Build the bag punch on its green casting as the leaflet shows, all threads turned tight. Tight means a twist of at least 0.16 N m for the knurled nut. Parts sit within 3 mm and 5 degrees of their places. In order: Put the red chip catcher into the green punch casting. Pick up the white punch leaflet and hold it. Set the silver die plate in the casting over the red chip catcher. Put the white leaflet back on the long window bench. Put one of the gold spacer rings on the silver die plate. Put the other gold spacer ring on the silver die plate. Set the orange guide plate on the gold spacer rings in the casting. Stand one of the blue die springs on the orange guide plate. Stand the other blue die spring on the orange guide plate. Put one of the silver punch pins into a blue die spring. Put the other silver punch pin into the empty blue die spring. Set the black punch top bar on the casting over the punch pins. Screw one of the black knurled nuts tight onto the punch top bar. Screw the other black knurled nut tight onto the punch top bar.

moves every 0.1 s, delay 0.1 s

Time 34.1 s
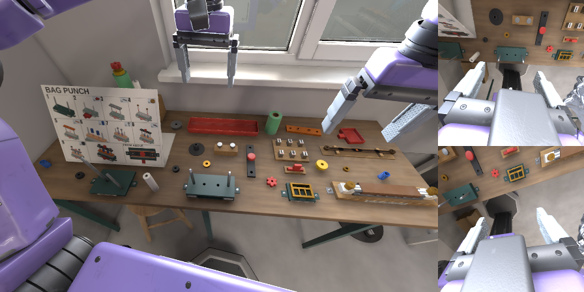C550 R564554304500600500598500480094e616528244 L494550340500600500598500480094e430514290

hold
L494501504
L484503511500499500500
L468505523502492500500
L450508536505480500500e473508500
L436510545508468500500e468508497
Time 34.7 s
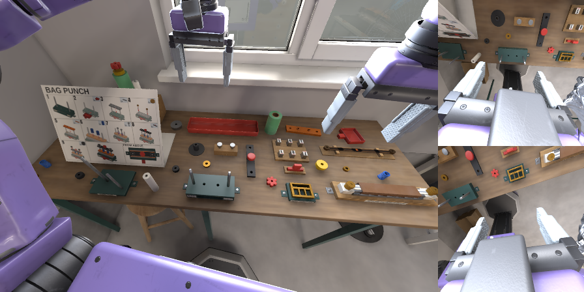C550 R564554304500600500598500480094e616528244 L491550342500600500598500482094e428515290

L427512550510458500500e468507495
L422512551512451502500e473505493
L420512550513447504500e480503493
L418512549513444506500e489502495
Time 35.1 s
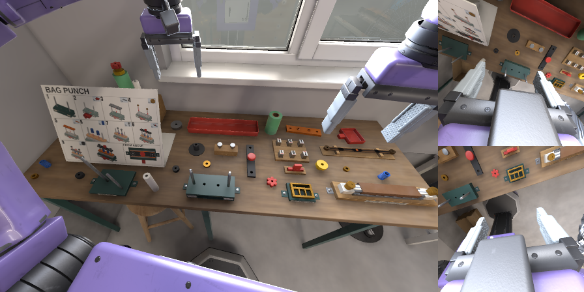C550 R564554304500600500598500480094e616528244 L471554356498600509598500518094e419517289

L416513548513443508500e498501500
L414512547512443510500e506502506
L414513546510445511500e513505515
L417512542508449511500e517509522
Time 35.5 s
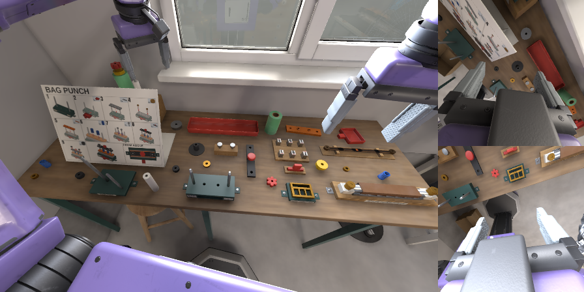C550 R564554304500600500598500480094e616528244 L447557370484597516572501569094e417518288

L423511538506456510500e519514527
R500500500 L436508530504466509500e516517527
L451506523503477507500
L468504515502487505500
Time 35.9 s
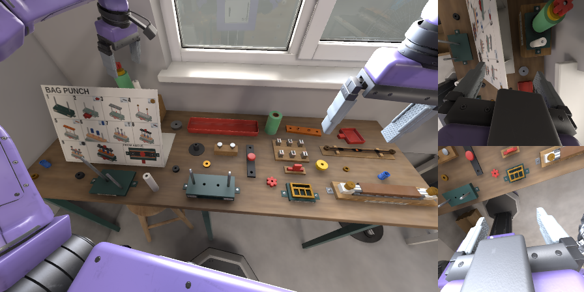C550 R564554304500600500598500480094e616528244 L423561382468594510531501595094e421521295

hold
L492500504501497501500
hold
hold
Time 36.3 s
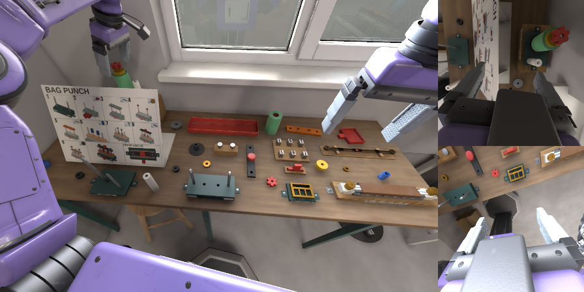C550 R564554304500600500598500480094e616528244 L415562385463593507520500598094e423524299

L500500500
hold
B500500505
B500500518
B500500536
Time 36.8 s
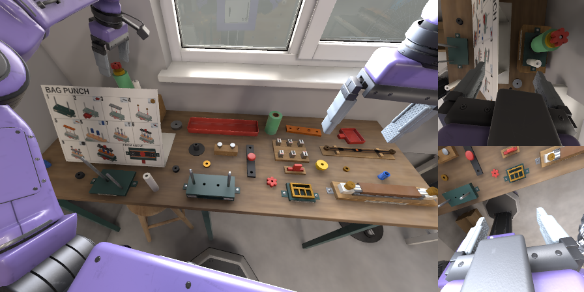C550 R564554304500600500598500480094e616528244 L414562386463593507519500598094e423525300

L497500499 B500500553
R497499501 B500500565
B500500571
L498500499 B500500572
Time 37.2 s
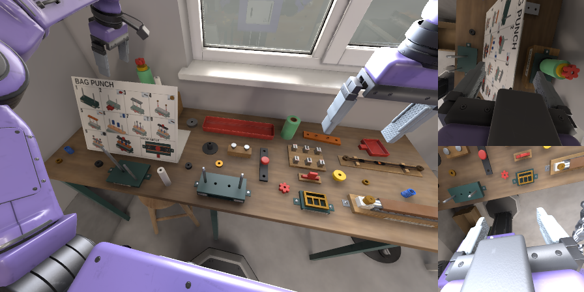C550 R564554304500600500598500480094e616528244 L414562385463593507519500598094e423525299

R500500500 B500500567
B500500557
L501499500 B500500543
R501500499 L502499500 B500500525
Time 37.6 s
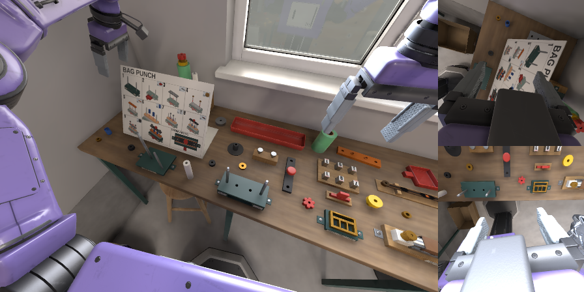C550 R564554304500600500598500480094e616527244 L414562385464593507519500598094e423524299

L503499500
L504499501
R502500499
hold
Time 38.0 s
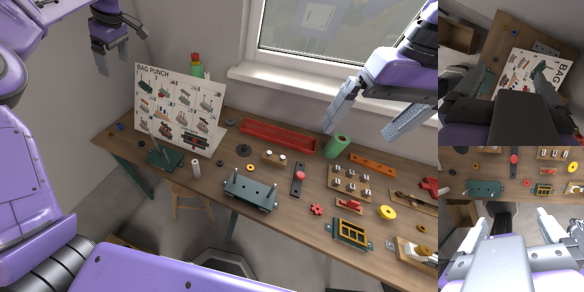C550 R564554304500600500598500480094e616528244 L414562385464593507519500598094e423524299

hold
hold
hold
hold
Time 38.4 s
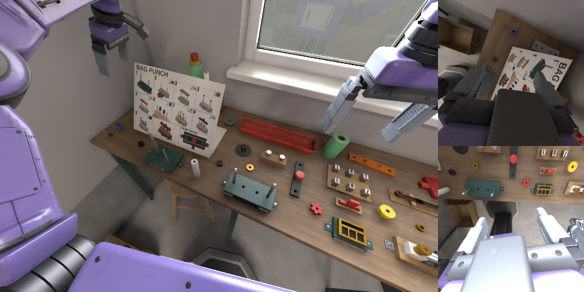C550 R564554304500600500598500480094e616528244 L415562386464593507519500598094e423525300

R511506501500501500460
R522513503500503500460
R541525505501509500460
R558534507502516499490e528533483
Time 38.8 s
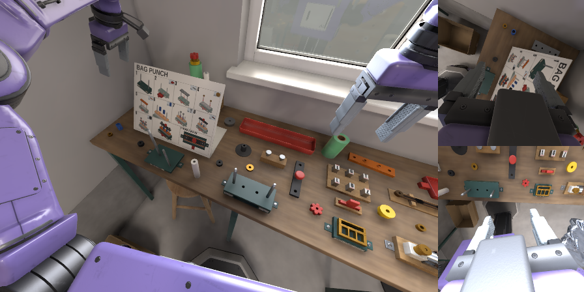C550 R566555304500600500598500480055e617529243 L415562386464593507519500598094e423525300

R570541508504523499500e532542479
R576545509504528498500e530544477
R579546510504531497500e527545477
R579547510504533497500
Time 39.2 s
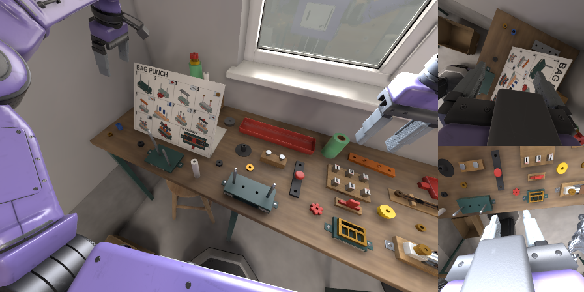C550 R584566306500600503592501461045e625539238 L414562386463593507519500598094e423525300

R580547510504535496500
R581547509504536496500
R582547509504537495500
R582547508504538494500
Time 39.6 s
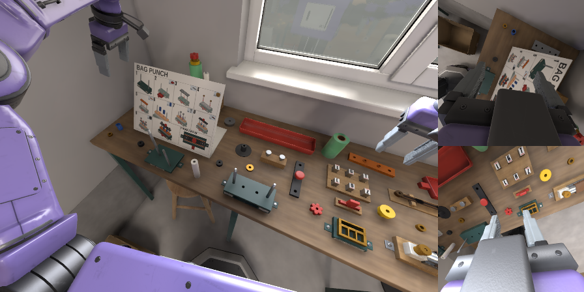C550 R608580310505600506573501432045e632552231 L414562386463593507519500598094e423525300

R582547508503538494500
R582547508503538494500
R582547508502537493500
R582547508502537493500e501509508
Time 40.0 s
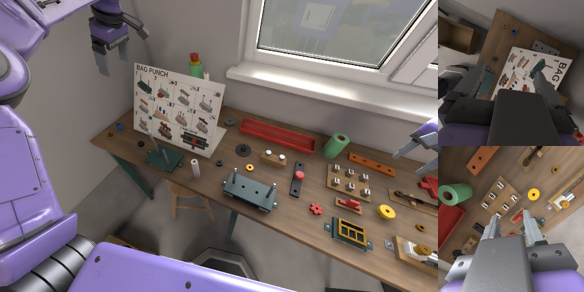C550 R632594313512599506542500409045e634559228 L414562386463593507519500598094e423525300

R582547507501536493500e500506516
R582546507501535493500e498502522
R581546507501534494500e497501533
R580545508500531494500
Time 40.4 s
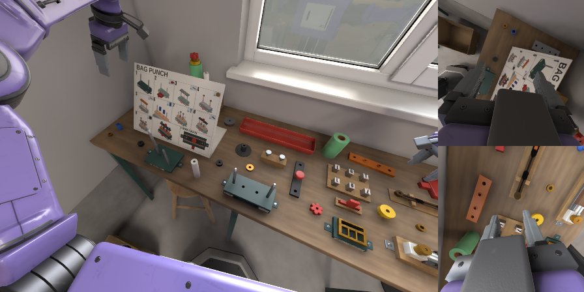C550 R656608315519598500506499400045e634561232 L415562386463593507519500598094e423525300

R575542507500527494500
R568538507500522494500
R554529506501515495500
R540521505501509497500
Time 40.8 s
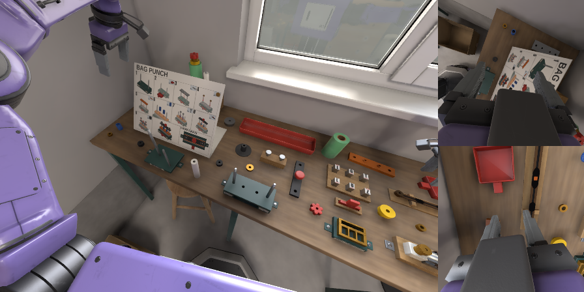C550 R679622317522597493476498403045e631561245 L414562386463593507520500598094e423525300

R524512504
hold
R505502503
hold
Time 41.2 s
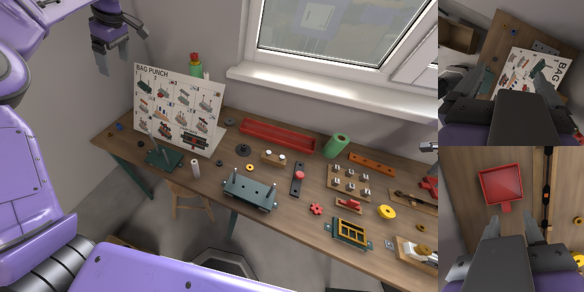C550 R689627318524597491468499405045e629564254 L414562386463593507519500598094e423525300

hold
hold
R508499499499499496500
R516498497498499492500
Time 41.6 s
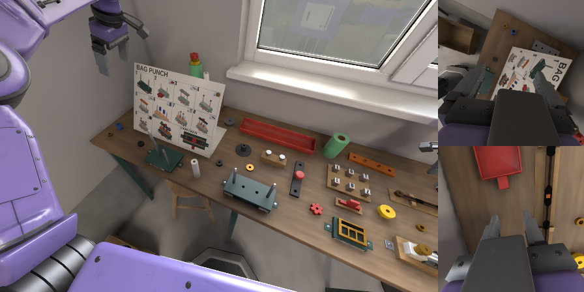C550 R689627318524597492468500405045e628564254 L414562386463593507519500598094e423525300

R527497495496498487500
R532497494494497483500
R531497495495497484500
R525498496496497487500
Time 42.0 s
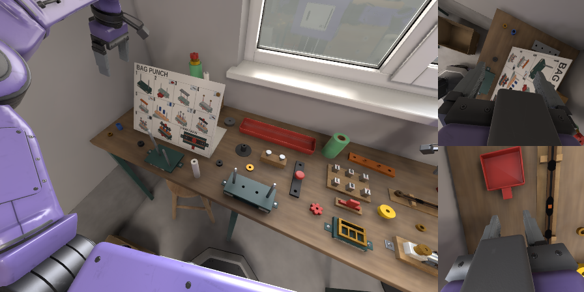C550 R695627317534593489469500405045e628564256 L415562386463593507519500598094e423525300

R517498497
hold
R504500500499500498500
R501500500
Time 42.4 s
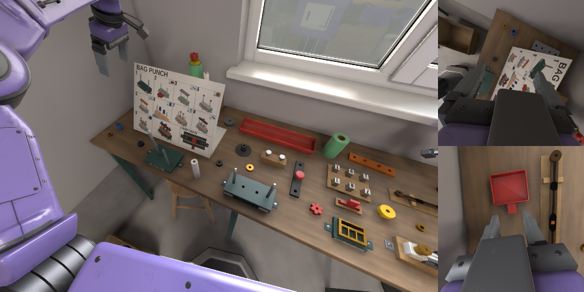C550 R702626316544589487472500404045e627565257 L414562386463593507519500598094e423525300

hold
hold
R504508498500502500500
R507518497501505500500
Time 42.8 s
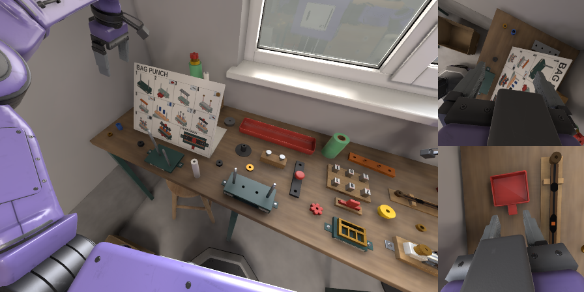C550 R702627316545588486472500404045e627565258 L414562386463593507519500598094e423525300

R509529496501506500500
R507536497
R505533499500503500500
R502527499
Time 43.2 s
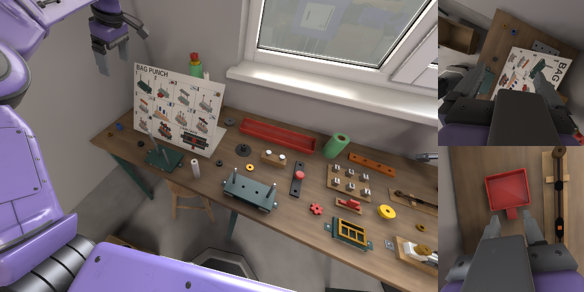C550 R704635315544588485467500406045e625570262 L414562386463593507519500598094e423525300

R501517500
hold
hold
hold
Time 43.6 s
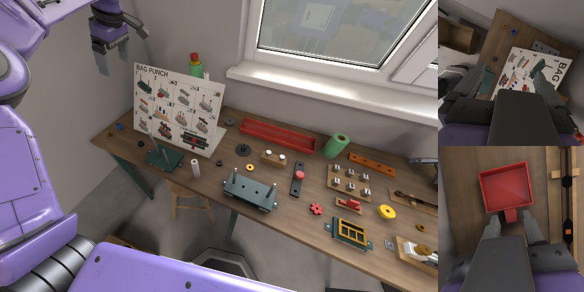C550 R705640315544588484466500406045e623575265 L414562386463593507519500598094e423525300

hold
R500500500500500500460
R500499500500500500460
R500499500500500500460
R500499500500500500490
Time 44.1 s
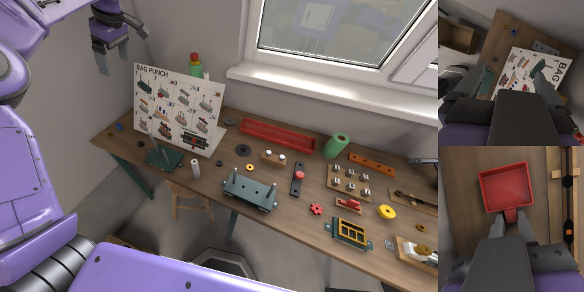C550 R705640315544588484466500406021e623575265 L414562386463593507519500598094e423525300

R500499499500500500490
R500499499500500500490
hold
R500500500
hold
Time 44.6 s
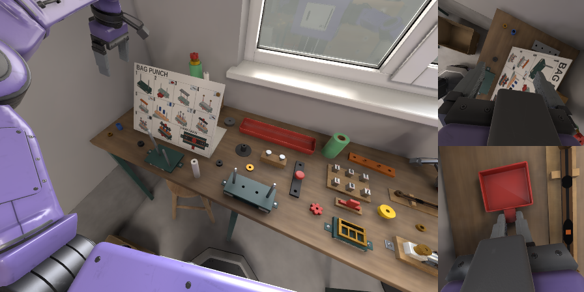C550 R705640315544588484466500406021e623575265 L414562386463593507519500598094e423525300

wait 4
R499491499
R498481498e508487488
R495467490
R491456482
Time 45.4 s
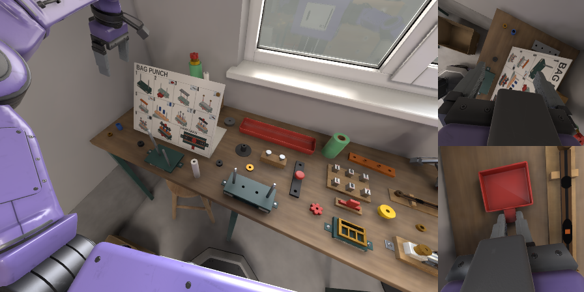C550 R705640315544588484466500406021e624573264 L414562386463593507519500598094e423525300

R487445473
R484439467
R484439467
R485445469
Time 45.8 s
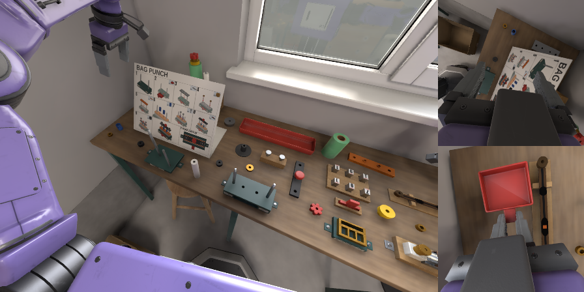C550 R702624309544588484466500406021e630563249 L414562386463593507519500598094e423525300

R488456475e507497463
R491468482
R495480489
hold
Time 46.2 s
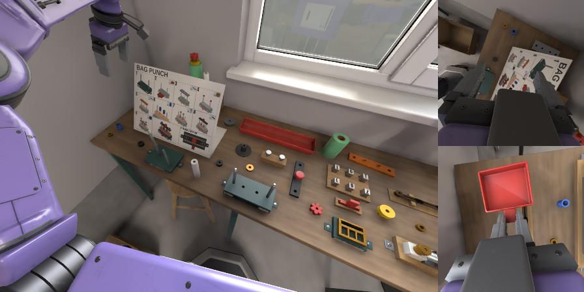C550 R698610301544588485466501406021e633560236 L414562386463593507519500598094e423525300

hold
hold
hold
B499500500
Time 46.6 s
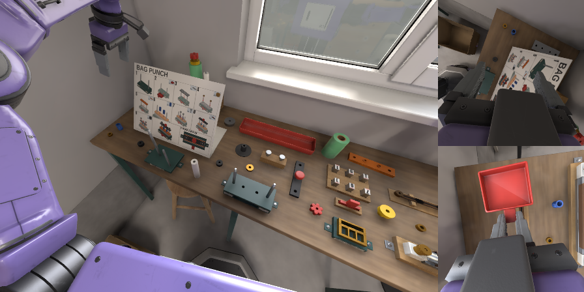C550 R697607299544588484466500406021e634560234 L414562386463593507519500598094e423525300

B490500502
B476500506
B464500510
R498496495501500499500 B463500511
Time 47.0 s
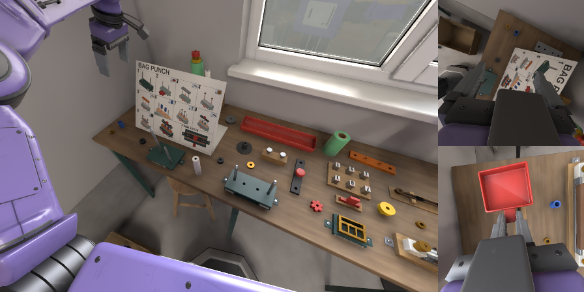C551 R697608299544588483466499406021e633560234 L414563385463593506519501598094e423524300

B474500508
hold
hold
hold
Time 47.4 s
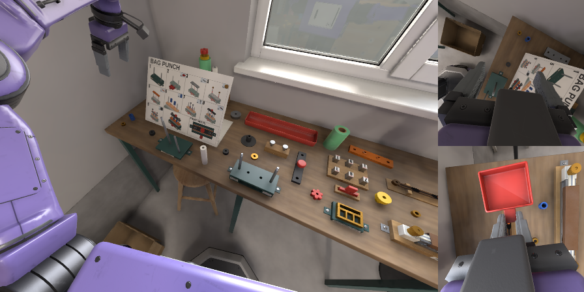C550 R698606300545588485466501406021e634561235 L415562386464593508520499598094e423525301

hold
hold
hold
hold
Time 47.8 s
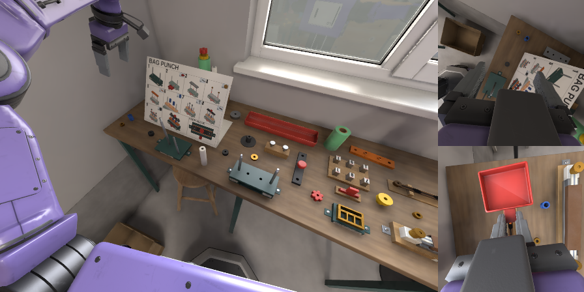C550 R697607299544588484466500406021e634561234 L415562386463593507519500598094e423525300

hold
hold
hold
R488497501500498500500
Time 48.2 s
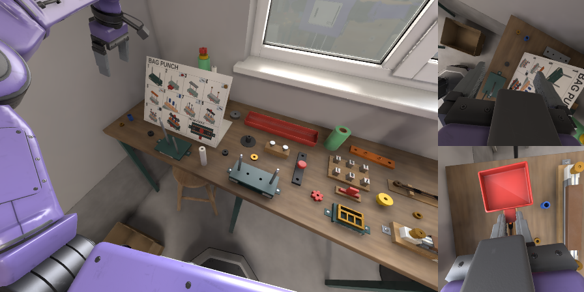C550 R697607299544588484466500406021e634561234 L414562386463593507519500598094e423525300

R474495505500495500500
R453492510500491500500
R435489513500487500500
R421487514500483500500
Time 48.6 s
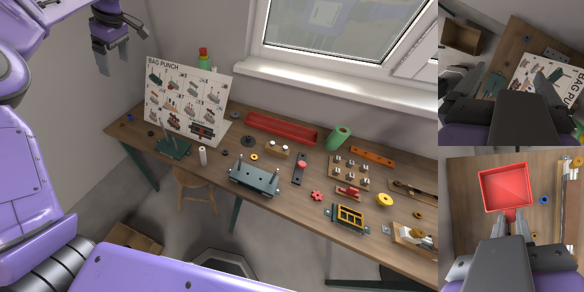C550 R689606301545588487471501404021e634561231 L414562386463593507519500598094e423525300

R413487515500481500500
R410488515499479500500
R408489515499478501500
R408490515499477501500
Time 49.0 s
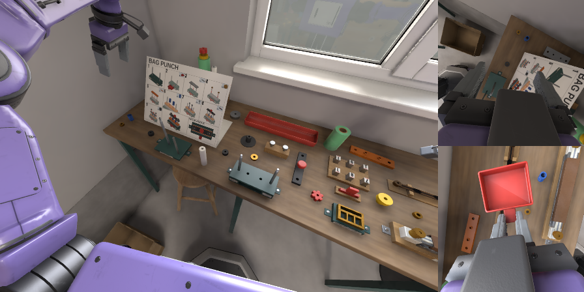C550 R668602305547588495487501401021e635564225 L414562386463593507519500598094e423525300

R407490514499476501500e499492505
R407491513500475500500
R406492512500475500500
R406493511500474500500
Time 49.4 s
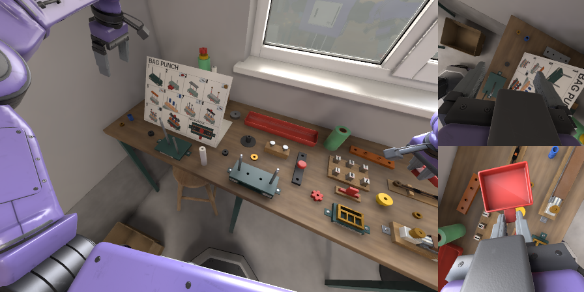C550 R637599310547588507514500401021e634562225 L414562386463593507519500598094e423525300

R405494510499474501500
R404495509499474501500e489467528
R404496507499474501500e485465533
R404497506500474501500e481464536
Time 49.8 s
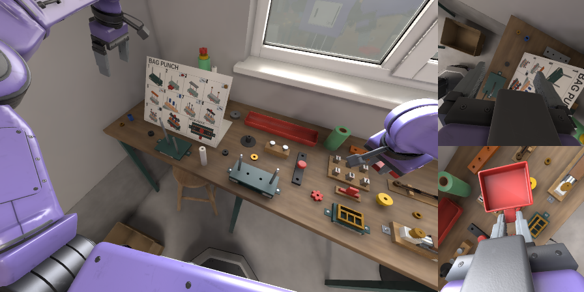C550 R609597313544588519540500408021e632554231 L415562386463593507519500598094e423525300

R404499504500474501500e477464539
R403500503500474501500e471463543
R403501501499475501500e466465547
R403503499499475501500e460467549
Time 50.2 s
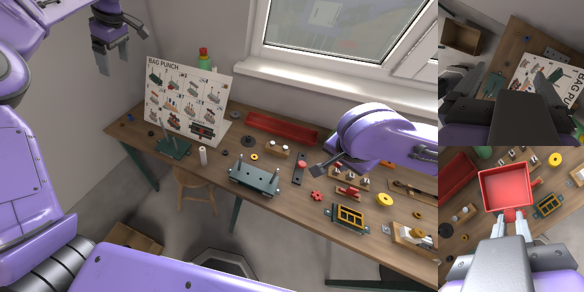C550 R581596314538588530562500422021e626543243 L415562386463593507519500598094e423525300

R403505497499476501500e455470550
R403508494500477501500e450473550
R405510492500478501500e445478549
R411514490500480501500e445483545
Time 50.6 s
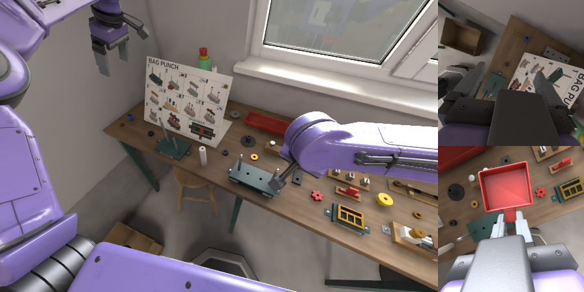C550 R553597313530588537579499438021e613533257 L415562386463593507519500598094e423525300

R421517488500483501500e447489540
R439519489500487501500e457496532
R458519491500490501500e469500524
R476514494e482502515
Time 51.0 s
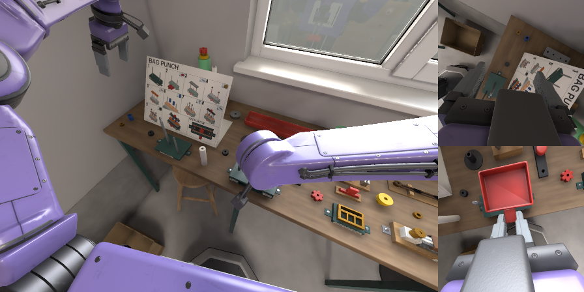C550 R530602310523588542588499453021e597528270 L415562386463593507519500598094e423525300

R488509497
hold
hold
hold
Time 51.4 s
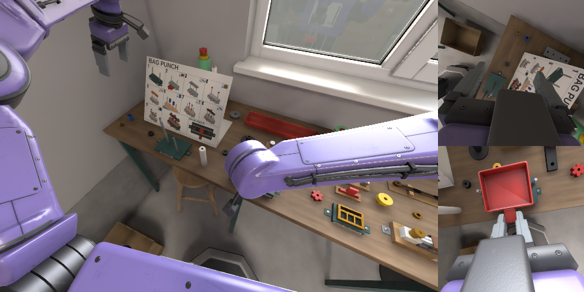C550 R526605309521588543590500456021e593528273 L414562386463593507519500598094e423525300

hold
R496507493498500501500
R492515486497500501500
R485529473495501503500e485505513
R480540464493501504500e479509518
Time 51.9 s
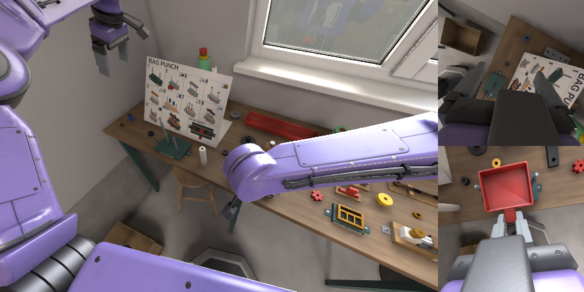C550 R525608307520589541590500456021e592529274 L414562386463593507519500598094e423525300

R479549460491501505500e477515523
R481552463490500505500e477520525
R487552474490500505500e485526525
R493549486491500505500e494530522
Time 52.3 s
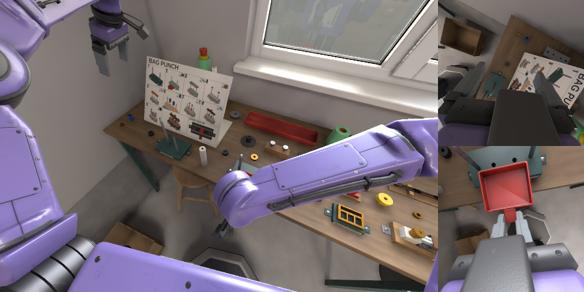C550 R519622296517593533589500455021e586532280 L415562386463593507519500598094e423525300

R498540496e500528517
R501531501496500502500
R502519502
hold
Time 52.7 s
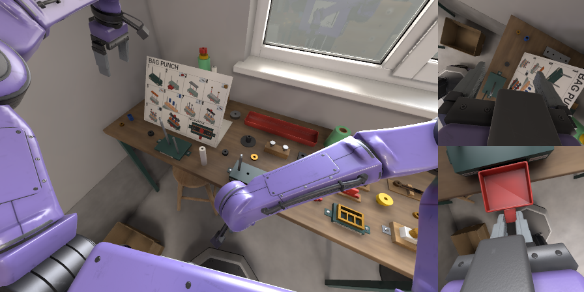C550 R518634294513596526589500455021e584540286 L414562386463593507519500598094e423525300

hold
hold
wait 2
R501500502
R502500504
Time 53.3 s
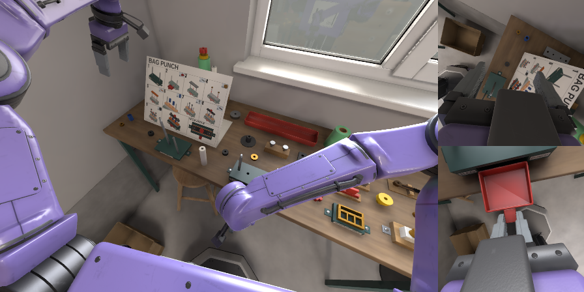C550 R518635294513596526589500455021e584542287 L415562386463593507519500598094e423525300

R503500506
R503499506
hold
R502497503
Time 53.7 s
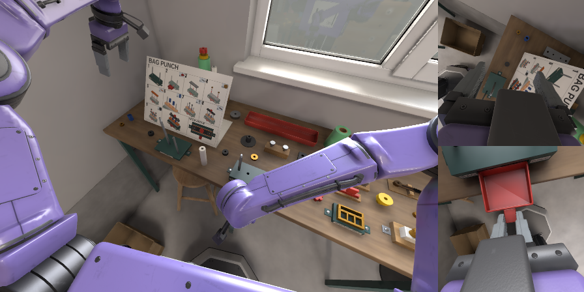C550 R519635295513596526589500455021e585542287 L415562386463593507519500598094e423525300

R501497501
R501497502
R501500502503501499500
R502502503505500498500
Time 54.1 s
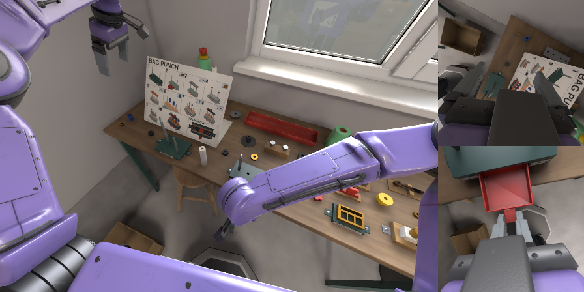C550 R519635296513596526589500455021e585542286 L415562386463593507519500598094e423525300

R502504504507500497500
R502505505508500497500
R502505505508500497500
R502505505508500496500e487499504
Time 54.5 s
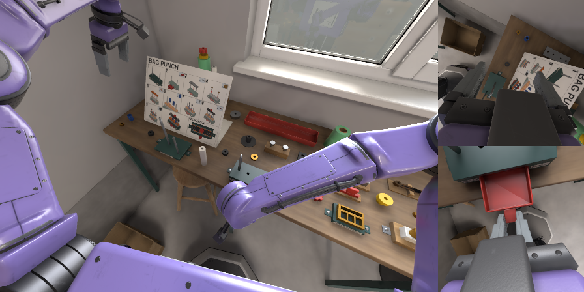C550 R520636297515594530589500455021e583541286 L415562386463593507519500598094e423525300

R502505505508500496500e486499504
R503506505507500496500e486499504
R503506505507500496500e485498503
R502505504506500497500e488499503
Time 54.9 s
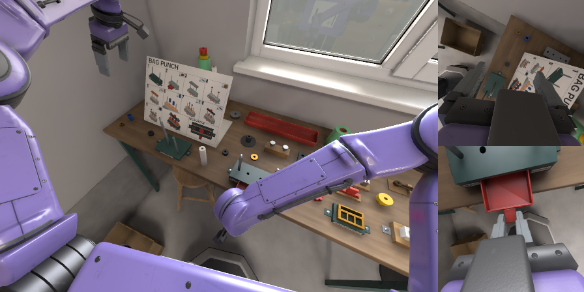C550 R520637298518591537589500455021e579540288 L415562386463593507519500598094e423525300

Re492499502
hold
hold
hold
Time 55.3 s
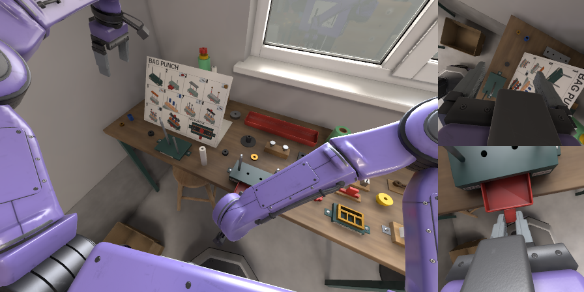C550 R521639300521588542589500455021e576540288 L415562386463593507519500598094e423525300

R504500507
R508500514
R512500523
R514500527
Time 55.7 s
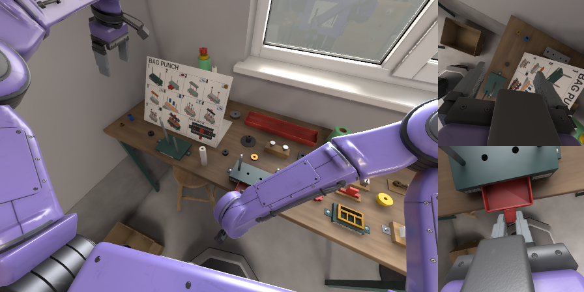C550 R522639302521588542589500455021e577540288 L415562386463593507519500598094e423525300

R514500527e521508498
R513500523e518507498
R510500518
R507500513
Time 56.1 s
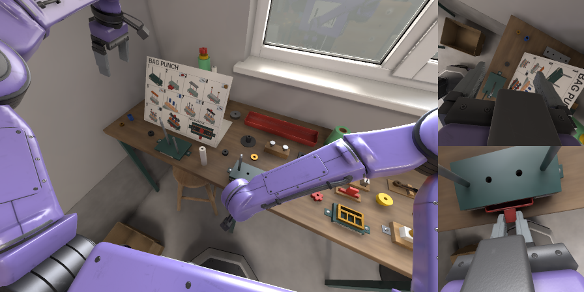C550 R526639310521588542589500455021e582542287 L414562386463593507519500598094e423525300

R504500507
hold
hold
hold
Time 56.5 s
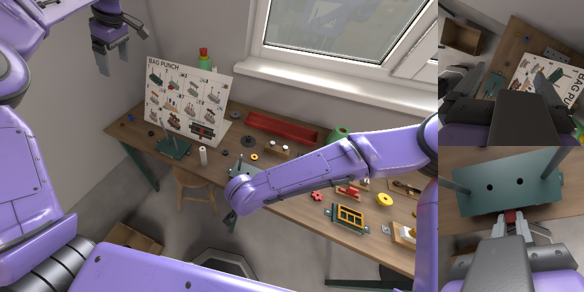C550 R527639312521588542590500455021e585543287 L415562386463593507519500598094e423525300

hold
R500500501500500500500
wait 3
R500500501500500500521
hold
hold
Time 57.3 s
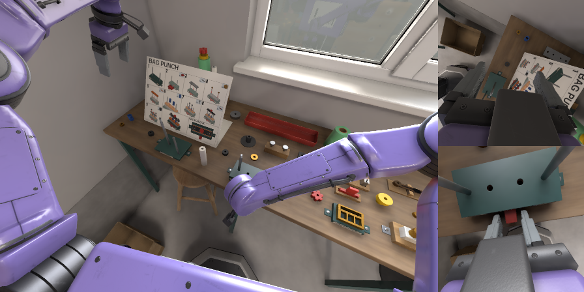C550 R527639312521588542590500455042e585543287 L415562386463593507519500598094e423525300

R500500499
L504500498500501500500
L512501493500503499500
R500497499 L526503487499508496500
R499489497 L544504478498516492500
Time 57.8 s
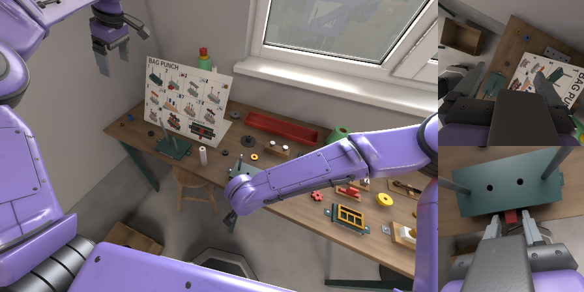C550 R527639312521588542590500455042e585543287 L415563385464593507520500598094e423524299

R497478494497501502500 L559506470496525488500e481487476
R495465491489501505500 L570507463493533485500e478491477
R494457488479500510500 L576508459491538484500e478496483
R494455488471500515500e545505480 L578508457489540484500e483499490
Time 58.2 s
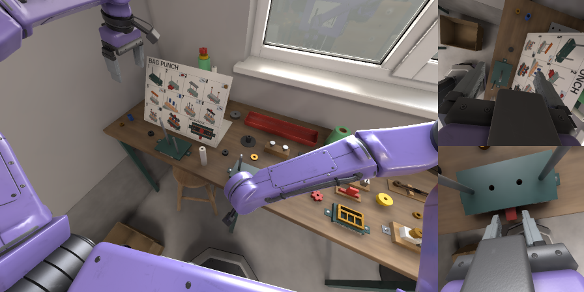C550 R526634310520590540589500455042e586540285 L430564378474596511540500592094e419520293

R495459490468500517500e543512483 L577507458488538485500e490501496
R496466492471500516500 L571506461488534487500e497502501
R497474495478500512500 L560505466489527490500
L546505473492519493500
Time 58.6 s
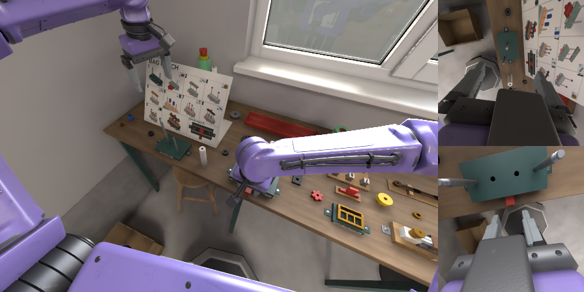C550 R525623308508598515589500455042e598542280 L450566368491599508569500572094e415520290

R498491498 L531503481495512495500
L518502489
L509501494
R500500500
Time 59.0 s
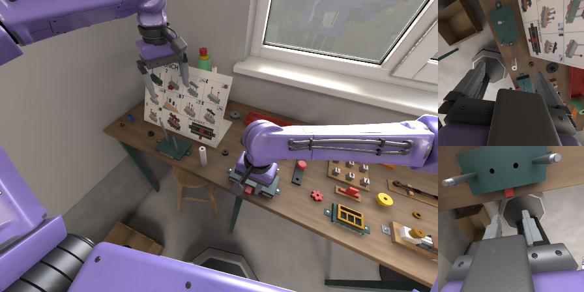C550 R524618306500600501589500455042e601543279 L464568360499600501582500557094e416520291

hold
hold
hold
B500500502
B499500509
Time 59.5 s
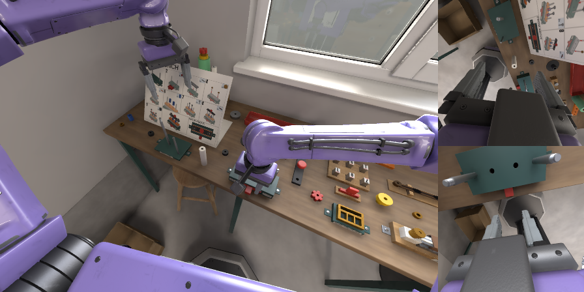C550 R524618306500600500589500455042e601543279 L466568359500600500583500555094e416520291

B498500520
L499500500 B496500534
R498499499500499500500 B494500547
L497500500 B493500558
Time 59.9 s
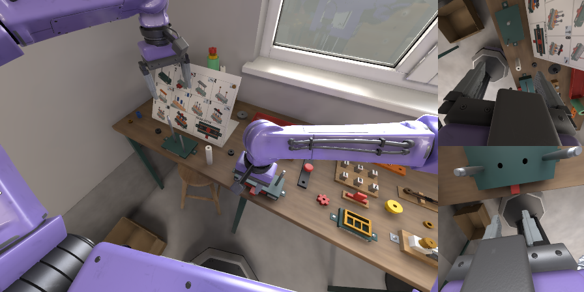C550 R524618306500600500589500455042e602543277 L465568359500600500583500555094e417519292

B492500567
R499500500 B492499574
L499500499 B491499579
L499499499500499500500 B490499583
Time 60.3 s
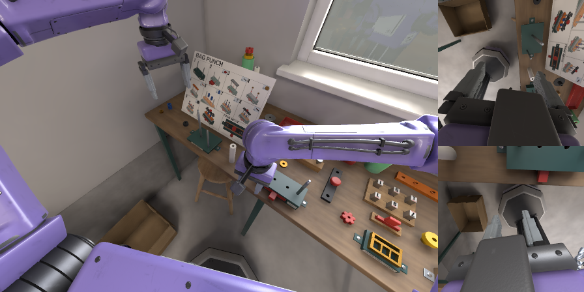C550 R524618306500600500590500456042e603543276 L465568359500600500583500555094e418520293

B490499585
B490499586
B490499583
B490499578
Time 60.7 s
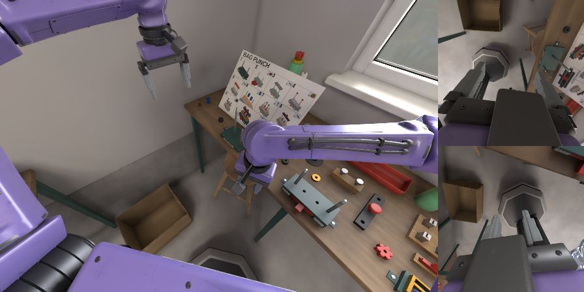C550 R524618306500600500590500456042e603543276 L465568359500600500583500556094e419519293

B492499572
L501500499 B493499564
B494500553
B495500541
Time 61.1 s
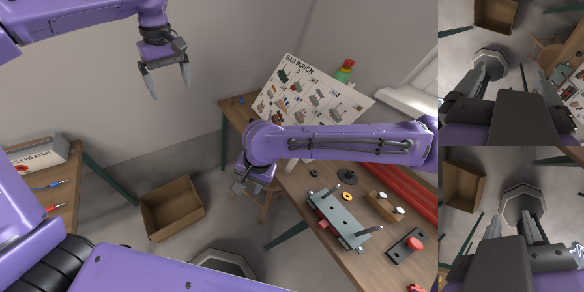C550 R524618306500600500590500456042e602543277 L465568359501600500583499556094e418519292

L502500500 B496500530
R502500500 B498500517
B502500507
R502500500 L502500501500501501500 B513500503
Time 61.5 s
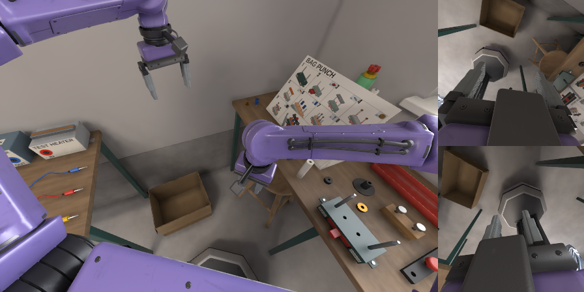C550 R524618307500600500590500456042e601543279 L465568359501600500583499556094e417520291

B528500506
B544500510
L501503505499500500500 B555500512
B561501514
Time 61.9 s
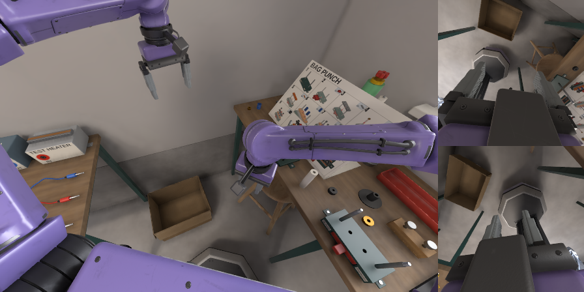C550 R524618307500600501590500456042e601543276 L466568359500600501583500555094e417519289

B561501515
B556501514
B546500510
B532500507
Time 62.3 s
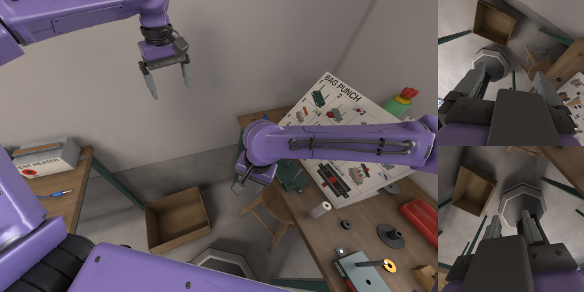C550 R524618306500600500590500456042e601543275 L466568359500600500583500556094e417519288

B515500504
hold
hold
hold
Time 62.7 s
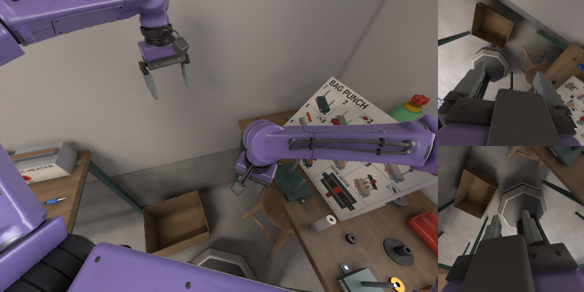C550 R524618306500600500590500456042e601543278 L466568359500600500583500556094e417519291

hold
hold
hold
hold
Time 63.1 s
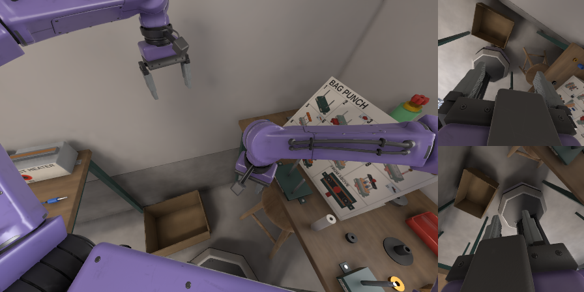C550 R524618306500600500590500456042e601543278 L466568359500600500583500556094e417519290

R509493503500500500514
R521487508
R538475516503498501500
R552466521505496503500e542504463
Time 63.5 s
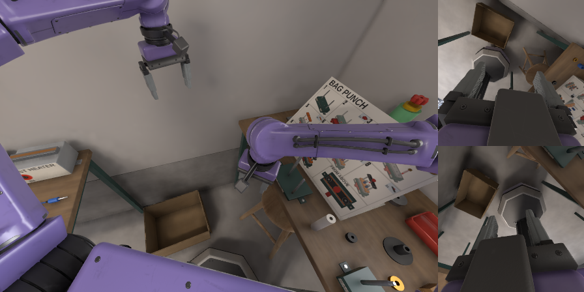C550 R526617307500600500590500456056e603543277 L466568359500600500583500556094e417519291

R563458525509493505500e549510453
R568454527511491506500e551517448
R571452528514489507500e547522446
R571451529515488508500
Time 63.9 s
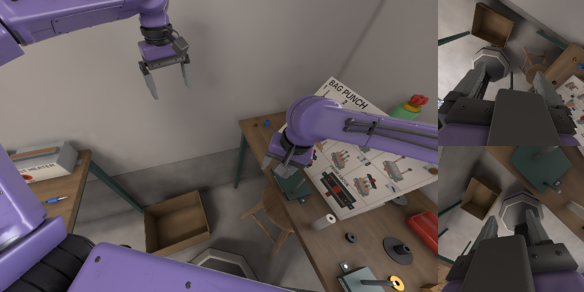C550 R545604315494599509592509462056e616545265 L466568359500600500583500556094e417519291

R571450529515487509500
R571450529516486510500
R572451530516485511500
R571453530516485511500
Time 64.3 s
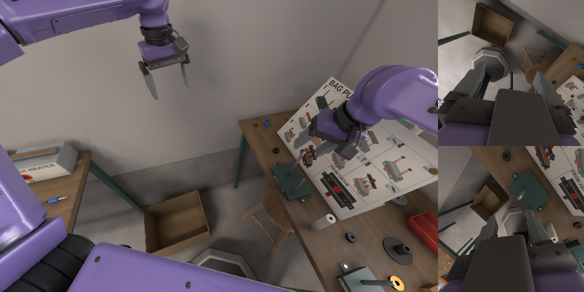C550 R566589324482596522595523478056e627552250 L466568359500600500583500556094e417519291

R572454531515484512500
R572456532514484512500e505511492
R573459534514483512500e501507504
R573464536513484512500e497504514
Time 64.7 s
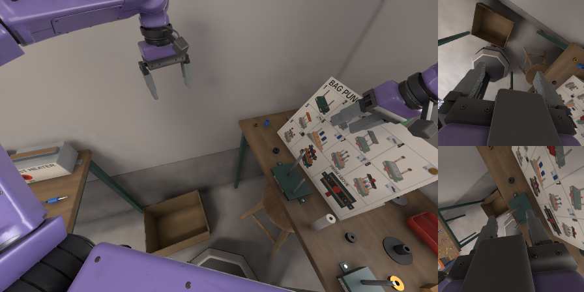C550 R587575334465588532593538498056e631556242 L466568359500600500583500556094e417519291

R574471539513484511500e492500526
R573479541511486510500e486496539
R568492541509488508500
R559504538507491506500
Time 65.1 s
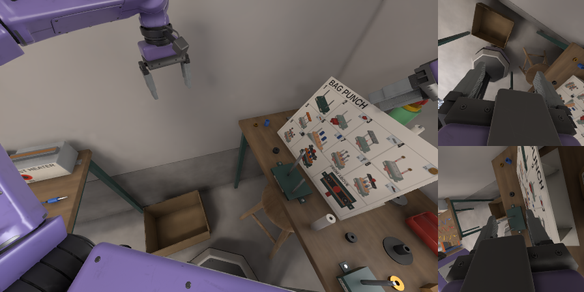C550 R609566345449579535586548518056e629557248 L466568359500600500583500556094e417519291

R543515530
R527519520
R514516511
hold
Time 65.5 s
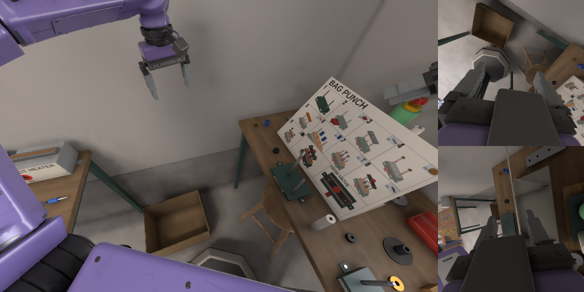C550 R623570354444575535583550525056e623556261 L466568359500600500583500556094e417519290

hold
hold
hold
hold
Re499496499
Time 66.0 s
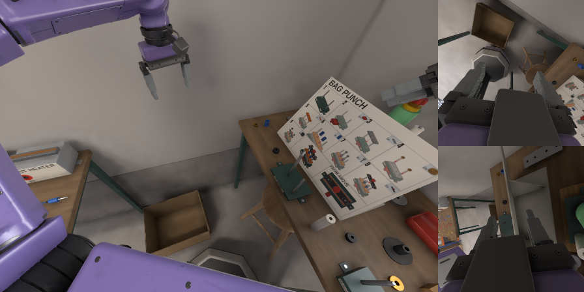C550 R624571355444575535583550525056e623557263 L466568359500600500583500556094e417519291

Re499492498
Re498487497
Re497483496
Re496482496
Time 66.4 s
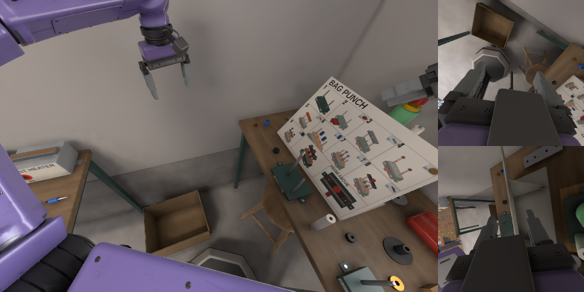C550 R623571355444575535583550525056e622555262 L466568359500600500583500556094e417519291

Re495481497
Re494481498
Re493481499
Re492481500
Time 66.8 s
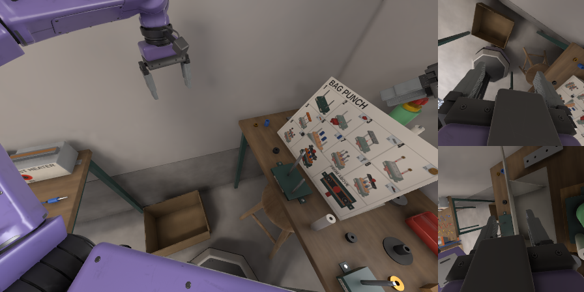C550 R623571355444575535583550525056e621550261 L466568359500600500583500556094e417519291

Re490481501
Re489481502
Re488482503
hold
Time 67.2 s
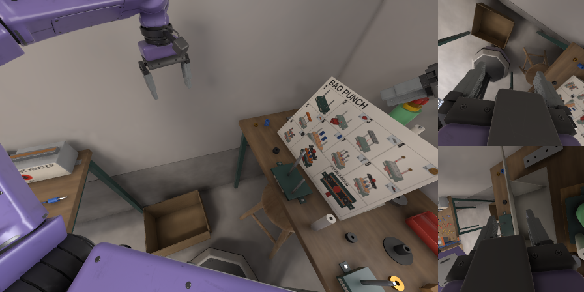C550 R623571355444575535583550525056e618544261 L466568359500600500583500556094e417519291

Re493490502
hold
hold
hold
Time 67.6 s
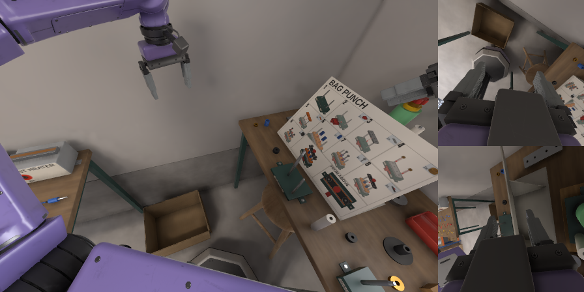C550 R623571355444575535583550525056e616540262 L466568359500600500583500556094e417519291

hold
hold
R495510497
R490520495500500501500
R484531493
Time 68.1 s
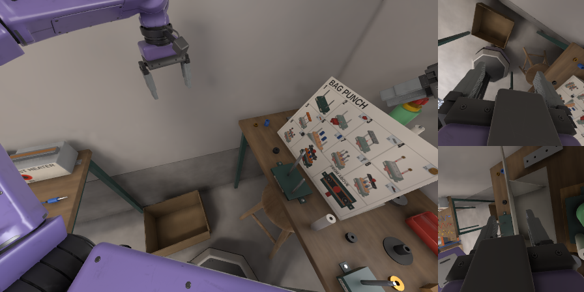C550 R623572355444575535583550525056e616540261 L466568359500600500583500556094e417519291

R481535493
R483532493
R486526495
R490516496
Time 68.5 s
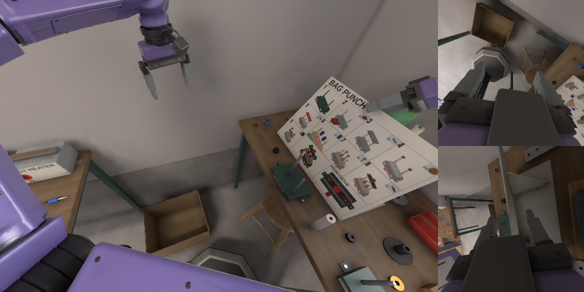C550 R618582353443574535582551525056e619539256 L466568359500600500583500556094e417519291

hold
R498503499
hold
hold
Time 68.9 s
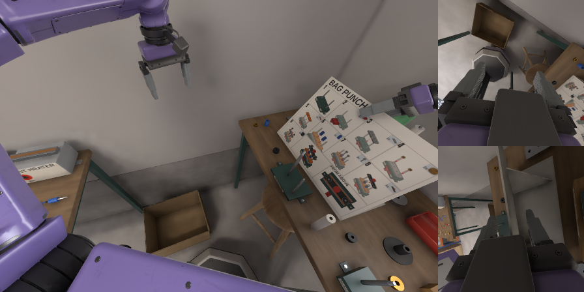C550 R616585352443574535582551525056e620539253 L466568359500600500583500556094e417519291

R500500500500500500460
R500500500500500500460
R500500500500500500465
hold
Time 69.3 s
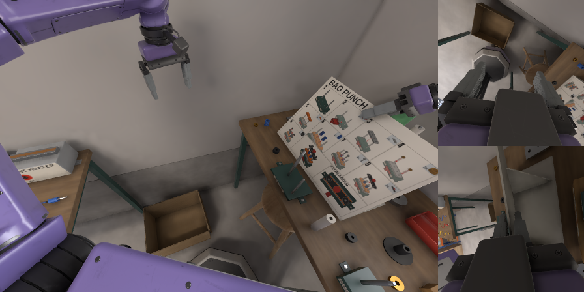C550 R616585352443574535582551525007e620539254 L466568359500600500583500556094e417519291

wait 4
R500490500
R500479501
R499460501501500500500
R497443500502500500500
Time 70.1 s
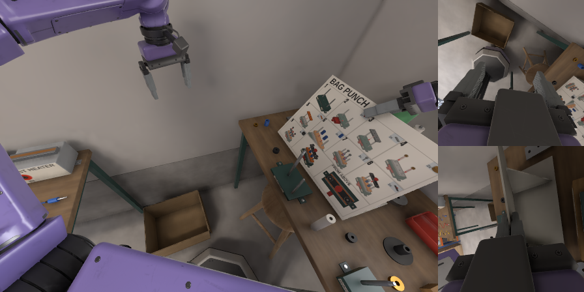C550 R616582352444575535583551525007e619539253 L466568359500600500583500556094e417519290

R492427498504500500500
R487419496504500500500
R478417491504500501500
R469419486504500501500
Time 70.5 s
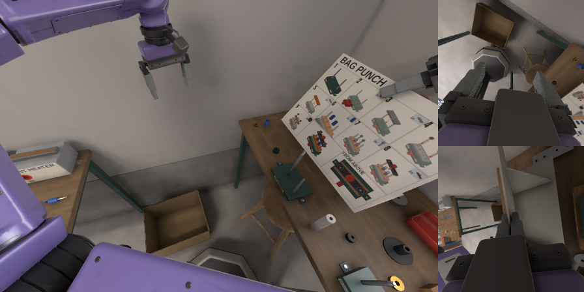C550 R614562352444574537583549526007e616534254 L466568359500600500583500556094e417519291

R460423481
R454427477501500500500
R447432474
R444438473498500501500
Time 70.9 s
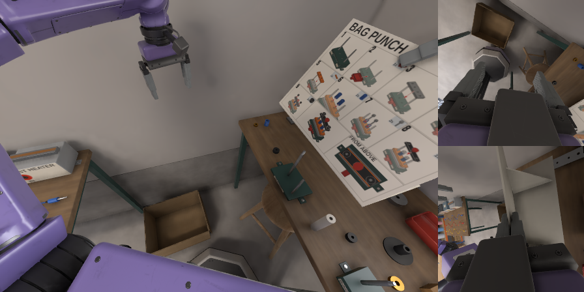C550 R603539346444573538583549527007e611525249 L466568359500600500583500556094e417519291

R442448474497500501500
R445458475
R453472480498499500500
R464483485498499500500
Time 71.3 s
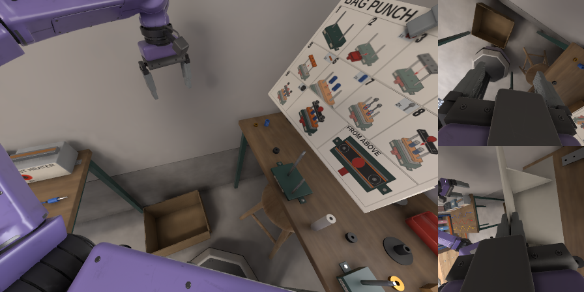C550 R586524339444574537583550525007e605518244 L466568359500600500583500556094e417519291

R478492491
R488496496499500501500
hold
hold
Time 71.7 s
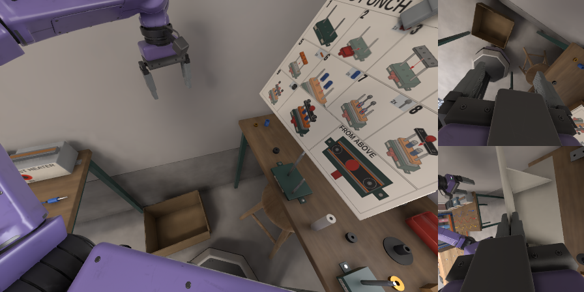C550 R579521336444575535583550525007e602515241 L466568359500600500583500556094e417519291

hold
hold
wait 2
B500500496
B500500489
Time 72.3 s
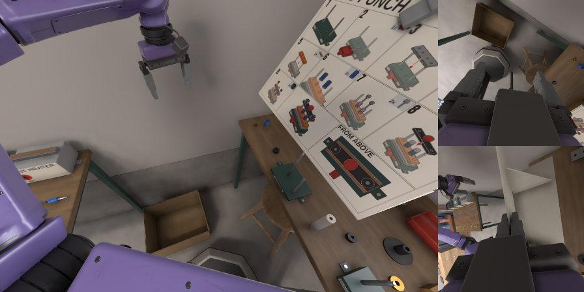C550 R579521336444575535583550525007e602515240 L466568359500600500583500556094e417519291

B500500480
R502500498 B500500471
B500500463
L501500500 B500500456
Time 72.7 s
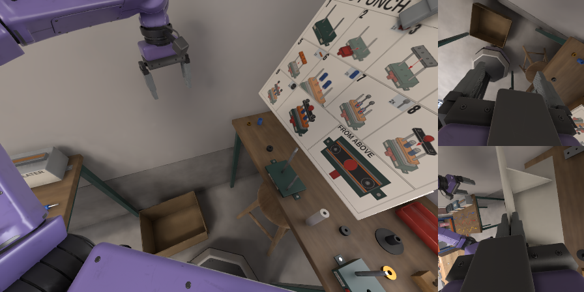C550 R579521336444575535583550525007e602515242 L466568359500600500583500556094e416519289

B500500449
L501500500 B500500442
B500500435
R501499499 L502499499 B500500430
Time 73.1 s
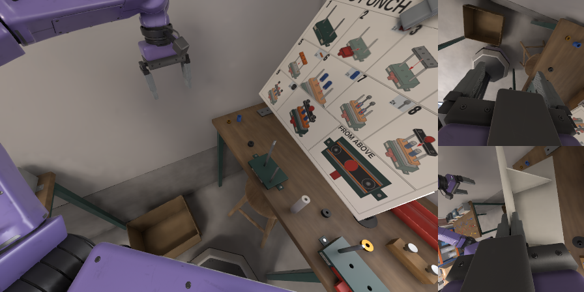C550 R579521336444575535583550525007e603515240 L466568359500600500583500556094e417519291

B500500425
B500500420
B500500416
R500498498 B500500413
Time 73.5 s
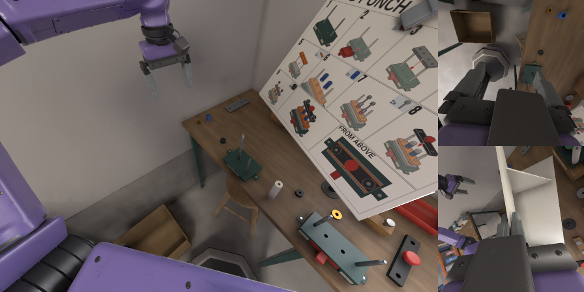C550 R579521336444575535583550525007e602515243 L466568359500600500583500556094e415519288

B500500411
B500500410
R500499499 B500500409
R500499499 L500500500 B500500409
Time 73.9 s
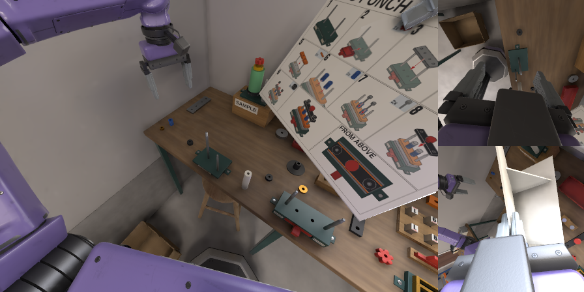C550 R579521335444575535583550525007e602515243 L466568359500600500583500556094e415519288

B500500410
B500500413
B500500415
B500500418
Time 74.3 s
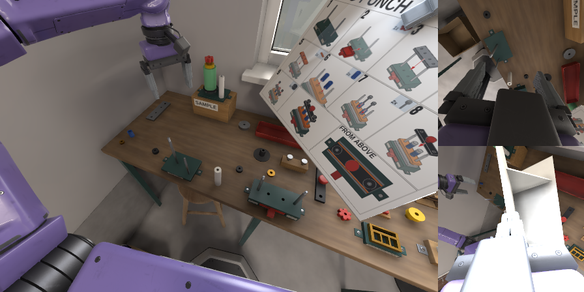C550 R579521335444575535583550525007e602515243 L466568359500600500583500556094e415519288

B500500422
B500500428
L499500499 B500500434
B500500440
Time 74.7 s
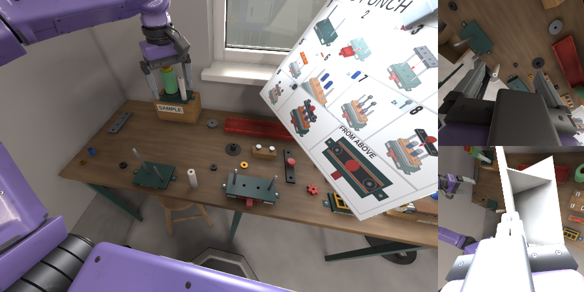C550 R579521335444575535583550525007e602515242 L466568359500600500583500556094e416519289

R498499500 B500500446
B500500453
B500500461
L498499500 B500500469
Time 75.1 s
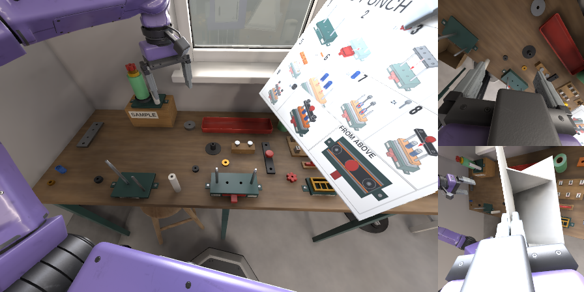C550 R579521336444575535583550525007e602515242 L466568359500600500583500556094e416519290

B500500477
R498499500 B500500485
L498500499
hold
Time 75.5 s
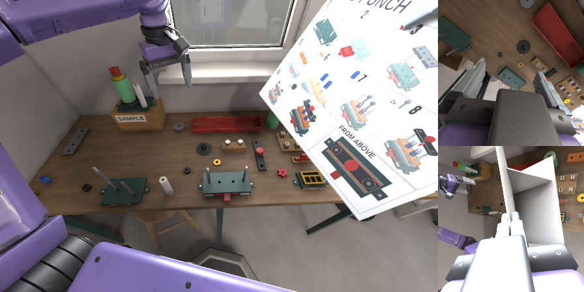C550 R579521336444575535583550525007e602515240 L466568359500600500583500556094e417519291

hold
R499499500
hold
hold
L489505501500500500478
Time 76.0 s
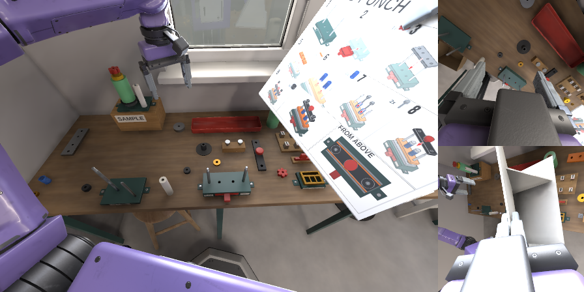C550 R579521336444575535583550525007e602515240 L466568359500600500583500556094e417519291

L475511502500501500500
L455520504501503501500
L438527505502505501500e456521492
L426533507503507502500e448529489
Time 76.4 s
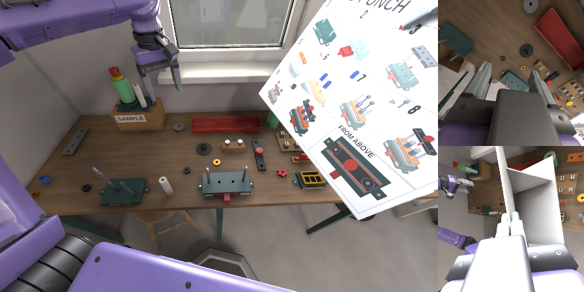C550 R579521336444575535583550525007e602515240 L458571359500600500584500555072e413521290

L419537507503508502500e444536488
L417538508504509502500e446539486
L416538508504510502500e449542484
L416538508505511503500e453546483
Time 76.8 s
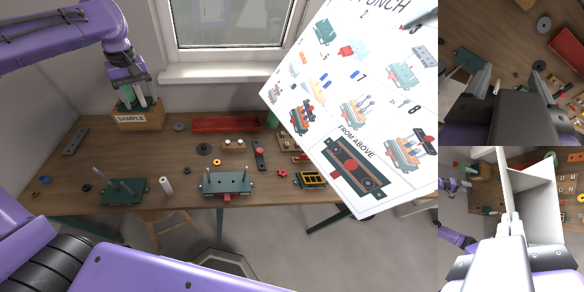C550 R579521336444575535583550525007e602515240 L435582362498600504588499547072e397530286

L415539508505511503500e458548483
R500499499 L415539508505511503500e461554483
L415539509505511503500e466558484
L415539509505511503500e471558483
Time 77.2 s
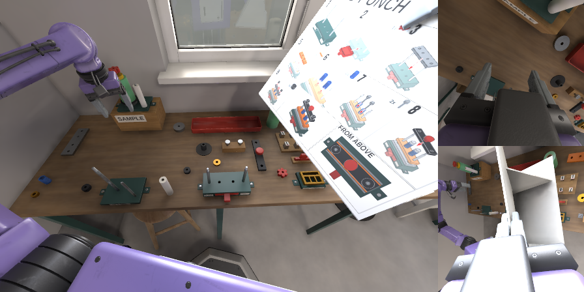C550 R579521336444575535583550525007e602515240 L409593364497600509593499537072e384544281

L414539509505511503500
L414539508505511502500
L414539508505511502500
L414538508505511502500
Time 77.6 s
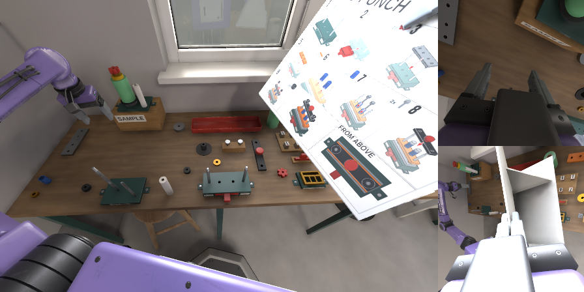C550 R579521336444575535583550525007e602515240 L384605367497599515597499526072e376560277

L414538508505511502500
L414538508505510502500
L415538508505509502500
L419534508505508502500
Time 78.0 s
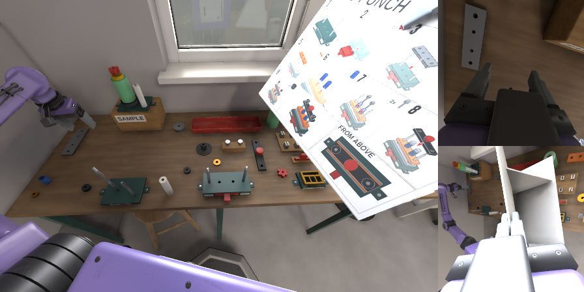C550 R579521336444575535583550525007e602515240 L359617369498598519599499515072e374566275

L427530507504507502500
L441523507
L456516506
L474508506
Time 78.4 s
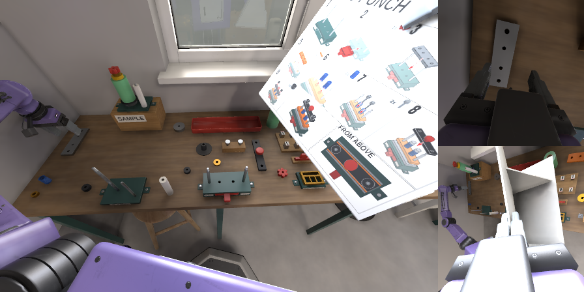C550 R579521336444575535583550525007e603515240 L338626370499598522600499508072e379564284

L487503505502500501500
L495500503
hold
hold
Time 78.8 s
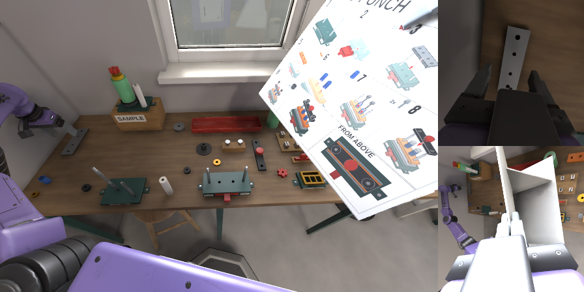C550 R579521336444575535583550525007e602515240 L333628371499597524600500507072e382566290

hold
L502509502
L503519503500501500500
L504530503
L503535502
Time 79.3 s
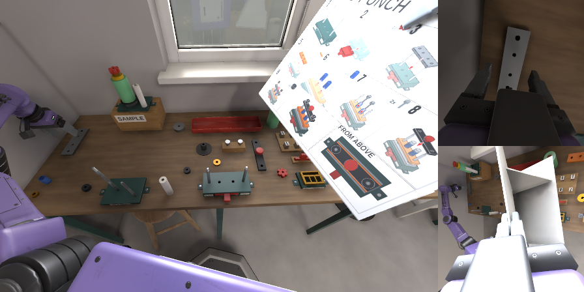C550 R579521336444575535583550525007e602515240 L334630372498597524600500507072e382566290

L502533501
L500526500
L500516500
L500508500501500500500
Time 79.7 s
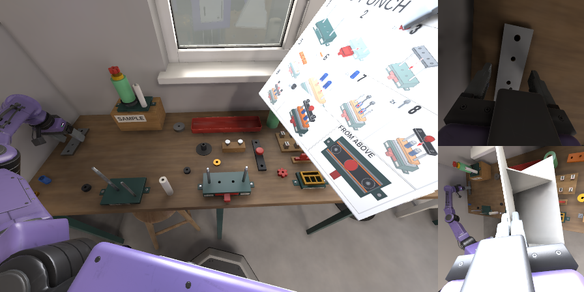C550 R579521336444575535583550525007e603515240 L334639372499597524600500507072e384570292

hold
hold
hold
L500500500500500500460
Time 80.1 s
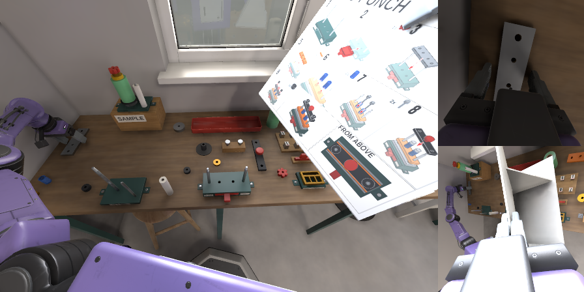C550 R579521336444575535583550525007e602515240 L334642372499597524600500507072e384571293

L500500500500500500460
L500500500500500500460
L500499500500500500490
L500499500500500500490
L500499500500500500490
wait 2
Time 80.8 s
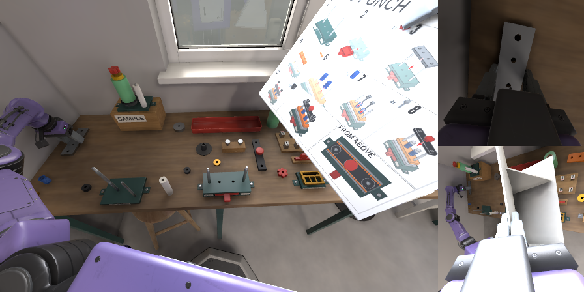C550 R579521336444575535583550525007e603515240 L334642372499597524600500507050e384571293

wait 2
L503491499
L508483497
L523475493e478486465
L541471488500500500500e471493450
L561468484500505500500e469509441
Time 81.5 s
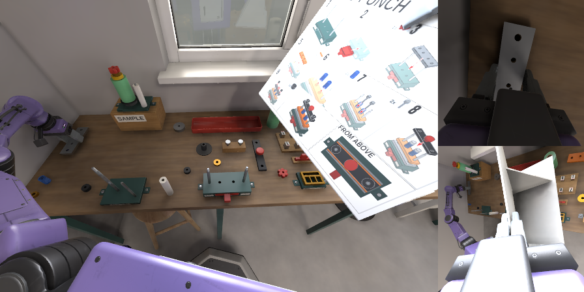C550 R579521336444575535583550525007e603515240 L336639371499597524600500507050e382568289

L575467484501511500500
L584467483502517500500
L588468482502522500500
L589470481502525500500
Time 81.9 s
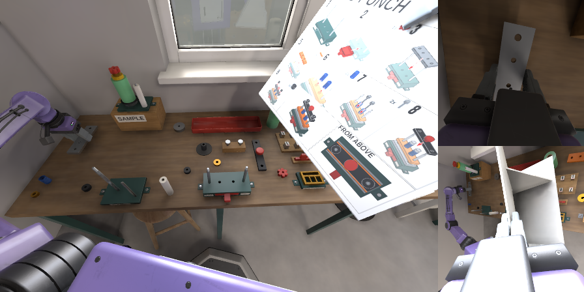C550 R579521336444575535583550525007e603515240 L355631367501597523600500499050e373572272

L589471480501527500500
L589473479500529500500
L590474478500530500500
L590476477500532500500
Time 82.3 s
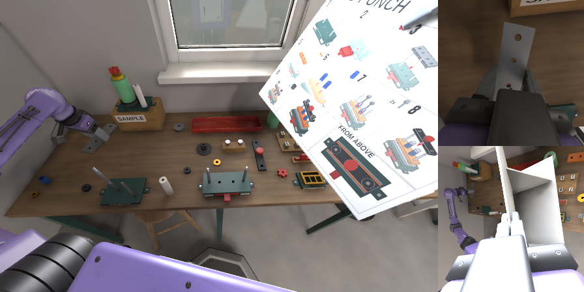C550 R579521336444575535583550525007e603515240 L378624362505597524597500477050e372580266

L591477477500533500500
L591479476500533500500
L591479476500533500500
L591480476500533499500
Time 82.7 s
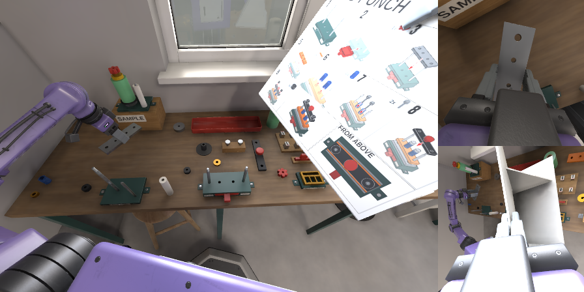C550 R579521336444575535583550525007e603515240 L408617356513597520583501444050e372578267

L591481476499533499500
L591482475499533499500
L591484474499532500500
L591485474500531500500
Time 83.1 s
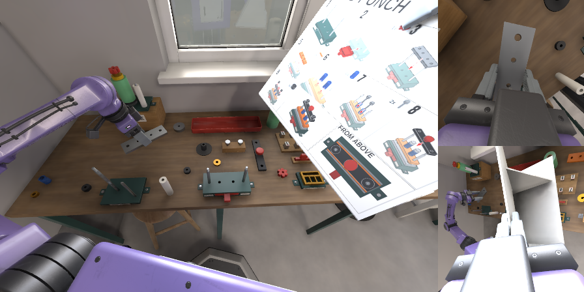C550 R579521336444575535583550525007e603515240 L435611350519597515560501420050e374566275

L591486473500530500500
L591487473500529499500
L591488472499528499500
L590490472499525499500
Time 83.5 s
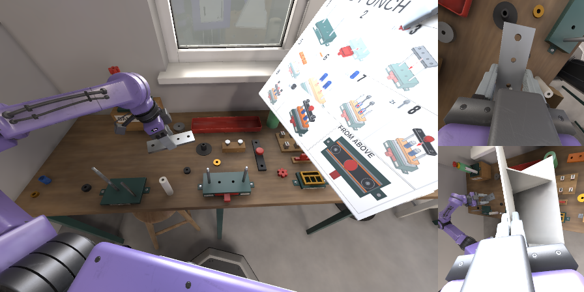C550 R579521336444575535583550525007e602515240 L462607343522597509532501405050e384551286

L590492472499521499500e560466539
L585494472500515499500e560473535
L578497473
L563500477
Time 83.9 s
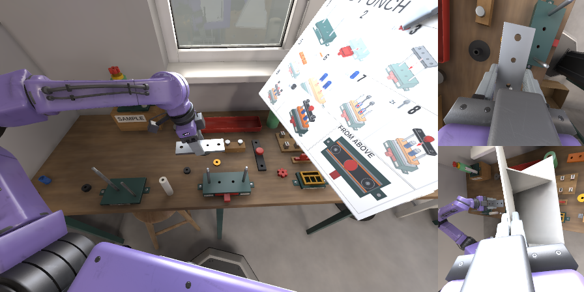C550 R579521336444575535583550525007e602515240 L488605335523597503509501400050e400539298

L548503482499502499500
L530503488
hold
hold
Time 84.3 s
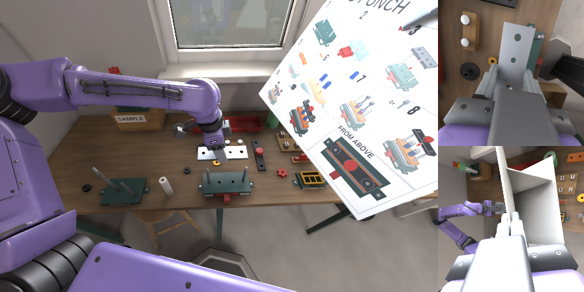C550 R579521336444575535583550525007e602515240 L503606330523597502506501400050e413534304

hold
hold
hold
hold
hold
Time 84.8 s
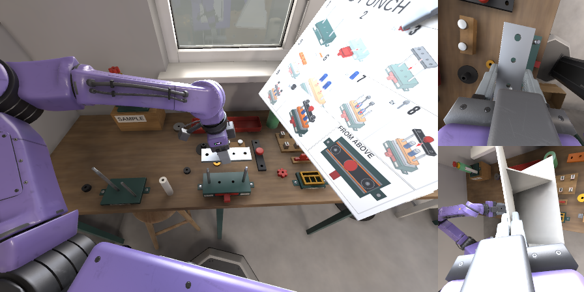C550 R579521336444575535583550525007e602515240 L506607329524597501505500400050e415534304

L500498495
L501499485
L503500475
L503502469
L503505471
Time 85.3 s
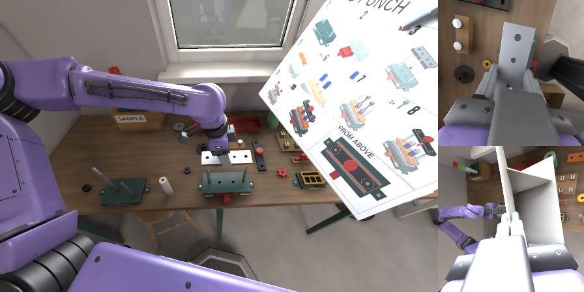C550 R579521336444575535583550525007e603515240 L507607325524597501506500400050e415533303

L501508480
L500511489500500499500
L500513495
L500514498
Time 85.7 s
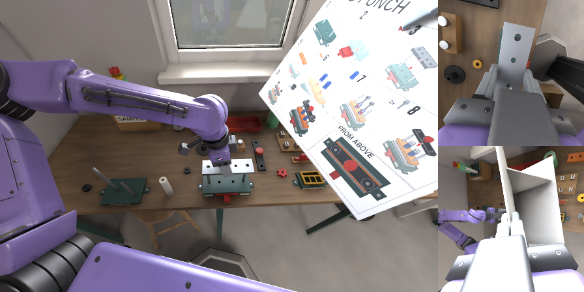C550 R579521336444575535583550525007e602515240 L507610319524597501505500400050e415532303

L500514499
L500519499
L500531500
L500541500
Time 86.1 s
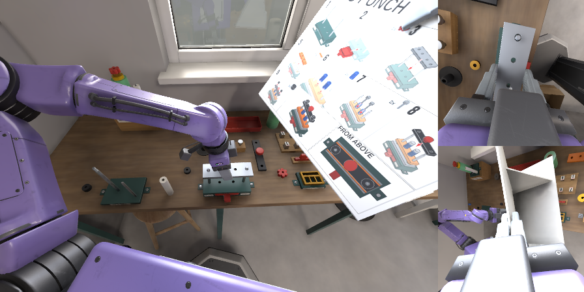C550 R579521336444575535583550525007e603515240 L508615319524597501506500400050e417533304

L500545500
L500542500
L500533499
L499523500
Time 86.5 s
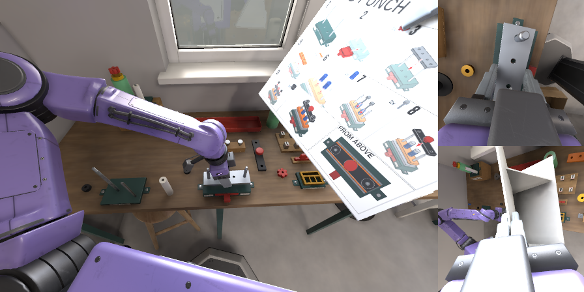C550 R579521336444575535583550525007e603515240 L508629319524597501505500400050e420536308

hold
hold
L499500499
hold
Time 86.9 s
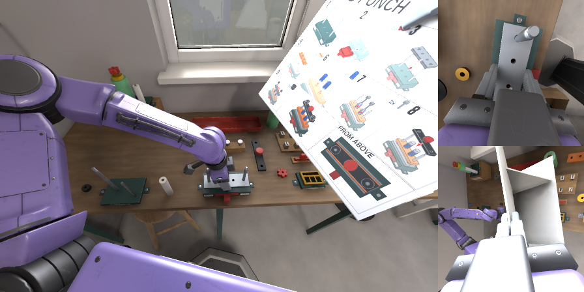C550 R579521336444575535583550525007e602515240 L507633319524597501505500400050e422538309

hold
L500500499500500500516
hold
hold
hold
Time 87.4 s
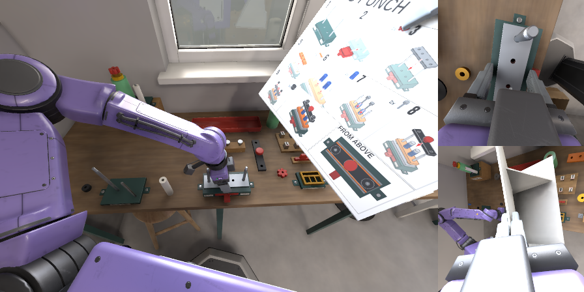C550 R579521336444575535583550525007e602515240 L508633319524597501505500400066e422538309

L500500500
L500493500
L499483500e493496495
L494467500500500502500e487490488
L487453500500500504500e481485482
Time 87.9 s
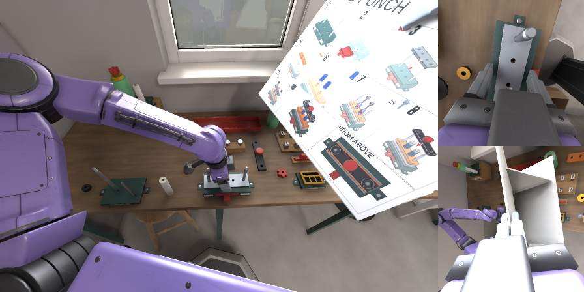C550 R579521336444575535583550525007e602515240 L507631319524597501506500400066e422537309

L475441500500500508500e476480475
L465434501500500510500
L457431502499500513500
L452430503499500514500
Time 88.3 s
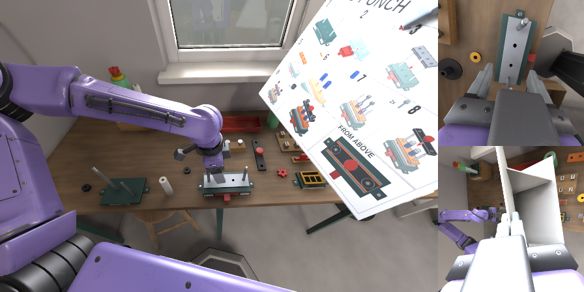C550 R579521336444575535583550525007e602515240 L500614319517598502506501400066e415532303

L453435503499501514500
L456442502499501512500e480486470
L464454501499501509500
L472466501499500506500
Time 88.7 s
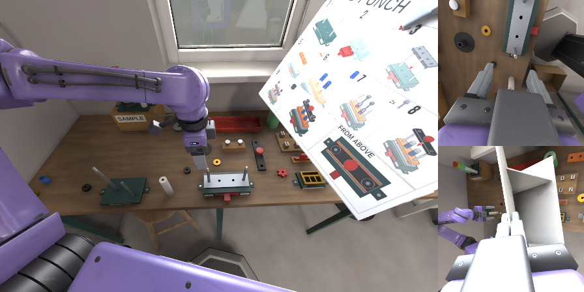C550 R579521336444575535583550525007e602515240 L487595320504600501505501400066e408526292

L482478501499500504500
hold
hold
L498498500500500501500
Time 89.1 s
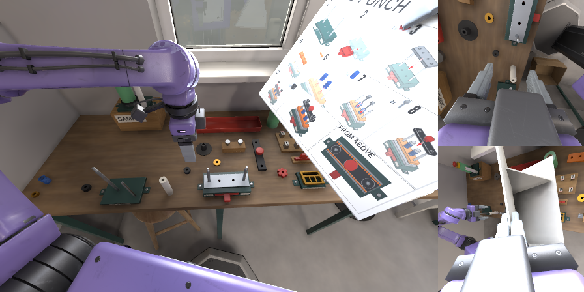C550 R579521336444575535583550525007e602515240 L481588320501600500505500400066e404525288

hold
hold
hold
B500500503
B500500509
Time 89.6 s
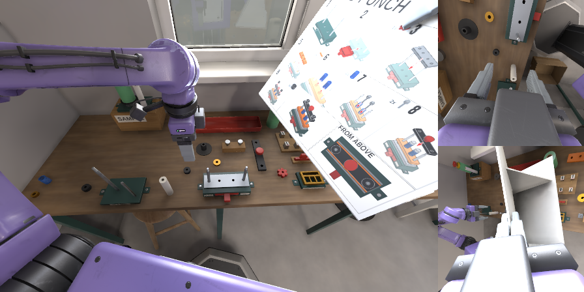C550 R579521336444575535583550525007e602515240 L481588320500600500505500400066e404524287

B500500519
B500500528
R498499500 B500500537
B500500544
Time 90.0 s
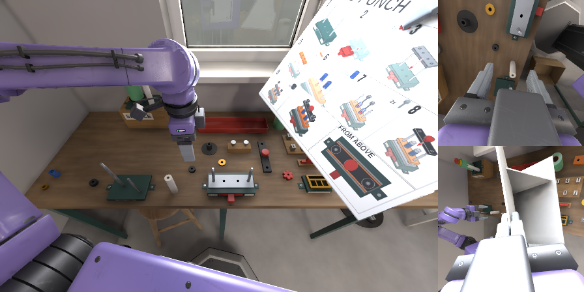C550 R579521336444575535583550525007e602515239 L481588320500600500505500400066e405524288

R498499500 L499500499 B500500552
B500500558
B500500565
B500500571
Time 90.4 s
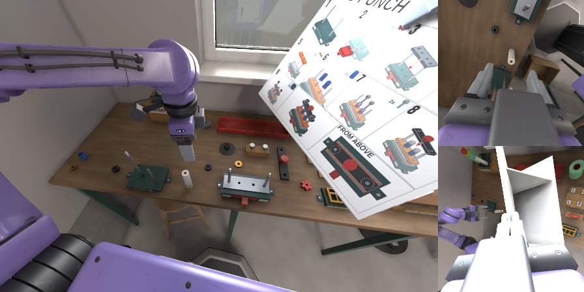C550 R579521336444575535583550525007e603515238 L481588320500600500505500400066e406524289

R499499500 B500500577
R499499500 L499500500 B500500581
B500500584
B500500587
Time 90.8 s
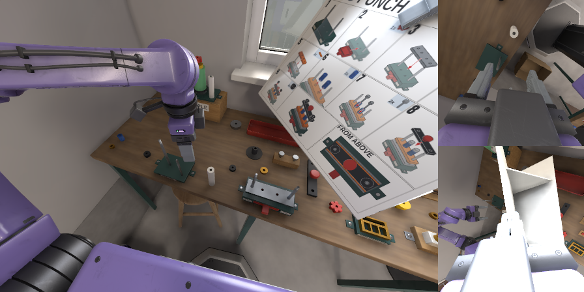C550 R579521336444575535583550525007e603515237 L481588320500600500505500400066e406524290

B500500589
B500500590
R499499499 B500500590
B500500590
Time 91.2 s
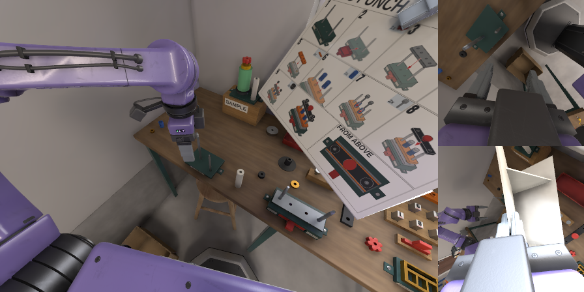C550 R578521336444575535583550525007e603515237 L481588320500600500505500400066e406524290

B500500588
B500500586
B500500582
B500500578
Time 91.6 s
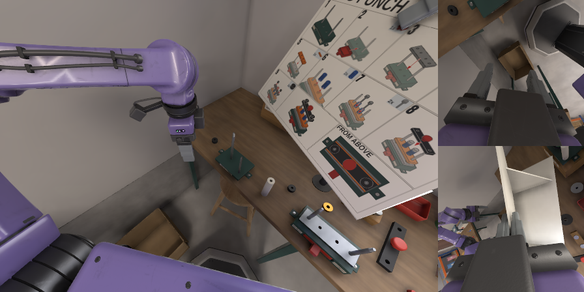C550 R578521336444575535583550525007e603515237 L481588320500600500505500400066e406524290

B500500573
B500500568
B500500561
B500500554
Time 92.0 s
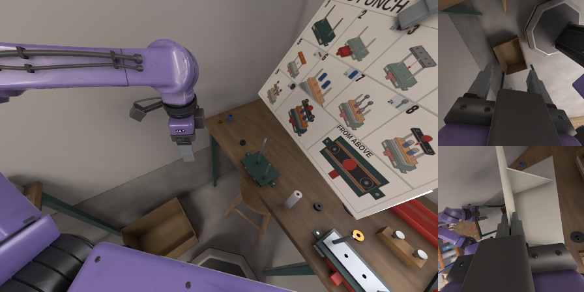C550 R578521336444575535583550525007e603515238 L481588320500600500505500400066e406524289

R501499499 B500500547
B500500539
B500500531
R501499498 B500500522
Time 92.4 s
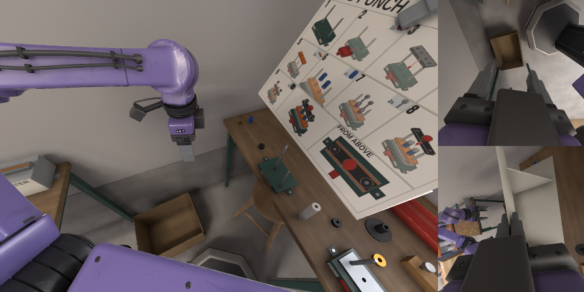C550 R578521336444575535583550525007e603515239 L481588320500600500505500400066e405524288

L501499499 B500500513
R502499498
L502499499
L501500500
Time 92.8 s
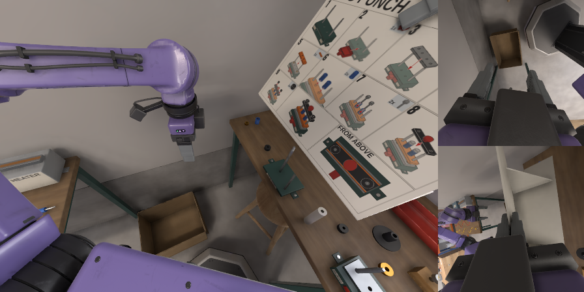C550 R579521336444575535583550525007e602515240 L481588320500600500505500400066e404524287

hold
hold
hold
hold
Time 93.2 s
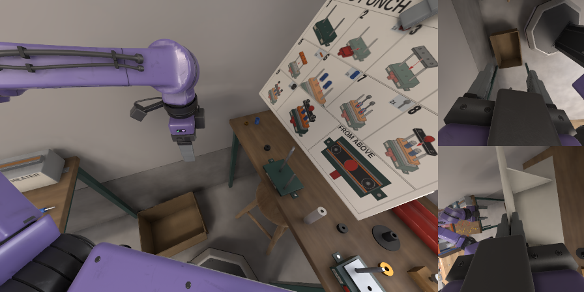C550 R579521336444575535583550525007e603515240 L481588320500600500505500400066e404524287

R506506505
R513514511
R524527520500499500500
R533540526499498501500
R539551529499497501500
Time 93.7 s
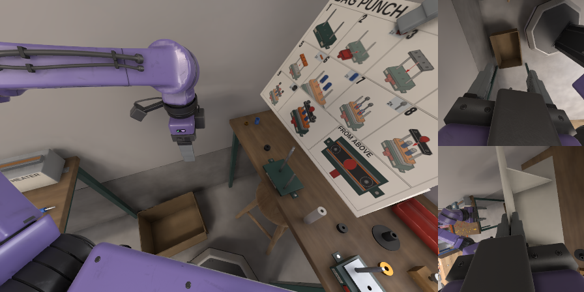C550 R581523338444575535583550525007e604516242 L481588321500600500505500400066e405524287

R540560530499497501500
R538566528500497500500
R534570527500497500500
R530572525499497500500
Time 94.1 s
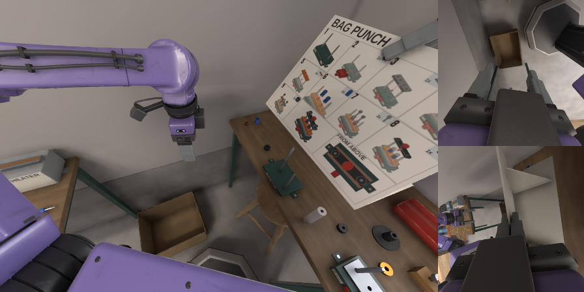C550 R592538346442574534582551528007e608522250 L481588320500600500505500400066e404524287

R526573524499496500500
R521569522
R517562520
R511548515499498500500
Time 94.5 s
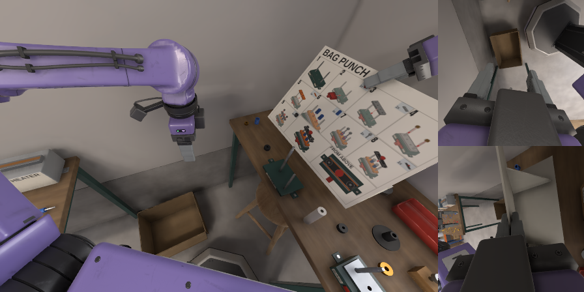C550 R602562355441575531581550531007e611531257 L481588320500600500505500400066e404524287

R507535510
R503521505
hold
hold
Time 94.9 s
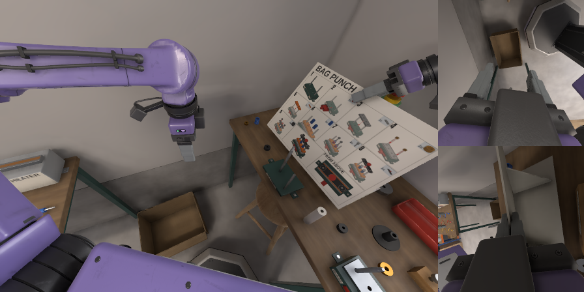C550 R605575359441575530580550532007e612536262 L481588320500600500505500400066e404524287

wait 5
R499498499
hold
hold
hold
R500506499
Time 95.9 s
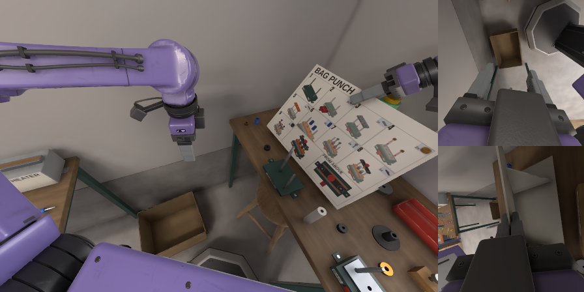C550 R605576359441575530580550532007e612537263 L481588320500600500505500400066e404524287

R500513499
R500519499
R499521500
R499518500
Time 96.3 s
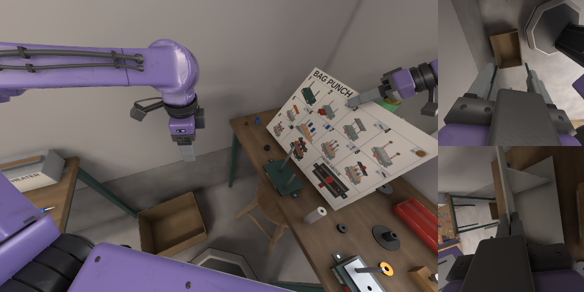C550 R605580360441575530580550533007e613537262 L481588320500600500505500400066e404524287

R499515499
R500509499
R500505499500500500540
R500502499500500500540
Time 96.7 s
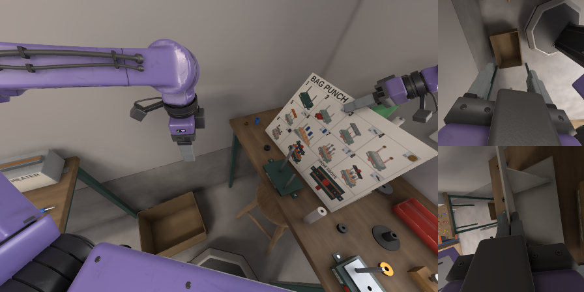C550 R605585360441575530580550532007e614538262 L481588320500600500505500400066e404524287

R500501499500500500540
R500501499500500500516
R500500500
hold
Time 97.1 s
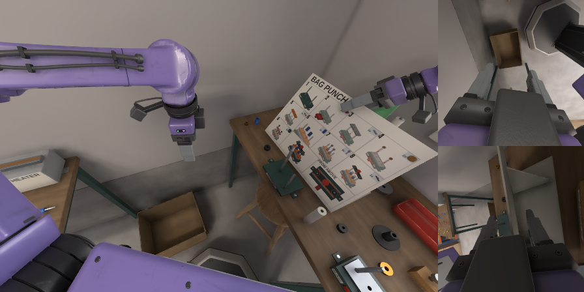C550 R605585359441575530580550533056e614538262 L481588320500600500505500400066e404524287

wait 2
R500499500
R504491502
R510481504
R518467507
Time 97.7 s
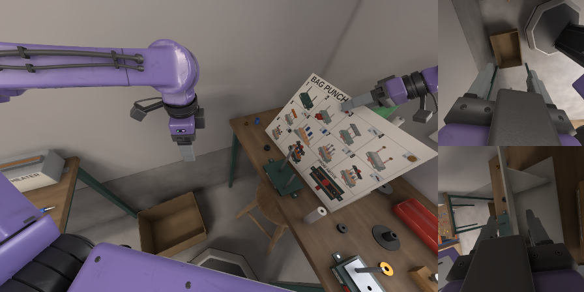C550 R605584360441575530580550533056e614538262 L481588320500600500505500400066e404524287

R524458507499501500500
R529460496497502496500
R534470481494504492500
R542481460489506483500
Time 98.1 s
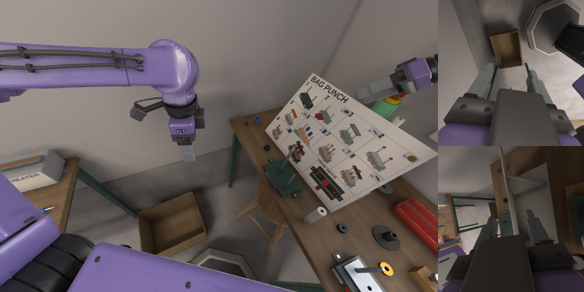C550 R612573361442576530581550531056e611540268 L481588320500600500505500400066e404524287

R551489443484508476500
R559493430480508469500
R562495425478508466500
R560495428479506466500
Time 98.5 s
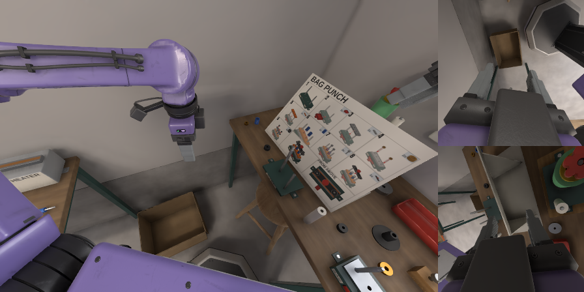C550 R627569345464591521593532518056e611533261 L481588321500600500505500400066e404524288

R555496435481504470500
R545496448485502477500
R534497462489501484500e500492483
R521499477493500490500
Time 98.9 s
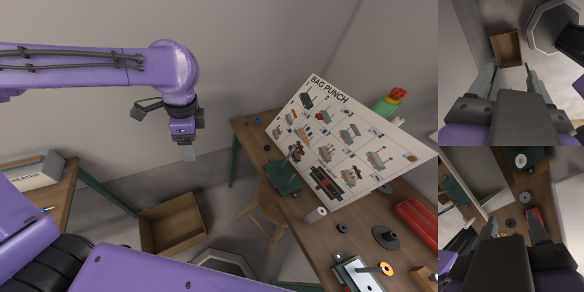C550 R643568327493600504599506510056e610525250 L481588321500600500505500400066e404524287

R511500488
hold
hold
hold
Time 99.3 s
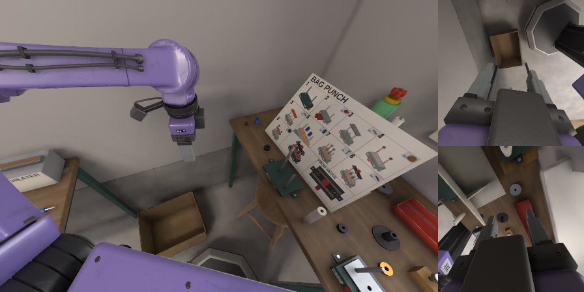C550 R647568322500600500599500510056e611524248 L481588320500600500505500400066e404524287

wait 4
R500501501
hold
hold
R500500500
hold
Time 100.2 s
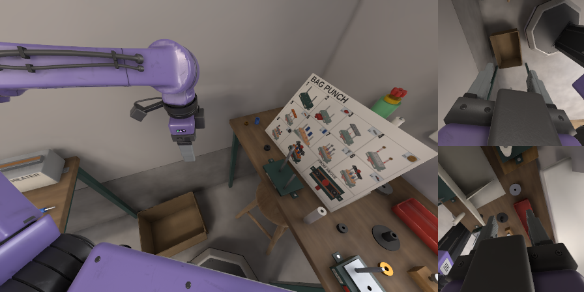C550 R647568323500600500599500510056e611524248 L481588320500600500505500400066e404524287

hold
B497500498
B488500491
B475500481
B462501471
R500497494501501500500 B451502462
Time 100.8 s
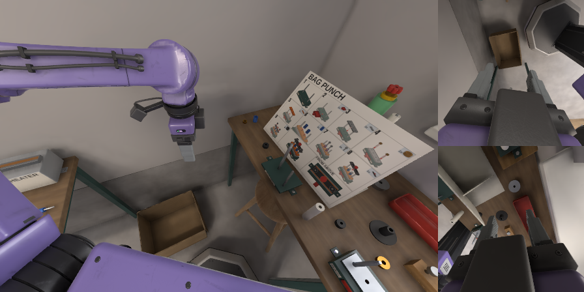C551 R647568322500600499599500510056e611524246 L481588320500600500505500400066e404524286

R501498495 L501498496 B441502456
B435503452
R500499498 B432503450
B432503448
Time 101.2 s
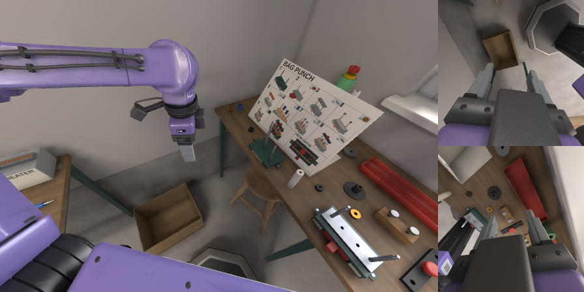C550 R647568322500600500600500510056e610524248 L481588320500600500505500400066e404524287

B434503453
B440503456
B448502462
B459501471
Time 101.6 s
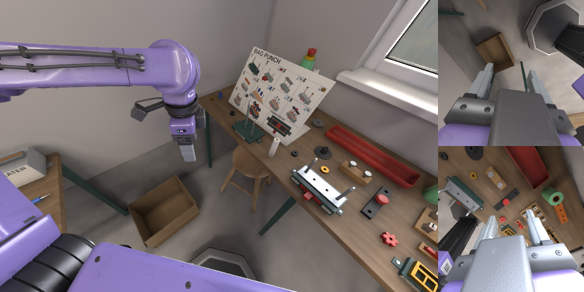C550 R648568322500600500600500510056e611524248 L481588321500600500505500400066e405524288

R499501504 L499501503 B472501480
B486501489
R499502505 B500500492
B514500483
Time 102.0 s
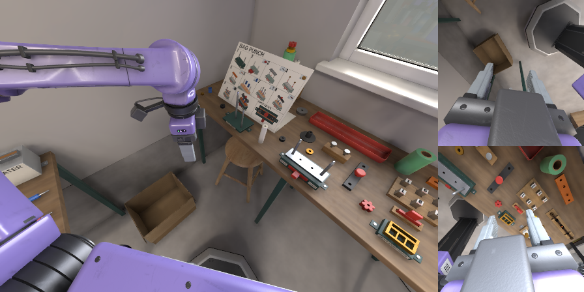C550 R648568323500600500600500510056e611524249 L481588321500600501505501400066e405524289

R500501503 B526500466
B537499449
R503502500 B547498435
R503501499 B554497425
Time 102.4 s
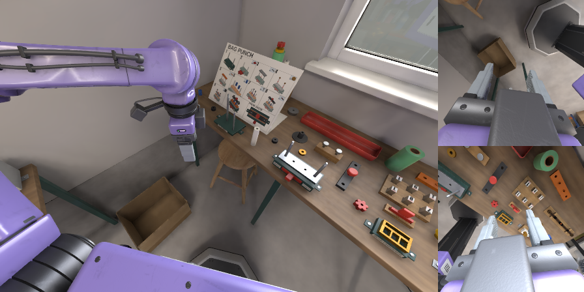C550 R647568323500600500600500510056e612524248 L481588321500600500505500400066e407524292

L502501501 B557496422
B557496422
B555496426
L501499499 B550497434
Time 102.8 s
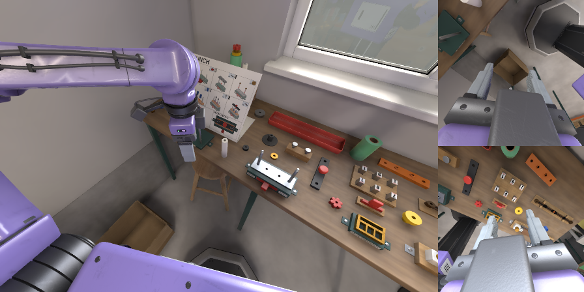C550 R648568322500600500600500510056e611524247 L481588320500600500505500400066e405524287

B542497444
B531498458
R498499499 L498499498 B519499475
hold
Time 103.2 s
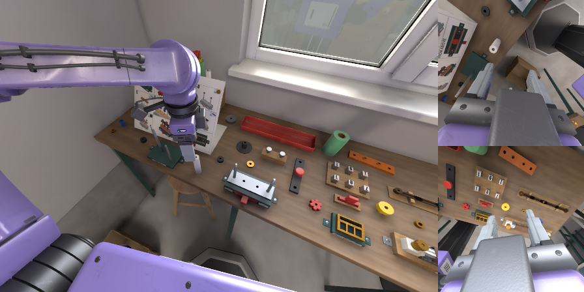C550 R647568322500600500600500510056e610524246 L481588320500600500505500400066e404524287

R496498499
hold
R499499500 L499500499
hold
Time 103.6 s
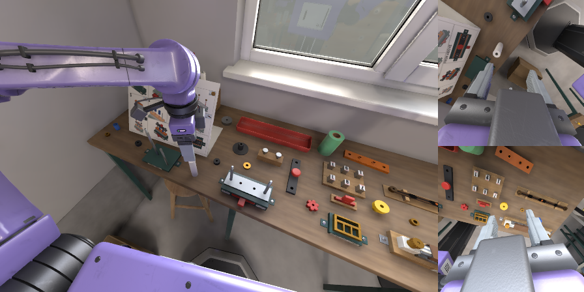C550 R647568323500600500600500510056e611524248 L481588321500600500505500400066e405524288

hold
hold
hold
R500510495501505500488 L491498508500500500478
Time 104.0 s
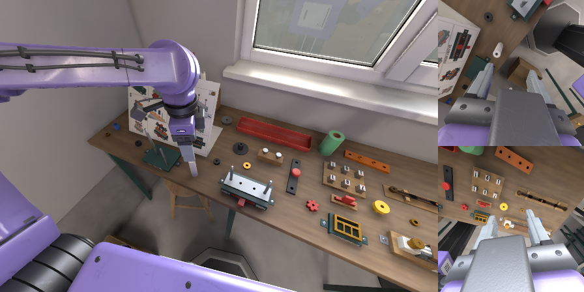C550 R647568322500600500600500510056e610524248 L481588320500600500505500400066e404524287

R502522490502512500500 L482496519500499500500
R505541481504525500500 L467493535500494499500
R508554474506537499500 L455493547500488499500
R512565467507547498500 L444495555501480498500e475520496
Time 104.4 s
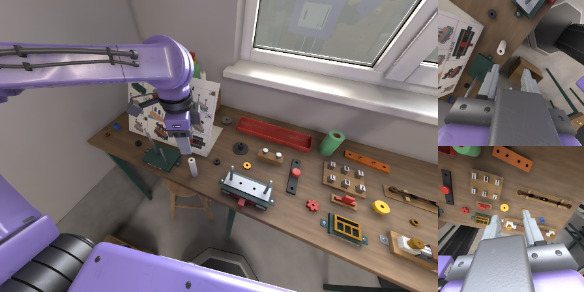C550 R648573320500600501600500500044e612524244 L477587325500600500506500400044e402526287

R515571464508554497500e490484470 L437499559501474497500
R519573460509559496500e475475488 L433504560502469497500
R521572457508561495500e460469512 L430509560502465496500
R523570454508562493500e454473533 L427514557502462496500
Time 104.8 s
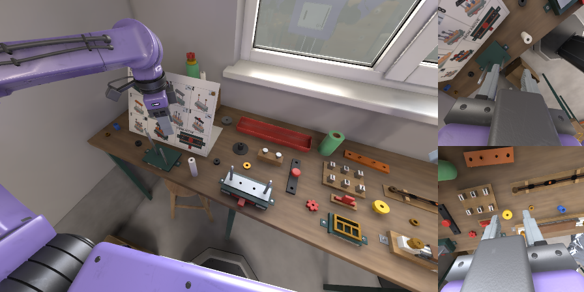C550 R651594311505600508587500451044e611520234 L460586341503600501529500404044e395532286

R524567452506560491500e460484545 L425519554503460496500
R522562454505554491500e472495545 L424524550503459497500
R519555459503545492500 L424529546504458497500
R513545467502533494500 L423532542504457497500
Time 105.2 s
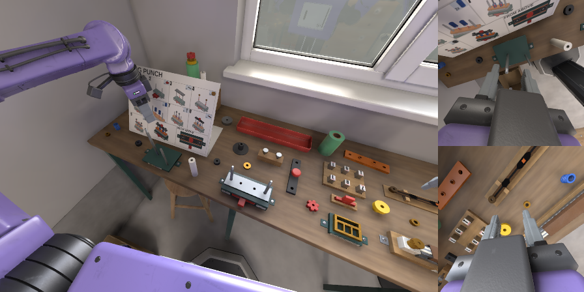C550 R658615297517598507542500409044e599514244 L439591358507600505563499423044e389539285

R509534476501522496500 L422535538505457498500
R504521485500513497500 L421538535505457498500e487523497
L420540532506457499500e488524499
L419541530506458499500
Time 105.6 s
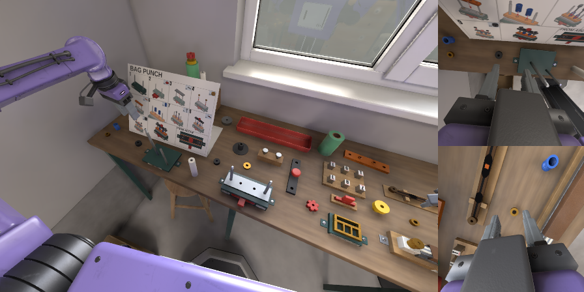C550 R662627288523597503513500401044e598516252 L416601369506599511590499457044e385545284

L419542528506459500500
R500500500 L418542526506461501500
L419542523506463501500
L424540521505467502500
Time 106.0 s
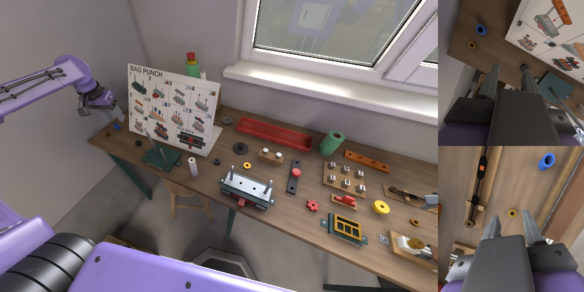C550 R662627288524597502511500401044e598516253 L392613378501598518600499498044e383551285

L431536518505472502500
L445529514504479502500
L460521511503485501500
L476512507502491501500
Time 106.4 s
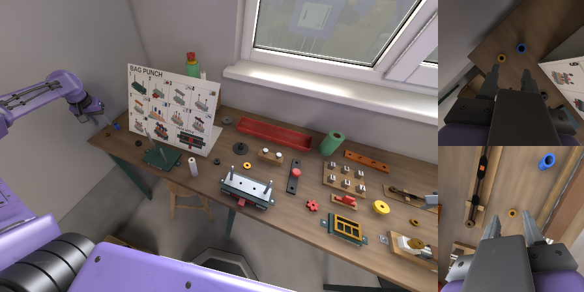C550 R662627288524597502511500401044e598516253 L371624383494598521596500528044e385554290

L488506504
L495502502
hold
hold
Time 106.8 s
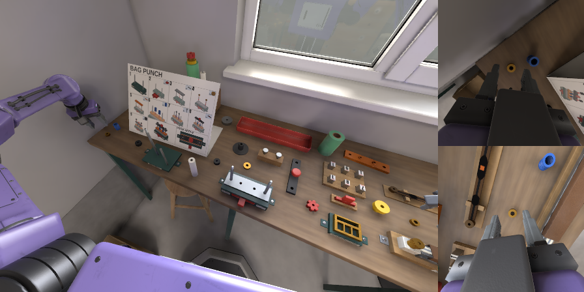C550 R662627288524597502511500401044e597516253 L365628385492597522593500536044e386556292

hold
R500509500
R499519499501500500500
R499531499
R499536499
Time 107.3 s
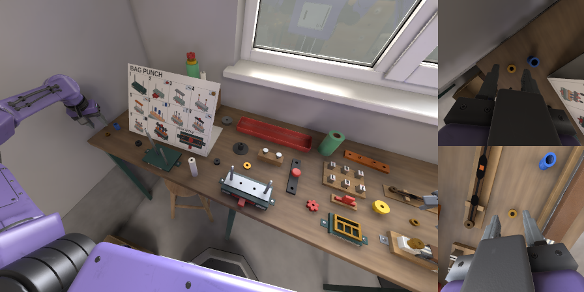C550 R662629288524597502511500401044e598517254 L364628385491597522593500536044e386556293

R500533499
R500526499
R500516499
R499509500
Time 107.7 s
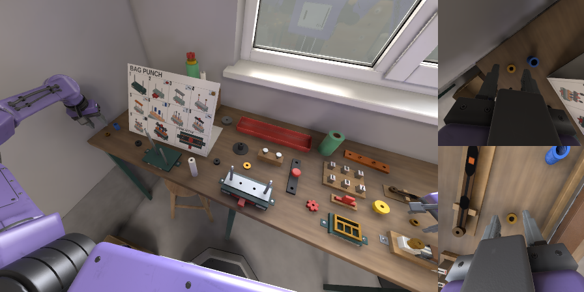C550 R662639287524597503511500401044e602522257 L364628385491597522593500536044e386556293

hold
hold
R500500500
R500500500500500500460
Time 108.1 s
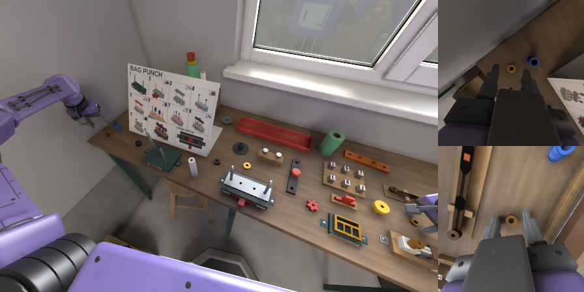C550 R662641287524597503511500401044e603523258 L364628385491597522593500536044e386556293

R500499500500500500460 L500500500
R500499500500500500471
hold
hold
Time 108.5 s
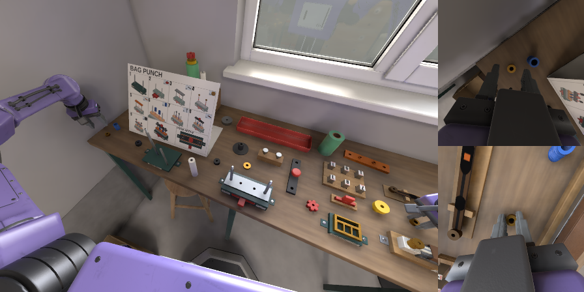C550 R662641287524597503511500401020e603523258 L364628385491597522593500536044e386556293

hold
R501490501500497500500
R501479504500492500500
R502464517500479500500
R502455533500465500500
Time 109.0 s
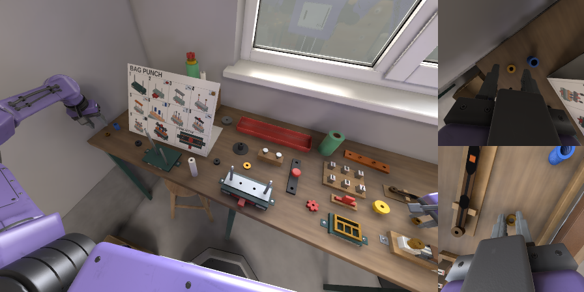C550 R662639288524597504513500401020e602522257 L364628385491597522593500536044e386556293

R501456554500450500500
R496462569500441500500
R487471576500435500500
R477476576500433500500e533524485
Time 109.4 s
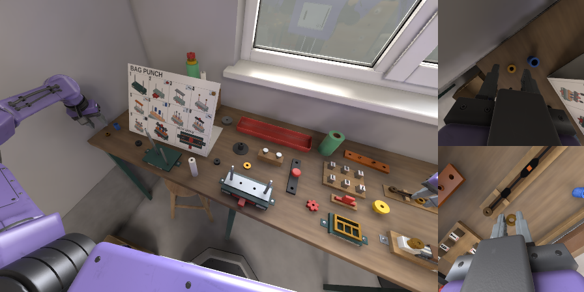C550 R661626303519597514560500420020e605519249 L364628385491597522593500536044e386556293

R465479569501432500500
R454481560501432500500
R445483548501431500500
R438484537501431500500
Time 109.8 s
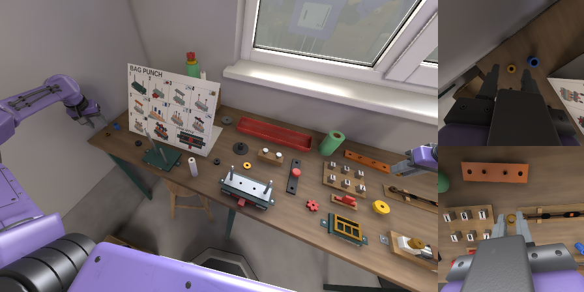C550 R651620324505597523597500478020e614526245 L364628385491597522593500536044e386556293

R434485526501431500500
R431485517501431500500
R429485508500431500500
R429485502500431501500
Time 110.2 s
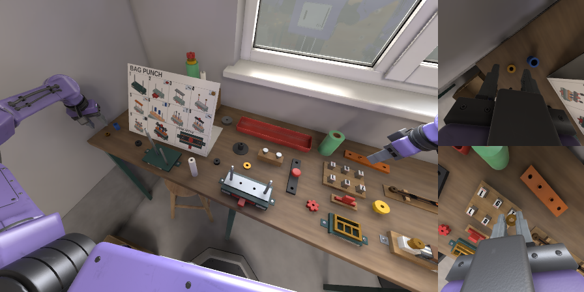C550 R631615332489597521588500547020e618531244 L364628385491597522593500536044e386556293

R430485497500431501500e505510505
R430486492500432501500e503508508
R431486488500432501500e501506510
R432486485500432500500 Le498503498
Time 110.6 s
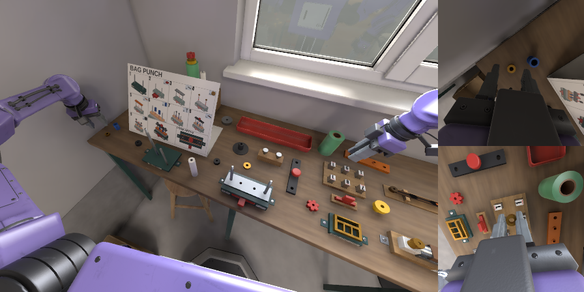C550 R610611331478597509536500593020e620534246 L364628385491597522593500536044e386556293

R433486482500431500500
R433487479500431500500
R433486477500431501500
R433487475499431501500
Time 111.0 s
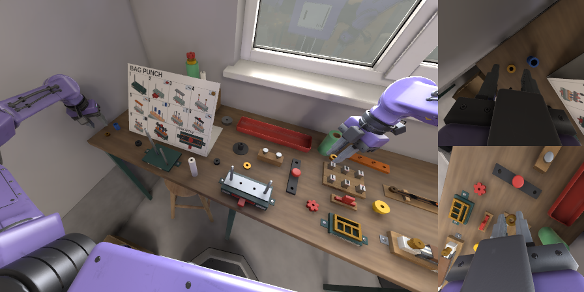C550 R590607326478597492466500594020e618534249 L364628385491597522593500536044e386557292

R432487473499431501500
R431488471499431500500
R429488469500432500500
R428490467500433500500e476492524
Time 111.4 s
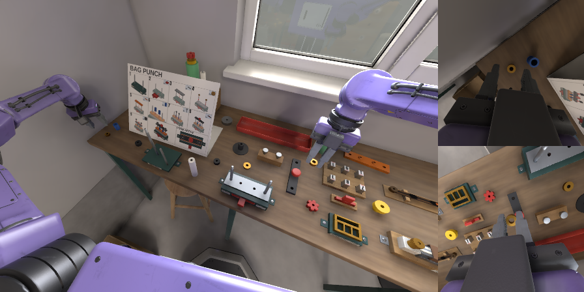C550 R570603318489597479412500548020e613531255 L364628385491597522593500536044e386557292

R430493467500437501500e475493525
R435497468499444501500e475495525
R448503474499456501500e478498522
R463508481499468501500
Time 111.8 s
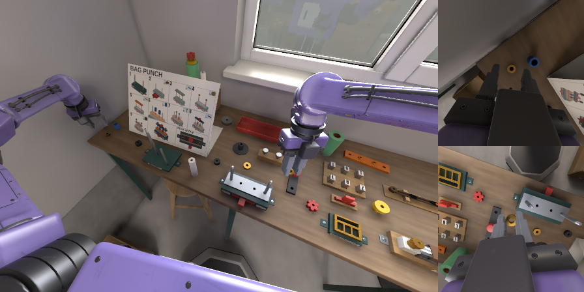C550 R551601309502597476400500492020e606529262 L364628385491597522593500536044e386557292

R478508489500481501500
hold
hold
hold
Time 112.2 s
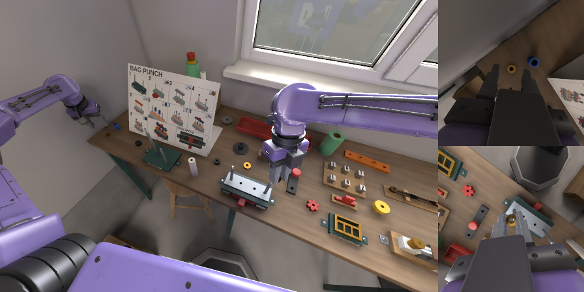C550 R542603304508597477407500464020e602529267 L364628385491597522593500536044e386557292

hold
hold
R499504502
R496511505
R494517506500500499500
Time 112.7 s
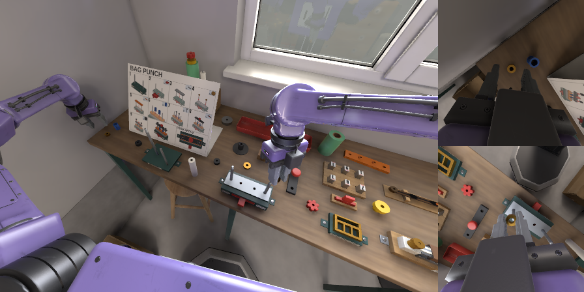C550 R541603305508597478407500464020e602529267 L364628385491597522593500536044e386557292

R495520505
R497519503
R499518502
R500516500
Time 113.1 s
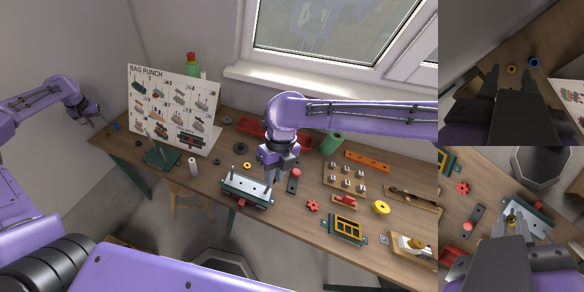C550 R540608306509597477407500464020e600531270 L364628385491597522593500536044e386557292

R500516500
R500520500
R500528500
R500536500
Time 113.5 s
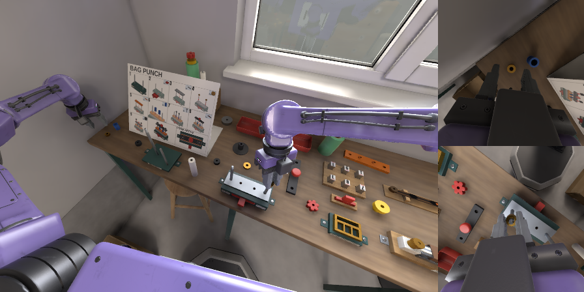C550 R540614306509597478407501464020e600533272 L364628385491597522593500536044e386557292

R500542499
R500540499
R500533499
R500522500
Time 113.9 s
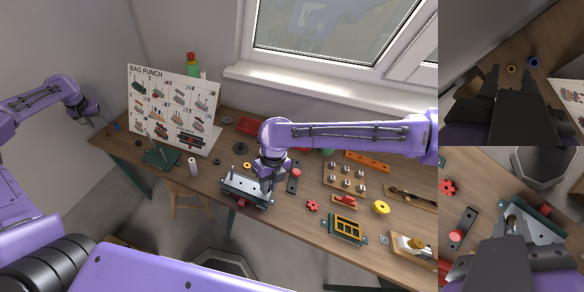C550 R540626306509597477407500464020e599537276 L364628385491597522593500536044e386557292

hold
R500506499
hold
hold
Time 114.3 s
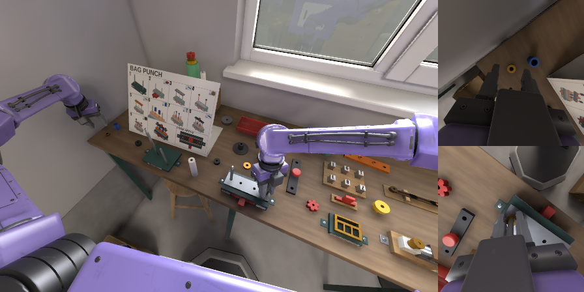C550 R540630306509597478407500464020e599540278 L364628385491597522593500536044e386557292

hold
hold
R500500500500500500516 L502509499
L503519499
R500499500 L504530499
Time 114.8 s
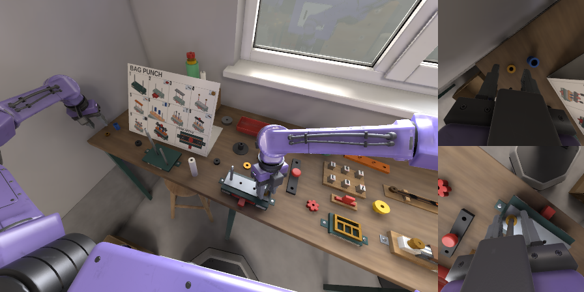C550 R540630306509597478407500464036e599540278 L365628385491597522593500536044e386557292

L503535500
L502533500
L501526500
L501516500
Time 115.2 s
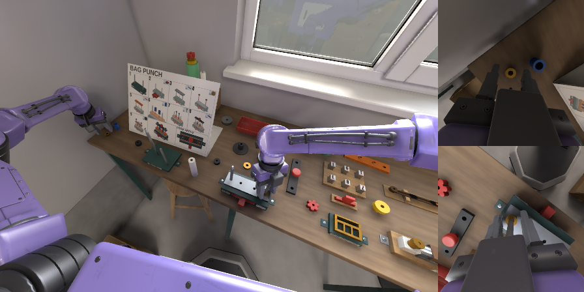C550 R540630306509597478407500464036e599540278 L365638385491597522593500536044e387559294

hold
hold
hold
L500500499
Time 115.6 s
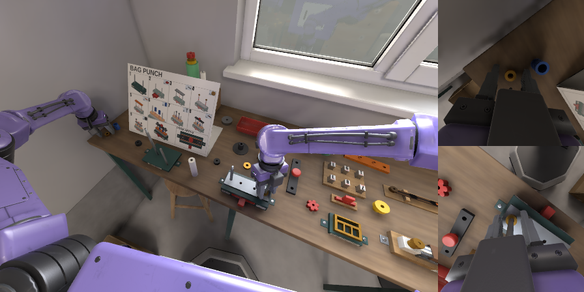C550 R540630306509597478407500464036e599540278 L366641385491597522593500536044e387560295

L500500499501500500460
L500499499501499500460
L500499500500499500460
L500500500500500500490
L500500500500500500490
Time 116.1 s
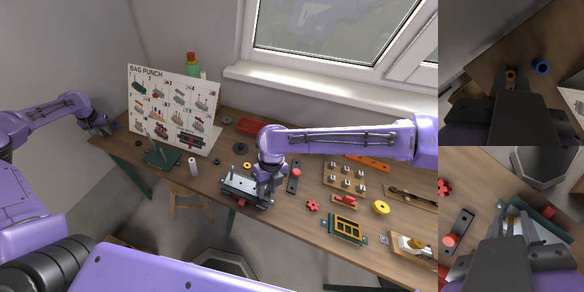C550 R540630306509597478407500464036e599540278 L366641385491597523593500536020e387560294

L500500500500500500490
hold
hold
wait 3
R500490500 L501489500
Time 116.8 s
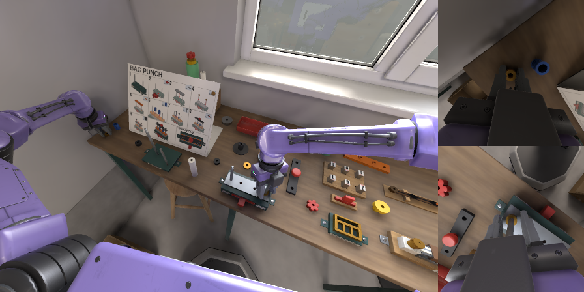C550 R540630306509597478407500464036e599540278 L366641385491597523593500536020e387560295

R500477500 L504478499
R500457500 L516463496
R502441499500500500526 L532453493500501500500e491480480
R507434499500503500500 L552450489500503500500
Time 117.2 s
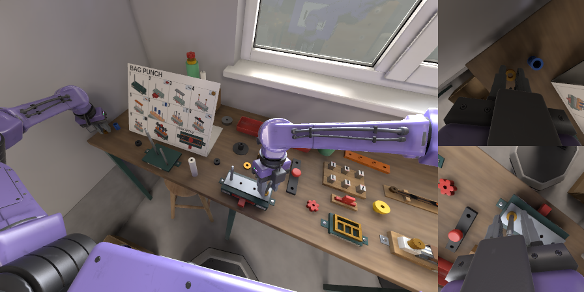C550 R540623306509597478407501464036e599537276 L368635384491597523593500536020e386558293

R515436499500507501500 L569454486500506500500
R533452501501516501500 L581461484500509500500
R551470505502525501500e533497461 L587467482500512500500e501478487
R567489510503535500500e540507460 L590472481500514500500e504479492
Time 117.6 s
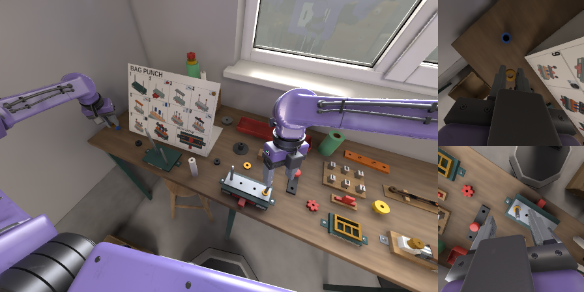C550 R545605307506597478404500472062e602529267 L387622381492597524595500531020e384551287

R577502515504542500500 L592475480500516500500e508479497
R582511520504548499500 L592476480500517500500e513477502
R584515524504552499500 L593477479500517500500e517475505
R585517527504555498500 L592478477500518500500e521474508
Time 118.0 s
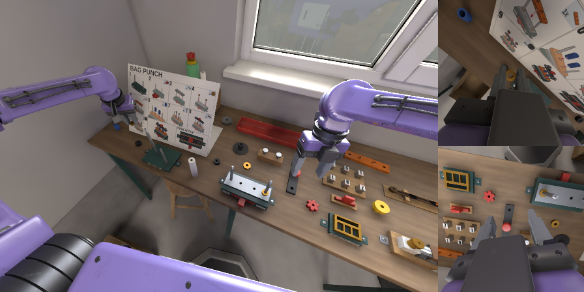C550 R567605311497598481401500514062e614532255 L414614376496597525599500516020e386545285

R585517529505557497500 L592478475500518499500e524474509
R586517531505558496500 L591478472499519499500e527474510
R586518532504559495500 L591478469499519499500e529474510
R586518534504559494500 L589479465499519499500e531474509
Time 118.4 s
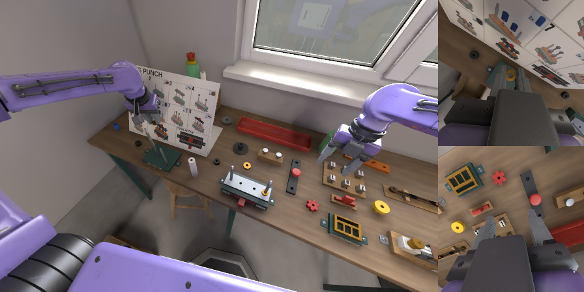C550 R592609320490599489425500566062e621537248 L441607369500597526600501497020e392537287

R586520534503559493500 L588480461499518499500e532475508
R586521535502558493500 L585483456499518500500e533476507
R585523535501556493500 L584486452499517500500e534477506
R584525535501554493500 L581491447499517500500e536477506
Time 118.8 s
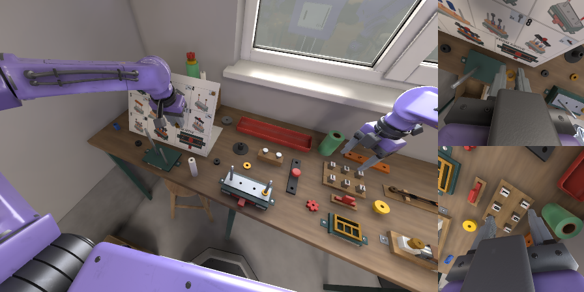C550 R617615331491600497476501597062e622540250 L466601358505597525598501479020e401529290

R583527534500551493500 L580496443499516499500e539478505
R576528532500545494500 L577501440499514499500e543478504
R567528528500539494500 L575505439498511499500e548480504
R552524522500529495500 L570509442e551481503
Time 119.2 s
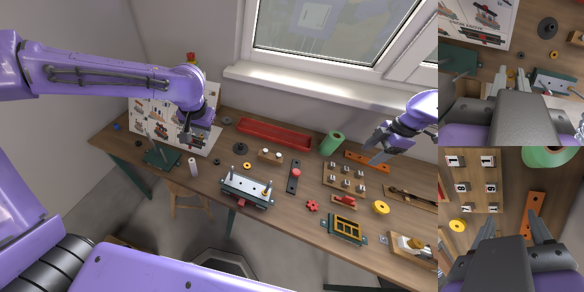C550 R641623340496600499528502596062e619546261 L490599342508597524593501464020e413522291

R538520516500521496500 L563511446e551484501
R523513511 L551511456e544488500
L537510467
L523507479
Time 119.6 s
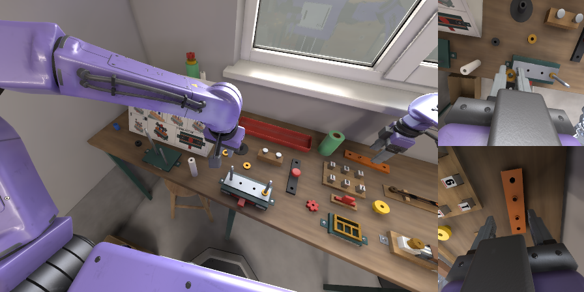C550 R652629345499600500548501588062e615556272 L508602327509597523592501460020e428516291

R501500501500501499500
hold
R500500500
L501500499
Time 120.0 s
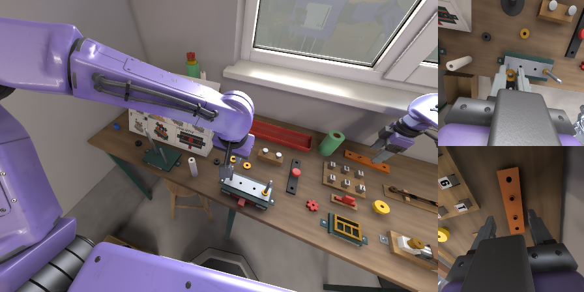C550 R653629346500600500549500587062e615558273 L512603323510597522592500460020e433515291

hold
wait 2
L499504498
L499511495500501500500
L498517493
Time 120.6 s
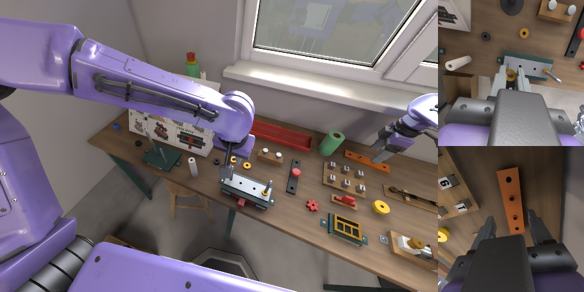C550 R653629346500600500549500587062e615558273 L513604323510597522592500460020e433515291

L499519494
L499518497
L499517499
L500516499
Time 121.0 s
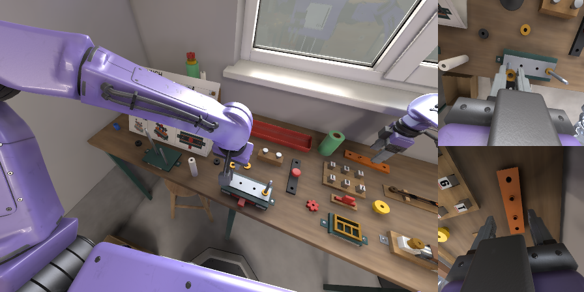C550 R653629346500600500549500587062e615558273 L512609321510597522591500459020e435515292

L500515499
L500520500
L499528500
L500537500
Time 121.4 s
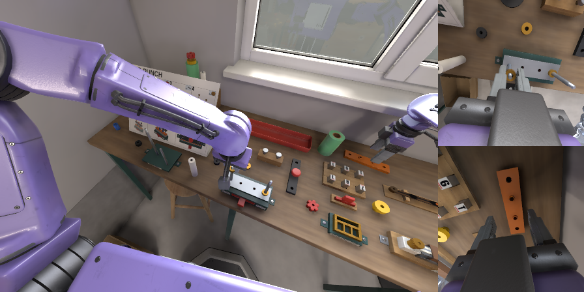C550 R653629346500600500549500587062e615558273 L512614321510597522591500459020e437516293

L500542500
L500539500
L500532500
L500521499
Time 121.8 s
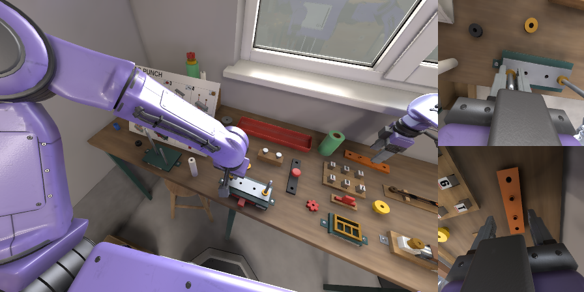C550 R653629346500600500549500587062e615558273 L512626321510597522591500459020e444518296

hold
L499505500
hold
hold
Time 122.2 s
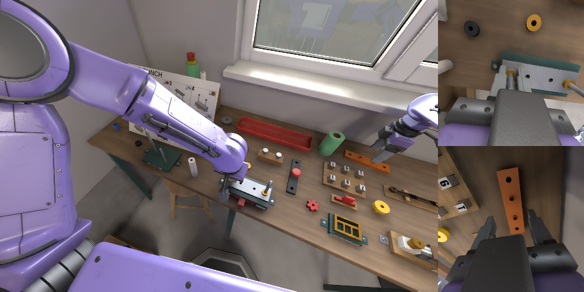C550 R653629346500600500549500587062e615558273 L512630321510597522591500459020e447519297

L500500500
hold
R501505501 L500500500500500500516
R502514502500501500500
R503524503500502500500
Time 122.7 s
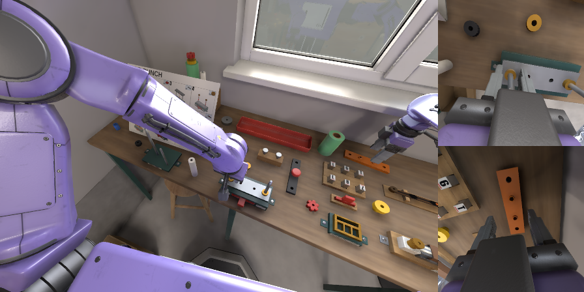C550 R653630346500600500549500587062e615558273 L512630321510597522591500459036e447519297

R503532504 L500500500
R502534503
R501530502
R500521501
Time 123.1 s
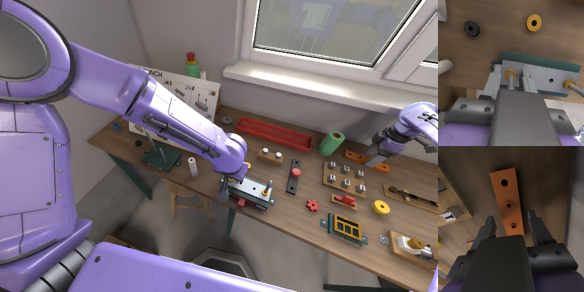C550 R654638347500600499551501586062e613564276 L512630321510597522591500459036e447519297

R500512500
hold
hold
hold
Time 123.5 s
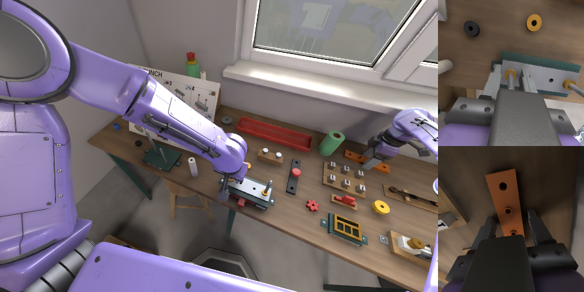C550 R654643347500600500551500586062e613567277 L512630321510597522591500459036e447519297

hold
R500500500500500500460
R500499500500500500460
R500499500500500500460
R500499500500500500461
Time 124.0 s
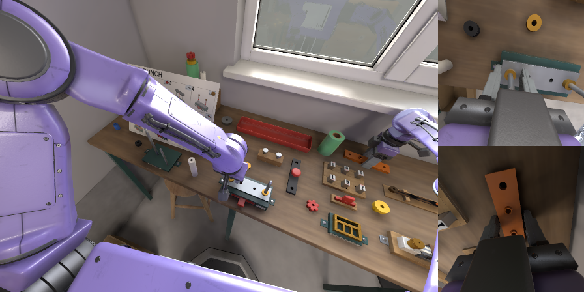C550 R654643347500600500551500586039e613567277 L512630321510597522591500459036e447519297

hold
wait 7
R499489499 L500489500
R496477496 L500476500e485495495
R487462487 L500454500e473490489
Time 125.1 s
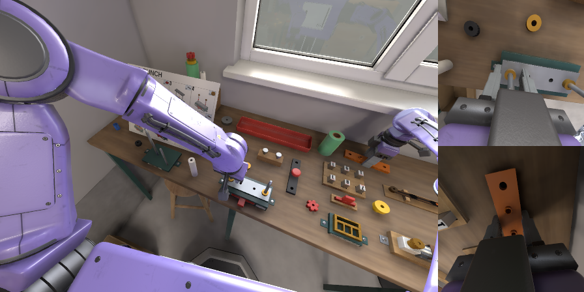C550 R654642347500600499551501586039e613567277 L512629321510597522591500459036e447519296

R475450477 L498437500500500500508e464488485
R460444467 L491429506500499500500e459488482
R447442461500499500500 L482430515500497500500e456492483
R437445460500498500500 L466443529500495500500e452499487
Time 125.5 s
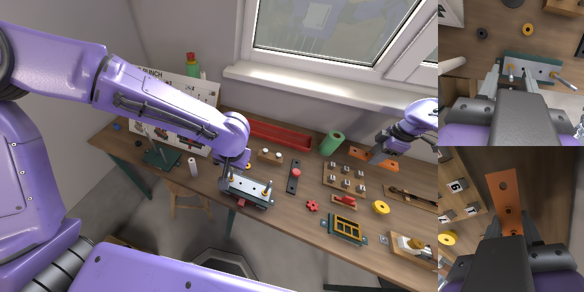C550 R647628341500600500551500586039e617552268 L511612322510597522591500460044e438515293

R429449462 L451457543500492500500e450505491
R423455467499497501500 L437474552500490501500e449511494
R417461472 L429485556500488501500e451515495
R413468477499497501500 L424494556500486501500e454518496
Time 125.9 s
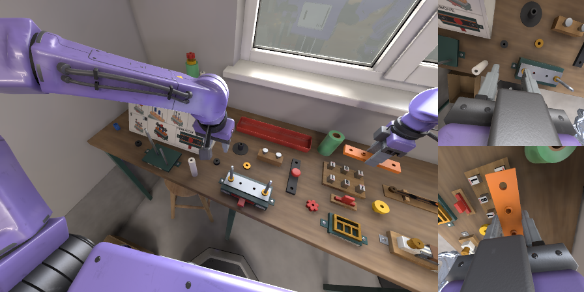C550 R630615331501600501550499587039e617534252 L500599332509597523594500465044e423516289

R411474482 L422499555501485500500e456519495
R409480487499497500500 L420503553501485500500e460520495
R407485491499497500500 L418505552501485501500e463521495
R405490495 L416508550501484501500e467522496
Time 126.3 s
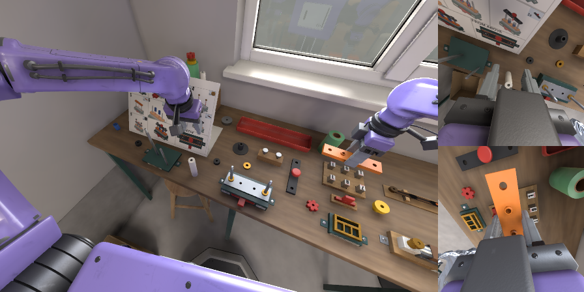C550 R601605325500600500547500588039e611524246 L475598350505597524598499481044e409521288

R405494497500497501500 L415509548501484501500e470522497
R404498499500497501500 L415511546501483501500e473522498
R404501500500497501500 L415513544501484501500e476522500
R404504500500497501500 L414515543501483501500e480522502
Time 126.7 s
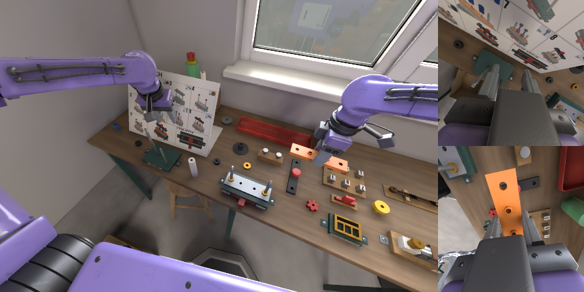C550 R573603324501600500544499590039e600517250 L450600364501597525600499497044e399528286

R404505500 L413518541501484501500e483523504
R409506499500498501500 L413520540501484501500e486523506
R418507498500498501500 L413522538501484501500e489524509
R434506497 L413525536501485501500e492524512
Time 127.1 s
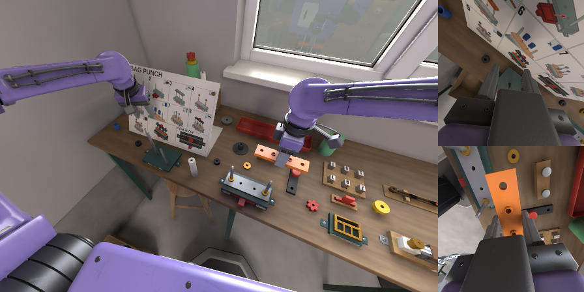C550 R546605323501600500542499591039e586513258 L425605376497597525599499513044e393535287

R450505497 L413527535501485501500e496524515
R469503498 L414531534501486501500e499527519
L416533532501487501500e503529523
L422535529501489502500e505531525
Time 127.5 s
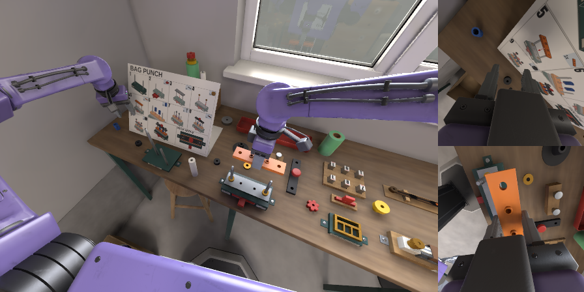C550 R531606322501600500541500591039e576513262 L399613387494597524596499528044e391542291

L430534525501492502500
R499500499 L445529520
L459523514
L475515509
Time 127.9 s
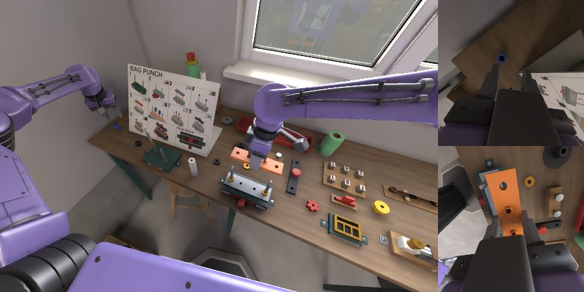C550 R530607322500600500541500591039e575513263 L379623394491597523594500535044e393552298

hold
hold
hold
hold
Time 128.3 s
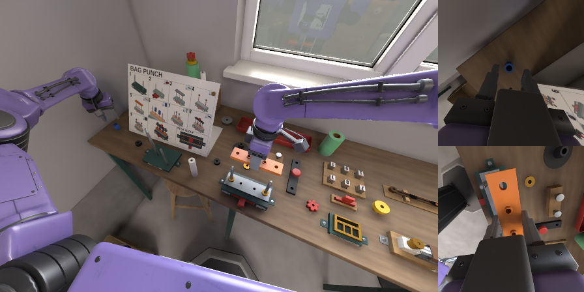C550 R530607322500600500541500591039e575513263 L374626395490597524593500536044e394556301

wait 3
R501500500
hold
hold
R498500494
R492501484
R489503476
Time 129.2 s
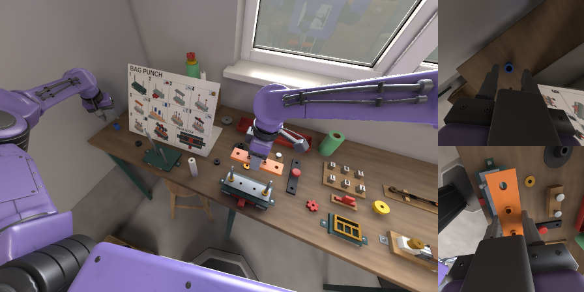C550 R530607322500600500541500591039e575513263 L374626395490597524593501536044e394555301

R487506474500499500500
R490509479
R494513487
R498515493
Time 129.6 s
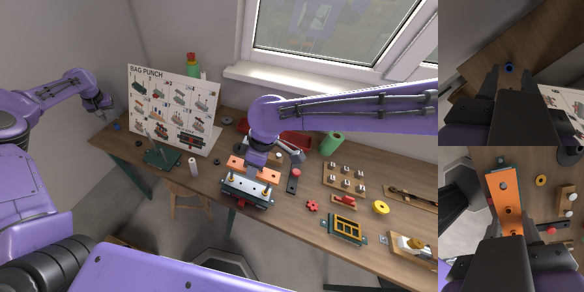C550 R526609315500600500540500591039e574511260 L374626395490597524593500536044e394556301

R499516497
R500520498
R500529498
R500541498
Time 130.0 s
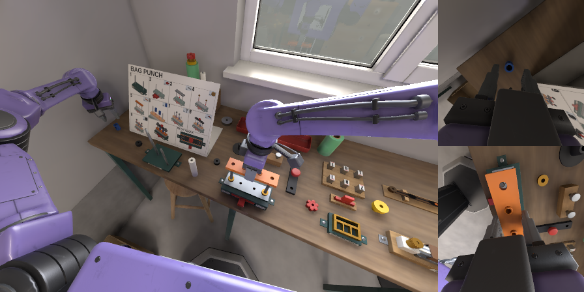C550 R526611315500600501540499592039e573511261 L374626396490596524593500536044e394556302

R501552499
R502542502
R502533502
R502523502
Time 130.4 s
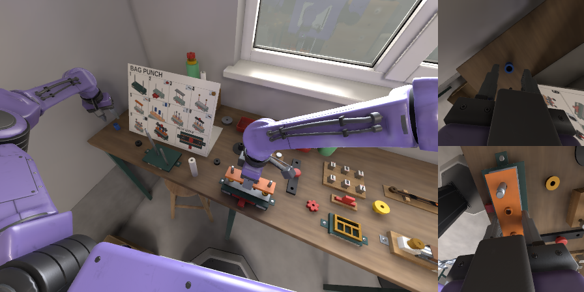C550 R526625314500600500541500591039e570514266 L374626395490597524593500536044e395556301

hold
hold
hold
hold
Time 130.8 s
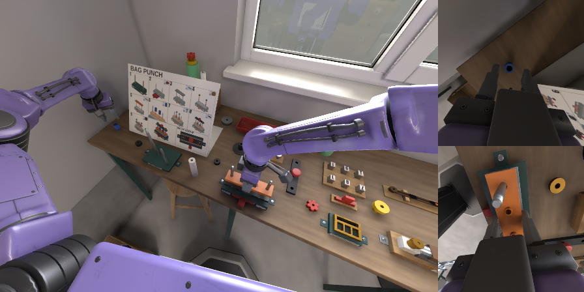C550 R526629314500600500541500591039e568516269 L375626395490597524593500536044e395556301

hold
R501500500500500500500
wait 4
R500499500
hold
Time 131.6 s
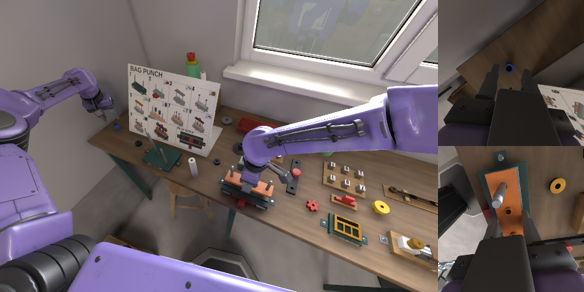C550 R526629314500600500541500591039e568516269 L374626395490597524593501536044e394556301

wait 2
R501499501500500500517 L499509499
R501500502 L498519499
R502500502 L497530498
L498535499
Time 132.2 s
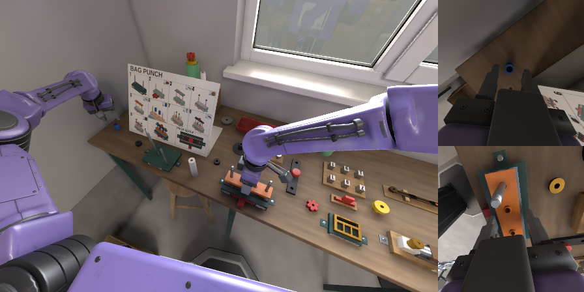C550 R526629314500600500541500591056e568516270 L374629395490597524593501536044e394556302

L498533499
R500500500 L499527499
L500517499
hold
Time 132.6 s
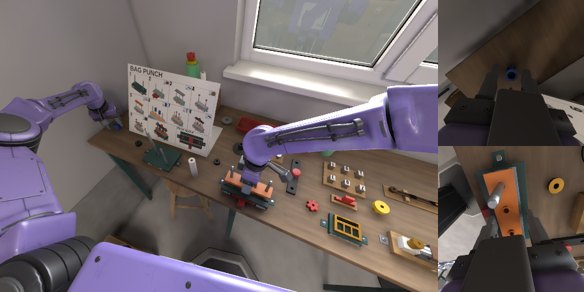C550 R526629314500600500541500591056e568517270 L374639395490597524593500536044e395560303

hold
hold
hold
L500499500500500500460
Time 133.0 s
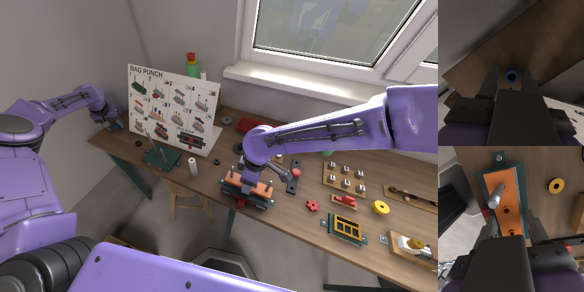C550 R526629314500600500541500591056e568517270 L374640395490597524593501536044e395561303

L500499500500500500460
L500499500500500500473
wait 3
R500489500 L502489500
R501477499500500500488 L505478498
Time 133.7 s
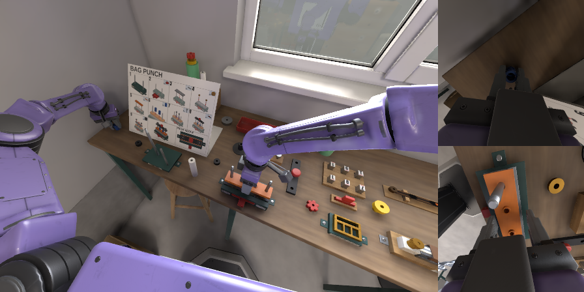C550 R526629314500600500541500591056e568517270 L374640395490597524593501536021e395561303

R506458497 L519463492500505500500
R516446493 L535453484500512500500e483471473
R535444487500503500500 L554448476500522500500e478470465
R554450481500505500500 L567448470500530500500e476475461
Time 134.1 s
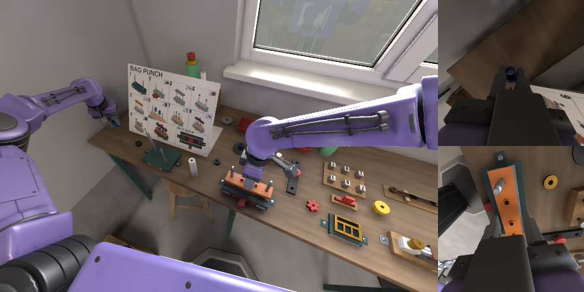C550 R528620314500600500541500591044e572513264 L378632393491596525595500532021e393555299

R571463478500510500500e559493447 L576451467499537500500e479482465
R581477476500514500500e574508450 L581454466499542500500
R587489477500518500500e586526454 L584459465499545500500
R590498478499520499500e591543455 L586462464499548500500
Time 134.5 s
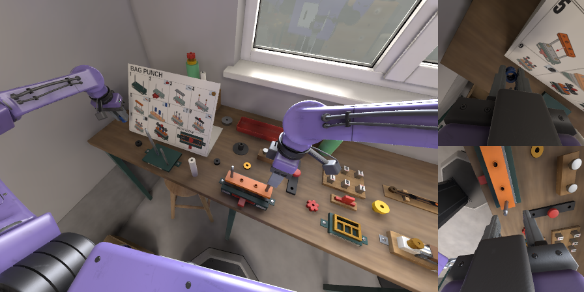C550 R545607309499600501548500588044e588510249 L398617385499596526600501500021e387549289

R592504479499521499500e589558453 L587466462499550500500
R592508480499523499500e583572451 L588469461499551500500
R591511481500523499500e574584449 L587473460499552499500
R589513482500524499500e566604451 L587476459499552499500
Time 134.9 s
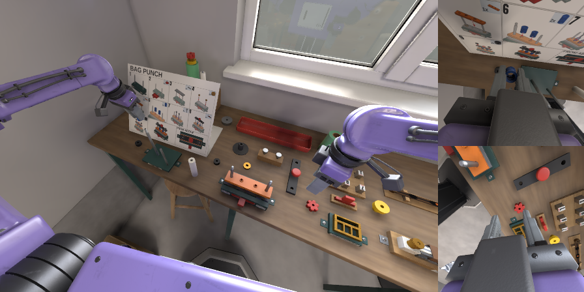C550 R572606302499600500565500576044e615524235 L424606374511597523588501452021e385546285

R589515482500524499500 L587480458499553499500
R589516482499525499500 L588483457499554499500
R590518481499525498500e516628469 L588487456499554500500
R591519480499526498500e500598472 L588490455499554500500
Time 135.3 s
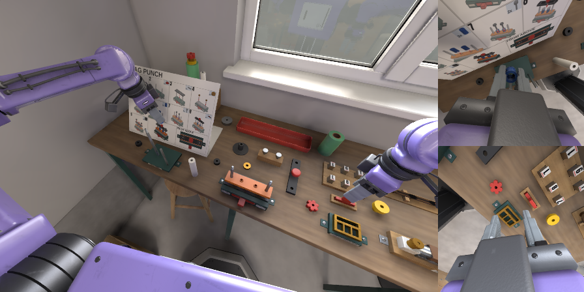C550 R598609297498600501581501559044e634559220 L449600363521597514551501414021e388542287

R592519478499526498500e493563470 L588493453499553499500
R593519475499527498500e490540471 L587497452499553499500
R593518473498526498500e491523473 L586501450499552499500
R593517472498526499500e493515481 L586504449499551499500
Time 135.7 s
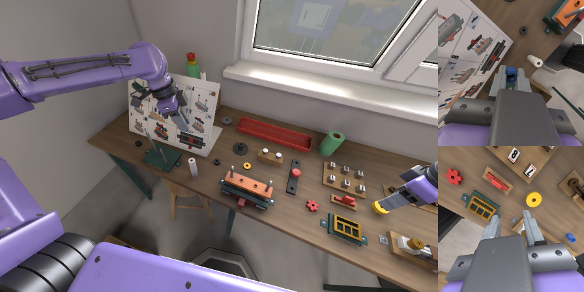C550 R625614292499600502593501536044e633584212 L475597350524597500499500400021e398537295

R592518471499525499500 L584508447499548499500
R590518470499524499500 L583512446499546499500
R589518468499522499500 L580516445499544499500e563503529
R587518466499521499500 L578520444499541499500e566507526
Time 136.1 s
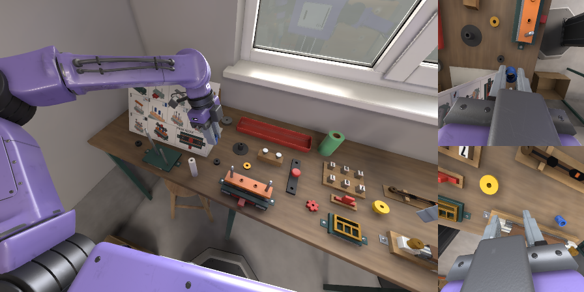C550 R652619285499600501599501511044e631589207 L500598335521597488451500413021e414534304

R581517466499519499500e502496502 L572522445499532498500e563509521
R573516467499516499500 L565523448499523498500e559508515
R558512471499512498500 L552521456
R543508477 L538517466
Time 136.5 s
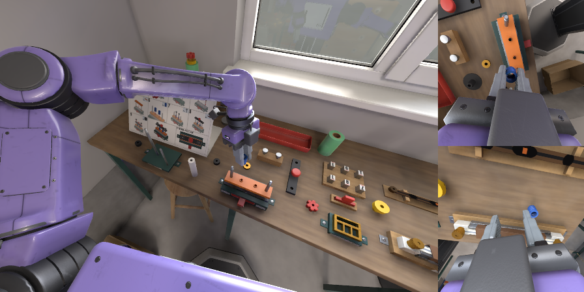C550 R676624275499600500600501491044e631589207 L522604319515597481423500437021e433536311

R527505485 L523512478
L512506488499501499500
R506501496500501499500
hold
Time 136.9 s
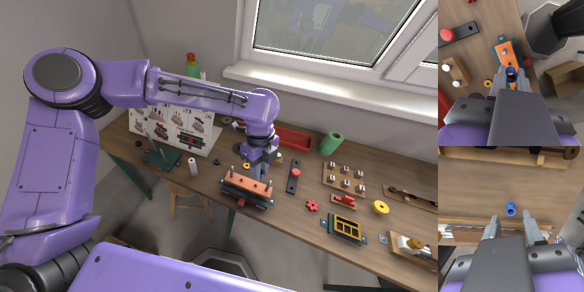C550 R687627270500600500599500485044e632587208 L531609311515597480419500441021e442537312

hold
hold
L500501500
L501510500
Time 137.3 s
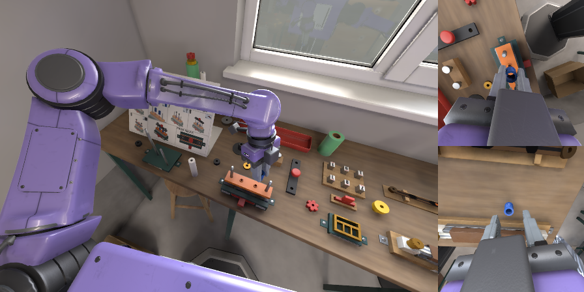C550 R688627269500600500599500484044e632587208 L532609311515597479419500441021e442537312

L501521499
L501531499
L500535499
L500531500
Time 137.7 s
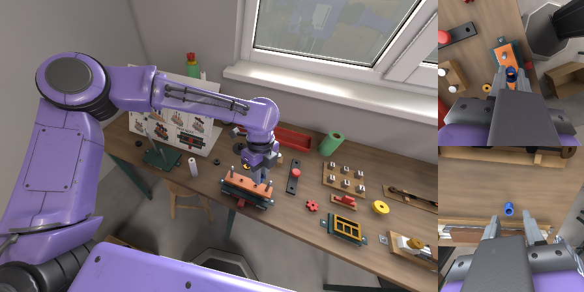C550 R688627269500600500599500484044e632587208 L532615311515597479419500441021e443538313

L499525500
L500519500
L500514500
L500510500
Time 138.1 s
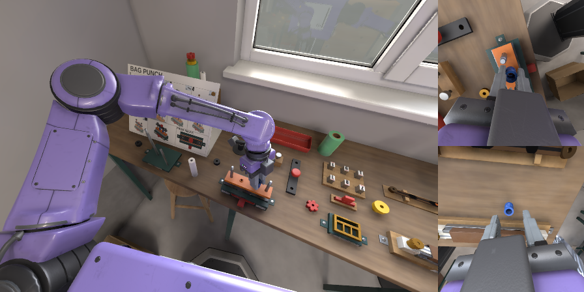C550 R688627269500600500599500484044e632587208 L532623310515597479419500441021e445542315

hold
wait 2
L499506500
L499502500
L499498500500500501500
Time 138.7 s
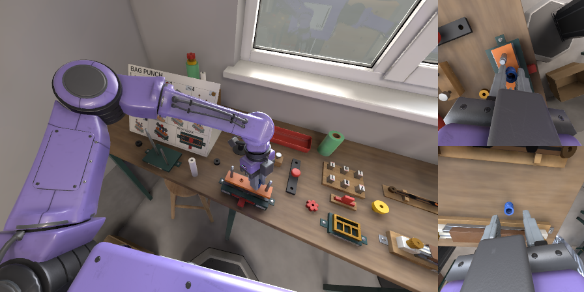C550 R688627270501600500599500484044e632587209 L533623311516597479419500441021e445542315

L499496501
L498495501
R500499500 L498497501
L498500500
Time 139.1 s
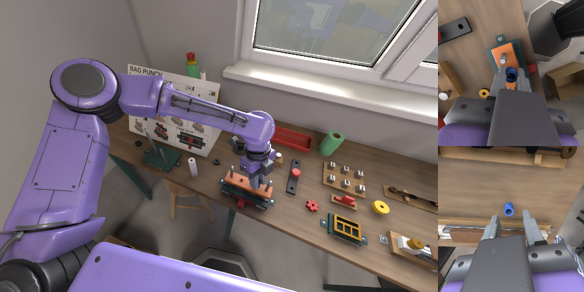C550 R688627269500600500599500484044e632587208 L532622311515597479419500441021e445541314

L499505500
L500507500
L500507500
hold
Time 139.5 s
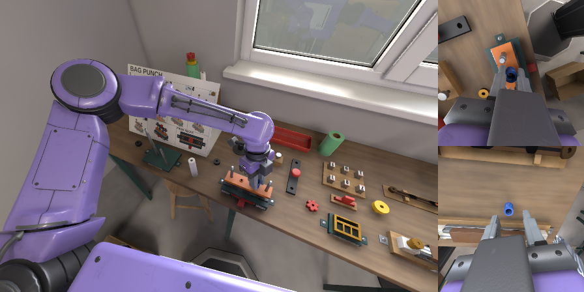C550 R688627269500600500599500484044e632587208 L532623311515597479419499441021e445542315

hold
hold
R498509500 L500500500500501500512
R497519500
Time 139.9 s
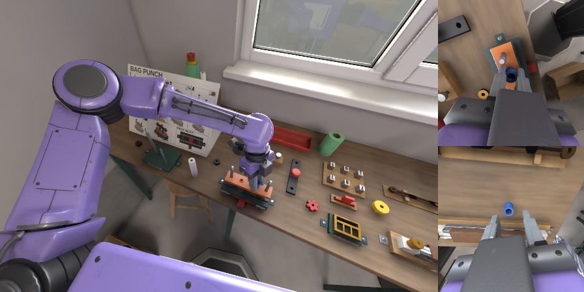C550 R688627269500600500599500484044e632587208 L532624311515597479419500441021e445542315

R496530499
R497536499 L500500500500500500500
R498533499e497512498
R499527500
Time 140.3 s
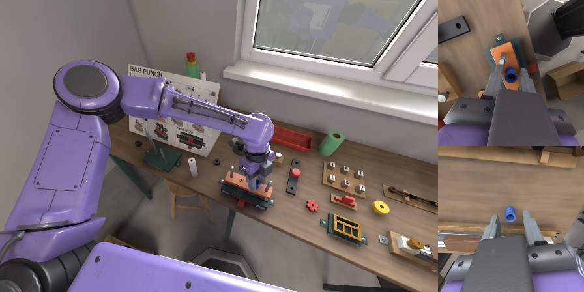C550 R687633269500600500599500484044e631589207 L532624311515597479419499442033e445542315

R500517500
hold
hold
hold
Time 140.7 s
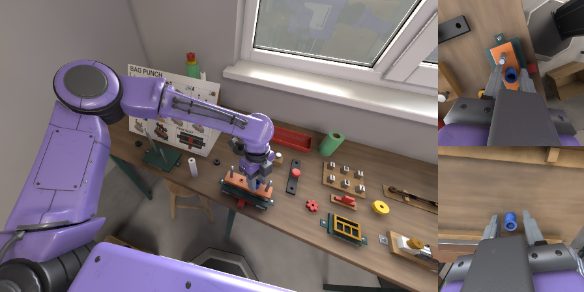C550 R687640269500600500599500484044e631592207 L532624311515597479419499441033e445542315

hold
R499499500500500500460
R499499500500500500460
R499499500500500500476
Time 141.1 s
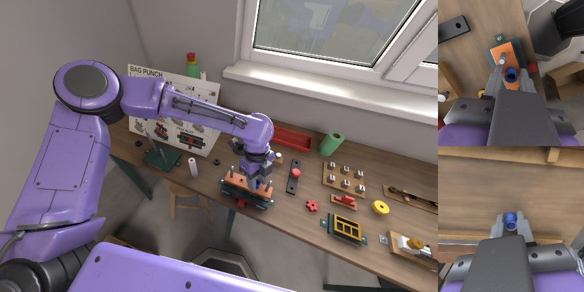C550 R687640269500600500599500484021e631592207 L532624311515597479419499441033e445542315

hold
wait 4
R498491502 L500489500
R494482506 L499478502
R481476520 L493462513502500501500
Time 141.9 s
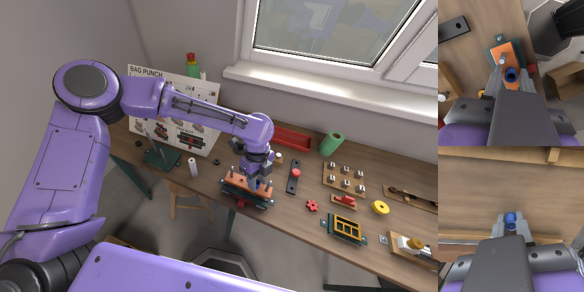C550 R687640269500600500599500484021e631592207 L532624311515597479419499441033e445542315

R466474534500499500500 L486451526504500502500
R450475547500497500500 L479442540506500504500e483480488
R439477554500494500500 L474438549507500505500
R431478555500491501500 L471435554508500506500
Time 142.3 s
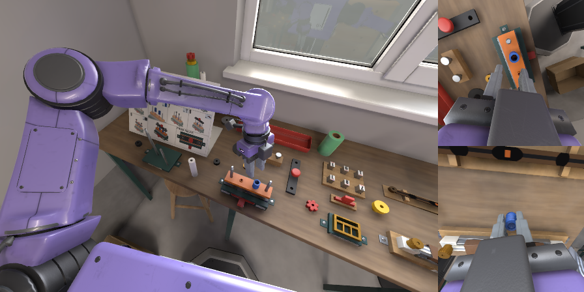C550 R677632279501600500599499486021e632588208 L528609318512598483419500441033e442536312

R426478554500489501500 L470434556509500507500
R423478550500488501500 L469432556509500507500
R421477547501488501500 L470432554509500507500
R418476543501487501500 L472436550508500506500
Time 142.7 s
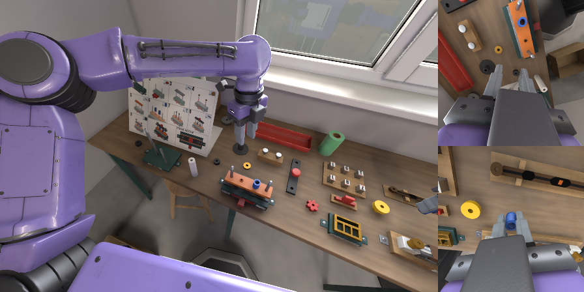C550 R655625295501600500600499496021e634580213 L519589335506599491419500441033e439530308

R416476539501487501500 L475442544508500505500e507489491
R414476534500486501500 L479454534506500504500
R413476531500486501500 L484466525
R412477527500485501500 L490479515
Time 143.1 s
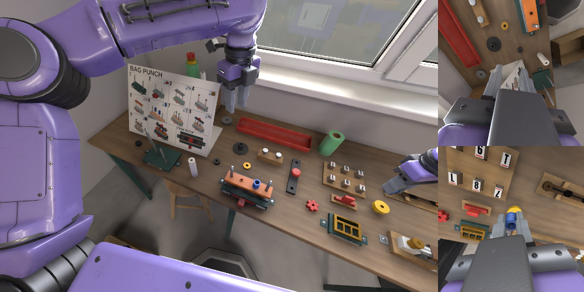C550 R631618307501600500600499510021e635569221 L512572348501600499419500441033e440526304

R411478524500485501500
R409480520500485501500
R408481517500485501500
R407483514500485501500
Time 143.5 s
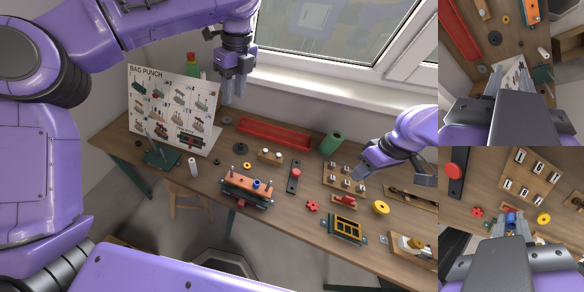C550 R605611314501600500597499525021e632555233 L510568350500600500419500441033e441525304

R406484511500485501500
R406487509500485501500e468463546
R405489506500486501500e464467547
R405493504500486501500e460472548
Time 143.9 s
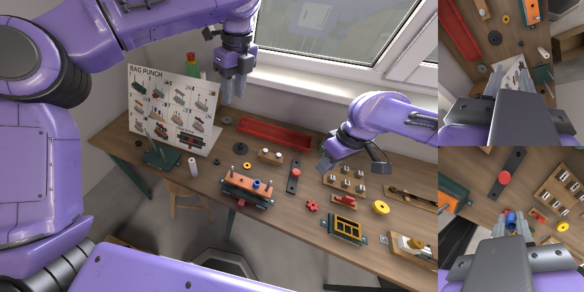C550 R577607317501600500592499539021e624541246 L510568350500600500419500441033e441525304

R404496503500487501500e455475548 L500500500
R404499501500487502500e450478548
R405502500500488501500e446482547
R411505499500490501500e445487543
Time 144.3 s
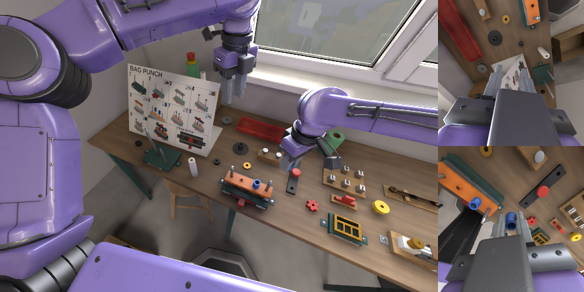C550 R549606317501600499586499551021e611533261 L510568350500600500419500441033e441525304

R419508498501492501500e447492538
R435508498
R451507499
R470505499
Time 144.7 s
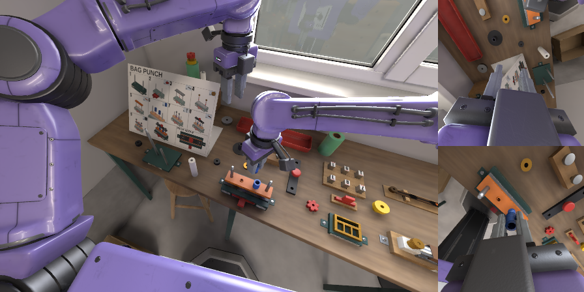C550 R526608317501600500581499558021e595530273 L510568350500600500419500441033e442525304

R484502500500499501500
hold
hold
hold
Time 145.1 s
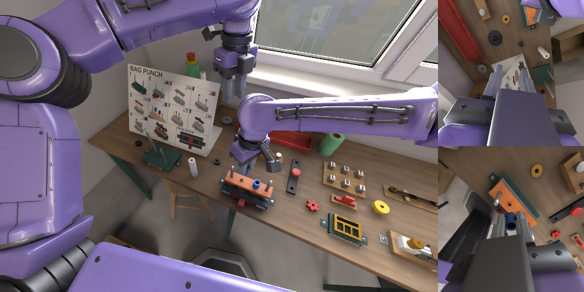C550 R521609317501600500581500559021e589529276 L510568350500600500419500441033e441525304

hold
R499506500
R498516501
R498527501
R498533501
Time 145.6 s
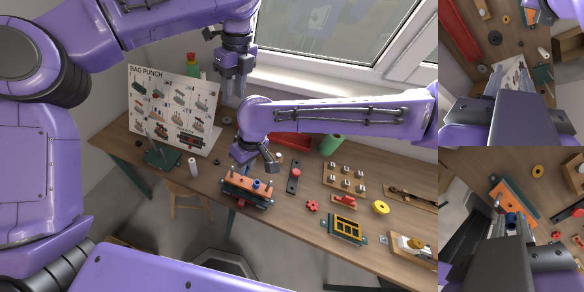C550 R520611317500600500581500559021e589530277 L510568350500600500419500441033e441525304

R499533501
R500528500
R500522500
R501516499
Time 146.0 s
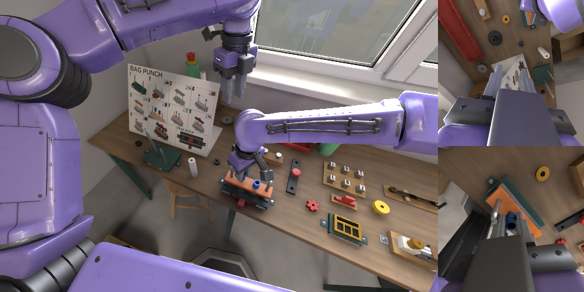C550 R520621317500600500581500559021e587533280 L510568350500600500419500441033e441525304

R500511499
hold
hold
R500501500
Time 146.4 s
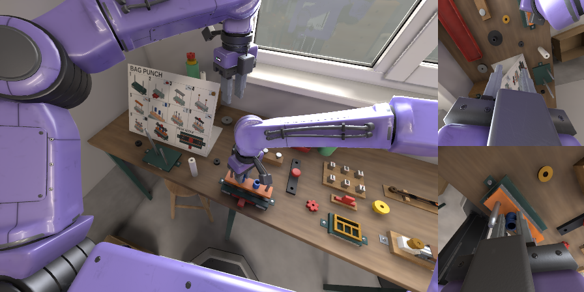C550 R520624317500600500581500559021e587534281 L510568350500600500419500441033e441525304

hold
hold
R500500500500500500512
hold
hold
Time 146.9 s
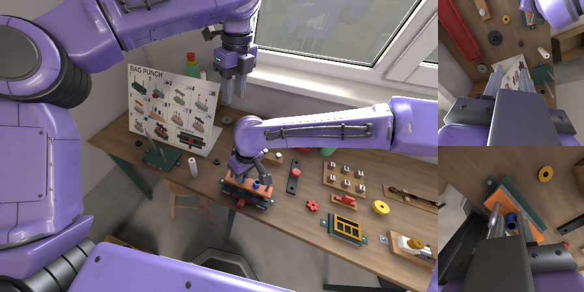C550 R520624317500600500581500559033e587534281 L510568350500600500419500441033e441525304

hold
R500500500
hold
R500495500
R500486500
R507476499
R520468498e522489481
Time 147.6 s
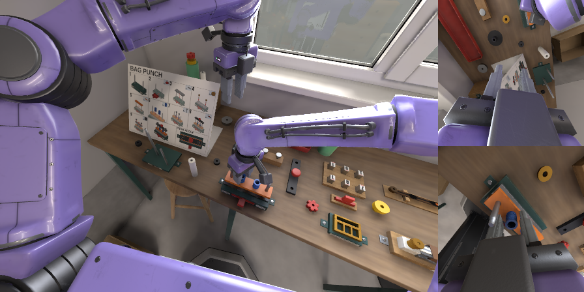C550 R520622317500600500581500559033e587534280 L510568350500600500419500441033e441525304

R537464499e535491473
R555462503e546495466
R567462508500500500500e549499462
R574463513500500500500e548503461
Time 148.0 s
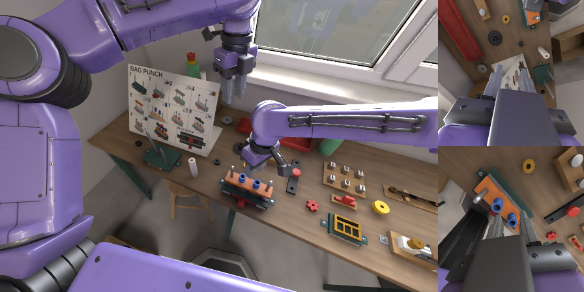C550 R531612317500600500581500559033e595531274 L510568350500600500419500441033e441525304

R577464518e543506464 L504505500500499500509
R577465522e536508468 L510514500499496500500
R578466526e529509474 L522530500498490498500
R577467528e523510479 L535546501496482496500
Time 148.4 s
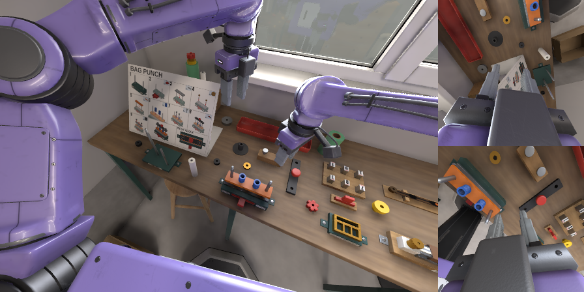C550 R553601323499600501581500559033e609532263 L512570350500600499420500440042e442526304

R574470529 L545560501494474494500
R568473528 L552568501493467492500
R557478524 L555573501493463490500
R544483519 L557574501494460488500
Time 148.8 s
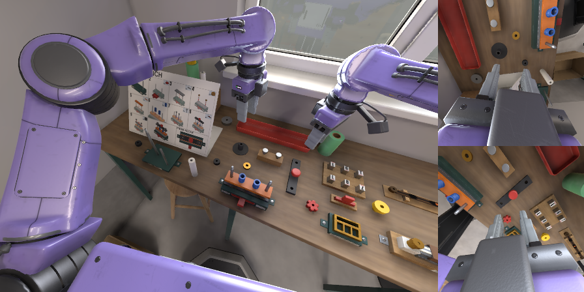C550 R574592331499600500581500559033e614535258 L524587351507600494438500421042e449531308

R530489513 L555572501495462488500e527530513
L551566502496466489500
L543556502497474491500
R503499501500500500500 L534543502499482493500
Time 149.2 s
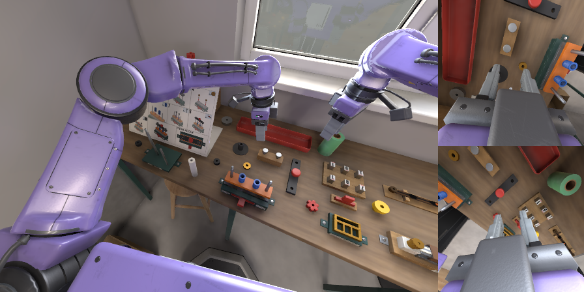C550 R583588335500600500581500559033e615535257 L541608351520598494472500404042e458539311

L523529501
L513516501
hold
L502503500500499499500
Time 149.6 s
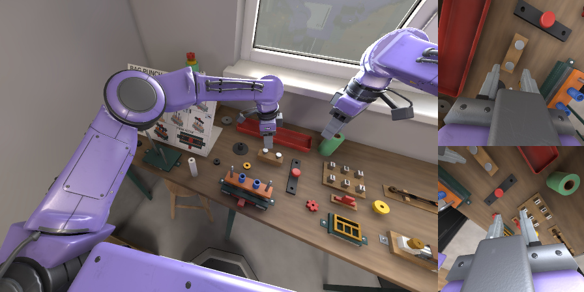C550 R584588336500600500581500559033e615536258 L548617352525597496484500401042e463545313

hold
hold
hold
L500509500
L500519500
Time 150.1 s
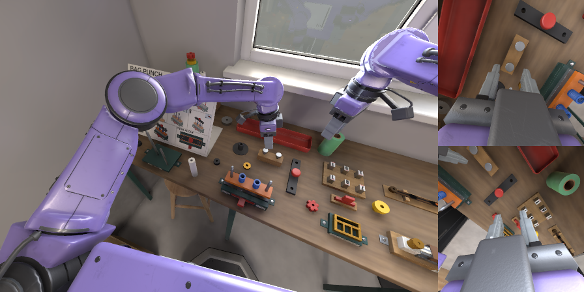C550 R584588335500600500581500559033e615535258 L548618352526597496484500401042e463545313

L500530500
L500535500
L500532501
L500526501
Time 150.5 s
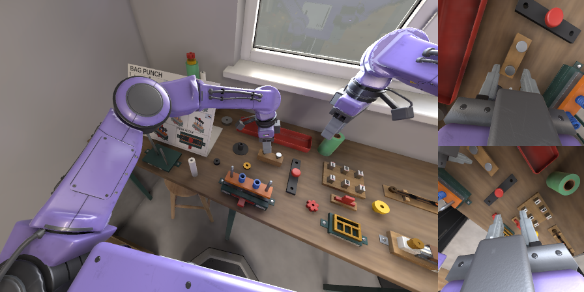C550 R584588335500600500581500559033e615535257 L548626352526597496484500401042e464548314

L500516500
hold
hold
hold
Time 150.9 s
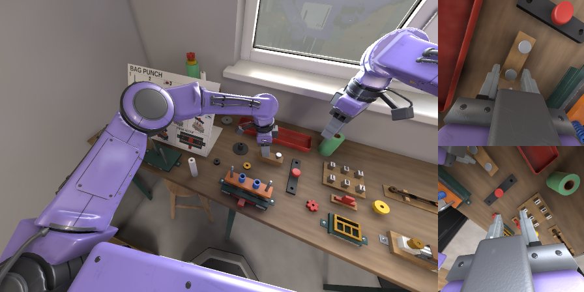C550 R584588335500600500581500559033e615535257 L548631352526597496484500401042e465551314

hold
L499500500500500500460
L499500500500500500460
L499500500500500500478
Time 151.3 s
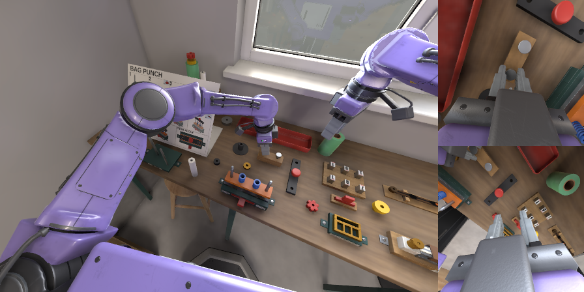C550 R584588335500600500581500559033e615535257 L548632352526597496484500401022e465551314

hold
L500500500
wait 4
L500491500
L500481500
L500465500
L499454498
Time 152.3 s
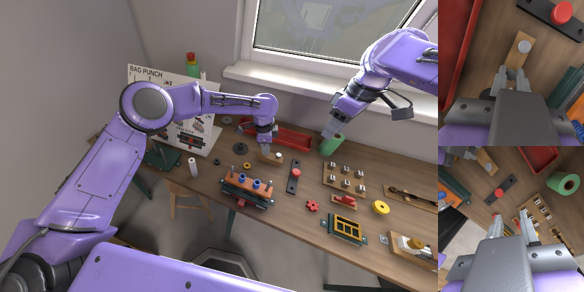C550 R584588335500600500581500559033e615535257 L548630352526597496484500401020e465550314

L496449489500498500500e487472492
L491450478500496500500
L485453461500492500500
R498501500500500500509 L480457445500489500500
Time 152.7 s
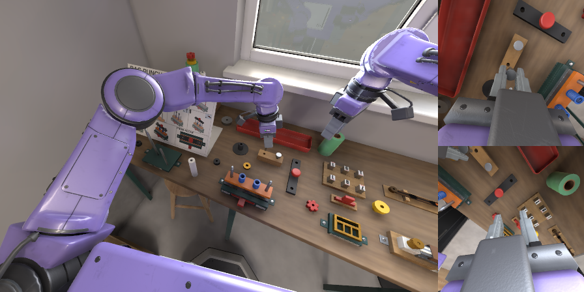C550 R584588335500600500581500559033e615536257 L547616350526597497486501401020e462542312

R493507502 L478465432499487500500
R487515505 L477474425499486501500
R477529511 L478486427499486501500
R468541516e489510526 L479496434499488501500e482464466
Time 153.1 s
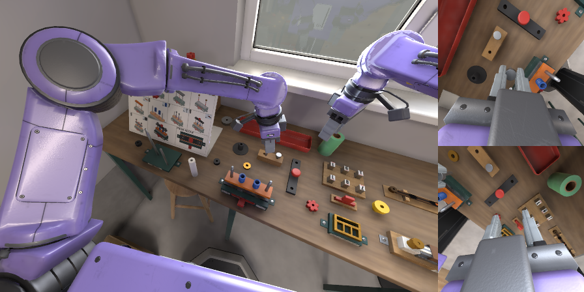C550 R582590336500600500581500559042e615536259 L542605333526596500498501400020e453526303

R460551519e485514533 L483503447499491500500
R456556521e482517536 L486506461499494500500
R457554520501500500500e480517535 L491505476499496500500
R461548518
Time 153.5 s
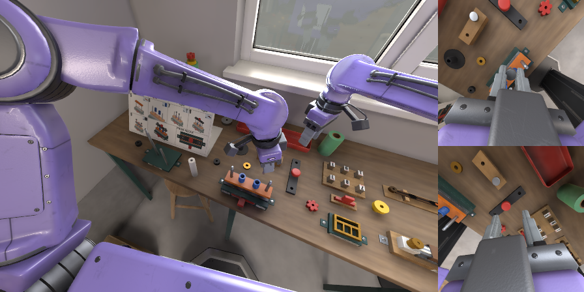C550 R572603341500600500581500559042e611539267 L537604315526597503509501400020e448517294

R469538514
R478528510
R486517506
hold
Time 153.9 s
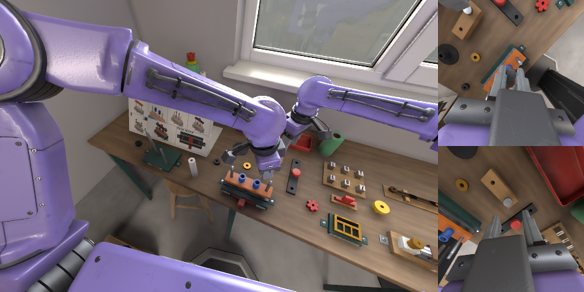C550 R562616345500600500581500559042e605543276 L535605312526597503511500401020e448515292

hold
hold
hold
L499501500
R500500500 L494506500
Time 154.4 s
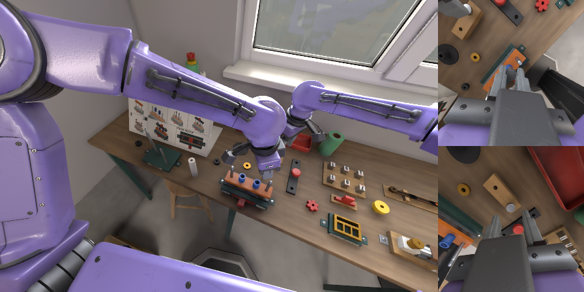C550 R560618346500600500581500559042e604544277 L535605312526597503511500401020e447515292

L489512500
L489520500
L492524500
L496524500
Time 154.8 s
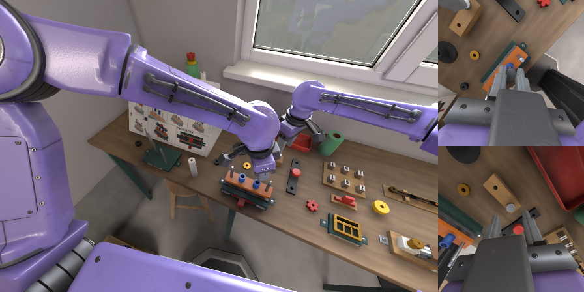C550 R560618346500600501581500559042e604544277 L533608312526597503511500401020e447516293

L499521500
L500516500
L500512500
L499508499
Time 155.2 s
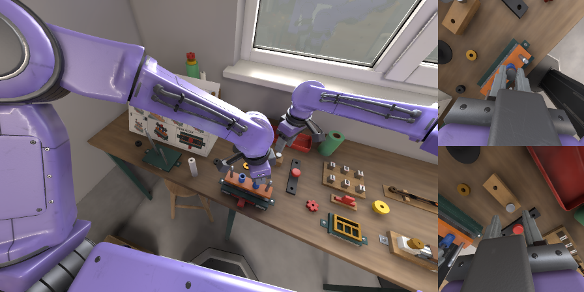C550 R560618346500600500581500559042e604544277 L532614312526597503511500401020e449517294

hold
L500502500
hold
hold
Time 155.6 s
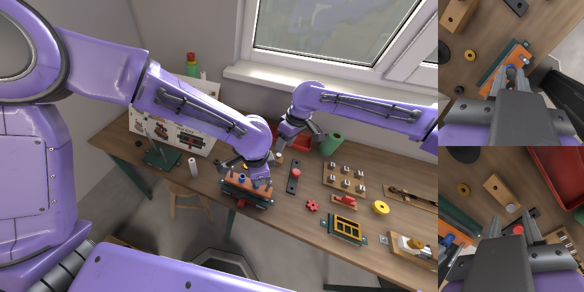C550 R560618346500600500581500559042e604544277 L532616312526597503511500401020e449517294

R500509500 L500505500
R500519500 L500509500
R500530500 L500510500
R500535500e501516508 L500507500500500500513
R500533500e501516507
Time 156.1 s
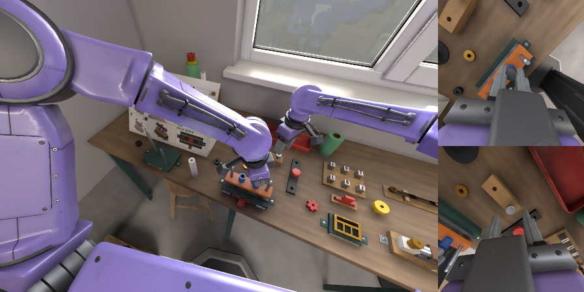C550 R560622346500600500581500559042e604545278 L532618312526597503511500401020e451518295

R500526499
R500517499
L500499500
hold
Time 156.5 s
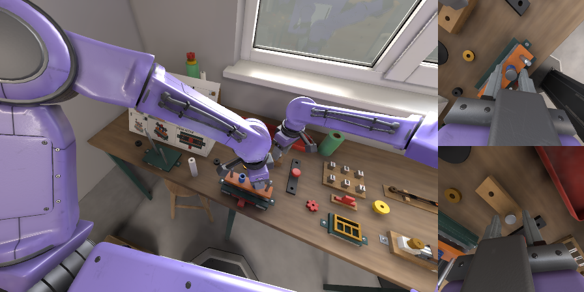C550 R560631346500600500581500559042e604549279 L532619312526597503511500401033e451518295

hold
hold
R500500500500500500460
R500499500500500500460
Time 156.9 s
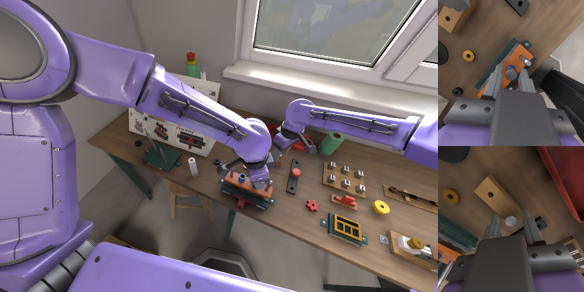C550 R560632346500600500581500559042e604549280 L532619312526597503511500401033e451518295

R500499500500500500460
hold
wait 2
L500490500
L498480501500500500515
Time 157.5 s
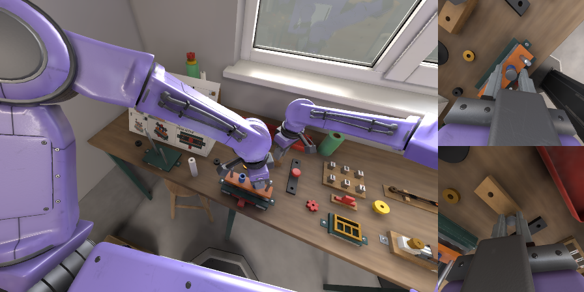C550 R560632346500600500581500559020e604549280 L532619312526597503511500401033e451518295

L489469508
R499498500 L476464516
R499490500 L459466530
R499478500 L445471541500499501500
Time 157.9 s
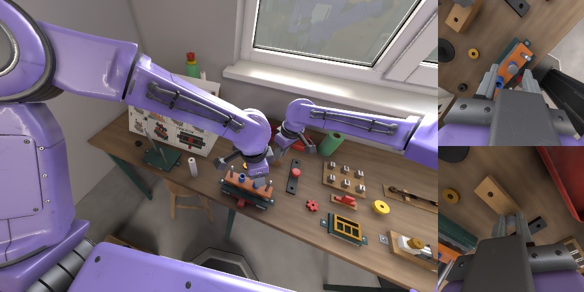C550 R560632346500600500581500559020e604549280 L530611313526597503511500401048e445516294

R499463500 L435479549499493502500e443506499
R497450499 L430485553499485504500e450505495
R485446494 L427491555499476505500
R469447487e488474494 L426495556499468506500
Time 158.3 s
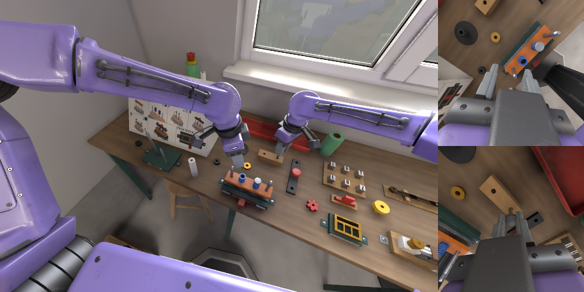C550 R560623346500600501581500559020e604545278 L513604326525597504515500401048e429517293

R450452477e481472496 L425499556498463506500
R436458469e475471498 L424503555497459506500
R428467460e471470498 L423508554497456506500
R425477454e469472498 L422512551496454506500
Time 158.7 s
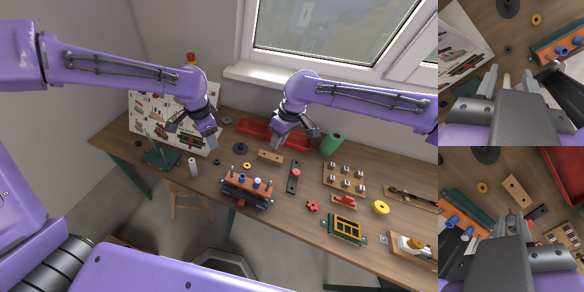C550 R548608341500600501581500559020e599537276 L491603343517598509548499412048e420517290

R430489451e471477499 L420516547496453506500
R438499452e473482500 L419520543495452505500
R452505460 L417524537495452504500
R465508469 L417527532495453504500
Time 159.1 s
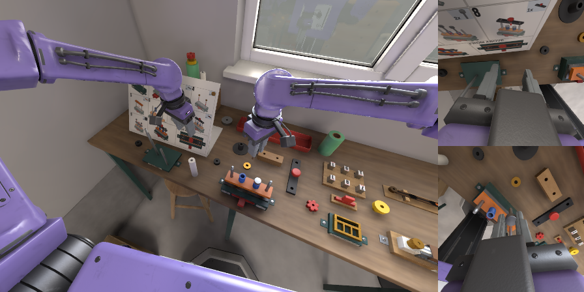C550 R527603327500600501581499559020e591529275 L468607357508599509582499443048e419518290

R479506481 L415529526495454503500
L415531521495455503500e491514512
L414531516495457502500e485517512
L415531513495459501500
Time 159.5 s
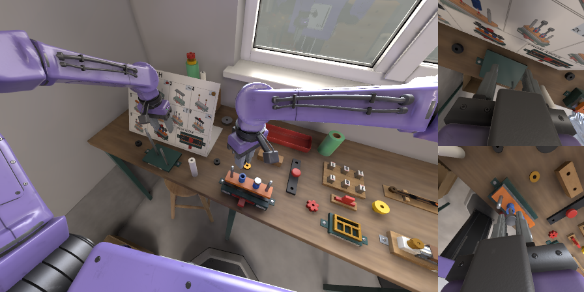C550 R519605320500600501581500559020e586527275 L446614365502600506598499482048e418520293

L420528510496465500500
L429526507497471500500
L444521505498480501500
L459516503
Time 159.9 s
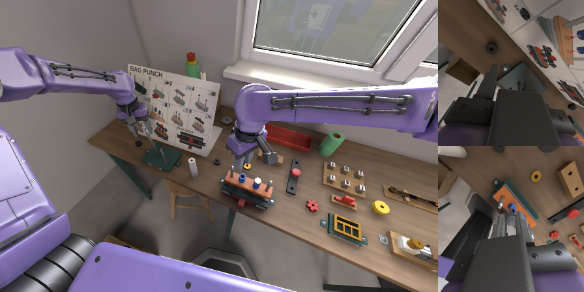C550 R518605319500600500581500559020e586527275 L422623368501600501597499523048e412527296

L475510502500495501500
hold
hold
hold
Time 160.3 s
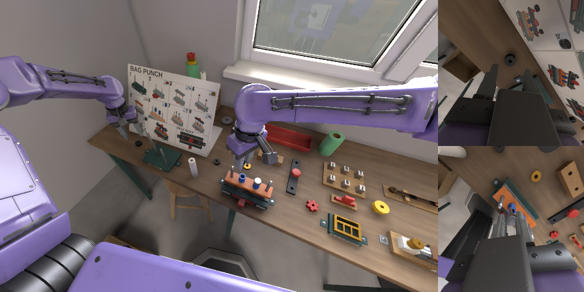C550 R518605319500600500581500559020e586527275 L409628369500600500593500536048e409530298

hold
L500500500
R501501499
R504505494
R508511490
R508518489
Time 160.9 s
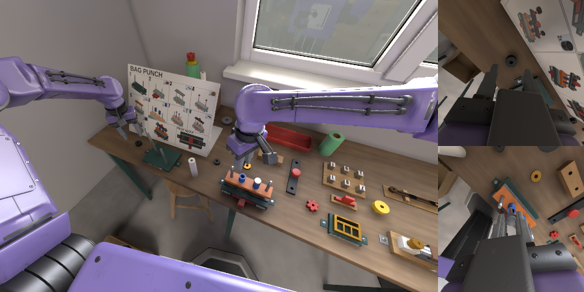C550 R518605319500600500581500559020e587527275 L408629369500600500593500535048e409530298

R506524492
R503525496499500500500
R501522499
R500517499
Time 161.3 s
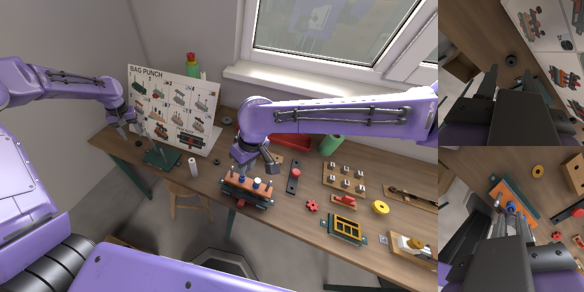C550 R520610317500600500581500559020e588528276 L408629370500600500594500535048e409530298

R501513499
R500508499
hold
hold
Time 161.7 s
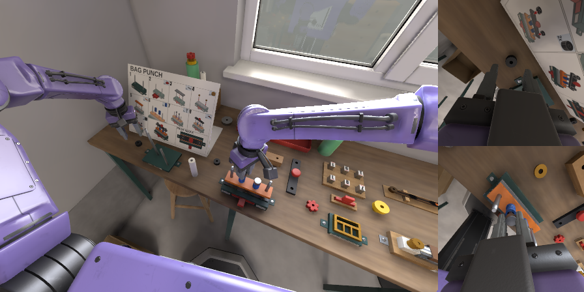C550 R520616316500600500581500559020e588530277 L408629369500600500594500535048e409530298

hold
R500500500
hold
R500501500
R500505500
R500509500
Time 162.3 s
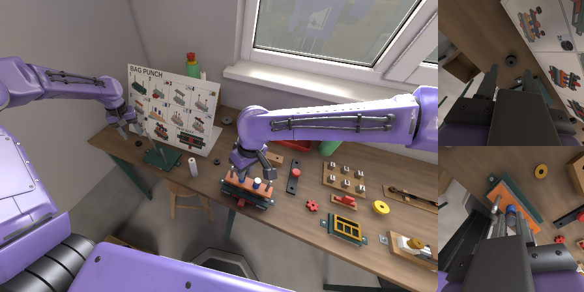C550 R520617316500600500581500559020e588530277 L408629369500600500594500535048e409530298

R500509499
R500506499500500500513
hold
hold
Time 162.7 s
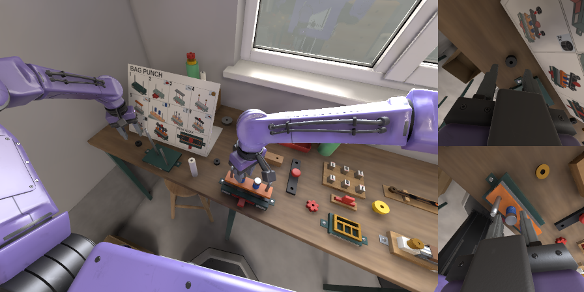C550 R520619316500600500581500559033e587530278 L408629369500600500594500535048e409530298

hold
R501498500
R501490500
R503479501500500500523
R512470501e513492486
R526466502e523493480
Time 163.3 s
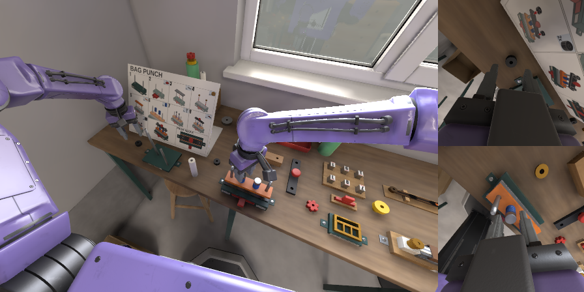C550 R521617316500600500581500559033e587529277 L408629369500600500594500535048e409530298

R547473507e537500476
R566484513e546508474
R579498519e550516475
R585509523e548523478
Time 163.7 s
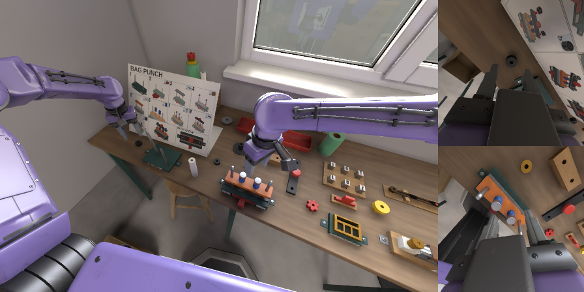C550 R531608318500600500581500559056e597528271 L408628370500600500594500535048e409530298

R585520525500500499500e544527481
R583528525e538530485
R576535521e533531488
R566539516
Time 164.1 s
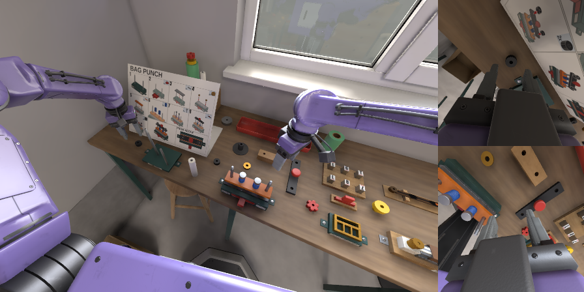C550 R556612325499600500581501559056e610536265 L408628369500600500594500535048e409530298

R549537510
R533531505
R519521502
R509511500
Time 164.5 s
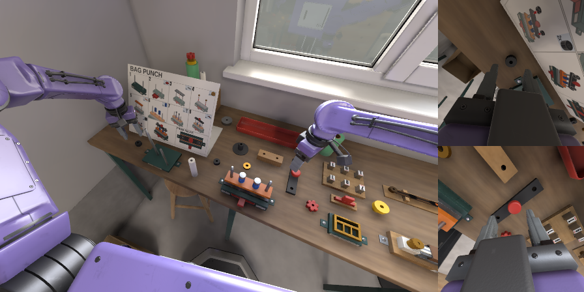C550 R573623330500600500581500559056e617544263 L408629369500600500594500535048e409530298

hold
hold
hold
hold
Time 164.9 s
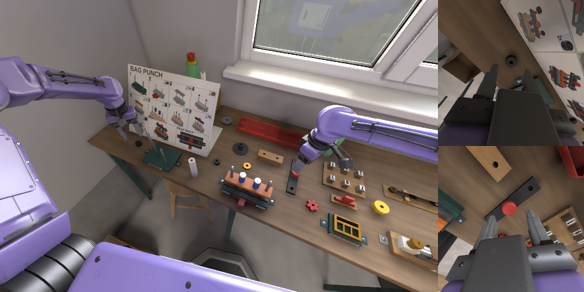C550 R575626330500600500581500559056e618545262 L408629369500600500594500535048e409530298

R500509499
R500519499
R500530498
R500535499e501515508
R500533499e501515508
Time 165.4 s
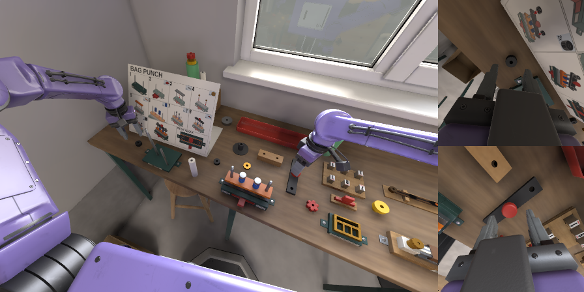C550 R575630330500600500581500559056e618546263 L408629370500600500594500535048e409530298

R500527500e501512506
R500517500e501508504
hold
hold
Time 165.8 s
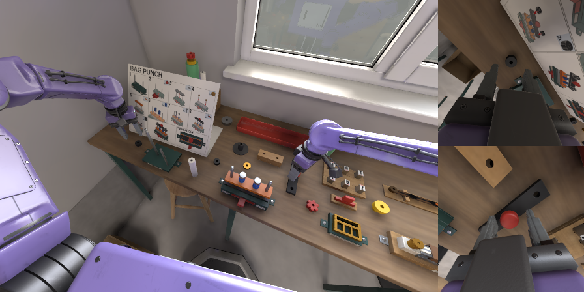C550 R575639329500600500581500559056e618550265 L408628369500600500594500535048e409530298

hold
hold
R500500500500500500460
R500500500500500500460
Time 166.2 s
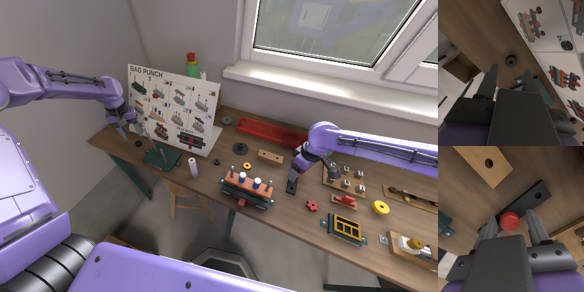C550 R575640329500600500581500559056e618551266 L408629369500600500594500535048e409530298

R500499500500500500460
R500499500500500500490
R500499500500500500490
R500499500500500500490
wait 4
R499490500500499500500
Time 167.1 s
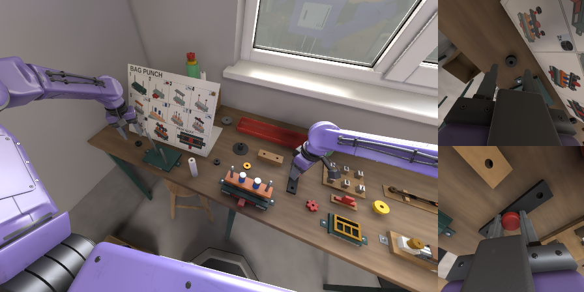C550 R575639329500600500581500559032e618551266 L408629369500600500594500535048e409530298

R496478500500495500500
R485461500500485500500
R472447500500472500500e493483498
R458438496500457500500e488481502
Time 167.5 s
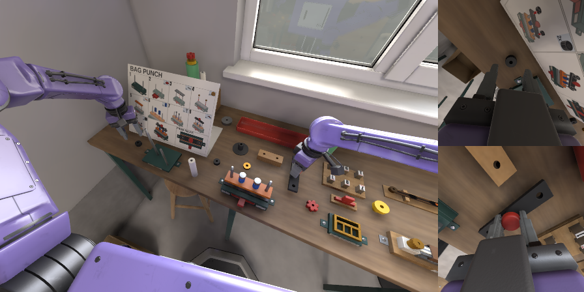C550 R573633329500600500576500565032e618549265 L408629369500600500594500535048e409530298

R447434492500447500500e485481505
R440434484500439500500e484480506
R436438475500435500500e482481508
R432446467500434500500e481483510
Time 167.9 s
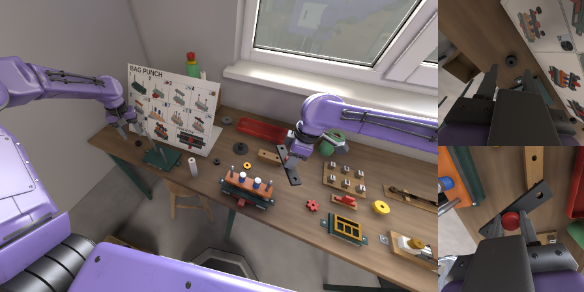C550 R558613327500600501533499594032e614543266 L408628369500600500594500535048e409530297

R430456462499435500500e478486513
R430471462499441500500e475490518
R433486465499449500500e472494522
R445499474500462500500e475499523
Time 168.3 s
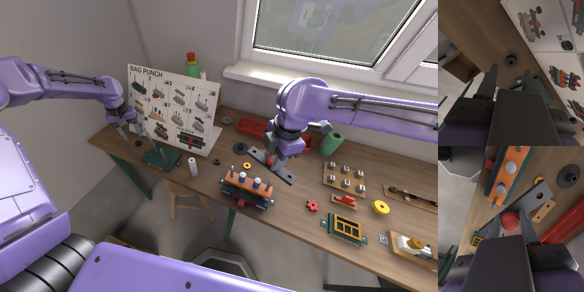C550 R538600316500600500468500595032e608538269 L408628370500600500594500535048e409530298

R458507482500474501500
R475507490500485501500
R487505495
hold
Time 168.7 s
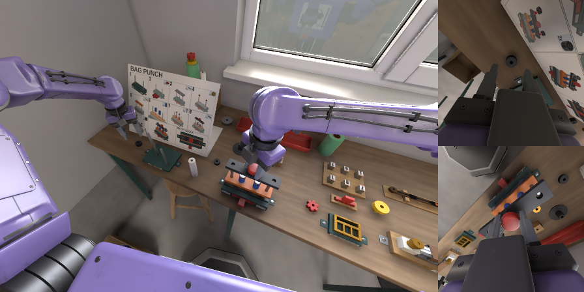C550 R525602311500600500442500582032e601538275 L408629369500600500594500535048e409530298

hold
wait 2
R501501501
R503505506
R505509512500499500500
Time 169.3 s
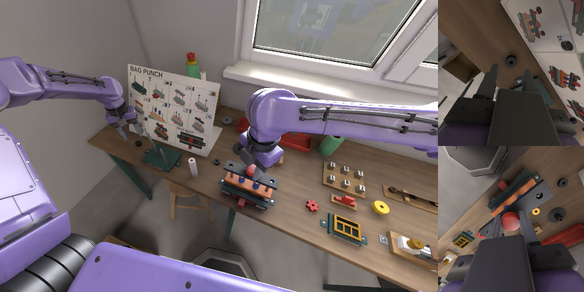C550 R524602310500600500441500581032e601538276 L408629369500600500594500535048e409530298

R506513513
R505515511
R503515506
R501514503500500500500
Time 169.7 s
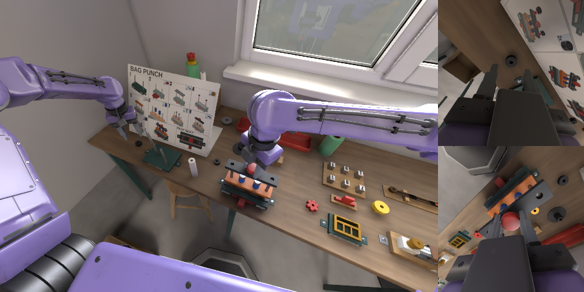C550 R526605313500600500441500580032e601540277 L408629369500600500594500535048e409530298

R500514501
R500514500
R500514500
R500513499
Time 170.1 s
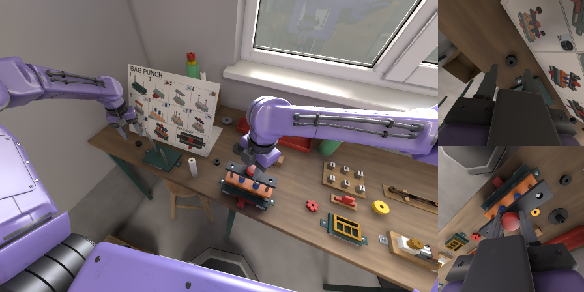C550 R526610314500600500441500581032e601542278 L408629369500600500594500535048e409530298

hold
hold
hold
hold
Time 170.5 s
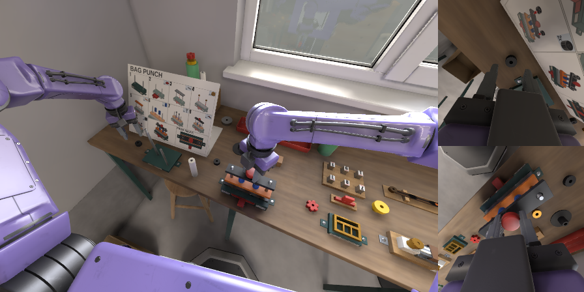C550 R526613314500600500441500581032e601543279 L408629369500600500594500535048e409530298

hold
hold
R499500500500500500516 L500509500
L500519500
L500530500
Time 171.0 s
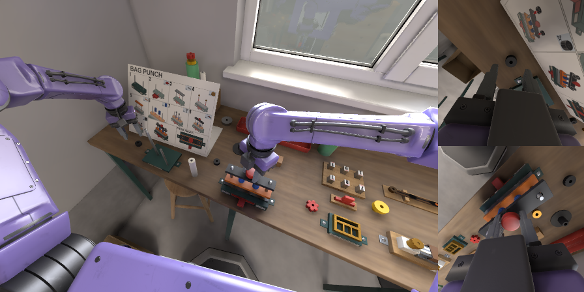C550 R526613314500600500441500581047e601543279 L408629370500600500594500535048e409530298

L500535500e497518512
L500533500
L500527500
L500517500
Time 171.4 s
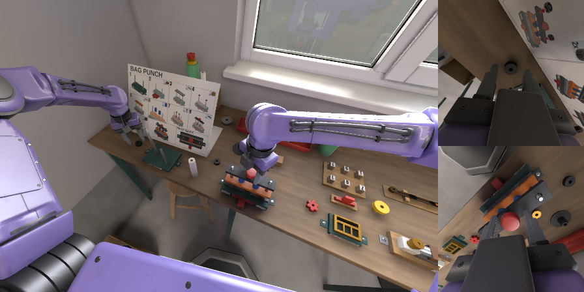C550 R526613314500600500441500581048e601543279 L408638369500600500594500535048e409535301

hold
hold
hold
hold
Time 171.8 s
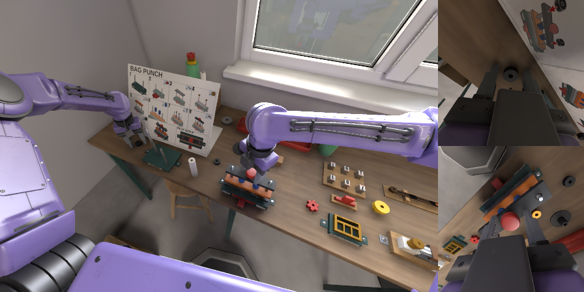C550 R526613314500600500441500581048e601543279 L408642370500600500593500535048e409537302

L500500500500500500460
L500499500500500500460
L500499500500500500467
hold
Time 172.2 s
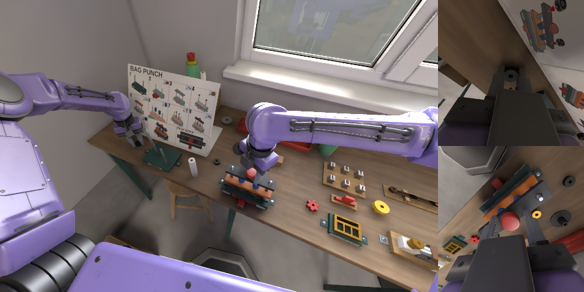C550 R526613314500600500441500581048e601543279 L408642370500600500594500535025e409537302

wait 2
R500490500 L500490500
R502481501 L501478500
R512472508 L506459500
R525468517 L512444500
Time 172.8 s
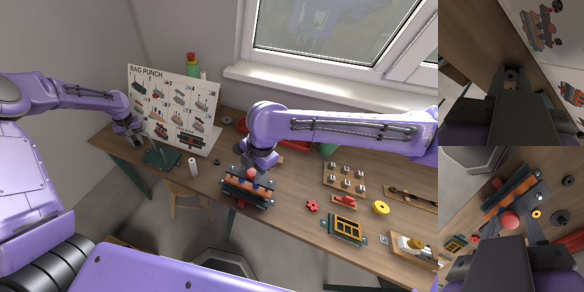C550 R526611314500600500441500581048e601542278 L408640370500600500594500535025e409536301

R541467529e518499485 L522431499
R553467538e521504485 L531424497
R561468544 L540423492
R564469545 L547424487499499500500e520466472
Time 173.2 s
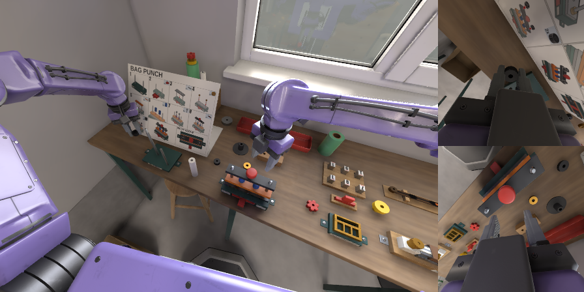C550 R535602321500600500441500581048e605541274 L413622370500600501593500535025e412527296

R561470542 L553429480
R554473537 L558435474499497499500
R543478530 L563442469499496499500
R532484522 L567449464499493499500
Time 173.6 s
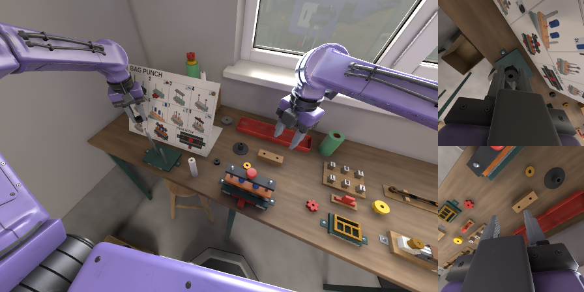C550 R553592334500600500441500580048e609542271 L428600365500600500593500536025e418516287

R519490514 L571458460499492500500e533474466
R510495507 L574466457499490500500e534477466
L576476455499489500500e517485474
L577484454499489499500e502493484
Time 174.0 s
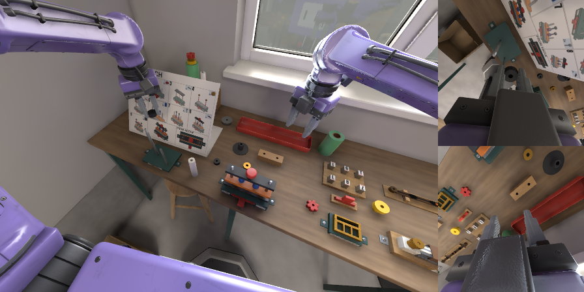C550 R561588340500600500441500580048e609542271 L448586355500600500590500543025e428508276

L578493453499489499500e498497491
L579500454499489499500e508497495
L579509455500489500500e520497498
L580517456500489500500e522500508
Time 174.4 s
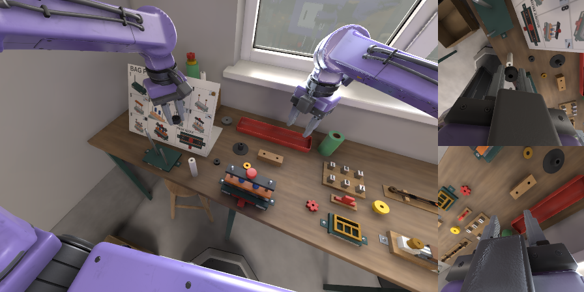C550 R561588340500600500441500581048e609542271 L471583341500600500585500553025e430506272

L579527458500489500500e519506520
L575535461500490499500e518511531
L566541467e524512532
L556544473500495498500e530510526
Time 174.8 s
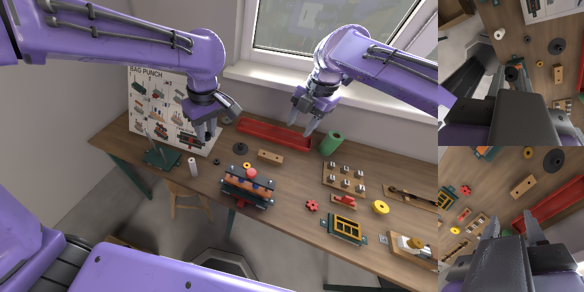C550 R561588340500600500441500581048e608542272 L494589329499600500578501562025e436506275

L540541481
L526535487
L514523493
L506513497
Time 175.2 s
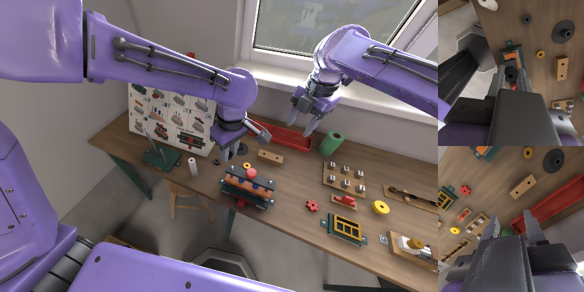C550 R561588340500600500441500581048e608542271 L508601323499600500575500566025e445509282

hold
hold
hold
hold
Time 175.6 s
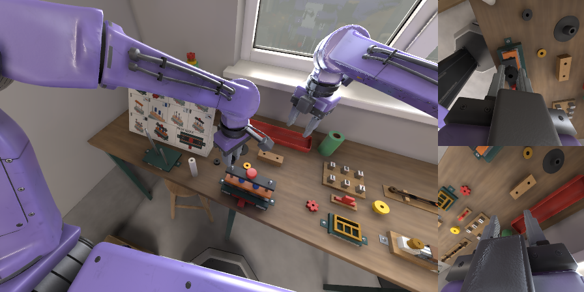C550 R561588340500600500441500581048e609542271 L510604322500600500575500566025e447509283

L500501499
L503506497
L505512494
L506515494
L504516495
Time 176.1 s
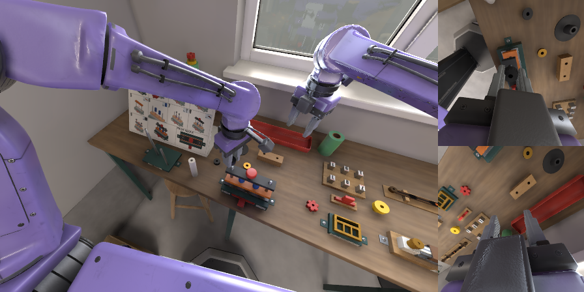C550 R561588340500600500441500581048e609542271 L511605321500600500575500566025e448510283

L502513497
L500511498
L500507499
L500504500
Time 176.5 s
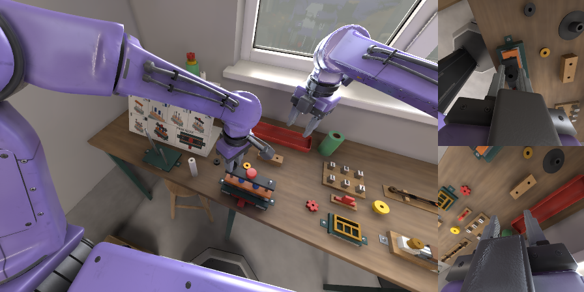C550 R561588340500600500441500581048e609542271 L511610320500600500575500566025e450510284

hold
hold
hold
L500502500500500501504
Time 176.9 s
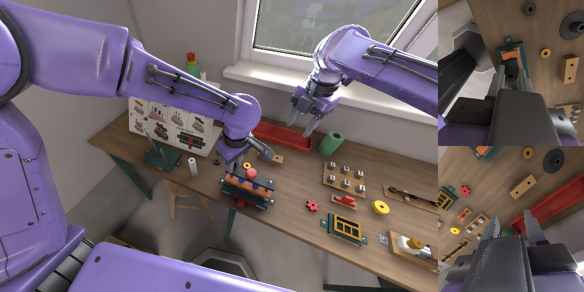C550 R561588340500600500441500581048e609542271 L511611320500600500575500566025e450510284

L500503500500505501500
L500504500499525501500
L500503499499550500500e481513524
L500501499499570500500
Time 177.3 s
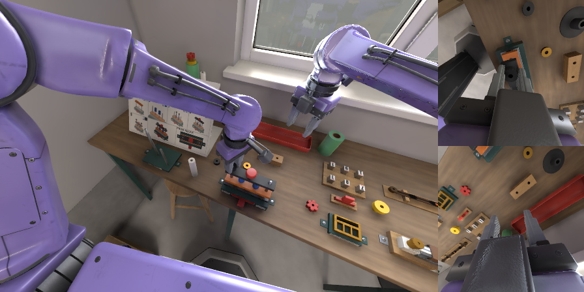C550 R561588340500600500441500581048e609542271 L511612320499600500582500557025e451511285

L500501499499581500500e469525537
L500501499499585500500
L500501499499587500500e471532538
L500501499499587500500
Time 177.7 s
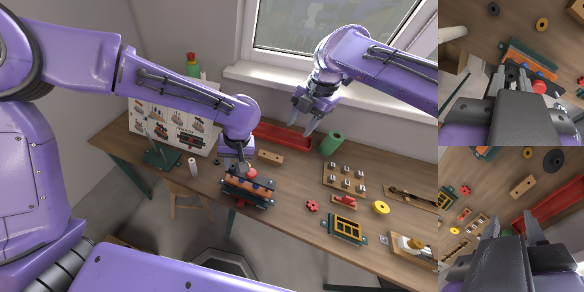C550 R561588340500600500441500581048e609542271 L512612320500600501598501481025e443516294

L499501499499587500500e476536533
L499501499499587500500
L499501499499587500500e481538528
L499501499499588500500
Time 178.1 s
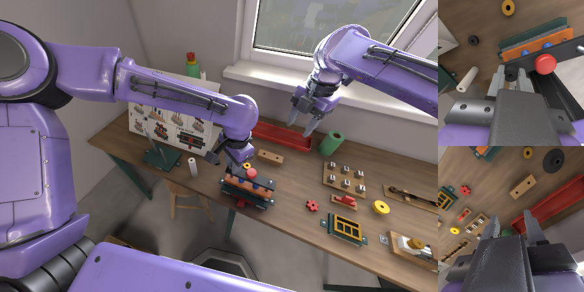C550 R561588340500600500441500581048e609542271 L512612320500600500547500412025e435526304

L499501499499588500500e486538524
L499501499499588500500
L499501500499587500500e490539520
L499501500499587500500
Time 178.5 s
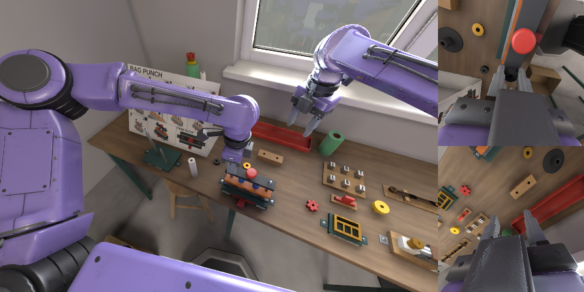C550 R561588340500600500441500581048e609542271 L512612320500600500460500408025e431537311

L499501500499587500500e493539516
L499501500499588500500
L499501500500588500500e496538513
L499501500500588500500
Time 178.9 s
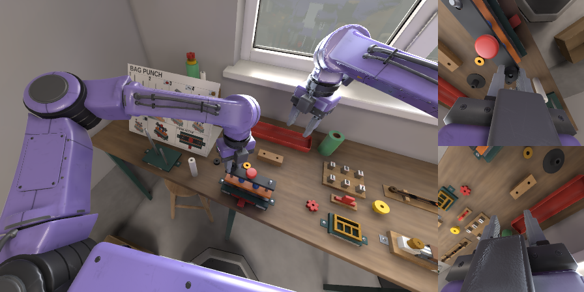C550 R561588340500600500441500581048e609542271 L512612320500600500403500474025e428547316

L500501500500587500500e498536510
L500501500499587500500
L500501500499587500500e502539508
R500499500 L500501500499587500500
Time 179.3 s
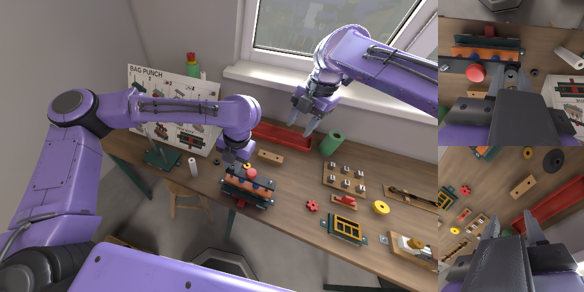C550 R561588340500600500441500581048e609542271 L512612320499600500420500559025e428558319

L500501500499588500500
L500501500499588499500e504539504
L500501500499579499500
L500501500499538499500
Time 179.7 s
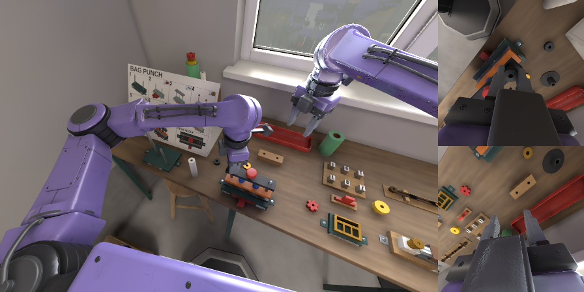C550 R561588340500600500441500581048e609542271 L511612320499600500497500600025e429568321

L500501500500489500510e500498500
L500501499500447500500
L500500500500425500500
L500500500500417500500e497467496
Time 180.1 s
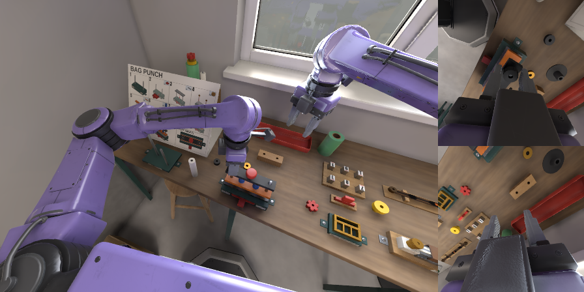C550 R561588340500600500441500581048e609542271 L511613320499600500502500600035e429571321

L500499500500414500500
L500499500500413500500e498466493
L500499500501413500500
L500499500501413500500e500466491
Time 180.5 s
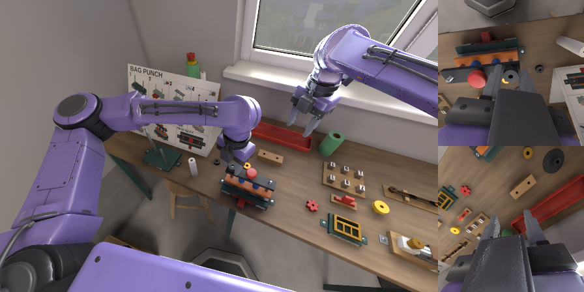C550 R561588340500600500441500581048e609542271 L512612320499600500418500558035e428560320

L500500500501413500500
L500500500500413500500e502466489
L500500500500413500500e504466488
L500499500500414500500
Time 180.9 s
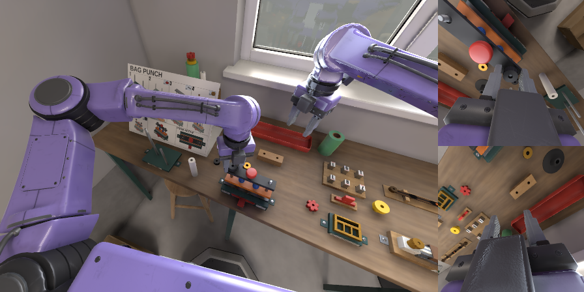C550 R561588340500600500441500581048e609542271 L512612320500600500404500472035e428550317

L500499500500414500500e507466485
L500499500500413500500
L500500500500413501500e510466482
L500500500500413501500
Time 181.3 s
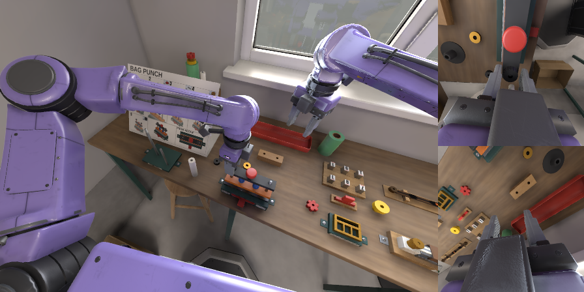C550 R561588340500600500441500581048e609542271 L512612320500600500462500408035e430539312

L500500501500413501500e514467479
L500499501501413500500
L499499500501413500500e517467474
L499499500501413500500
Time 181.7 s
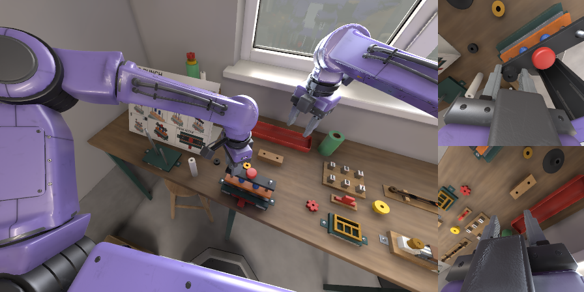C550 R561588340500600500441500581048e609542271 L512612320500600500548500412035e434529306

L499499500500413500500e522469470
L500500501500413500500
L500500501500414500500e527473466
L500500501501414500500
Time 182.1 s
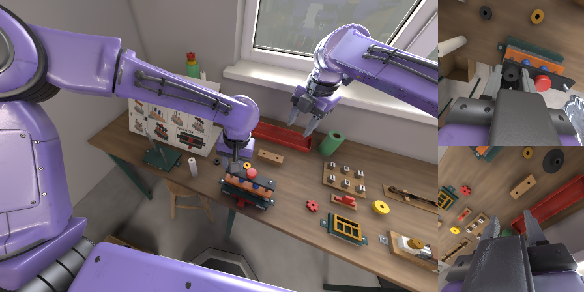C550 R561588340500600500441500581048e609542271 L511612320500600499599500483035e441519297

L500499500501422501500e528480467
L500499500501463500500
L500499500500512500483
L500500500500553500500e479515525
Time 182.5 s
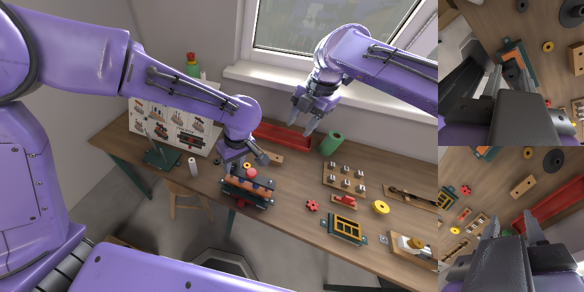C550 R561588340500600500441500581048e608542272 L511612320499600500587501550035e449512288

L499500501499575500500
L499500501499583500500
L500500501499586500500e472531536
L500500501499587500504
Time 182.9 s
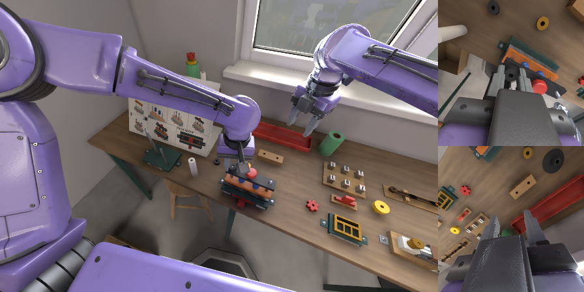C550 R561588340500600500441500581048e609542271 L512612320499600500598501480025e442517295

L500501501499587499500
L500501500499587499500e479536529
L500501500500586499500
L501501500500586499500e483538525
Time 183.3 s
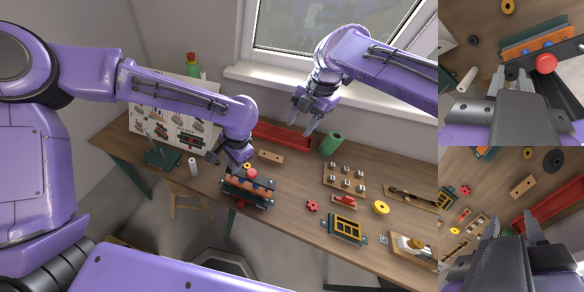C550 R561588340500600500441500581048e609542271 L511612320499600500546500411026e435526304

L501500500499586499500
L501500500499587500500e488539522
L501500500499587500500
L501500499499587500500e492538518
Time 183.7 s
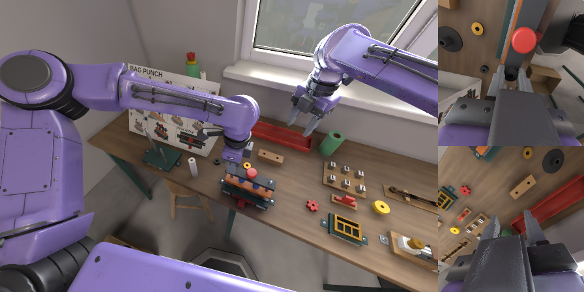C550 R561588340500600500441500581048e609542271 L511612320499600500459500409025e431537311

L501500499499587499500
L500500499499587499500e494538514
L500500499499587499500
L500500499499587500500e498537511
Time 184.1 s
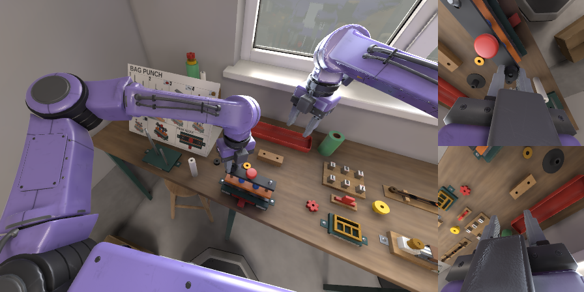C550 R561588340500600500441500581048e609542271 L511612320499600500407499464025e428548316

L500500499499587500500
L500500499499587500500
L499500499499587500500e502536507
L499500499499587500500
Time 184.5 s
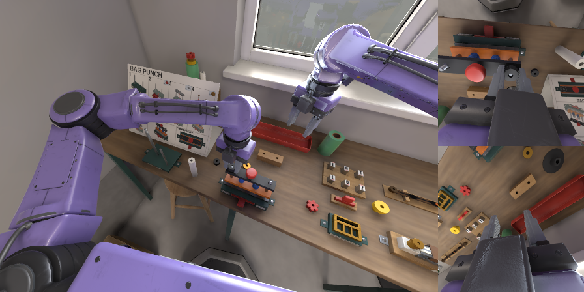C550 R561588340500600500441500581048e609542271 L512612320499600500414499551025e428558319

L499501499499587499500
L499501499499587499500e504537504
L499501499499582499500
L499501500499562500500
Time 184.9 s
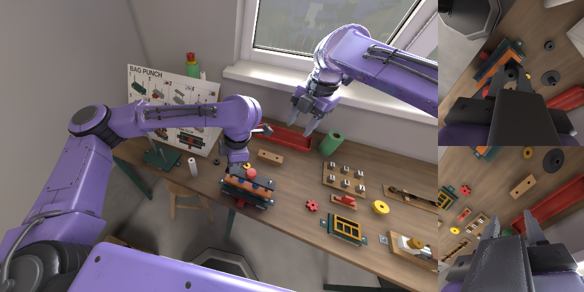C550 R561588340500600500441500581048e608542271 L511612320499600500497500600025e428569321

hold
L499500500500517500500
hold
hold
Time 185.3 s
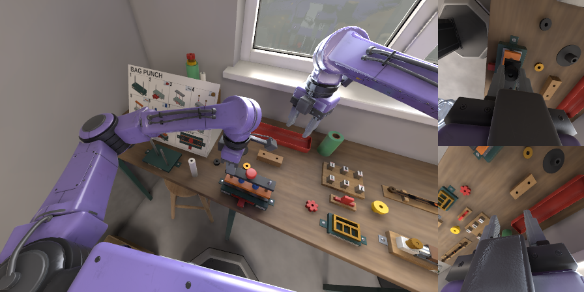C550 R561589340500600500441500581048e609542272 L512613320500600500539500592025e430576321

hold
hold
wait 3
L499500500500474500510
L499500500500449500500e495478499
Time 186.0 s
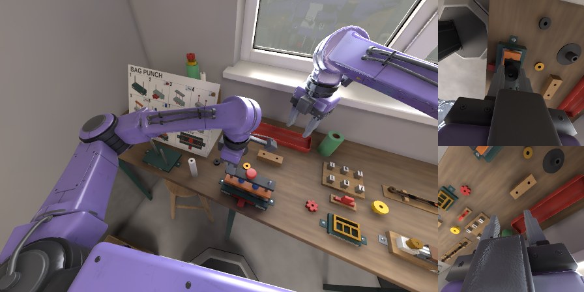C550 R561589340500600500441500581048e609542272 L512613320500600500540500592025e430576321

L499500500500427500500
L500500499500418500500e494467497
L500500500500415500500
L500500500500414500500e496467495
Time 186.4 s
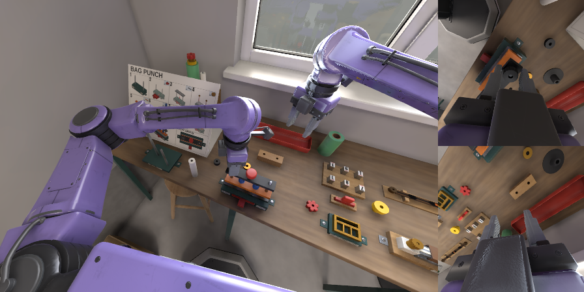C550 R561589340500600500441500581048e609542271 L511613320500600500483500598035e428568321

L500500500500413500500
L500500500500413500500e499467493
L500499500500413500500e500467492
L500499500500413500500
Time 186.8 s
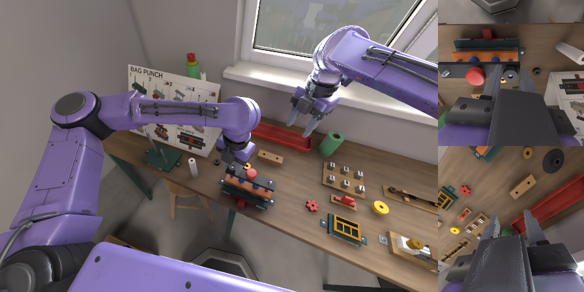C550 R561589340500600500441500581048e609542271 L512613320500600500412500548035e428558319

L500499500501413500500e503467490
L499500500501413501500
L500500500500413501500e506467487
L500500500500413500500
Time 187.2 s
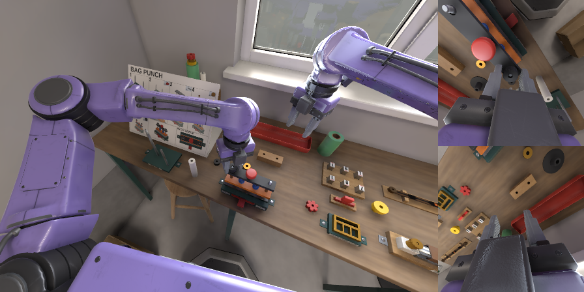C550 R561589340500600500441500581048e609542271 L512613320500600500408500461035e428548316

L500499501500413500500e508466484
L500499500501413500500
L500499500500414500500e511466481
L500500500500414500500
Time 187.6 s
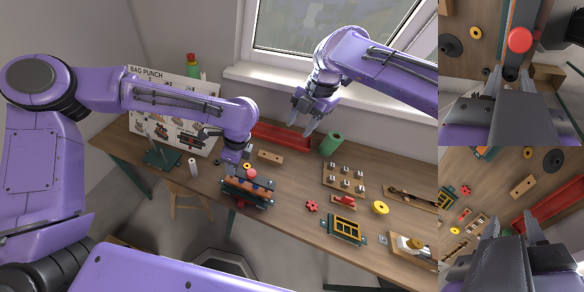C550 R561589340500600500441500581048e609542271 L511613320500600500462500408035e431537311

L500500500500414500500e515467477
L499500501500413500500
L499499501501413501500e520467473
L500499500501413501500
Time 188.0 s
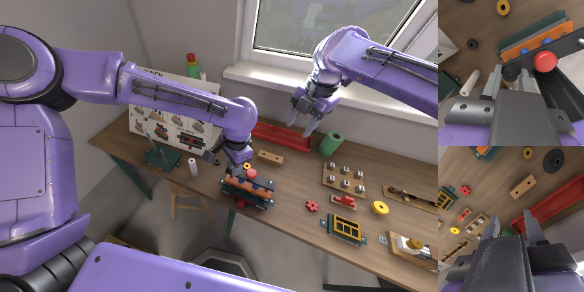C550 R561589340500600500441500581048e609542271 L512613320500600500558500418035e435527305

L500499500500413501500
L500500500500413500500e527472466
L500499501501413500500
L500499501501421500500e526480468
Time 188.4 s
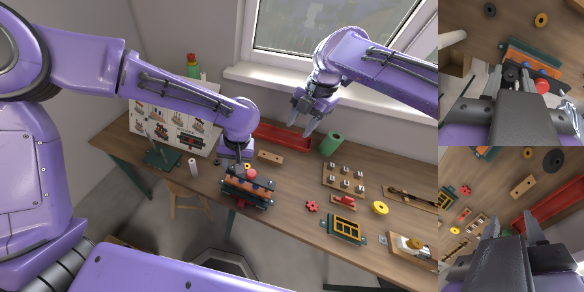C550 R561589340500600500441500581048e609542271 L511613320499600499600501494035e443517295

L500499501501463500500
L500500500500512499483
L500500500500554499500e479516524
L499501500499575500500
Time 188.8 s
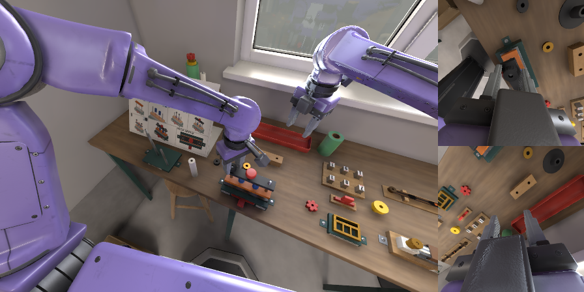C550 R561589340500600500441500581048e609542272 L511613320499600500588501547030e448513289

L499501500500583500500e471528536
L499501500500586500500
L499501500499587499500e473534534
L500501500499588500504
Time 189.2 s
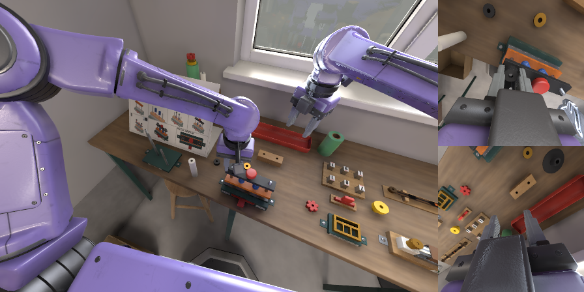C550 R561589340500600500441500581048e609542271 L511613320499600500596501470025e440520298

L500501500499587500500e479537529
L500501500499587500500
L500501500499587499500e483539526
L500501500499587499500
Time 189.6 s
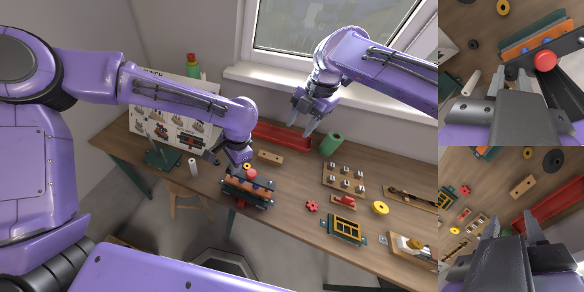C550 R561589340500600500441500581048e609542271 L511613320499600500546500411025e434530307

L500501500499587499500e487539521
L500501500499587500500
L500501500499587500500e492539517
L500501499499587500500
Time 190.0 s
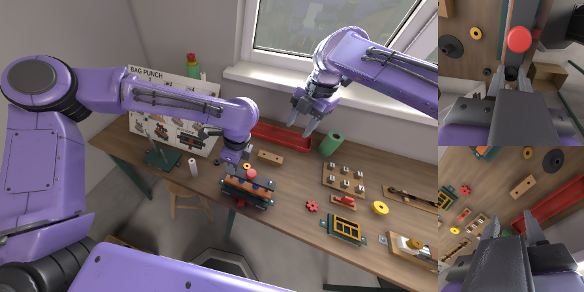C550 R561589340500600500441500581048e609542271 L511613320500600500460500408025e430541313

L500501499499587500500e494538514
L500501499499587500500
L500501499499587500500e497538511
L500501499499588500500
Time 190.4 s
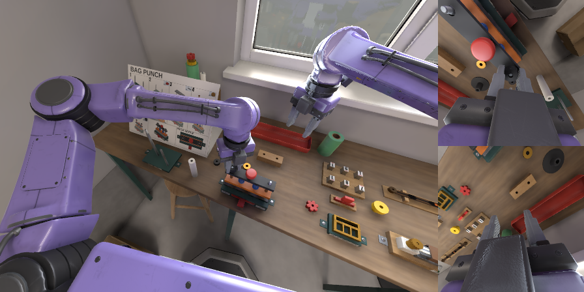C550 R561589340500600500441500581048e609542271 L511613320499600500401499485025e428551317

L499501499499588500500e499537508
L499501499499587499500
L499501499499587499500e501536505
L499501499499587499500e501536504
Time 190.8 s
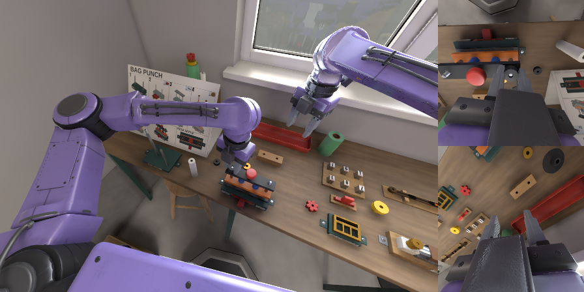C550 R561589340500600500441500581048e609542271 L511613320499600500420499560025e428561320

L499500499499587500500e504538504
L499500500499579500500
L499500500500538500500
L499500500500489500510e500497500
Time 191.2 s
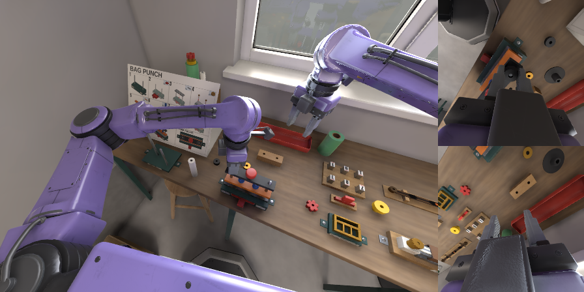C550 R561589340500600500441500581048e608542271 L511613320499600500507500600025e429572321

L499500500500447500500
L499500500500425500500
L500500500500416500500e496465496
L500500500500414500500
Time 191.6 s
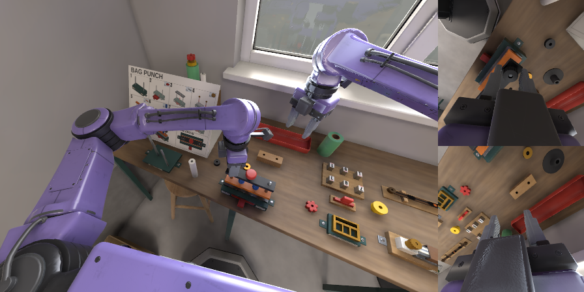C550 R561590340500600500441500581048e609542271 L511614320500600500482500598035e429570321

L500500500500413500500e498467494
L500499500500413500500
L500499500500413500500e500467492
L500499500500413500500
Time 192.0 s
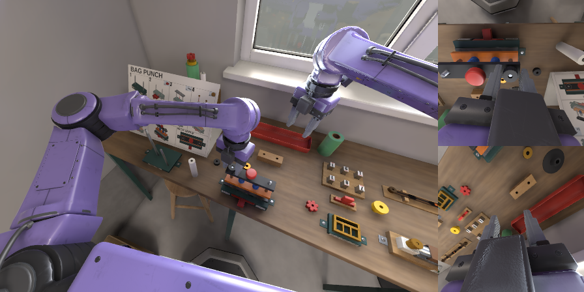C550 R561589340500600500441500581048e609542271 L511614320500600500412500548035e428559319

L500500500500413500500e503468490
L500500500501413501500
L500500500500413501500e506467488
L500499500500414501500
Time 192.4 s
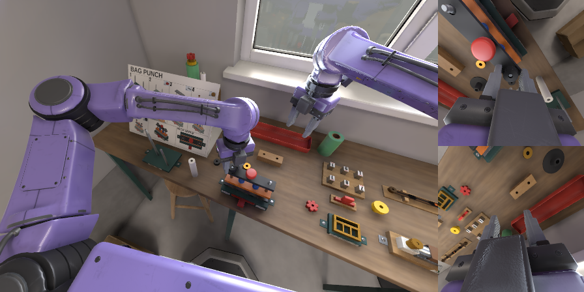C550 R561589340500600500441500581048e609542271 L511614320500600500408500461035e428548316

L500499500500413500500e507467484
L500499500501413500500
L499500500501413500500e511466481
L499500500501413500500
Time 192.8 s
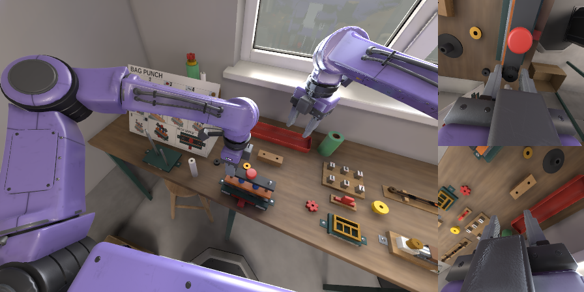C550 R561589340500600500441500581048e609542271 L512613320500600500472499404035e431538312

L500500500500414500500e515466478
L500500500500414500500
L500499500500413500500e520468473
L500499501500413500500
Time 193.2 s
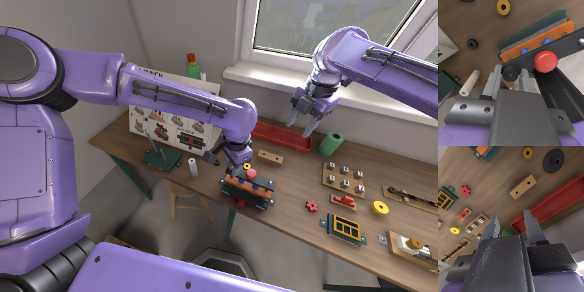C550 R561589340500600500441500581048e609542271 L511614320500600500558500418035e435527305

L500499501500413500500e524470469
L500499501500413500500
L500499500501413500500e529474465
L499499500501417501500
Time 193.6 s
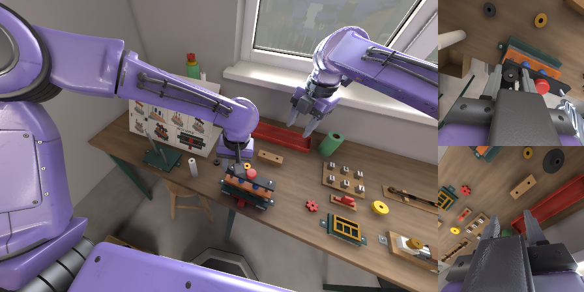C550 R561589340500600500441500581048e609542271 L512614320500600499600500494035e442518296

L500500500501438500500
L500500501500463500500
L500500501
hold
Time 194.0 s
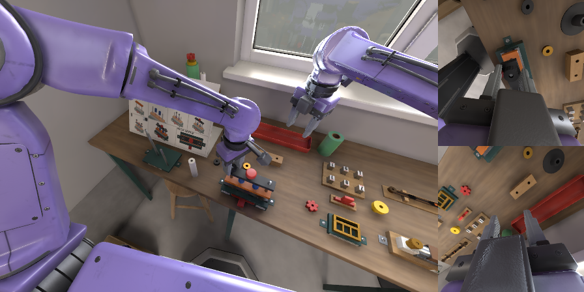C550 R561589340500600500441500581048e609542272 L511613320499600500581500559035e450512287

hold
hold
L500499499500525500483
L500500499500550500500e480512522
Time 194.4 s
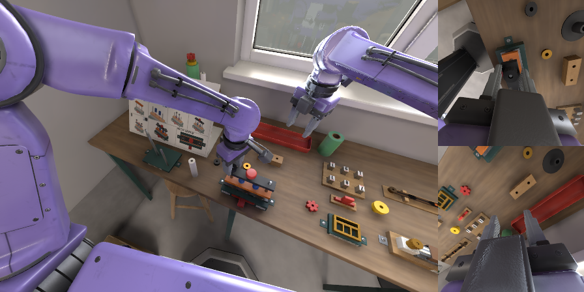C550 R561589340500600500441500581048e609542271 L511613320500600500575500566035e450512287

L500500500500572500500
L499500500500582500500e469525536
L499500500500585499500
L499500500499587500500e471532535
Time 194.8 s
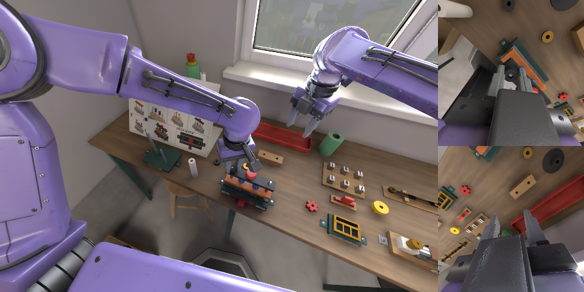C550 R561589340500600500441500581048e609542271 L512613320499600500599501514026e444516293

L499500500499587500504
L499500500499587500500e477536531
L499500500499586500500
L499500500499586500500e481537526
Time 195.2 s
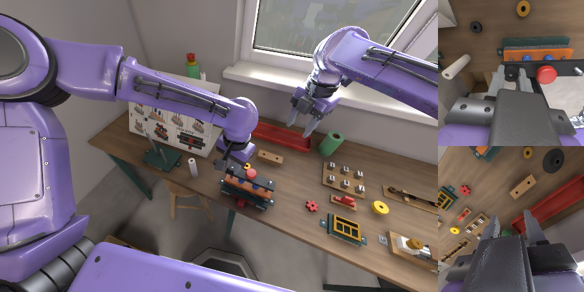C550 R561589340500600500441500581048e609542271 L511613320499600500573501431026e436525303

L499500500499586499500
L499500500499587499500e486538522
L499500500499587500500
L499500500500587500500e490537518
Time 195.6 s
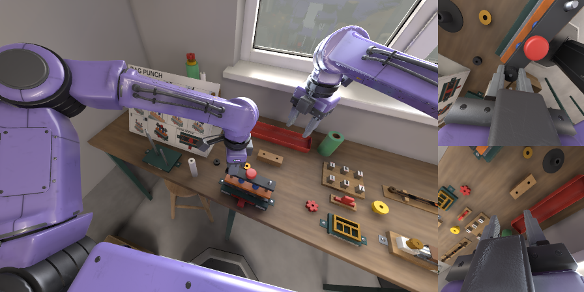C550 R561589340500600500441500581048e609542271 L511613320500600500492500400026e431536310

L500500500500587500500
L500500500499587500500e493538515
L499500500499587500500
L499500500499587500500e496538512
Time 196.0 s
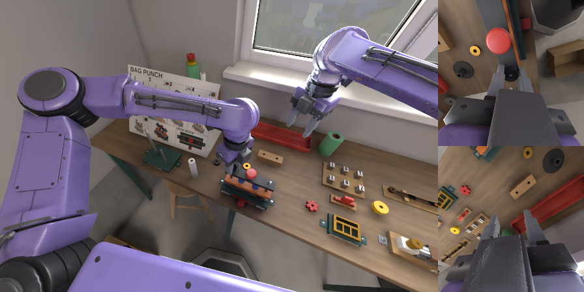C550 R561589340500600500441500581048e609542271 L511614320499600500417500444026e429546315

L499500500499587500500
L499500499499586500500
L499500499499586500500e498534507
L499500499499586500500
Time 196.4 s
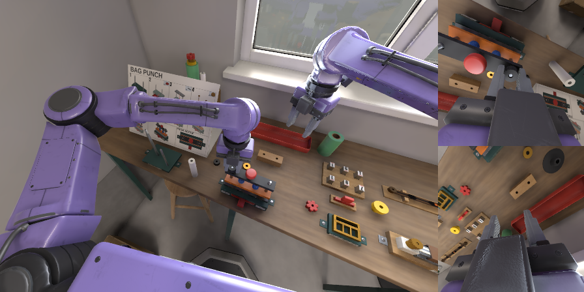C550 R561589340500600500441500581048e609542271 L511614320499600500405499530026e428557319

L499500500499587500500e500536505
L499500500499587499500
L499500500499587499500e504538504
L499500500499579499500
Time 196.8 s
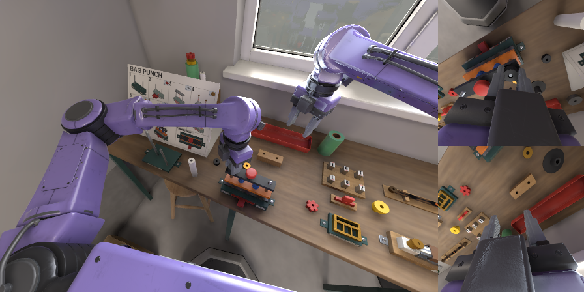C550 R561588340500600500441500581048e608542271 L511613320499600500464500593026e428566320

L499500500500538500500
L499500500500490500510e500498500
L499500500500450500509
L500500499500428500500
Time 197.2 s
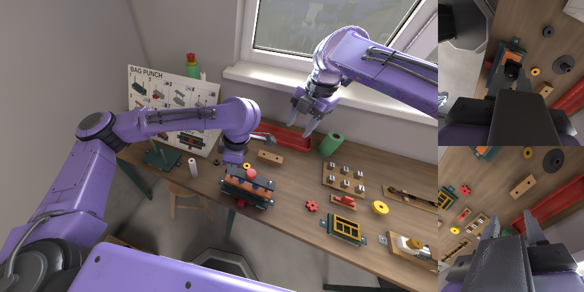C550 R561589340500600500441500581048e609542271 L511614320500600500518500598031e429574321

L500500499500420500500e497468497
L501500500500418500500
L500500500500417500500
L500500500500417500500e499466493
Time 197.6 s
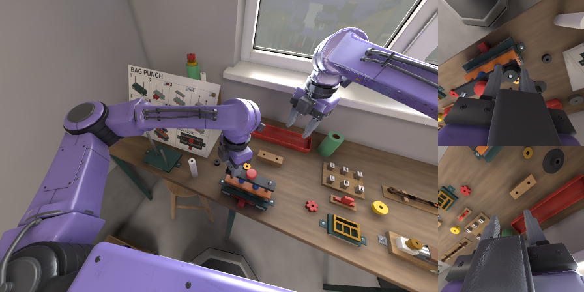C550 R561589340500600500441500581048e609542272 L511614320500600500445500584035e428565320

L500499500501417500500e500469493
L500499500501417500500
L500499500500417500500
L500500500500417500500e503466489
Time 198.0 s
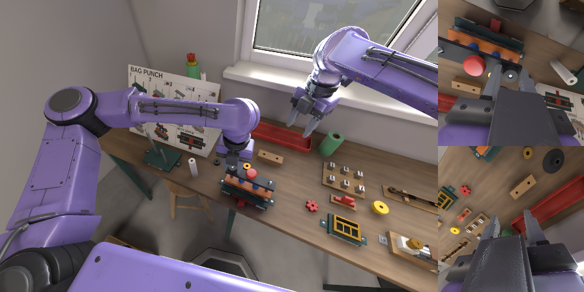C550 R561589340500600500441500581048e609542271 L512614320500600500401500514035e428555318

L500500500500417500500e504469489
L500500500500416500500
L500500500500416500500
L499499500500416500500e508466484
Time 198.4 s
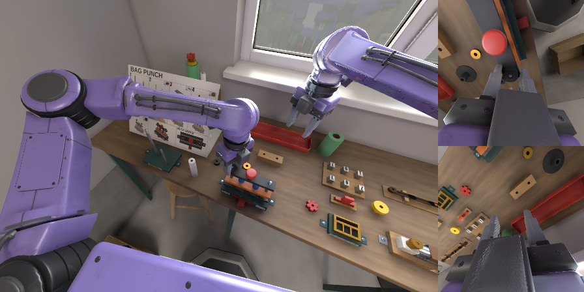C550 R561589340500600500441500581048e609542271 L512614320500600500425500434035e429545315

L499499500500417500500
L499499500500417500500e511468482
L500500500500417500500
L500500500500417500500e516468478
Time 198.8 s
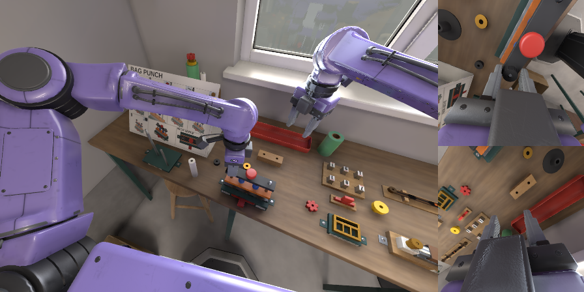C550 R561589340500600500441500581048e609542271 L511614320500600500502500400035e432535310

L500500500500417501500
L500499501500425500500e517472477
L500499501500465500500
L500499501500513500465e495507506
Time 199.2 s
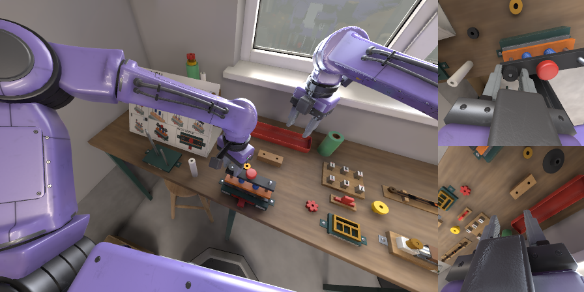C550 R561589340500600500441500581048e609542271 L511614320500600500576500435035e437525303

L499500500500554500500
L500500500500575500500e483532524
L500500500500583500500
L500500500500586500500e484537523
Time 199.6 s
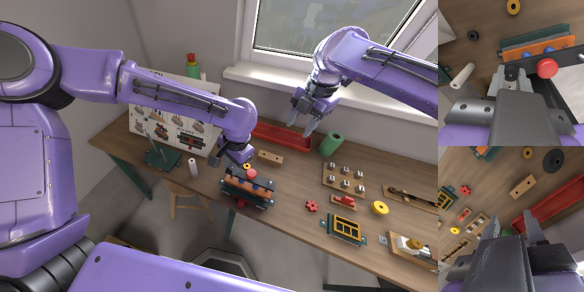C550 R561589340500600500441500581048e609542271 L511614320500600500565500424025e435528305

L500500500500586500500
L500500500500587500500e488537520
L500500500499586500500
L500500500499586500500e491538517
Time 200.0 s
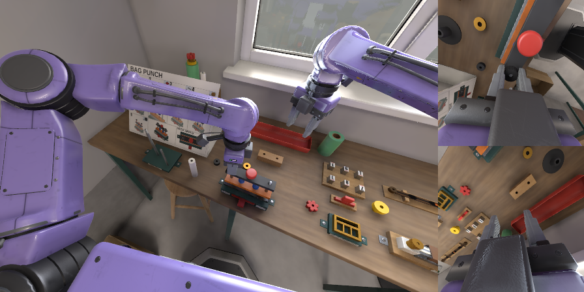C550 R561589340500600500441500581048e609542271 L511613320499600500473500404025e431538312

L500500499499586500500
L500500499499587500500e494537513
L500500499499587500500
L500500499499587500500e497536510
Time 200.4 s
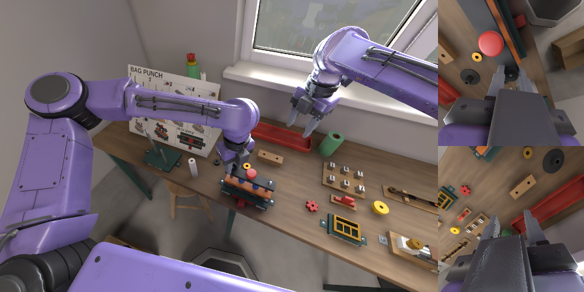C550 R561589340500600500441500581048e609542271 L511614320500600500408500461025e428549316

L499500499499586500500
L499500499499586500500e499537508
L499500499499587500500
L499500499500585500500
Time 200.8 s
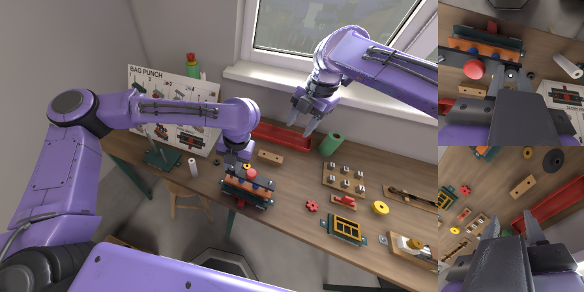C550 R561589340500600500441500581048e609542271 L511614320500600500411500546025e428559319

L500500500500574500500e501529504
L500500500500560500500
L500500500500544500500
L500500500500531500500
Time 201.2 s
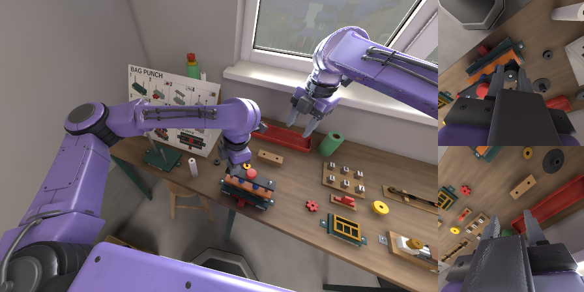C550 R561589340500600500441500581048e609542271 L511614320500600500471500596026e428568321

L500500500500519500500
hold
hold
hold
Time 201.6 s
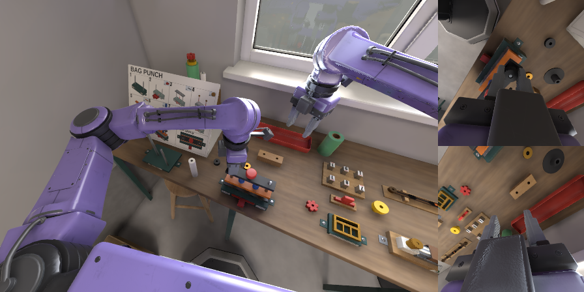C550 R561589340500600500441500581048e609542271 L511614320500600500495500600026e429570321

hold
hold
L500500500500502500511
hold
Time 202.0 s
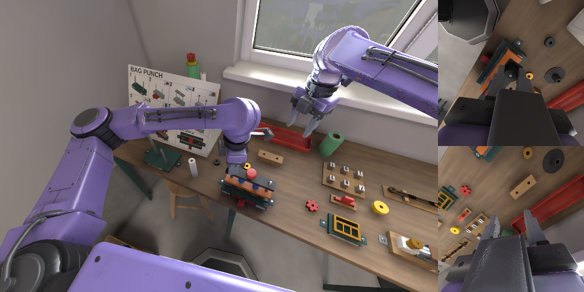C550 R561589340500600500441500581048e609542271 L511614320500600500497500600028e429571321

hold
hold
L500495499
L500485500
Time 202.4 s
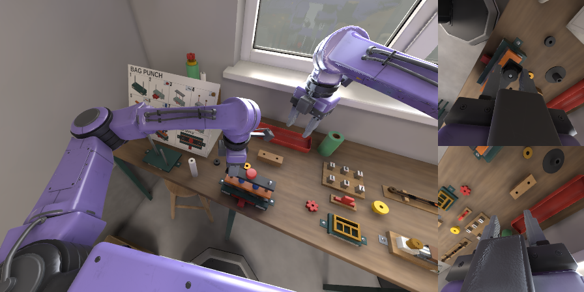C550 R561589340500600500441500581048e609542271 L511614320500600500498500600036e429571321

L493470496500496500500e496482498
L481456489500489500500e483468493
L466445481500479500500e468458486
L454439475500469500500e456446476
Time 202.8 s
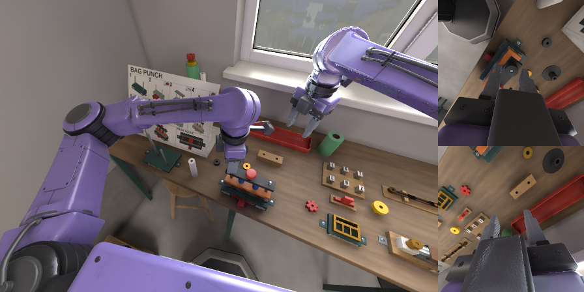C550 R561589340500600500441500581048e609542271 L509605319500600500493500600036e427567320

R494503500500499500500 L446436472500460500500e448444467
R484509501500498500500 L442434471499455500500
R469519502500495500500 L443437472499456500500
R452530504500491500500 L446441475499460500500
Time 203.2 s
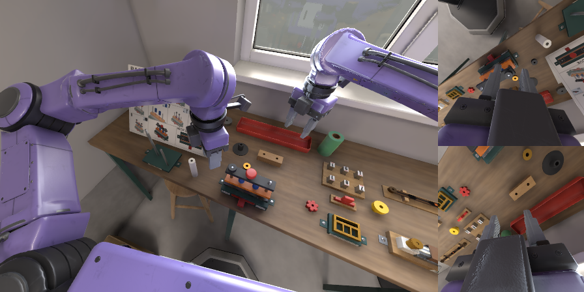C550 R559590340500600500440500580048e608542272 L493586311500600501456499590036e413551312

R438539505500486500500e471514531 L453450479499469501500
R428545506500483500500e464519536 L463461484499480501500
R424548506500480500500e459525538 L475474489499489501500
R422549506500479501500 L486485494
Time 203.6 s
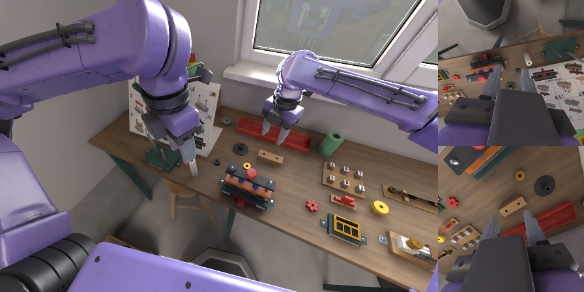C550 R542601342501600500430501571048e601545280 L480571305500600500430500572036e401540299

R422550506500478501500
R421550506501479501500
R424548505501480501500e443531527
R429544505501483501500e445532521
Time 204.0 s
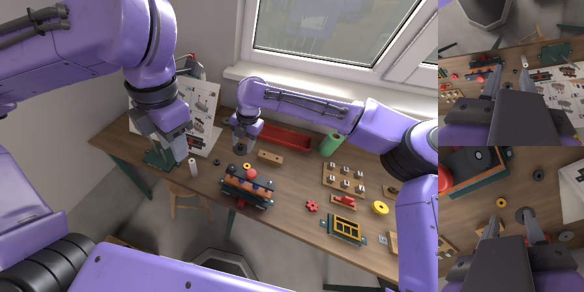C550 R519616343500600499416501554048e586553291 L477569304500600500428500570036e398539296

R440537504501486501500
R454529503
R469519502
R482511501
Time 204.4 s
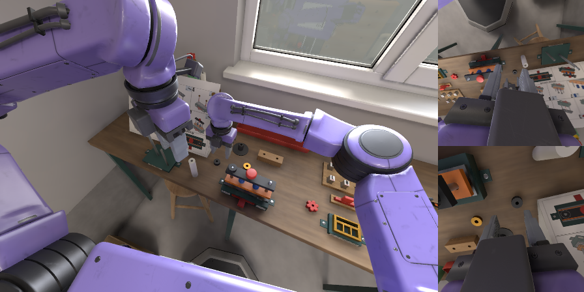C550 R501627344500600499409500542048e570561296 L477569304500600500428500570036e398539295

R492505501501499500500
hold
hold
hold
R500509501
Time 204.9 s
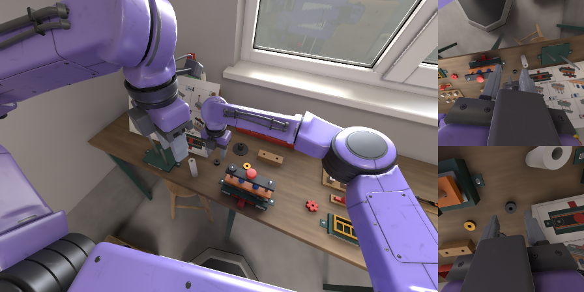C550 R498629345500600500409500541048e566563297 L477569304500600500428500570036e398539296

R500519501
R501530501
R501535501e497521503
R500532501
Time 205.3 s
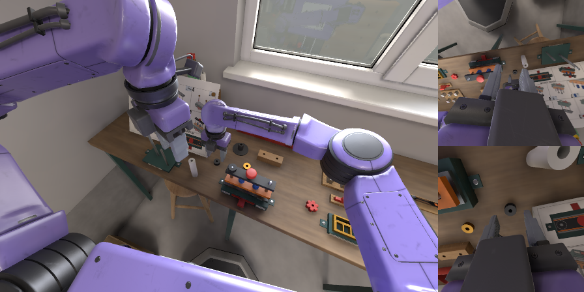C550 R498633345500600500409500541048e565565297 L477569304500600500428500570036e398539296

R500526500
R500516500
R500509500
hold
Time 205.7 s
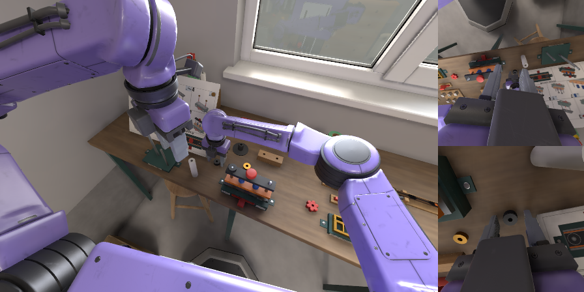C550 R498642345500600500409500541048e565570298 L477569304500600500428500570036e398539295

hold
hold
R500500500500500500460
R500500500500500500460
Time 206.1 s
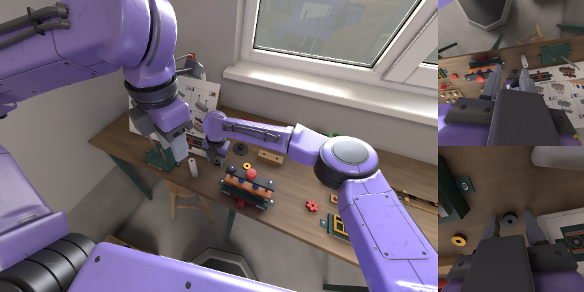C550 R498643345500600500409500541048e565571298 L477569304500600500428500570036e398539296

R500499500500500500460
R500499500500500500490
R500499500500500500490
R500500499500500500490
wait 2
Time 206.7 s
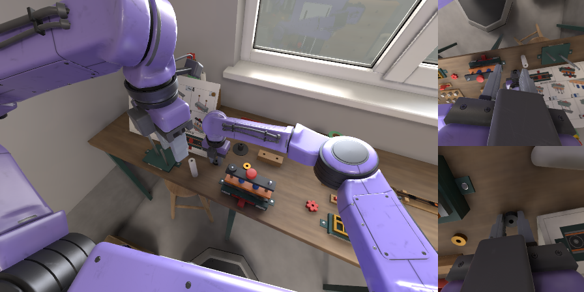C550 R498643345500600500409500541025e565571298 L477569304500600500428500570036e398539296

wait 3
R501490500
R502479500500498500500
R509462496500492501500
R517449491499483500500e525476495
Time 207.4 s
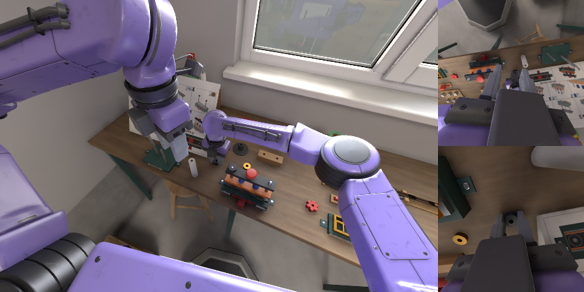C550 R498641345500600500409500541025e565569297 L477569304500600500428500570036e398539295

R529439484499472500500e539474492
R539435478499462500500e548475488
R547435472500455500500e556476483
R552438467500451500500e560480478
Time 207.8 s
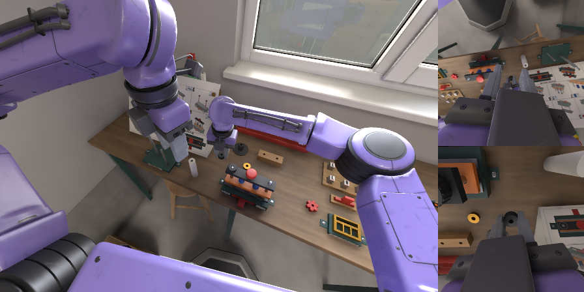C550 R505625342500600500402499519025e575562296 L477569304500600500428500570036e398539296

R556444460500448500500e563485473
R558450454499447499500e562490469
R559461447499448499500e563496464
R558472442499450499500e560503461
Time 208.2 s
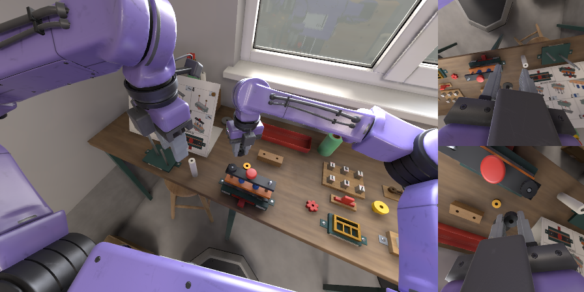C550 R520607331499600501405499469025e593557289 L477569304500600500428500570036e398539296

R552487441499455499500
R544500444499462499500
R532509455499472499500
R521513467499480499500
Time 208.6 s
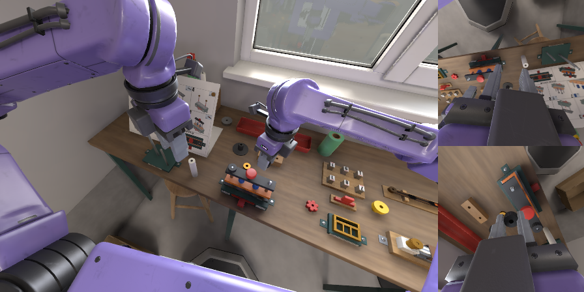C550 R536601315499600501430500428025e611559277 L477569304500600500428500570036e398539296

R512511480
hold
R502504495
hold
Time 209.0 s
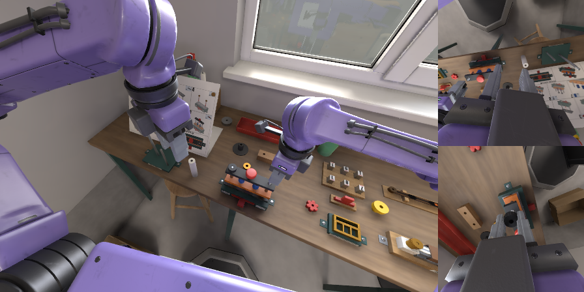C550 R542604307500600500444500417025e617562272 L477569304500600500428500570036e398539296

R500501499
hold
R499501501
R496506502
R493511504
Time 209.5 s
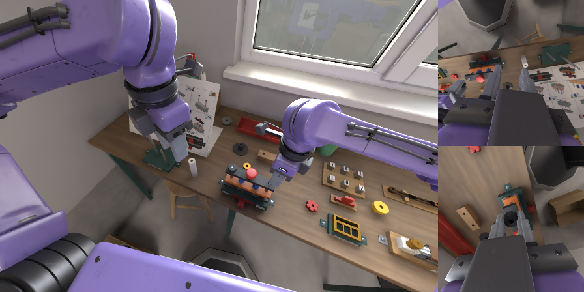C550 R542605306500600500444500417025e617562271 L477569304500600500428500570036e398539296

R492515504
R494515504
R497514502
R499511501
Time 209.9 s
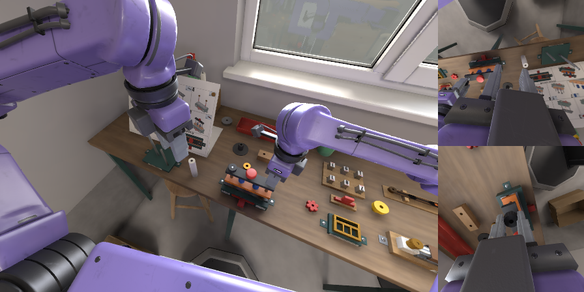C550 R540608307500600500444500417025e616564273 L477569304500600500428500570036e398539295

R500507500
hold
hold
hold
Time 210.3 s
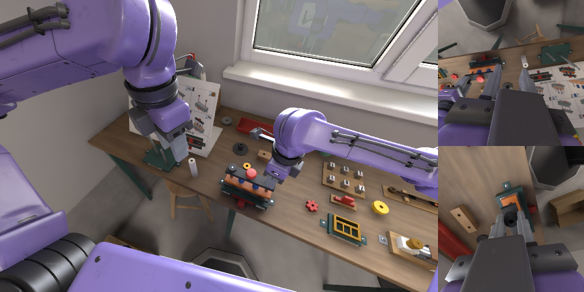C550 R540611307500600500444500417025e616565274 L477569304500600500428500570036e398539296

hold
R500502500500500500504
R500504500500504500500
R500504500500525500500
R500503500500549500500e500486497
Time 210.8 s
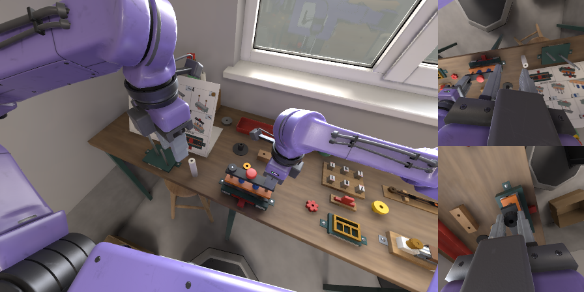C550 R540612307500600500444500417025e616566274 L477569304500600500428500570036e398539296

R500501500500570500500
R500501500500581500500e498475495
R500501500500585500500
R500501500500586500500
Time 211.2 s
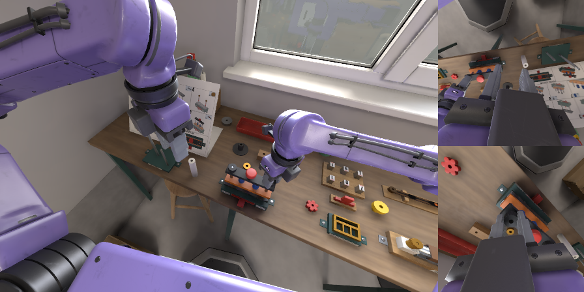C550 R540612308500600500408500461025e616560273 L477569304500600500428500570036e398539296

R499501500500586500500e496471493
R499501500500587500500
R499500500500587500500e494473493
R499500500500587500500
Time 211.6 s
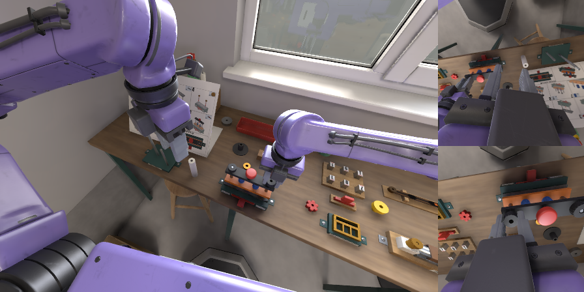C550 R540612308500600500412500547025e615551271 L477569304500600500428500570036e398539296

R499500500500587500500e491472492
R499500500500587500500
R499500500500587500500e488469491
R499500500500587500500
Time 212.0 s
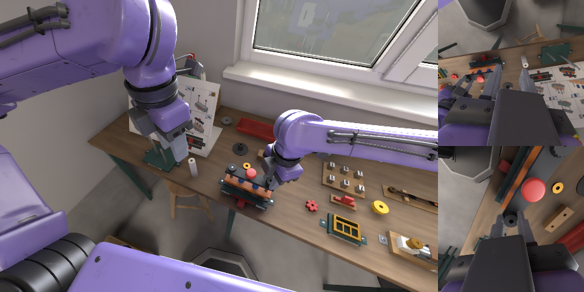C550 R540612307500600500482500598025e612543268 L477569304500600500428500570036e398539296

R498500500500587500500e484468490
R498500501500587500500
R499500501500587500500e479468488
R499500501500587500500
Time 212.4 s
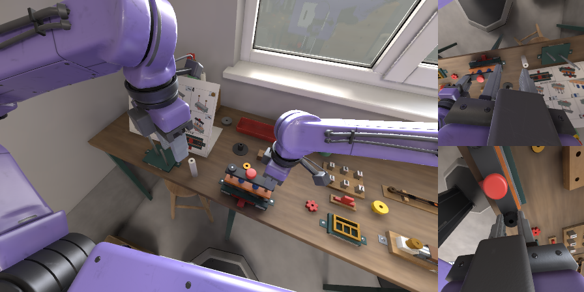C550 R540613307500600500566500575025e608533265 L477569304499600500428500570036e398539296

R499500501500587500500e473466486
R499500501500587500500
R499500501500587500500e466466485
R499500501500587500500
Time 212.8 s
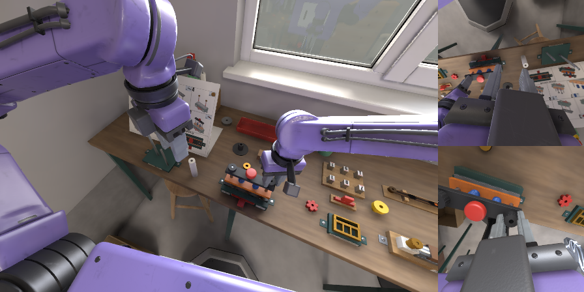C550 R540613307500600500600500496025e600523261 L477569304500600500428500570036e398539296

R499500501500586500500e459469483
R500500501500586500500
R500500501500587499500e453474482
R500500501500579499500
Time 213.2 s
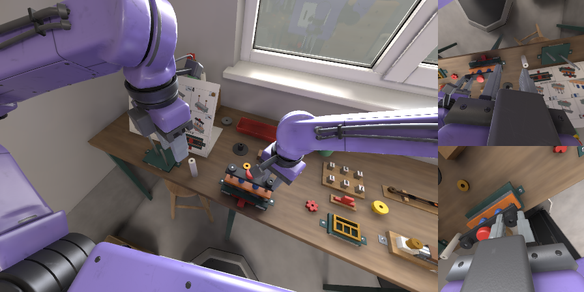C550 R539613307499600500559500420025e588513256 L477569304499600500428500570036e398539296

R500500501500537499500
R500500501500488500510e507503503
R500500500500447500500e532515512
R500500500500425500500
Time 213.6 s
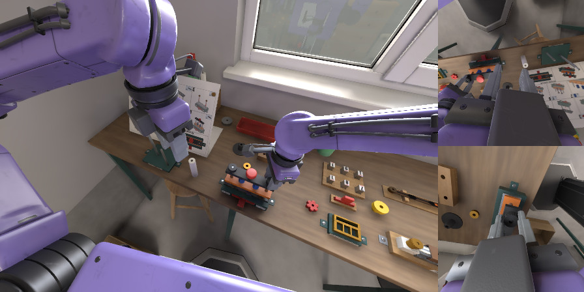C550 R540613307500600500509500400035e580508252 L478569304500600500428500570036e398539296

R501500500500417500500e546528518
R501500500501414500500
R500500501501414500500e542534518
R500500501501414500500
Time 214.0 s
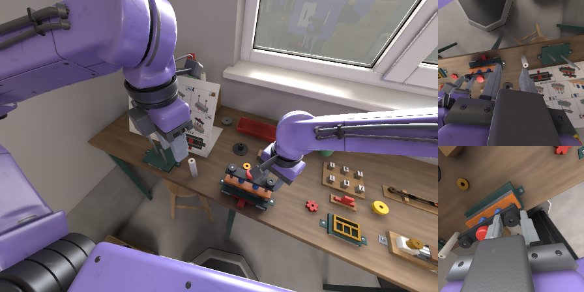C550 R539613307500600499577500437035e592516257 L477569304500600500428500570036e398539296

R501500501500414500500e534536517
R501500501500414500500
R501500500500413500500e527537514
R500500500500413500500
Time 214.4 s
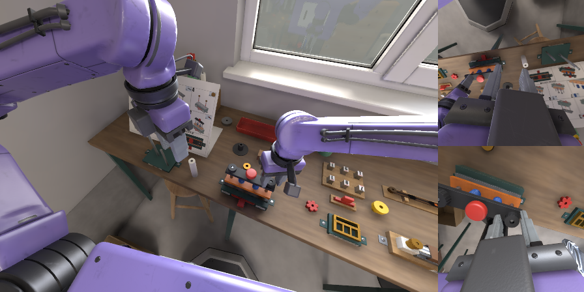C550 R539613307500600500600500510035e603526262 L477569304500600500428500570036e398539296

R500500500500413500500e521536513
R500500500500414500500
R500500500501414500500e516534511
R500501500501414500500
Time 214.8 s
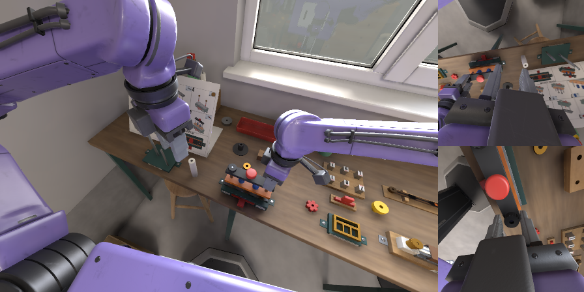C550 R540613307500600499545501590035e610536266 L477569304500600500428500570036e398539296

R500501500501413500500e512533509
R500500500500413500500
R500500500500413500500e509532509
R500500500500413500500
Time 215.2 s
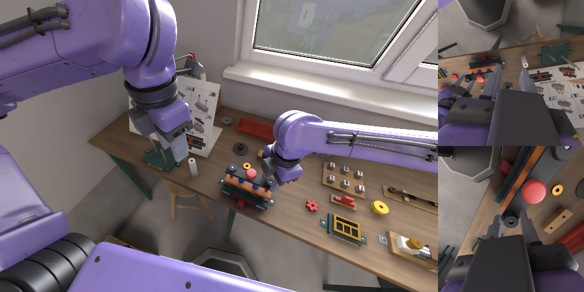C550 R539613307500600500458500591035e613546269 L477569304500600500428500570036e398539296

R500500500500414500500e507532508
R501500500500414500500
R500500500500414500500
R500500500500413500500e502530507
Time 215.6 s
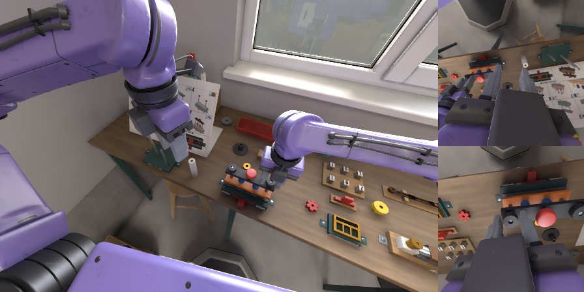C550 R540613307500600500403500524035e615555271 L477569304500600500428500570036e398539296

R500501500500413500500
R500501500500421500500
R500500500500463500500
R500500500500512500483e501498499
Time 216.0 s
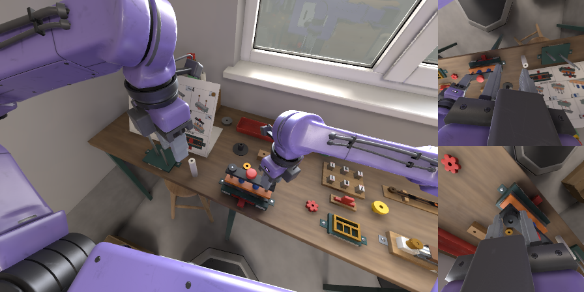C550 R540613307500600500420500440035e616563273 L477569304500600500428500570036e398539296

R500500500500553500500
R500500500500575500500
R500500500500583500500e499472493
R500500500500586500500
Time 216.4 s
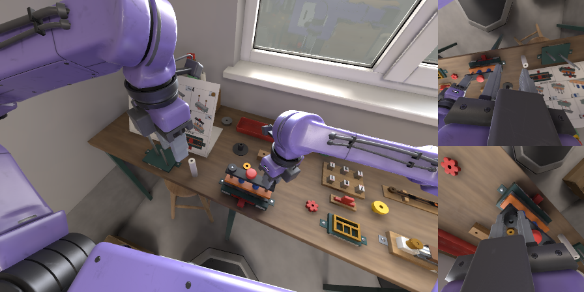C550 R540613307500600500408500461025e616561273 L477569304500600500428500570036e398539296

R499500499500587500500e496472493
R499500499500587500504
R499500499500587500500e494472493
R499500500500587500500
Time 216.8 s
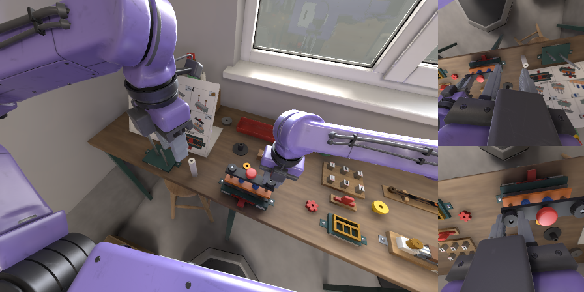C550 R540613307500600500412500547025e615552271 L477569304500600500428500570036e398539296

R499500500500587500500e491471493
R498500500500587500500
R498500500500587500500e487470492
R498500500500587500500
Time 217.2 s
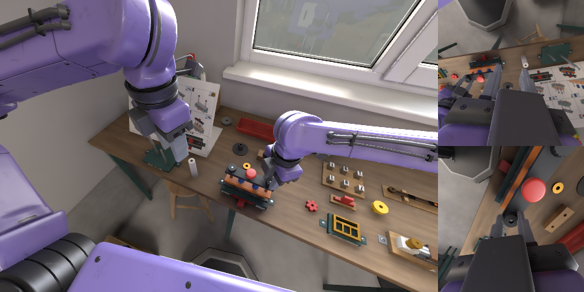C550 R540613307500600500482500598025e612543268 L477569304499600500428500570036e398539296

R499500500500587500500e484469489
R499500501500587500500
R499500501500587501500e479467488
R499500501500587501500
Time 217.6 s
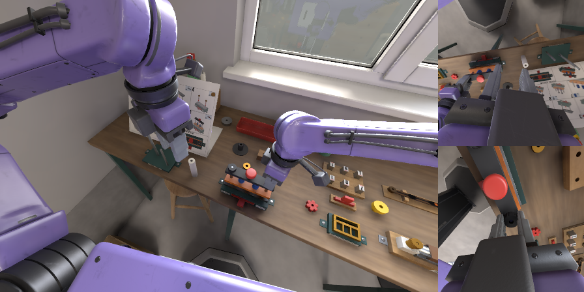C550 R540613307500600500565500576025e608533265 L477569304500600500428500570036e398539296

R499500501500587500500e474466487
R499500501500587500500
R499500501500587500500e467467485
R499500501500587500500
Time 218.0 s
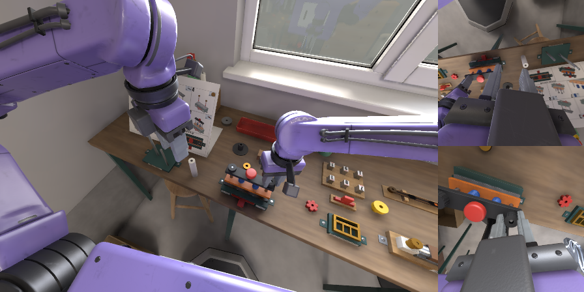C550 R540613307500600500600500496025e600523261 L477569304499600500428500570036e398539296

R499500501500587500500e460469483
R499500501500587500500
R499500501501587500500e454473482
R500500501501583500500
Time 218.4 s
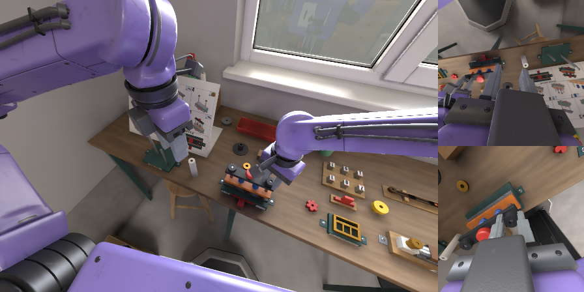C550 R540613307500600499559500419025e589513256 L477569304499600500428500570036e398539296

R500500501501562500500
hold
hold
R500500501500506500500
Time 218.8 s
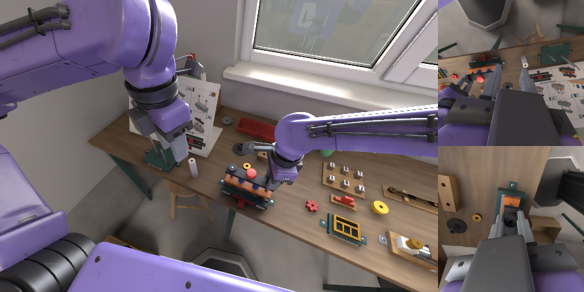C550 R540613307500600500491500400025e577508252 L477569304500600500428500570036e398539296

hold
hold
hold
R500499500500474500510e516506505
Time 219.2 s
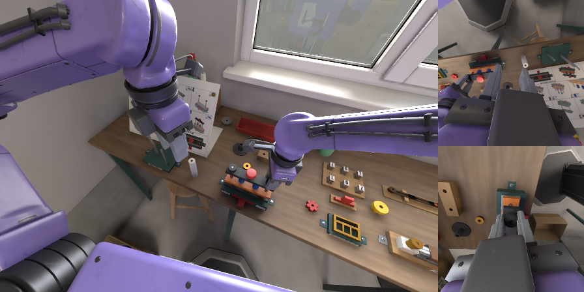C550 R540613307500600500486500401025e576507252 L477569304500600500428500570036e398539296

R500499500500449500500e531513510
R500500500500427500500
R501500500501418500500e547526517
R501500501501415500500
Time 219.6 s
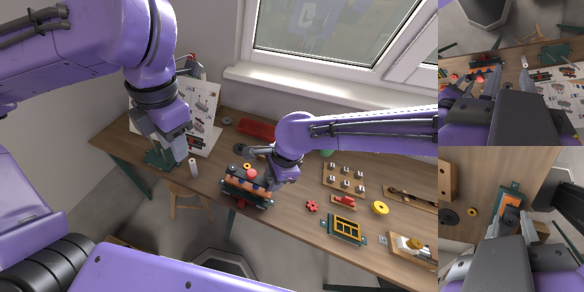C550 R540613307500600499522499403035e583510253 L477569304500600500428500570036e398539296

R500500501501414500500e544532518
R500500501500414500500e540534518
R500500501500414500500
R501500500500414500500e533536516
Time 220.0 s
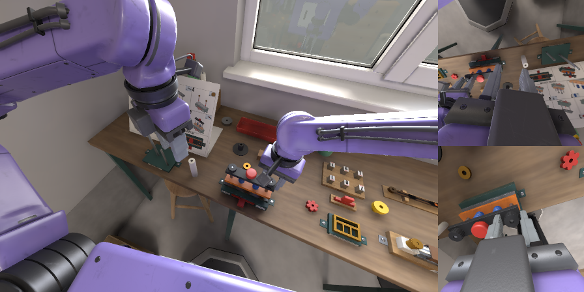C550 R539613307500600500590500456035e596519259 L477569304500600500428500570036e398539296

R500500500500414500500
R500500500500413500500e527536515
R500500500501413500500
R500500501501413500500e521536512
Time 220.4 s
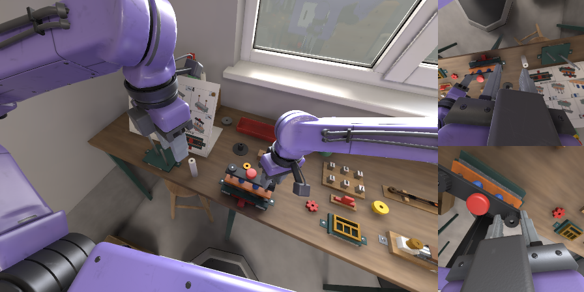C550 R539613307500600500591500542035e605529264 L477569304500600500428500570036e398539296

R500500500500414500500
R500500500500414499500e515534511
R500500500500414500500
R500501500500413500500
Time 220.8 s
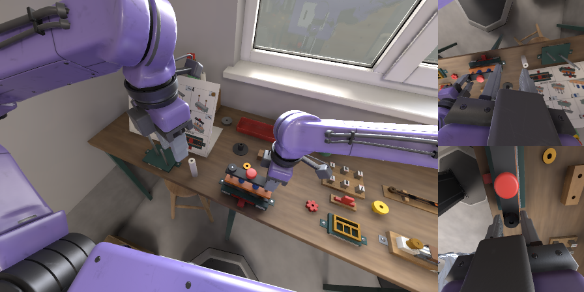C550 R539613307500600500524500597035e611539267 L477569304500600500428500570036e398539296

R501501500500413500500e511531508
R501500500500413500500
R500500500500413500500e508531508
R500500500500414500500
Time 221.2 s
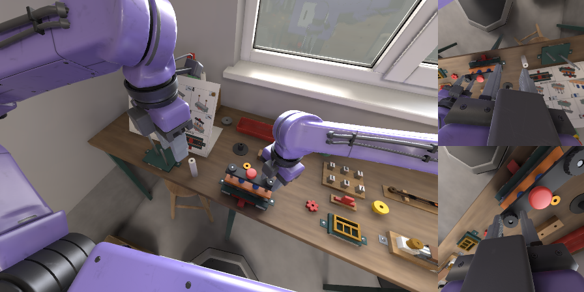C550 R540613307500600500439500579035e614548270 L477569304500600500428500570036e398539296

R500500500500414500500e505533508
R500500500500414500500
R500500500500413500500
R500500500500413500500e502530506
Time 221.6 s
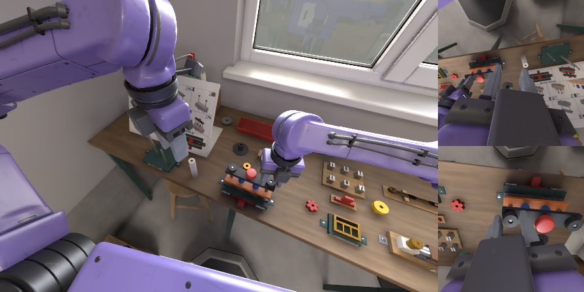C550 R540613307500600500400500502035e616557272 L477569304500600500428500570036e398539296

R500500500500421500500
R500500500500463500500
R500501500500512500483e500496499
R500500500500553500500
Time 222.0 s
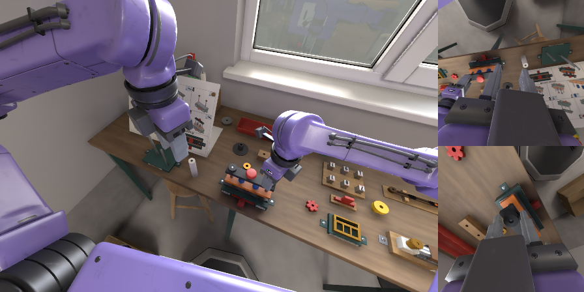C550 R540613307500600500429500429035e616565274 L477569304500600500428500570036e398539296

R500500500500575500500e499476495
R500500500500583500500
R500500500500586500500e497472494
R499500500500587500500
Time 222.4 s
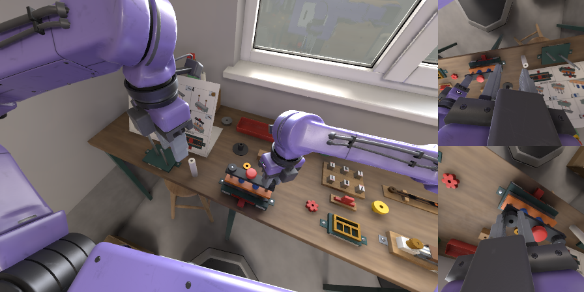C550 R540613308500600500402500482025e616559272 L477569304500600500428500570036e398539296

R499500500500587500504e495472493
R499500500500587500500
R499500500500587500500e493472492
R499500500500587500500
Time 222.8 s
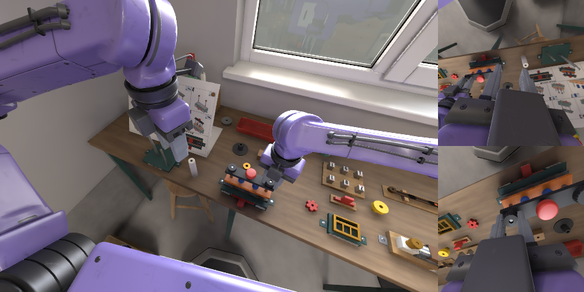C550 R540613308500600500424500565025e614550270 L477569304499600500428500570036e398539296

R498500500500587500500e490470492
R498500500500587500500
R498500500500587500500e486469491
R498500501500587500500
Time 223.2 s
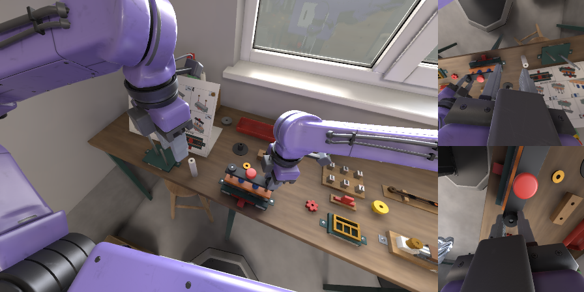C550 R540613307500600500504500600025e611541268 L477569304499600500428500570036e398539296

R498500501500587500500e482468490
R498500501500587500500
R499500501500587500500e477467488
R499500502500587500500
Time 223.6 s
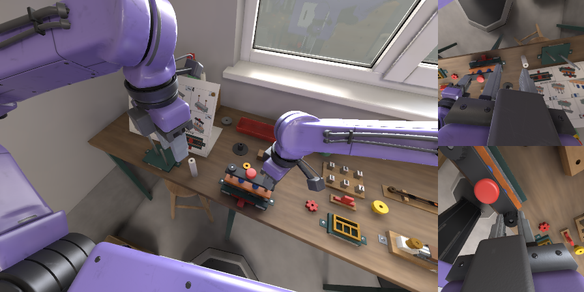C550 R540613307500600500581500559025e607532265 L477569304499600500428500570036e398539296

R499500502500587500500e470466486
R499500502500587500500e466466485
R499500502501587499500e463467484
R500500502500587499500
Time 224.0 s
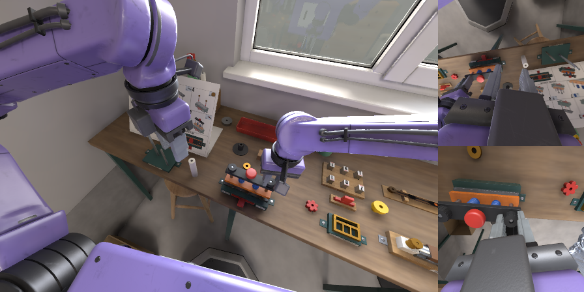C550 R540613307499600499597500474025e598521261 L477569304500600500428500570036e398539296

R500500502500587499500e455469482
R500500501500587499500
R500500501501579499500e455476483
R500500501501537499500
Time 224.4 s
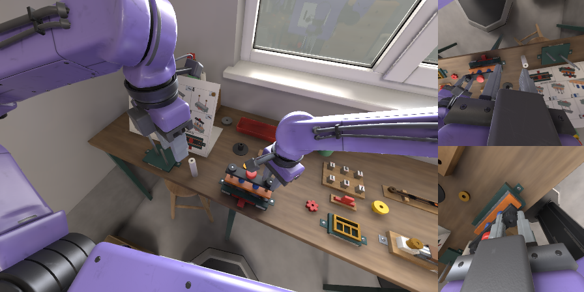C550 R540613307499600499540500408025e586512255 L477569304500600500428500570036e398539296

R500500501501488500510
R500500501500447500500e531516511
R500500501500425500500
R501500500500417500500e545529518
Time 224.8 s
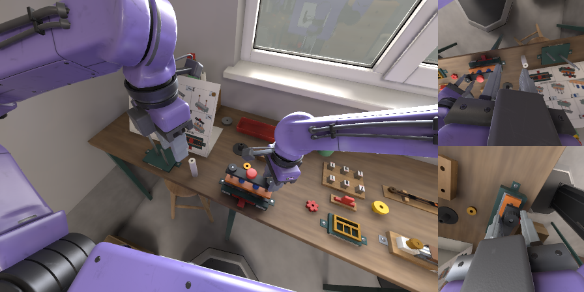C550 R540613307500600500524500403035e584510254 L477569304500600500428500570036e398539296

R501500500500414500500
R500500500500414500500e541534518
R500500500500414500500
R500500501500414500500e533537516
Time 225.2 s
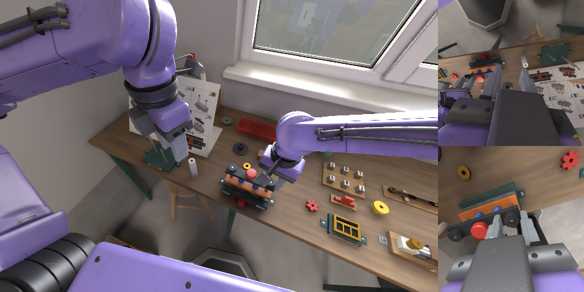C550 R539613307500600500590500456035e596519259 L477569304500600500428500570036e398539296

R501500501500414500500
R501500501500414500500e526536514
R501500500500413500500
R500500500500413500500e520534512
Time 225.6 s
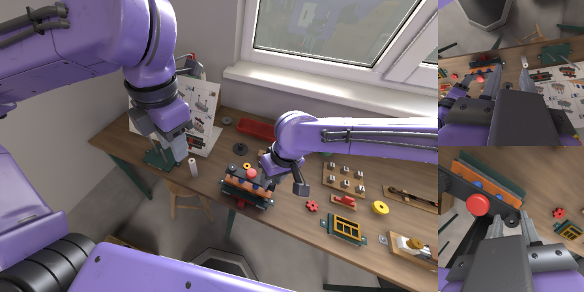C550 R539613307500600500591500542035e605529264 L477569304500600500428500570036e398539296

R500500500500413500500
R500500500500414500500e516534510
R500500500500414500500
R500500500500414500500e513533509
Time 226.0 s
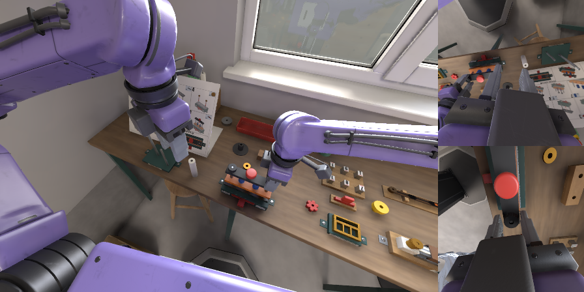C550 R540613307500600500523500597035e611539267 L477569304500600500428500570036e398539296

R500500500500413500500
R500500500500413500500
R500500500500413500500e508530507
R500500500500413500500
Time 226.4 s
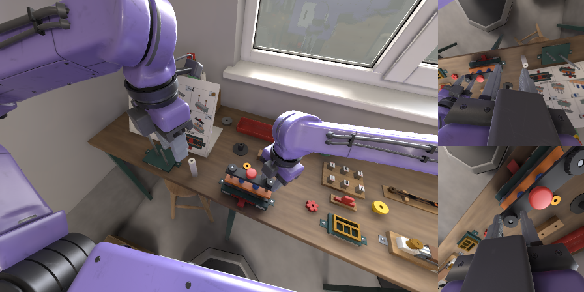C550 R539613307500600500439500579035e614549270 L477569304500600500428500570036e398539296

R500501500500413500500e506532507
R500500500500414500500
R500501500500414500500e503530506
R500500500500414500500
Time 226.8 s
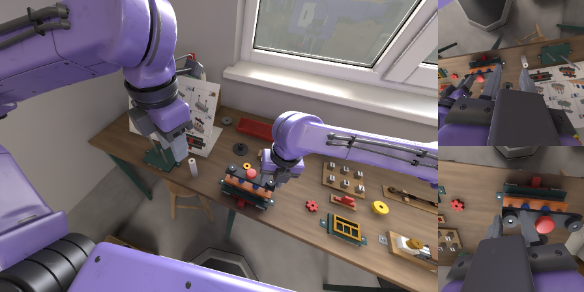C550 R539613307500600500400500501035e616558272 L477569304500600500428500570036e398539296

R500500500500417500500e500530506
R500500500500438500500
R500500500500462500500
hold
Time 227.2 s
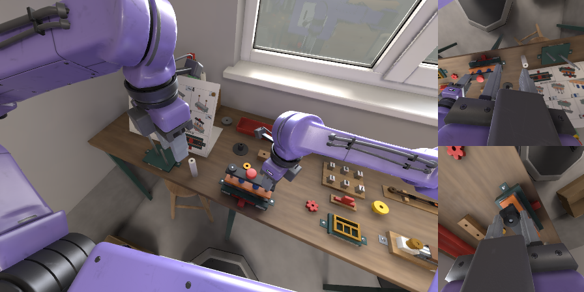C550 R540613307500600500433500426035e616566274 L477569304500600500428500570036e398539296

hold
R500500500
hold
hold
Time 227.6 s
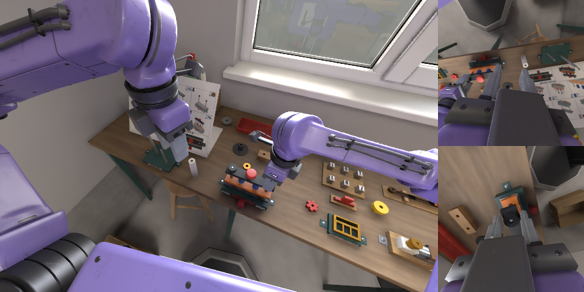C550 R540613307500600500444500417035e616568274 L477569304500600500428500570036e398539296

R500500500500525500483
R500500500500550500500e502484496
R500500500500572500500
R500500500500582500500
R500500500500585500500e499472494
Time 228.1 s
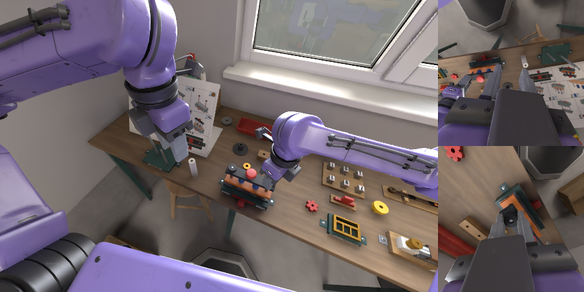C550 R540613308500600500418500442026e616564273 L477569304500600500428500570036e398539296

R500500500500587500500
R500500500500587500504e497473493
R499500500500587500500
R499500500500587500500e494472493
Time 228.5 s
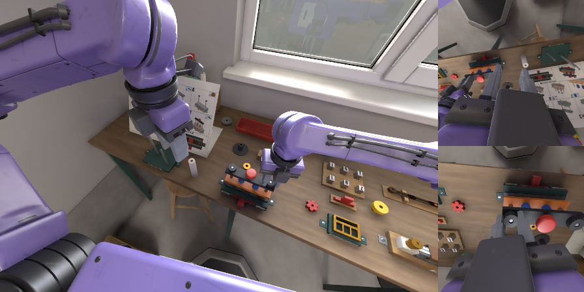C550 R540613308500600500401500515026e615555272 L477569304500600500428500570036e398539296

R499500500500587500500
R499500500501587500500e492471492
R499500500501587500500
R498500500501587500500e489470491
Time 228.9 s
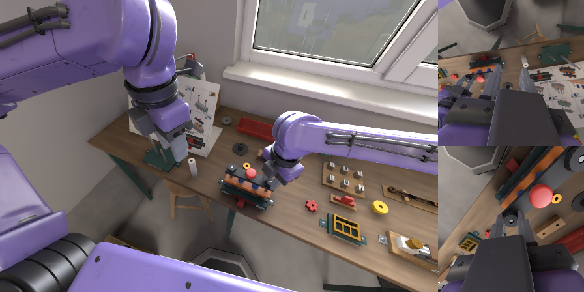C550 R540613308500600500460500592026e613546269 L477569304499600500428500570036e398539296

R498500500500587500500
R498500501500587500500e485469491
R498500501500587500500
R498500501500587500500e481467488
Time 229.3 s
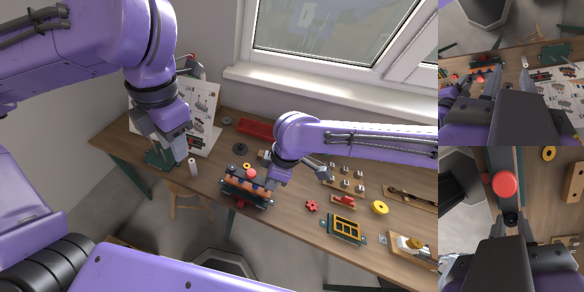C550 R540613307500600500537500593026e609537267 L477569304499600500428500570036e398539296

R499500501501587500500
R499500501501587500500e475466486
R499500502501587500500
R499500502500587500500e469467485
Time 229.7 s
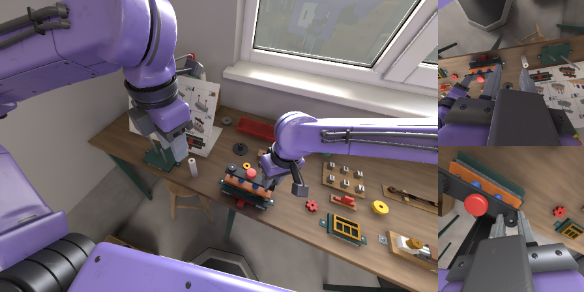C550 R540613307500600500598500518026e603527263 L477569304499600500428500570036e398539296

R499500502500587500500
R500500502501587500500e461468483
R500500501501587500500
R500499501501587499500e455472482
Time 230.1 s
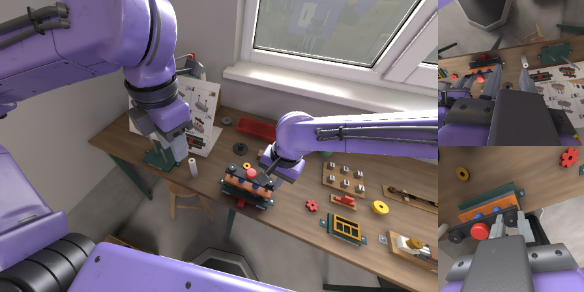C550 R539613307500600499576500435026e593517258 L477569304499600500428500570036e398539296

R500499501501579500500
R500499501500538499500
R500499501500490500510
R500499501500450500500e528515511
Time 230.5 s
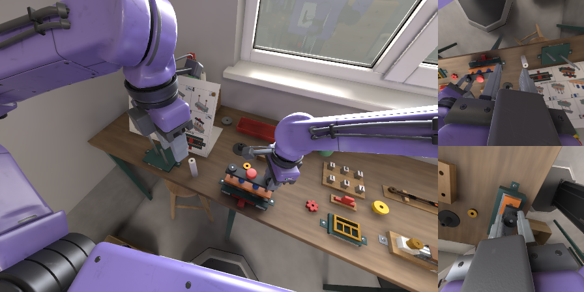C550 R540614307500600500505500400026e581509253 L477569304500600500428500570036e398539296

R501500500500428500500
R501501500501420500500e544528517
R501500500501418500500
R500500500501418500500e539533517
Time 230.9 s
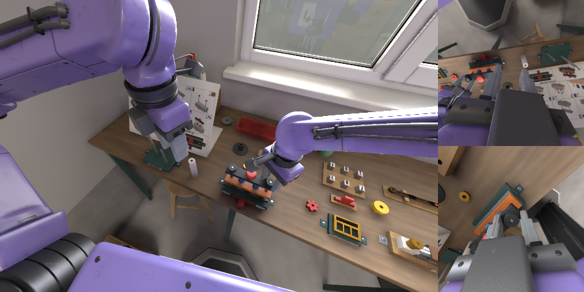C550 R539613307500600499550500413036e590514257 L477569304500600500428500570036e398539296

R500500501500418500500
R500500501500417500500e532535516
R500500501500417500500
R501500500500417500500e526535513
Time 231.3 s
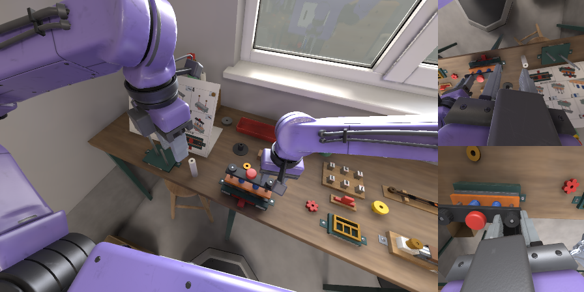C550 R539614307500600500600500492036e601524262 L477569304500600500428500570036e398539296

R501500500500417500500
R500500500500417500500e520534512
R500500500500417500500
R500500500500417500500e516533510
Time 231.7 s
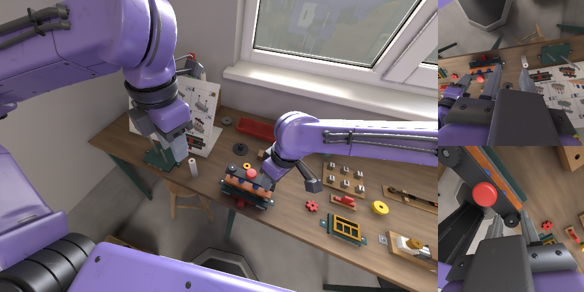C550 R540613307500600500571500570036e608534265 L477569304500600500428500570036e398539296

R500500500501417500500
R500501500501417500500e512532509
R500501500500417500500
R500500500500417500500e509530508
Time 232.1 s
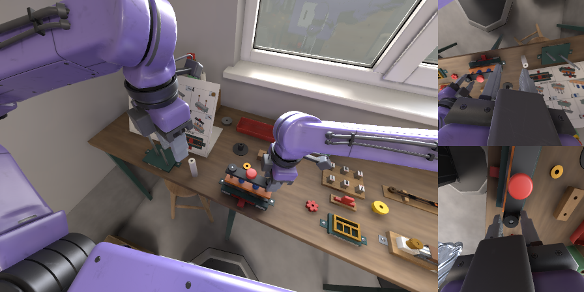C550 R540613307500600500493500600036e613543268 L477569304500600500428500570036e398539296

R500500500500417500500
R500500500500417500500e507530507
R500500500500425500500
R500500500500466500500
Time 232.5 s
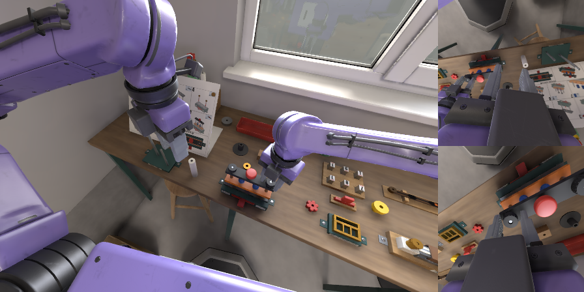C550 R540613307500600500420500560036e615552271 L477569304500600500428500570036e398539296

R500500500500513500464e499496499
R500500500501554500500
R499500500501575500500e495476494
R499500500500583500500
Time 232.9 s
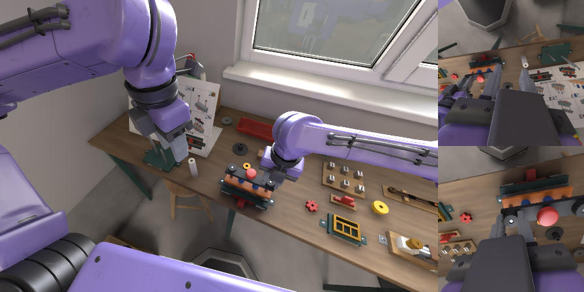C550 R540613307500600500412500548025e615553271 L477569304500600500428500570036e398539296

R499500500500586500500e492471493
R499500500500586500500
R499500500500587500500e489470491
R499500501500587500500
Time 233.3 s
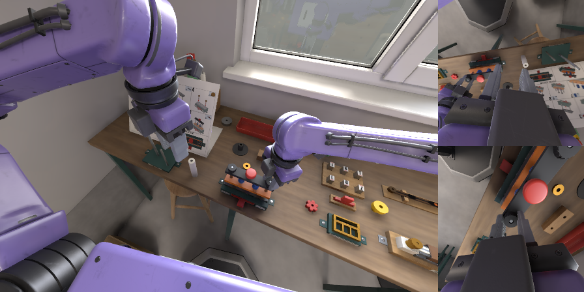C550 R540614307500600500479500598025e613545269 L477569304499600500428500570036e398539296

R499500501500587500500e485469490
R499500501500587500500
R499500501500587500500e481467489
R499500501500587500500
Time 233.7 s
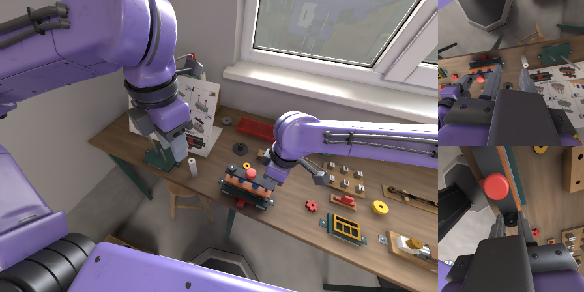C550 R540613307500600500563500578025e609535266 L477569304499600500428500570036e398539296

R499500501500587500500e476466487
R499500501500586500500
R499500501500586500500e469467486
R499500501500587500500
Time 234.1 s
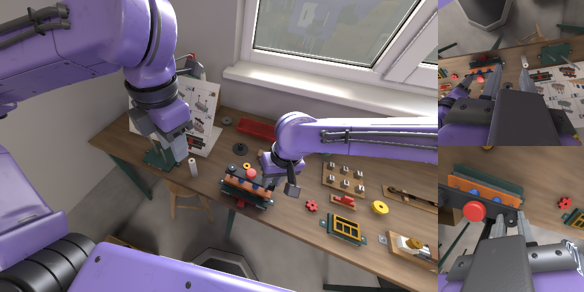C550 R540614307500600500600500500025e602525262 L477569304500600500428500570036e398539296

R500499501500585500500e463468484
R500499501500575500500
R500499501501561500500e471480488
R500499501501545500500
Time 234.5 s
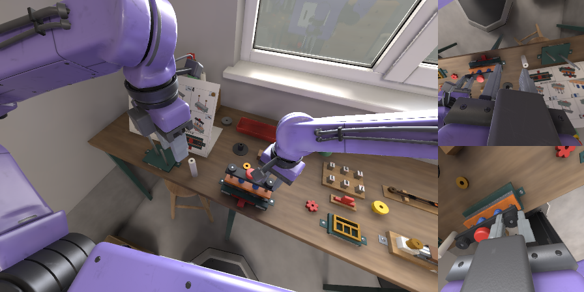C550 R540614307500600499566500425026e592516258 L477569304499600500428500570036e398539296

R500499501500531500500
R499499501500519500500
hold
hold
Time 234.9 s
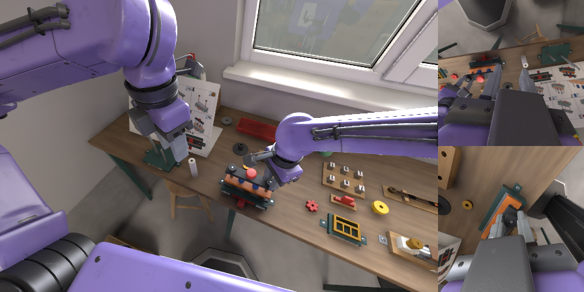C550 R540614307500600500532500405025e586512255 L477569304500600500428500570036e398539296

hold
hold
R499499501500501500511
hold
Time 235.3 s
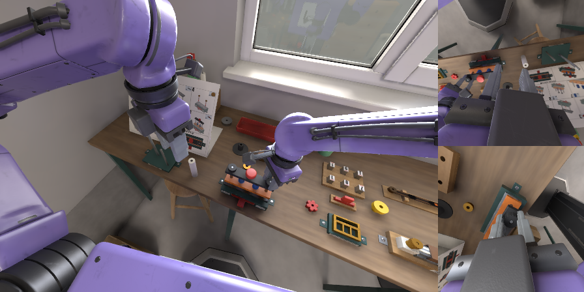C550 R540614307500600500528500404025e585511255 L477569304500600500428500570036e398539296

hold
hold
R501498499
R501489499
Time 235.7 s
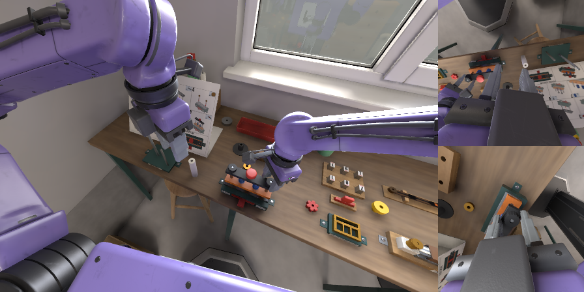C550 R540614308500600500527500404036e585511255 L477569304500600500428500570036e398539296

R503480501500500500540
R513476510500500500540e512500490
R527477521500500500523e518505494
R540482532e522510501
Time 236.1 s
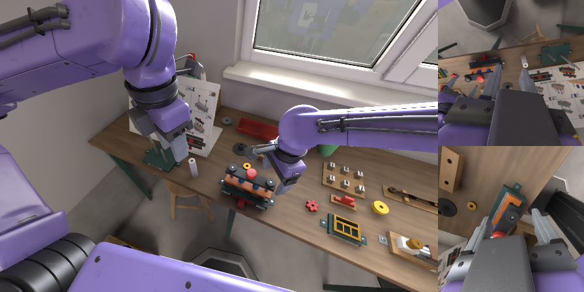C550 R541608309500600500527500404080e586511253 L477569304500600500428500570036e398539296

R548487539e522513506
R544492536e518512508
R535495529
R522498518
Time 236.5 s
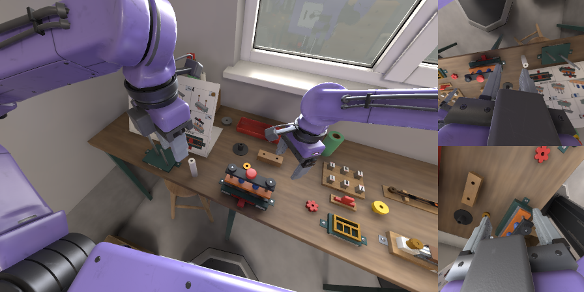C550 R554604319500600500528500404080e592514253 L477569304500600500428500570036e398539295

hold
hold
hold
hold
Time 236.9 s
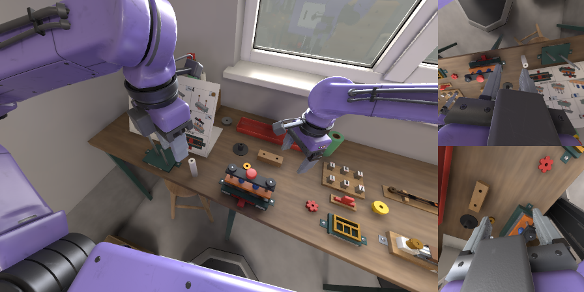C550 R558604323500600500528500404080e594515255 L477569304500600500428500570036e398539296

hold
hold
hold
hold
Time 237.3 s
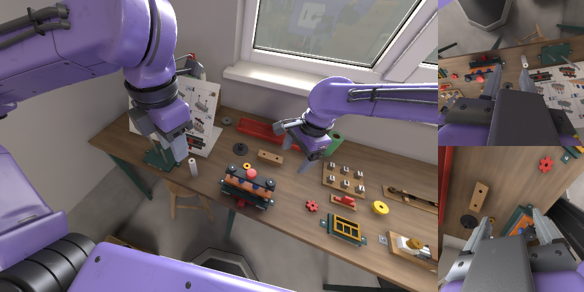C550 R558604323500600500528500404080e594515255 L477569304500600500428500570036e398539296

hold
hold
hold
hold
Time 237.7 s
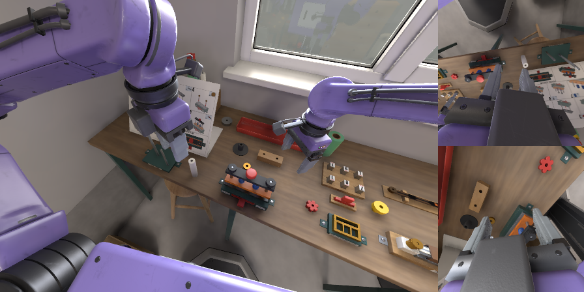C550 R558604323500600500528500404080e594515255 L477569304500600500428500570036e398539296

done
